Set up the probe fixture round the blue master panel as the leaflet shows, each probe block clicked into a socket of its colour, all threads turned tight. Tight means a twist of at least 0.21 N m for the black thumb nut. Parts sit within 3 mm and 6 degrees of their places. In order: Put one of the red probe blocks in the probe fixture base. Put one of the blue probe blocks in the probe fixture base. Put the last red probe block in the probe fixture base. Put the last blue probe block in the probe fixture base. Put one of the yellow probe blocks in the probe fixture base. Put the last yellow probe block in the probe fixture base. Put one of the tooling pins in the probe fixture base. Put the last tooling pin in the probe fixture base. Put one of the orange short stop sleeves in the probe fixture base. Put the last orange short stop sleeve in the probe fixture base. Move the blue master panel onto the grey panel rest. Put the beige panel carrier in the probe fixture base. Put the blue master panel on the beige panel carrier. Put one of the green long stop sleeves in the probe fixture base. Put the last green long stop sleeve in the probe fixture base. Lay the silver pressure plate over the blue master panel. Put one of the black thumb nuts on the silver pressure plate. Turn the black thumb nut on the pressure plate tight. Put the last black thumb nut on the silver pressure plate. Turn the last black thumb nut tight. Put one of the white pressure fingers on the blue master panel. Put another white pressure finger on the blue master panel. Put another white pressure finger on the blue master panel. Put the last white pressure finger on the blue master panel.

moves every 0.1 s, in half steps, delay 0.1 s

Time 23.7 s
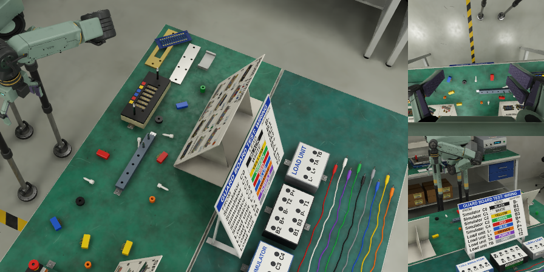C557 R381816470500600500547500588120e435790535

hold
R504498501500490500500
R511494501499472498460
R520498502499452496460
R527508504499434496460
R532518506499424496460e490478544
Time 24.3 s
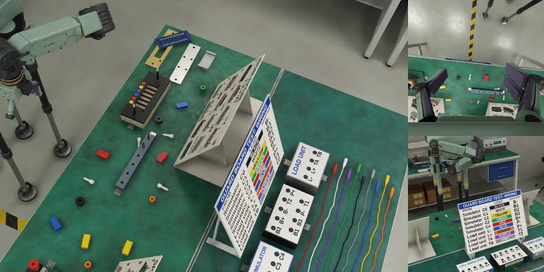C557 R385817471502600500517500599103e433785541

R533524504500420494460e497492528
R535526503500418494464e500500519
R533528504502420495500e503506514
R534530505502418495500e503506514
R534530505502420495500e505508509
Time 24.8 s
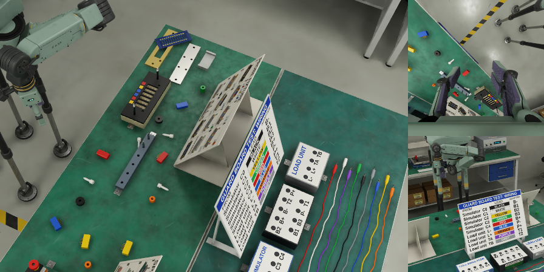C557 R394824472506600504447500584058e432785546

R533530503502420495500e505508509
R533530504503420497500e506512506
R532532506505418496500e502504512
R532534506506416498500e507514508
R531534504506418498500e506512511
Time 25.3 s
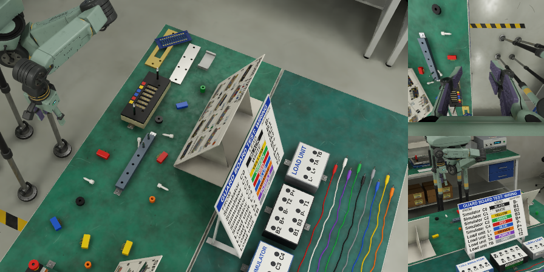C557 R402832473503599511404500527058e434787548

R533534504504418501500e510520511
R533534503504418501500e511520513
R531534504504420501500e504510518
R531536504506420500500e503510520
R531534504504420501500e509526520
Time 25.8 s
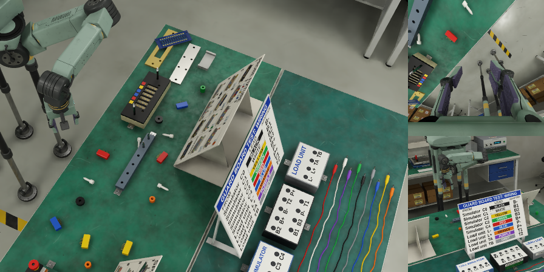C557 R411841474492599515411500454058e436791552

R533536504503418503500e509524526
R533536503503420503500e504516530
R531538504503418503500e509532533
R530538502502418506500e506532536
R532538502502420506500e499516540
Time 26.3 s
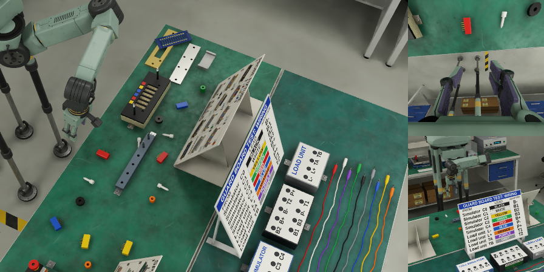C557 R419851475479598507466500406058e438799560

R533538503501420504500e495510542
R533540504499418504500e501534546
R532542502498420505500e499534547
R532544502498420505500e491518548
R532542502499418504500e486502545
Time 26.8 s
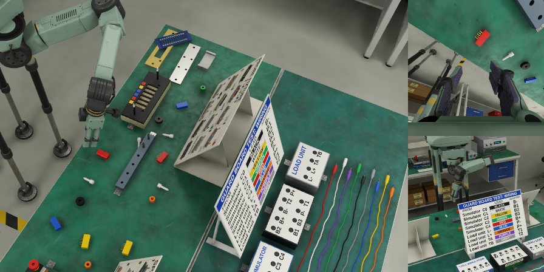C557 R428862475475596490537500407058e437804572

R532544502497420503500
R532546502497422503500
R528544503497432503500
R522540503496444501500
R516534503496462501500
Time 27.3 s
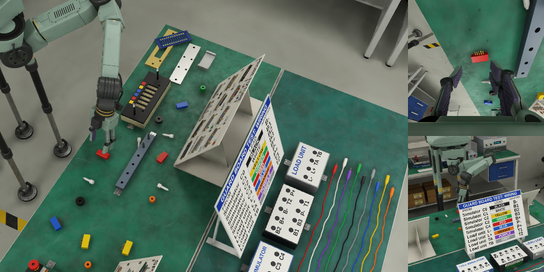C557 R435873476484595474586500449058e433803581

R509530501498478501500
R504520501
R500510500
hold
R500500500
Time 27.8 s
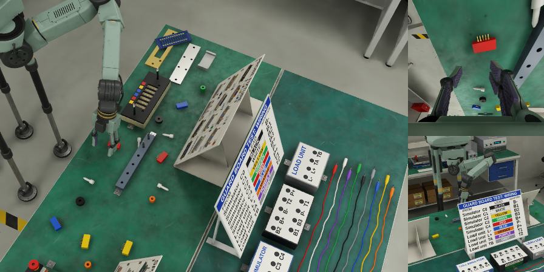C557 R436878476486595472590500457058e433803581

hold
hold
R501498502500498500500
R511486513500492500500
R522476528500486500500
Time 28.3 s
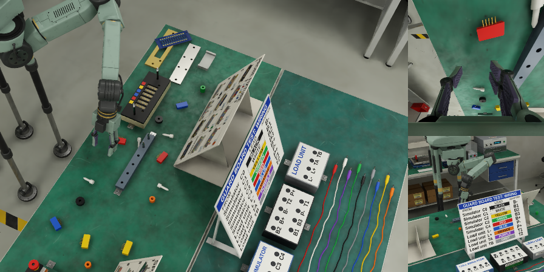C557 R437877477487595472591500459058e432802583

R540480548499478498500
R551492563499470498500e466496556
R545508558500472500500
R534520543500480500500
R520524523500488500500
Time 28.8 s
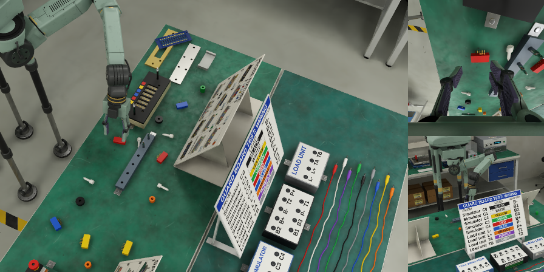C557 R448876490494595469598500480058e425802594

R508522510
R501514504
hold
hold
hold
R502512499
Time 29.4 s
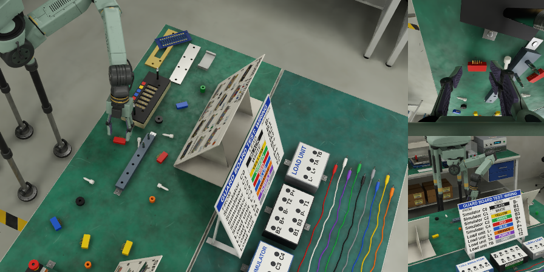C557 R449879492495595469598500482058e425803595

R502524499503500501500
R501526497
R501518497
R500508500
hold
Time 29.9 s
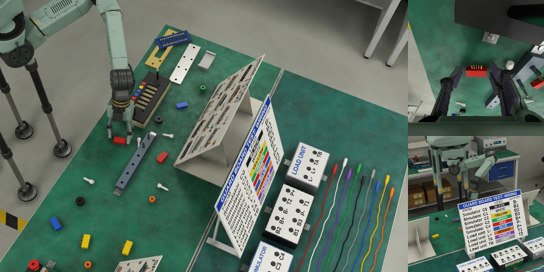C557 R449884491494595470598500482058e426804593

R500500500500500500477
R500500500
hold
hold
hold
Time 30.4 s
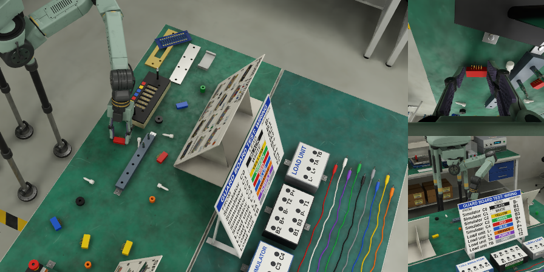C557 R449884491494595470598500482044e426804593

hold
hold
hold
hold
hold
R497488499509508497500
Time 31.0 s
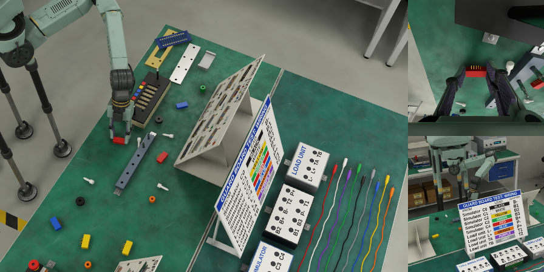C557 R449884491494595470598500482043e426804593

R497476499523516494500e515468457
R495472498540526488500e532476428
R494476496554536484500e544490407
R494480494559542475500e548500388
R496484495560542471500e541502386
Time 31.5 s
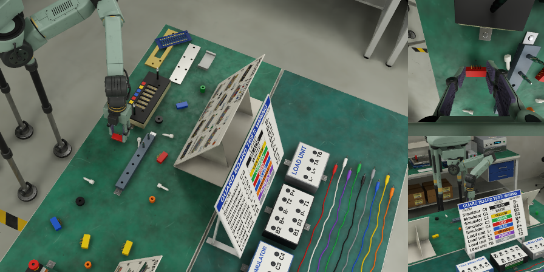C557 R448879491500600501592500461043e434800575

R496486495560542465500e531496381
R497490492557542462500e515478378
R497496491553542457500e503466380
R496500493548542456500
R496506493538538457500
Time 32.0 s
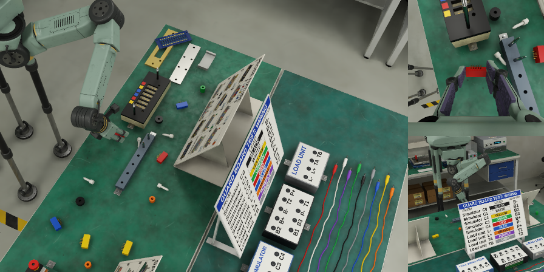C557 R447876489540582541571500430043e438795545

R497512492531532462500
R498520494522524471500
R499524496514516480500
R499524498507508489500
R499520498503502497511
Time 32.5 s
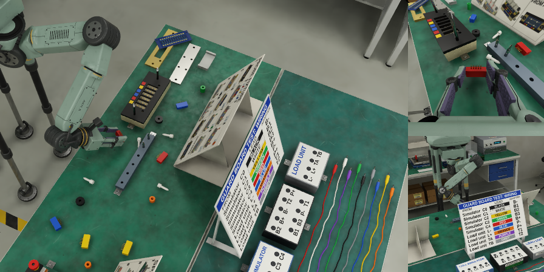C557 R446881488569557544554500416043e437797529

R500512500500500500500
hold
hold
hold
hold
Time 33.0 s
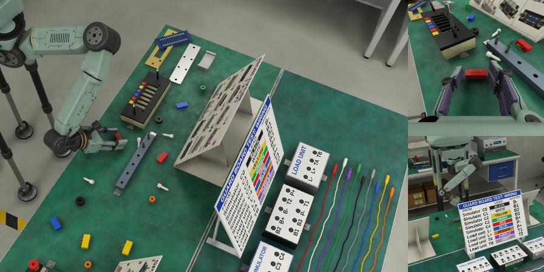C557 R446883488570556544553500415054e437798528

R500498500493500511500
R500496500485500524500
R503496503478500535500e508496592
R503498503473500545500e516526621
R505500502469500551500
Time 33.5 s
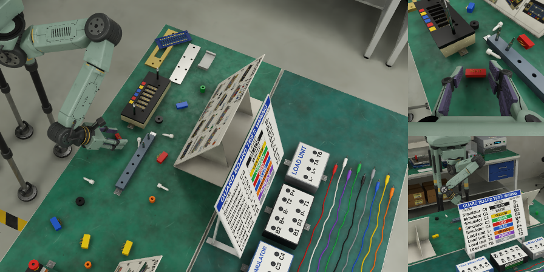C557 R447882488558573537553501415054e439798545

R505500502465498552500e503544626
R505500502467498552500
R505504502468500549500
R507506502473500543500
R505506502478500535500
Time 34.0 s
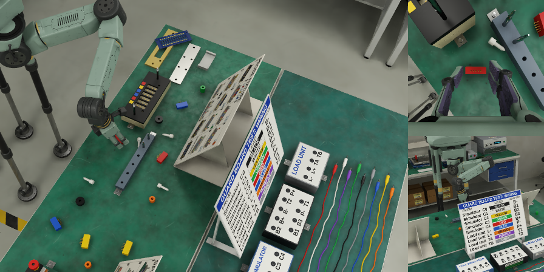C557 R448882489518598512553500415054e439810572

R503506501482500527500
R503504501488500519480
R501502502492500509500
R500500500
hold
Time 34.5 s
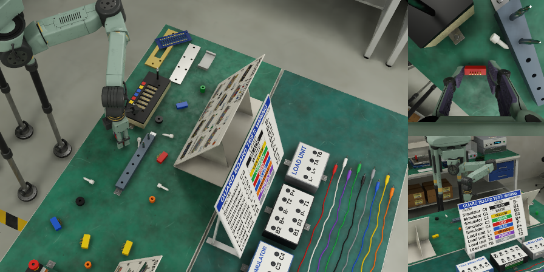C557 R449883489500600500553500415044e437817579

hold
hold
hold
hold
hold
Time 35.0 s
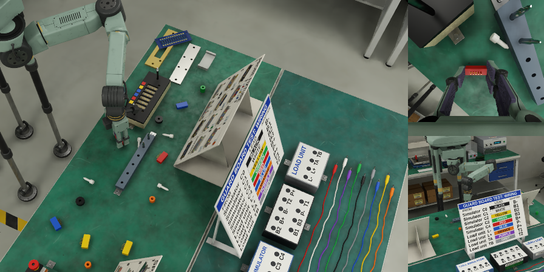C557 R449883489500600500553500415043e438817579

hold
R501474504503498501500
R503446509503496501500
R512420523500490500500
R520408540500482500500
R528404558500474500500
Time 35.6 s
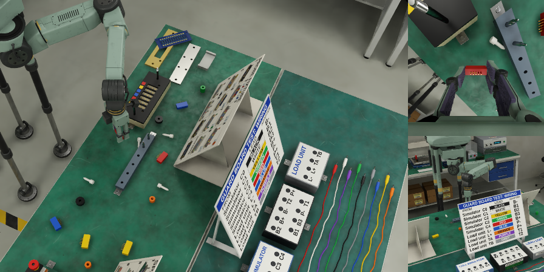C557 R450871492500600500558500418043e434809582

R535412572500468500500e462464549
R542426585500462500500e459474554
R547444594501458502500
R549478599503456501500
R547516594503460501500
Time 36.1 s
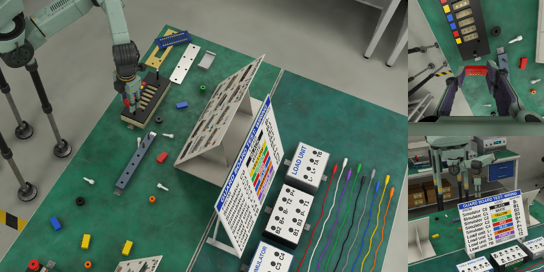C557 R460852513500600500581500441043e423802597

R538554574502468499500
R524576547502480499500
R510576522501490497500
R503562509
R501542502500498500500
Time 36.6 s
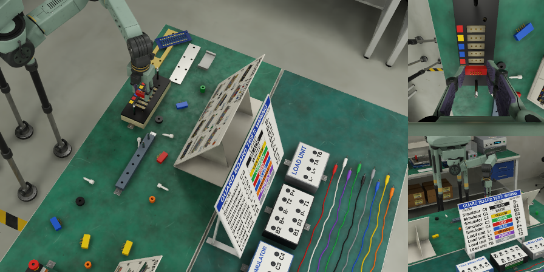C557 R467867527500600501591500459043e420809604

R500526500
hold
R500504500
hold
hold
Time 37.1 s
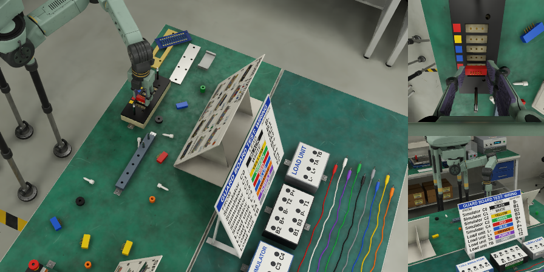C557 R467872527499600501592501460043e420811604

R500504500497500499500
R500506500
R500508500497502499500
R502510499
R500510500500500500500e503512501
R500508500
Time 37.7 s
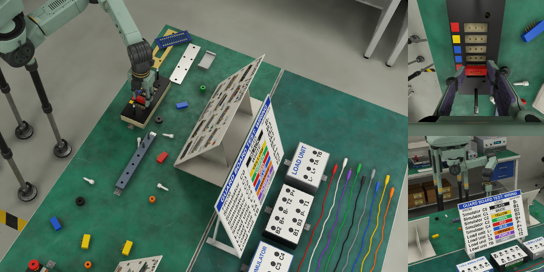C557 R467873527500600499591500459043e420813605

R500508500
R500510500
R500510500
R500512500
R500518500
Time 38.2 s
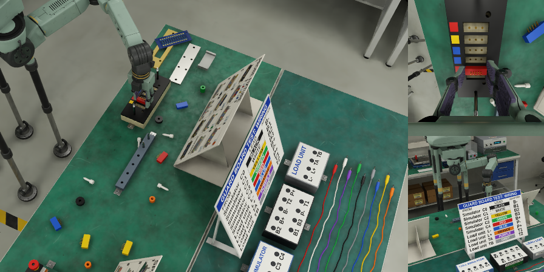C557 R467875527500600499591499459043e420814605

R500522500
hold
hold
R499514498
R499506498
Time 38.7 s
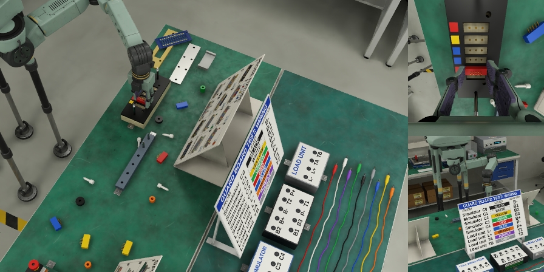C557 R467875528500600500591500459043e420814605

R499500498
R499496498
R499494498
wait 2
R499496498500500500510
R499498498500500500508
hold
R499500498
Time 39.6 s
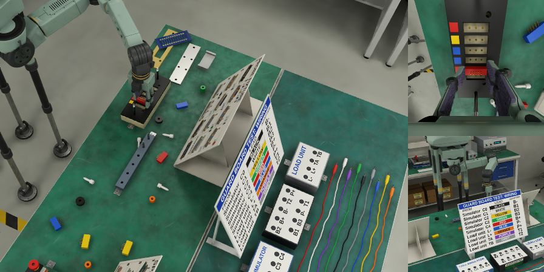C557 R467875528500600500591500459043e420813605

hold
hold
hold
hold
R505476502498498501500
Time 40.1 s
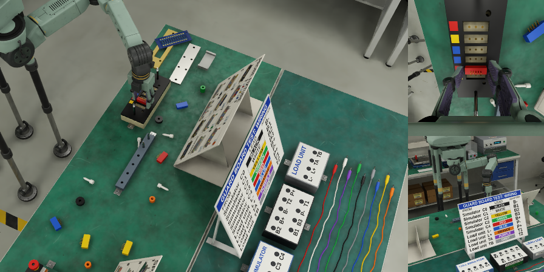C557 R467875527500600500591500459051e420813605

R514452504496492501507
R543444508489474504500
R574458513483456506500
R599484519476442504500
R608512520473438503500
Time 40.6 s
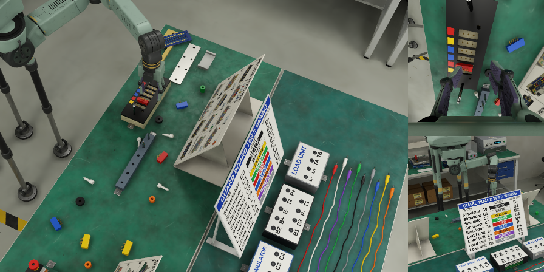C557 R481865530499599488599500487058e421812604

R602534520475440500500
R591546518478446497500
R570550512484458495500
R548546509488472496500e503540503
R527538504494484496500e499532504
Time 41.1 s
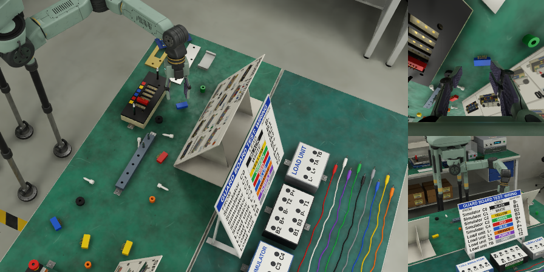C557 R502875534508595471596501529058e423823603

R509528501
R502516499
R500506500499500498500
hold
hold
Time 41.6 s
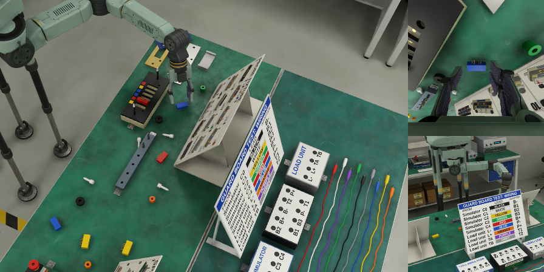C557 R504879534510595470595500531058e423825604

R500512500
R503526501501500502500
R503528501
R500518500
hold
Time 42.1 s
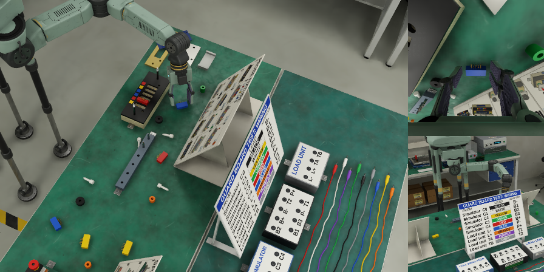C557 R504884534509595471595500531058e424828604

R500502500
hold
R500500500500500500477
hold
hold
hold
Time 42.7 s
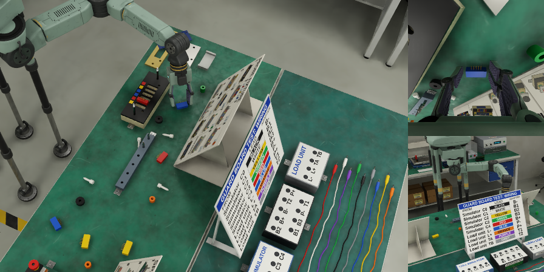C557 R504884534509595471595500531048e423828604

hold
hold
hold
hold
hold
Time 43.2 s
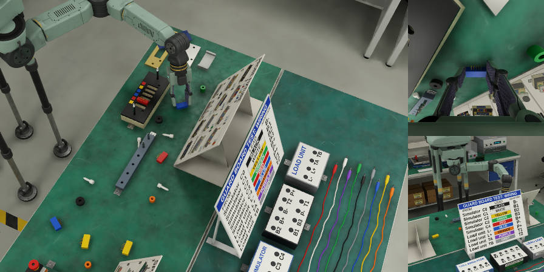C557 R504884534510595471595500531043e423828604

hold
R499488498510506503500
R499476496523512507500
R498472494539520510500
R498476494553526512500
R499478492563530510500
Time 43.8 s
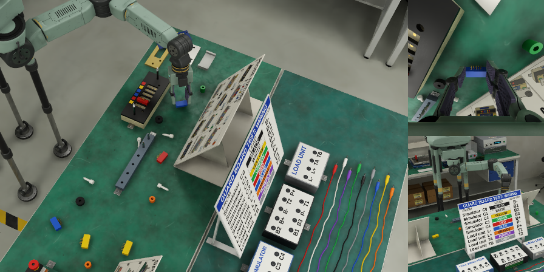C557 R503880534502599489598500521043e431818592

R499480492568532506500
R499486492568534502500
R500490494565532499500
R501494491566532496500
R503498490565530492500
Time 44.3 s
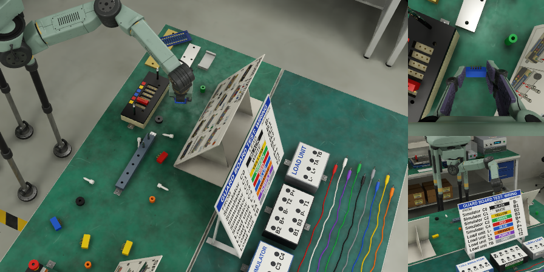C557 R503876532504589546600500492043e440808566

R501506491557528489500
R502514493549526489500
R501522496537520491500
R501528496523512494500
R499526498511506496500
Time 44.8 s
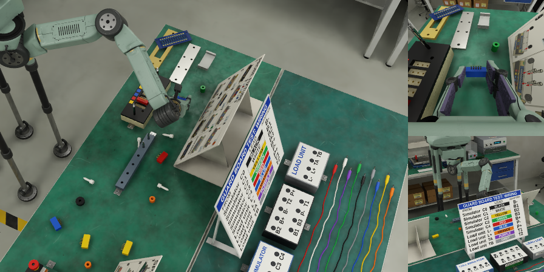C557 R504879530523560577596500471043e442809552

R499520498504502499511
R500512500
hold
hold
hold
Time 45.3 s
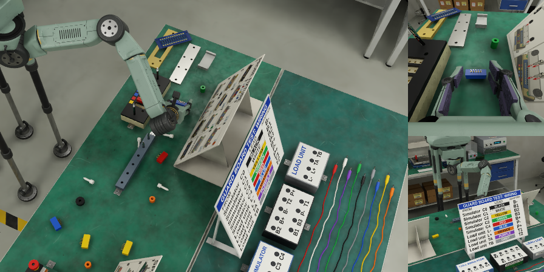C557 R504883530525557578595500469054e443811551

hold
R500498500489500504500
R500496500475500507500
R501494504460500512500
R501496504451500517500
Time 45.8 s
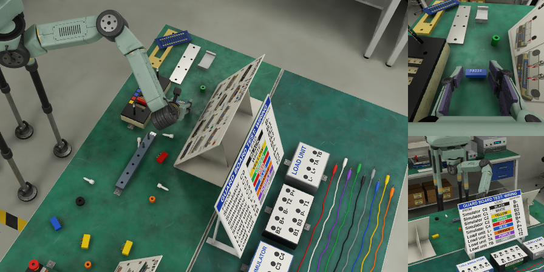C557 R504882530522570568595500469054e442809558

R502496506443500519500
R502498506441500518500
R502502506441500518500
R502506506445500519500
R502506506453500516500
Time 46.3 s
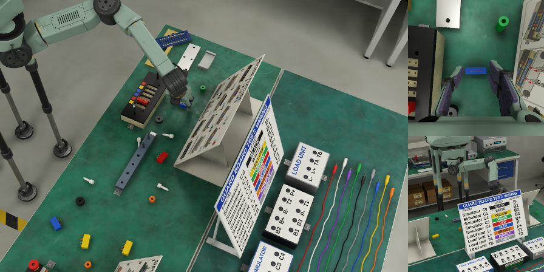C557 R504882531508597525595500469054e436811579

R501506504460498514500
R501506502470500510500
R501504504479500507480
R501502502489500504500
hold
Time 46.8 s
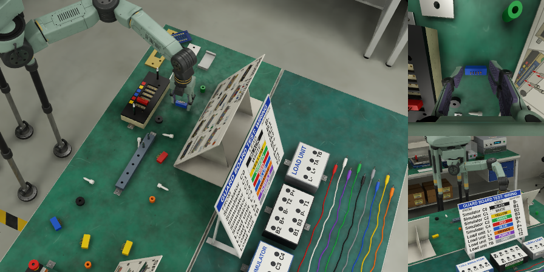C557 R504883532500600500595500469050e433817587

hold
hold
hold
hold
hold
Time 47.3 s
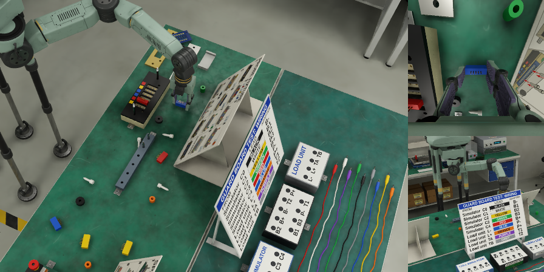C557 R504883532500600500595500469043e433818587

hold
hold
R490478501
R478456503500502500500
R454436507499504498500e474470534
R430430511498506501500
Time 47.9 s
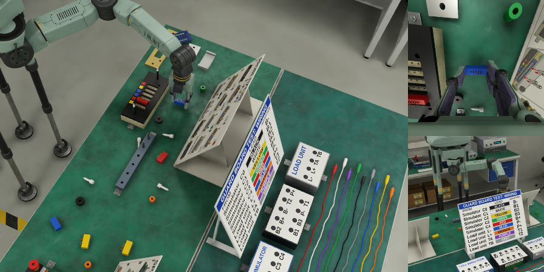C557 R501877532500600500595500469043e431813591

R410432514501508502500
R401446515501510502500
R399470514501510502500
R410496514499508503500
R437522509499506504500
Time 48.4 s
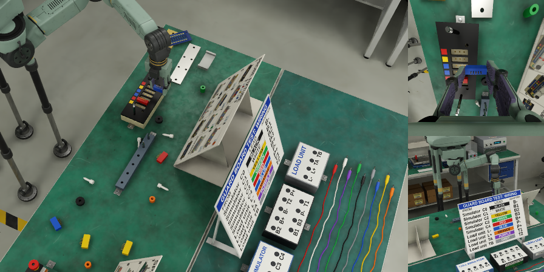C557 R478864536501600500592499461043e417806605

R468538505
R488538502
R496526499
hold
hold
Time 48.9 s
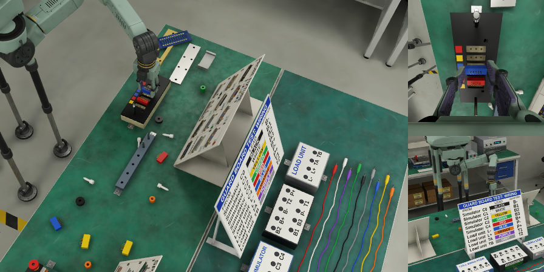C557 R471871537500600500592500460043e416808608

hold
R502504499
R502508499
R502510499
R500508500
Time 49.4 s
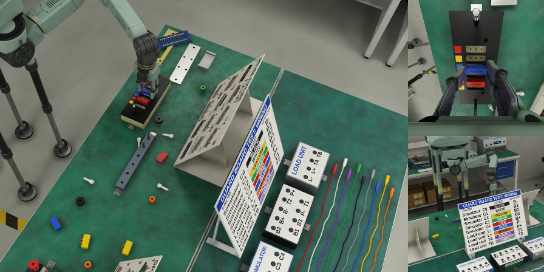C557 R472873536500600500592500460043e416809608

R500508500
R500508500
R500508500
R500510500
R500512500
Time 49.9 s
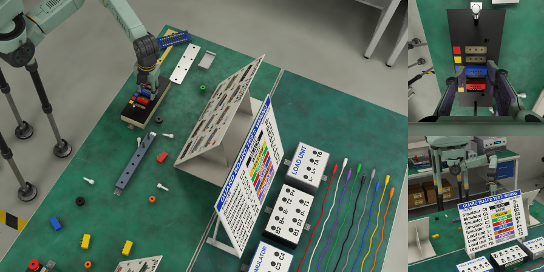C557 R471875536500600500592500460043e416810608

R500512500
R500518500
R500522500
R500522500
hold
R500514500
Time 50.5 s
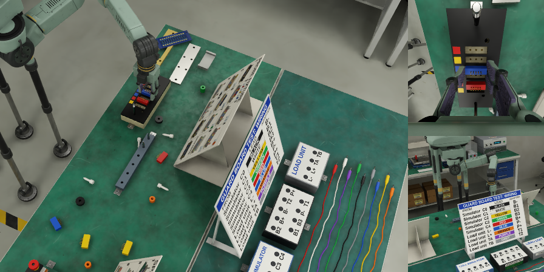C557 R471875536500600500592500460043e416810608

R500508500
R500500500
R500496500
R500494500
hold
hold
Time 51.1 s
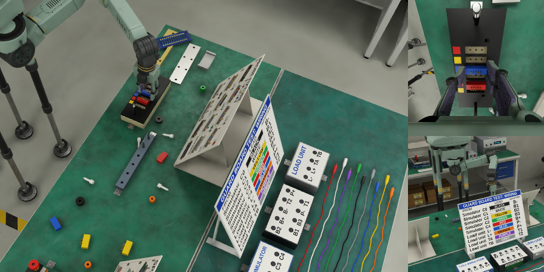C557 R471875536500600500592500460043e416810608

R500496500500502500510
R500498500498502501508
R500500500
R501502502500500500500
hold
R500500500
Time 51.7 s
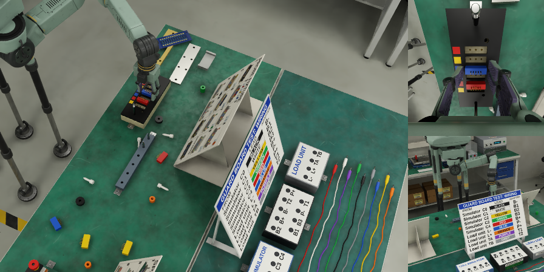C557 R472875537500600499591500459051e416810608

hold
hold
R499474498500502500500e501496497
R501448496500508500507
R503446484498536501500
R505466473497564503500
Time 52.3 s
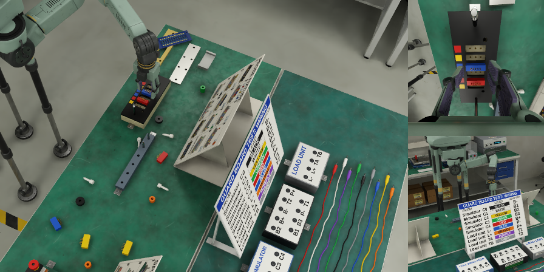C557 R472868536500600499589500455052e416808607

R507482464497578503500
R509490463497582503500
R507492464498582505500
R509494463498584505500
R509496463498582505500
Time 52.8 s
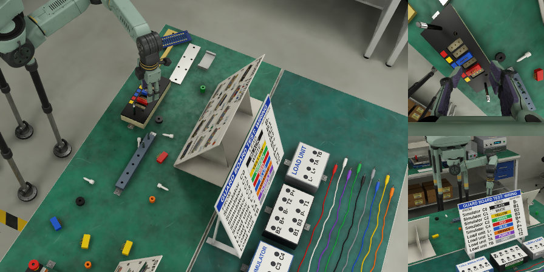C557 R473864527495600498537500407058e424811599

R507498464499582504500
R507498464501584504500
R507498464501584504500e525486456
R507500464501582504500e522480454
R507500466501580504500e523494456
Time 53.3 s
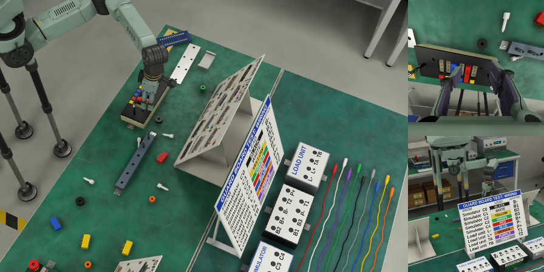C557 R475863517491600504464500407058e431811589

R509500465503584503500e522494454
R509502465503584503500e516478454
R507500466505582502500e514478455
R507500466505582502500
R509502463504584501500
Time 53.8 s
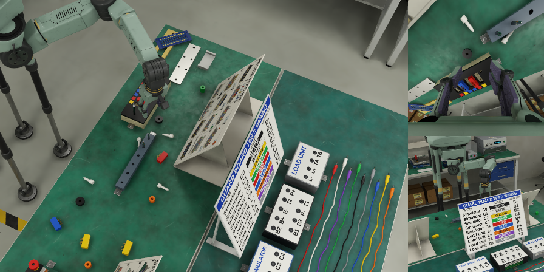C557 R477863508494599514410501456058e436808577

R509504463504584501500
R509504463504584501500
R509504465506582498500
R509504463506582498500
R509504463506582498500
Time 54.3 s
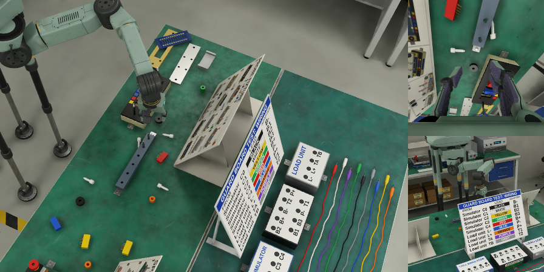C557 R480864499507598519405501530058e439809569

R509506463503582497500
R509506463503582497500
R509506463503582497500
R510508461502582495500
R510510463500582494500
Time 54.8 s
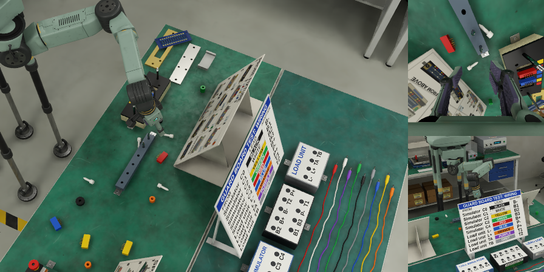C557 R482866489521597512450500587058e440810567

R509510463500584494500
R507510464501584496500
R508512461501584496500
R508516461498580494500
R507522466498574494500
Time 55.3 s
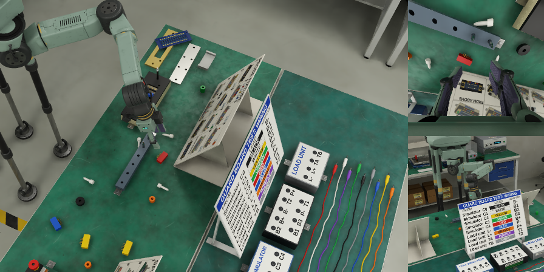C557 R484869479528596494523500597058e440815569

R504534475499558496500
R503544484499536498500
R502542493497516499500
R499532498
R500516500
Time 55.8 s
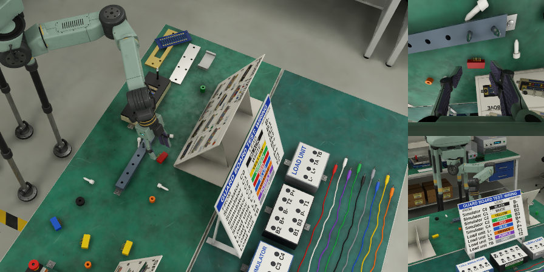C557 R485878474526595482557500582058e441822571

R500506500500500500500
R500502500
hold
R500502500
R502512499
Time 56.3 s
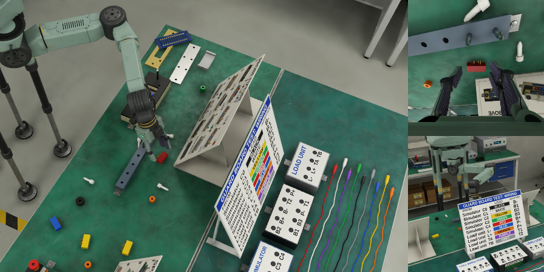C557 R485879474526595482557500582058e441823571

R502524499503498501500
R502524499
R500518500
hold
hold
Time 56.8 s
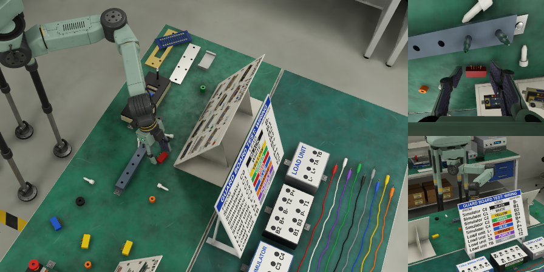C557 R486884474525595483556500583058e442824570

hold
R500500500500500500477
hold
hold
hold
hold
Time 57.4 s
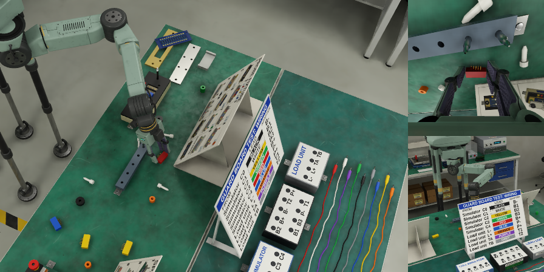C557 R486884474525595483556500583044e442824570

hold
hold
hold
hold
hold
R506484513504486507500e502496493
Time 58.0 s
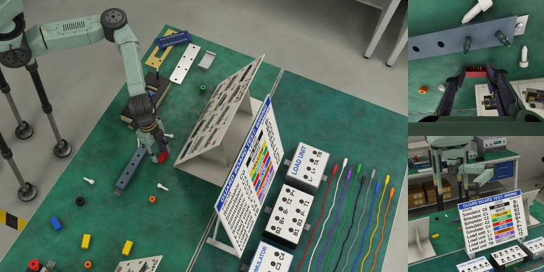C557 R486884474525595483556500583043e441824570

R514468527510470518500
R521462543513452532500
R525466555516438541500
R530474562512430547500
R530478562508430548500
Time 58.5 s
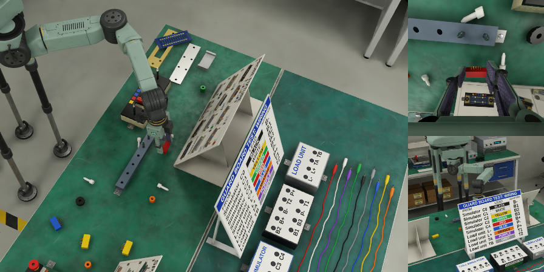C557 R490877484505600498521501598043e443820563

R529484560502432548500
R525488555496436544500
R524490551491440541500
R526492552486440541500
R526496546483444536500
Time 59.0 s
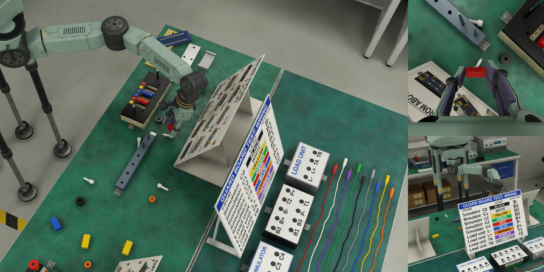C557 R497873499467593486463500593043e444825559

R526496546481444532500
R524498545478446529500
R526500544475446526500
R526502546470444525500
R525506542469448521500
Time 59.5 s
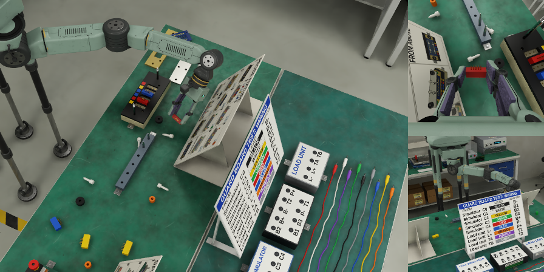C557 R504872511459576449422500562043e442834569

R524512538470452517500
R522520533475458513500
R514534523484472508500
R506546511492488503500
R501542502
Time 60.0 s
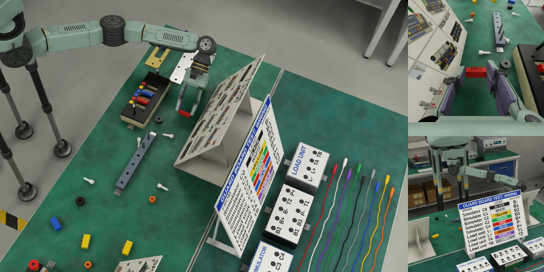C557 R509878519473558423405499532043e436846582

R500528500500500500511
hold
hold
hold
hold
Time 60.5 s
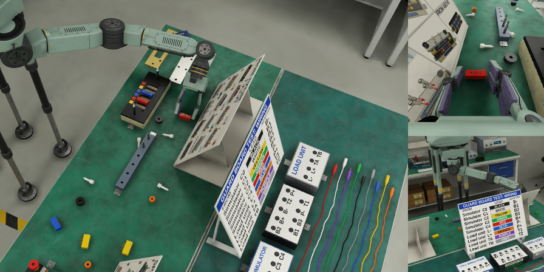C557 R509883519474557422405499532054e436847582

hold
R500500500511500496500
R500498500525500492500
R499494498540500486500
R499494498549500483500
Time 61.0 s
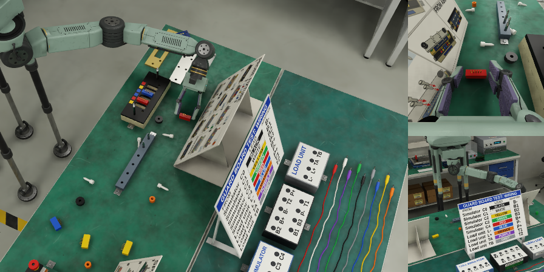C557 R509882519476567430405499532054e436843584

R499496496555500481500
R499500496559500480500
R498502494559500480500
R498504494555500481500
R499504496547500484500
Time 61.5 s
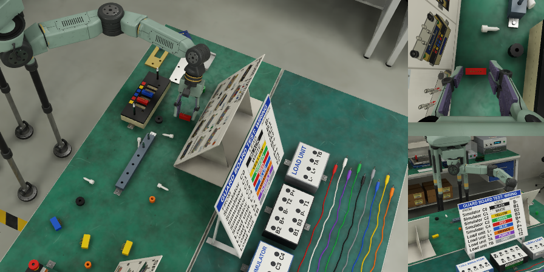C557 R508882518490595472405500531054e438826581

R499504496540500486500
R499504498530500490500
R499504496521500493480
R500502500510500499500
R500500500504500501500
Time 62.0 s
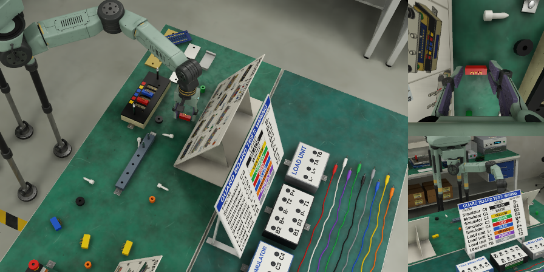C557 R508883517500600500405500531050e439820575

hold
hold
hold
hold
hold
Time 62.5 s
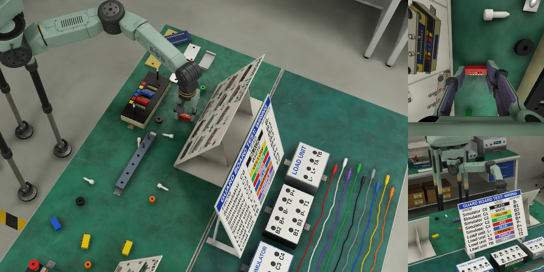C557 R508883517500600501405499531043e439819575

hold
hold
R490478508
R477454519500502500500
R455440541499504498500
R432442559500506500500
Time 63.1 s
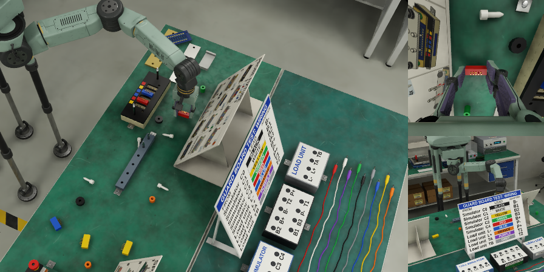C557 R505877519500600500405500532043e436815581

R416450575499508503500
R411460579499508504500
R412476577501508504500
R417486573501508502500
R433506559
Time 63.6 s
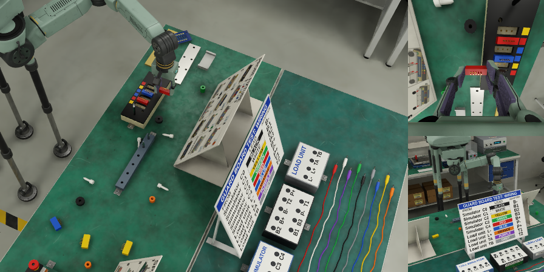C557 R483867539501600501408500538043e418808605

R457520540499504503500e461504539
R477528520e479504520
R492522507e496506506
R498512501
hold
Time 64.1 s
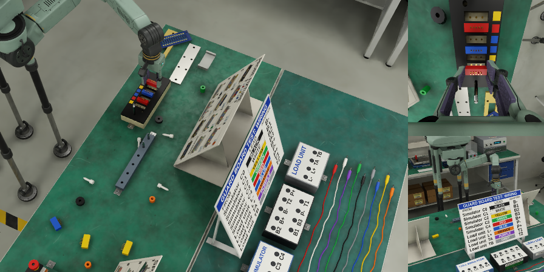C557 R475871546500600500409500541043e413809611

hold
R500500500
hold
R500506500501500502500
R500510500
R500510500
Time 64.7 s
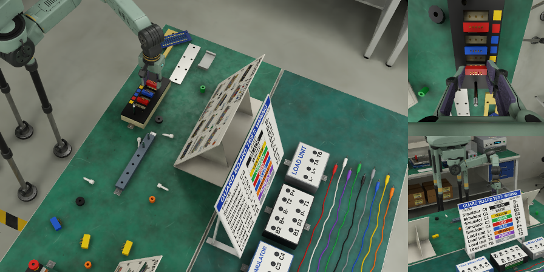C557 R475872546499600500409499541043e413810611

R500508500
R500508500
R500510500
R500510500
R500508500
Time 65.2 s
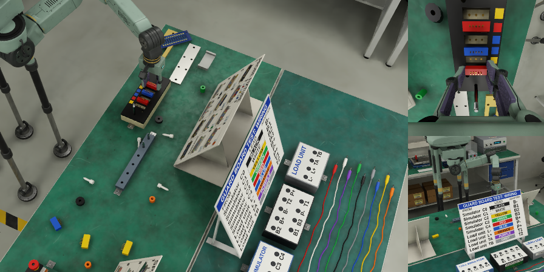C557 R475875546499600500409499541043e413811611

R500510500
R500514500
R500518500
R500522500
R500522500
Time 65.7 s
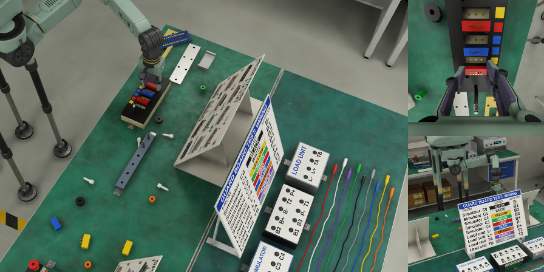C557 R475875546500600500409500541043e413811611

hold
R500514500
R500508500
R500502500
R500496500
hold
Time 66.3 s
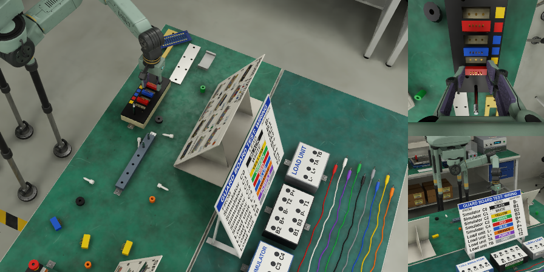C557 R475875546499600500409499541043e413811611

R500494500
hold
hold
R500498500500500500510
R500500500500500500508
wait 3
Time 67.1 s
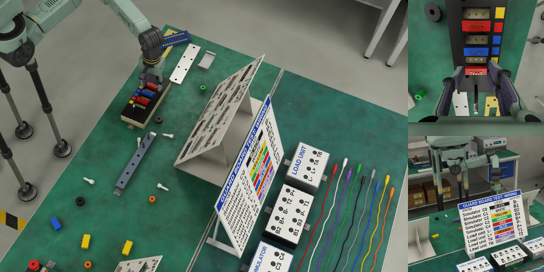C557 R475875546499600500409499541051e413811611

hold
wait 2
R497472497502496499500
R493442486502492499507
R479426457504478499500
R465428428504462499500
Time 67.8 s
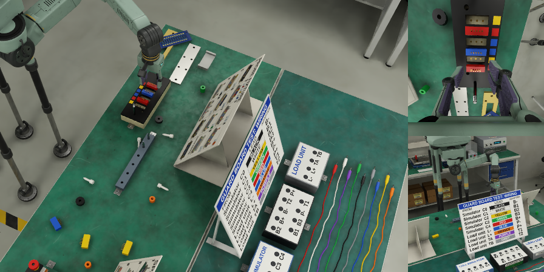C557 R473865542500600501406499533058e414805608

R452442404506448500500e532464451
R447460395506442500500e541474441
R445476388508438499500e548480431
R443486384509436501500e555490420
R440494381507436502500e552488412
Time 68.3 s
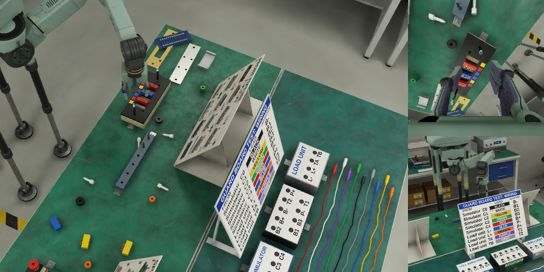C557 R460855514498600508402500481058e424798592

R441500385505436502500e552502410
R442504387506436504500e546502406
R441510383506436504500e539496398
R443512384506436504500e536508397
R441514383506436504500e533518398
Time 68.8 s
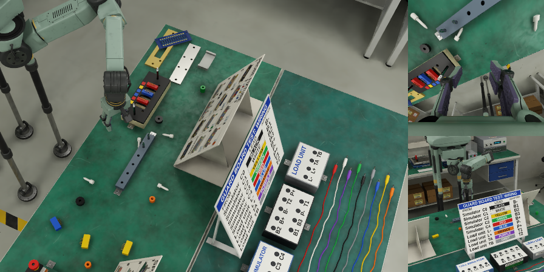C557 R444857484490599511427500431058e436797566

R441518383504434505500e522512399
R441520383502436506500e515508402
R441520383502436506500e516530406
R441524383501436508500e511532408
R443528384500436506500e501522415
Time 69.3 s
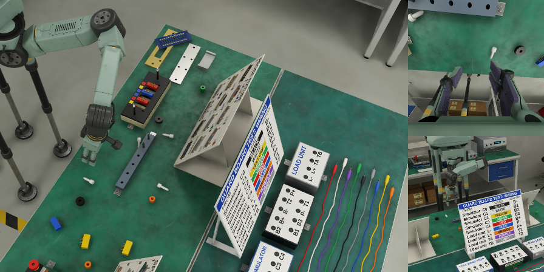C557 R429862453479598506477501403058e441803540

R444528386500436506500
R443530384498436507500
R446534385496438508500
R448536391496440506500
R452538396495442504500
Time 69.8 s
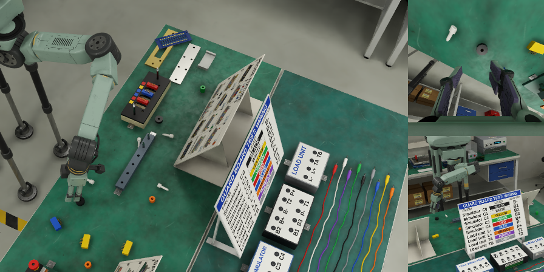C557 R414870423473596493532502405058e437806517

R461536412495452504500
R470536432495464504500
R484532461496478501500
R494526483496488499500
R501516496
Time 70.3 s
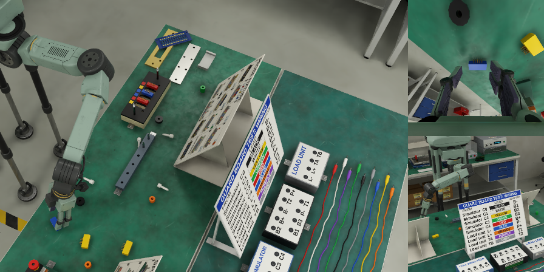C557 R406879408475595483558501418058e434809507

R502506499
R502500499500500500500
hold
hold
R503512501
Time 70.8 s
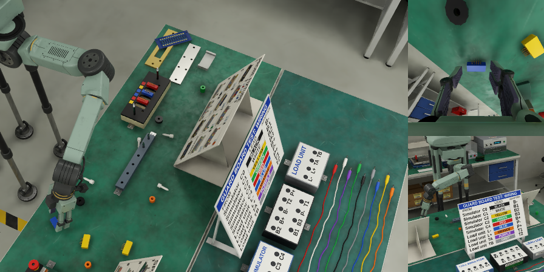C557 R407880408475595483558500419058e434809507

R502522499
R502524499498502501500
R500516500
R501508502
hold
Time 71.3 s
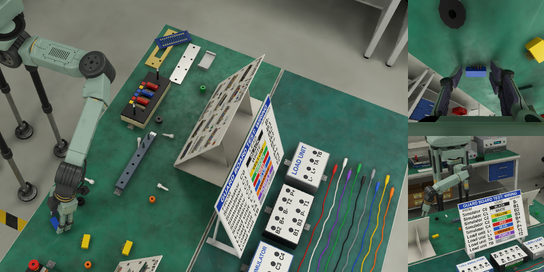C557 R407884408474595482557500418058e435811507

hold
R500500500500500500477
hold
hold
hold
hold
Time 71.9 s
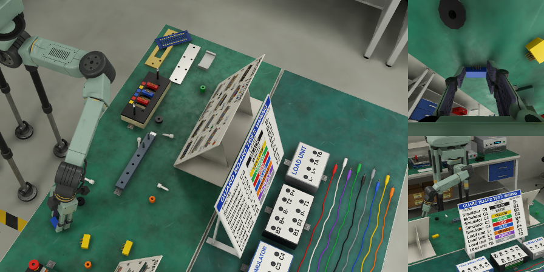C557 R407884408474595482557500418044e435811507

hold
hold
hold
hold
hold
R508482518508500491500
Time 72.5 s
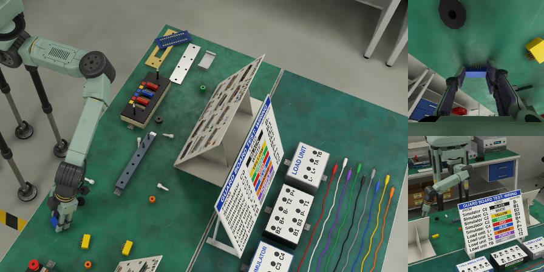C557 R407884408474595482557500418043e435811507

R521466542514500480500
R536458574522502467500e488434519
R548464602531504455500e496454525
R554472613537504447500e506486523
R558476620540502444500e509502520
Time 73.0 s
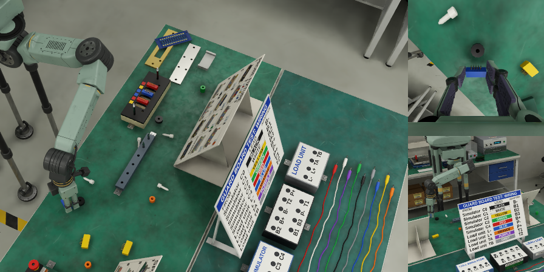C557 R416875428505600503556499417043e434800513

R559482622539502442500e500484517
R559486623539504442500e487460513
R559490623541504441500
R557496618538502445500
R554508613535502448500
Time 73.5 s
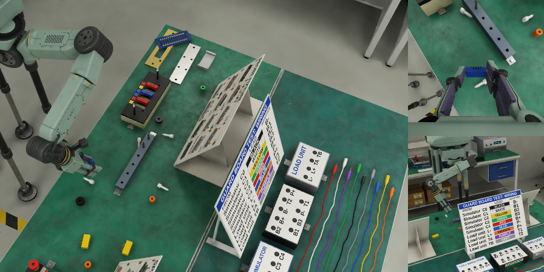C557 R431872459552579533553500415043e431792517

R547518600532502453500
R528534562521502469500
R512548528509500484500
R503544508
R501530502502500499511
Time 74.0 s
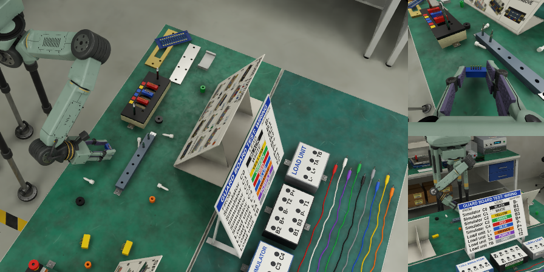C557 R438881474570558543553500415043e431794513

R500512500
hold
hold
hold
hold
R500498500493500511500
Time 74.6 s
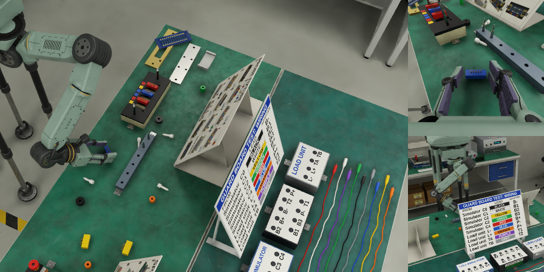C557 R438882474569558543552501415054e432796512

R501498502484500522500
R503498503478500535500e532506595
R503498503473500545500e540524617
R505498502469498551500e536532629
R505500502469498551500e533556628
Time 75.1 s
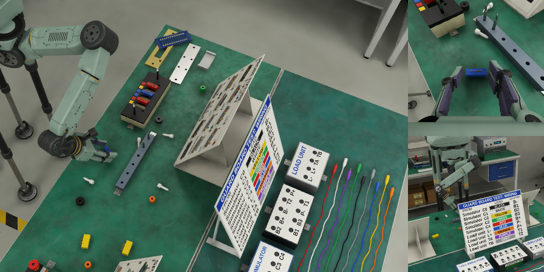C557 R439882474550581531552501415054e439798536

R505504502469500551500e526574620
R508506504468500549500
R506506504474500541500
R503504503478500535500
R503506501484500527500
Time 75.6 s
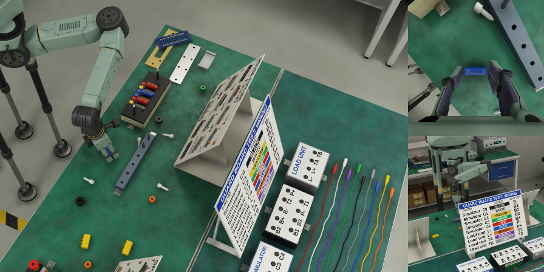C557 R440883475511599507552500415054e442813561

R503504501489498518480
R500502500494500508500
R500500500497500503500
hold
hold
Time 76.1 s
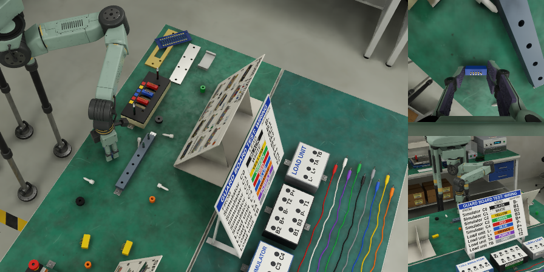C557 R440883475500600500553500415044e442817566

hold
hold
hold
hold
hold
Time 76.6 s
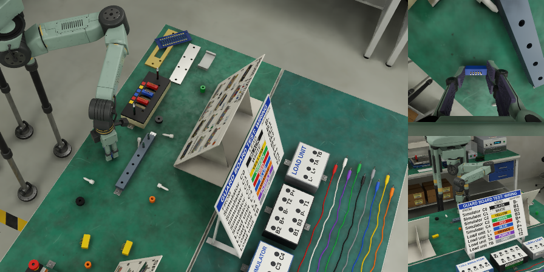C557 R440883475500600500553500415043e442817566

R505476509500496500500
R512450523500492500500
R525426548500486500500
R536420568500480500500
R546420584500476500500
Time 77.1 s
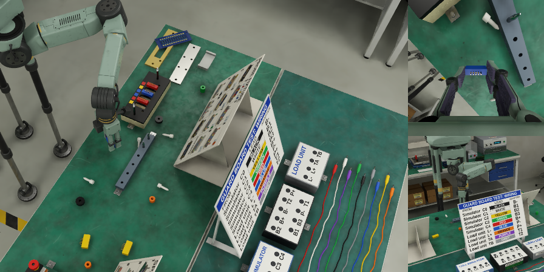C557 R445870484500600499561499420043e438810575

R548424589503474501500e463476572
R549432593503472501500e460478569
R551436601503468501500e456478568
R553448605502468499500
R555462604502468499500
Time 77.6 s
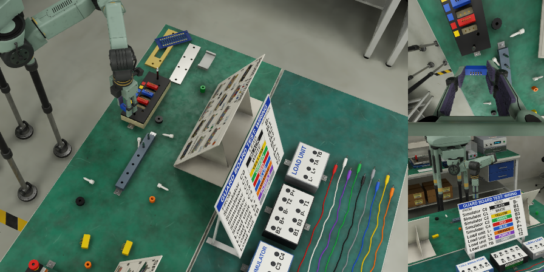C557 R458852509500600500579500439043e426805593

R558488607500468500500
R554518602500470500500
R539558576502478499500
R524584547502486499500
R512586521
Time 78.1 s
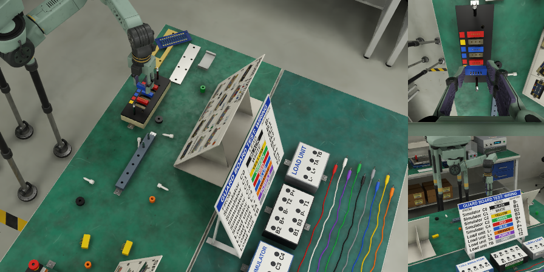C557 R469860531500600500591500458043e418809605

R504570507500498500500e500538513
R500546500e504530505
R499526498
R499510498
hold
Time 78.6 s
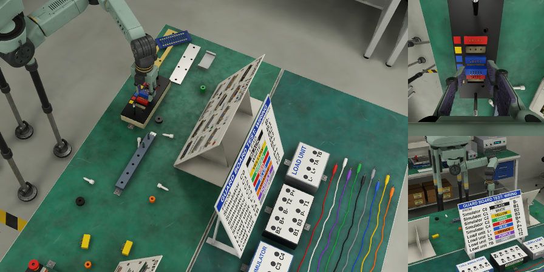C557 R470871532500600500591500459043e419815607

R500500500
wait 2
R500504500
R500508500
R500510500499500498500
R500508500
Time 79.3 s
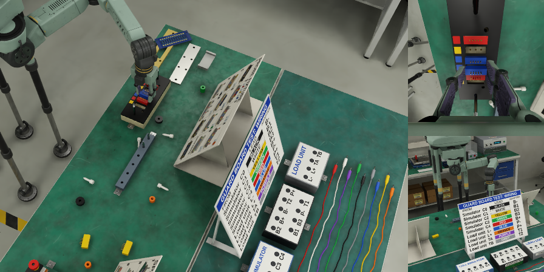C557 R470873532500600499591500459043e419816607

R500508500
R500510500
R500510500
R500512500
R500514500
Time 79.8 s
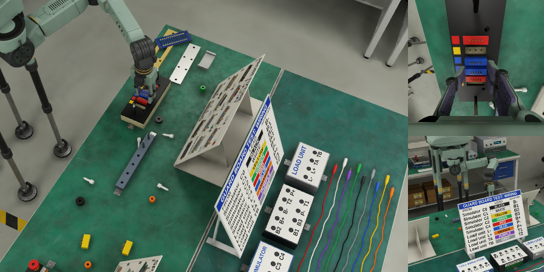C557 R469874532501600499591499459043e418817608

R500518500
R500522500
R500522500
hold
hold
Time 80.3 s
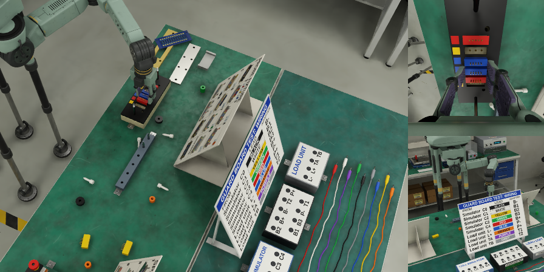C557 R469875532501600499591499459043e419817608

R500514500
R500508500
R500500500
R500496500
R500494500
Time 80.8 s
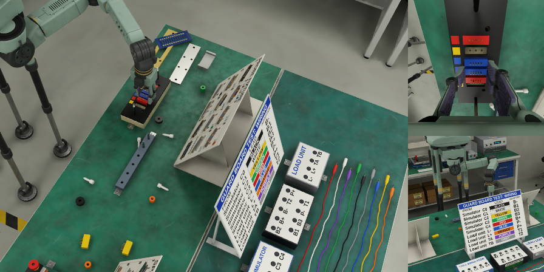C557 R469875532501600499591499459043e418817607

hold
hold
R500496500500500500510
R500498500500500500508
R500500500
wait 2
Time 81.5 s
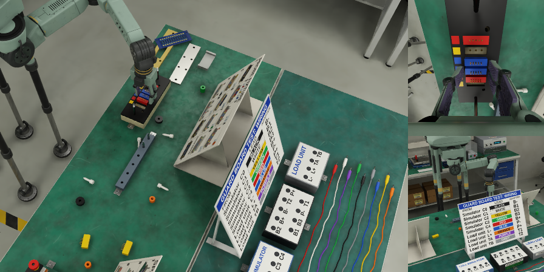C557 R469875532501600499591499459051e419817607

R500502500
hold
hold
hold
R498472494500504500500
R495442485500512500507
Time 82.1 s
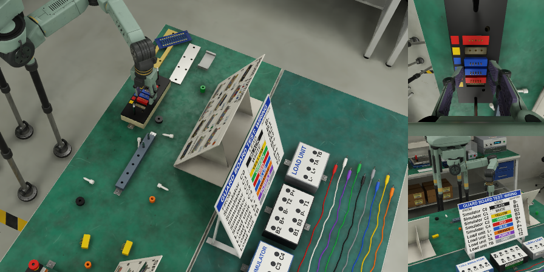C557 R469873532500600499591499458051e419816607

R488426460499536503500
R479428433497560503500
R473444414497576503500
R471462409498582505500e547502439
R471478409498582505500
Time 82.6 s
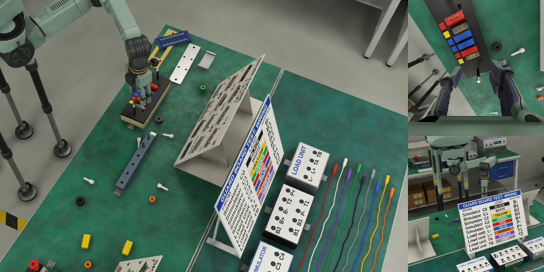C557 R464857515497600498558500418058e427811596

R471486409498582507500e543492428
R471492410498580507500e535476424
R471496410498580507500
R471500410499580504500
R471502409500582506500e531492407
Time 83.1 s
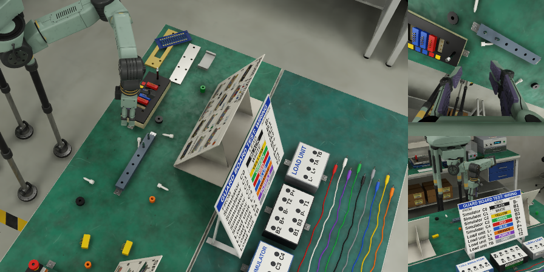C557 R457855491491600502487500401058e437809575

R471504409502582506500e523480406
R471504409501582504500
R471508410501582504500
R474510412504580505500e509496396
R473512408504582505500e499484392
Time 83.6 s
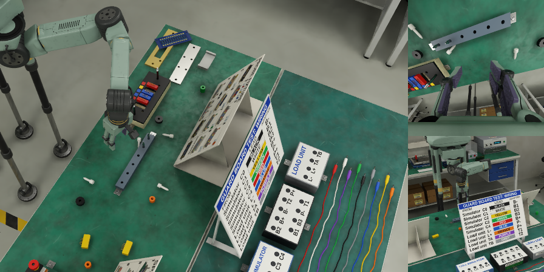C557 R449857467490599512423500436058e442807548

R471512410503582501500
R471514409504584501500
R474516412504580501500
R473518410504580501500e475494403
R473518410504582499500e468486405
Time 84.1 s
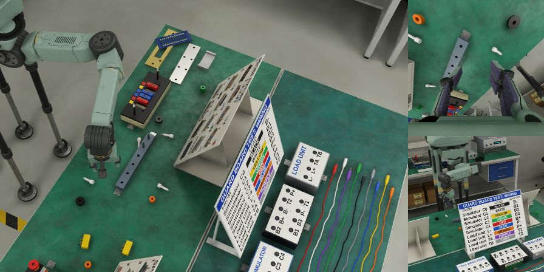C557 R442861443500598521400499505058e439807521

R473518408505582496500
R473522408503582497500
R473524408503582497500
R475524409503582497500
R473526408502582495500
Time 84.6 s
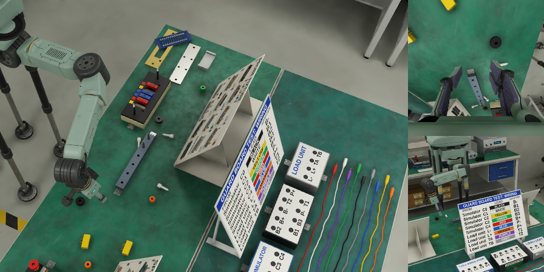C557 R435866419518597519430499571058e429809498

R474530405500582494500
R475532407500582494500
R476534413500578494500
R478534425499566496500
R484532442499552496500
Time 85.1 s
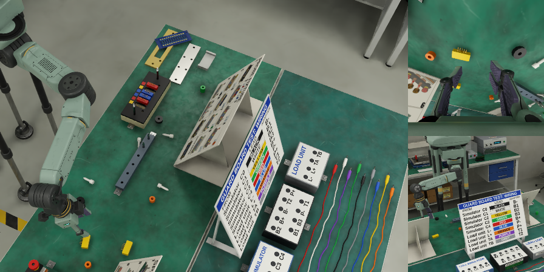C557 R428874397530595504492499600058e420814484

R492530465497532497500
R494526483497516499500
R498516494
R499506498
hold
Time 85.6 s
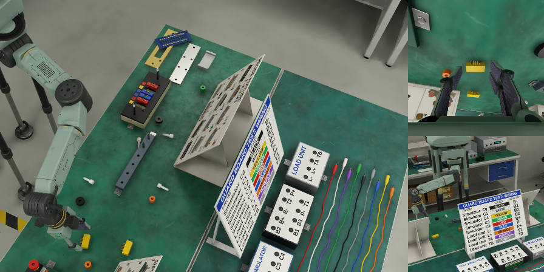C557 R427880391531595498507499600058e419817482

hold
R502512499498502501500
R504522499
R502524499
R500516500
R500508500
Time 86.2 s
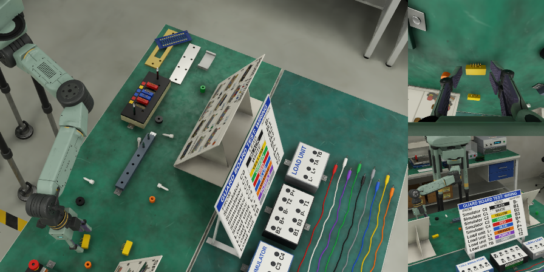C557 R427883391531595497508500600058e419819483

hold
hold
R500500500500500500477
hold
hold
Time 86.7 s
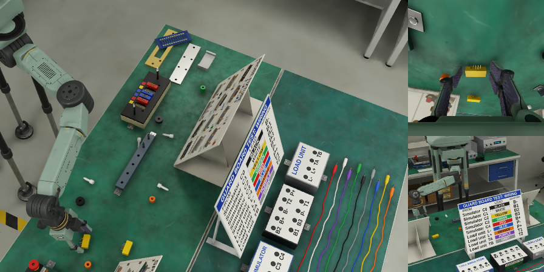C557 R427884391531595497508500600054e419819483

hold
hold
hold
hold
hold
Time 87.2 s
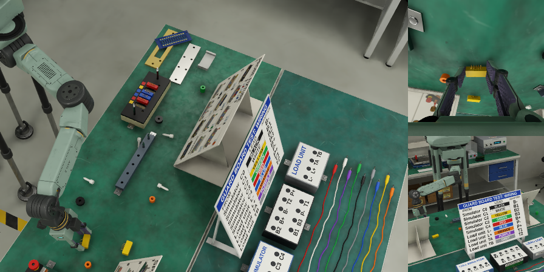C557 R427884391531595497508500600043e419819483

hold
hold
R501484510499490509500
R506470523500478519500
R514468542499464534500
R516476554497454546500
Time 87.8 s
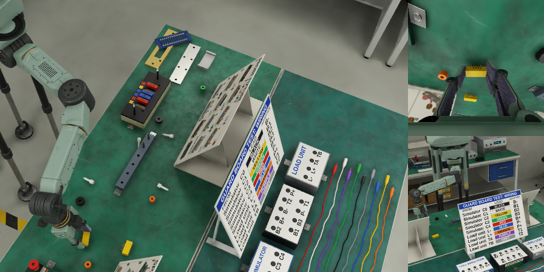C557 R428880394523597500498501600043e422818486

R520482559490448552500
R518486557488448551500
R517490556483450548500
R516494552480452545500
R518498551476454542500
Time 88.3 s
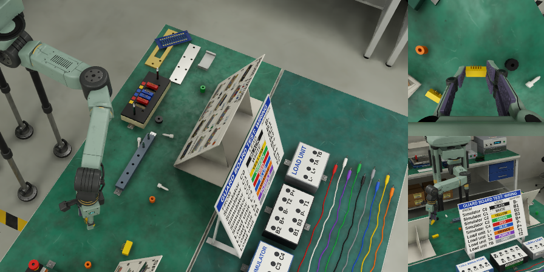C557 R432876409481598488454502589043e438825509

R519500549475454538500
R519502549472454535500
R516502547469456532500
R518504547467456528500
R517508545466458524500
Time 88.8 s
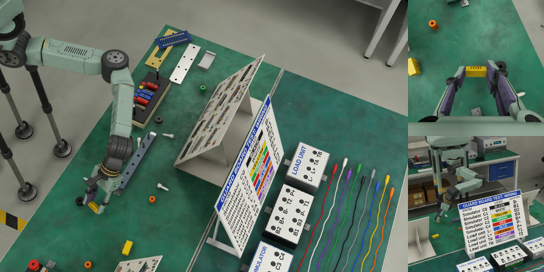C557 R437876422465581453421501562043e445842542

R516512541467462520500
R515514537470466517500
R514518529475472513500
R509522520482480508500
R503522509491490503500
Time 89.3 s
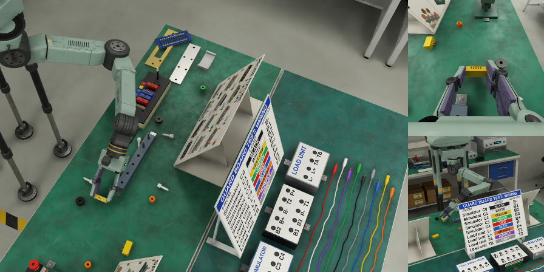C557 R441880431473560424406500534043e438859566

R501520504496496501511
R501512502
hold
hold
hold
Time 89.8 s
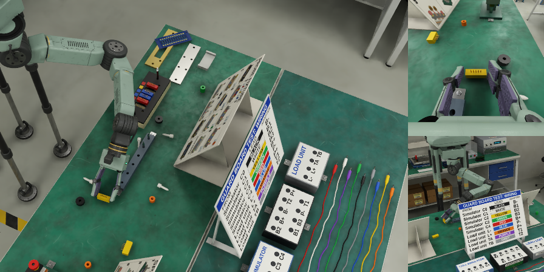C557 R441883432475557422405501531054e437862567

hold
R499498498511500496500
R499496498525500492500
R499496496540500486500
R499498496552500484500
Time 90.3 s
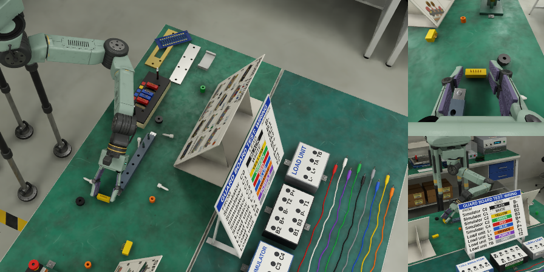C557 R441883432477567429405501531054e442851562

R499498496556500483500
R499498496557500481500
R500500494557500481500
R500502494555498481500
R498502494549498483500
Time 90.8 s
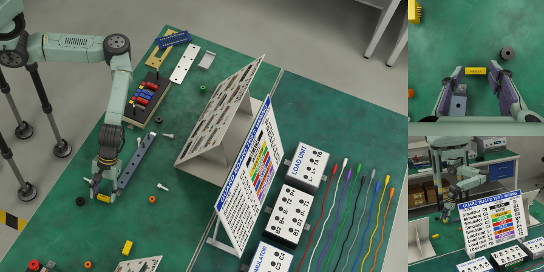C557 R441883431490595470405500531054e445824536

R499502496540500486500
R499504498530500490500
R499504498521500493480
R499502498511500496500
hold
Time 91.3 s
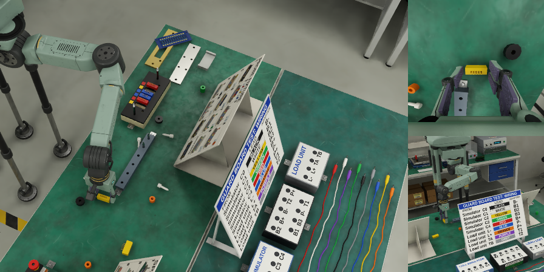C557 R441883430500600499405500531052e441818520

hold
hold
hold
hold
hold
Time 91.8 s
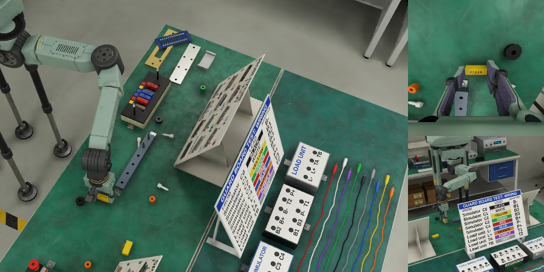C557 R441883430500600500405500531043e441818520

hold
hold
R503480516
R509458533
R518442564500502500500
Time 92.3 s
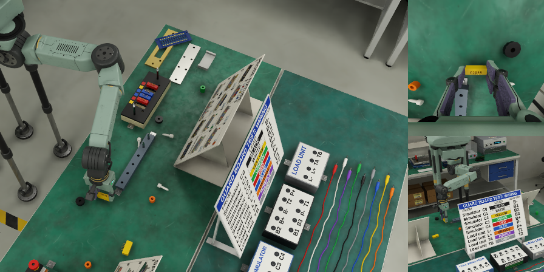C557 R442879433500600499405500531043e441815524

R524440589500504500500
R528444607
R529448610503504501500e502482605
R530454612503504501500e496486605
R531456616503504501500
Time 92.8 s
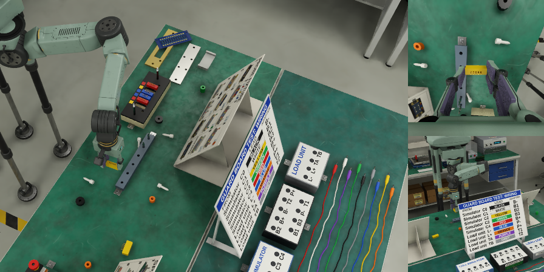C557 R448865459501600499406501534043e442809550

R532458618501504502500
R532462618501504502500
R532468618503504501500
R533470620503504501500
R533474622502504499500
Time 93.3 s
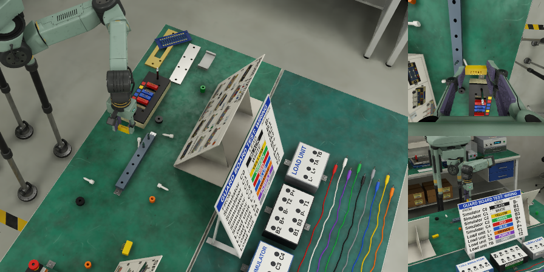C557 R457856490500600499407500537043e435806578

R534482624500504500500
R533496620501504502500
R532510618503504501500
R525542591
R516570558
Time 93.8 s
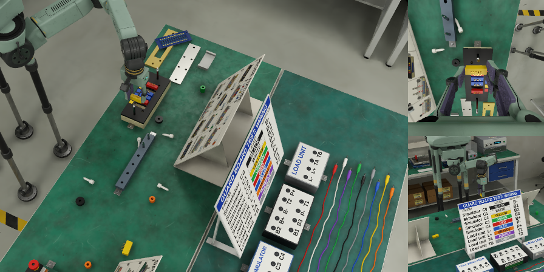C557 R465857520500600499408500540043e424811599

R508576525
R503564508
R500542500
R500526500
R500512500
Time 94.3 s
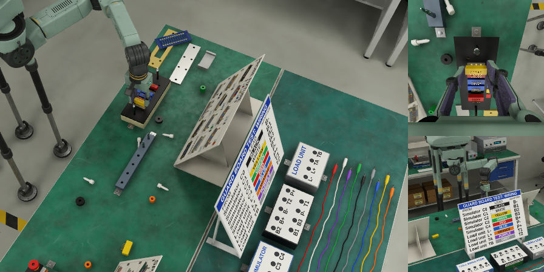C557 R466871523500600500408500540043e423818602

hold
hold
hold
R500502500498502501500
R498504501
R498508501
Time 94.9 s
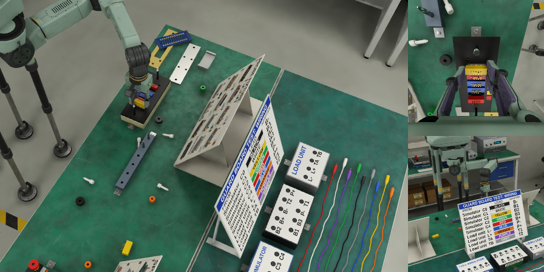C557 R465872523500600499409500541043e423819603

R497508499
R499508498
R500508500
R500510500
R500510500
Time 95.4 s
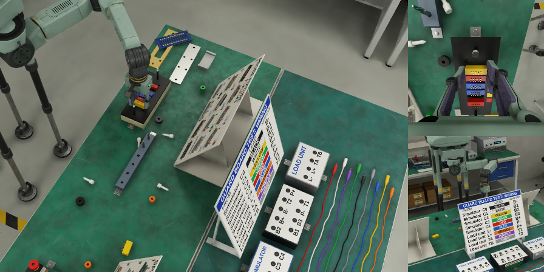C557 R465874523500600499409500541043e423820603

R500512500
R500512500
R500516500
R500520500
R500522500
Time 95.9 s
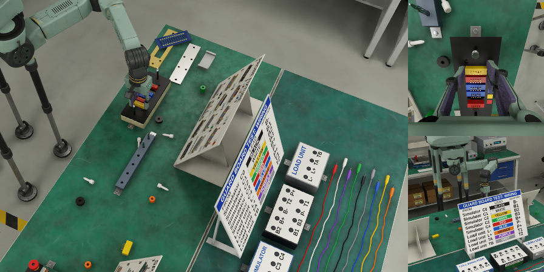C557 R465875523500600499409500541043e423820603

R500518500
R500512500
R500506500
R500500500
R500494500
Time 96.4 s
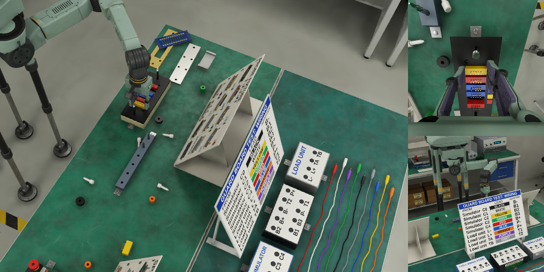C557 R465875523500600500409500541043e423820603

hold
hold
R500496500500500500510
R500498500500500500508
hold
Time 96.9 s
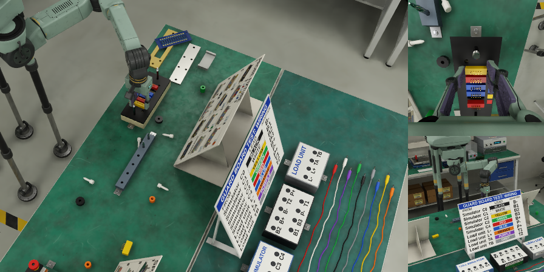C557 R465875523500600500409500541048e423820603

hold
hold
hold
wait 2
R500472500
R499440496500502500500
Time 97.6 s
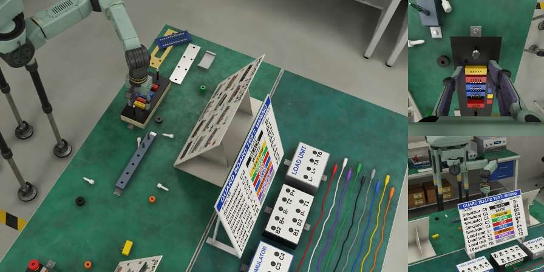C557 R465873523500600499409500541051e423819603

R498416475502508499500
R497416448504516499503
R495436413507526496500
R495464387509536495500
R494488371508540493500
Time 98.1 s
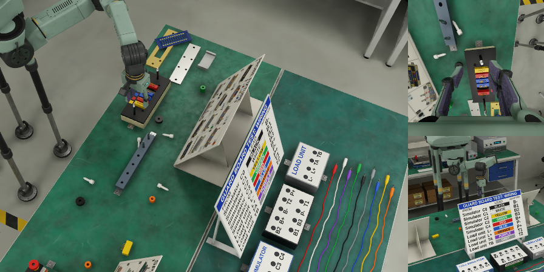C557 R464855506503600503418500557054e431808588

R496498370508540493500
R496504370508540491500
R496508370507540489500
R494512367507540489500
R495516368505540490500
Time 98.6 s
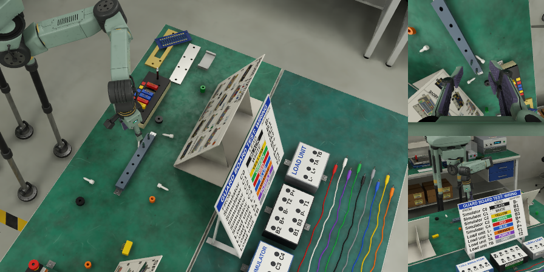C557 R463856472512599509443499582054e441805555

R496518370502540489500
R496520372502540489500
R495522368502540489500
R495524368502540487500
R496526372500540487500
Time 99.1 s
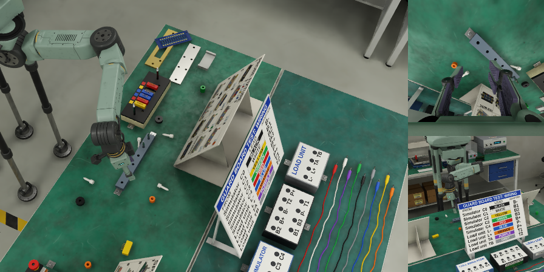C557 R462861438523597507476499597054e440807524

R496528370500540487500
R498532372500540487500
R496534370497540486500
R498534376495538487500
R496536385496536489500
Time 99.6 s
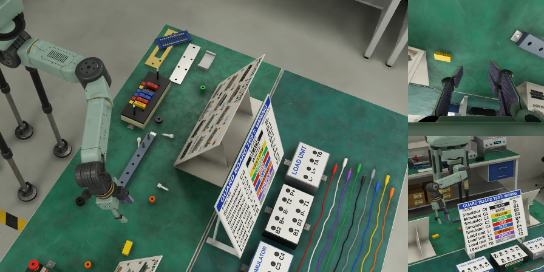C557 R461869405534594497511500599054e430814497

R498540401497530491500
R499540424497524491500
R501534455496514493500
R504528480497506497500
R504518494
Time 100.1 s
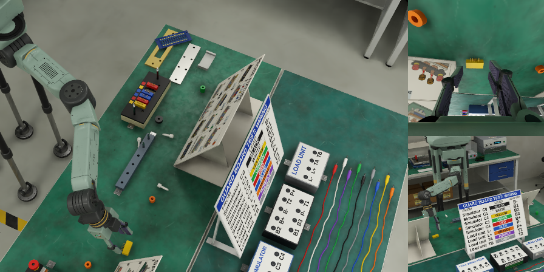C557 R460878388537592489528500596054e421821484

hold
hold
hold
R504514499500502500500
R504528499
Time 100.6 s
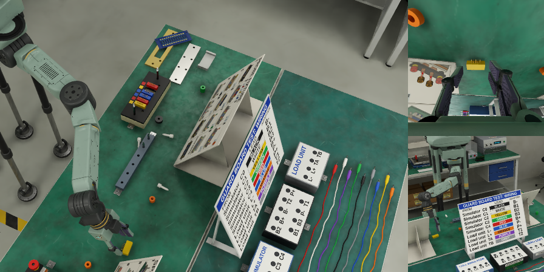C557 R460879388537592489529500596054e421822484

R504530499
R502520499
hold
hold
hold
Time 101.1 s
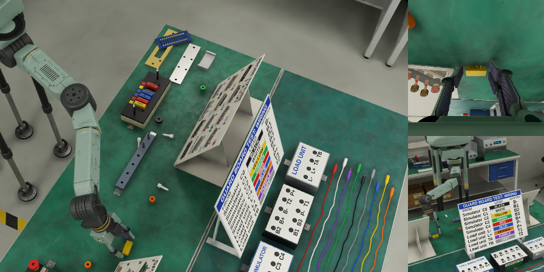C557 R461884388537592488529500596054e421824484

R500500500500500500481
hold
hold
hold
hold
hold
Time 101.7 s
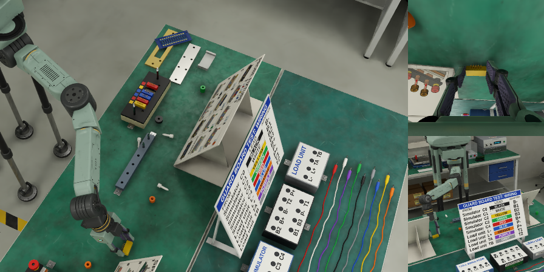C557 R461884388537592488529500596043e421824484

hold
hold
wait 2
R500472500
R502442506
R508426535500494500500
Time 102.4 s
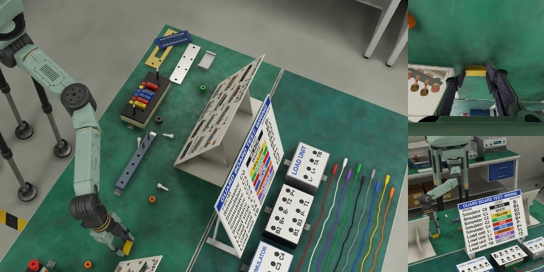C557 R461880388537592488529500596043e421821484

R513438569501484502500
R522466600501462510500
R524498612501442523500
R522516607500430538500
R515520588497428552500
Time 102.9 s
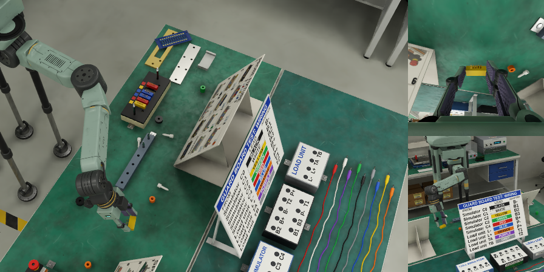C557 R465871409530595499498502600043e432815500

R509520563489436559500
R505520547480444560500
R504518537475452557500e532558563
R502516531471458557500
R502516525466462554500
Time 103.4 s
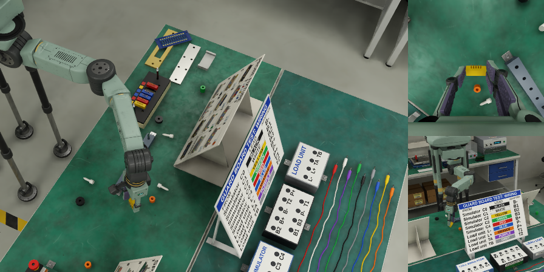C557 R467875423481597487448501585043e440828514

R503516522462464549500
R504514518460470543500
R503514516462474538500
R502516512469478532500
R501516508476484523500
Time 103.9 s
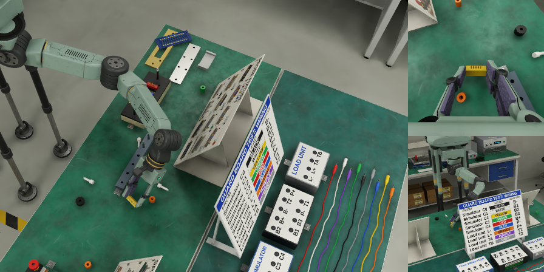C557 R468879428455573449425501567043e443847535

R499516504485492512500
R500518500493496504511
R500512500
hold
hold
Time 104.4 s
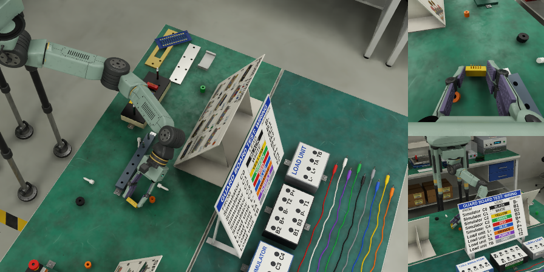C557 R468883429453564439421501562051e442853538

hold
hold
R499500498512500492500
R499498498525500481500
R497494497538502468500
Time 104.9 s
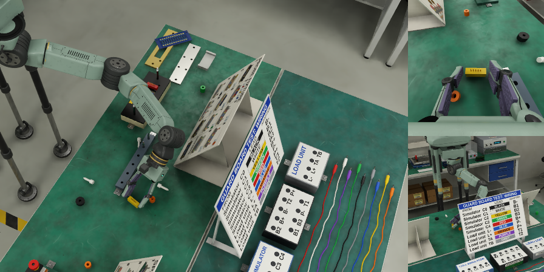C557 R468883429456569443421500562054e443849537

R497496497546500463500
R496500493553500458500
R497504492553500458500
R498504494548500462500
R497504497540500467500
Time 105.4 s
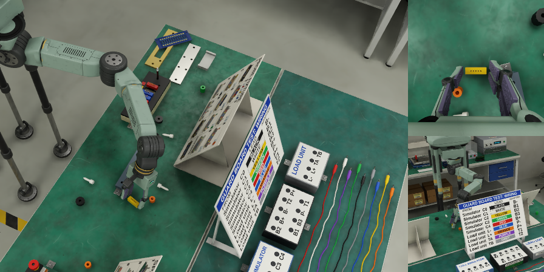C557 R467883427484597480422500563054e442829522

R497504497529500475500
R499504496519500483480
R499502498512500492500
hold
R500500500500500500500
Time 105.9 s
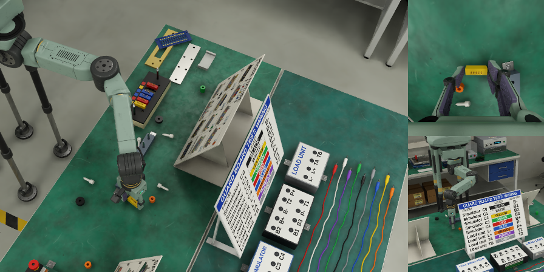C557 R466883427500600500422500562044e439824513

R500500500
hold
hold
hold
hold
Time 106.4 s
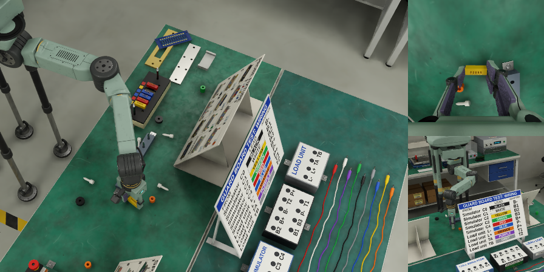C557 R466883427500600500422500563043e440824513

hold
R501480515
R502458535500498500500
R506444568500494500500
R507444593501494502500
R508444609501494502500
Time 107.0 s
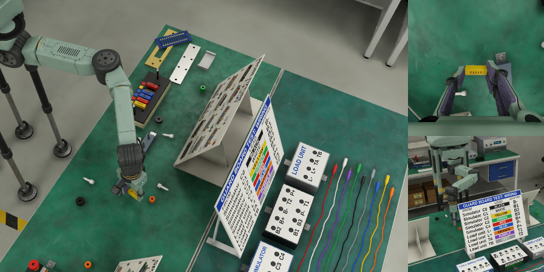C557 R467875436501600499420501561043e443819527

R508450616501492502500
R509454619501492502500
R508458622501492502500
R507460620503492501500
R507464620503492501500
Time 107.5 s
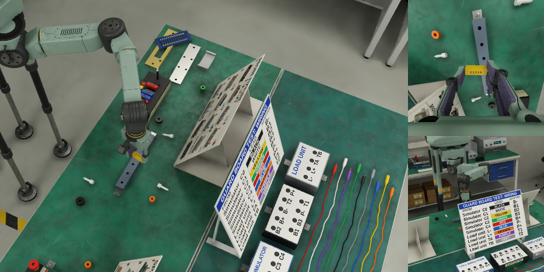C557 R469862467501600499417502555043e443812556

R511468623503492501500
R510472621501492502500
R509476624501492502500
R509480626501492502500
R509486626501492502500
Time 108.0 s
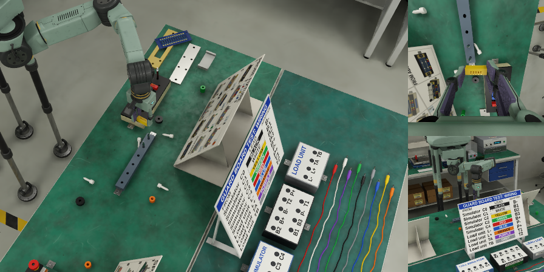C557 R471855499501600499413501549043e434810584

R510496628503492501500e442484590
R510508628503492501500e437484587
R508520622501492502500e442502577
R508542603500494500500
R507560582500496500500
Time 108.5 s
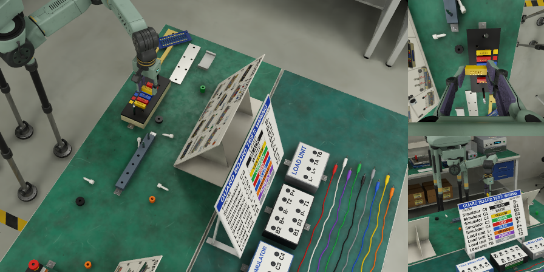C557 R473857531500600499410501543043e419811605

R504566554
R501560527502498499500
R501544510502498499500
R501526502
R500512500
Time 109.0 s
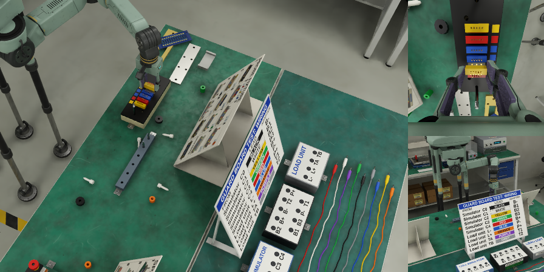C557 R474871541500600500409501541043e416817610

hold
hold
hold
R498502501501500502500
R497506503503498503500
R497508503
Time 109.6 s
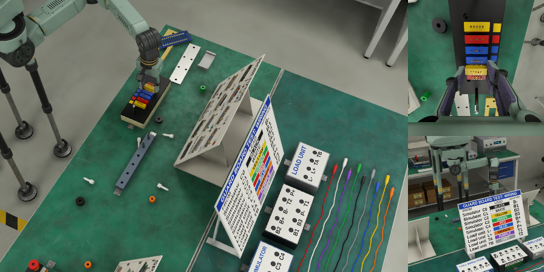C557 R473873541499600500409499540043e416818610

R498508501
R500508500
R500508500
R500508500
R500512500
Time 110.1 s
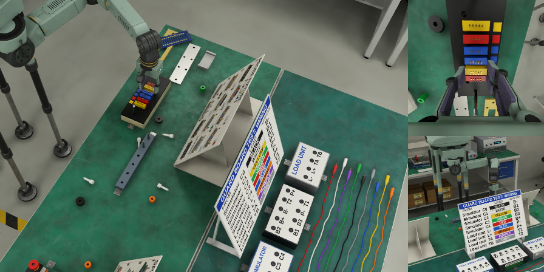C557 R473874541499600501408499540043e416818610

R500516500
R500522500
R500526500
R500522500
R500522500
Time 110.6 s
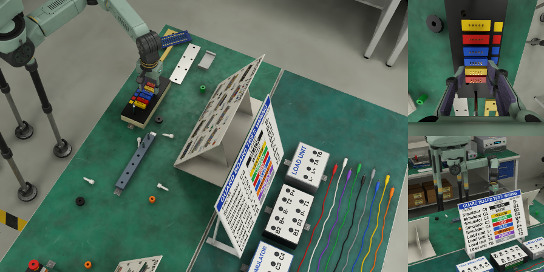C557 R473875541500600501409500540043e416819610

R501520502
R501514502
R500506500
R500500500
R498496501
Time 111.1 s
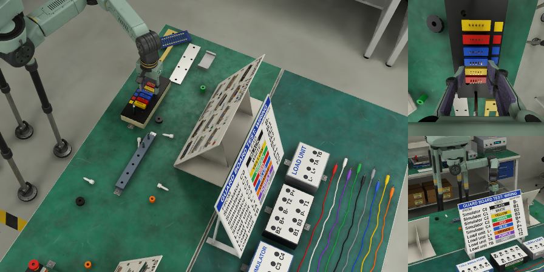C557 R473875541500600501409500540043e416819610

R499494503
hold
hold
R500496500501500502510
R500498500501500502508
hold
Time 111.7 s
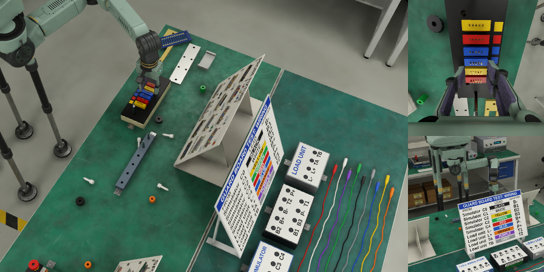C557 R473875541500600501409499541048e416819610

R500502500
hold
hold
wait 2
R501476489500490500500
R499450473500478500471
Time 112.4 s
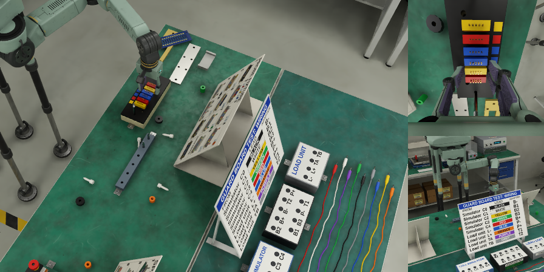C557 R473875541499600501408499540051e416818610

R500432439500458500500
R500432409500438500500
R500440390500424500500
R501450386500420500500
R500464384499418498500
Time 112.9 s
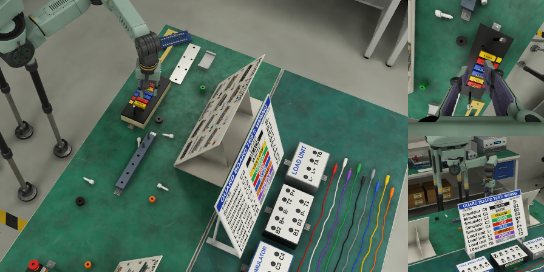C557 R473859521499600500400499491023e426805594

R500478384499420498500
R500506390499424498500
R500534403500430500500
R499558437500454500500
R500566475499480498500
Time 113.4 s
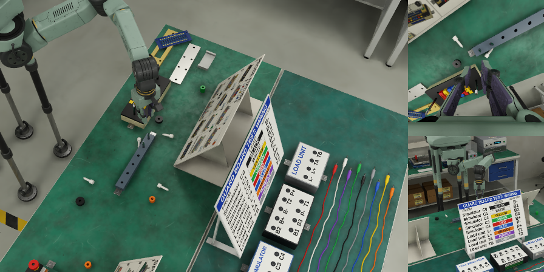C557 R474859493499600501428500430022e435801573

R501556496
R500538500
R500520500
hold
hold
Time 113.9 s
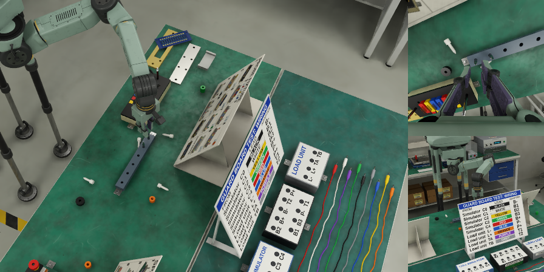C557 R474870491500600500431500427022e437805573

hold
R502516499500498500500
R502532499
R502538499
R502534499
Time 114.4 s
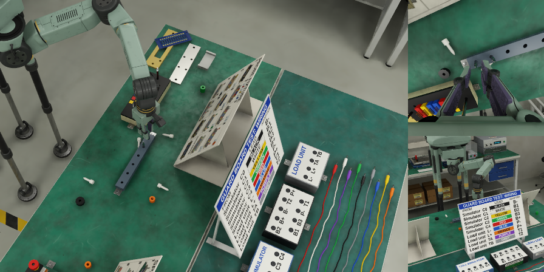C557 R474875491500600500432500427022e437807573

R500526500
R500516500
R500506500
hold
R500500500500500500478
hold
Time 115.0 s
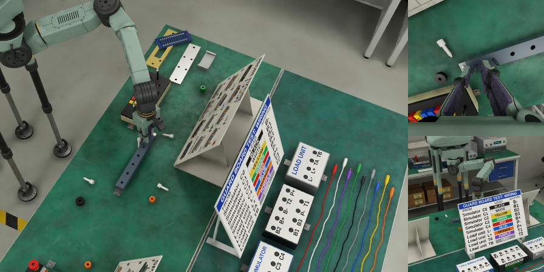C557 R474879491500600500432500427022e438809573

hold
hold
hold
hold
hold
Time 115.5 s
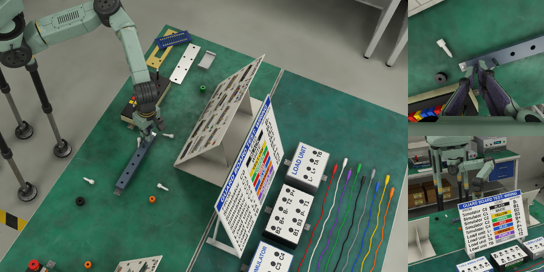C557 R474879491500600500432500427007e438809573

hold
hold
hold
R500474500500498500500
R499448504500492500500
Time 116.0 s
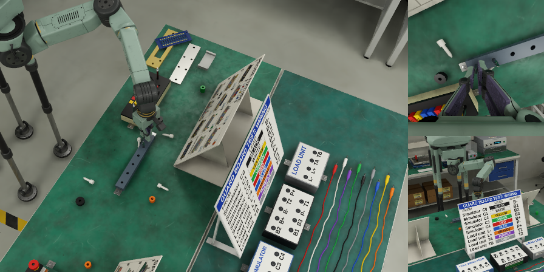C557 R474879491500600500432500427007e438808573

R496438518500468500500
R490444531500442500500
R488452538500426500500e480482534
R488458540501422502500e483494536
R489468542501424502500e483498536
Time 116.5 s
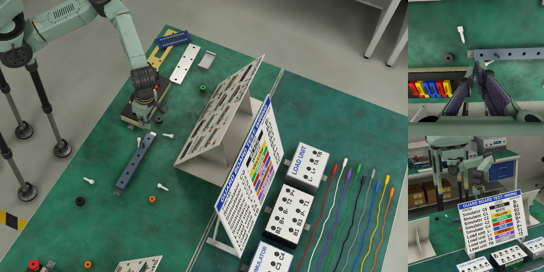C557 R472864497501600500470500405007e433801580

R490472539501424502500e484504535
R489474542500422500500e480494534
R489480542501422502500e477486531
R489484542501420502500e480500534
R488494538501424502500e483506531
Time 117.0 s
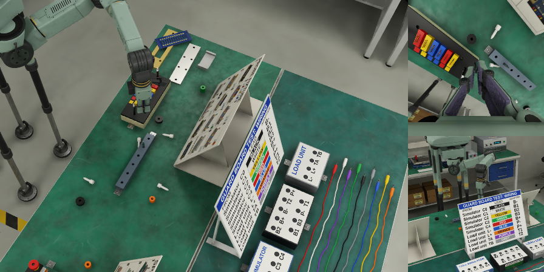C557 R469857508500600500539500408007e427800590

R491512535500430500500e480498528
R492530532502438499500e481496525
R494544519500462500500
R498550507
R501542502
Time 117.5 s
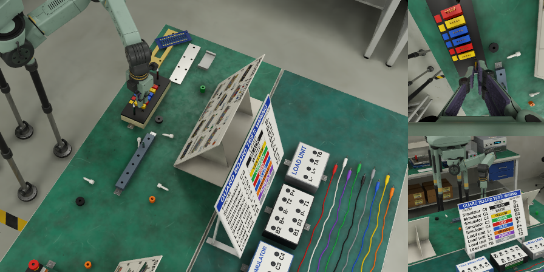C557 R467863515500600500578500437007e424802595

R500526500500500500500
hold
hold
hold
R500504500502500499500
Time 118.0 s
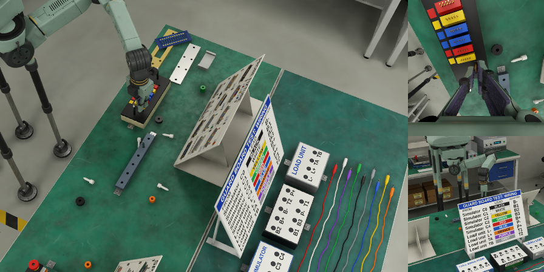C557 R467868516500600500578500437007e424803595

R502508499
R501508497
R500506500
R500506500
R500508500
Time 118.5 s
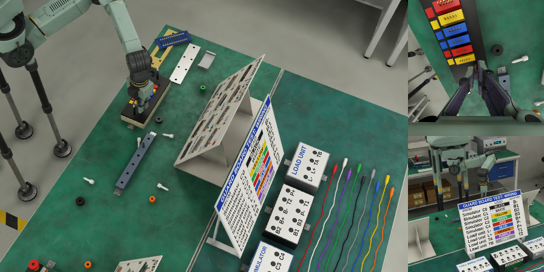C557 R467870515500600501578500438007e425804595

R500508500
R500506500
R500504500
hold
hold
R500510500
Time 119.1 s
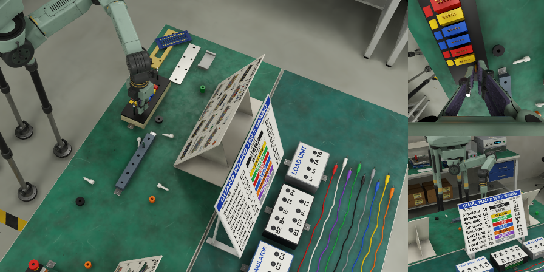C557 R467871515500600500578500438007e425804595

R500520500
R500522500
R500514500501500502510
R500506500501500502508
hold
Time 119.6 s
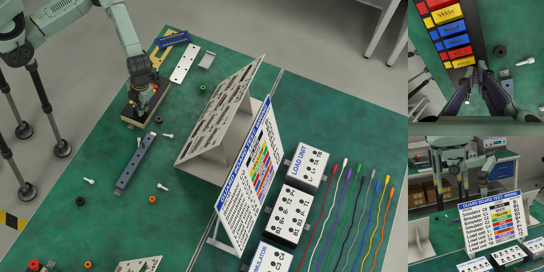C557 R467875515499600501578501438012e426806595

hold
R500500500
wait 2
R500472500
R501440497500500500507
R503412484
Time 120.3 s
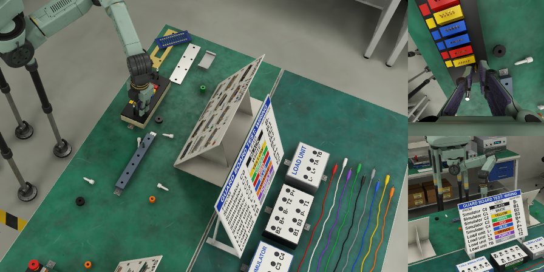C557 R467869515500600501578501437015e425803595

R505408465500502500500e512480468
R511436427500506500500e539506440
R516484397500508500500e555518413
R517522382500508500500e555518401
R515542391500506500500e546522406
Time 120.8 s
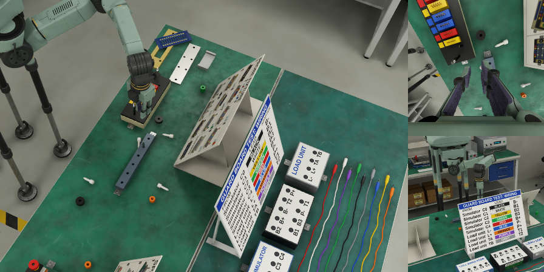C557 R470857496500600501575501434022e434803578

R512554413499506498500
R511554439
R504544469
R502532489
R501518497
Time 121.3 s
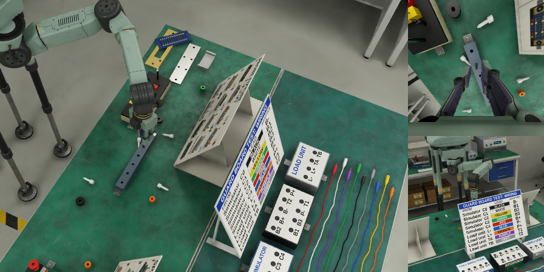C557 R472869482500600501573500432022e440808566

hold
hold
hold
R500514500
R498530501498502501500
R499538503
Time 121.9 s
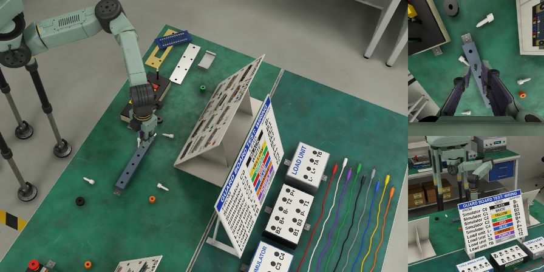C557 R472872482500600500573500432022e440810566

R501534502
R500524500
R500516500
R500508500
hold
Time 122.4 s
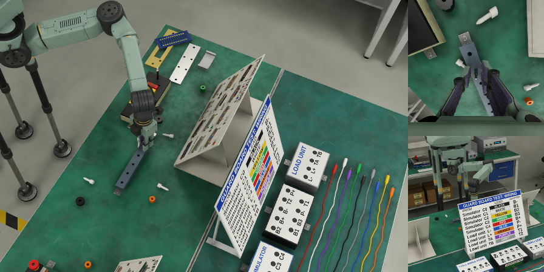C557 R472879482500600500573500431022e441813567

R500500500
R500500500500500500478
hold
hold
hold
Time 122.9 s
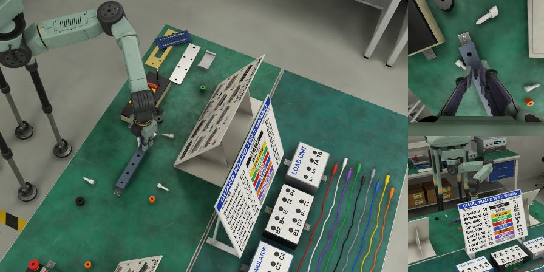C557 R472879482500600500573500431008e441813567

hold
hold
hold
hold
hold
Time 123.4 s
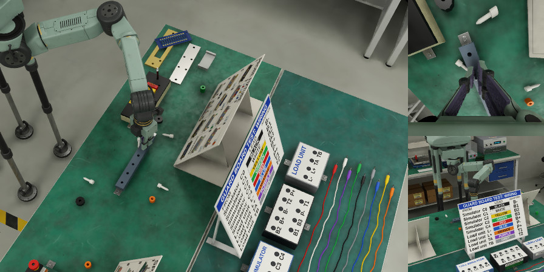C557 R472879482500600500573500431007e441813567

hold
R499470504500498500500
R501442515500496500500
R507430552500488500500
R515438592501478502500
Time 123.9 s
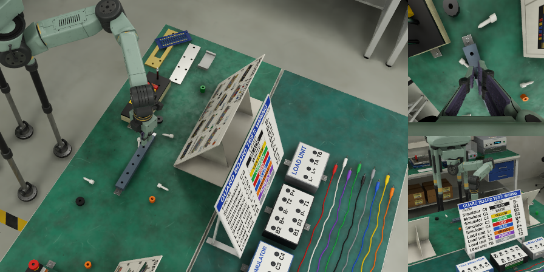C557 R473869486501600500575499434007e438808570

R519452616501470502500
R519460624501468502500e455484590
R519468631501466502500e451490586
R521476635503466501500e446492584
R520482631502468499500
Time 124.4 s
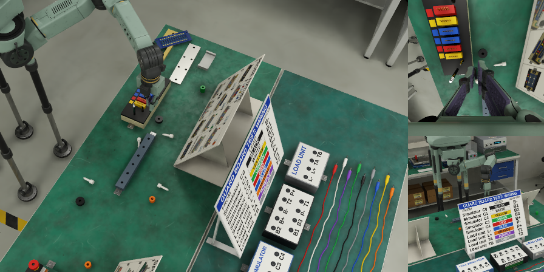C557 R478859519500600499591500458007e426804593

R519488629502466499500
R518500625500468500500
R517514612501472502500
R511534576503480501500
R505548534
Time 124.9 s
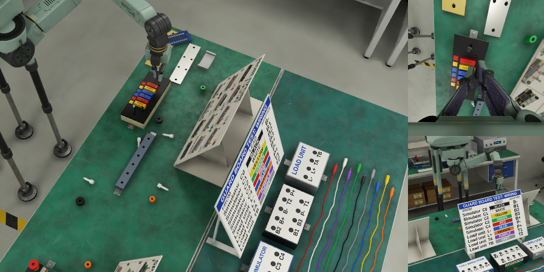C557 R482861548500600499599500483007e414804608

R501546510502498499500
R501530502
hold
R499504498
hold
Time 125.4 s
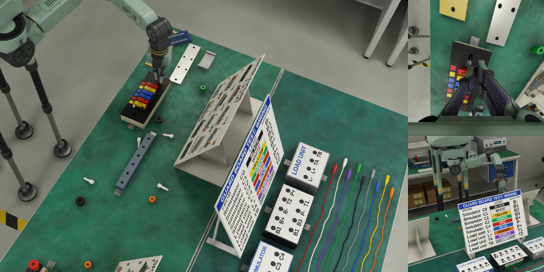C557 R482868550500600500599500484007e414807609

hold
R500504500
R502508499
R502508499
R499506498
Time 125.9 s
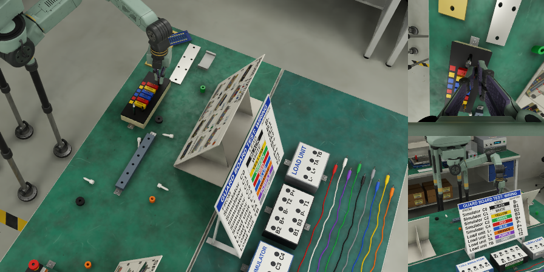C557 R482869549500600500599500484007e414808609

R500506500499500498500
R500508500
R500508500
R500508500
hold
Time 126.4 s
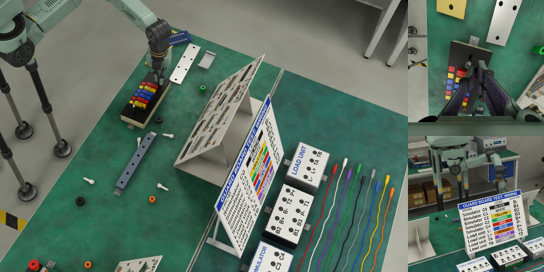C557 R482870549501600500599499484007e414808609

hold
hold
hold
R499510498
R499518498
R500520500
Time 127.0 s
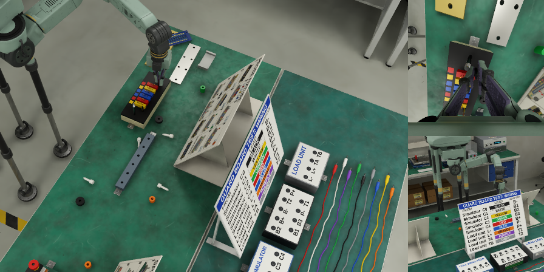C557 R482873549501600500599499484007e414809609

R500514500500500500510
R500508500500500500508
hold
hold
hold
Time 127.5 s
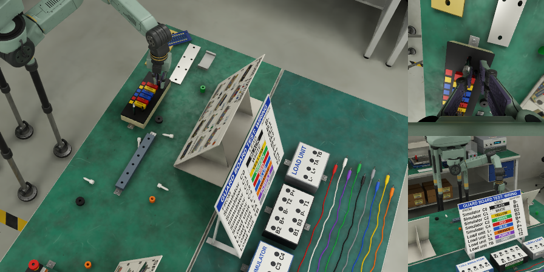C557 R482875549500600500599500484015e414810610

hold
R501472497
R500446487500502500520
R499444443500508500500
R499466399500514500500
R500484371500518500500e562496428
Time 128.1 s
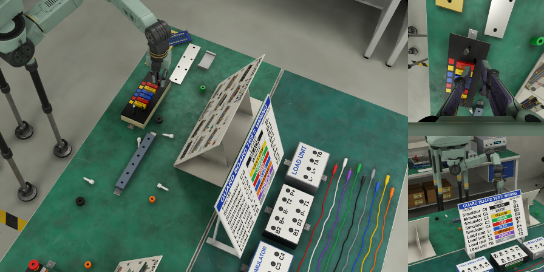C557 R482865538501600500598499479028e419805603

R499494367500518500500
R498500365500520500500
R499504369500520500500
R498508365500520500500
R499510369500518500500
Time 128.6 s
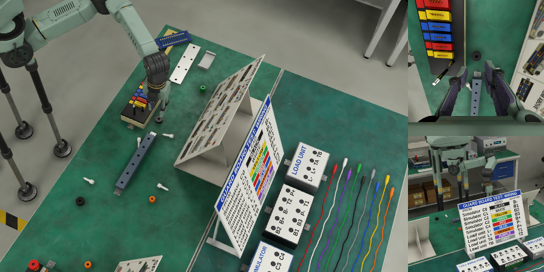C557 R482865503500600501592500462035e434806580

R499510369497518499500
R498512365497518499500
R499516369499518498500
R498516365499520498500
R499518367497520499500
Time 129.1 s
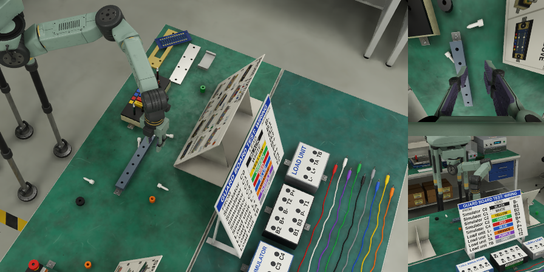C557 R482869468500600501585500447035e443809549

R500520371497518499500
R501524373499518498500
R500528377499518498500
R499530399497514499500
R501530423497510499500
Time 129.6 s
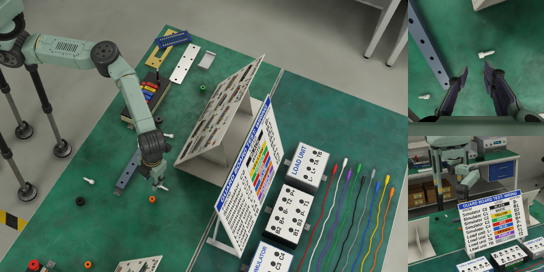C557 R481875437499600500575501434035e440816517

R503530454499506498500
R504528480499504498500
R502518495
hold
hold
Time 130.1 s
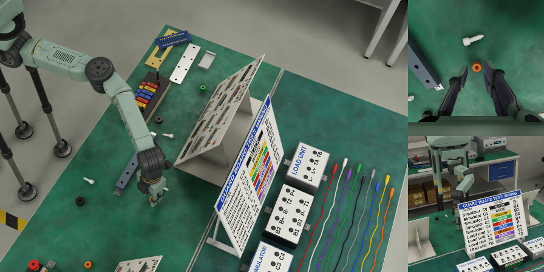C557 R481880430499600500573500432035e437820509

hold
hold
R504512501
R506524500499500498500
R504528501
R500518500
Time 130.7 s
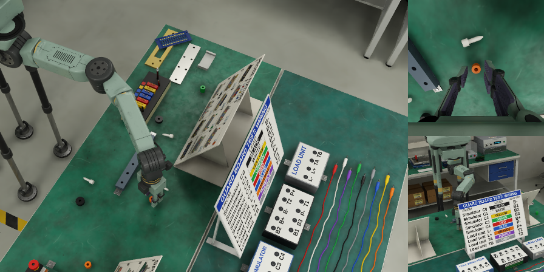C557 R482883430500600500573500432035e438822509

R500508500
hold
hold
R500500500500500500476
hold
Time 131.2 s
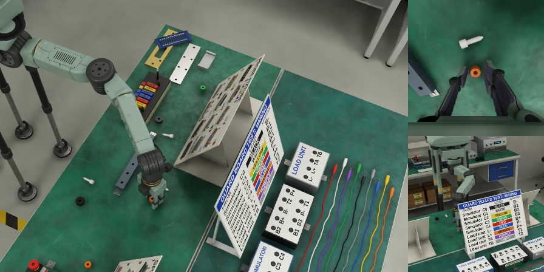C557 R482885430501600500573499432035e438822509

hold
hold
hold
hold
hold
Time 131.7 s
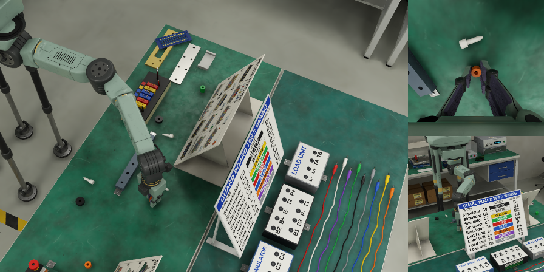C557 R482885430501600500573499432018e438822509

hold
R500500500500500500504
hold
hold
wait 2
R496478514
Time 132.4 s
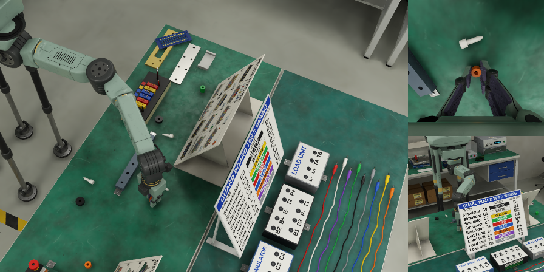C557 R482885430501600500573499432018e438822509

R491454535500502500500
R484440565500504500500
R477440593501506502500
R473442611501508502500e520464626
R471446618501508502500
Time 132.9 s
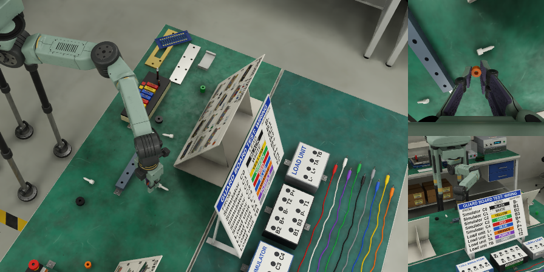C557 R478873445501600499571499429018e443813532

R469450620501508504500
R468456617501508504500
R469458619503508503500
R471460618503508501500
R470462622501508502500
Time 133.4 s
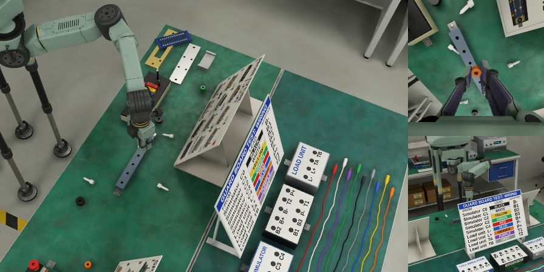C557 R470861476501600500565499424018e439804565

R468466623501508502500
R469474619501508504500
R472482609503508503500
R477496588
R485506567501504502500
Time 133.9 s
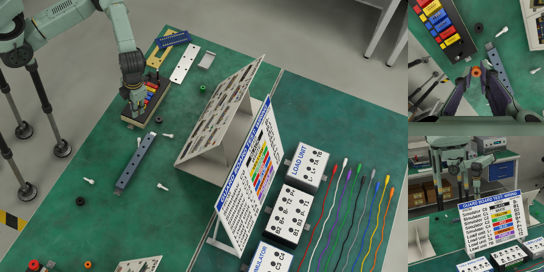C557 R463854506501600500560499420018e427802591

R491516537e486518532
R496518514
R501514502
hold
R500500500
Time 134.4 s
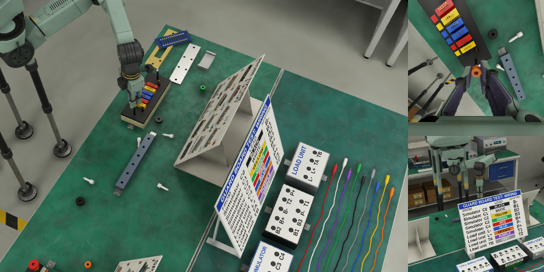C557 R461857513500600500559500419018e425805595

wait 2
R500504500
R499506503
R499508503
R500508500
R500508500
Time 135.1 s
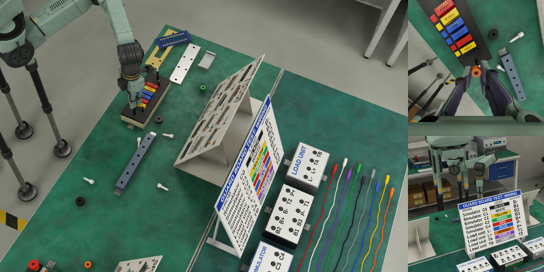C557 R461858513500600500559500419018e425805596

R500506500
R500506500
R500506500
hold
hold
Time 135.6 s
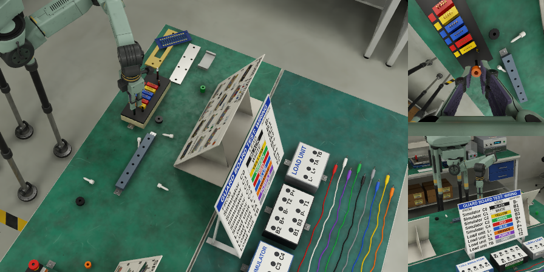C557 R461860513500600500559500419018e425806596

hold
R500516500
R500534500
R500542500
R500544500
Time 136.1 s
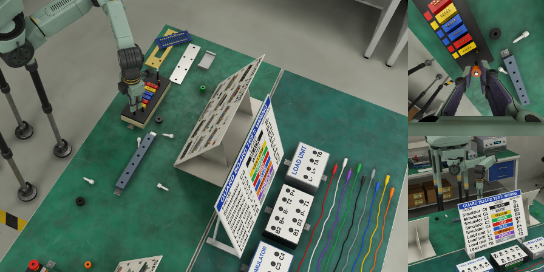C557 R461866513500600500559500419018e426808596

R500544500
R500542500
R500530500
R500522500500500500510
R500510500500500500509
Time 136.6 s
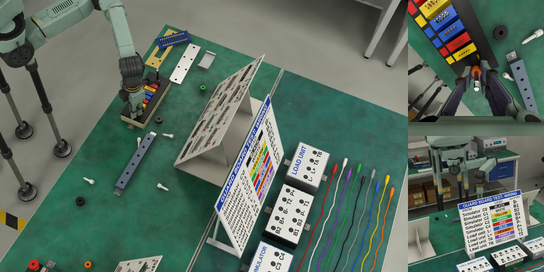C557 R461875513500600500559500419019e427812597

R500504500
hold
hold
hold
R500474500
R500446500
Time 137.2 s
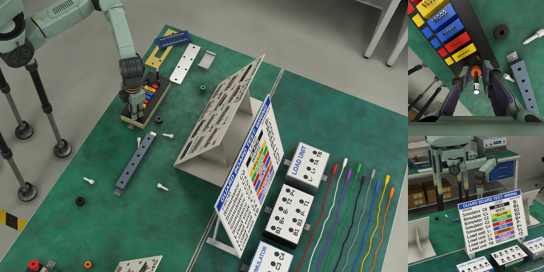C557 R461874513500600500559500419027e426812597

R500418500
R500408500e493462492
R500416500e495468491
R500438500
R500466500
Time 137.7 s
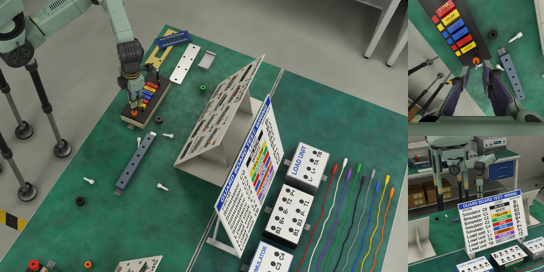C557 R461853513500600500559499419027e424803595

R500488500
hold
hold
B504500500
B516501500
B532502500
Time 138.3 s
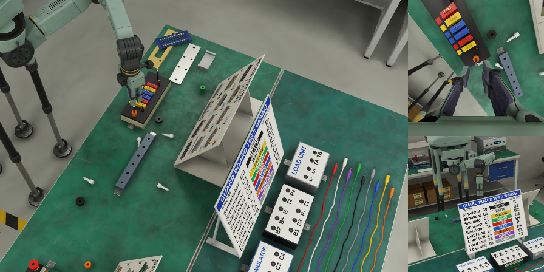C557 R461852513500600500559500419027e426802594

B546503500
B551503500
B549503500
B538503500
B522502500
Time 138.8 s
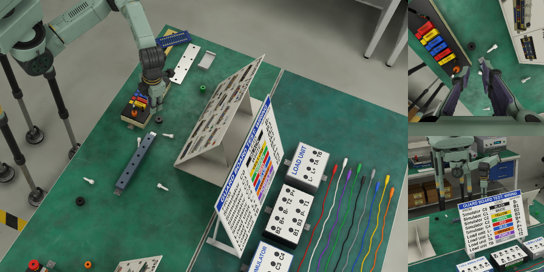C557 R483852503500600500559500419027e448802584

hold
hold
hold
hold
hold
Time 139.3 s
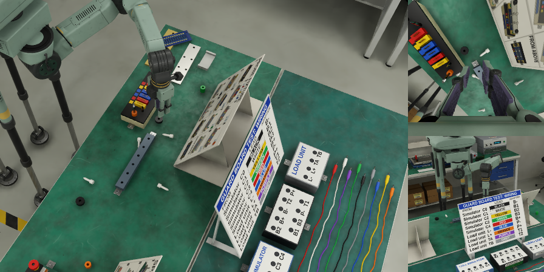C557 R486852502500600500559500419027e449802584

hold
hold
R490490476500502500500
R479484446500504500508
R465490410500506500500
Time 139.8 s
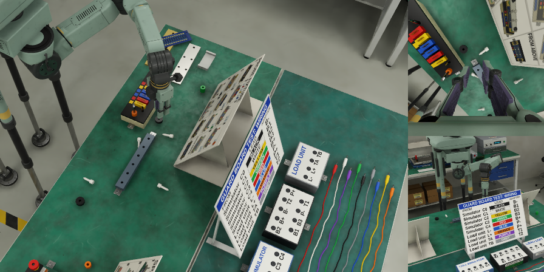C557 R484850496500600500558500419027e451801580

R456502390500508500500
R449510376500510500500
R451514375500510500500
R451516375500510500500e537502392
R451520375498510501500
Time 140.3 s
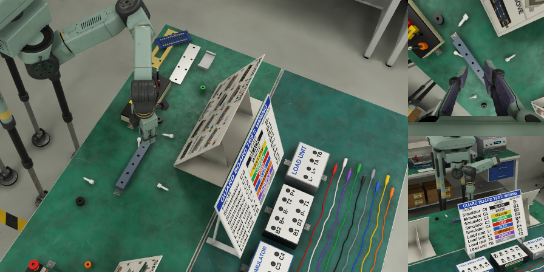C557 R472853465500600501551501414035e462798554

R451522377498508501500
R450522378497508499500
R450522378497510499500
R451526375497510499500
R453528376500508500500
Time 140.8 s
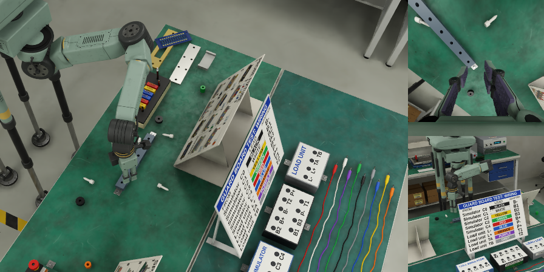C557 R459859433500600500544500410035e464799523

R451528377500508500500
R452530379497510499500e474532382
R452532379497510499500
R451534377497510499500
R455534380497508499500
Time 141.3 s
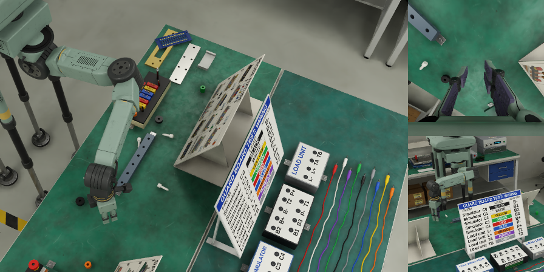C557 R446866401500600501536501407035e456807490

R453538381497510499500
R458540390497508499500
R463542405497508499500
R472538425
R487534456497502499500
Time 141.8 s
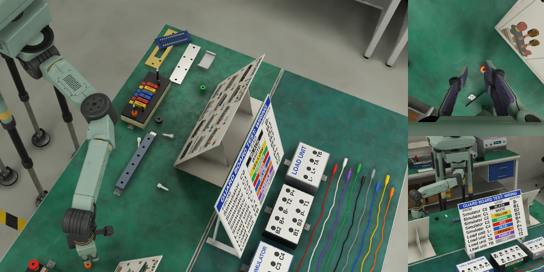C557 R435876375500600501530501405035e437816465

R495528479497502499500
R502518495
hold
hold
R502500499
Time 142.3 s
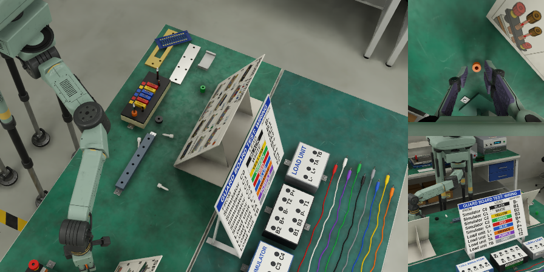C557 R434880372500600500529500404035e435819463

R502502499
R501514497
R501526497
R501526497
R502518499
R500508500
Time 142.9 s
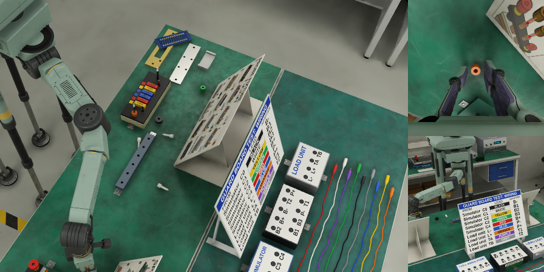C557 R435885372500600500529500404035e435821462

hold
hold
R500500500500500500476
hold
hold
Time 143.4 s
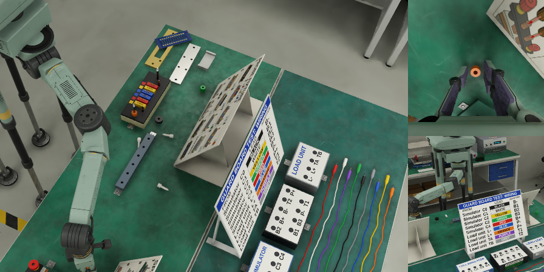C557 R435885372500600500529500404028e435821462

hold
hold
hold
hold
hold
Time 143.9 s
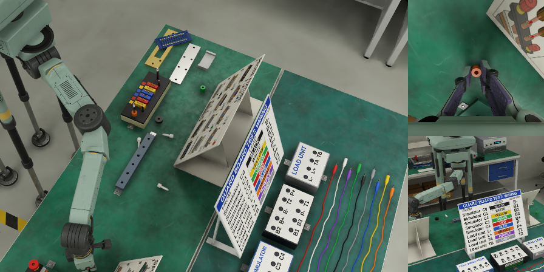C557 R435885372500600500529500404018e435821462

R500500500500500500504
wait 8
R505484520500494500500
R511466545500490500500
R521456580500484500500
R526460607501478502500
R532464624501474502500
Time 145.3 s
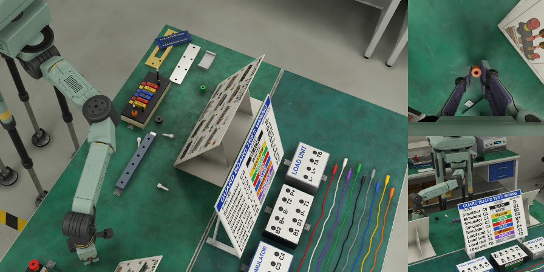C557 R437879383501600499537499407018e449814477

R531468629503472503500
R531470629503472503500
R532472629503472501500
R533474628503472501500e537472620
R532474631503472501500
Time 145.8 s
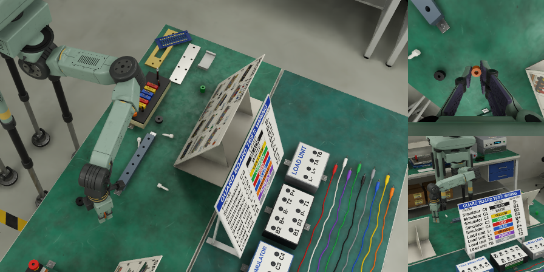C557 R445871416501600499559498419018e463803509

R532476629503472501500
R532478631503472501500
R534478630503472501500
R532478629503472501500e489490628
R532478629503472501500e490520630
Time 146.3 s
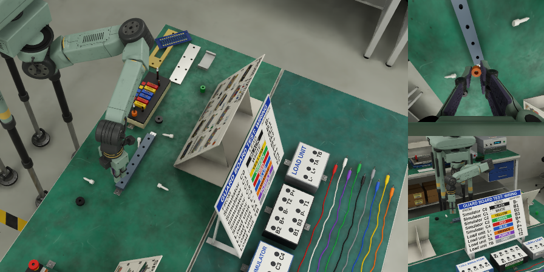C557 R454865449501600499577499436018e464797543

R532480631503472501500e482524631
R534482630503472501500e466510628
R532482631503472501500e450500625
R533482633503472501500e438500623
R533482628501472502500e433504614
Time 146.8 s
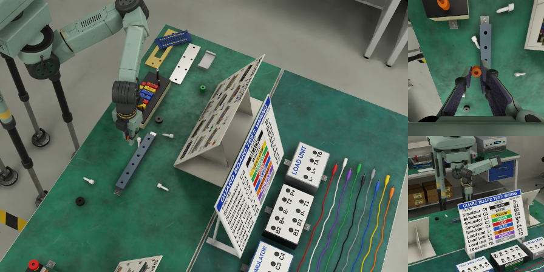C557 R462860483501600499591499458018e453801577

R533482626503472501500e429506602
R532484629503472501500
R532486629502472499500
R535486632502472499500e408494578
R534488630502472499500
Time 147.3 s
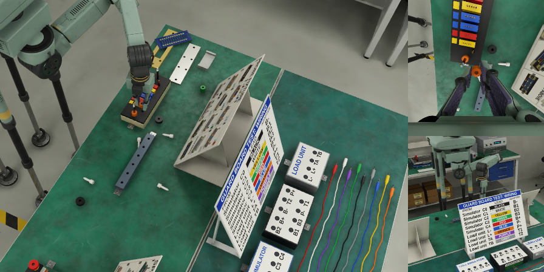C557 R470856516500600499598500481018e432802601

R532490631502472499500
R529494621500474500500
R529498615501476502500
R525504597503478501500
R518510570502484499500
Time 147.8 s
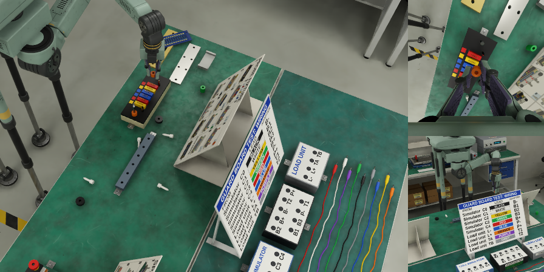C557 R478854549499600499600501505018e414804613

R512516540
R505518515
R501512502502498499500
R500504500
R500500500
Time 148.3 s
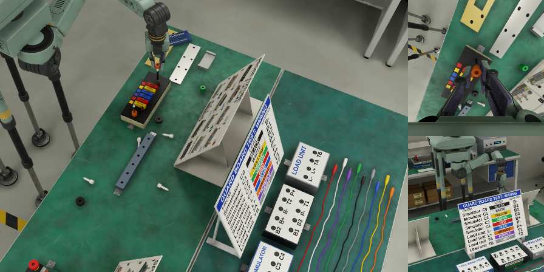C557 R480857556500600500599500511018e411805614

hold
hold
R500504500
R500508500498500501500
R500508500
R500506500
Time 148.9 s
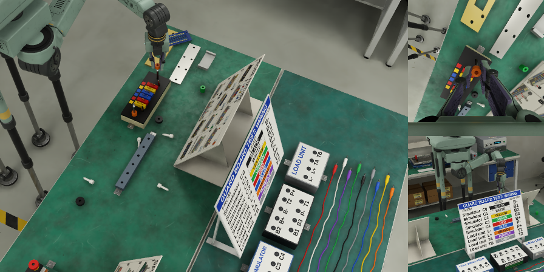C557 R480858556500600500599500511018e411806615

R500506500
R500508500
R500508500
R500506500
hold
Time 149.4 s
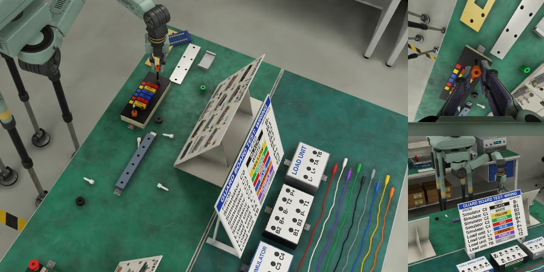C557 R480860556500600499599500511018e411807615

hold
hold
R500518500e503516503
R500534500
R500542500
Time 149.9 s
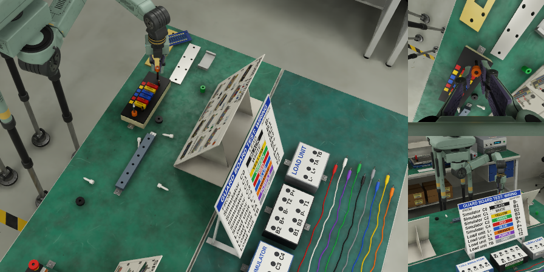C557 R480864556500600499599500511018e412810615

R500542500
R500544500
R500542500
R500534500
R500522500500500500510
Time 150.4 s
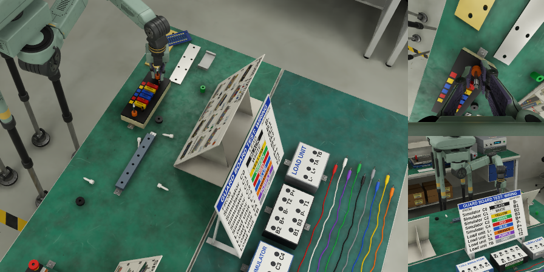C557 R480874556500600499599500511018e412814616

hold
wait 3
R500500500
hold
hold
R503482516500510500540
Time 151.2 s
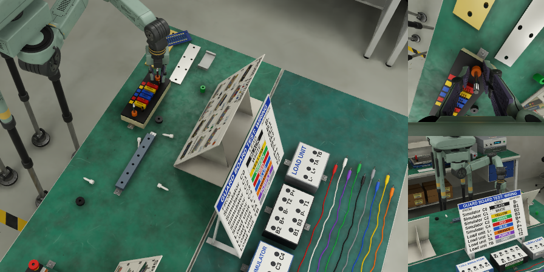C557 R480876556500600499599500511028e412815616

R509466537500522500540
R516466571500542500540
R524480602500562500537
R528496617500570500500
R528504624502574499500
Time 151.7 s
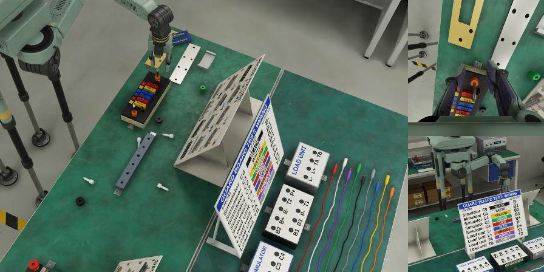C557 R484869573500600499597500476053e405816619

R528512624502574499500
R530518623502574499500e488532508
R527526616501570497500
R525532610501566497500
R520536588502554499500
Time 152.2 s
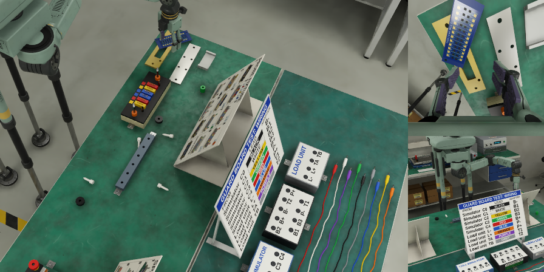C557 R491874604500600499563499422070e403824621

R516538566502542499500
R510534535502524499500
R505528515502510499500
R503516501
R502506499
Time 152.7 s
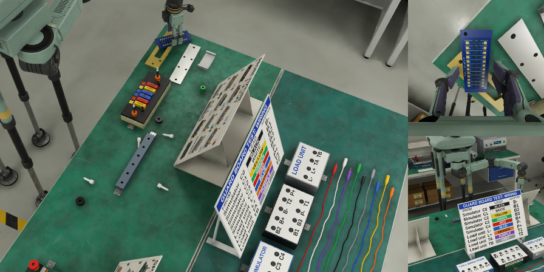C557 R493882616499600499541500409070e404827621

hold
hold
R500506500501500497500
R500512500503500497487
R500512500501500497500
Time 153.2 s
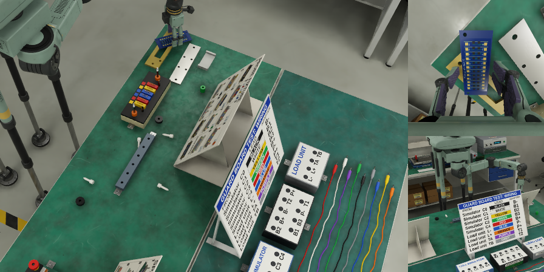C557 R494884616501600501541500409069e403828621

hold
R500500500
hold
hold
R499504503500490500500
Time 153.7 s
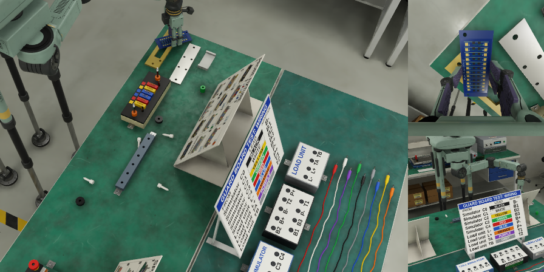C557 R494884616501600501541500409057e403828621

R496504508500478500500
R495504510500472500500
R495504510500472500500
R496504508500476500500
R498504507500480500513
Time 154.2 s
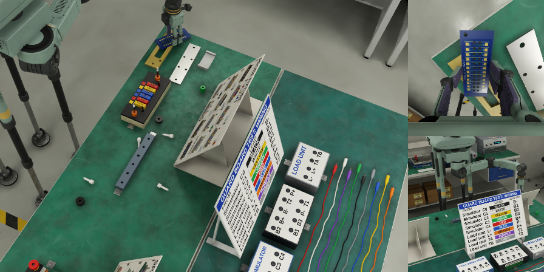C557 R493884618501600500559500419057e402828621

hold
hold
R500502500
hold
hold
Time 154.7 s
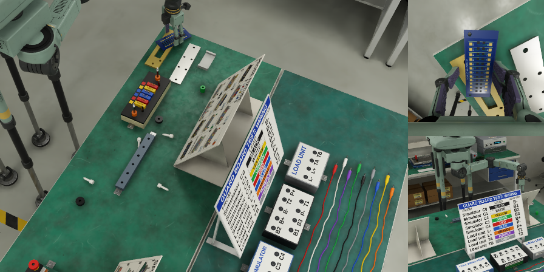C557 R493884619501600501563500422070e402828621

hold
R515480507501500502503
R531466517
R549470525500504500500
R555492530500504500500
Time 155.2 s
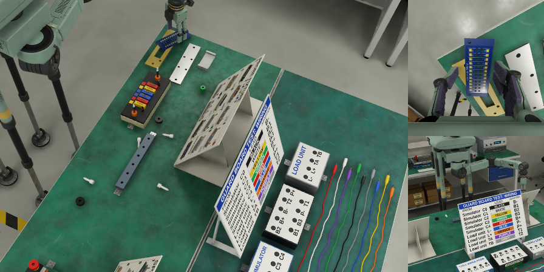C557 R498879622501600500562500422073e408825619

R539510522500504500500
R518520511
R505514502
hold
R500502500
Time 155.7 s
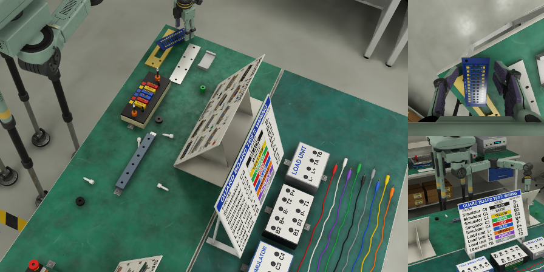C557 R504882625500600500561500421073e414826617

hold
hold
hold
R498508501
R498516501498498501500
R500516500
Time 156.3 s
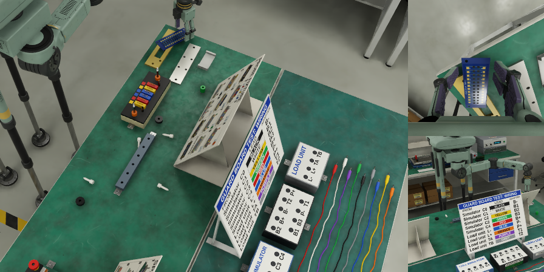C557 R504883625500600500561500421073e413827617

R500512500
hold
hold
hold
R500500500500500500482
hold
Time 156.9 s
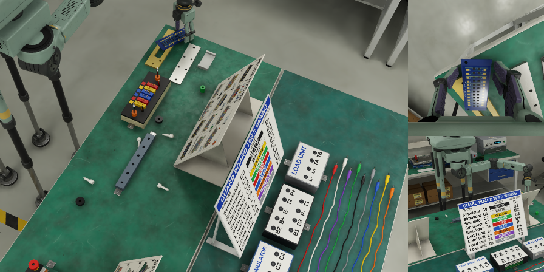C557 R503885625500600500561500421073e413828617

hold
hold
hold
hold
hold
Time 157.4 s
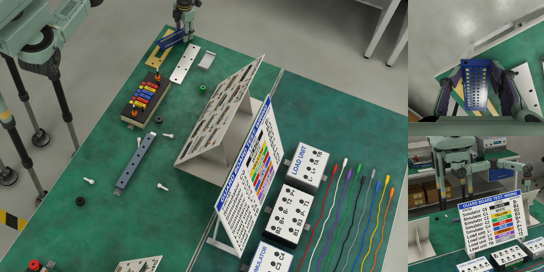C557 R503885625500600500561500421059e413828617

hold
R510480492500496500500
R524462483500490500500
R550456462501478502500
R574466445501466502500
R589480433500460500500
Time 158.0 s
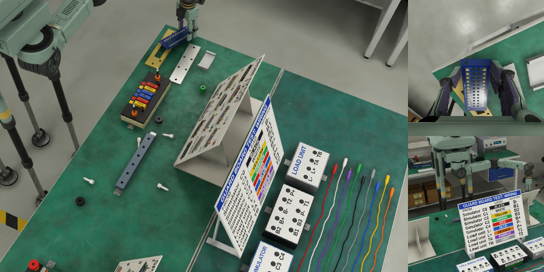C557 R511878620500600499570500429059e424824612

R591492433500458500500
R584504437501460497500
R575516442501466497500
R557528457501474497500
R537532472500482500500
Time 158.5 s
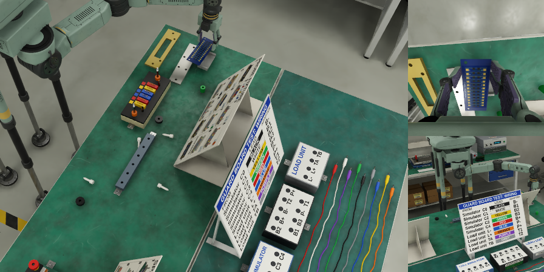C557 R532878603500600499590500457059e444824597

R520528489
R507520496499498498510
R500510500
hold
hold
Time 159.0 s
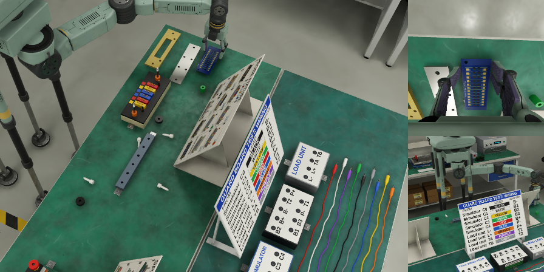C557 R536884601500600499592499462069e446827596

hold
hold
R484478503500500500506
R465458508
R429454516e430484560
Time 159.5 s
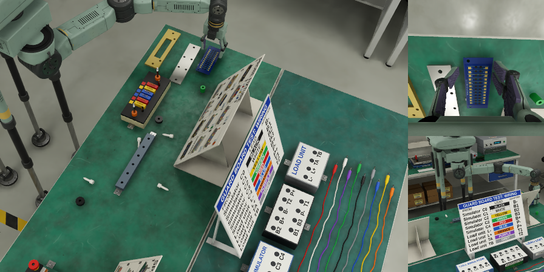C557 R533880602501600499592499462075e442824599

R395468519501502502500e399490577
R377482523e385498578
R372490523
R371502525
R379512523499502503500
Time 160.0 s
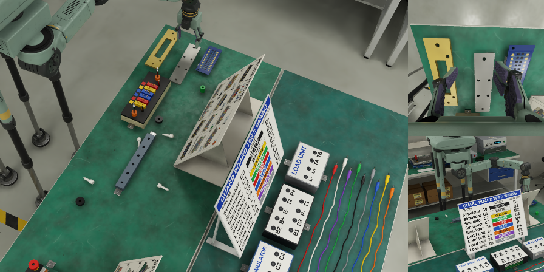C557 R502875607501600501592499461075e412823617

R403524519
R426532513
R456534507
R482530502
R496518501
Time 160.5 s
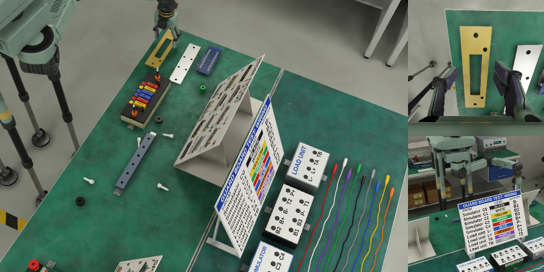C557 R486882610501600500592500460075e396827622

hold
hold
hold
R502508499500502500500
R502516499
R503518501
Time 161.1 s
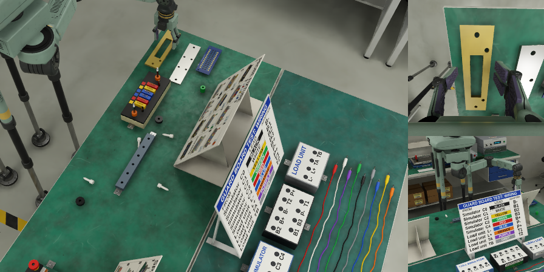C557 R486884610500600500591500459075e397828622

R501512502
R500506500
hold
hold
R500500500500500500476
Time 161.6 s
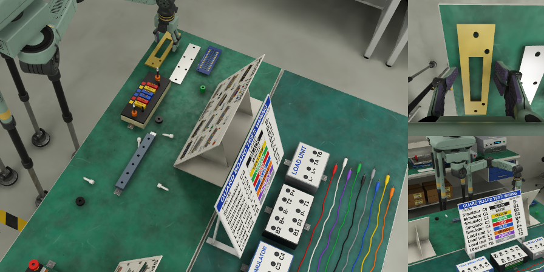C557 R486886610500600500591500459075e397829622

hold
hold
hold
hold
hold
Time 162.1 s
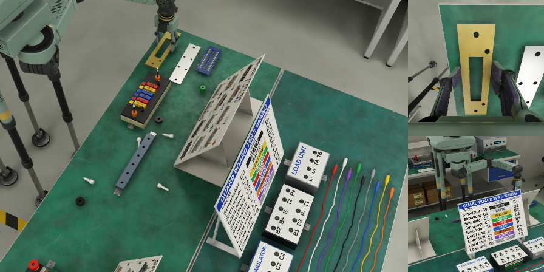C557 R486886610500600500591500459060e397829622

hold
hold
hold
hold
R499472498
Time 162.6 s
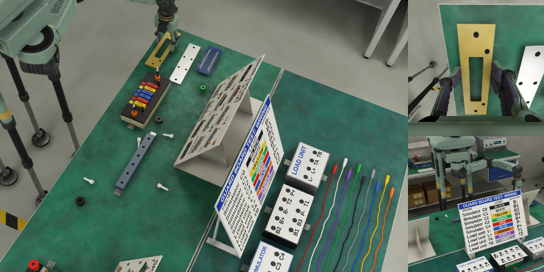C557 R486886610500600500591500459059e397829622

R498442494
R494410477
R491398456
R489400432
R485414414e508430487
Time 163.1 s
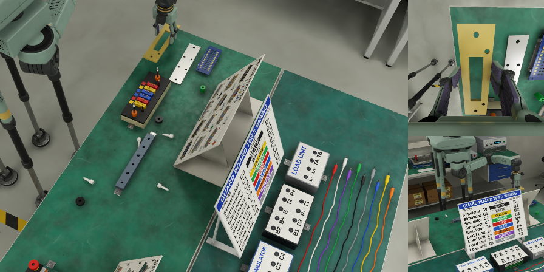C557 R485865602501600500591500460059e397818621

R481430396e509430484
R478444387
R479462383
R477472379
R476482375
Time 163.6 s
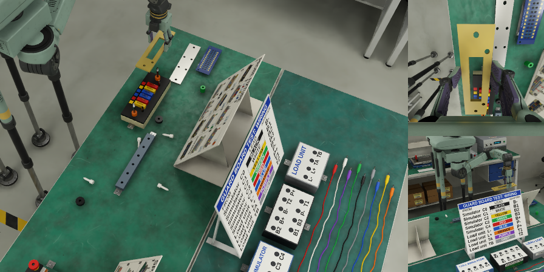C557 R479852573500600501591500459059e402804617

R476492375
R478504381e557498481
R481512395e559506480
R484522417e549508483
R489528443e533504486
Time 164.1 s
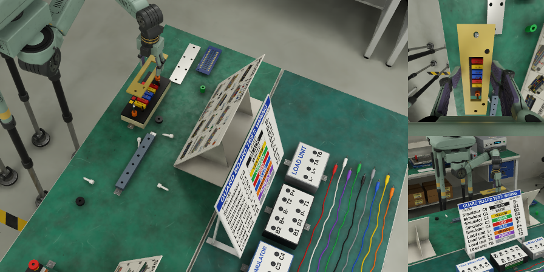C557 R474853545500600501591500459059e414801612

R493528468
R498522488
R500512500
hold
hold
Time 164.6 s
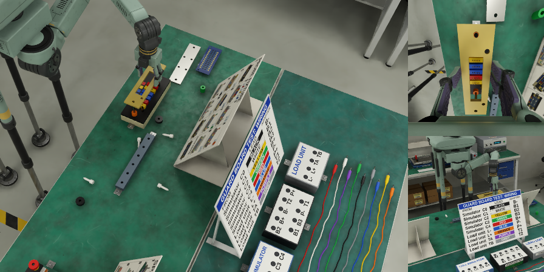C557 R473858541500600500591500459059e417803611

hold
R500502500501500502500
R502506499
R502508499
R500508500
R498506501
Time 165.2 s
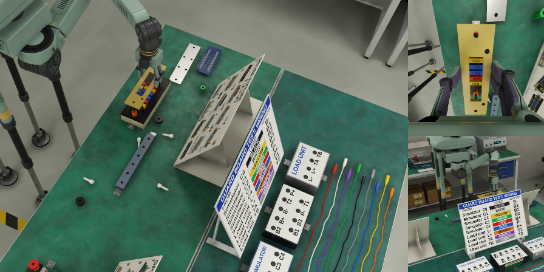C557 R473859541499600500591501459059e417803611

R500506500
R500506500498500501500
R500506500
hold
hold
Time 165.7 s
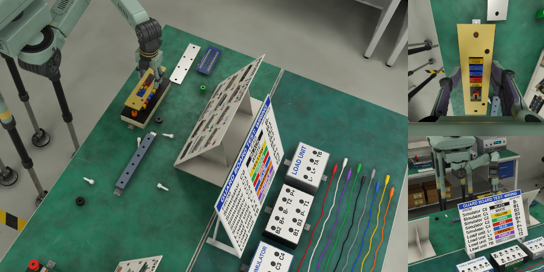C557 R473861541499600500591501459059e417804611

hold
R500512500
R499524498
R499532498
R500530500
R500532500
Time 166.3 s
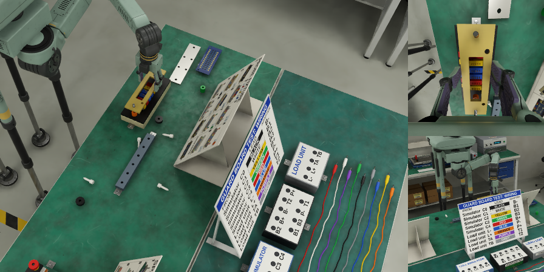C557 R473867540499600500591501459059e418807612

R500530500
R500526500
R498516501
R500508500
R500502500
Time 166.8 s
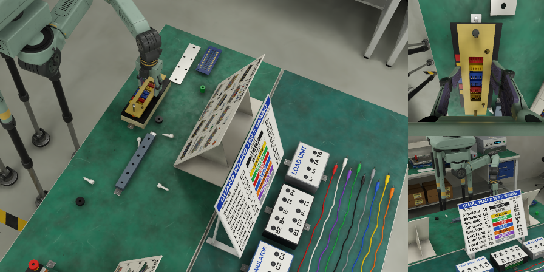C557 R473872540499600500591501459059e418809612

hold
hold
R500502500500500500510
R500502500500500500509
hold
hold
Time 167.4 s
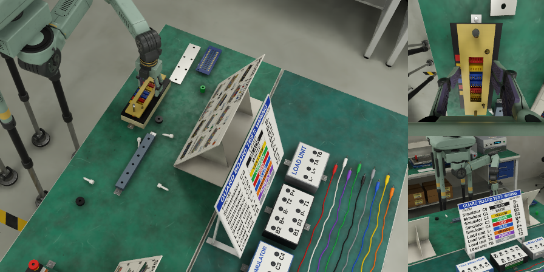C557 R473873540500600500591501459069e419809612

hold
hold
R503472501
R508442506500500500504
R527420523
R548418541
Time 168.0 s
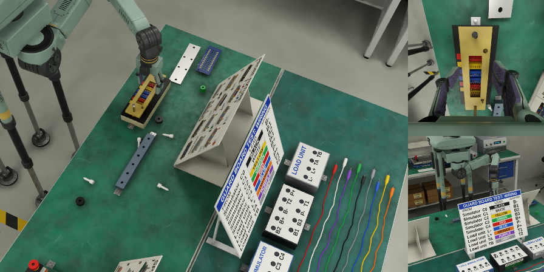C557 R474865541500600500591500459070e418805611

R572436562e508490493
R589468573
R597498581500498500500
R597518581
R595532579
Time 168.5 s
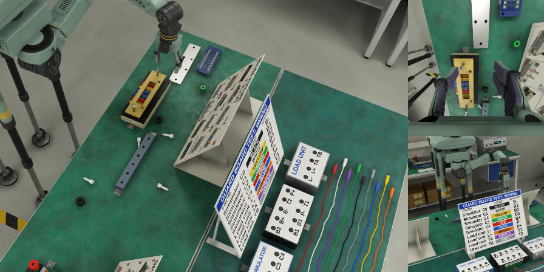C557 R495855559499600499592501460073e422806609

R595542579
R594550578
R591556574501498497500
R585562570
R577564564
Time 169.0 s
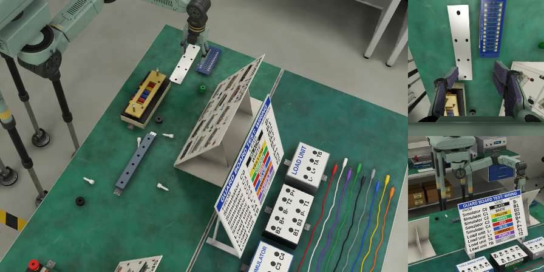C557 R519866579498600499592501461073e435814604

R562562551
R547556539
R526544521
R512534511
R503520503
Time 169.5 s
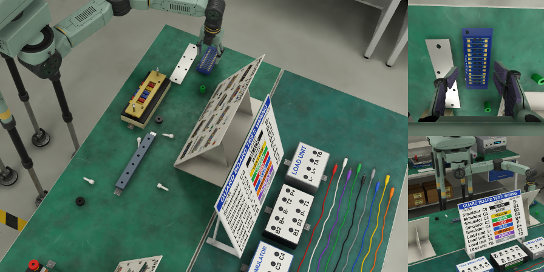C557 R531880589499600499592501461073e442821599

hold
hold
hold
R503510501502498499500
R503516501502498499482
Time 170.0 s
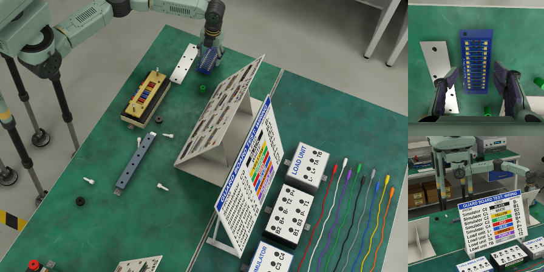C557 R531882589500600500592500462073e442822599

R502514499
R500506500
hold
hold
hold
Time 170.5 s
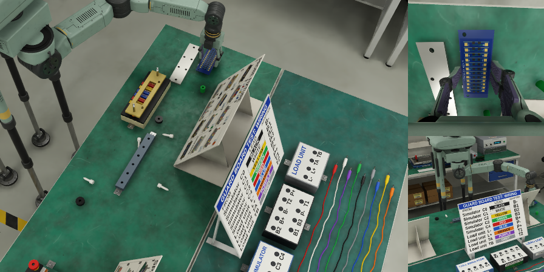C557 R532884589500600500592500462059e442823599

hold
hold
R490478491500514500500
R478458480500532500500
R463446466500554500500
R452448457500572500500
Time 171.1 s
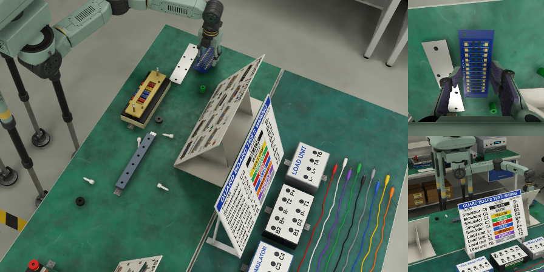C557 R527877585500600501582500443059e438819602

R446454453499580503500e467482522
R443456450499584503500e469488521
R445462449499582503500
R445464449499584503500
R444466447499586503500
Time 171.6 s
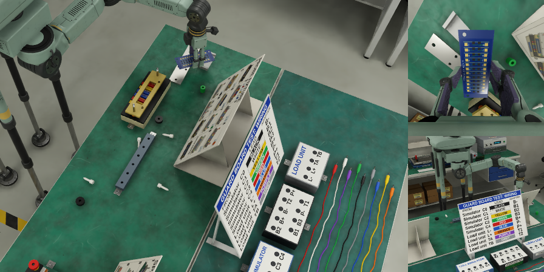C557 R513866573500600501522501402059e430815607

R442468448501586502500
R444470447501584502500
R445472449499584503500
R445474449499582503500e484478503
R445478449499584503500e484470501
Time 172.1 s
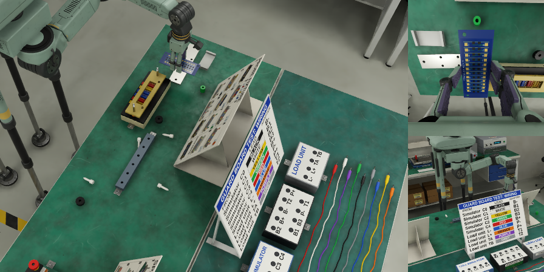C557 R498858559500600501448501415059e425811610

R443478450499584503500e488484502
R444480447499584503500
R444484447499586503500e496498501
R444488447501586502500e493480498
R445494449501584502500e497488499
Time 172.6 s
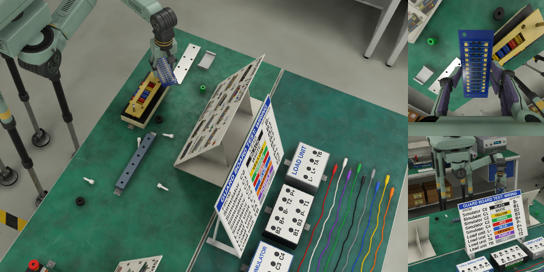C557 R483853546500600501403501476059e422807610

R445500449499582503500e504506501
R447518451499580503500e511526502
R452534457499572503500e515536501
R469550472498546501500
R487558487500520500500
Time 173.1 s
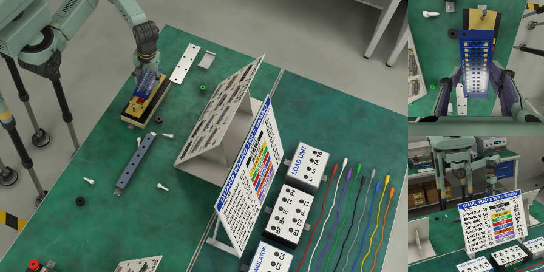C557 R471859534501600501408500538059e424813610

R497548497
R499528498
R500512500
hold
R501500502
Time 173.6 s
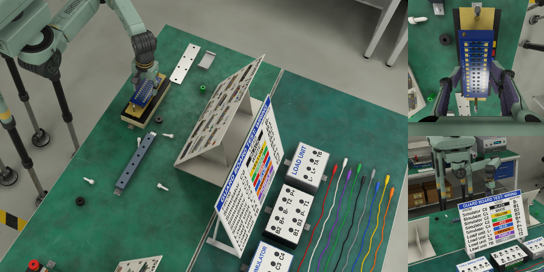C557 R470867534500600501408500540059e425817611

hold
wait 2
R500504500498500501500
R498508501
R498510501498500501500
R499510498
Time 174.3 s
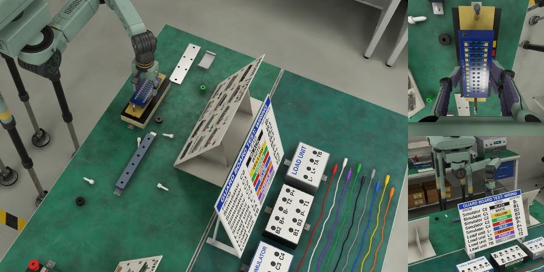C557 R470868534500600500408500540059e424818611

R499508498
R500508500
R500508500
R500508500
hold
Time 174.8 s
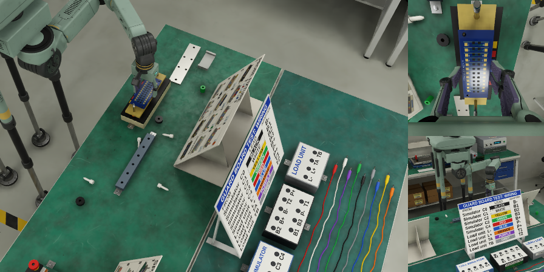C557 R470870534500600500408500540059e424819611

R500502500
hold
hold
R500502500500502500510
R500502500500502500509
R500502500500500500500
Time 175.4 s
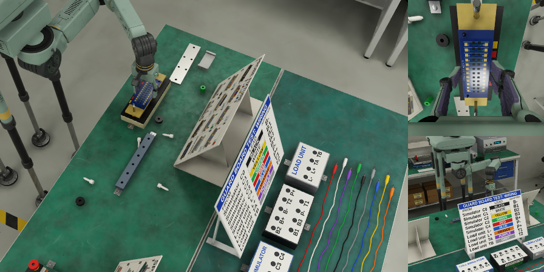C557 R470871534500600500409500541064e424819611

hold
hold
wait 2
R515480506500496500467
R536462511500492500500
R568460521500484500500
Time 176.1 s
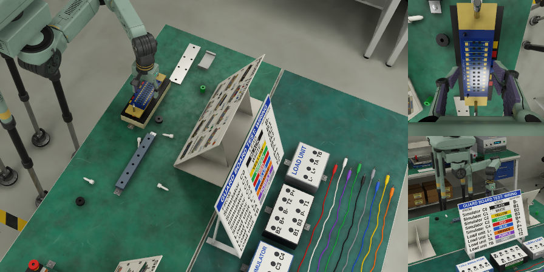C557 R472868535500600500408500539065e425817611

R597474530500478500500
R616486536500472500500
R623496538500470500500
R623506538500472500500
R623512538501472497500
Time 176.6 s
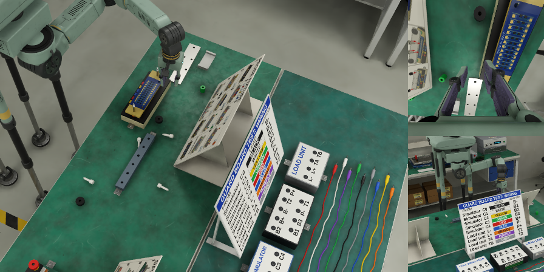C557 R499863543499600500402499518035e436815603

R618524536501472497500
R607534533501474497500
R573550521501482497500
R541558514
R515550506
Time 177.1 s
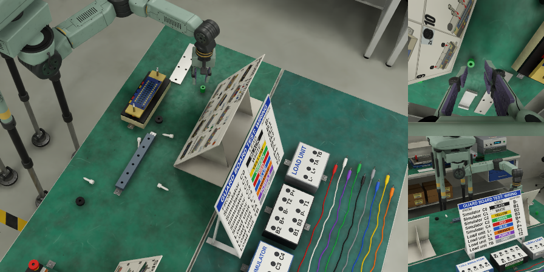C557 R524872551498600500400498498035e446820594

R504534501
R499518498499498498500
hold
hold
hold
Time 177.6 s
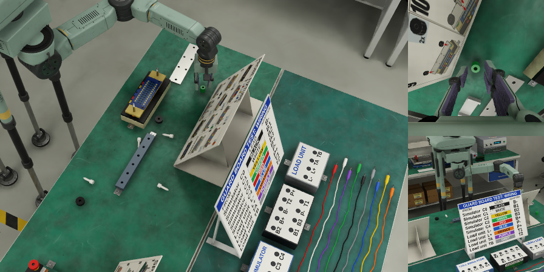C557 R525878551500600500400500496035e446822595

R501516502
R503530501502502499500
R503530501
R502520499
R500510500
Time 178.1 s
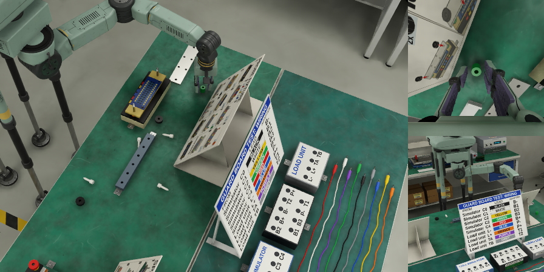C557 R525883551500600500400500497035e446825595

hold
hold
R498500501499500498476
hold
R500500500
hold
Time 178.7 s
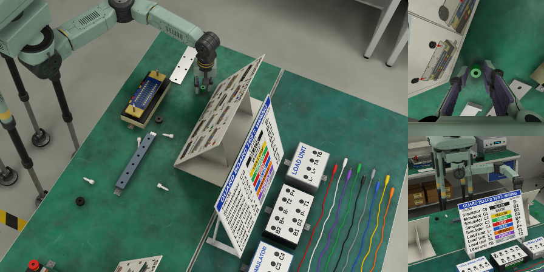C557 R525884551501600500400501497025e446825595

hold
hold
hold
hold
hold
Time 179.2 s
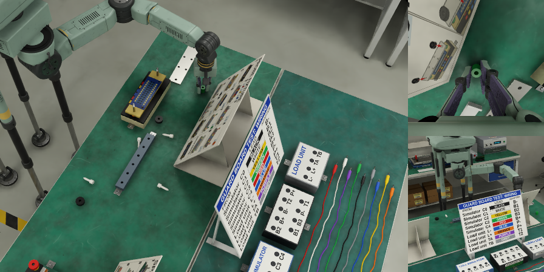C557 R525884551501600500400501497017e446825595

hold
R492478501
R480452503500502500500
R455432505500506500500
R430424507501508502500
R415426510501510502500
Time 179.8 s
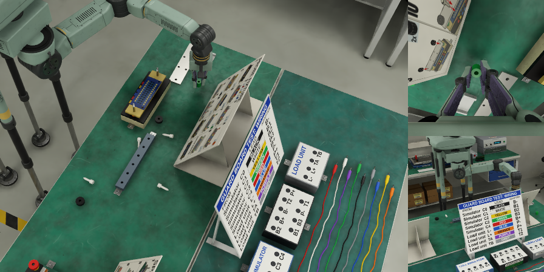C557 R516871552501600501400501501017e440818600

R406428511499512503500
R402434510499512503500e436476541
R402440510499512503500e428462537
R402450510499512503500e424448530
R412462509499510504500
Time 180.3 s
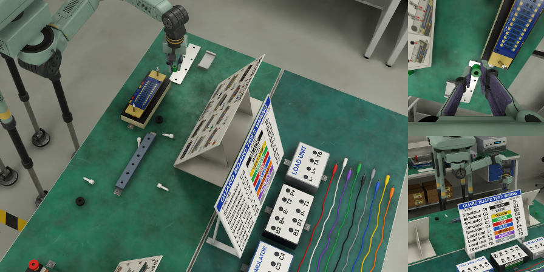C557 R492855555502600500401502511017e421808611

R429484508499508504500
R449504507499506503500
R473516503
R490516501
R498512501
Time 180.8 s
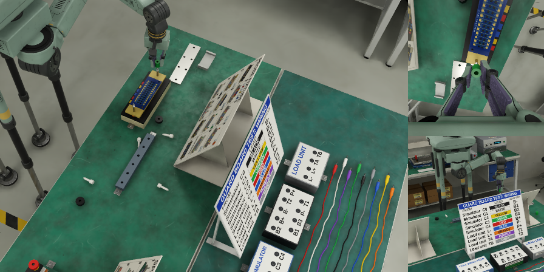C557 R480855556500600500401500516017e412808615

R500504500
hold
hold
R500506500502500499500
R502510499
R502510499
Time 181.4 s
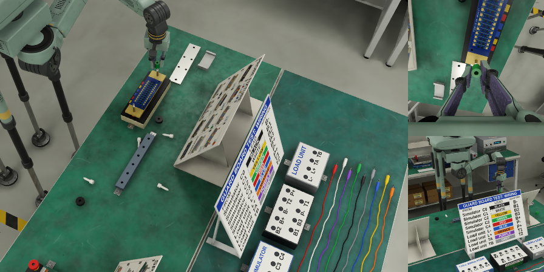C557 R480856556500600500401500516017e412808615

R500508500
R500506500
R500506500
R500506500
R500506500
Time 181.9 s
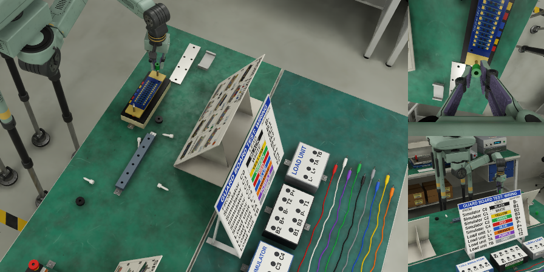C557 R480858556501600500401500516017e412809615

hold
hold
hold
R500516500
R500532500
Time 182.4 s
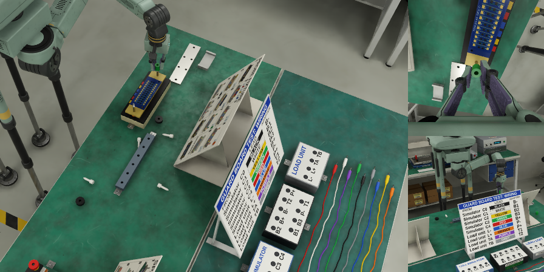C557 R480860556501600500401501516017e413810615

R500540500
R500538500
R500530500
R500520500500500500510
hold
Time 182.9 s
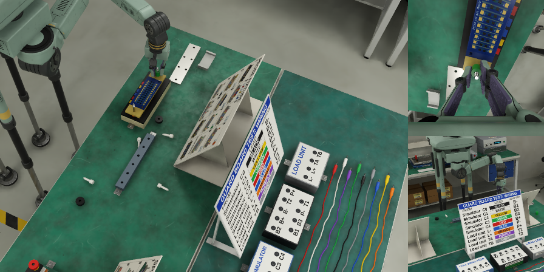C557 R480868556500600500401500516019e413814616

R500502500
R500500500
hold
hold
R500482500
R500462500
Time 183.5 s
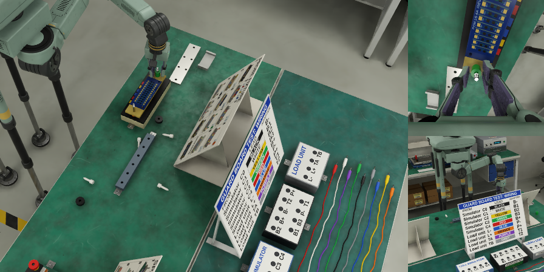C557 R480868556500600500401500516028e413814616

R500442500
R500436500
R500442500
R500456500
R500476500
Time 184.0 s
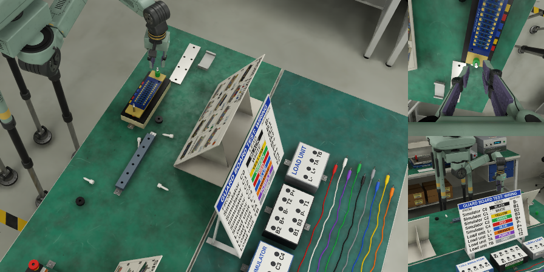C557 R480853556500600500401500516028e412807614

hold
hold
hold
B501503500
B504510500
B508520500
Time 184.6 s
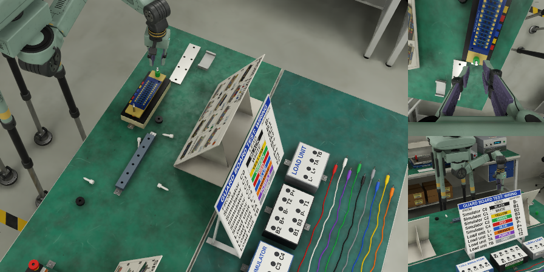C557 R481852557501600501401500516028e414806615

B510527500
B511528500
B509522500
R499498498 B505511500
hold
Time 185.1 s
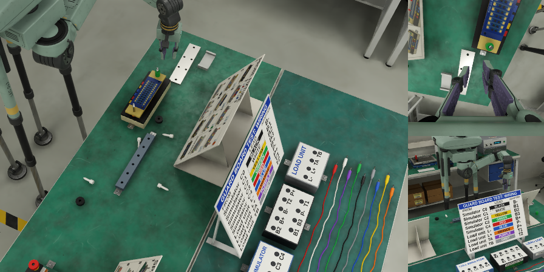C557 R491852565500600500401500516028e423806623

hold
hold
hold
hold
hold
R513490506502484499500
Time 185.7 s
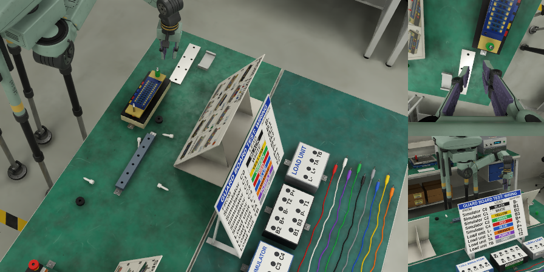C557 R491852565500600500401500516028e423806623

R525484512502464499507
R539486516504444501500
R550496517504430501500
R556504517505422502500
R556508517505418502500
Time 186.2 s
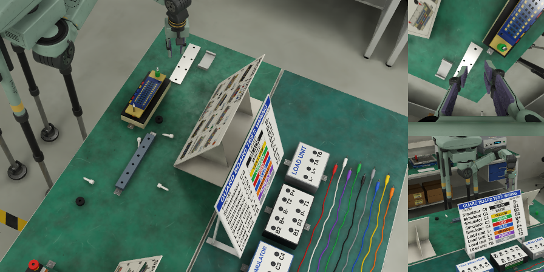C557 R500850568499600503404500472035e429800618

R558510514507416502500
R559512511507418502500
R558512510505420502500
R558514508503418503500
R557516506503418503500
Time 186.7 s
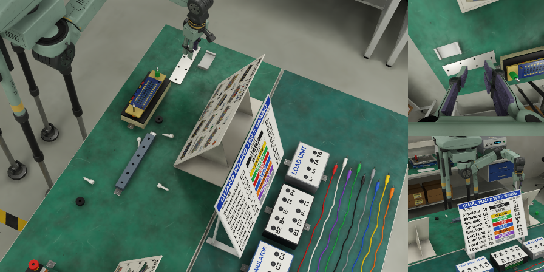C557 R515853572492600504449499414035e441797609

R556516504504420505500
R558516501502420506500
R559518499499418504500
R558522497499418504500
R556522496499420504500
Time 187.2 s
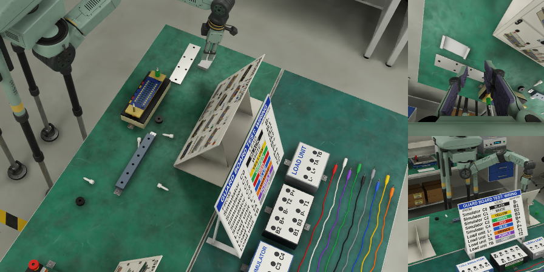C557 R530857572485599497520500402035e454800599

R557522493499418504500
R558522491497418503500
R558524491496418501500
R559526488496418501500
R559526486496420501500
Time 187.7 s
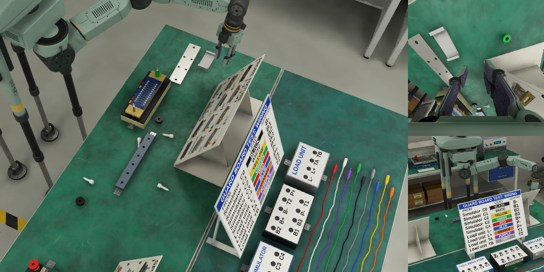C557 R545863571489598484581500442035e463807590

R560528484494418502500
R558532484494420500500
R557532481496424499500
R549532481496434499500
R537532485497450497500
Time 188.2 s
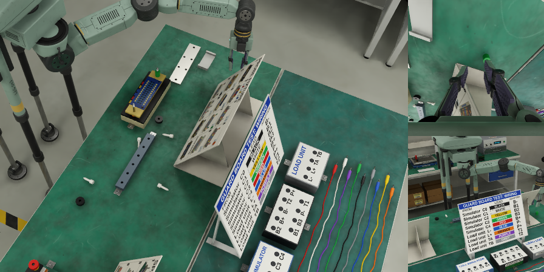C557 R560870566501597476600501508035e469814583

R525532492499468496500
R511526496499484498500
R504516499
hold
R500500500500500500500
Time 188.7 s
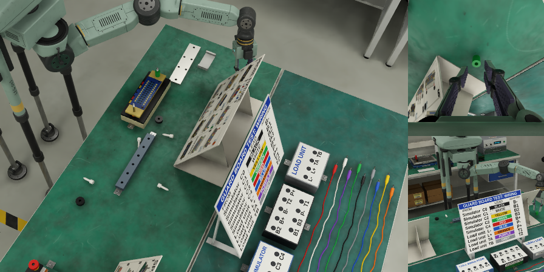C557 R565877564508597475596500529035e470816584

hold
hold
R500522500
R500540500
R500542500
R501528497
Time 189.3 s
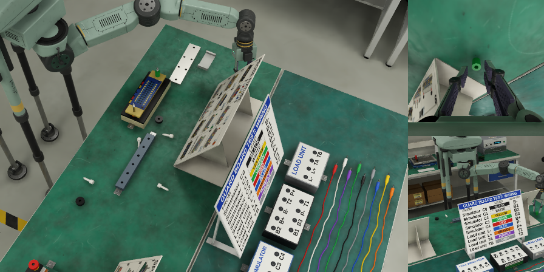C557 R565882564507597475596500529035e470819584

R500512500
R500504500
hold
R499500498500500500476
hold
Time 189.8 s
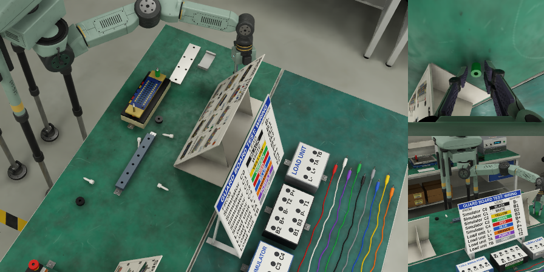C557 R565884564507597475596500529035e470819584

R500500500
hold
hold
hold
hold
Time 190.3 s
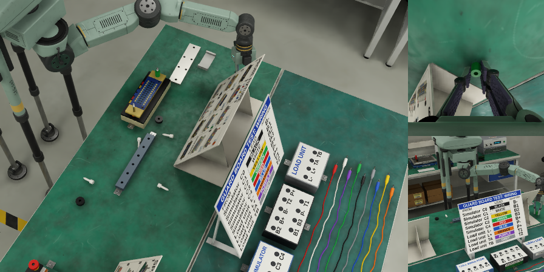C557 R565884564507597475596500529019e470819584

hold
hold
hold
R488482508
R471468521
R448472539
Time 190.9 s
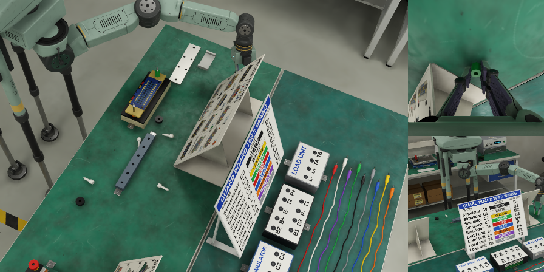C557 R563882565508597476596500529019e467816588

R434490548
R439510544
R452520533
R474524517
R492520507500500500510
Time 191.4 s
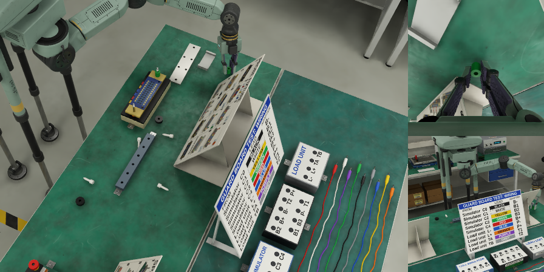C557 R549882575508597475596500529019e455813603

hold
hold
R500500500
R500502500
hold
hold
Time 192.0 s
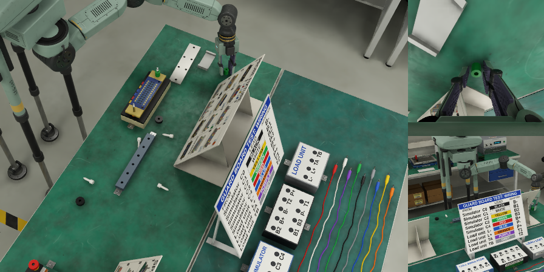C557 R549885575508597475596499529029e455813603

R501482502510500503506
R501466502520500508500
R500462500529500509500
R500470500533500510500
R500486500526500508500
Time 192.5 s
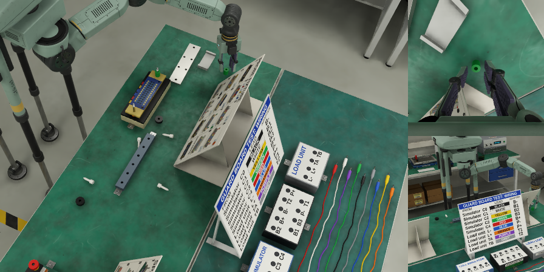C557 R549878576502600493596500529035e459806596

R500500500515500506500
R501506502507500502500
hold
hold
hold
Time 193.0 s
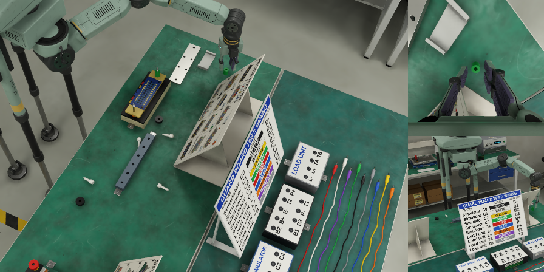C557 R549878576500600500596500529035e461805593

hold
R499516498
R499530498
R499532498
R500520500
R500510500
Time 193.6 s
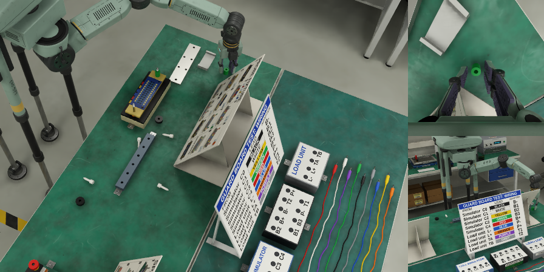C557 R549883575500600500596500529035e461807593

hold
hold
R500500500500500500476
hold
hold
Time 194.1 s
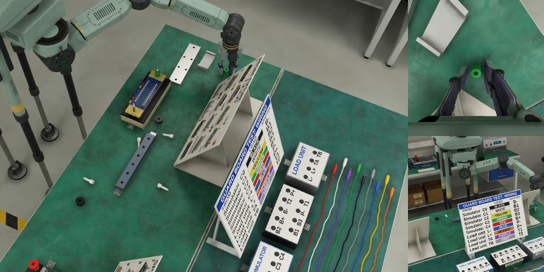C557 R549884576500600500596500529029e461807593

hold
hold
hold
hold
hold
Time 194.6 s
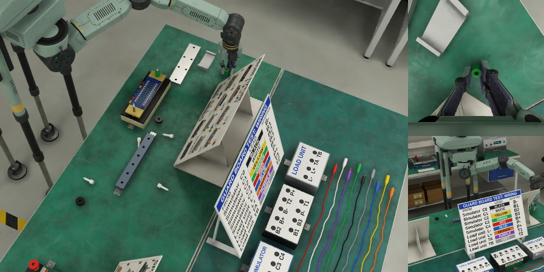C557 R549884576500600500596500529017e461807593

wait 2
R487480492500506500500
R469460479500512500500
R444448460500522500500
R422450444499530503500e453474542
R411454438499536503500e454510556
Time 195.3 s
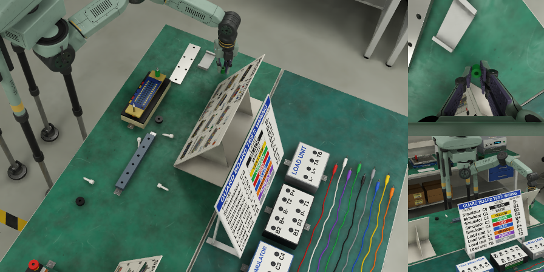C557 R541876570501600500598499518017e454799598

R405454433499538503500e457516553
R403458432499538503500e464516542
R402460430499540503500e468502530
R402464430499540503500e471492521
R402466430499540503500e482506517
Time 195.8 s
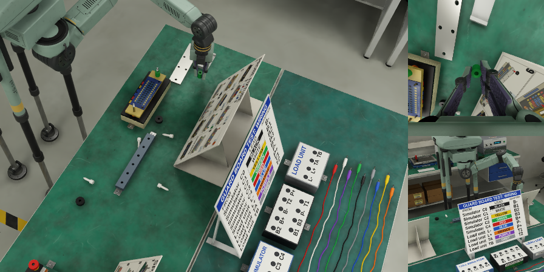C557 R516865552501600500599499483017e444800609

R397468428499540503500e490516514
R400470431499540503500
R402470430501540502500
R399472429501540502500
R396476426499542503500
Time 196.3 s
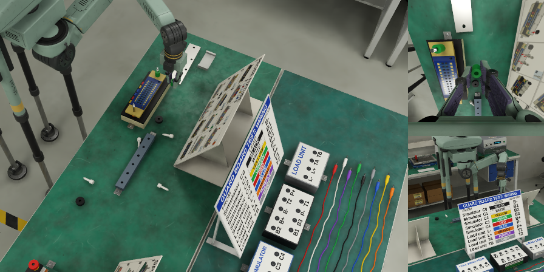C557 R490857534501600500586499450017e441799610

R399478427499542503500
R406484431499538503500e524492477
R413490437499534503500e529496473
R429500448499528503500
R449510463499522503500
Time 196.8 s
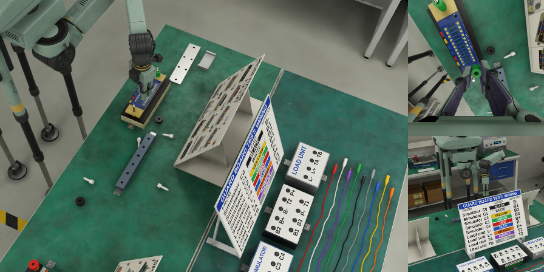C557 R466852516501600500565499424017e447796604

R471516478499512503500
R489516491
R497510499
hold
hold
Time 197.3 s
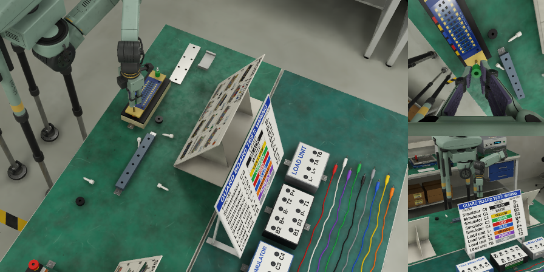C557 R461856513500600500559500419017e449797602

hold
hold
hold
R502500499
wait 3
R500504500
R498510501
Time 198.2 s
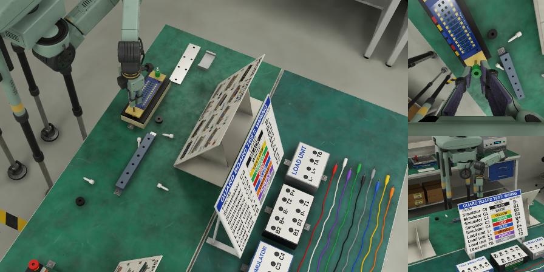C557 R461856513500600500559500419017e449797602

R498510501
R498508501
R500506500
R500506500
R500506500
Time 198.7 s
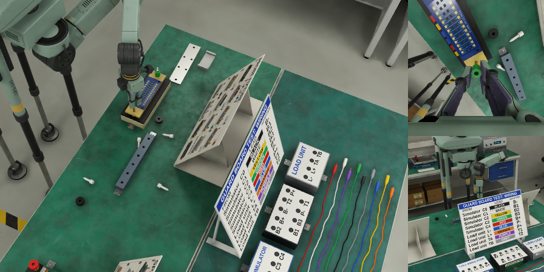C557 R461858513500600500559500419017e449797603

R500506500
R500504500
hold
hold
hold
R500516500
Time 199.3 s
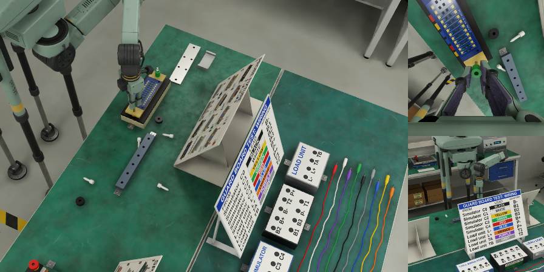C557 R461859513500600500559500419017e449798603

R500532500
R500538500
R500538500
R500528500
R500520500500500500510
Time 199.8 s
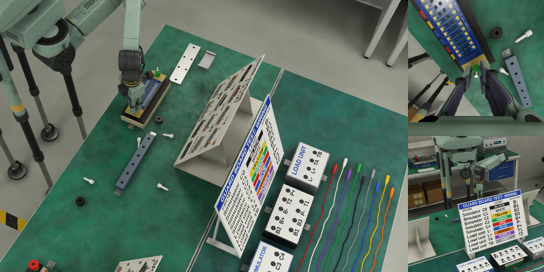C557 R461868513500600500559500419017e451800602

hold
hold
R500500500
hold
hold
R501472504
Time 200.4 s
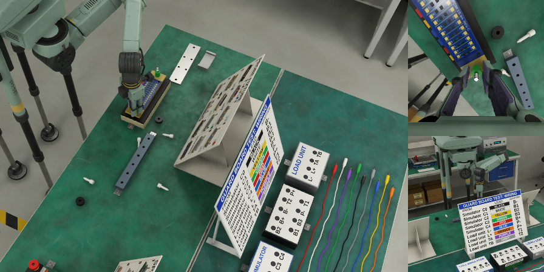C557 R461869513500600500559500419028e451801602

R506442511500498500540
R522422535500494500500e466488524
R540424560500488500500
R555444587501482502500
R562474601503480501500
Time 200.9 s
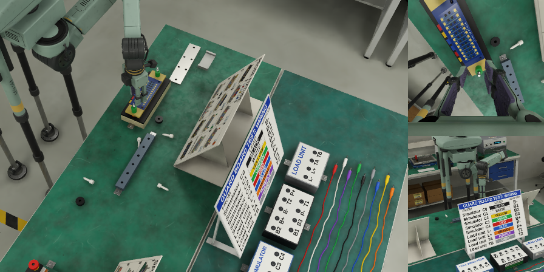C557 R466853522500600499564499423045e441799610

R567498610502478499500
R567514610502478499500
R567526610500476500500e457536536
R567534608502478499500e464538531
R567542608502478499500
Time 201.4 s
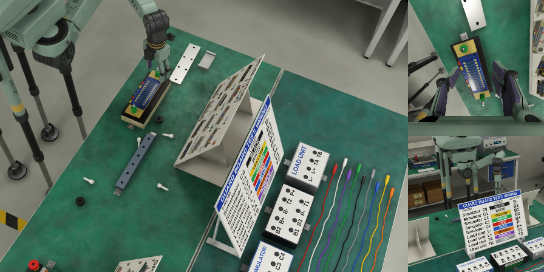C557 R483855549500600499578500437068e428807621

R566548606502478499500
R565552603502478499500
R565556603502480499500
R561560597502480499500
R556562589501482497500
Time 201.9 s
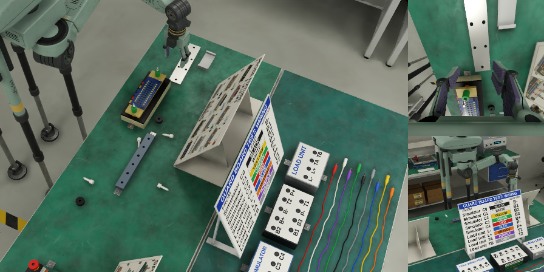C557 R500868577499600499588501453068e424815625

R544560572503486497500
R534556556501488497500
R521544531
R509532514502498499500
R503518503
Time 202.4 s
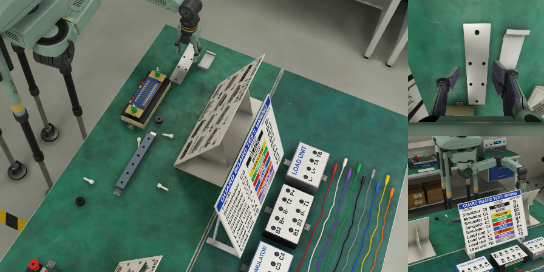C557 R509881591499600499593500462068e426821625

hold
R500500500
hold
R500500500
R501508502500498500500
R503516501499498498500
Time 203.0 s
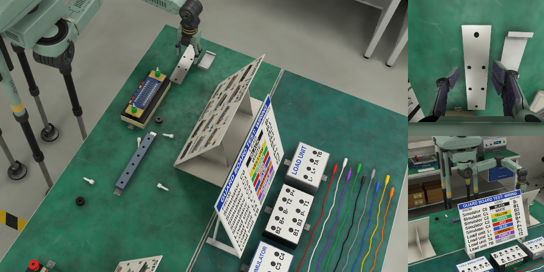C557 R509883591500600500593500462068e426822625

R503516501
R500512500
R500506500
hold
hold
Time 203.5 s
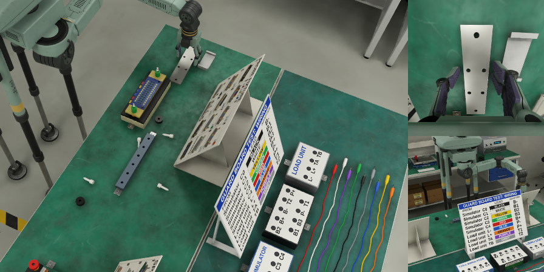C557 R509886591500600500593500463068e425823625

R500500500500500500476
hold
hold
hold
hold
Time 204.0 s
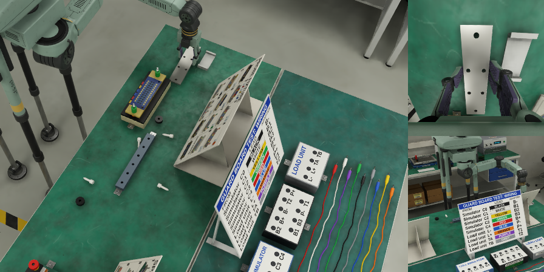C557 R509886591500600500593500463052e425823625

hold
hold
hold
hold
hold
R499470498e500492500
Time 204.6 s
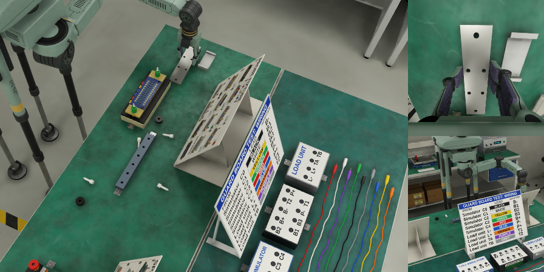C557 R509886591500600500593500463052e425823625

R496438493
R484404478
R472392461
R459392442
R447408425499502503500
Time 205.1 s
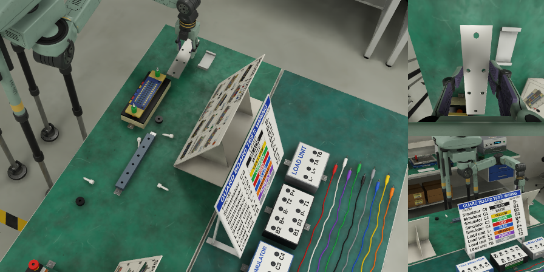C557 R505866586501600500593499463052e423812624

R435428410
R428444400501502502500
R424464397500502500500e501472489
R424478395498502501500
R424494397497502503500
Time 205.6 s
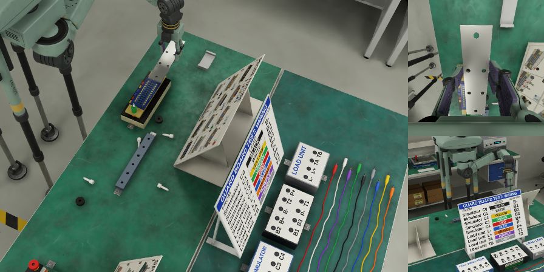C557 R488851561502600501592499461052e422802622

R431506405499502503500
R444522422499502503500
R460528446
R477528470
R492522488
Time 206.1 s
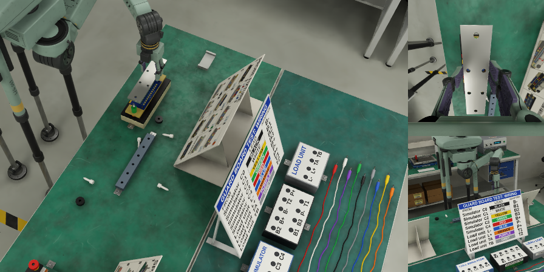C557 R474855541501600501592500460052e427799618

R499514498
hold
hold
hold
R500502500498502501500
R500506500
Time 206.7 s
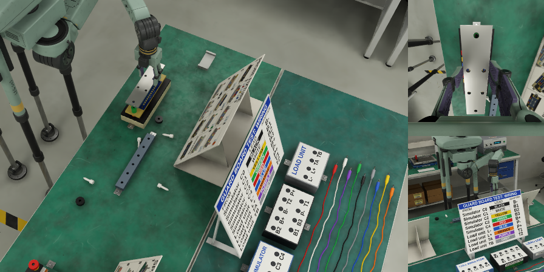C557 R473857541500600500592500460052e427800619

R500508500497502499500
R500506500
R500506500
R500506500
R500506500
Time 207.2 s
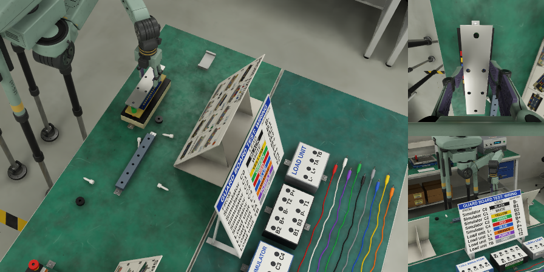C557 R473860541501600499591499459052e427801619

R500504500
hold
hold
hold
R500508500
R500518500
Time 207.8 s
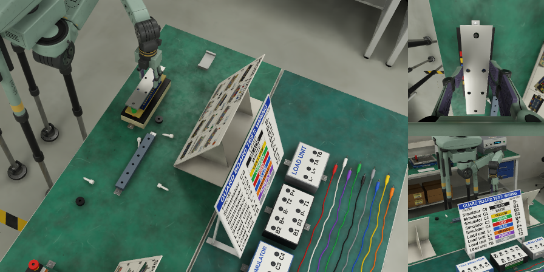C557 R473861541501600499591499459052e427802619

R499518498e507514502
R499512498
hold
R500508500
hold
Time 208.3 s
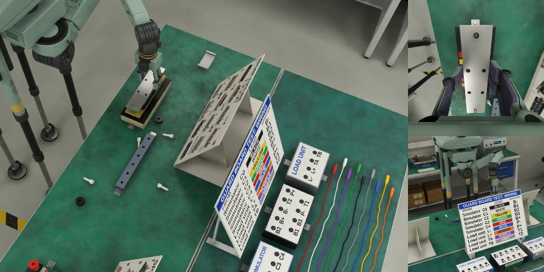C557 R473863541501600500591499459052e428803620

hold
R500504500
R500500500497500503500
R500496500495500504500
R500494500494500502500
R500500500
R500508500498500501500
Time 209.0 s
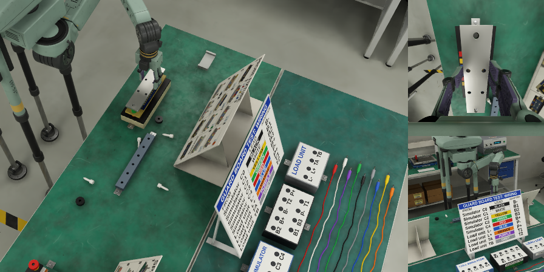C557 R473863541500600497591499459052e428804620

R500510500
hold
hold
R500504500496500501500
R500500500
R501494502494500502500
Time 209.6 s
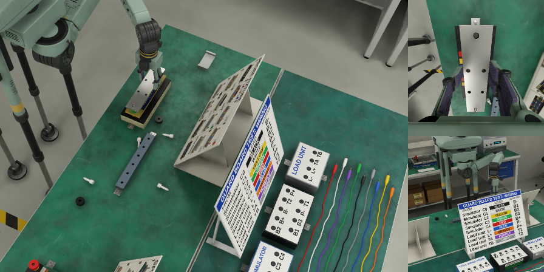C557 R473863541500600497591499459052e428805621

R501492502
R501500502496500501500
R500510500
R500510500
hold
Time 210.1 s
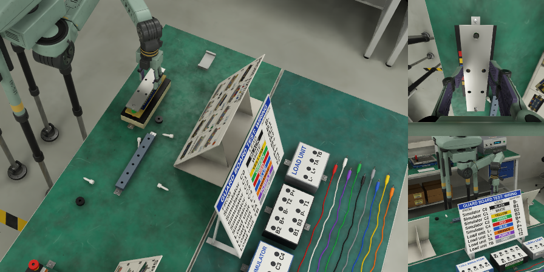C557 R473864541499600494591499459052e427806621

R500500500
hold
hold
hold
R500500500502500499510
R500500500502500499508
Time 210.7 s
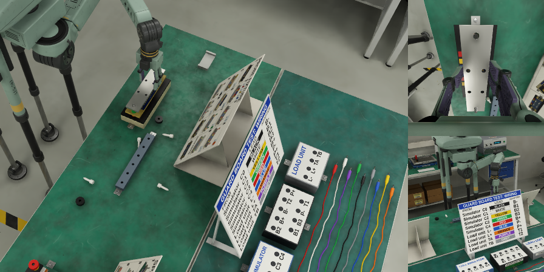C557 R473864541499600494591499459054e427806621

hold
hold
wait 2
R502482489500512500484
R507464477500526500500
R515462457502548499500
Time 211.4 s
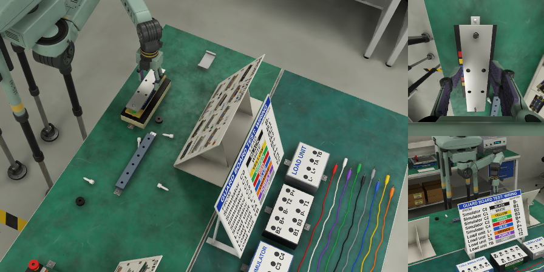C557 R474862540498600495589499454054e429805620

R520474442504566499500
R524488435503576497500
R525498432503578497500e581518447
R525514430501578497500
R523528433501576496500
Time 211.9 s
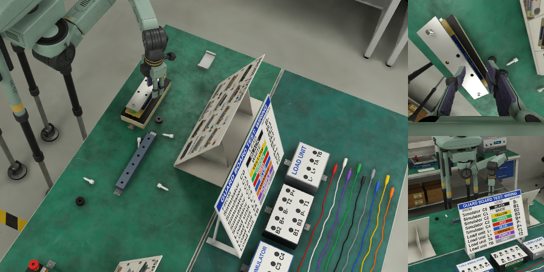C557 R479857524498600499545500411044e450807607

R521554444501564496500
R515578457501550496500
R509582476499526498500
R502574493
R500552500
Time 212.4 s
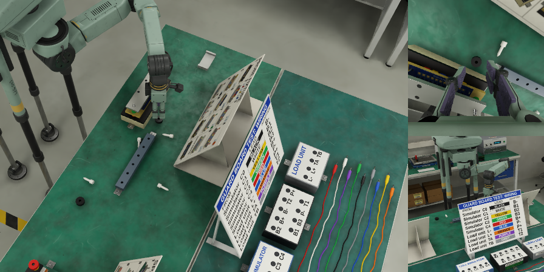C557 R484874512499600500503500400044e459817600

R498534501499500498500
R500516500
hold
hold
hold
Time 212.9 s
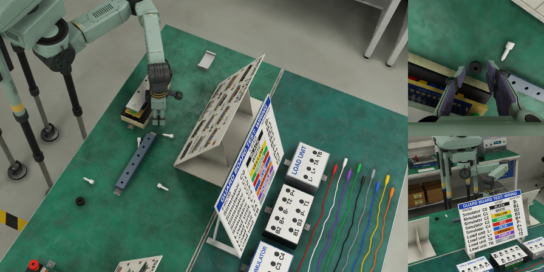C557 R483880513500600500502500400044e459819600

R500512500500498500500
R501524502
R498526501
R498518501
R500508500
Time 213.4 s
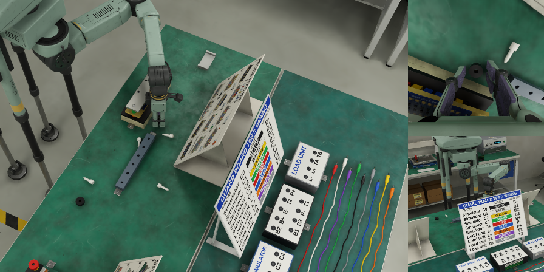C557 R483885513500600500503500400044e459821600

hold
R500500500
R500500500500500500474
hold
hold
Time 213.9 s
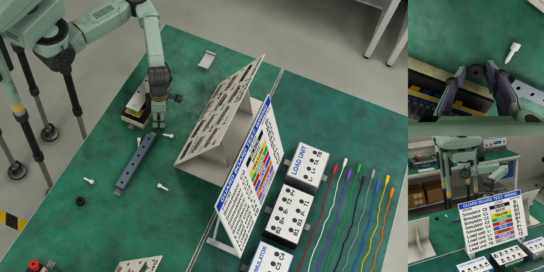C557 R483885513500600500503500400037e459821600

hold
hold
hold
hold
hold
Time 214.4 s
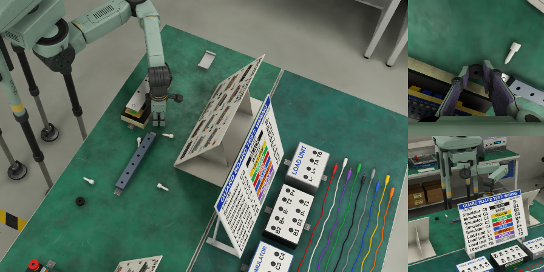C557 R483885513500600500503500400028e459821600

hold
hold
R500474500
R499444504500496500500
R498416518500480500500e482466515
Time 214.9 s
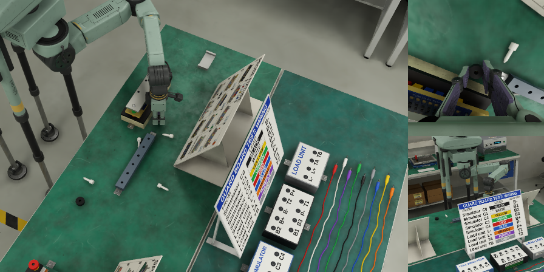C557 R483879513500600500504500400027e459818600

R497406535498462501500e468458524
R497414552501444502500e455452535
R495430565501430502500
R494446570501424502500
R495456572501422502500
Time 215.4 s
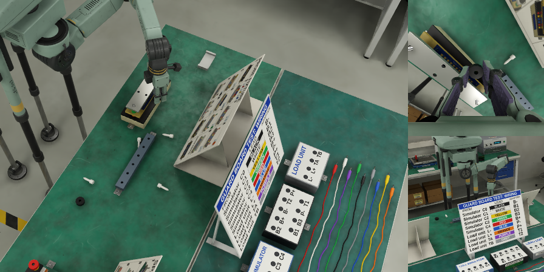C557 R482859527500600499553499415027e446807610

R497464571501422502500
R497472571501422502500
R495478572501422502500
R494484570500424500500e433480527
R495492565500428500500
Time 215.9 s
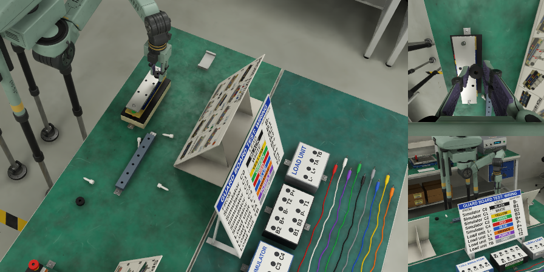C557 R481852545500600499595500469027e428799618

R495500559501434502500
R497512546503450501500
R497522535502464499500
R498524520500480500500
R500518506500492500500
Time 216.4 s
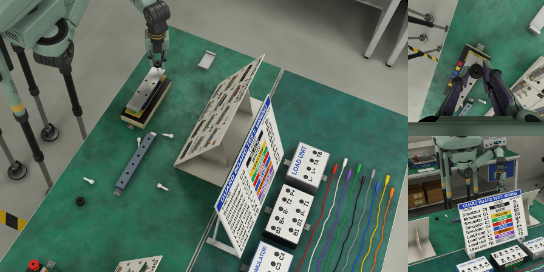C557 R480855556500600499599500510027e417798622

R500512500
hold
hold
hold
R500502500500486500500
R500502500500472500500
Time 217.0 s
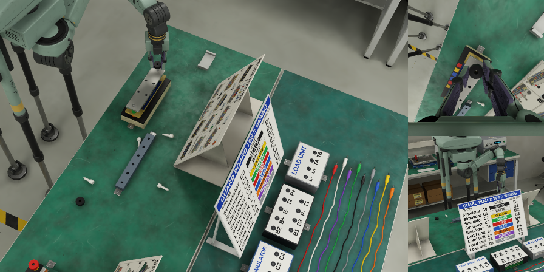C557 R480857556500600500599500512027e418798622

R499504498500466500500e499492496
R499504498500470500500e504508501
R500506500500482500500e508522506
R501508502500492500500e510524505
R500510500e508518504
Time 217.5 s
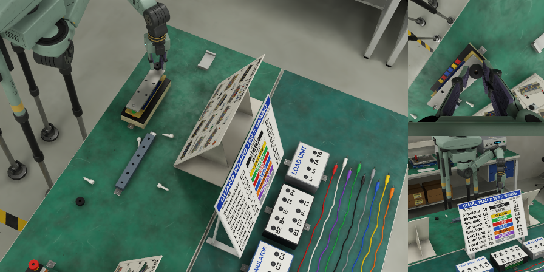C557 R480858556500600500594500534027e418800622

R500510500e506510500
R500508500e504508501
R500508500e504504499
hold
hold
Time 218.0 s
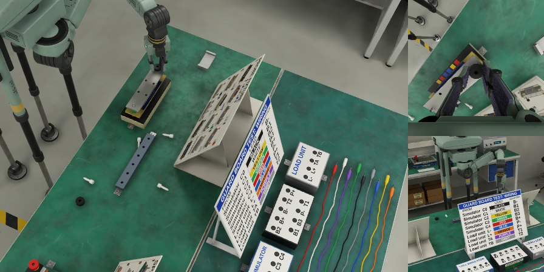C557 R480860556500600500594500535027e419801623

R500502500500548500500
R500500500500598500500
R500500500500620500500
R500500500499620498500e517552507
R502500499499620498500
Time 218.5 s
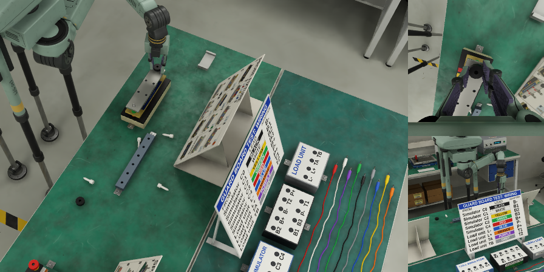C557 R480860556500600500595500469027e422810624

R502500499500620500500e507518502
R502500499500618500500e501506502
R502502499499622498500e496498501
R502502499500622500500e497500503
R502502499500622500500e501506502
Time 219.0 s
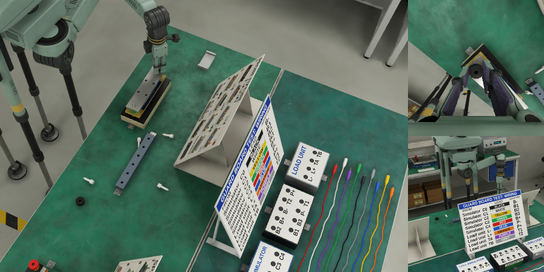C557 R480860556500600500516500401027e423813625

R502502499500620500500e500502500
R501502497500622500500
R501502497500620500500e498496501
R501502497498620501500e500500500
R499502498498620501500e496496501
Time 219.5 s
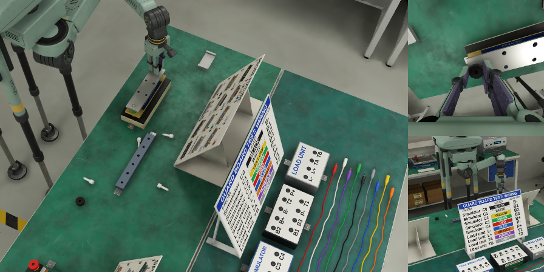C557 R480860556500600500420500440027e423814625

R499502498500620500500e500500500
R499502498500620500500e500500500
R499502498500622500500e500500500
R499502498498622501500e503510501
R499502498498622501500e498498501
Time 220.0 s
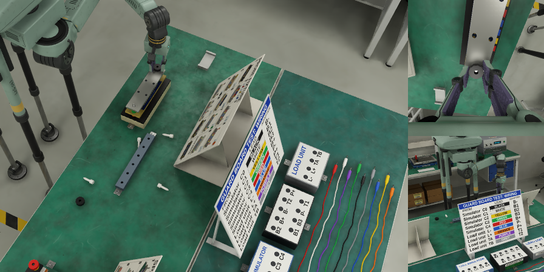C557 R480860556500600500410500544027e423814625

R499502498500620500500e500498500
R499502498500622500500e496492501
R500502500500622500500e501506502
R500502500500622500500e499494498
R500502500500622500500e500500500
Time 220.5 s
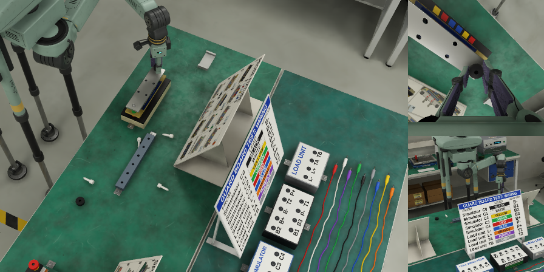C557 R480860556500600500497500600027e423814625

R500502500500614500500
R500502500500572500500
R500502500500528500500
hold
hold
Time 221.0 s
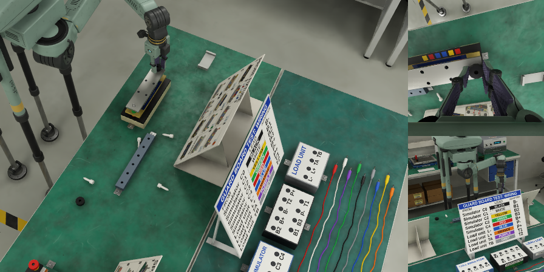C557 R480860556500600500559500581027e424816625

R500502500500500500510
hold
hold
hold
R500498500500490500500
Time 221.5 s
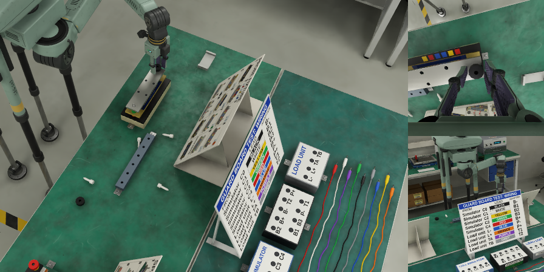C557 R480861556500600500559500581037e424816625

R500498500500450500500
R500500500500404500500
R500500500500380500500
R500500500500378500500e481448494
R500500500498378501500
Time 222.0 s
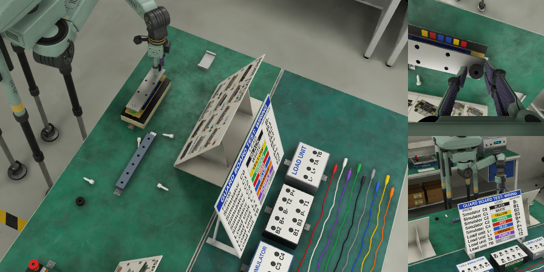C557 R480861556500600500495500600037e421808624

R500500500500374500500
R502500499500376500500e487466494
R502500499500374500500e491484499
R500500500497374499500e497508503
R500498500500376500500e496498501
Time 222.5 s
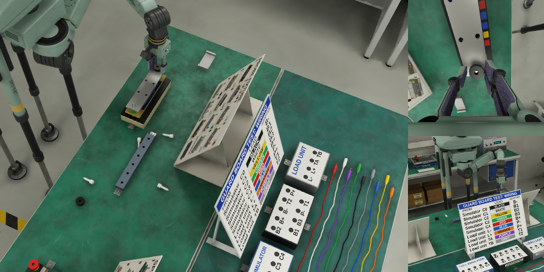C557 R480861556500600499408500538037e419801623

R500500500500376500500e501506502
R500500500500376500500e499496498
R500500500500376500500e501504502
R501500502500376500500e500500500
R500500500500374500500e501506502
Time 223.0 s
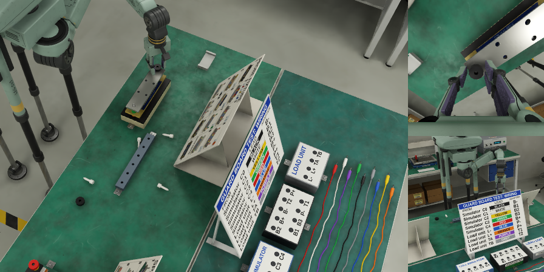C557 R480861556501600500425500434037e419801623

R500500500500376500500e497494499
R500500500500376500500e500498500
R500500500500378500500e503504501
R500500500500376500500e500500500
R500500500500374500500e500500500
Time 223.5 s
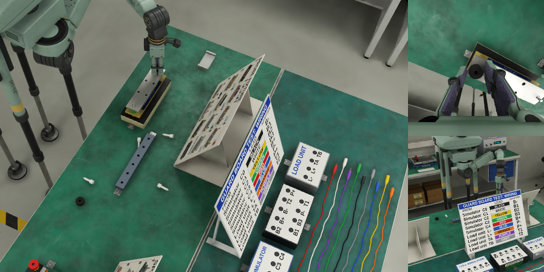C557 R480861556501600500527500404037e419801623

R498500501498374501500e497494499
R500500500498382501481e503510503
R500500500500426500500e506516504
R500500500
hold
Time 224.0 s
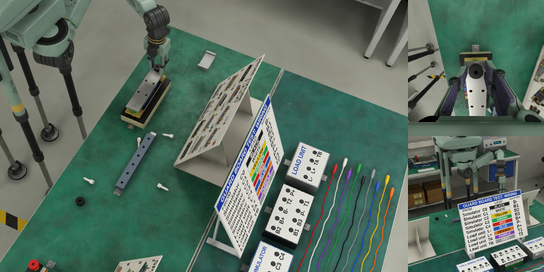C557 R480861556501600500592499461030e419803623

hold
hold
hold
hold
R500500500500508500500
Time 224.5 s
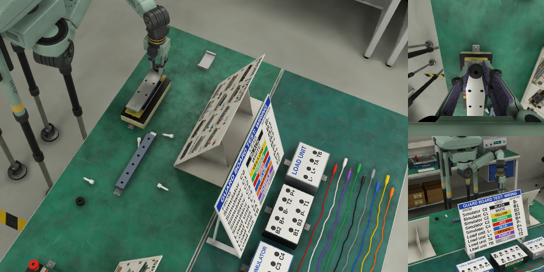C557 R480861556501600500592499461027e419803623

R500500500500550500500
R500500500500594500500
R500500500500616500500
R500500500500622500500
R502500499500626500500
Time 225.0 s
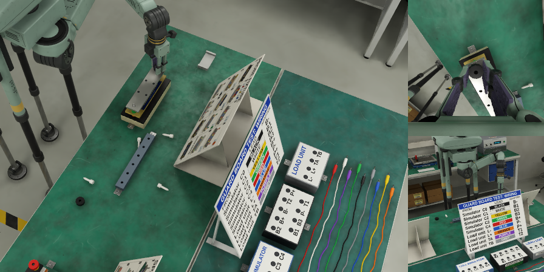C557 R480861556500600500548500412027e422811625

R502500499500626500500e507518502
R502500499500624500500
R502500499499624498500e496498501
R502500499499622498500e498500501
R502500499499622498500e497494499
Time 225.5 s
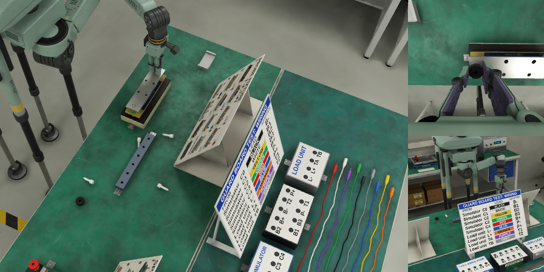C557 R480861556500600500441500419027e423814625

R502500499500624500500e502500499
R501500497499624498500e497492499
R501500497499624498500e498496501
R501500497499624498500e502504499
R499500498500624500500e500498500
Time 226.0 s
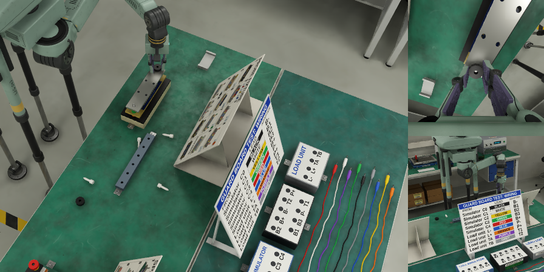C557 R480861556500600500402500518027e423814625

R499500498500624500500e503508501
R499500498499624498500e496496501
R499500498500622500500e502500499
R499500498500626500500e497488499
R499500498498624501500e499504503
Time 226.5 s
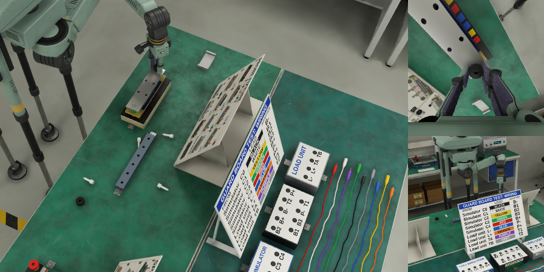C557 R480861556500600500473500596027e423814625

R499500498498626501500
R497500499500618500500
R497500499498576501500
R498500501498530501500
hold
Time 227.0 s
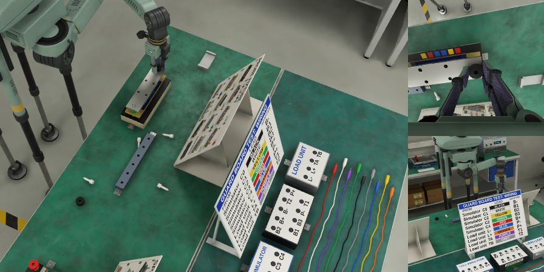C557 R480861556500600500558500581027e425820625

hold
R499500498500498500510
hold
R498500501498500501500
hold
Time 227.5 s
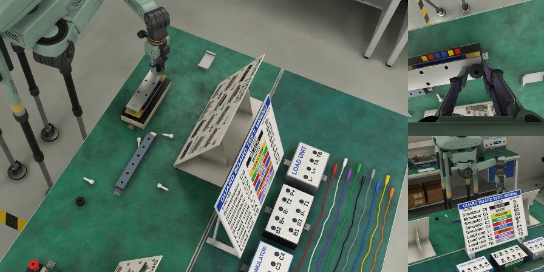C557 R480861556500600500559500581037e425820625

R500500500500492500500
R502500499500450500500
R502500499500404500500e489462498
R500500500500380500500
R499500498500376500500
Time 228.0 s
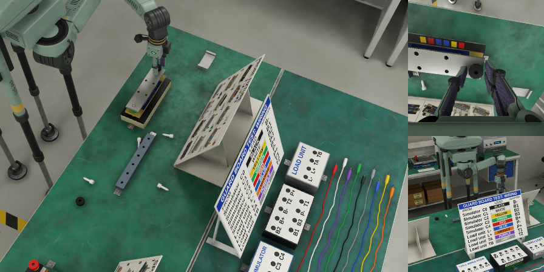C557 R480861556500600500506500600037e423813625

R500500500498376501500
R500500500498378501500e481452494
R500500500500376500500
R500498500500378500500
R501500502500374500500e490482497
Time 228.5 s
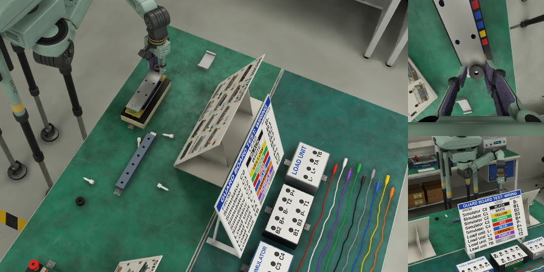C557 R480861556500600500412500548037e419801623

R501500502500378500500e497496499
R502500499500376500500e501504502
R500498500500374500500e501506502
R500500500500378500500e500500500
R500500500500376500500e498498501
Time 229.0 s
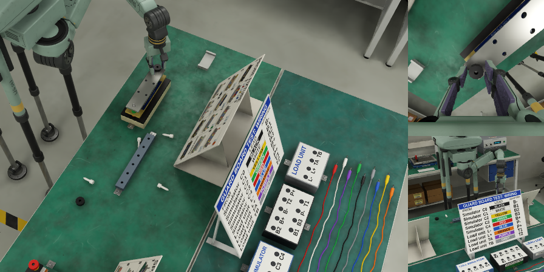C557 R480861556500600500419500442037e419801623

R500500500500378500500e498498501
R500500500500376500500e499508504
R500500500500374500500e500500500
R500500500500376500500e503504501
R498500501500378500500e497494499
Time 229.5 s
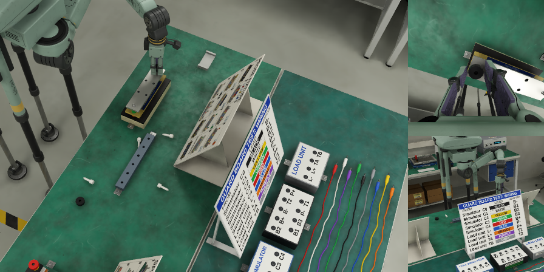C557 R480861556500600500517500401037e419801623

R500500500500378500500e500500500
R500500500500376500500e502504499
R500500500500384500481e503506501
R500500500500424500500
R500500500500472500500
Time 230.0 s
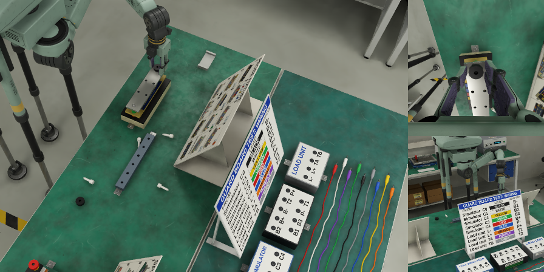C557 R480861556501600500591500459033e419801623

hold
hold
hold
hold
hold
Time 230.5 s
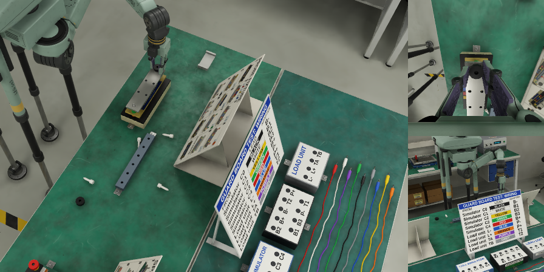C557 R480861556500600500592500461027e419801623

R500500500500508500500
R502500499500550500500
R502500499500596500500
R502500499500620500500e518556511
R502500499500624500500
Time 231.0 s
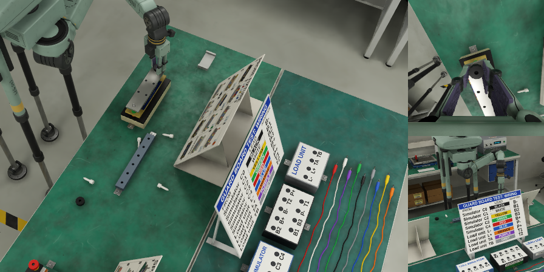C557 R480861556500600500557500418027e421808624

R501500497500624500500
R501500497500628500500e510524503
R499500498500628500500e504510501
R499500498500626500500e501506502
R499500498500626500500e500500500
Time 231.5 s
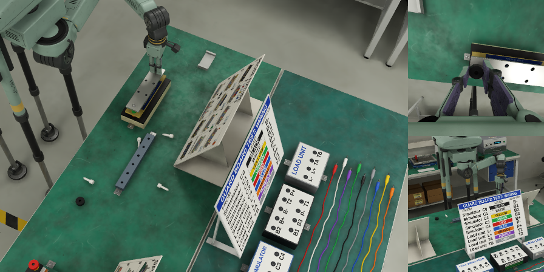C557 R480861556501600500450500413027e423814625

R499500498500624500500
R499500498500624500500e498496501
R499500498500624500500e500500500
R499500498500626500500e499492498
R499500498500624500500e501504502
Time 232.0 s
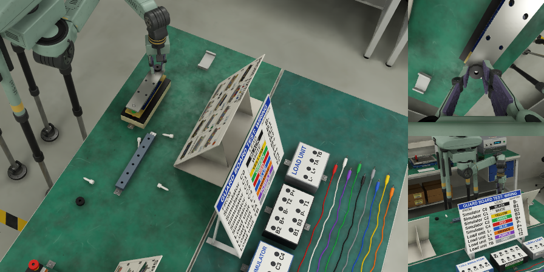C557 R480861556500600500400500506027e423815625

R497500499500626500500e500498500
R498500501500626500500e498498501
R498500501500624500500e496496501
R498500501499622498500e497496499
R498500501500626500500e501506502
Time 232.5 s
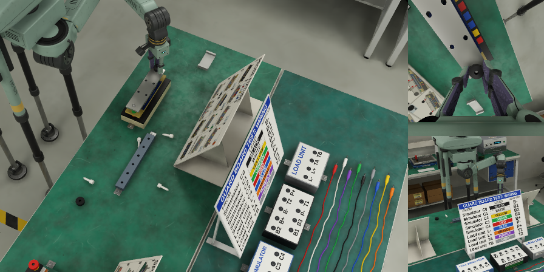C557 R480861556500600500463500593027e423814625

R500500500500624500500e500498500
R500500500500622500500e501506502
R500500500500616500500
R500500500500576500500
hold
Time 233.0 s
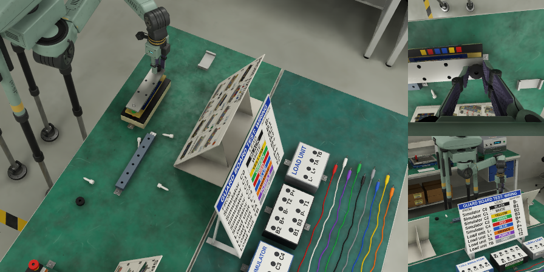C557 R480861556500600500557500582027e425818625

R500500500500504500500
hold
R500500500500500500510
hold
hold
hold
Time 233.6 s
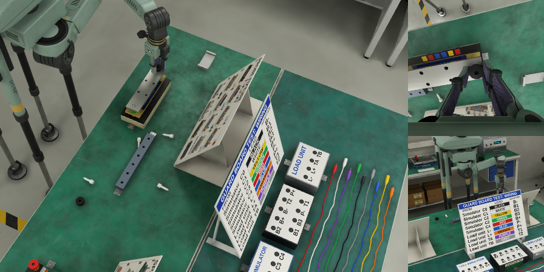C557 R480861556500600500558500581034e425818625

R500500500500492500500
R500500500500450500500
R500500500500406500500
R500500500500382500500e484456497
R500500500500376500500
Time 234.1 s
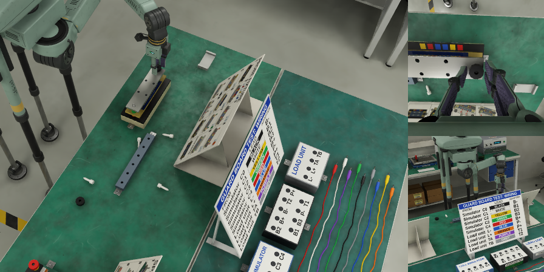C557 R480861556500600500517500599037e423812625

R500500500498376501500
R500500500498376501500e480450492
R503498501500376500500
R501498502500374500500e490476495
R500500500500378500500e496494499
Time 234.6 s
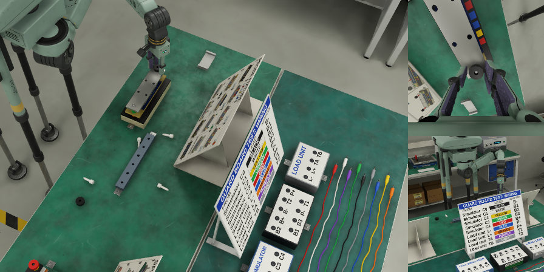C557 R480861556500600500419500558037e419801623

R500502500500376500500e501506502
R500500500500376500500e497496499
R500500500500376500500e499504503
R500500500500376500500e501504502
R500500500500376500500e503506501
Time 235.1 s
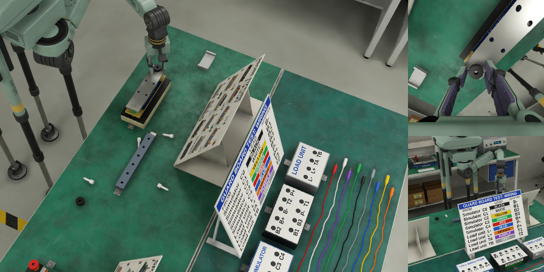C557 R480861556500600499412500452037e419801623

R500500500500376500500e499496498
R500500500500374500500e499496498
R500500500500376500500e503506501
R500500500500374500500e500498500
R500500500500376500500e500500500
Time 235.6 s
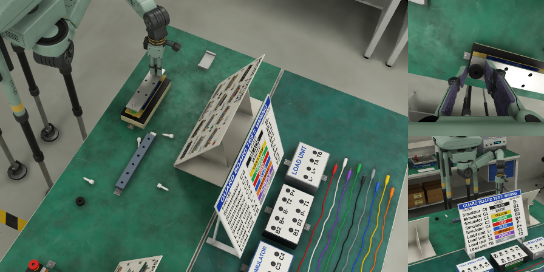C557 R480861556501600500505500400037e419801623

R498500501500378500500e499492496
R500500500500376500500e503506501
R500500500500384500481e500496500
R500500500498426501500
R500500500500472500500
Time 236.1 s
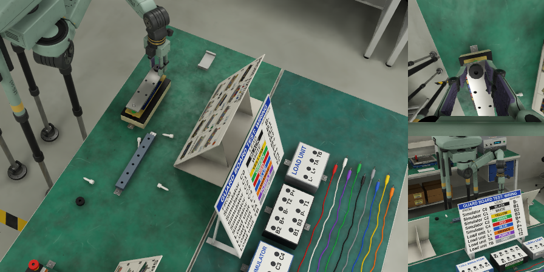C557 R480861556501600500590500456033e418800623

hold
R500500500500500500500
hold
hold
hold
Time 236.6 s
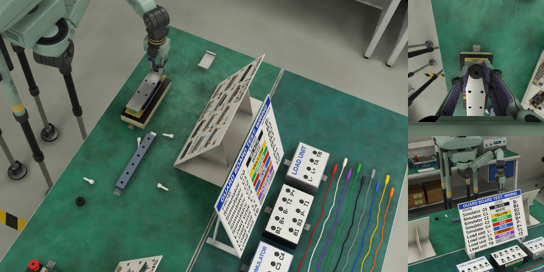C557 R480861556500600500592500461027e418800622

R500500500500510500500
R502500499500550500500
R502500499500596500500
R502500499500618500500
R502500499500622500500
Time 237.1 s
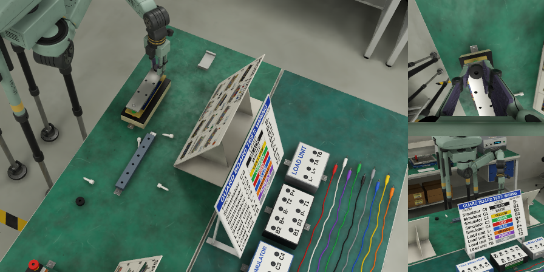C557 R480861556500600500565500424027e420806624

R502500499500624500500e517552507
R501500497500626500500
R501500497500624500500e508524504
R499500498500624500500e503508501
R499500498500624500500e500498500
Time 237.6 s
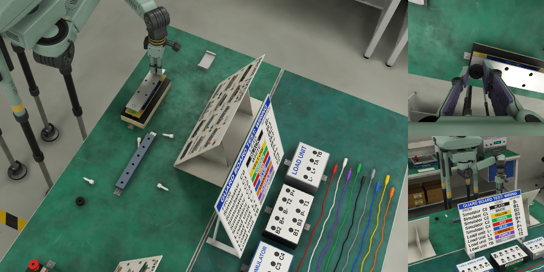C557 R480861556500600500461500408027e423815625

R499500498500624500500e500498500
R499500498499626498500e502506499
R499500498499624498500e496498501
R499500498500626500500e502500499
R499500498500626500500e497488499
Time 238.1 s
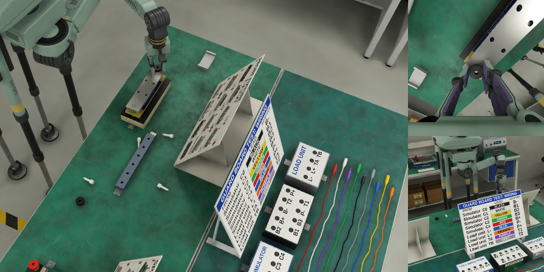C557 R480861556500600500400500495027e423815625

R497500499500626500500
R497500499500626500500e496494501
R498500501500624500500e497502503
R498500501500622500500e498498501
R498500501500626500500e499506503
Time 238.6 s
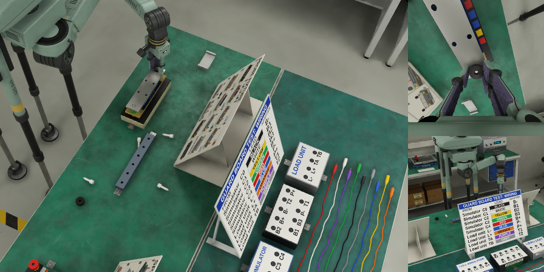C557 R480861556500600500452500588027e423814625

R498500501500626500500
R498500501500624500500e510534503
R498500501500616500500
R500500500500576500500
R500500500500530500500
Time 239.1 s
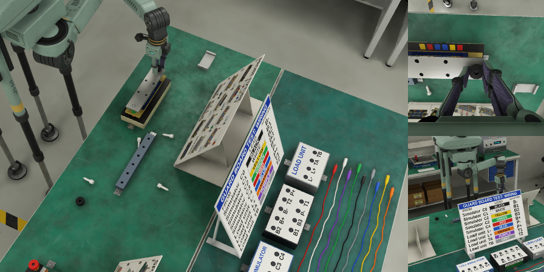C557 R480862556500600500554500584027e426821625

hold
hold
R500500500500500500510
hold
hold
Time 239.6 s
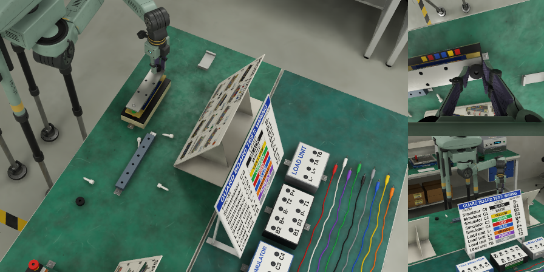C557 R480862556500600500559500581029e426821625

hold
R500500500500492500500
R500500500500450500500
R500500500500406500500
R500500500500384500500e485458499
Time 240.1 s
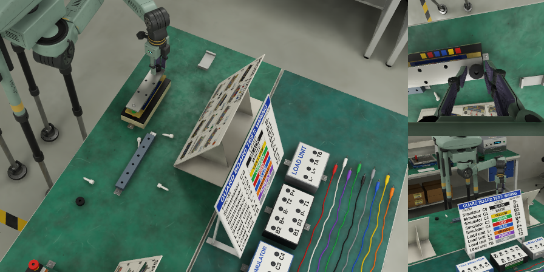C557 R480862556500600500538500592037e425818625

R500500500500380500500
R500498500498380501500
R500498500498380501500
R500500500500378500500
R502500499500380500500e482448491
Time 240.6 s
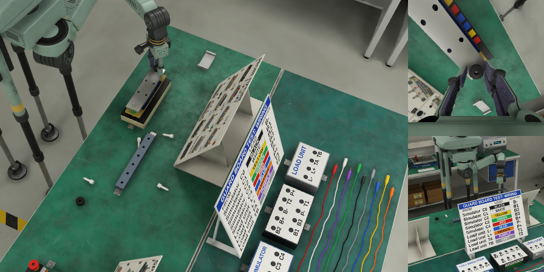C557 R480861556500600499436500577037e421807624

R502500499500380500500
R501500502500378500500e490480497
R501500502500380500500e496496499
R500500500500380500500e499506503
R500498500500378500500e501506502
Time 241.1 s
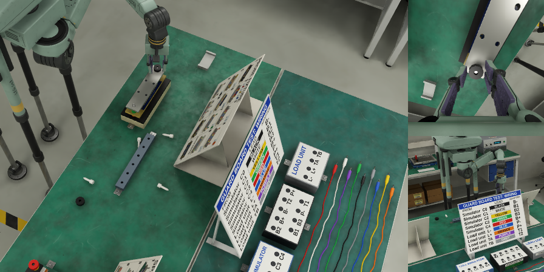C557 R480862556500600500403500478037e419801623

R500500500500380500500e501508504
R501500502500378500500e498498501
R500500500500382500500e498496501
R500500500500378500500e500500500
R500500500500378500500e500500500
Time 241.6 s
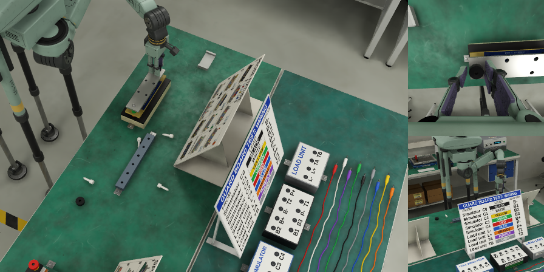C557 R480861556500600500474500403037e419801623

R500500500500378500500e503506501
R498500501500378500500e499498498
R498500501500380500500e502502499
R500500500500378500500e499494498
R499500498500378500500e502500499
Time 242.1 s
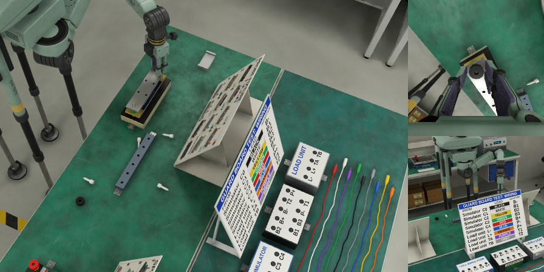C557 R480861556500600500574500433037e419801623

R500500500501378502500e499494498
R500500500500380500500
R500500500500388500481e491472492
R497500499500428500500
R500500500
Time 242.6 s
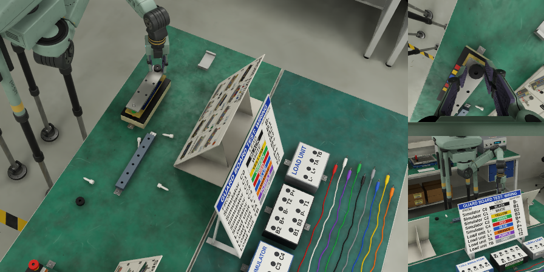C557 R480861556500600500595500530036e418797621

R500500500500496500500
hold
hold
hold
hold
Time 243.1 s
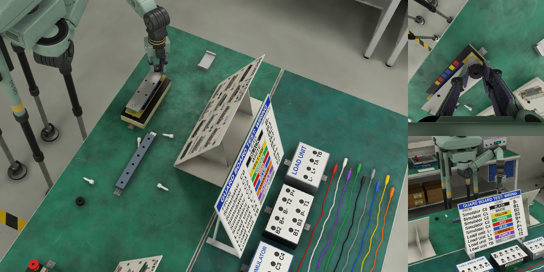C557 R480861556500600500593500536028e417796621

R500500500498508501500e503512503
R500500500498550501500e511530507
R500500500500596500500
R500500500500622500500
R500500500500626500500
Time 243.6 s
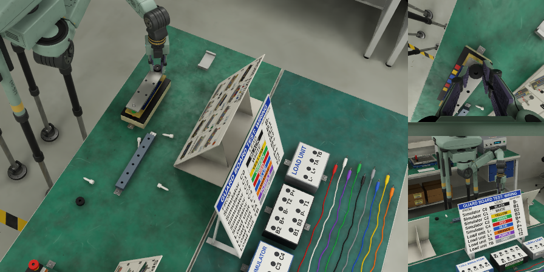C557 R480862556500600500600500491028e420804623

R500500500500622500500e516552509
R500500500500624500500
R500500500500626500500
R500500500500626500500e505516502
R500500500500622500500e501506502
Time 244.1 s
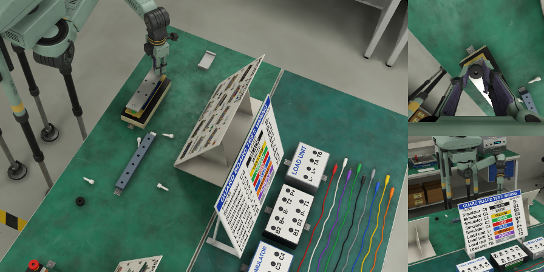C557 R480862556500600500535500406028e423814625

R500500500500624500500e498498501
R500500500500626500500e497502503
R500500500500624500500e502502499
R500500500500624500500e498498501
R500500500499622498500
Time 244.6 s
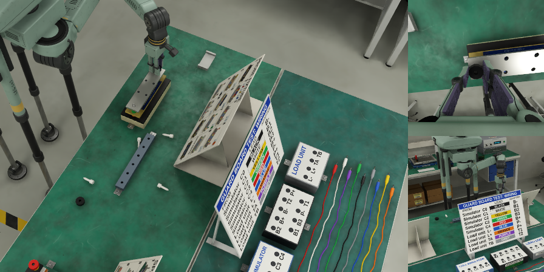C557 R480862556500600500430500428028e423814625

R500500500500622500500e498496501
R500500500500624500500e502500499
R500500500500624500500e496492501
R500500500500616500500e498498501
R499500498500576500500
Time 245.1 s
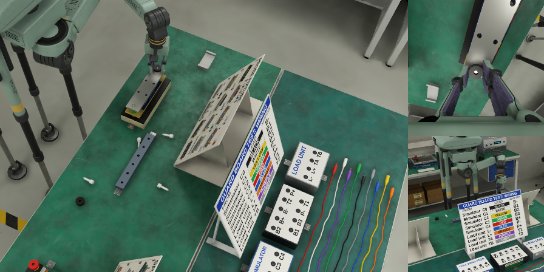C557 R480862556500600499405500530027e423814625

R500500500500530500500
hold
hold
R499500498500532500500
R499500498500564500500e494488502
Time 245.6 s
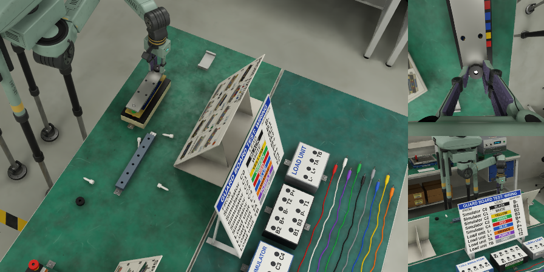C557 R480862556500600499415500553028e424816625

R499500498500580500500e497486499
R499500498500580500500
R500500500500572500500e503510501
R499500498500562500500e496486499
R499500498500560500500e492486503
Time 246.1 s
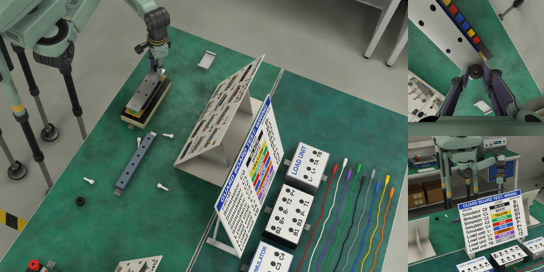C557 R480862556500600500466500594027e423814625

R499500498500560500500
R499500498500558500500
R499500498500556500500
R499500498500536500500
hold
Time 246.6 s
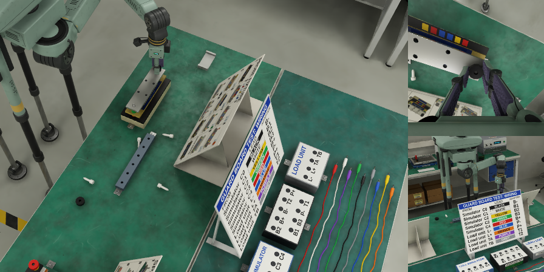C557 R480862556500600500514500599028e424817625

R499500498500506500500
hold
hold
R499500498500504500510
hold
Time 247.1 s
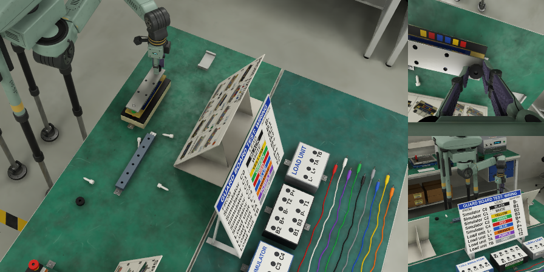C557 R480862556500600500517500599028e424817625

hold
hold
hold
hold
R494476489500494500500e492454494
R486456473500488500506e495426485
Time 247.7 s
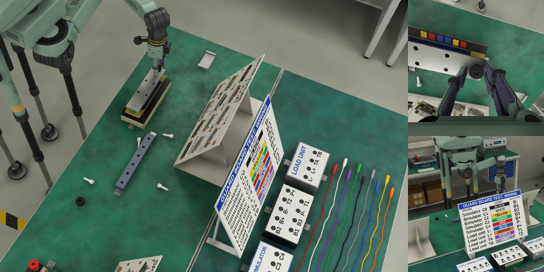C557 R480861556499600500518500598038e424814625

R470454438500476500500e511424475
R457464405500464500500
R451482388500456500500
R447494383500454500500e569466449
R445502382498452501500e589498444
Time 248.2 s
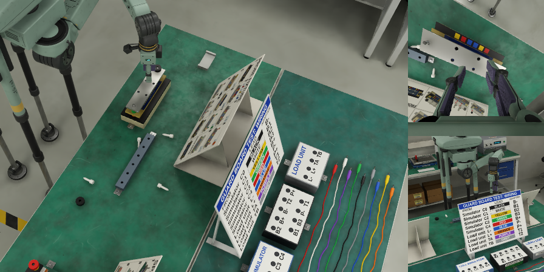C557 R470853535500600500489500599044e434797614

R447508383498452501500e602514433
R447512383498454501500e599502418
R447516383498454501500e596500404
R446518381498454501500e597512388
R446520381498454501500e595524376
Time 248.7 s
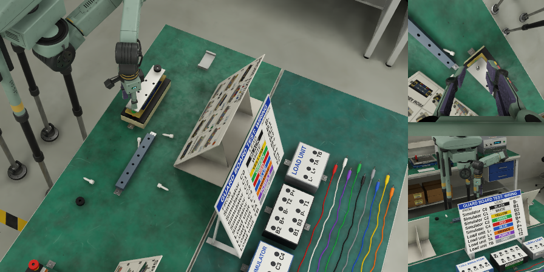C557 R456855504500600500449500586044e459798591

R448522385498454501500e578516370
R445522383497454499500e568518358
R446524381497452499500e549506354
R446528381498454501500e535508355
R447528383498454501500e523514357
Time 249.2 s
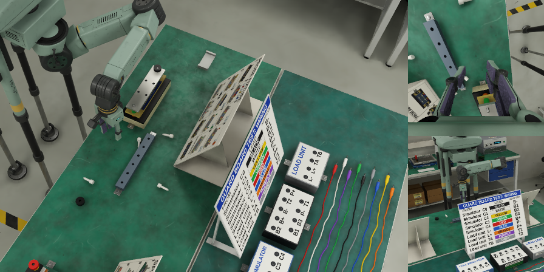C557 R443861474500600500419500558044e475800555

R447530383498454501500e508510358
R450532386497456499500e492498367
R448534385497454499500
R451538388497456499500
R454540395498460501500
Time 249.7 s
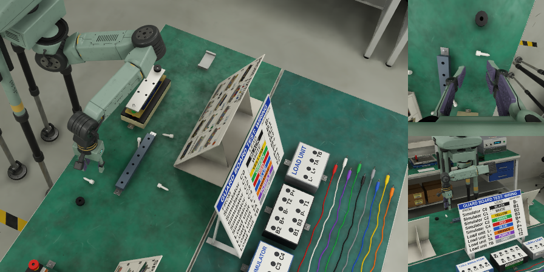C557 R429869444500600500402500521044e473801519

R462540414498466501500
R471536434497474499500
R484532461497484499500
R494526481498492501500
R500518494
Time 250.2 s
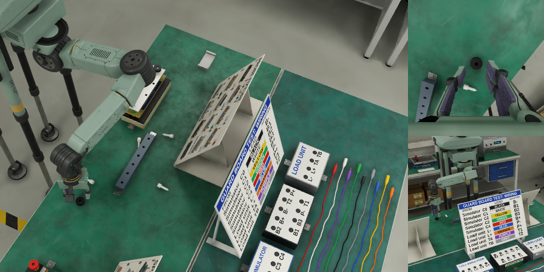C557 R421878426500600501400500497044e467804502

hold
hold
hold
R502512499
R502524499
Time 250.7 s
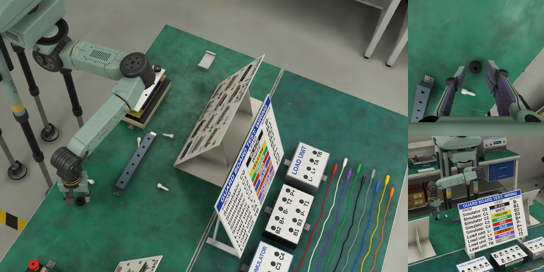C557 R421881426500600500400500497044e468805502

R502528499
R500518500
R500508500
hold
hold
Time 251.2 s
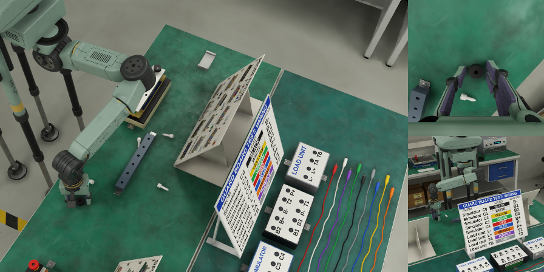C557 R421885426500600500400500497044e468807502

R500500500500500500474
hold
hold
hold
hold
hold
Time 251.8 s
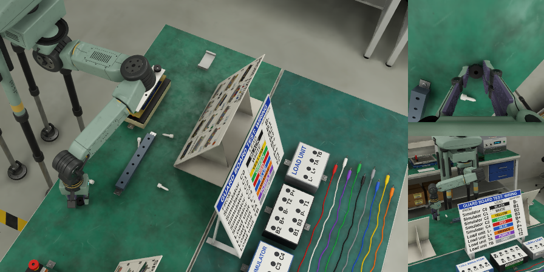C557 R421885426500600500400500497028e468807502

hold
hold
hold
hold
R507478514500486500500
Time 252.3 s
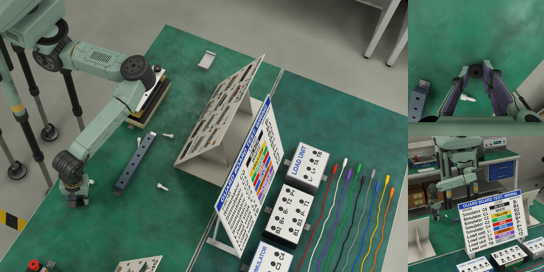C557 R421885426500600500400500497027e468807502

R516456535500470500500
R528446562500448500500e523470573
R536450581500430500500e531488591
R543454589500420500500e531494602
R544456593503416501500e527502605
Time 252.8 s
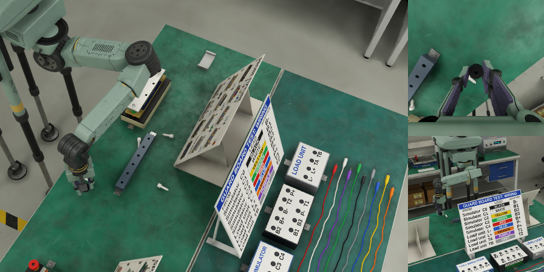C557 R427874440500600498410500456027e474802521

R543460595503414501500e516492609
R543464595503414501500e512502608
R543466595503416501500e504500611
R545468594503414501500e492486617
R545470594503414501500e483486616
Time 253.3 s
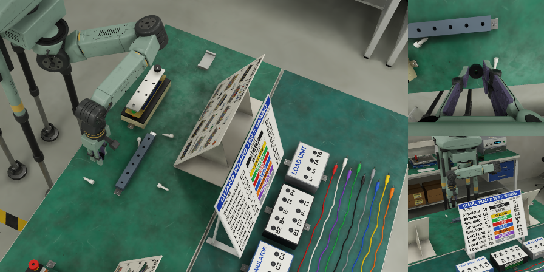C557 R439864464500600499465499406027e475801551

R543470595503416501500e482508614
R543472595503416501500e474506615
R544476593502416499500e459490614
R543476595502416499500
R543478593501416502500
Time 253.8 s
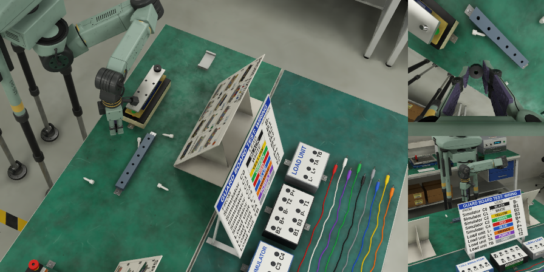C557 R450856489501600499540499409027e466799581

R541484589501420502500
R540490586503424501500
R532500569502438499500e444494564
R525508553502452499500
R515516531502472499500
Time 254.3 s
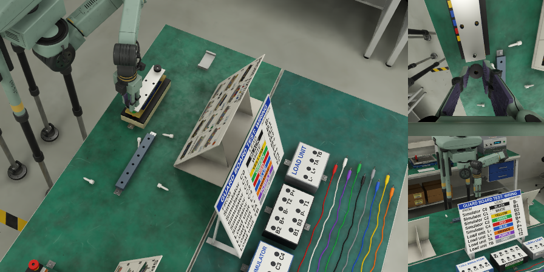C557 R459854510500600499588499452027e450797602

R506518511500490500500
R502514499500498500500
hold
R500500500
hold
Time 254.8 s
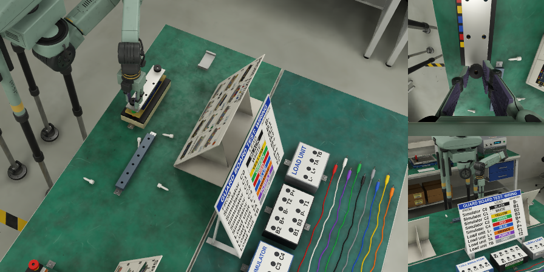C557 R461857513500600500591500460027e449797603

hold
R500500500500492500500
R500502500500484500500
R498504501501480502500
R498504501503482501500
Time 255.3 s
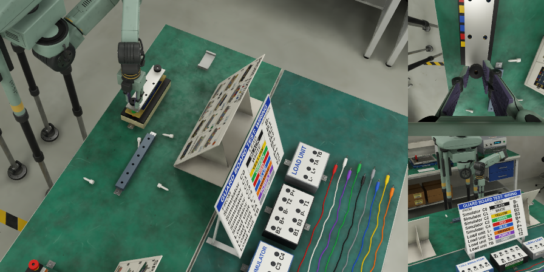C557 R461857513500600500594500466027e448796603

R500506500502488499500
R500508500
R500508500
R500508500
R500508500
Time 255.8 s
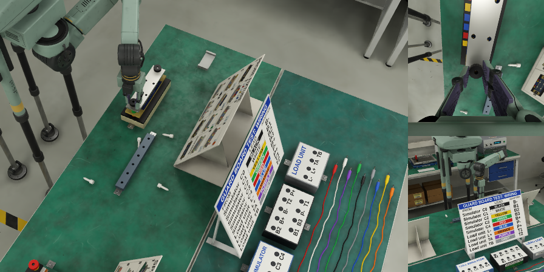C557 R461859513500600500596500473027e448795602

R500508500
R500506500
hold
hold
R500502500500548500500e514532504
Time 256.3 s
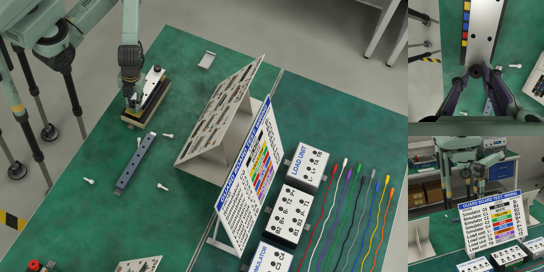C557 R461860513500600500596500473027e448795602

R500502500500596500500
R500502500501618502500
R500502500500622500500
R500502500498622501500e527566497
R500502500501622502500e523554499
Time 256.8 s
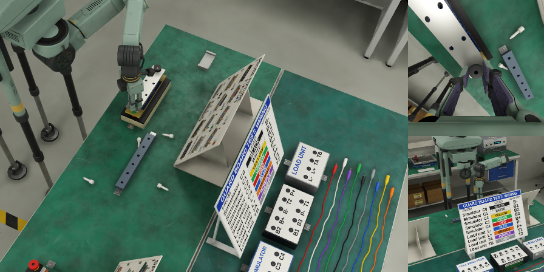C557 R461860513500600500530500405027e455810602

R500502500500620500500e509524497
R500502500500622500500e500502500
R500502500500622500500e500502500
R500502500500622500500e500502500
R500502500500622500500e503508497
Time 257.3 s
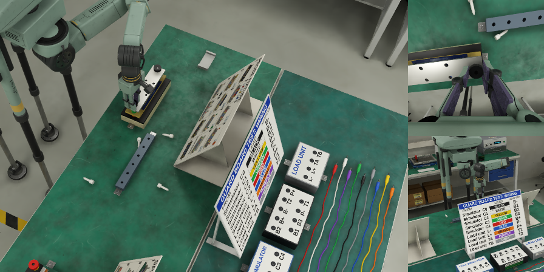C557 R461860512500600500430500428027e456813602

R500502500500622500500e498496501
R500502500500622500500e502506499
R500502500500620500500e500500500
R500502500500622500500e502506499
R498502501500622500500e498496501
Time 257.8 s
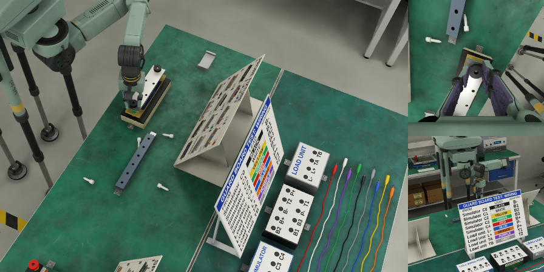C557 R461860512500600500404500529027e457814602

R500502500500620500500e498496501
R498502501500622500500e499498498
R498502501500622500500e502506499
R498502501500622500500e502506499
R500502500500622500500e498496501
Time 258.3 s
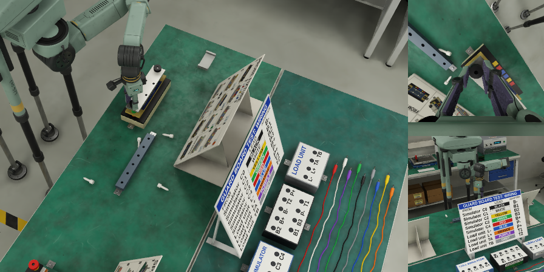C557 R461860512500600500481500598027e457814602

R500502500500622500500e500500500
R500502500500624500500e498496501
R501502502500622500500e504512499
R501502502500620500500
R500502500500612500500
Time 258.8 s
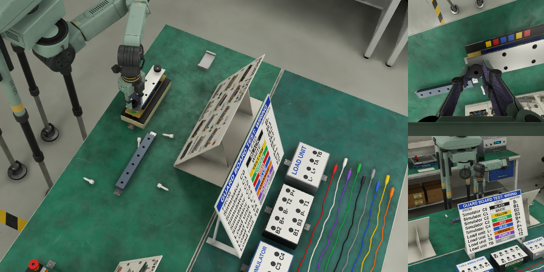C557 R461860513500600500579500561027e458817601

R500502500500570500500
R500502500500530500500
hold
hold
R500502500500498500510
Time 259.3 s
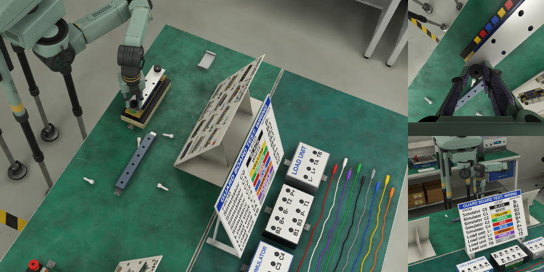C557 R461860513500600500594500533027e459821600

hold
hold
hold
R500500500500492500500
R500500500500450500500
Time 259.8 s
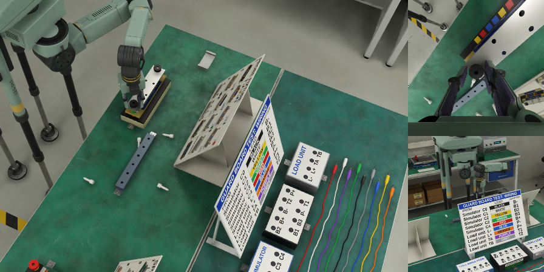C557 R461861513500600500593500536037e459821600

R500500500500406500500e481452513
R500500500500380500500
R500498500500376500500
R500500500500374500500
R499500498500376500500e473438503
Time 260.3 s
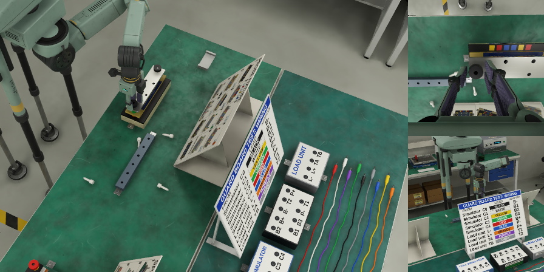C557 R461861513500600500521500598037e454807602

R499500498500376500500
R500498500498378501500e484474503
R502498499498376501500e495496504
R503500501500374500500e499500503
R500500500500376500500e502506499
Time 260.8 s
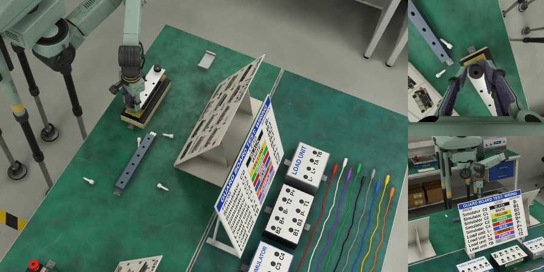C557 R461860512499600500421500561037e451800602

R500500500500378500500e498500501
R500500500500374500500e498498501
R501500502500376500500e501506502
R500500500500376500500e500500500
R500500500500376500500e499498498
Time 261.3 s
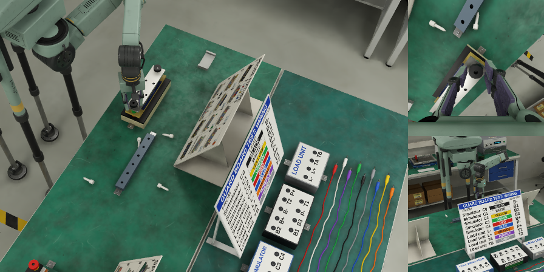C557 R461860512500600499410500456037e450800603

R500500500502376499500e504504499
R501500502500374500500e497498499
R501500502500376500500e498498501
R501500502500376500500e502504499
R500500500500378500500e499498498
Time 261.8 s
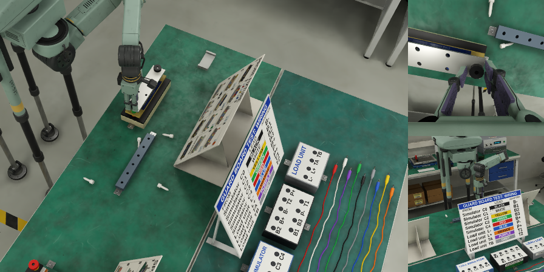C557 R461860513500600500502500400037e450800603

R500500500500386500481e502504499
R498500501500426500500e506512500
R500500500500470500500
hold
R500500500
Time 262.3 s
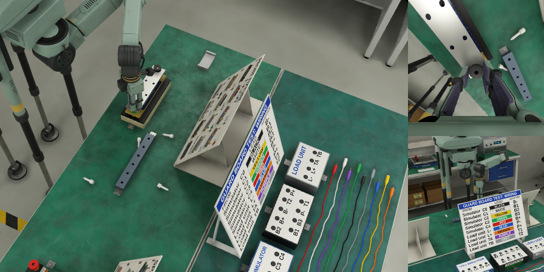C557 R461860513500600500554500416028e451801603

hold
hold
hold
R500500500500510500500
R500500500500550500500
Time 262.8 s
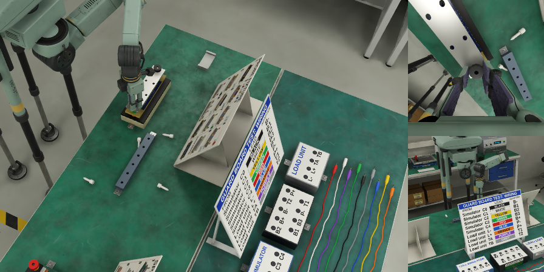C557 R461860513500600500552500415027e451801603

R500500500500596500500
R500500500500618500500
R499500498500624500500e527562493
R499500498500624500500e516538497
R499500498500626500500e509522497
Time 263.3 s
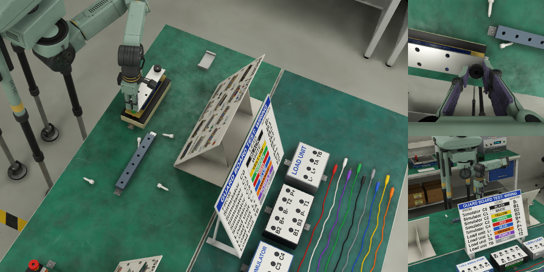C557 R461860513500600500456500410027e456814602

R499502498500622500500e500498500
R499502498500622500500e500498500
R497502499500624500500e499498503
R498502501500624500500e502508499
R498502501500624500500e500502500
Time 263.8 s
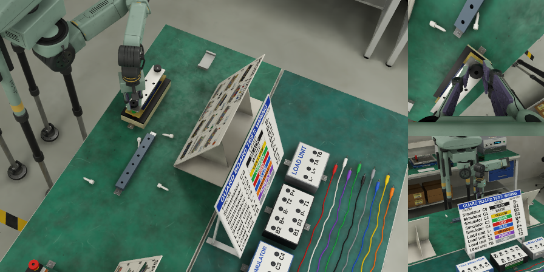C557 R461861512500600500400500500027e457814602

R498502501500624500500e498496501
R498502501500624500500e501502497
R498502501500624500500e498496501
R498502501500624500500e500502500
R498502501500624500500e498496501
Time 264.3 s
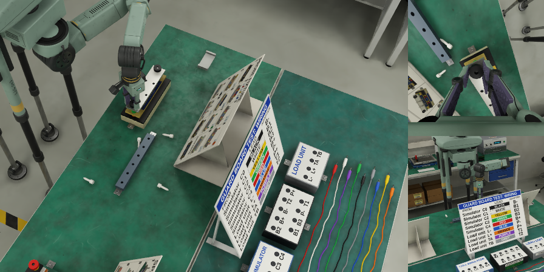C557 R461861512500600500457500590027e457814602

R499502503500622500500e498498501
R499502503500624500500e499500503
R499502503500624500500e501506502
R499502503500624500500e502508499
R501502502500626500500
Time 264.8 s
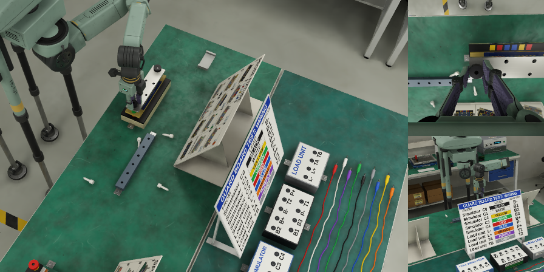C557 R460861512500600500561500579027e457814601

R501502502500618500500e514544493
R501502502500574500500
R501502502500530500500
hold
hold
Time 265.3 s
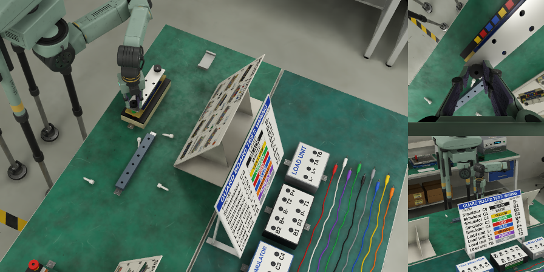C557 R460861513500600500594500534027e459820601

R500500500500500500510
hold
hold
hold
R500500500500490500500
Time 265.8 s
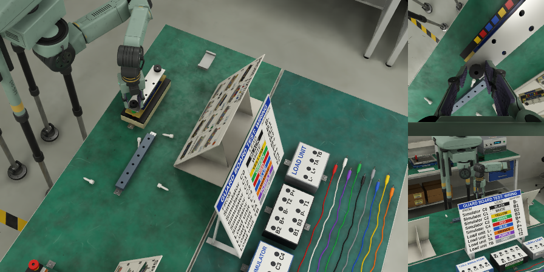C557 R460861513500600500594500533037e459820601

R500500500500450500500
R500500500500406500500
R500500500500382500500e478442510
R500500500500374500500
R500500500500376500500
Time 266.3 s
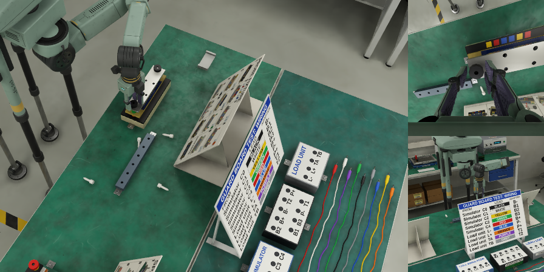C557 R460861513500600501541499591037e455809602

R499500498498378501500
R502500499498376501500e477456501
R500500500500374500500e484468501
R500500500500376500500e496494501
R502500499500374500500e499500503
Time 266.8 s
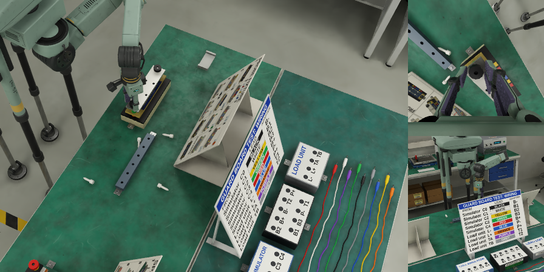C557 R460861512500600500436500577037e451800602

R502500499500378500500e501504502
R501500502500378500500e500504500
R500500500500378500500e496494501
R500500500500376500500e498498501
R501500502500376500500e501506502
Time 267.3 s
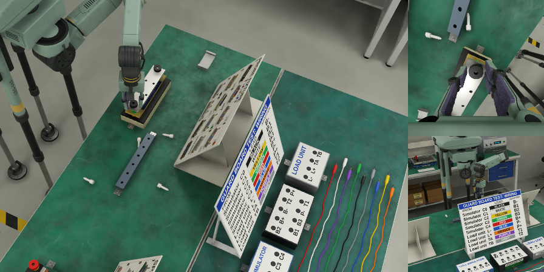C557 R461861512500600500403500477037e450800602

R501500502500374500500e499500498
R501500502500374500500e498498501
R500500500500378500500e500500500
R500500500500378500500e502502499
R500500500500376500500e502502499
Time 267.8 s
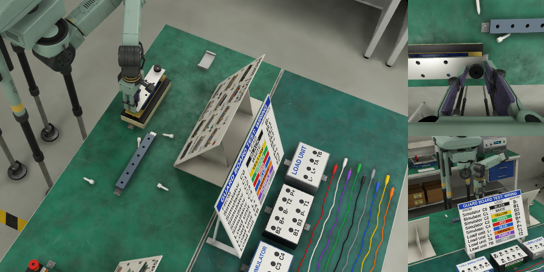C557 R461861513500600500479500402037e450800603

R500500500500376500500e499498498
R500500500500384500481e503506497
R500500500500426500500
Re504506499
hold
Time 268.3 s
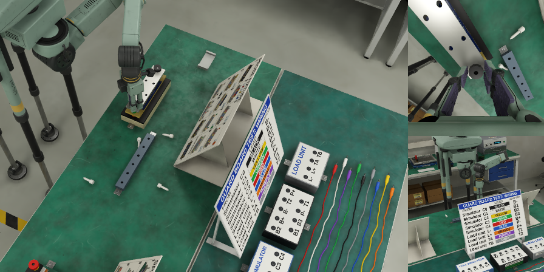C557 R461861513500600500554500416029e451801603

R498500501501500502500
hold
R498500501500500500500
hold
R500500500500508500500
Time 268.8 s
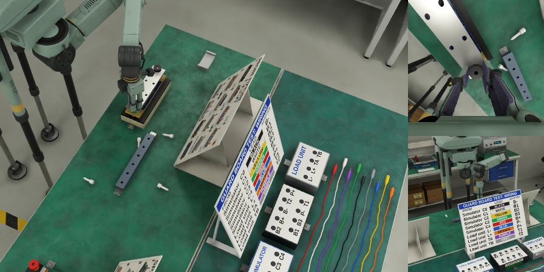C557 R461861513500600500554500416028e451801603

R500500500500550500500
R500500500500596500500
R500500500500620500500
R500500500500622500500e526564495
R500500500500624500500e515536495
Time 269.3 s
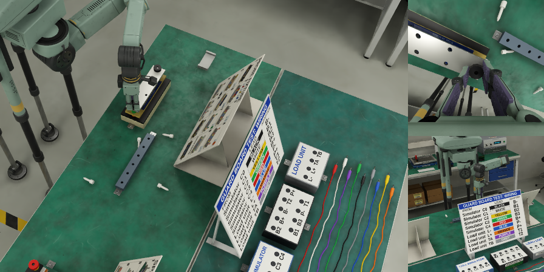C557 R461861513500600500478500403027e456812602

R500500500500624500500e508520497
R499500498500626500500e502502499
R499500498500626500500e504508499
R500500500500622500500e498494501
R498500501500624500500e499498498
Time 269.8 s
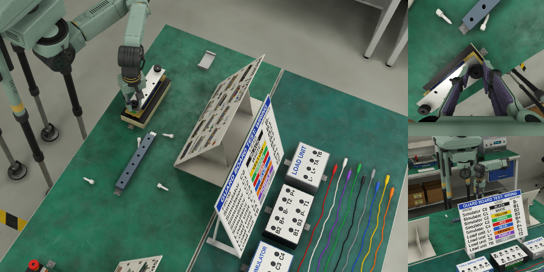C557 R461861512500600500402500478027e457814602

R498500501500622500500e498496501
R498500501500626500500e503508497
R498500501500624500500e501502497
R498500501500622500500e498496501
R498500501500626500500e500500500
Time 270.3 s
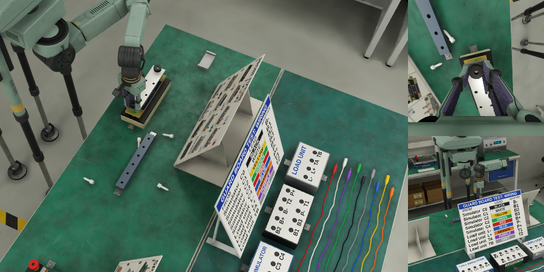C557 R461861512500600500438500578027e457814602

R498500501500624500500e498496501
R498500501500626500500e500500500
R498500501500622500500e498496501
R499500503500624500500e502508499
R499500503500624500500e500502500
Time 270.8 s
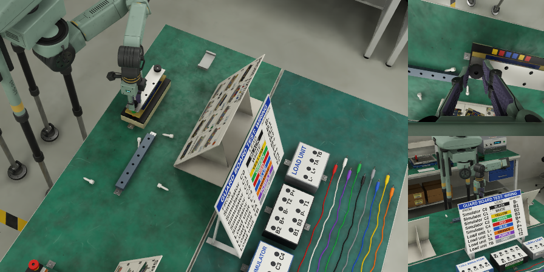C557 R461861512500600500544500590027e457814602

R499500503500624500500e506518498
R501500502500614500500
R500500500500574500500
R500500500500530500500
hold
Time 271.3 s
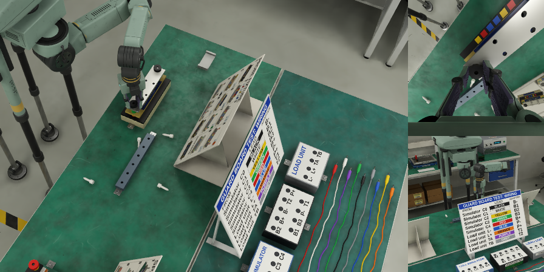C557 R461861513500600500594500534027e459820601

hold
R500500500500500500510
hold
hold
hold
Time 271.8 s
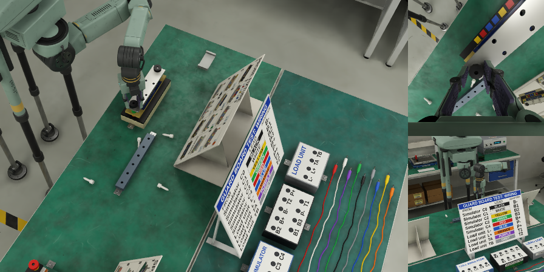C557 R461861513500600500594500534038e459820601

R500500500500492500500
R500500500500450500500
R500500500500404500500e482452508
R500498500500382500500
R500498500500376500500
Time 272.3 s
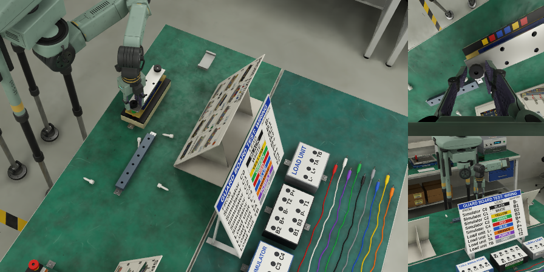C557 R460861513500600500561500579038e456812602

R500500500500378500500
R500500500498376501500e470438504
R500500500498374501500e475452502
R500500500500378500500e489478499
R500500500500378500500e503506501
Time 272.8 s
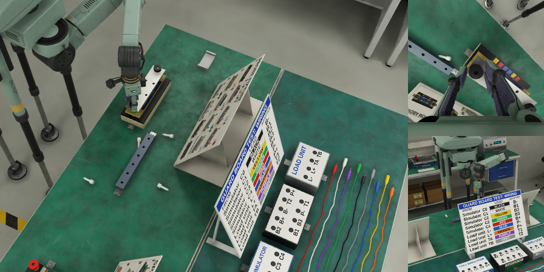C557 R460861512500600500456500590038e451800602

R502500499500376500500e501502502
R500500500500376500500e498498501
R500500500500376500500e503508501
R500500500500378500500e498500501
R503500501500376500500e498498501
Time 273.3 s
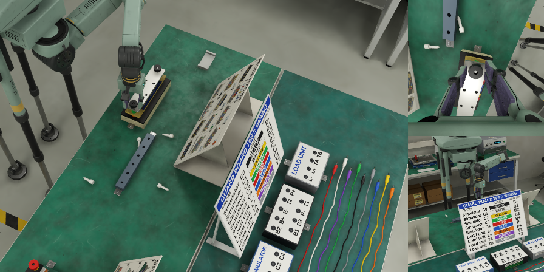C557 R461861512500600500400500500038e451800602

R501500502500374500500e501506502
R500500500500378500500e500498500
R500500500500378500500e500500500
R500500500500376500500e497494499
R500500500500376500500e498496501
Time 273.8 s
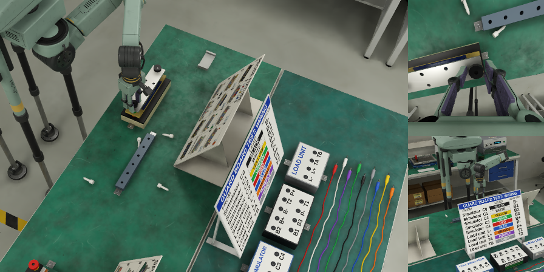C557 R461861512500600499458500409038e450800603

R501500502500378500500e502506499
R500500500500378500500e500500500
R498500501500382500480e502504499
R498500501500424500500
R500500500500472500500
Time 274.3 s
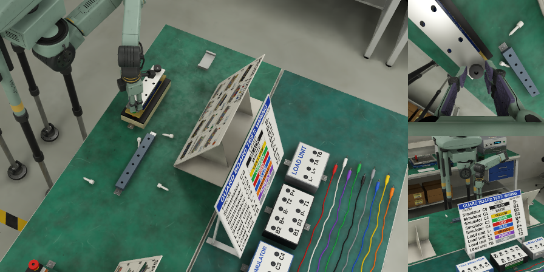C557 R461861513500600500552499415032e450800603

hold
hold
hold
hold
hold
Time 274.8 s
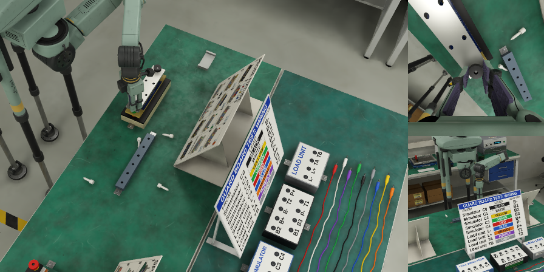C557 R461861513500600500554499416027e450800603

R501500502501510502500
R501500502500550500500e515534499
R501500502500594500500
R500500500500620500500
R500500500500626500500
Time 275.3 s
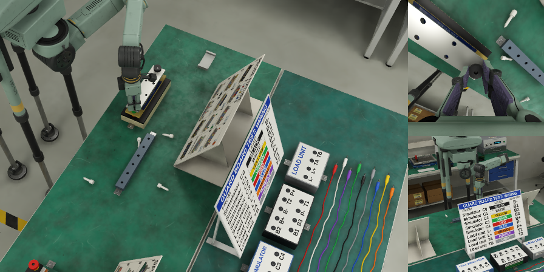C557 R461861513500600500501500400027e454809603

R500500500500626500500e519544494
R500500500500624500500e509522497
R500500500500624500500e504508499
R500500500500624500500e502504499
R500500500500626500500e498494501
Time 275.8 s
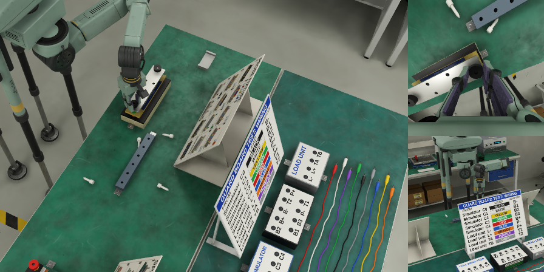C557 R461861513500600500410500457027e457815602

R500500500500622500500e500498500
R500500500500624500500e498494501
R499500498498626501500e502506499
R499500498498626501500e500500500
R497500499498624501500e500504500
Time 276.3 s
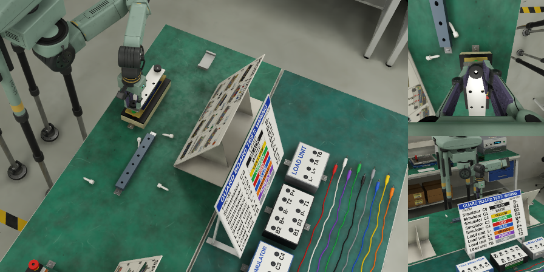C557 R461861513500600500422500562027e457814602

R498500501498624501500e498502501
R498500501498624501500e496498501
R498500501498626501500e499502498
R498500501498626501500e498502501
R498500501498626501500e501508497
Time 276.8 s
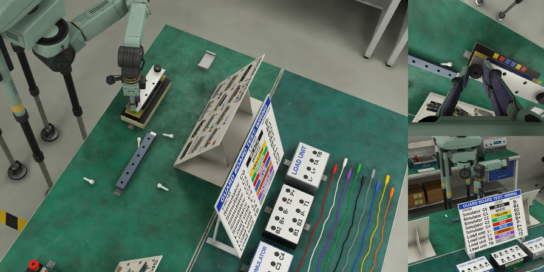C557 R461861513500600500522500598027e457814602

R498500501501624502500e499496503
R498500501501626502500e504508499
R498500501501614502500
R498500501501576502500
R498500501501530502500
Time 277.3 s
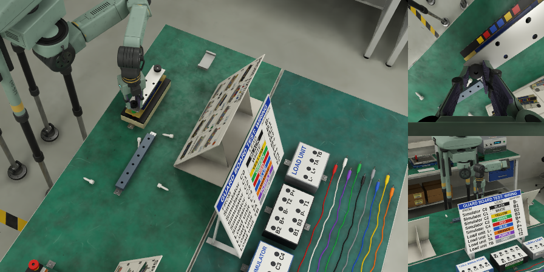C557 R461861513500600500593499536027e458818601

hold
hold
R498500501501500502510
hold
hold
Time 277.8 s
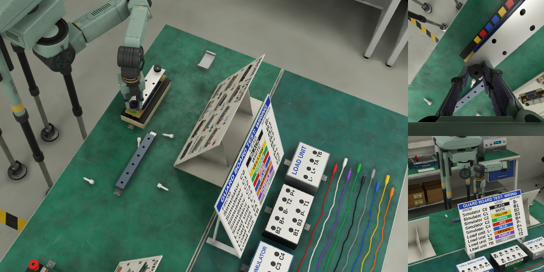C557 R460861513500600500594500533035e458819601

hold
R500500500500490500500
R500500500500450500500
R500500500500408500500
R500500500500384500500e477444508
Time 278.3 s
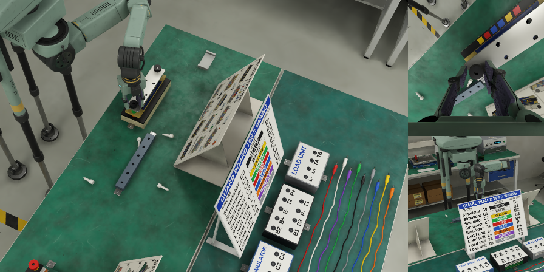C557 R460861513500600500578500563037e457815601

R500500500500382500500
R500498500500378500500
R500498500500380500500
R502500499500378500500e484464501
R499500498500380500500e490478501
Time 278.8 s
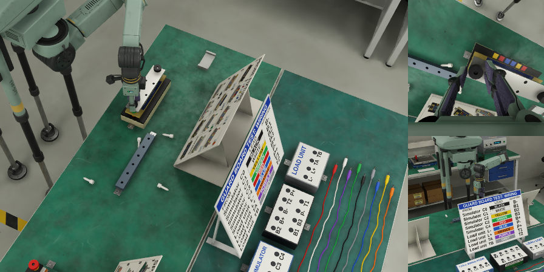C557 R460861513500600501481499598037e451801602

R500500500500380500500e497498503
R500500500500380500500e497498503
R502500499499380498500e499500503
R502500499500378500500e500502500
R500500500500378500500e500502500
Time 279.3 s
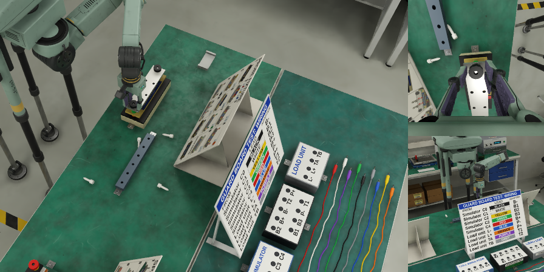C557 R461861512500600500404500529037e451800602

R501500502500378500500e501506502
R501500502500380500500e499502503
R501500502500378500500e498498501
R500500500500380500500e501502497
R500500500500380500500e497494499
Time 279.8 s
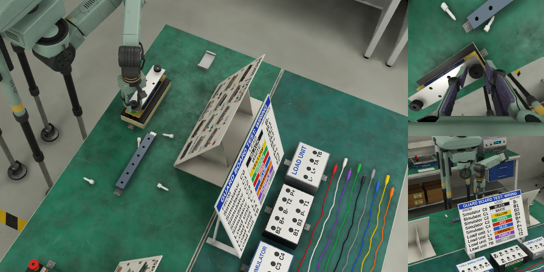C557 R461861513500600500430500429037e451800603

R500500500500378500500e499500498
R501500502500380500500e502506499
R500500500500378500500e502502499
R500500500501378502500e504502499
R498500501501378502500e499494496
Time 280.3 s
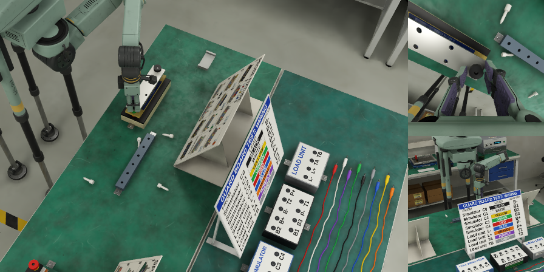C557 R461861513500600500532500405037e451801603

R498500501500382500500e499500498
R498500501502382499500e492482501
R500500500500390500481
R500500500500426500500
R500500500500470500500
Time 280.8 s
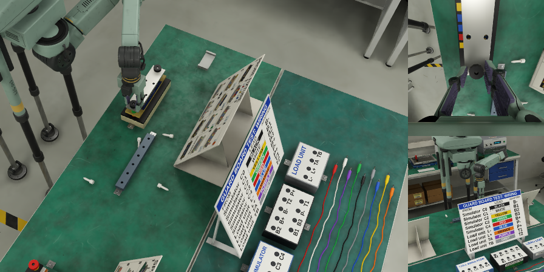C557 R460861513500600500596500471030e448795602

R500500500
hold
hold
hold
hold
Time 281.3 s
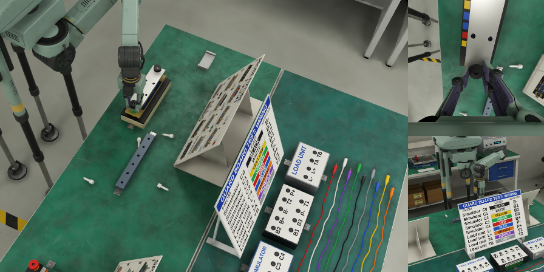C557 R461861513500600500596500473027e448794602

R500500500500510500500
R500500500500550500500
R500500500500594500500e527554504
R500500500500618500500
R500500500500624500500
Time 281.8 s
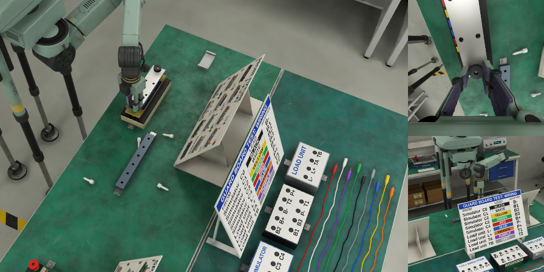C557 R461861513500600500567500426027e452803603

R500500500500626500500
R500500500500624500500
R500500500500624500500e518546496
R500500500500626500500e509526497
R499500498500624500500e500498500
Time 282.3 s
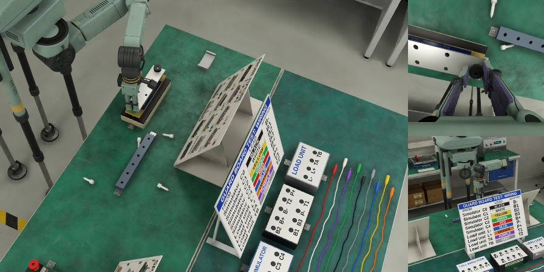C557 R461861513500600500462500408027e457815602

R497500499500624500500e502504499
R498500501500626500500e498498501
R498500501501626502500e502504499
R498500501501622502500e499496503
R498500501500626500500e504510499
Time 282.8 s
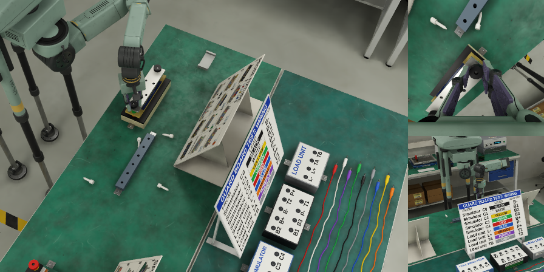C557 R461861512500600500400500494027e457815602

R498500501500624500500e500500500
R498500501500624500500e500502500
R498500501500624500500e498496501
R498500501500616500500e500500500
R498500501500576500500e498496501
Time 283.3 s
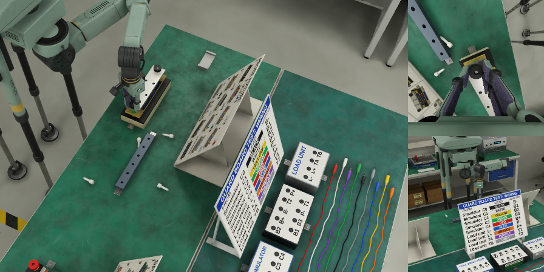C557 R461862512500600500450500587027e457815602

R498500501500528500500
hold
hold
R498500501500534500500
R498500501500568500500e500500500
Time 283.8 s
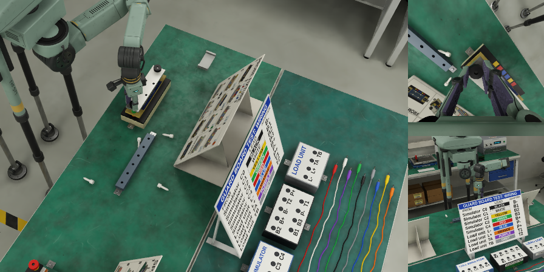C557 R461862512500600500469500595027e457815602

R498500501500584500500e500500500
R498500501500582500500e496490501
R498500501500572500500e494486502
R498500501500564500500
R500500500500558500500
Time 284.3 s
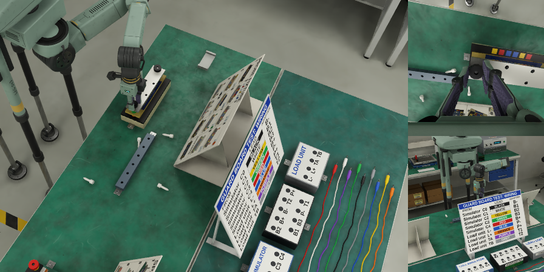C557 R460862512500600500536500593027e456814602

R500500500500558500500e502504499
R500500500500560500500e496486499
R500500500500556500500
R500500500500536500500
hold
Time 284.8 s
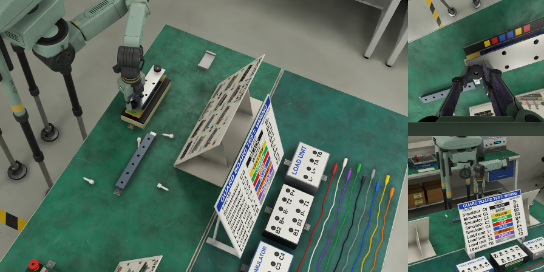C557 R460862513500600500573500568027e457815602

hold
R501500497500516500500
R501500497500528500500
R501500497500524500500
hold
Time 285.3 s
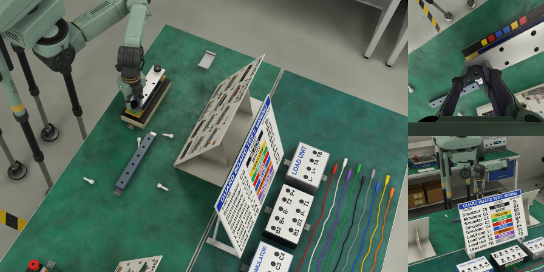C557 R460862513500600501581500558027e457816601

hold
R499500498500502500511
hold
hold
hold
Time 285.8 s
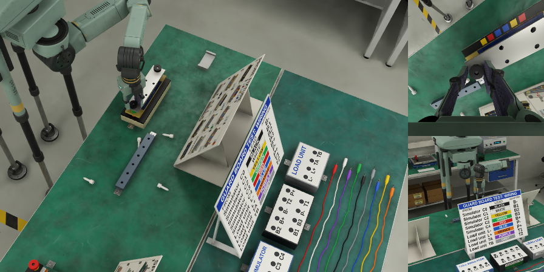C557 R460862513500600501582500557038e458816601

hold
hold
R504476499498490501500
R509456495498474501491
R516454492499450498500e491448492
R521468488499432498500e489442491
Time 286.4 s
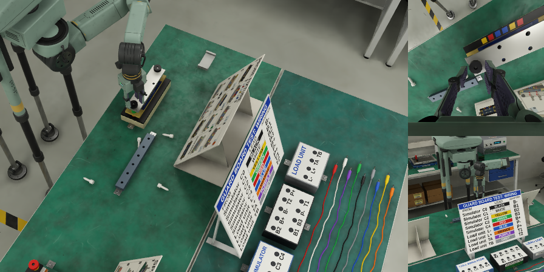C557 R462855512500600500570500572031e457811600

R526480489499422498500
R526488489499418498500
R525494487499418498500
R525498487499420498500
R525500487499418498500e506488485
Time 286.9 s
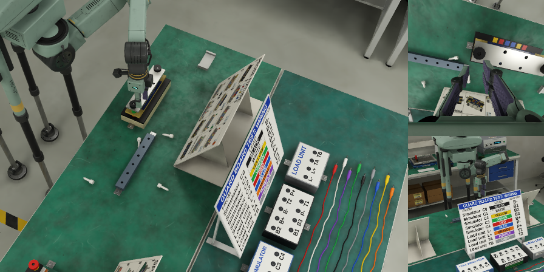C557 R469852509501600500505500600029e454798597

R525502487499418498500e509492484
R525506487499418498500e515504482
R526508489501416497500e515500482
R525510487501418497500e516502480
R525510487501420497500e518506479
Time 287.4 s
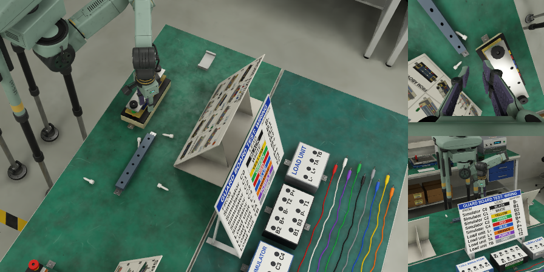C557 R476853505502600503435499576029e458798593

R523514488501420497500e514498478
R526516489501418497500e514502480
R525516487502416499500e518510479
R525516487502418499500e516504478
R525518487502418499500e514502478
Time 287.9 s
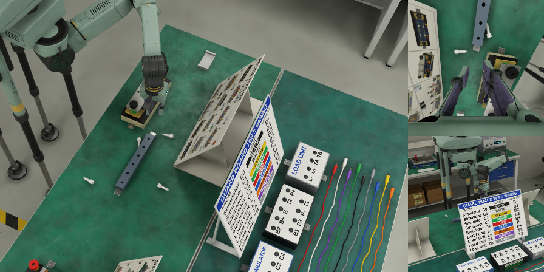C557 R482857502500600505401499511029e463799587

R523520488502418499500e517516482
R525524487502416499500e517516482
R527526486502418499500
R525528487502418499500
R523532488502418499500
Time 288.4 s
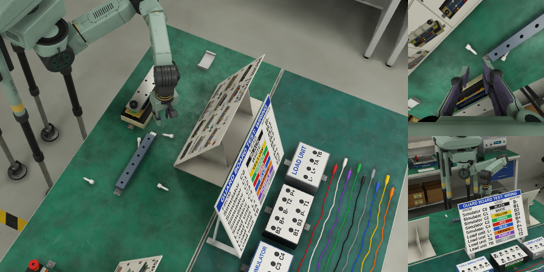C557 R489864499495600506419500441029e466800582

R523538488503420501500
R523544488501424502500
R520548491500436500500
R514550493500452500500
R507544496500472500500
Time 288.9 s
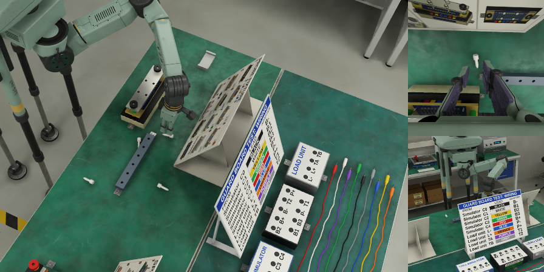C557 R494875496491600503468500405029e468802578

R504534499500488500500
R500516500
hold
R500500500499500498500
hold
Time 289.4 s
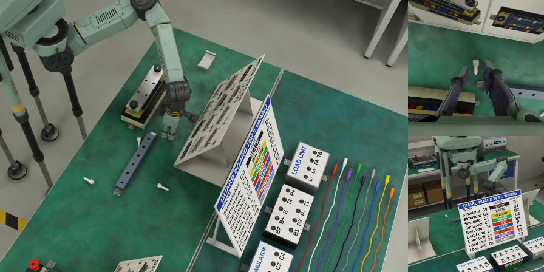C557 R494880496491600502474500404029e469804578

R500500500
R500502500
R502514499
R504526499
R504528499
R502520499
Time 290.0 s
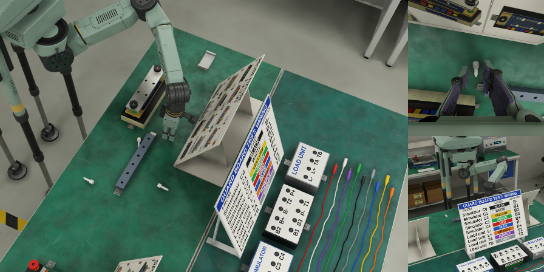C557 R495883496492600502474500404029e470806578

hold
R500502500
R500500500500500500480
hold
hold
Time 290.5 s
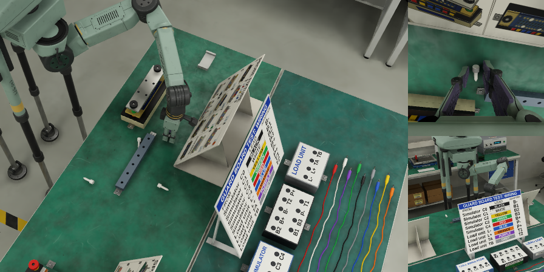C557 R495885496492600502474500404028e470806578

hold
hold
hold
hold
hold
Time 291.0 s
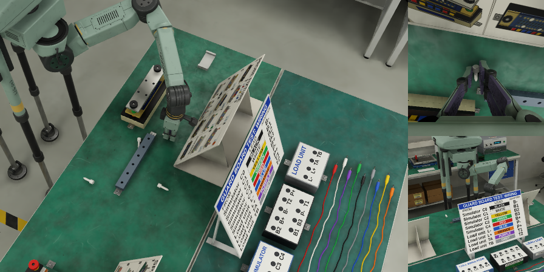C557 R495885496492600502474500404013e470806578

Re504518505
Re508544510
Re509562514
Re510570509
Re508570506
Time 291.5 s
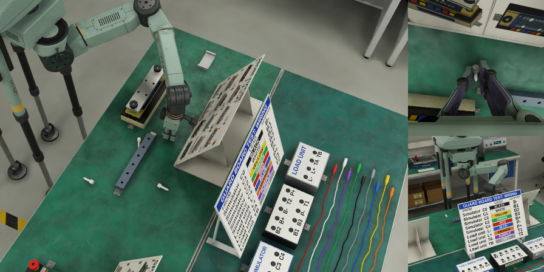C557 R495885496492600502474500404013e472817580

Re508574504
R500500500e506572500
R498484505500506500500e501532502
R491462511500518500500e496486508
R480440528500540500500e488454521
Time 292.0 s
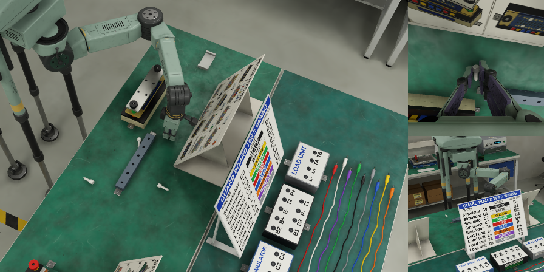C557 R495883496492600502471500404013e472828581

R470432542500560500500e476434536
R462428555497572499500e466448550
R456428562496576495500e461482560
R454434564489570491500e451510574
R457444559481556488500e440524584
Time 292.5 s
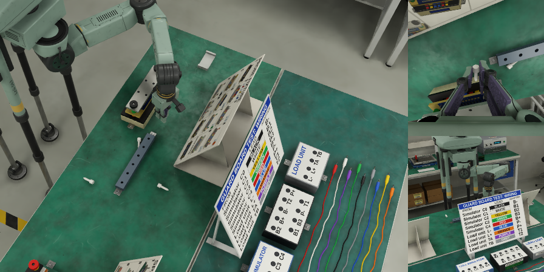C557 R486865509498600503424500436013e463820595

R463454551471544484500
R466462543464532481500
R474470534456522481500
R478474529449516481500
R481480525445512481500
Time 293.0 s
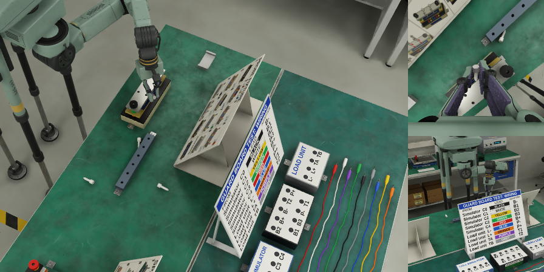C557 R477854521512595471407500463013e441839617

R482484523445510481500
R486486520440508480500
R486486515438504481500
R486490515438502481500
R488492515438502481500
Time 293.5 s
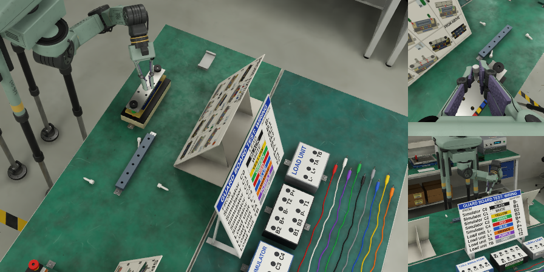C557 R472850526524563426405500470013e412880615

R489496512444502483500
R491502510449502486500e445632365
R494516506463502490500
R497534503481502494500
R500540500496500499500
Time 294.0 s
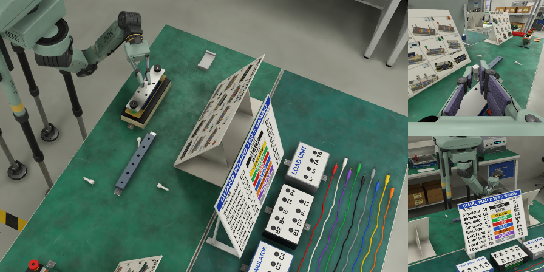C557 R470851529529522407404500471013e397911584

R500530500501500502500
R500518500
R500508500
hold
hold
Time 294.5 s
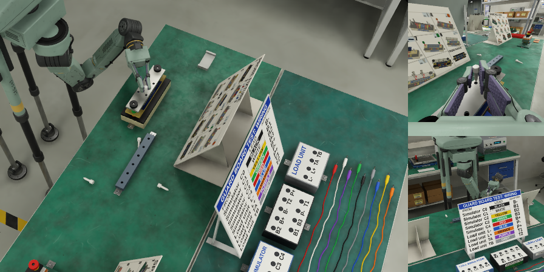C557 R470857529528522407404500471013e396914579

hold
R500504500499500498500
R500508500
R500510500
R500510500502500499500
R500510500
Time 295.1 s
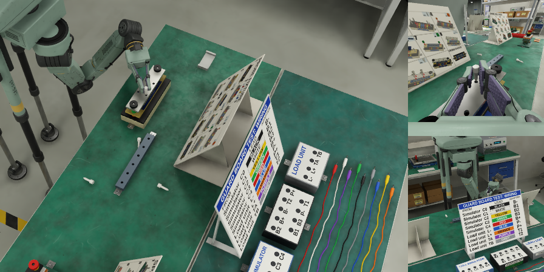C557 R470858529529521407404501471013e396915575

R500510500
R500510500
R500508500
hold
R500502500
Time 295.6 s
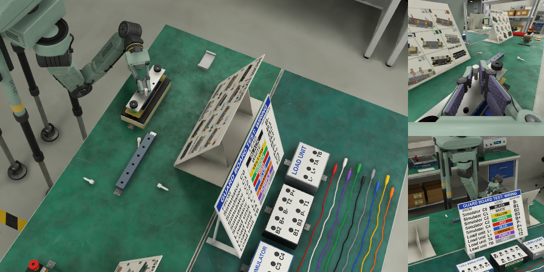C557 R470861529529521407404501471013e395916572

hold
hold
R500500500512500504500
R500500500526500508500
R499500503538500512500
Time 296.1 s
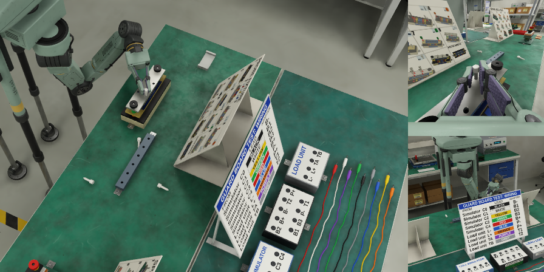C557 R470860529528530409404501471013e396913581

R499500504544500512500e545424618
R498500505549500515500
R498500505549500515500
R499502504549500515500
R499502503548500515500
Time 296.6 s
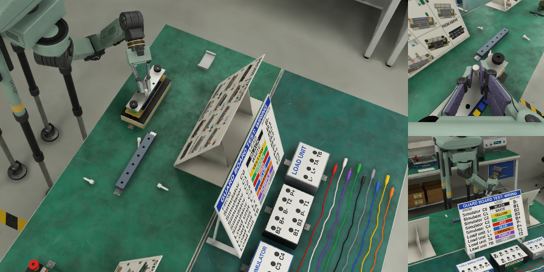C557 R470860529522566428404501471013e411889609

R501504502548500515500e576376561
R500504500547500513500e574366549
R500506500549500513500e568344544
R500506500549500513500e562328532
R500508500548500515500e562334508
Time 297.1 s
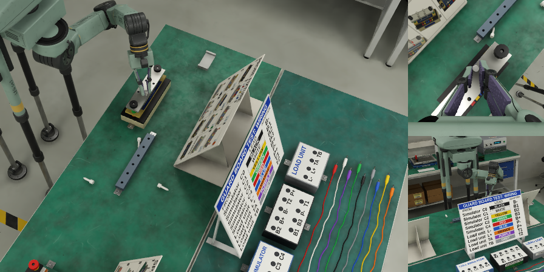C557 R470861528512592462404500471013e430851621

R500508500545500514500e561346486
R500506500542500513500e556366472
R498504501537498510500e549392464
R498502501528498507500e535420467
R499500503521500506510e521438476
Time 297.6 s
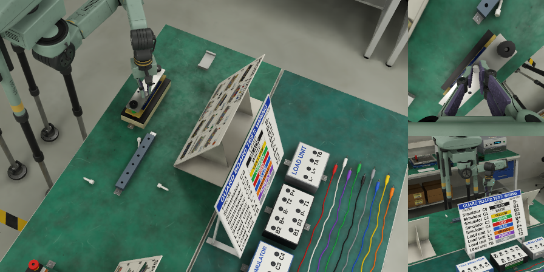C557 R471862527502600495404500471013e444820615

R499500503512500504509
hold
R500500500500500500500
hold
hold
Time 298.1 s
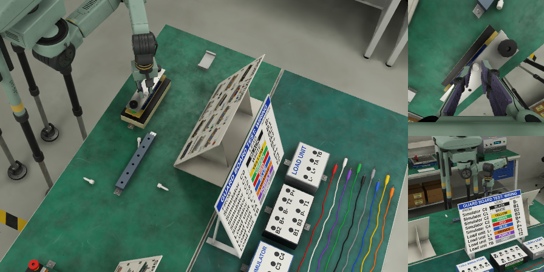C557 R470862528500600500404500471022e445816613

R501472497500502500500e497474497
R502448489501508502507e495438487
R508454457504534501500e531440455
R515478421509564501500
R520500398511580501500
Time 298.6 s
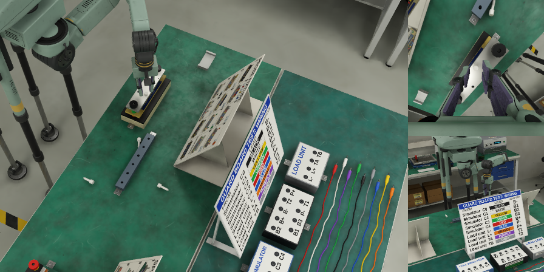C557 R472853519500600503400500494029e452806604

R521510394512584498500
R519516396511584496500
R519520396509584495500
R521524395508584493500
R521526395508582491500
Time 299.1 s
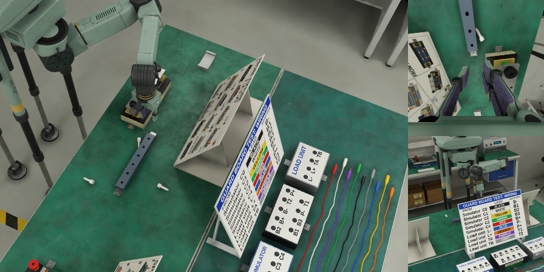C557 R478858492508599511424499565029e471807575

R521528395505582490500
R522532393502584489500
R521534395502584487500
R521536395500584487500
R521540394498584488500
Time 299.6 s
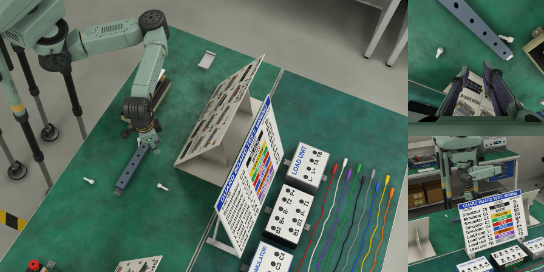C557 R483866464523597503489499599029e478811552

R521542402498578488500
R516542416497566491500
R513544432495552491500
R509538459496532495500
R506530485497514497500
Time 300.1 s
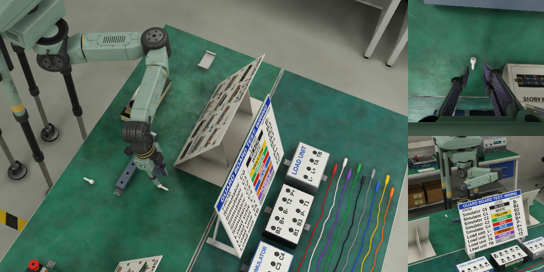C557 R487876444528595489540499591029e480818541

R501516497
R500506500
hold
hold
R503516501
R504530501
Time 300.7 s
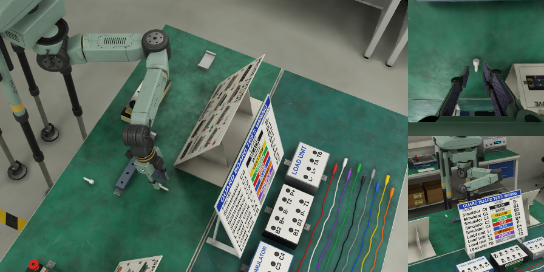C557 R487879444528595487542500591029e480819542

R504530499501500502500
R502520499
R500510500
hold
hold
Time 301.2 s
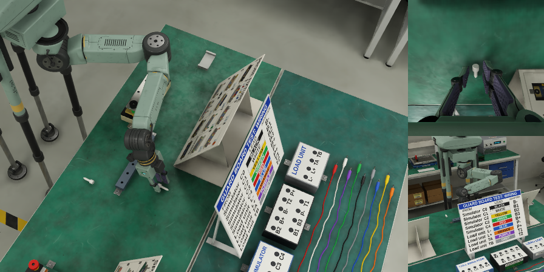C557 R487884444528595487542500591029e481822541

R500500500500500500480
hold
hold
hold
hold
hold
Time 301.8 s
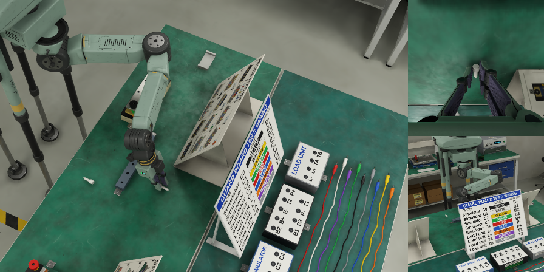C557 R487884444528595487542500591014e481822541

hold
hold
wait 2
R499480515502496506500
R497460535505490513500
R496448567509482526500e497488541
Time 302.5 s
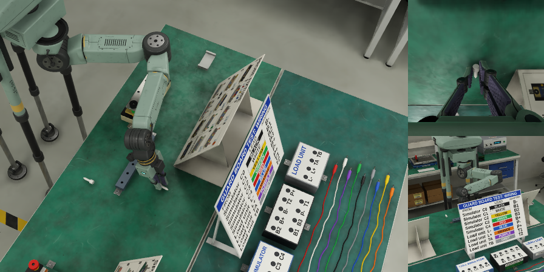C557 R487882446525596488540500591013e481820544

R495448595515474537500e496494556
R494452612516468545500
R492454617512466549500
R492458617511466549500
R492462617509468550500e478486584
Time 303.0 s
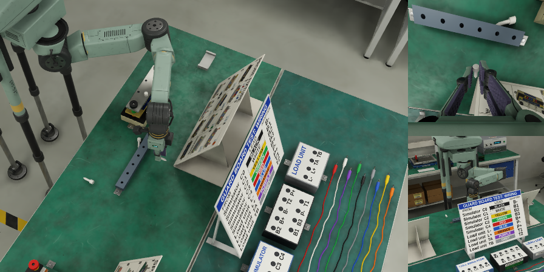C557 R485869471492600500516501599013e478820562

R492466613504470549500e471482588
R492468606501470546500e465472584
R492472600499470545500e464488580
R493472597498472543500e462490574
R495474595495474542500e461496571
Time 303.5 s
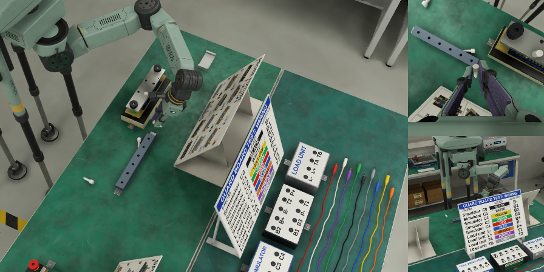C557 R483860499453588493488501599013e469816585

R495476590495474540500e458506569
R494480589492474539500e458520567
R494482587490476537500
R496484586487476536500
R496486582486476534500
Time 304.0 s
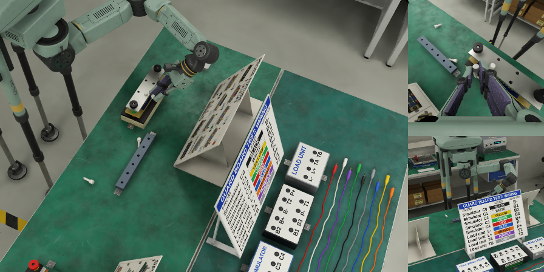C557 R482854523430566473465501594013e458821602

R497490577488478532500
R496496569488482527500e461528541
R497504552490486520500
R498512539493490515500
R499516522496494508500
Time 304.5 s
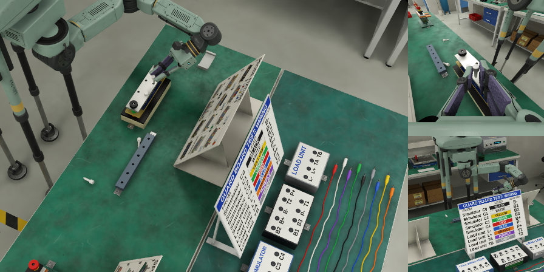C557 R481853540423545454448500586013e448829612

R500516506499498503500
R500510500
hold
hold
hold
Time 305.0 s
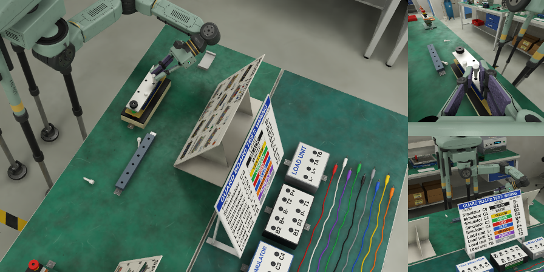C557 R481856542423542452447500585013e448831613

R499504498
R497508499503500501500
R498510501
R500510500
R500508500
R500508500
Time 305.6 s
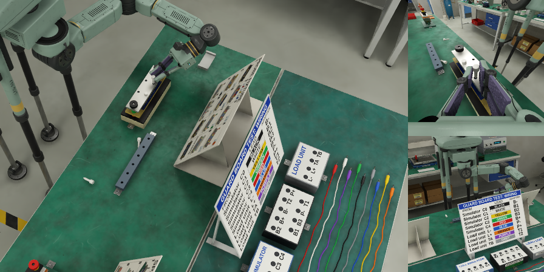C557 R481858542423542453447499585013e448832612

R500508500
R500508500
R500508500
R500508500
hold
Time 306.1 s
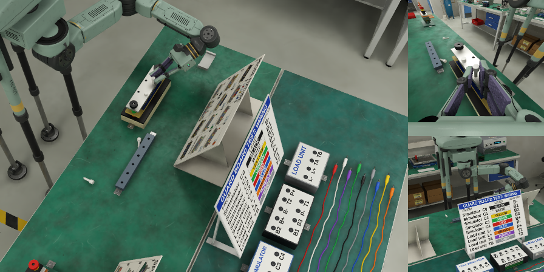C557 R480860542423542453447499585013e448833612

R500502500
hold
hold
R500502500507500489500e495462504
R500502500513500476500e491428505
R500502500520500466500
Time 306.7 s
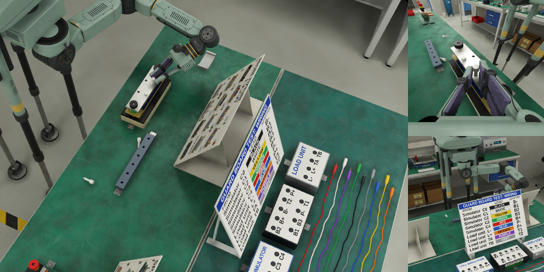C557 R480860541426550455447499585013e447826613

R501502502525500462500
R503504501526500459500
R503504501524500460500
R501506502524500458500e468442507
R500506500524500458500
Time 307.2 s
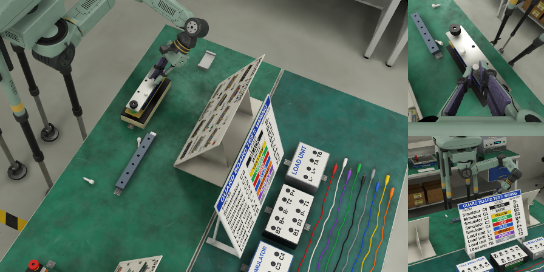C557 R480860541449580469447499585013e440811616

R500506500526500457500e470460506
R500506500526500459500
R500504500524500460500
R500504500523502462500e476472504
R497502499520502466500e487496506
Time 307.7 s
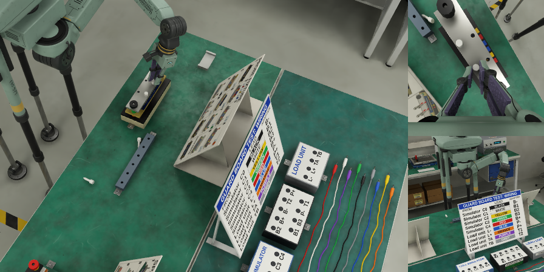C557 R479861541482598489447500585013e432801617

R497500499517500471500e494506506
R498500501513500476500
R500500500509500484510
R500502500504500494509
R500502500502500499500
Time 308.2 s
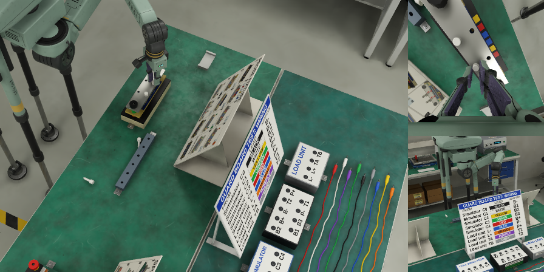C557 R479861540500600500447500585020e430800617

R500500500
hold
hold
hold
R495478491500494500500
R488456477501486497507e509488490
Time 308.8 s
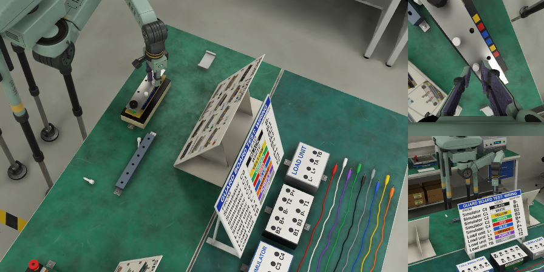C557 R479861540500600500447500585022e431799617

R473452446504466494500e533486474
R456466416506448494500e563492457
R446484398507436496500e585490435
R445498394507432496500e592488418
R444508392509430495500e596486399
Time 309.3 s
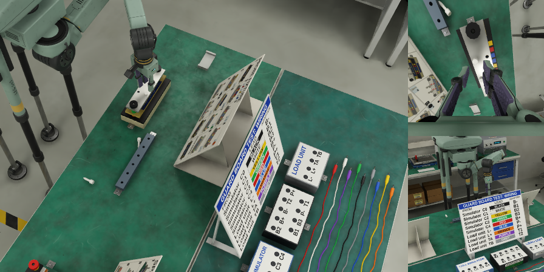C557 R469852522503600505418500557029e447796604

R441514391509430497500e597492382
R441520391509430497500e593504371
R442522393508430499500e584516363
R441526391509430501500e566510361
R444528392509432501500e551512364
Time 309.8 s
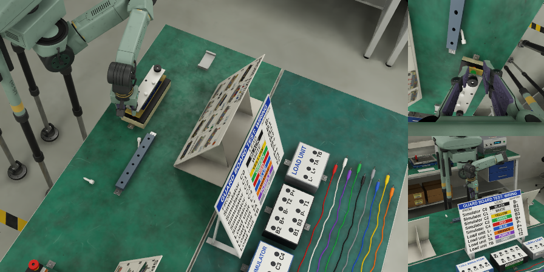C557 R454857493499599516400500498029e469796569

R443530395509432501500e537518369
R443532395508432504500e525520377
R445536396506434504500e520536387
R445540396506434504500e512538394
R447544400504436507500e504530406
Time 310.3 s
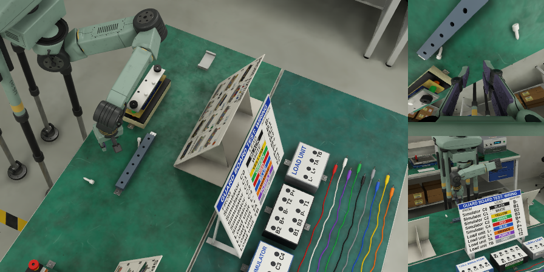C557 R439865466486597520419500442029e476802536

R451544407504440507500
R461542424502452506500
R472540444499464504500
R485532469499478503500
R495526487
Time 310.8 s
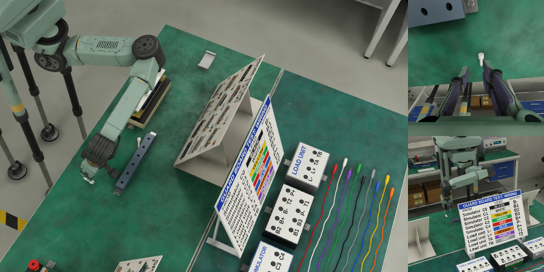C557 R428876446473595516451501413029e475807520

R501516496
hold
hold
hold
R502514499498498501500
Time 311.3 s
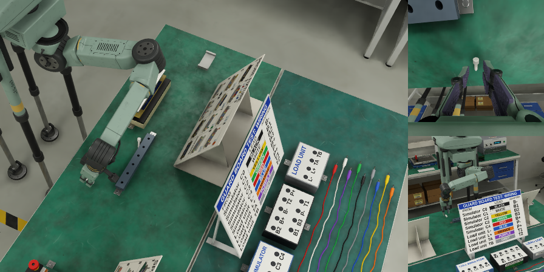C557 R428879445473595515452500412029e475808520

R504528499
R504530499
R502520499
R500510500
hold
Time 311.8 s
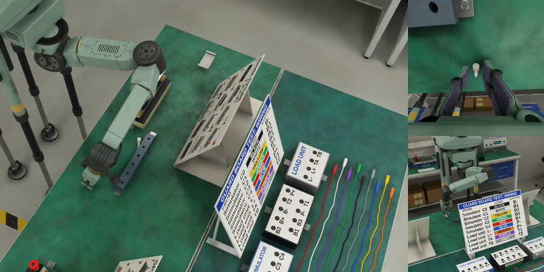C557 R429884445472595514453499412029e476811520

hold
R500500500500500500480
hold
hold
hold
hold
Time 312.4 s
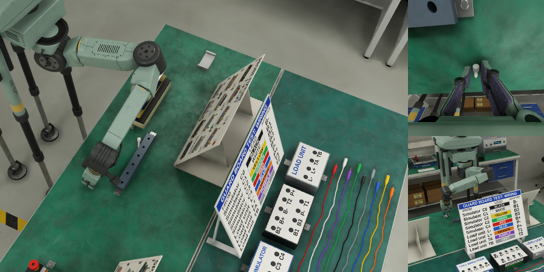C557 R429884445472595514453499412014e476811520

hold
hold
hold
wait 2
R505478515500510500500
R512456536500522500500
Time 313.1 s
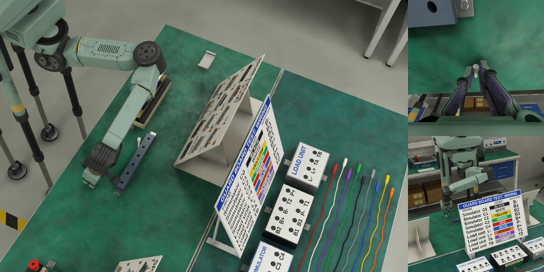C557 R429883446473595515451499413013e476810521

R525440567500540500500
R536440593500554500500
R543444608499560498500
R543448614499560498500e501486595
R545450618499556496500e497490607
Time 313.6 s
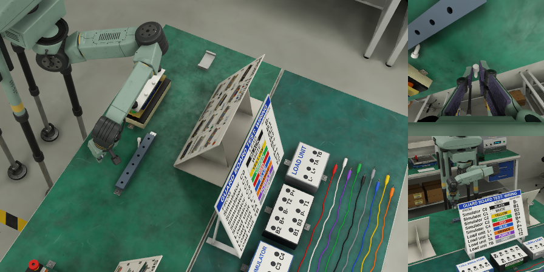C557 R438868469483596522418499443013e477804541

R547454617494552496500e488494620
R545458612489544493500e480504632
R544460610483540493500
R539466596477532493500e451518654
R536472587470524493500e429514657
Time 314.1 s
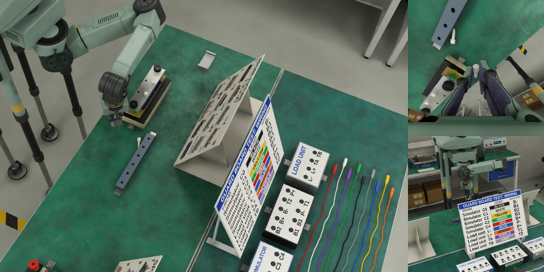C557 R449857498496599512402499478013e470806578

R530478576466518493500e410520656
R528480569462516494500e403550648
R525482561456514496500e402592629
R523482555454510497500e405622606
R522486552452506495500
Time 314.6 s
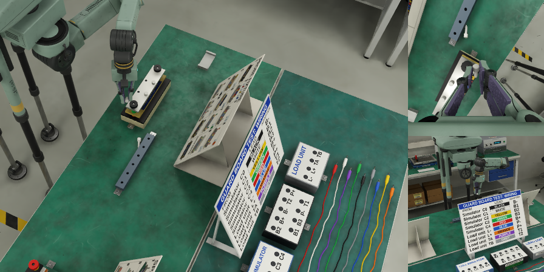C557 R456851515501597476400499492013e445824614

R521488548448506497500
R519490542446504497500
R518490540446504497500
R516492539444502498500
R515494537441502499500
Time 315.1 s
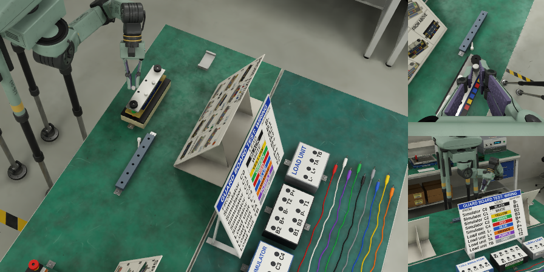C557 R461848527503574432400500496013e419864621

R515498533442502499500
R512506528449502499500
R508524518466500499500
R503538509483500500500
R501538502
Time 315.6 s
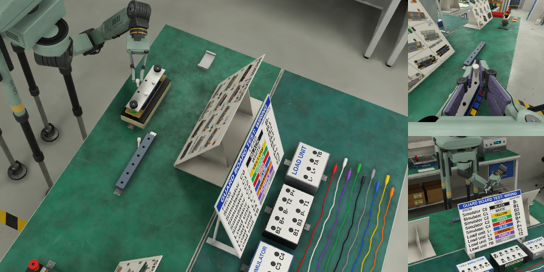C557 R463852533503542409400500497013e404894606

R500526500500500500500
hold
R500504500
hold
hold
R500504500
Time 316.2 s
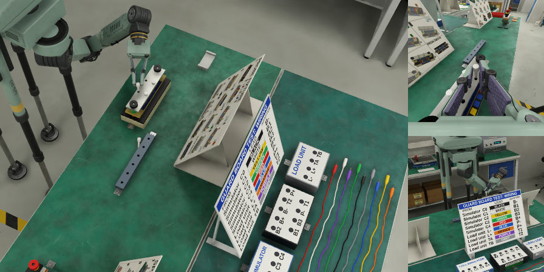C557 R464856533503542409400500497013e402896604

R499508498503500501500
R499510498
R500510500
R500508500
R500508500
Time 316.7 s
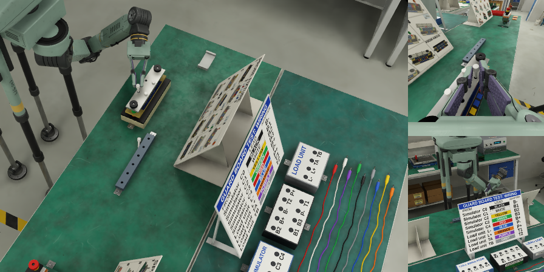C557 R464858533503543410400500497013e401897603

R500508500
R500508500
R500508500
R500508500
R500506500
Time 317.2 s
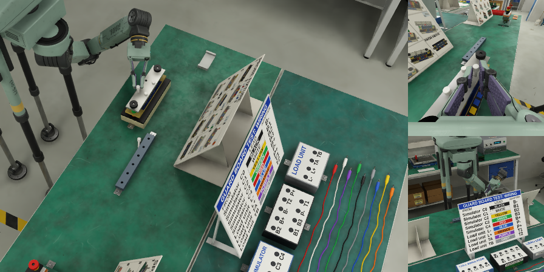C557 R464860533503543410400500497013e401899601

hold
hold
hold
R500500500513500500500
R500498500526500502500
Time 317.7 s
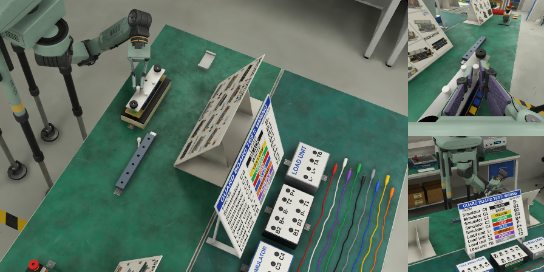C557 R464861533503546411400500497013e401898603

R500498500537500502500
R500500500543500502500
R500502500547500501500
R499502498549500500500
R501502497549500500500e557382550
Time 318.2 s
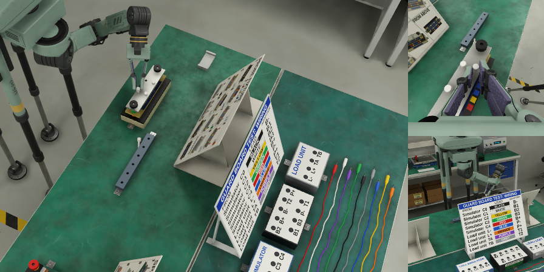C557 R464861533501576435400499497013e414876617

R501502497547500501500e552360546
R501502497547500501500
R501502497547500501500e556354517
R501502497547500501500e558352501
R499502496545500501500e560370484
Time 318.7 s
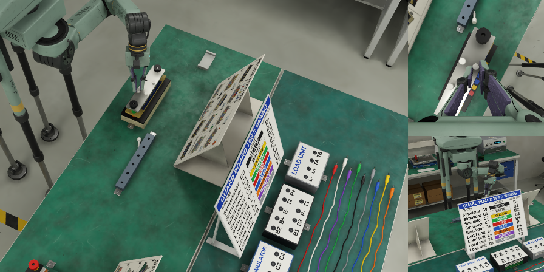C557 R464861532500596472400500497013e429839624

R499500496540500501500e552376474
R501502496534500501500e538382470
R499502498525500500500
R499504498517500500510
R500504500508500499509
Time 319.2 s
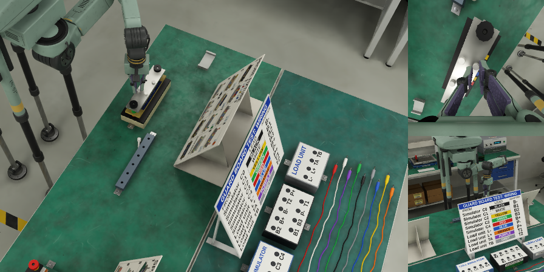C557 R464861531500600499400500497015e439815617

hold
R500500500500500500500
hold
hold
R501478489500498500500
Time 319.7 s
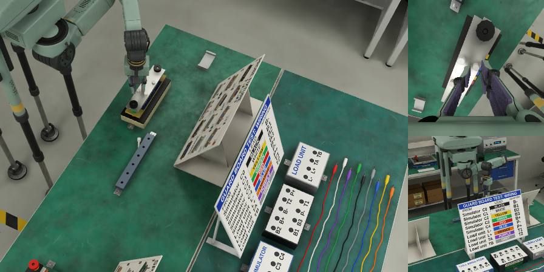C557 R464861531500600500400500497022e440815616

R500458475500494500500
R502452444500486500500
R504464414500478500500
R505486392500472500500
R504508389500472500500
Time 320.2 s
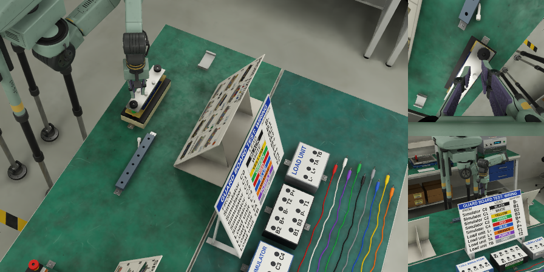C557 R465852514500600501402500482022e452802602

R504538395498474501500
R505562410498476501500e569526419
R503582434497482499500e560552439
R501592453497488499500e543550458
R500584475499494498500e524534479
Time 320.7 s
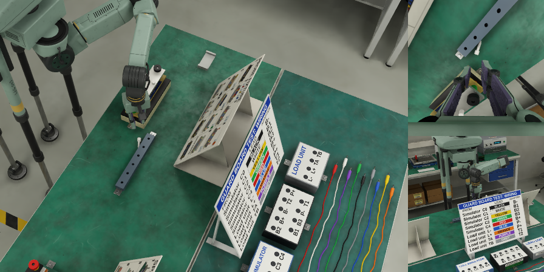C557 R465869493499600501407500464022e467805583

R501568489e516530490
R501548497
R499532498
R498516501
hold
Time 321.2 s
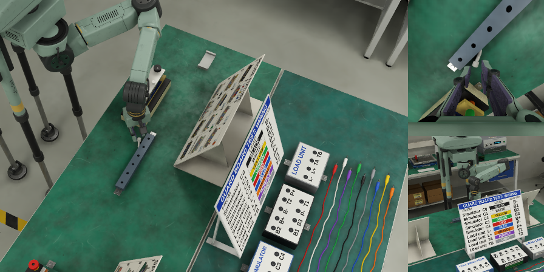C557 R465880491500600501407500464022e470810581

R500502500498498501500
hold
R500500500500500500500
R500502500
R502514499
R504526501500502500500
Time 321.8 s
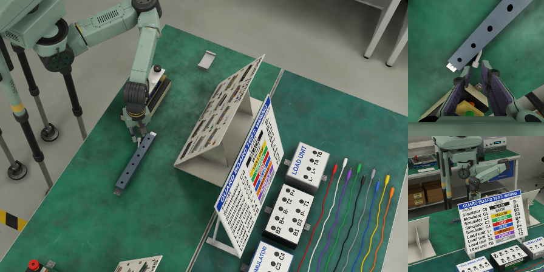C557 R465881492500600500407500463022e470811581

R502526499
R502524499
hold
hold
R504502499500500500487
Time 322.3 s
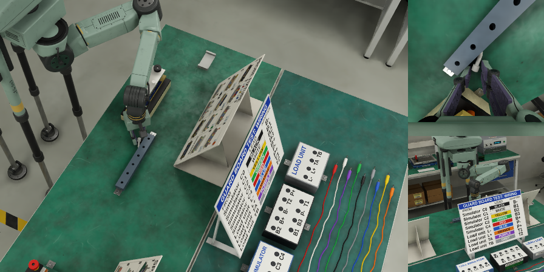C557 R465885492500600500407500464022e470813581

hold
hold
hold
hold
R504500501
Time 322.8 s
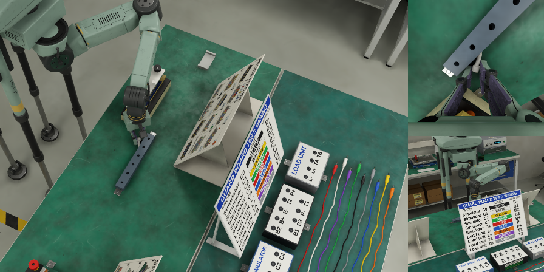C557 R465886491499600500406499465015e471813581

hold
hold
R506472500
R515448499
R549442489
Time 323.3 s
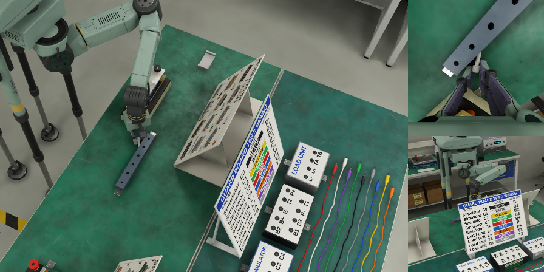C557 R465882492499600501406499465014e470811581

R585458482
R604488477
R594520478500498500500
R565540486
R538546493
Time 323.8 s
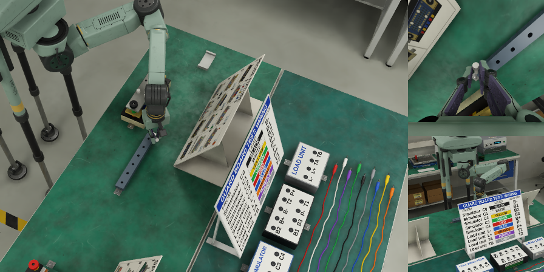C557 R486879487498600500407499463013e473813576

R516538497
R504526499499500498510
R501514502
hold
R500500500
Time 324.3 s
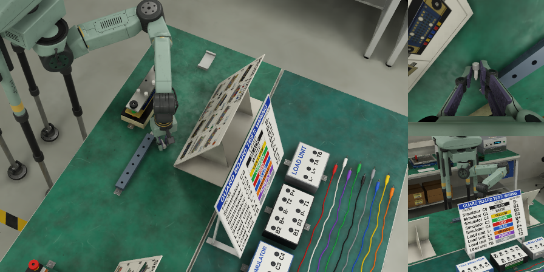C557 R489886486500600500407500463023e474816575

hold
hold
hold
R500476500501502502500
R500454500503510501506
R500458500504536501500
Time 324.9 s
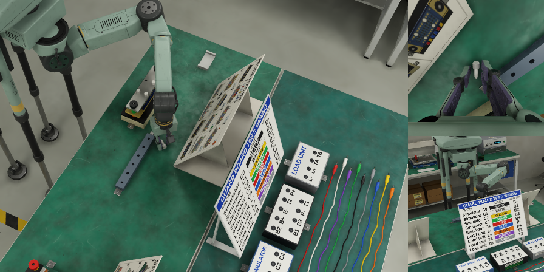C557 R489881487499600501406500466023e473813575

R500478500506562500500
R502492499507576502500
R502494499509580501500
R502496499508580499500
R500496500508582497500
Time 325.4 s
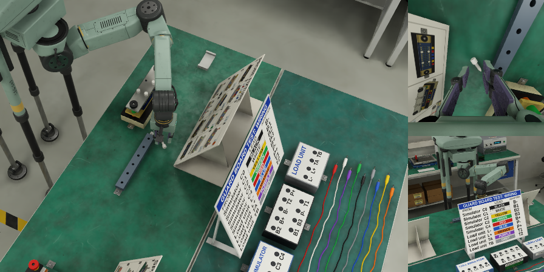C557 R489878486502600507404499530029e474813571

R499496498507582496500
R501496497506582494500
R502496499506582494500
R502498499504582494500
R502498499504582494500e497510516
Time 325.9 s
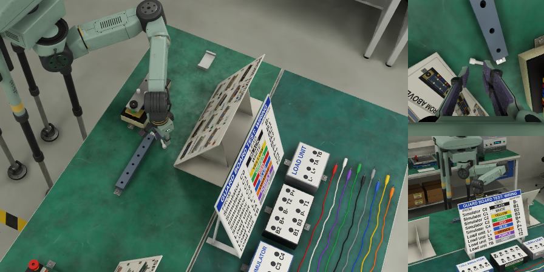C557 R489877486513599508450500587029e474812572

R502498499502580493500
R502498499501580491500
R501498497501582491500
R499498498500582494500
R499498498498580494500
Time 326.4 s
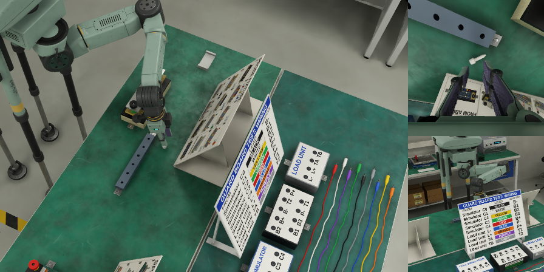C557 R490876486521598496521499598029e472815578

R501500497496580493500
R499500496496580493500
R499502498496578493500
R499502498494576496500
R499504498495564498500
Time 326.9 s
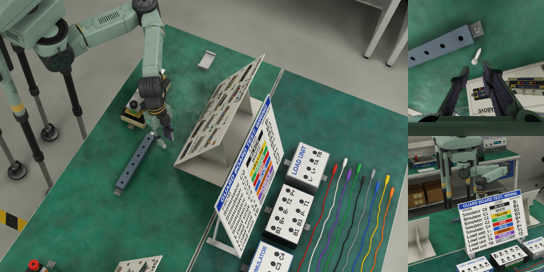C557 R490876485517596478580500560029e468821588

R499506498495550498500
R499512498497534499500
R500514500499518498500
R500510500
hold
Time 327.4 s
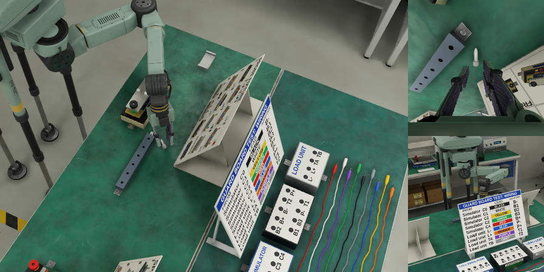C557 R489879485512595472593499536029e467826591

hold
R502496499500480500500e502502499
R502494499500460500500
R502494499501440502500
R502494499501426502500
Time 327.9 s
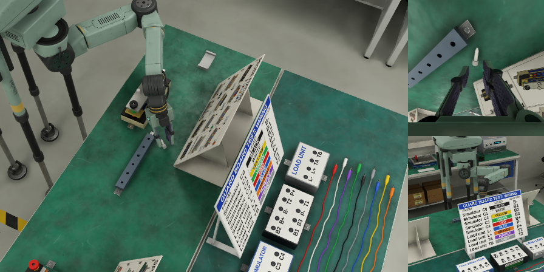C557 R490878485518595476580500559029e468824589

R502496499500418500500
R502496499500416500500
R502498499500416500500
R502498499500414500500e522478446
R502498499500414500500
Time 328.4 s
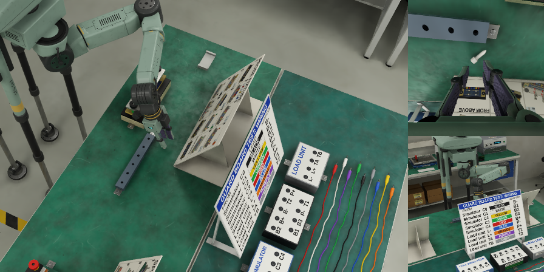C557 R490877485530595495518500598029e472816578

R500498500500414500500
R500498500502416499500
R500498500502414499500
R499498498500414500500
R499500498500414500500e505470452
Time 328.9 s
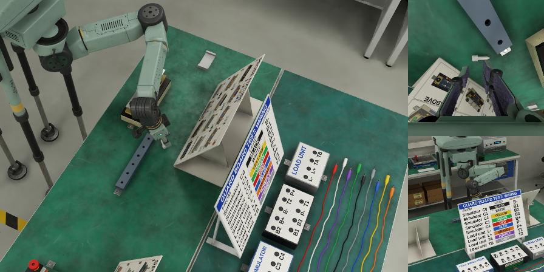C557 R490877485525595517444500583029e477813564

R500500500500416500500
R499498498500416500500
R497500499500416500500
R497502499502416499500
R497502499502416499500
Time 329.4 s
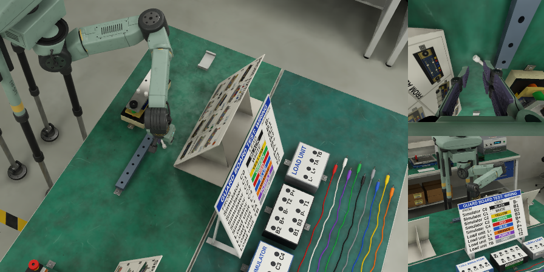C557 R490877484506595530402499520029e478810555

R499502498500422500500
R499502498500432500500
R499504498500444500500
R499508498500464500500
R500512500500482500500
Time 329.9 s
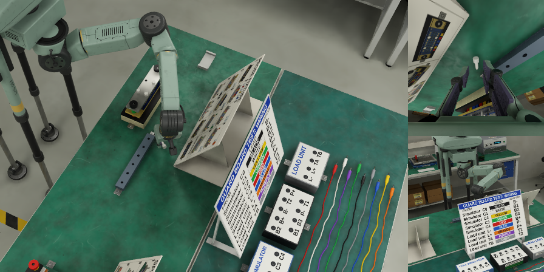C557 R490878484489595529406499465029e478811554

R500508500500492500500
hold
R500500500
hold
R500502500
R500514500499500498500
R500528500
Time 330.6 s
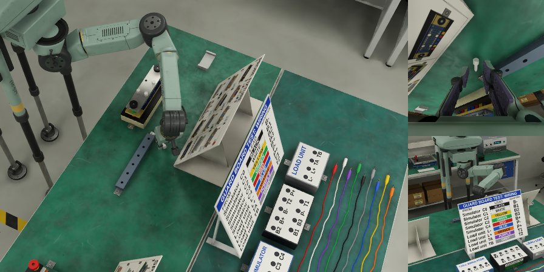C557 R490879484488595529407499462029e478812554

R500528500
R500520500
R500510500
hold
hold
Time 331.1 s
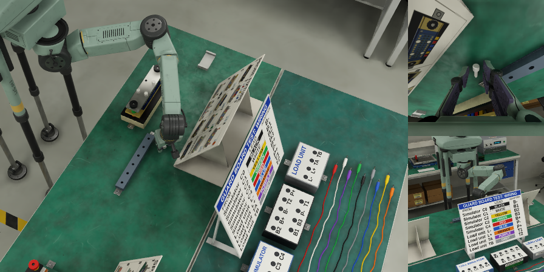C557 R490884484488595528407500462029e479814554

R500500500499500498480
hold
hold
hold
hold
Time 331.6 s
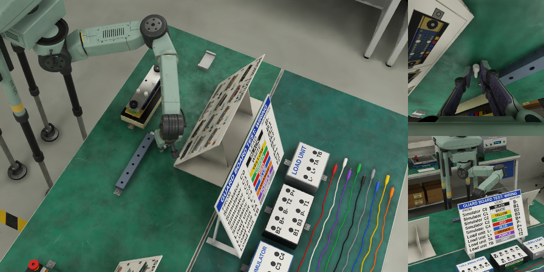C557 R490884484489595528408501462014e479814554

hold
R500500500501500502496
hold
hold
hold
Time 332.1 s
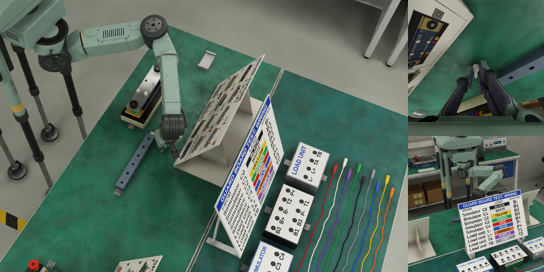C557 R490884484488595528407500462013e479814554

hold
R498480507495502498500
R496460518490504495500
R489446536480506490500
R484448546471508489500
R485450554466508488500
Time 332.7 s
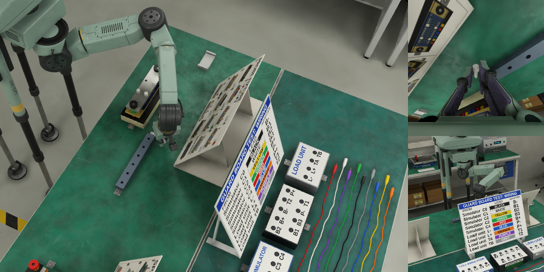C557 R488876489495598519406501465013e474809569

R484452558465510491500
R482458559463510491500
R482460559463510490500
R481460562461510490500
R481460562461510492500
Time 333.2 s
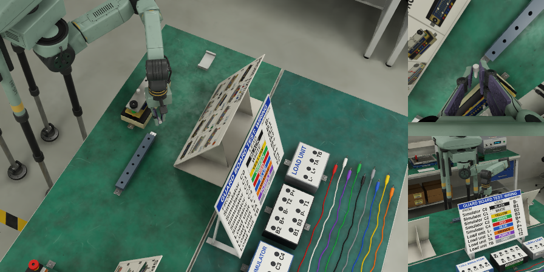C557 R484864504505599486404501473013e456815603

R482462563459510493500
R481466562459510493500
R480468564458512493500
R478468565458512493500
R478470567456512494500
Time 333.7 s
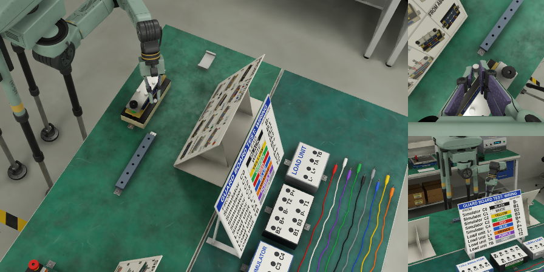C557 R478854521510586449402501482013e427840625

R478474567456512496500
R479478568456512496500
R478484571454512497500
R478496567457512498500
R482510557462512500500
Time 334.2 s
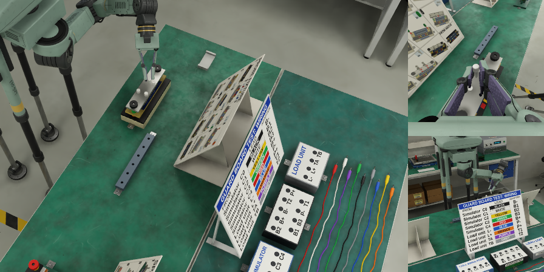C557 R472848539508558419400501491013e403870623

R486526541473510501500
R491536524484506501500
R496534512e490544472
R499526503e502532476
R500514500
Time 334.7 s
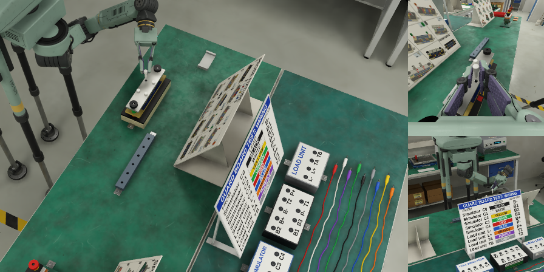C557 R470855547504542409400501496013e397885615

hold
R500502500500502500500
hold
hold
R500502500498500501500
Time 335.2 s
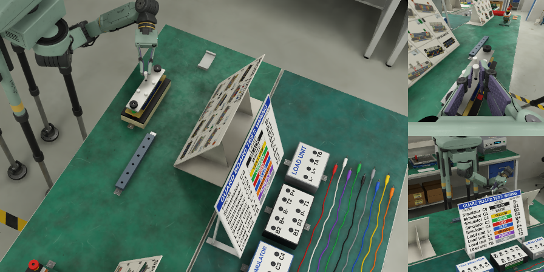C557 R470856547503543410400501497013e397885614

R502506499496500499500
R502508499
R500508500
R500508500
R500508500
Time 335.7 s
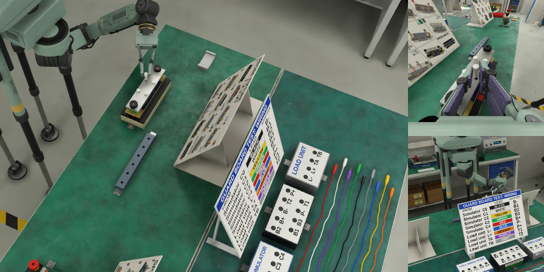C557 R470858547503541409400501497013e397887613

R500508500e499512492
R500508500e504518486
R500508500
R500508500
hold
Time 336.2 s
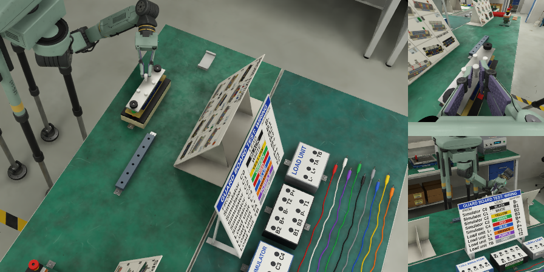C557 R470860547503541409400501497013e397890610

R500502500
hold
hold
R500500500513498500500
R500498500526498502500
R500498500539500502500
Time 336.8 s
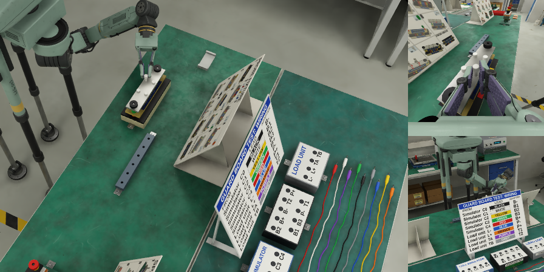C557 R470860547503546411400501497013e398886613

R500500500545500501500
R502500499547500501500
R500500500547500501500
R500502500549500502500
R499504498549500502500
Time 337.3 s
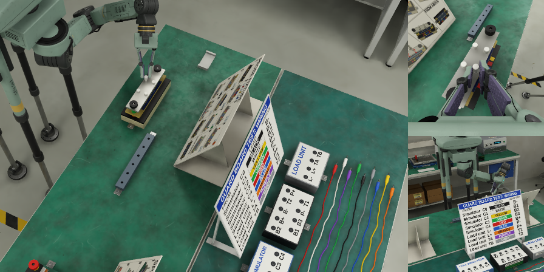C557 R470860546502577436400500497013e408864625

R501502496549500500500e541374528
R501502496547500501500e539366521
R501502497547498501500
R501502496545500501500e551382493
R501502496542500500500e544374485
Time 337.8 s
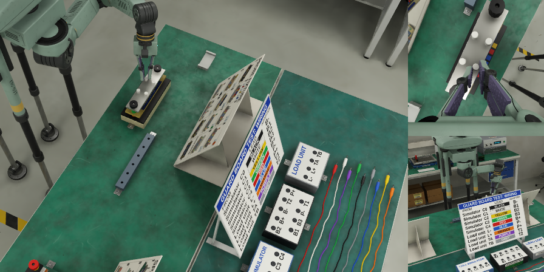C557 R470861545501597474400500497013e421833627

R499500498536500500500
R499502498526500502500
R499502498517500500510
R500502500509500501509
hold
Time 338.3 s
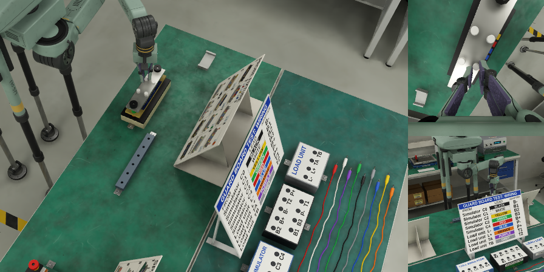C557 R470861544500600499400500497015e428817623

R500500500500500500500
hold
hold
hold
R500474500500500500540e486454496
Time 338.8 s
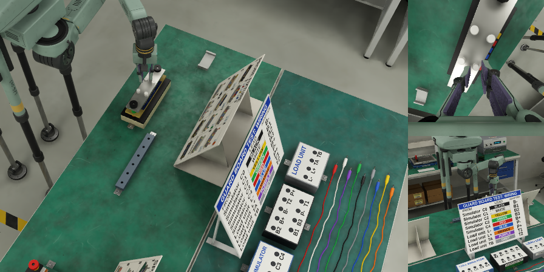C557 R470861544500600500400500497022e429817623

R500444500500500500540e482430491
R500410500500500500540e487432487
R500396500500500500540e495446485
R502394499
R499410498
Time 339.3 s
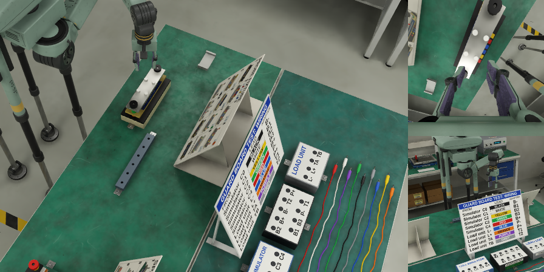C557 R470839545500600500400500497055e426801620

R499432498
R500456500
R501478502
hold
R500500500
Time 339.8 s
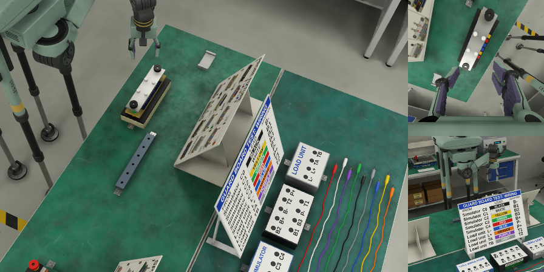C557 R470829544500600500400500497069e426796618

hold
hold
hold
hold
hold
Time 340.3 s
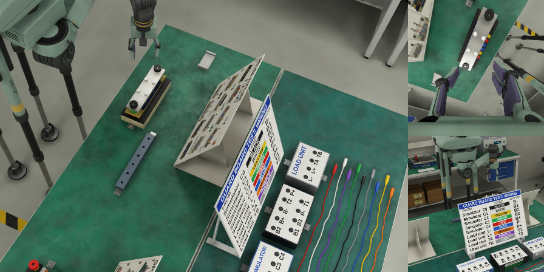C557 R470829544500600500400500497070e426796618

hold
hold
hold
hold
hold
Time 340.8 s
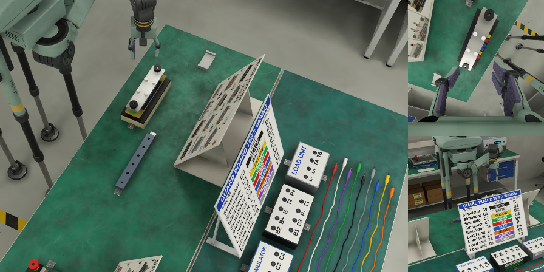C557 R470829544500600500400500497070e426796618

done
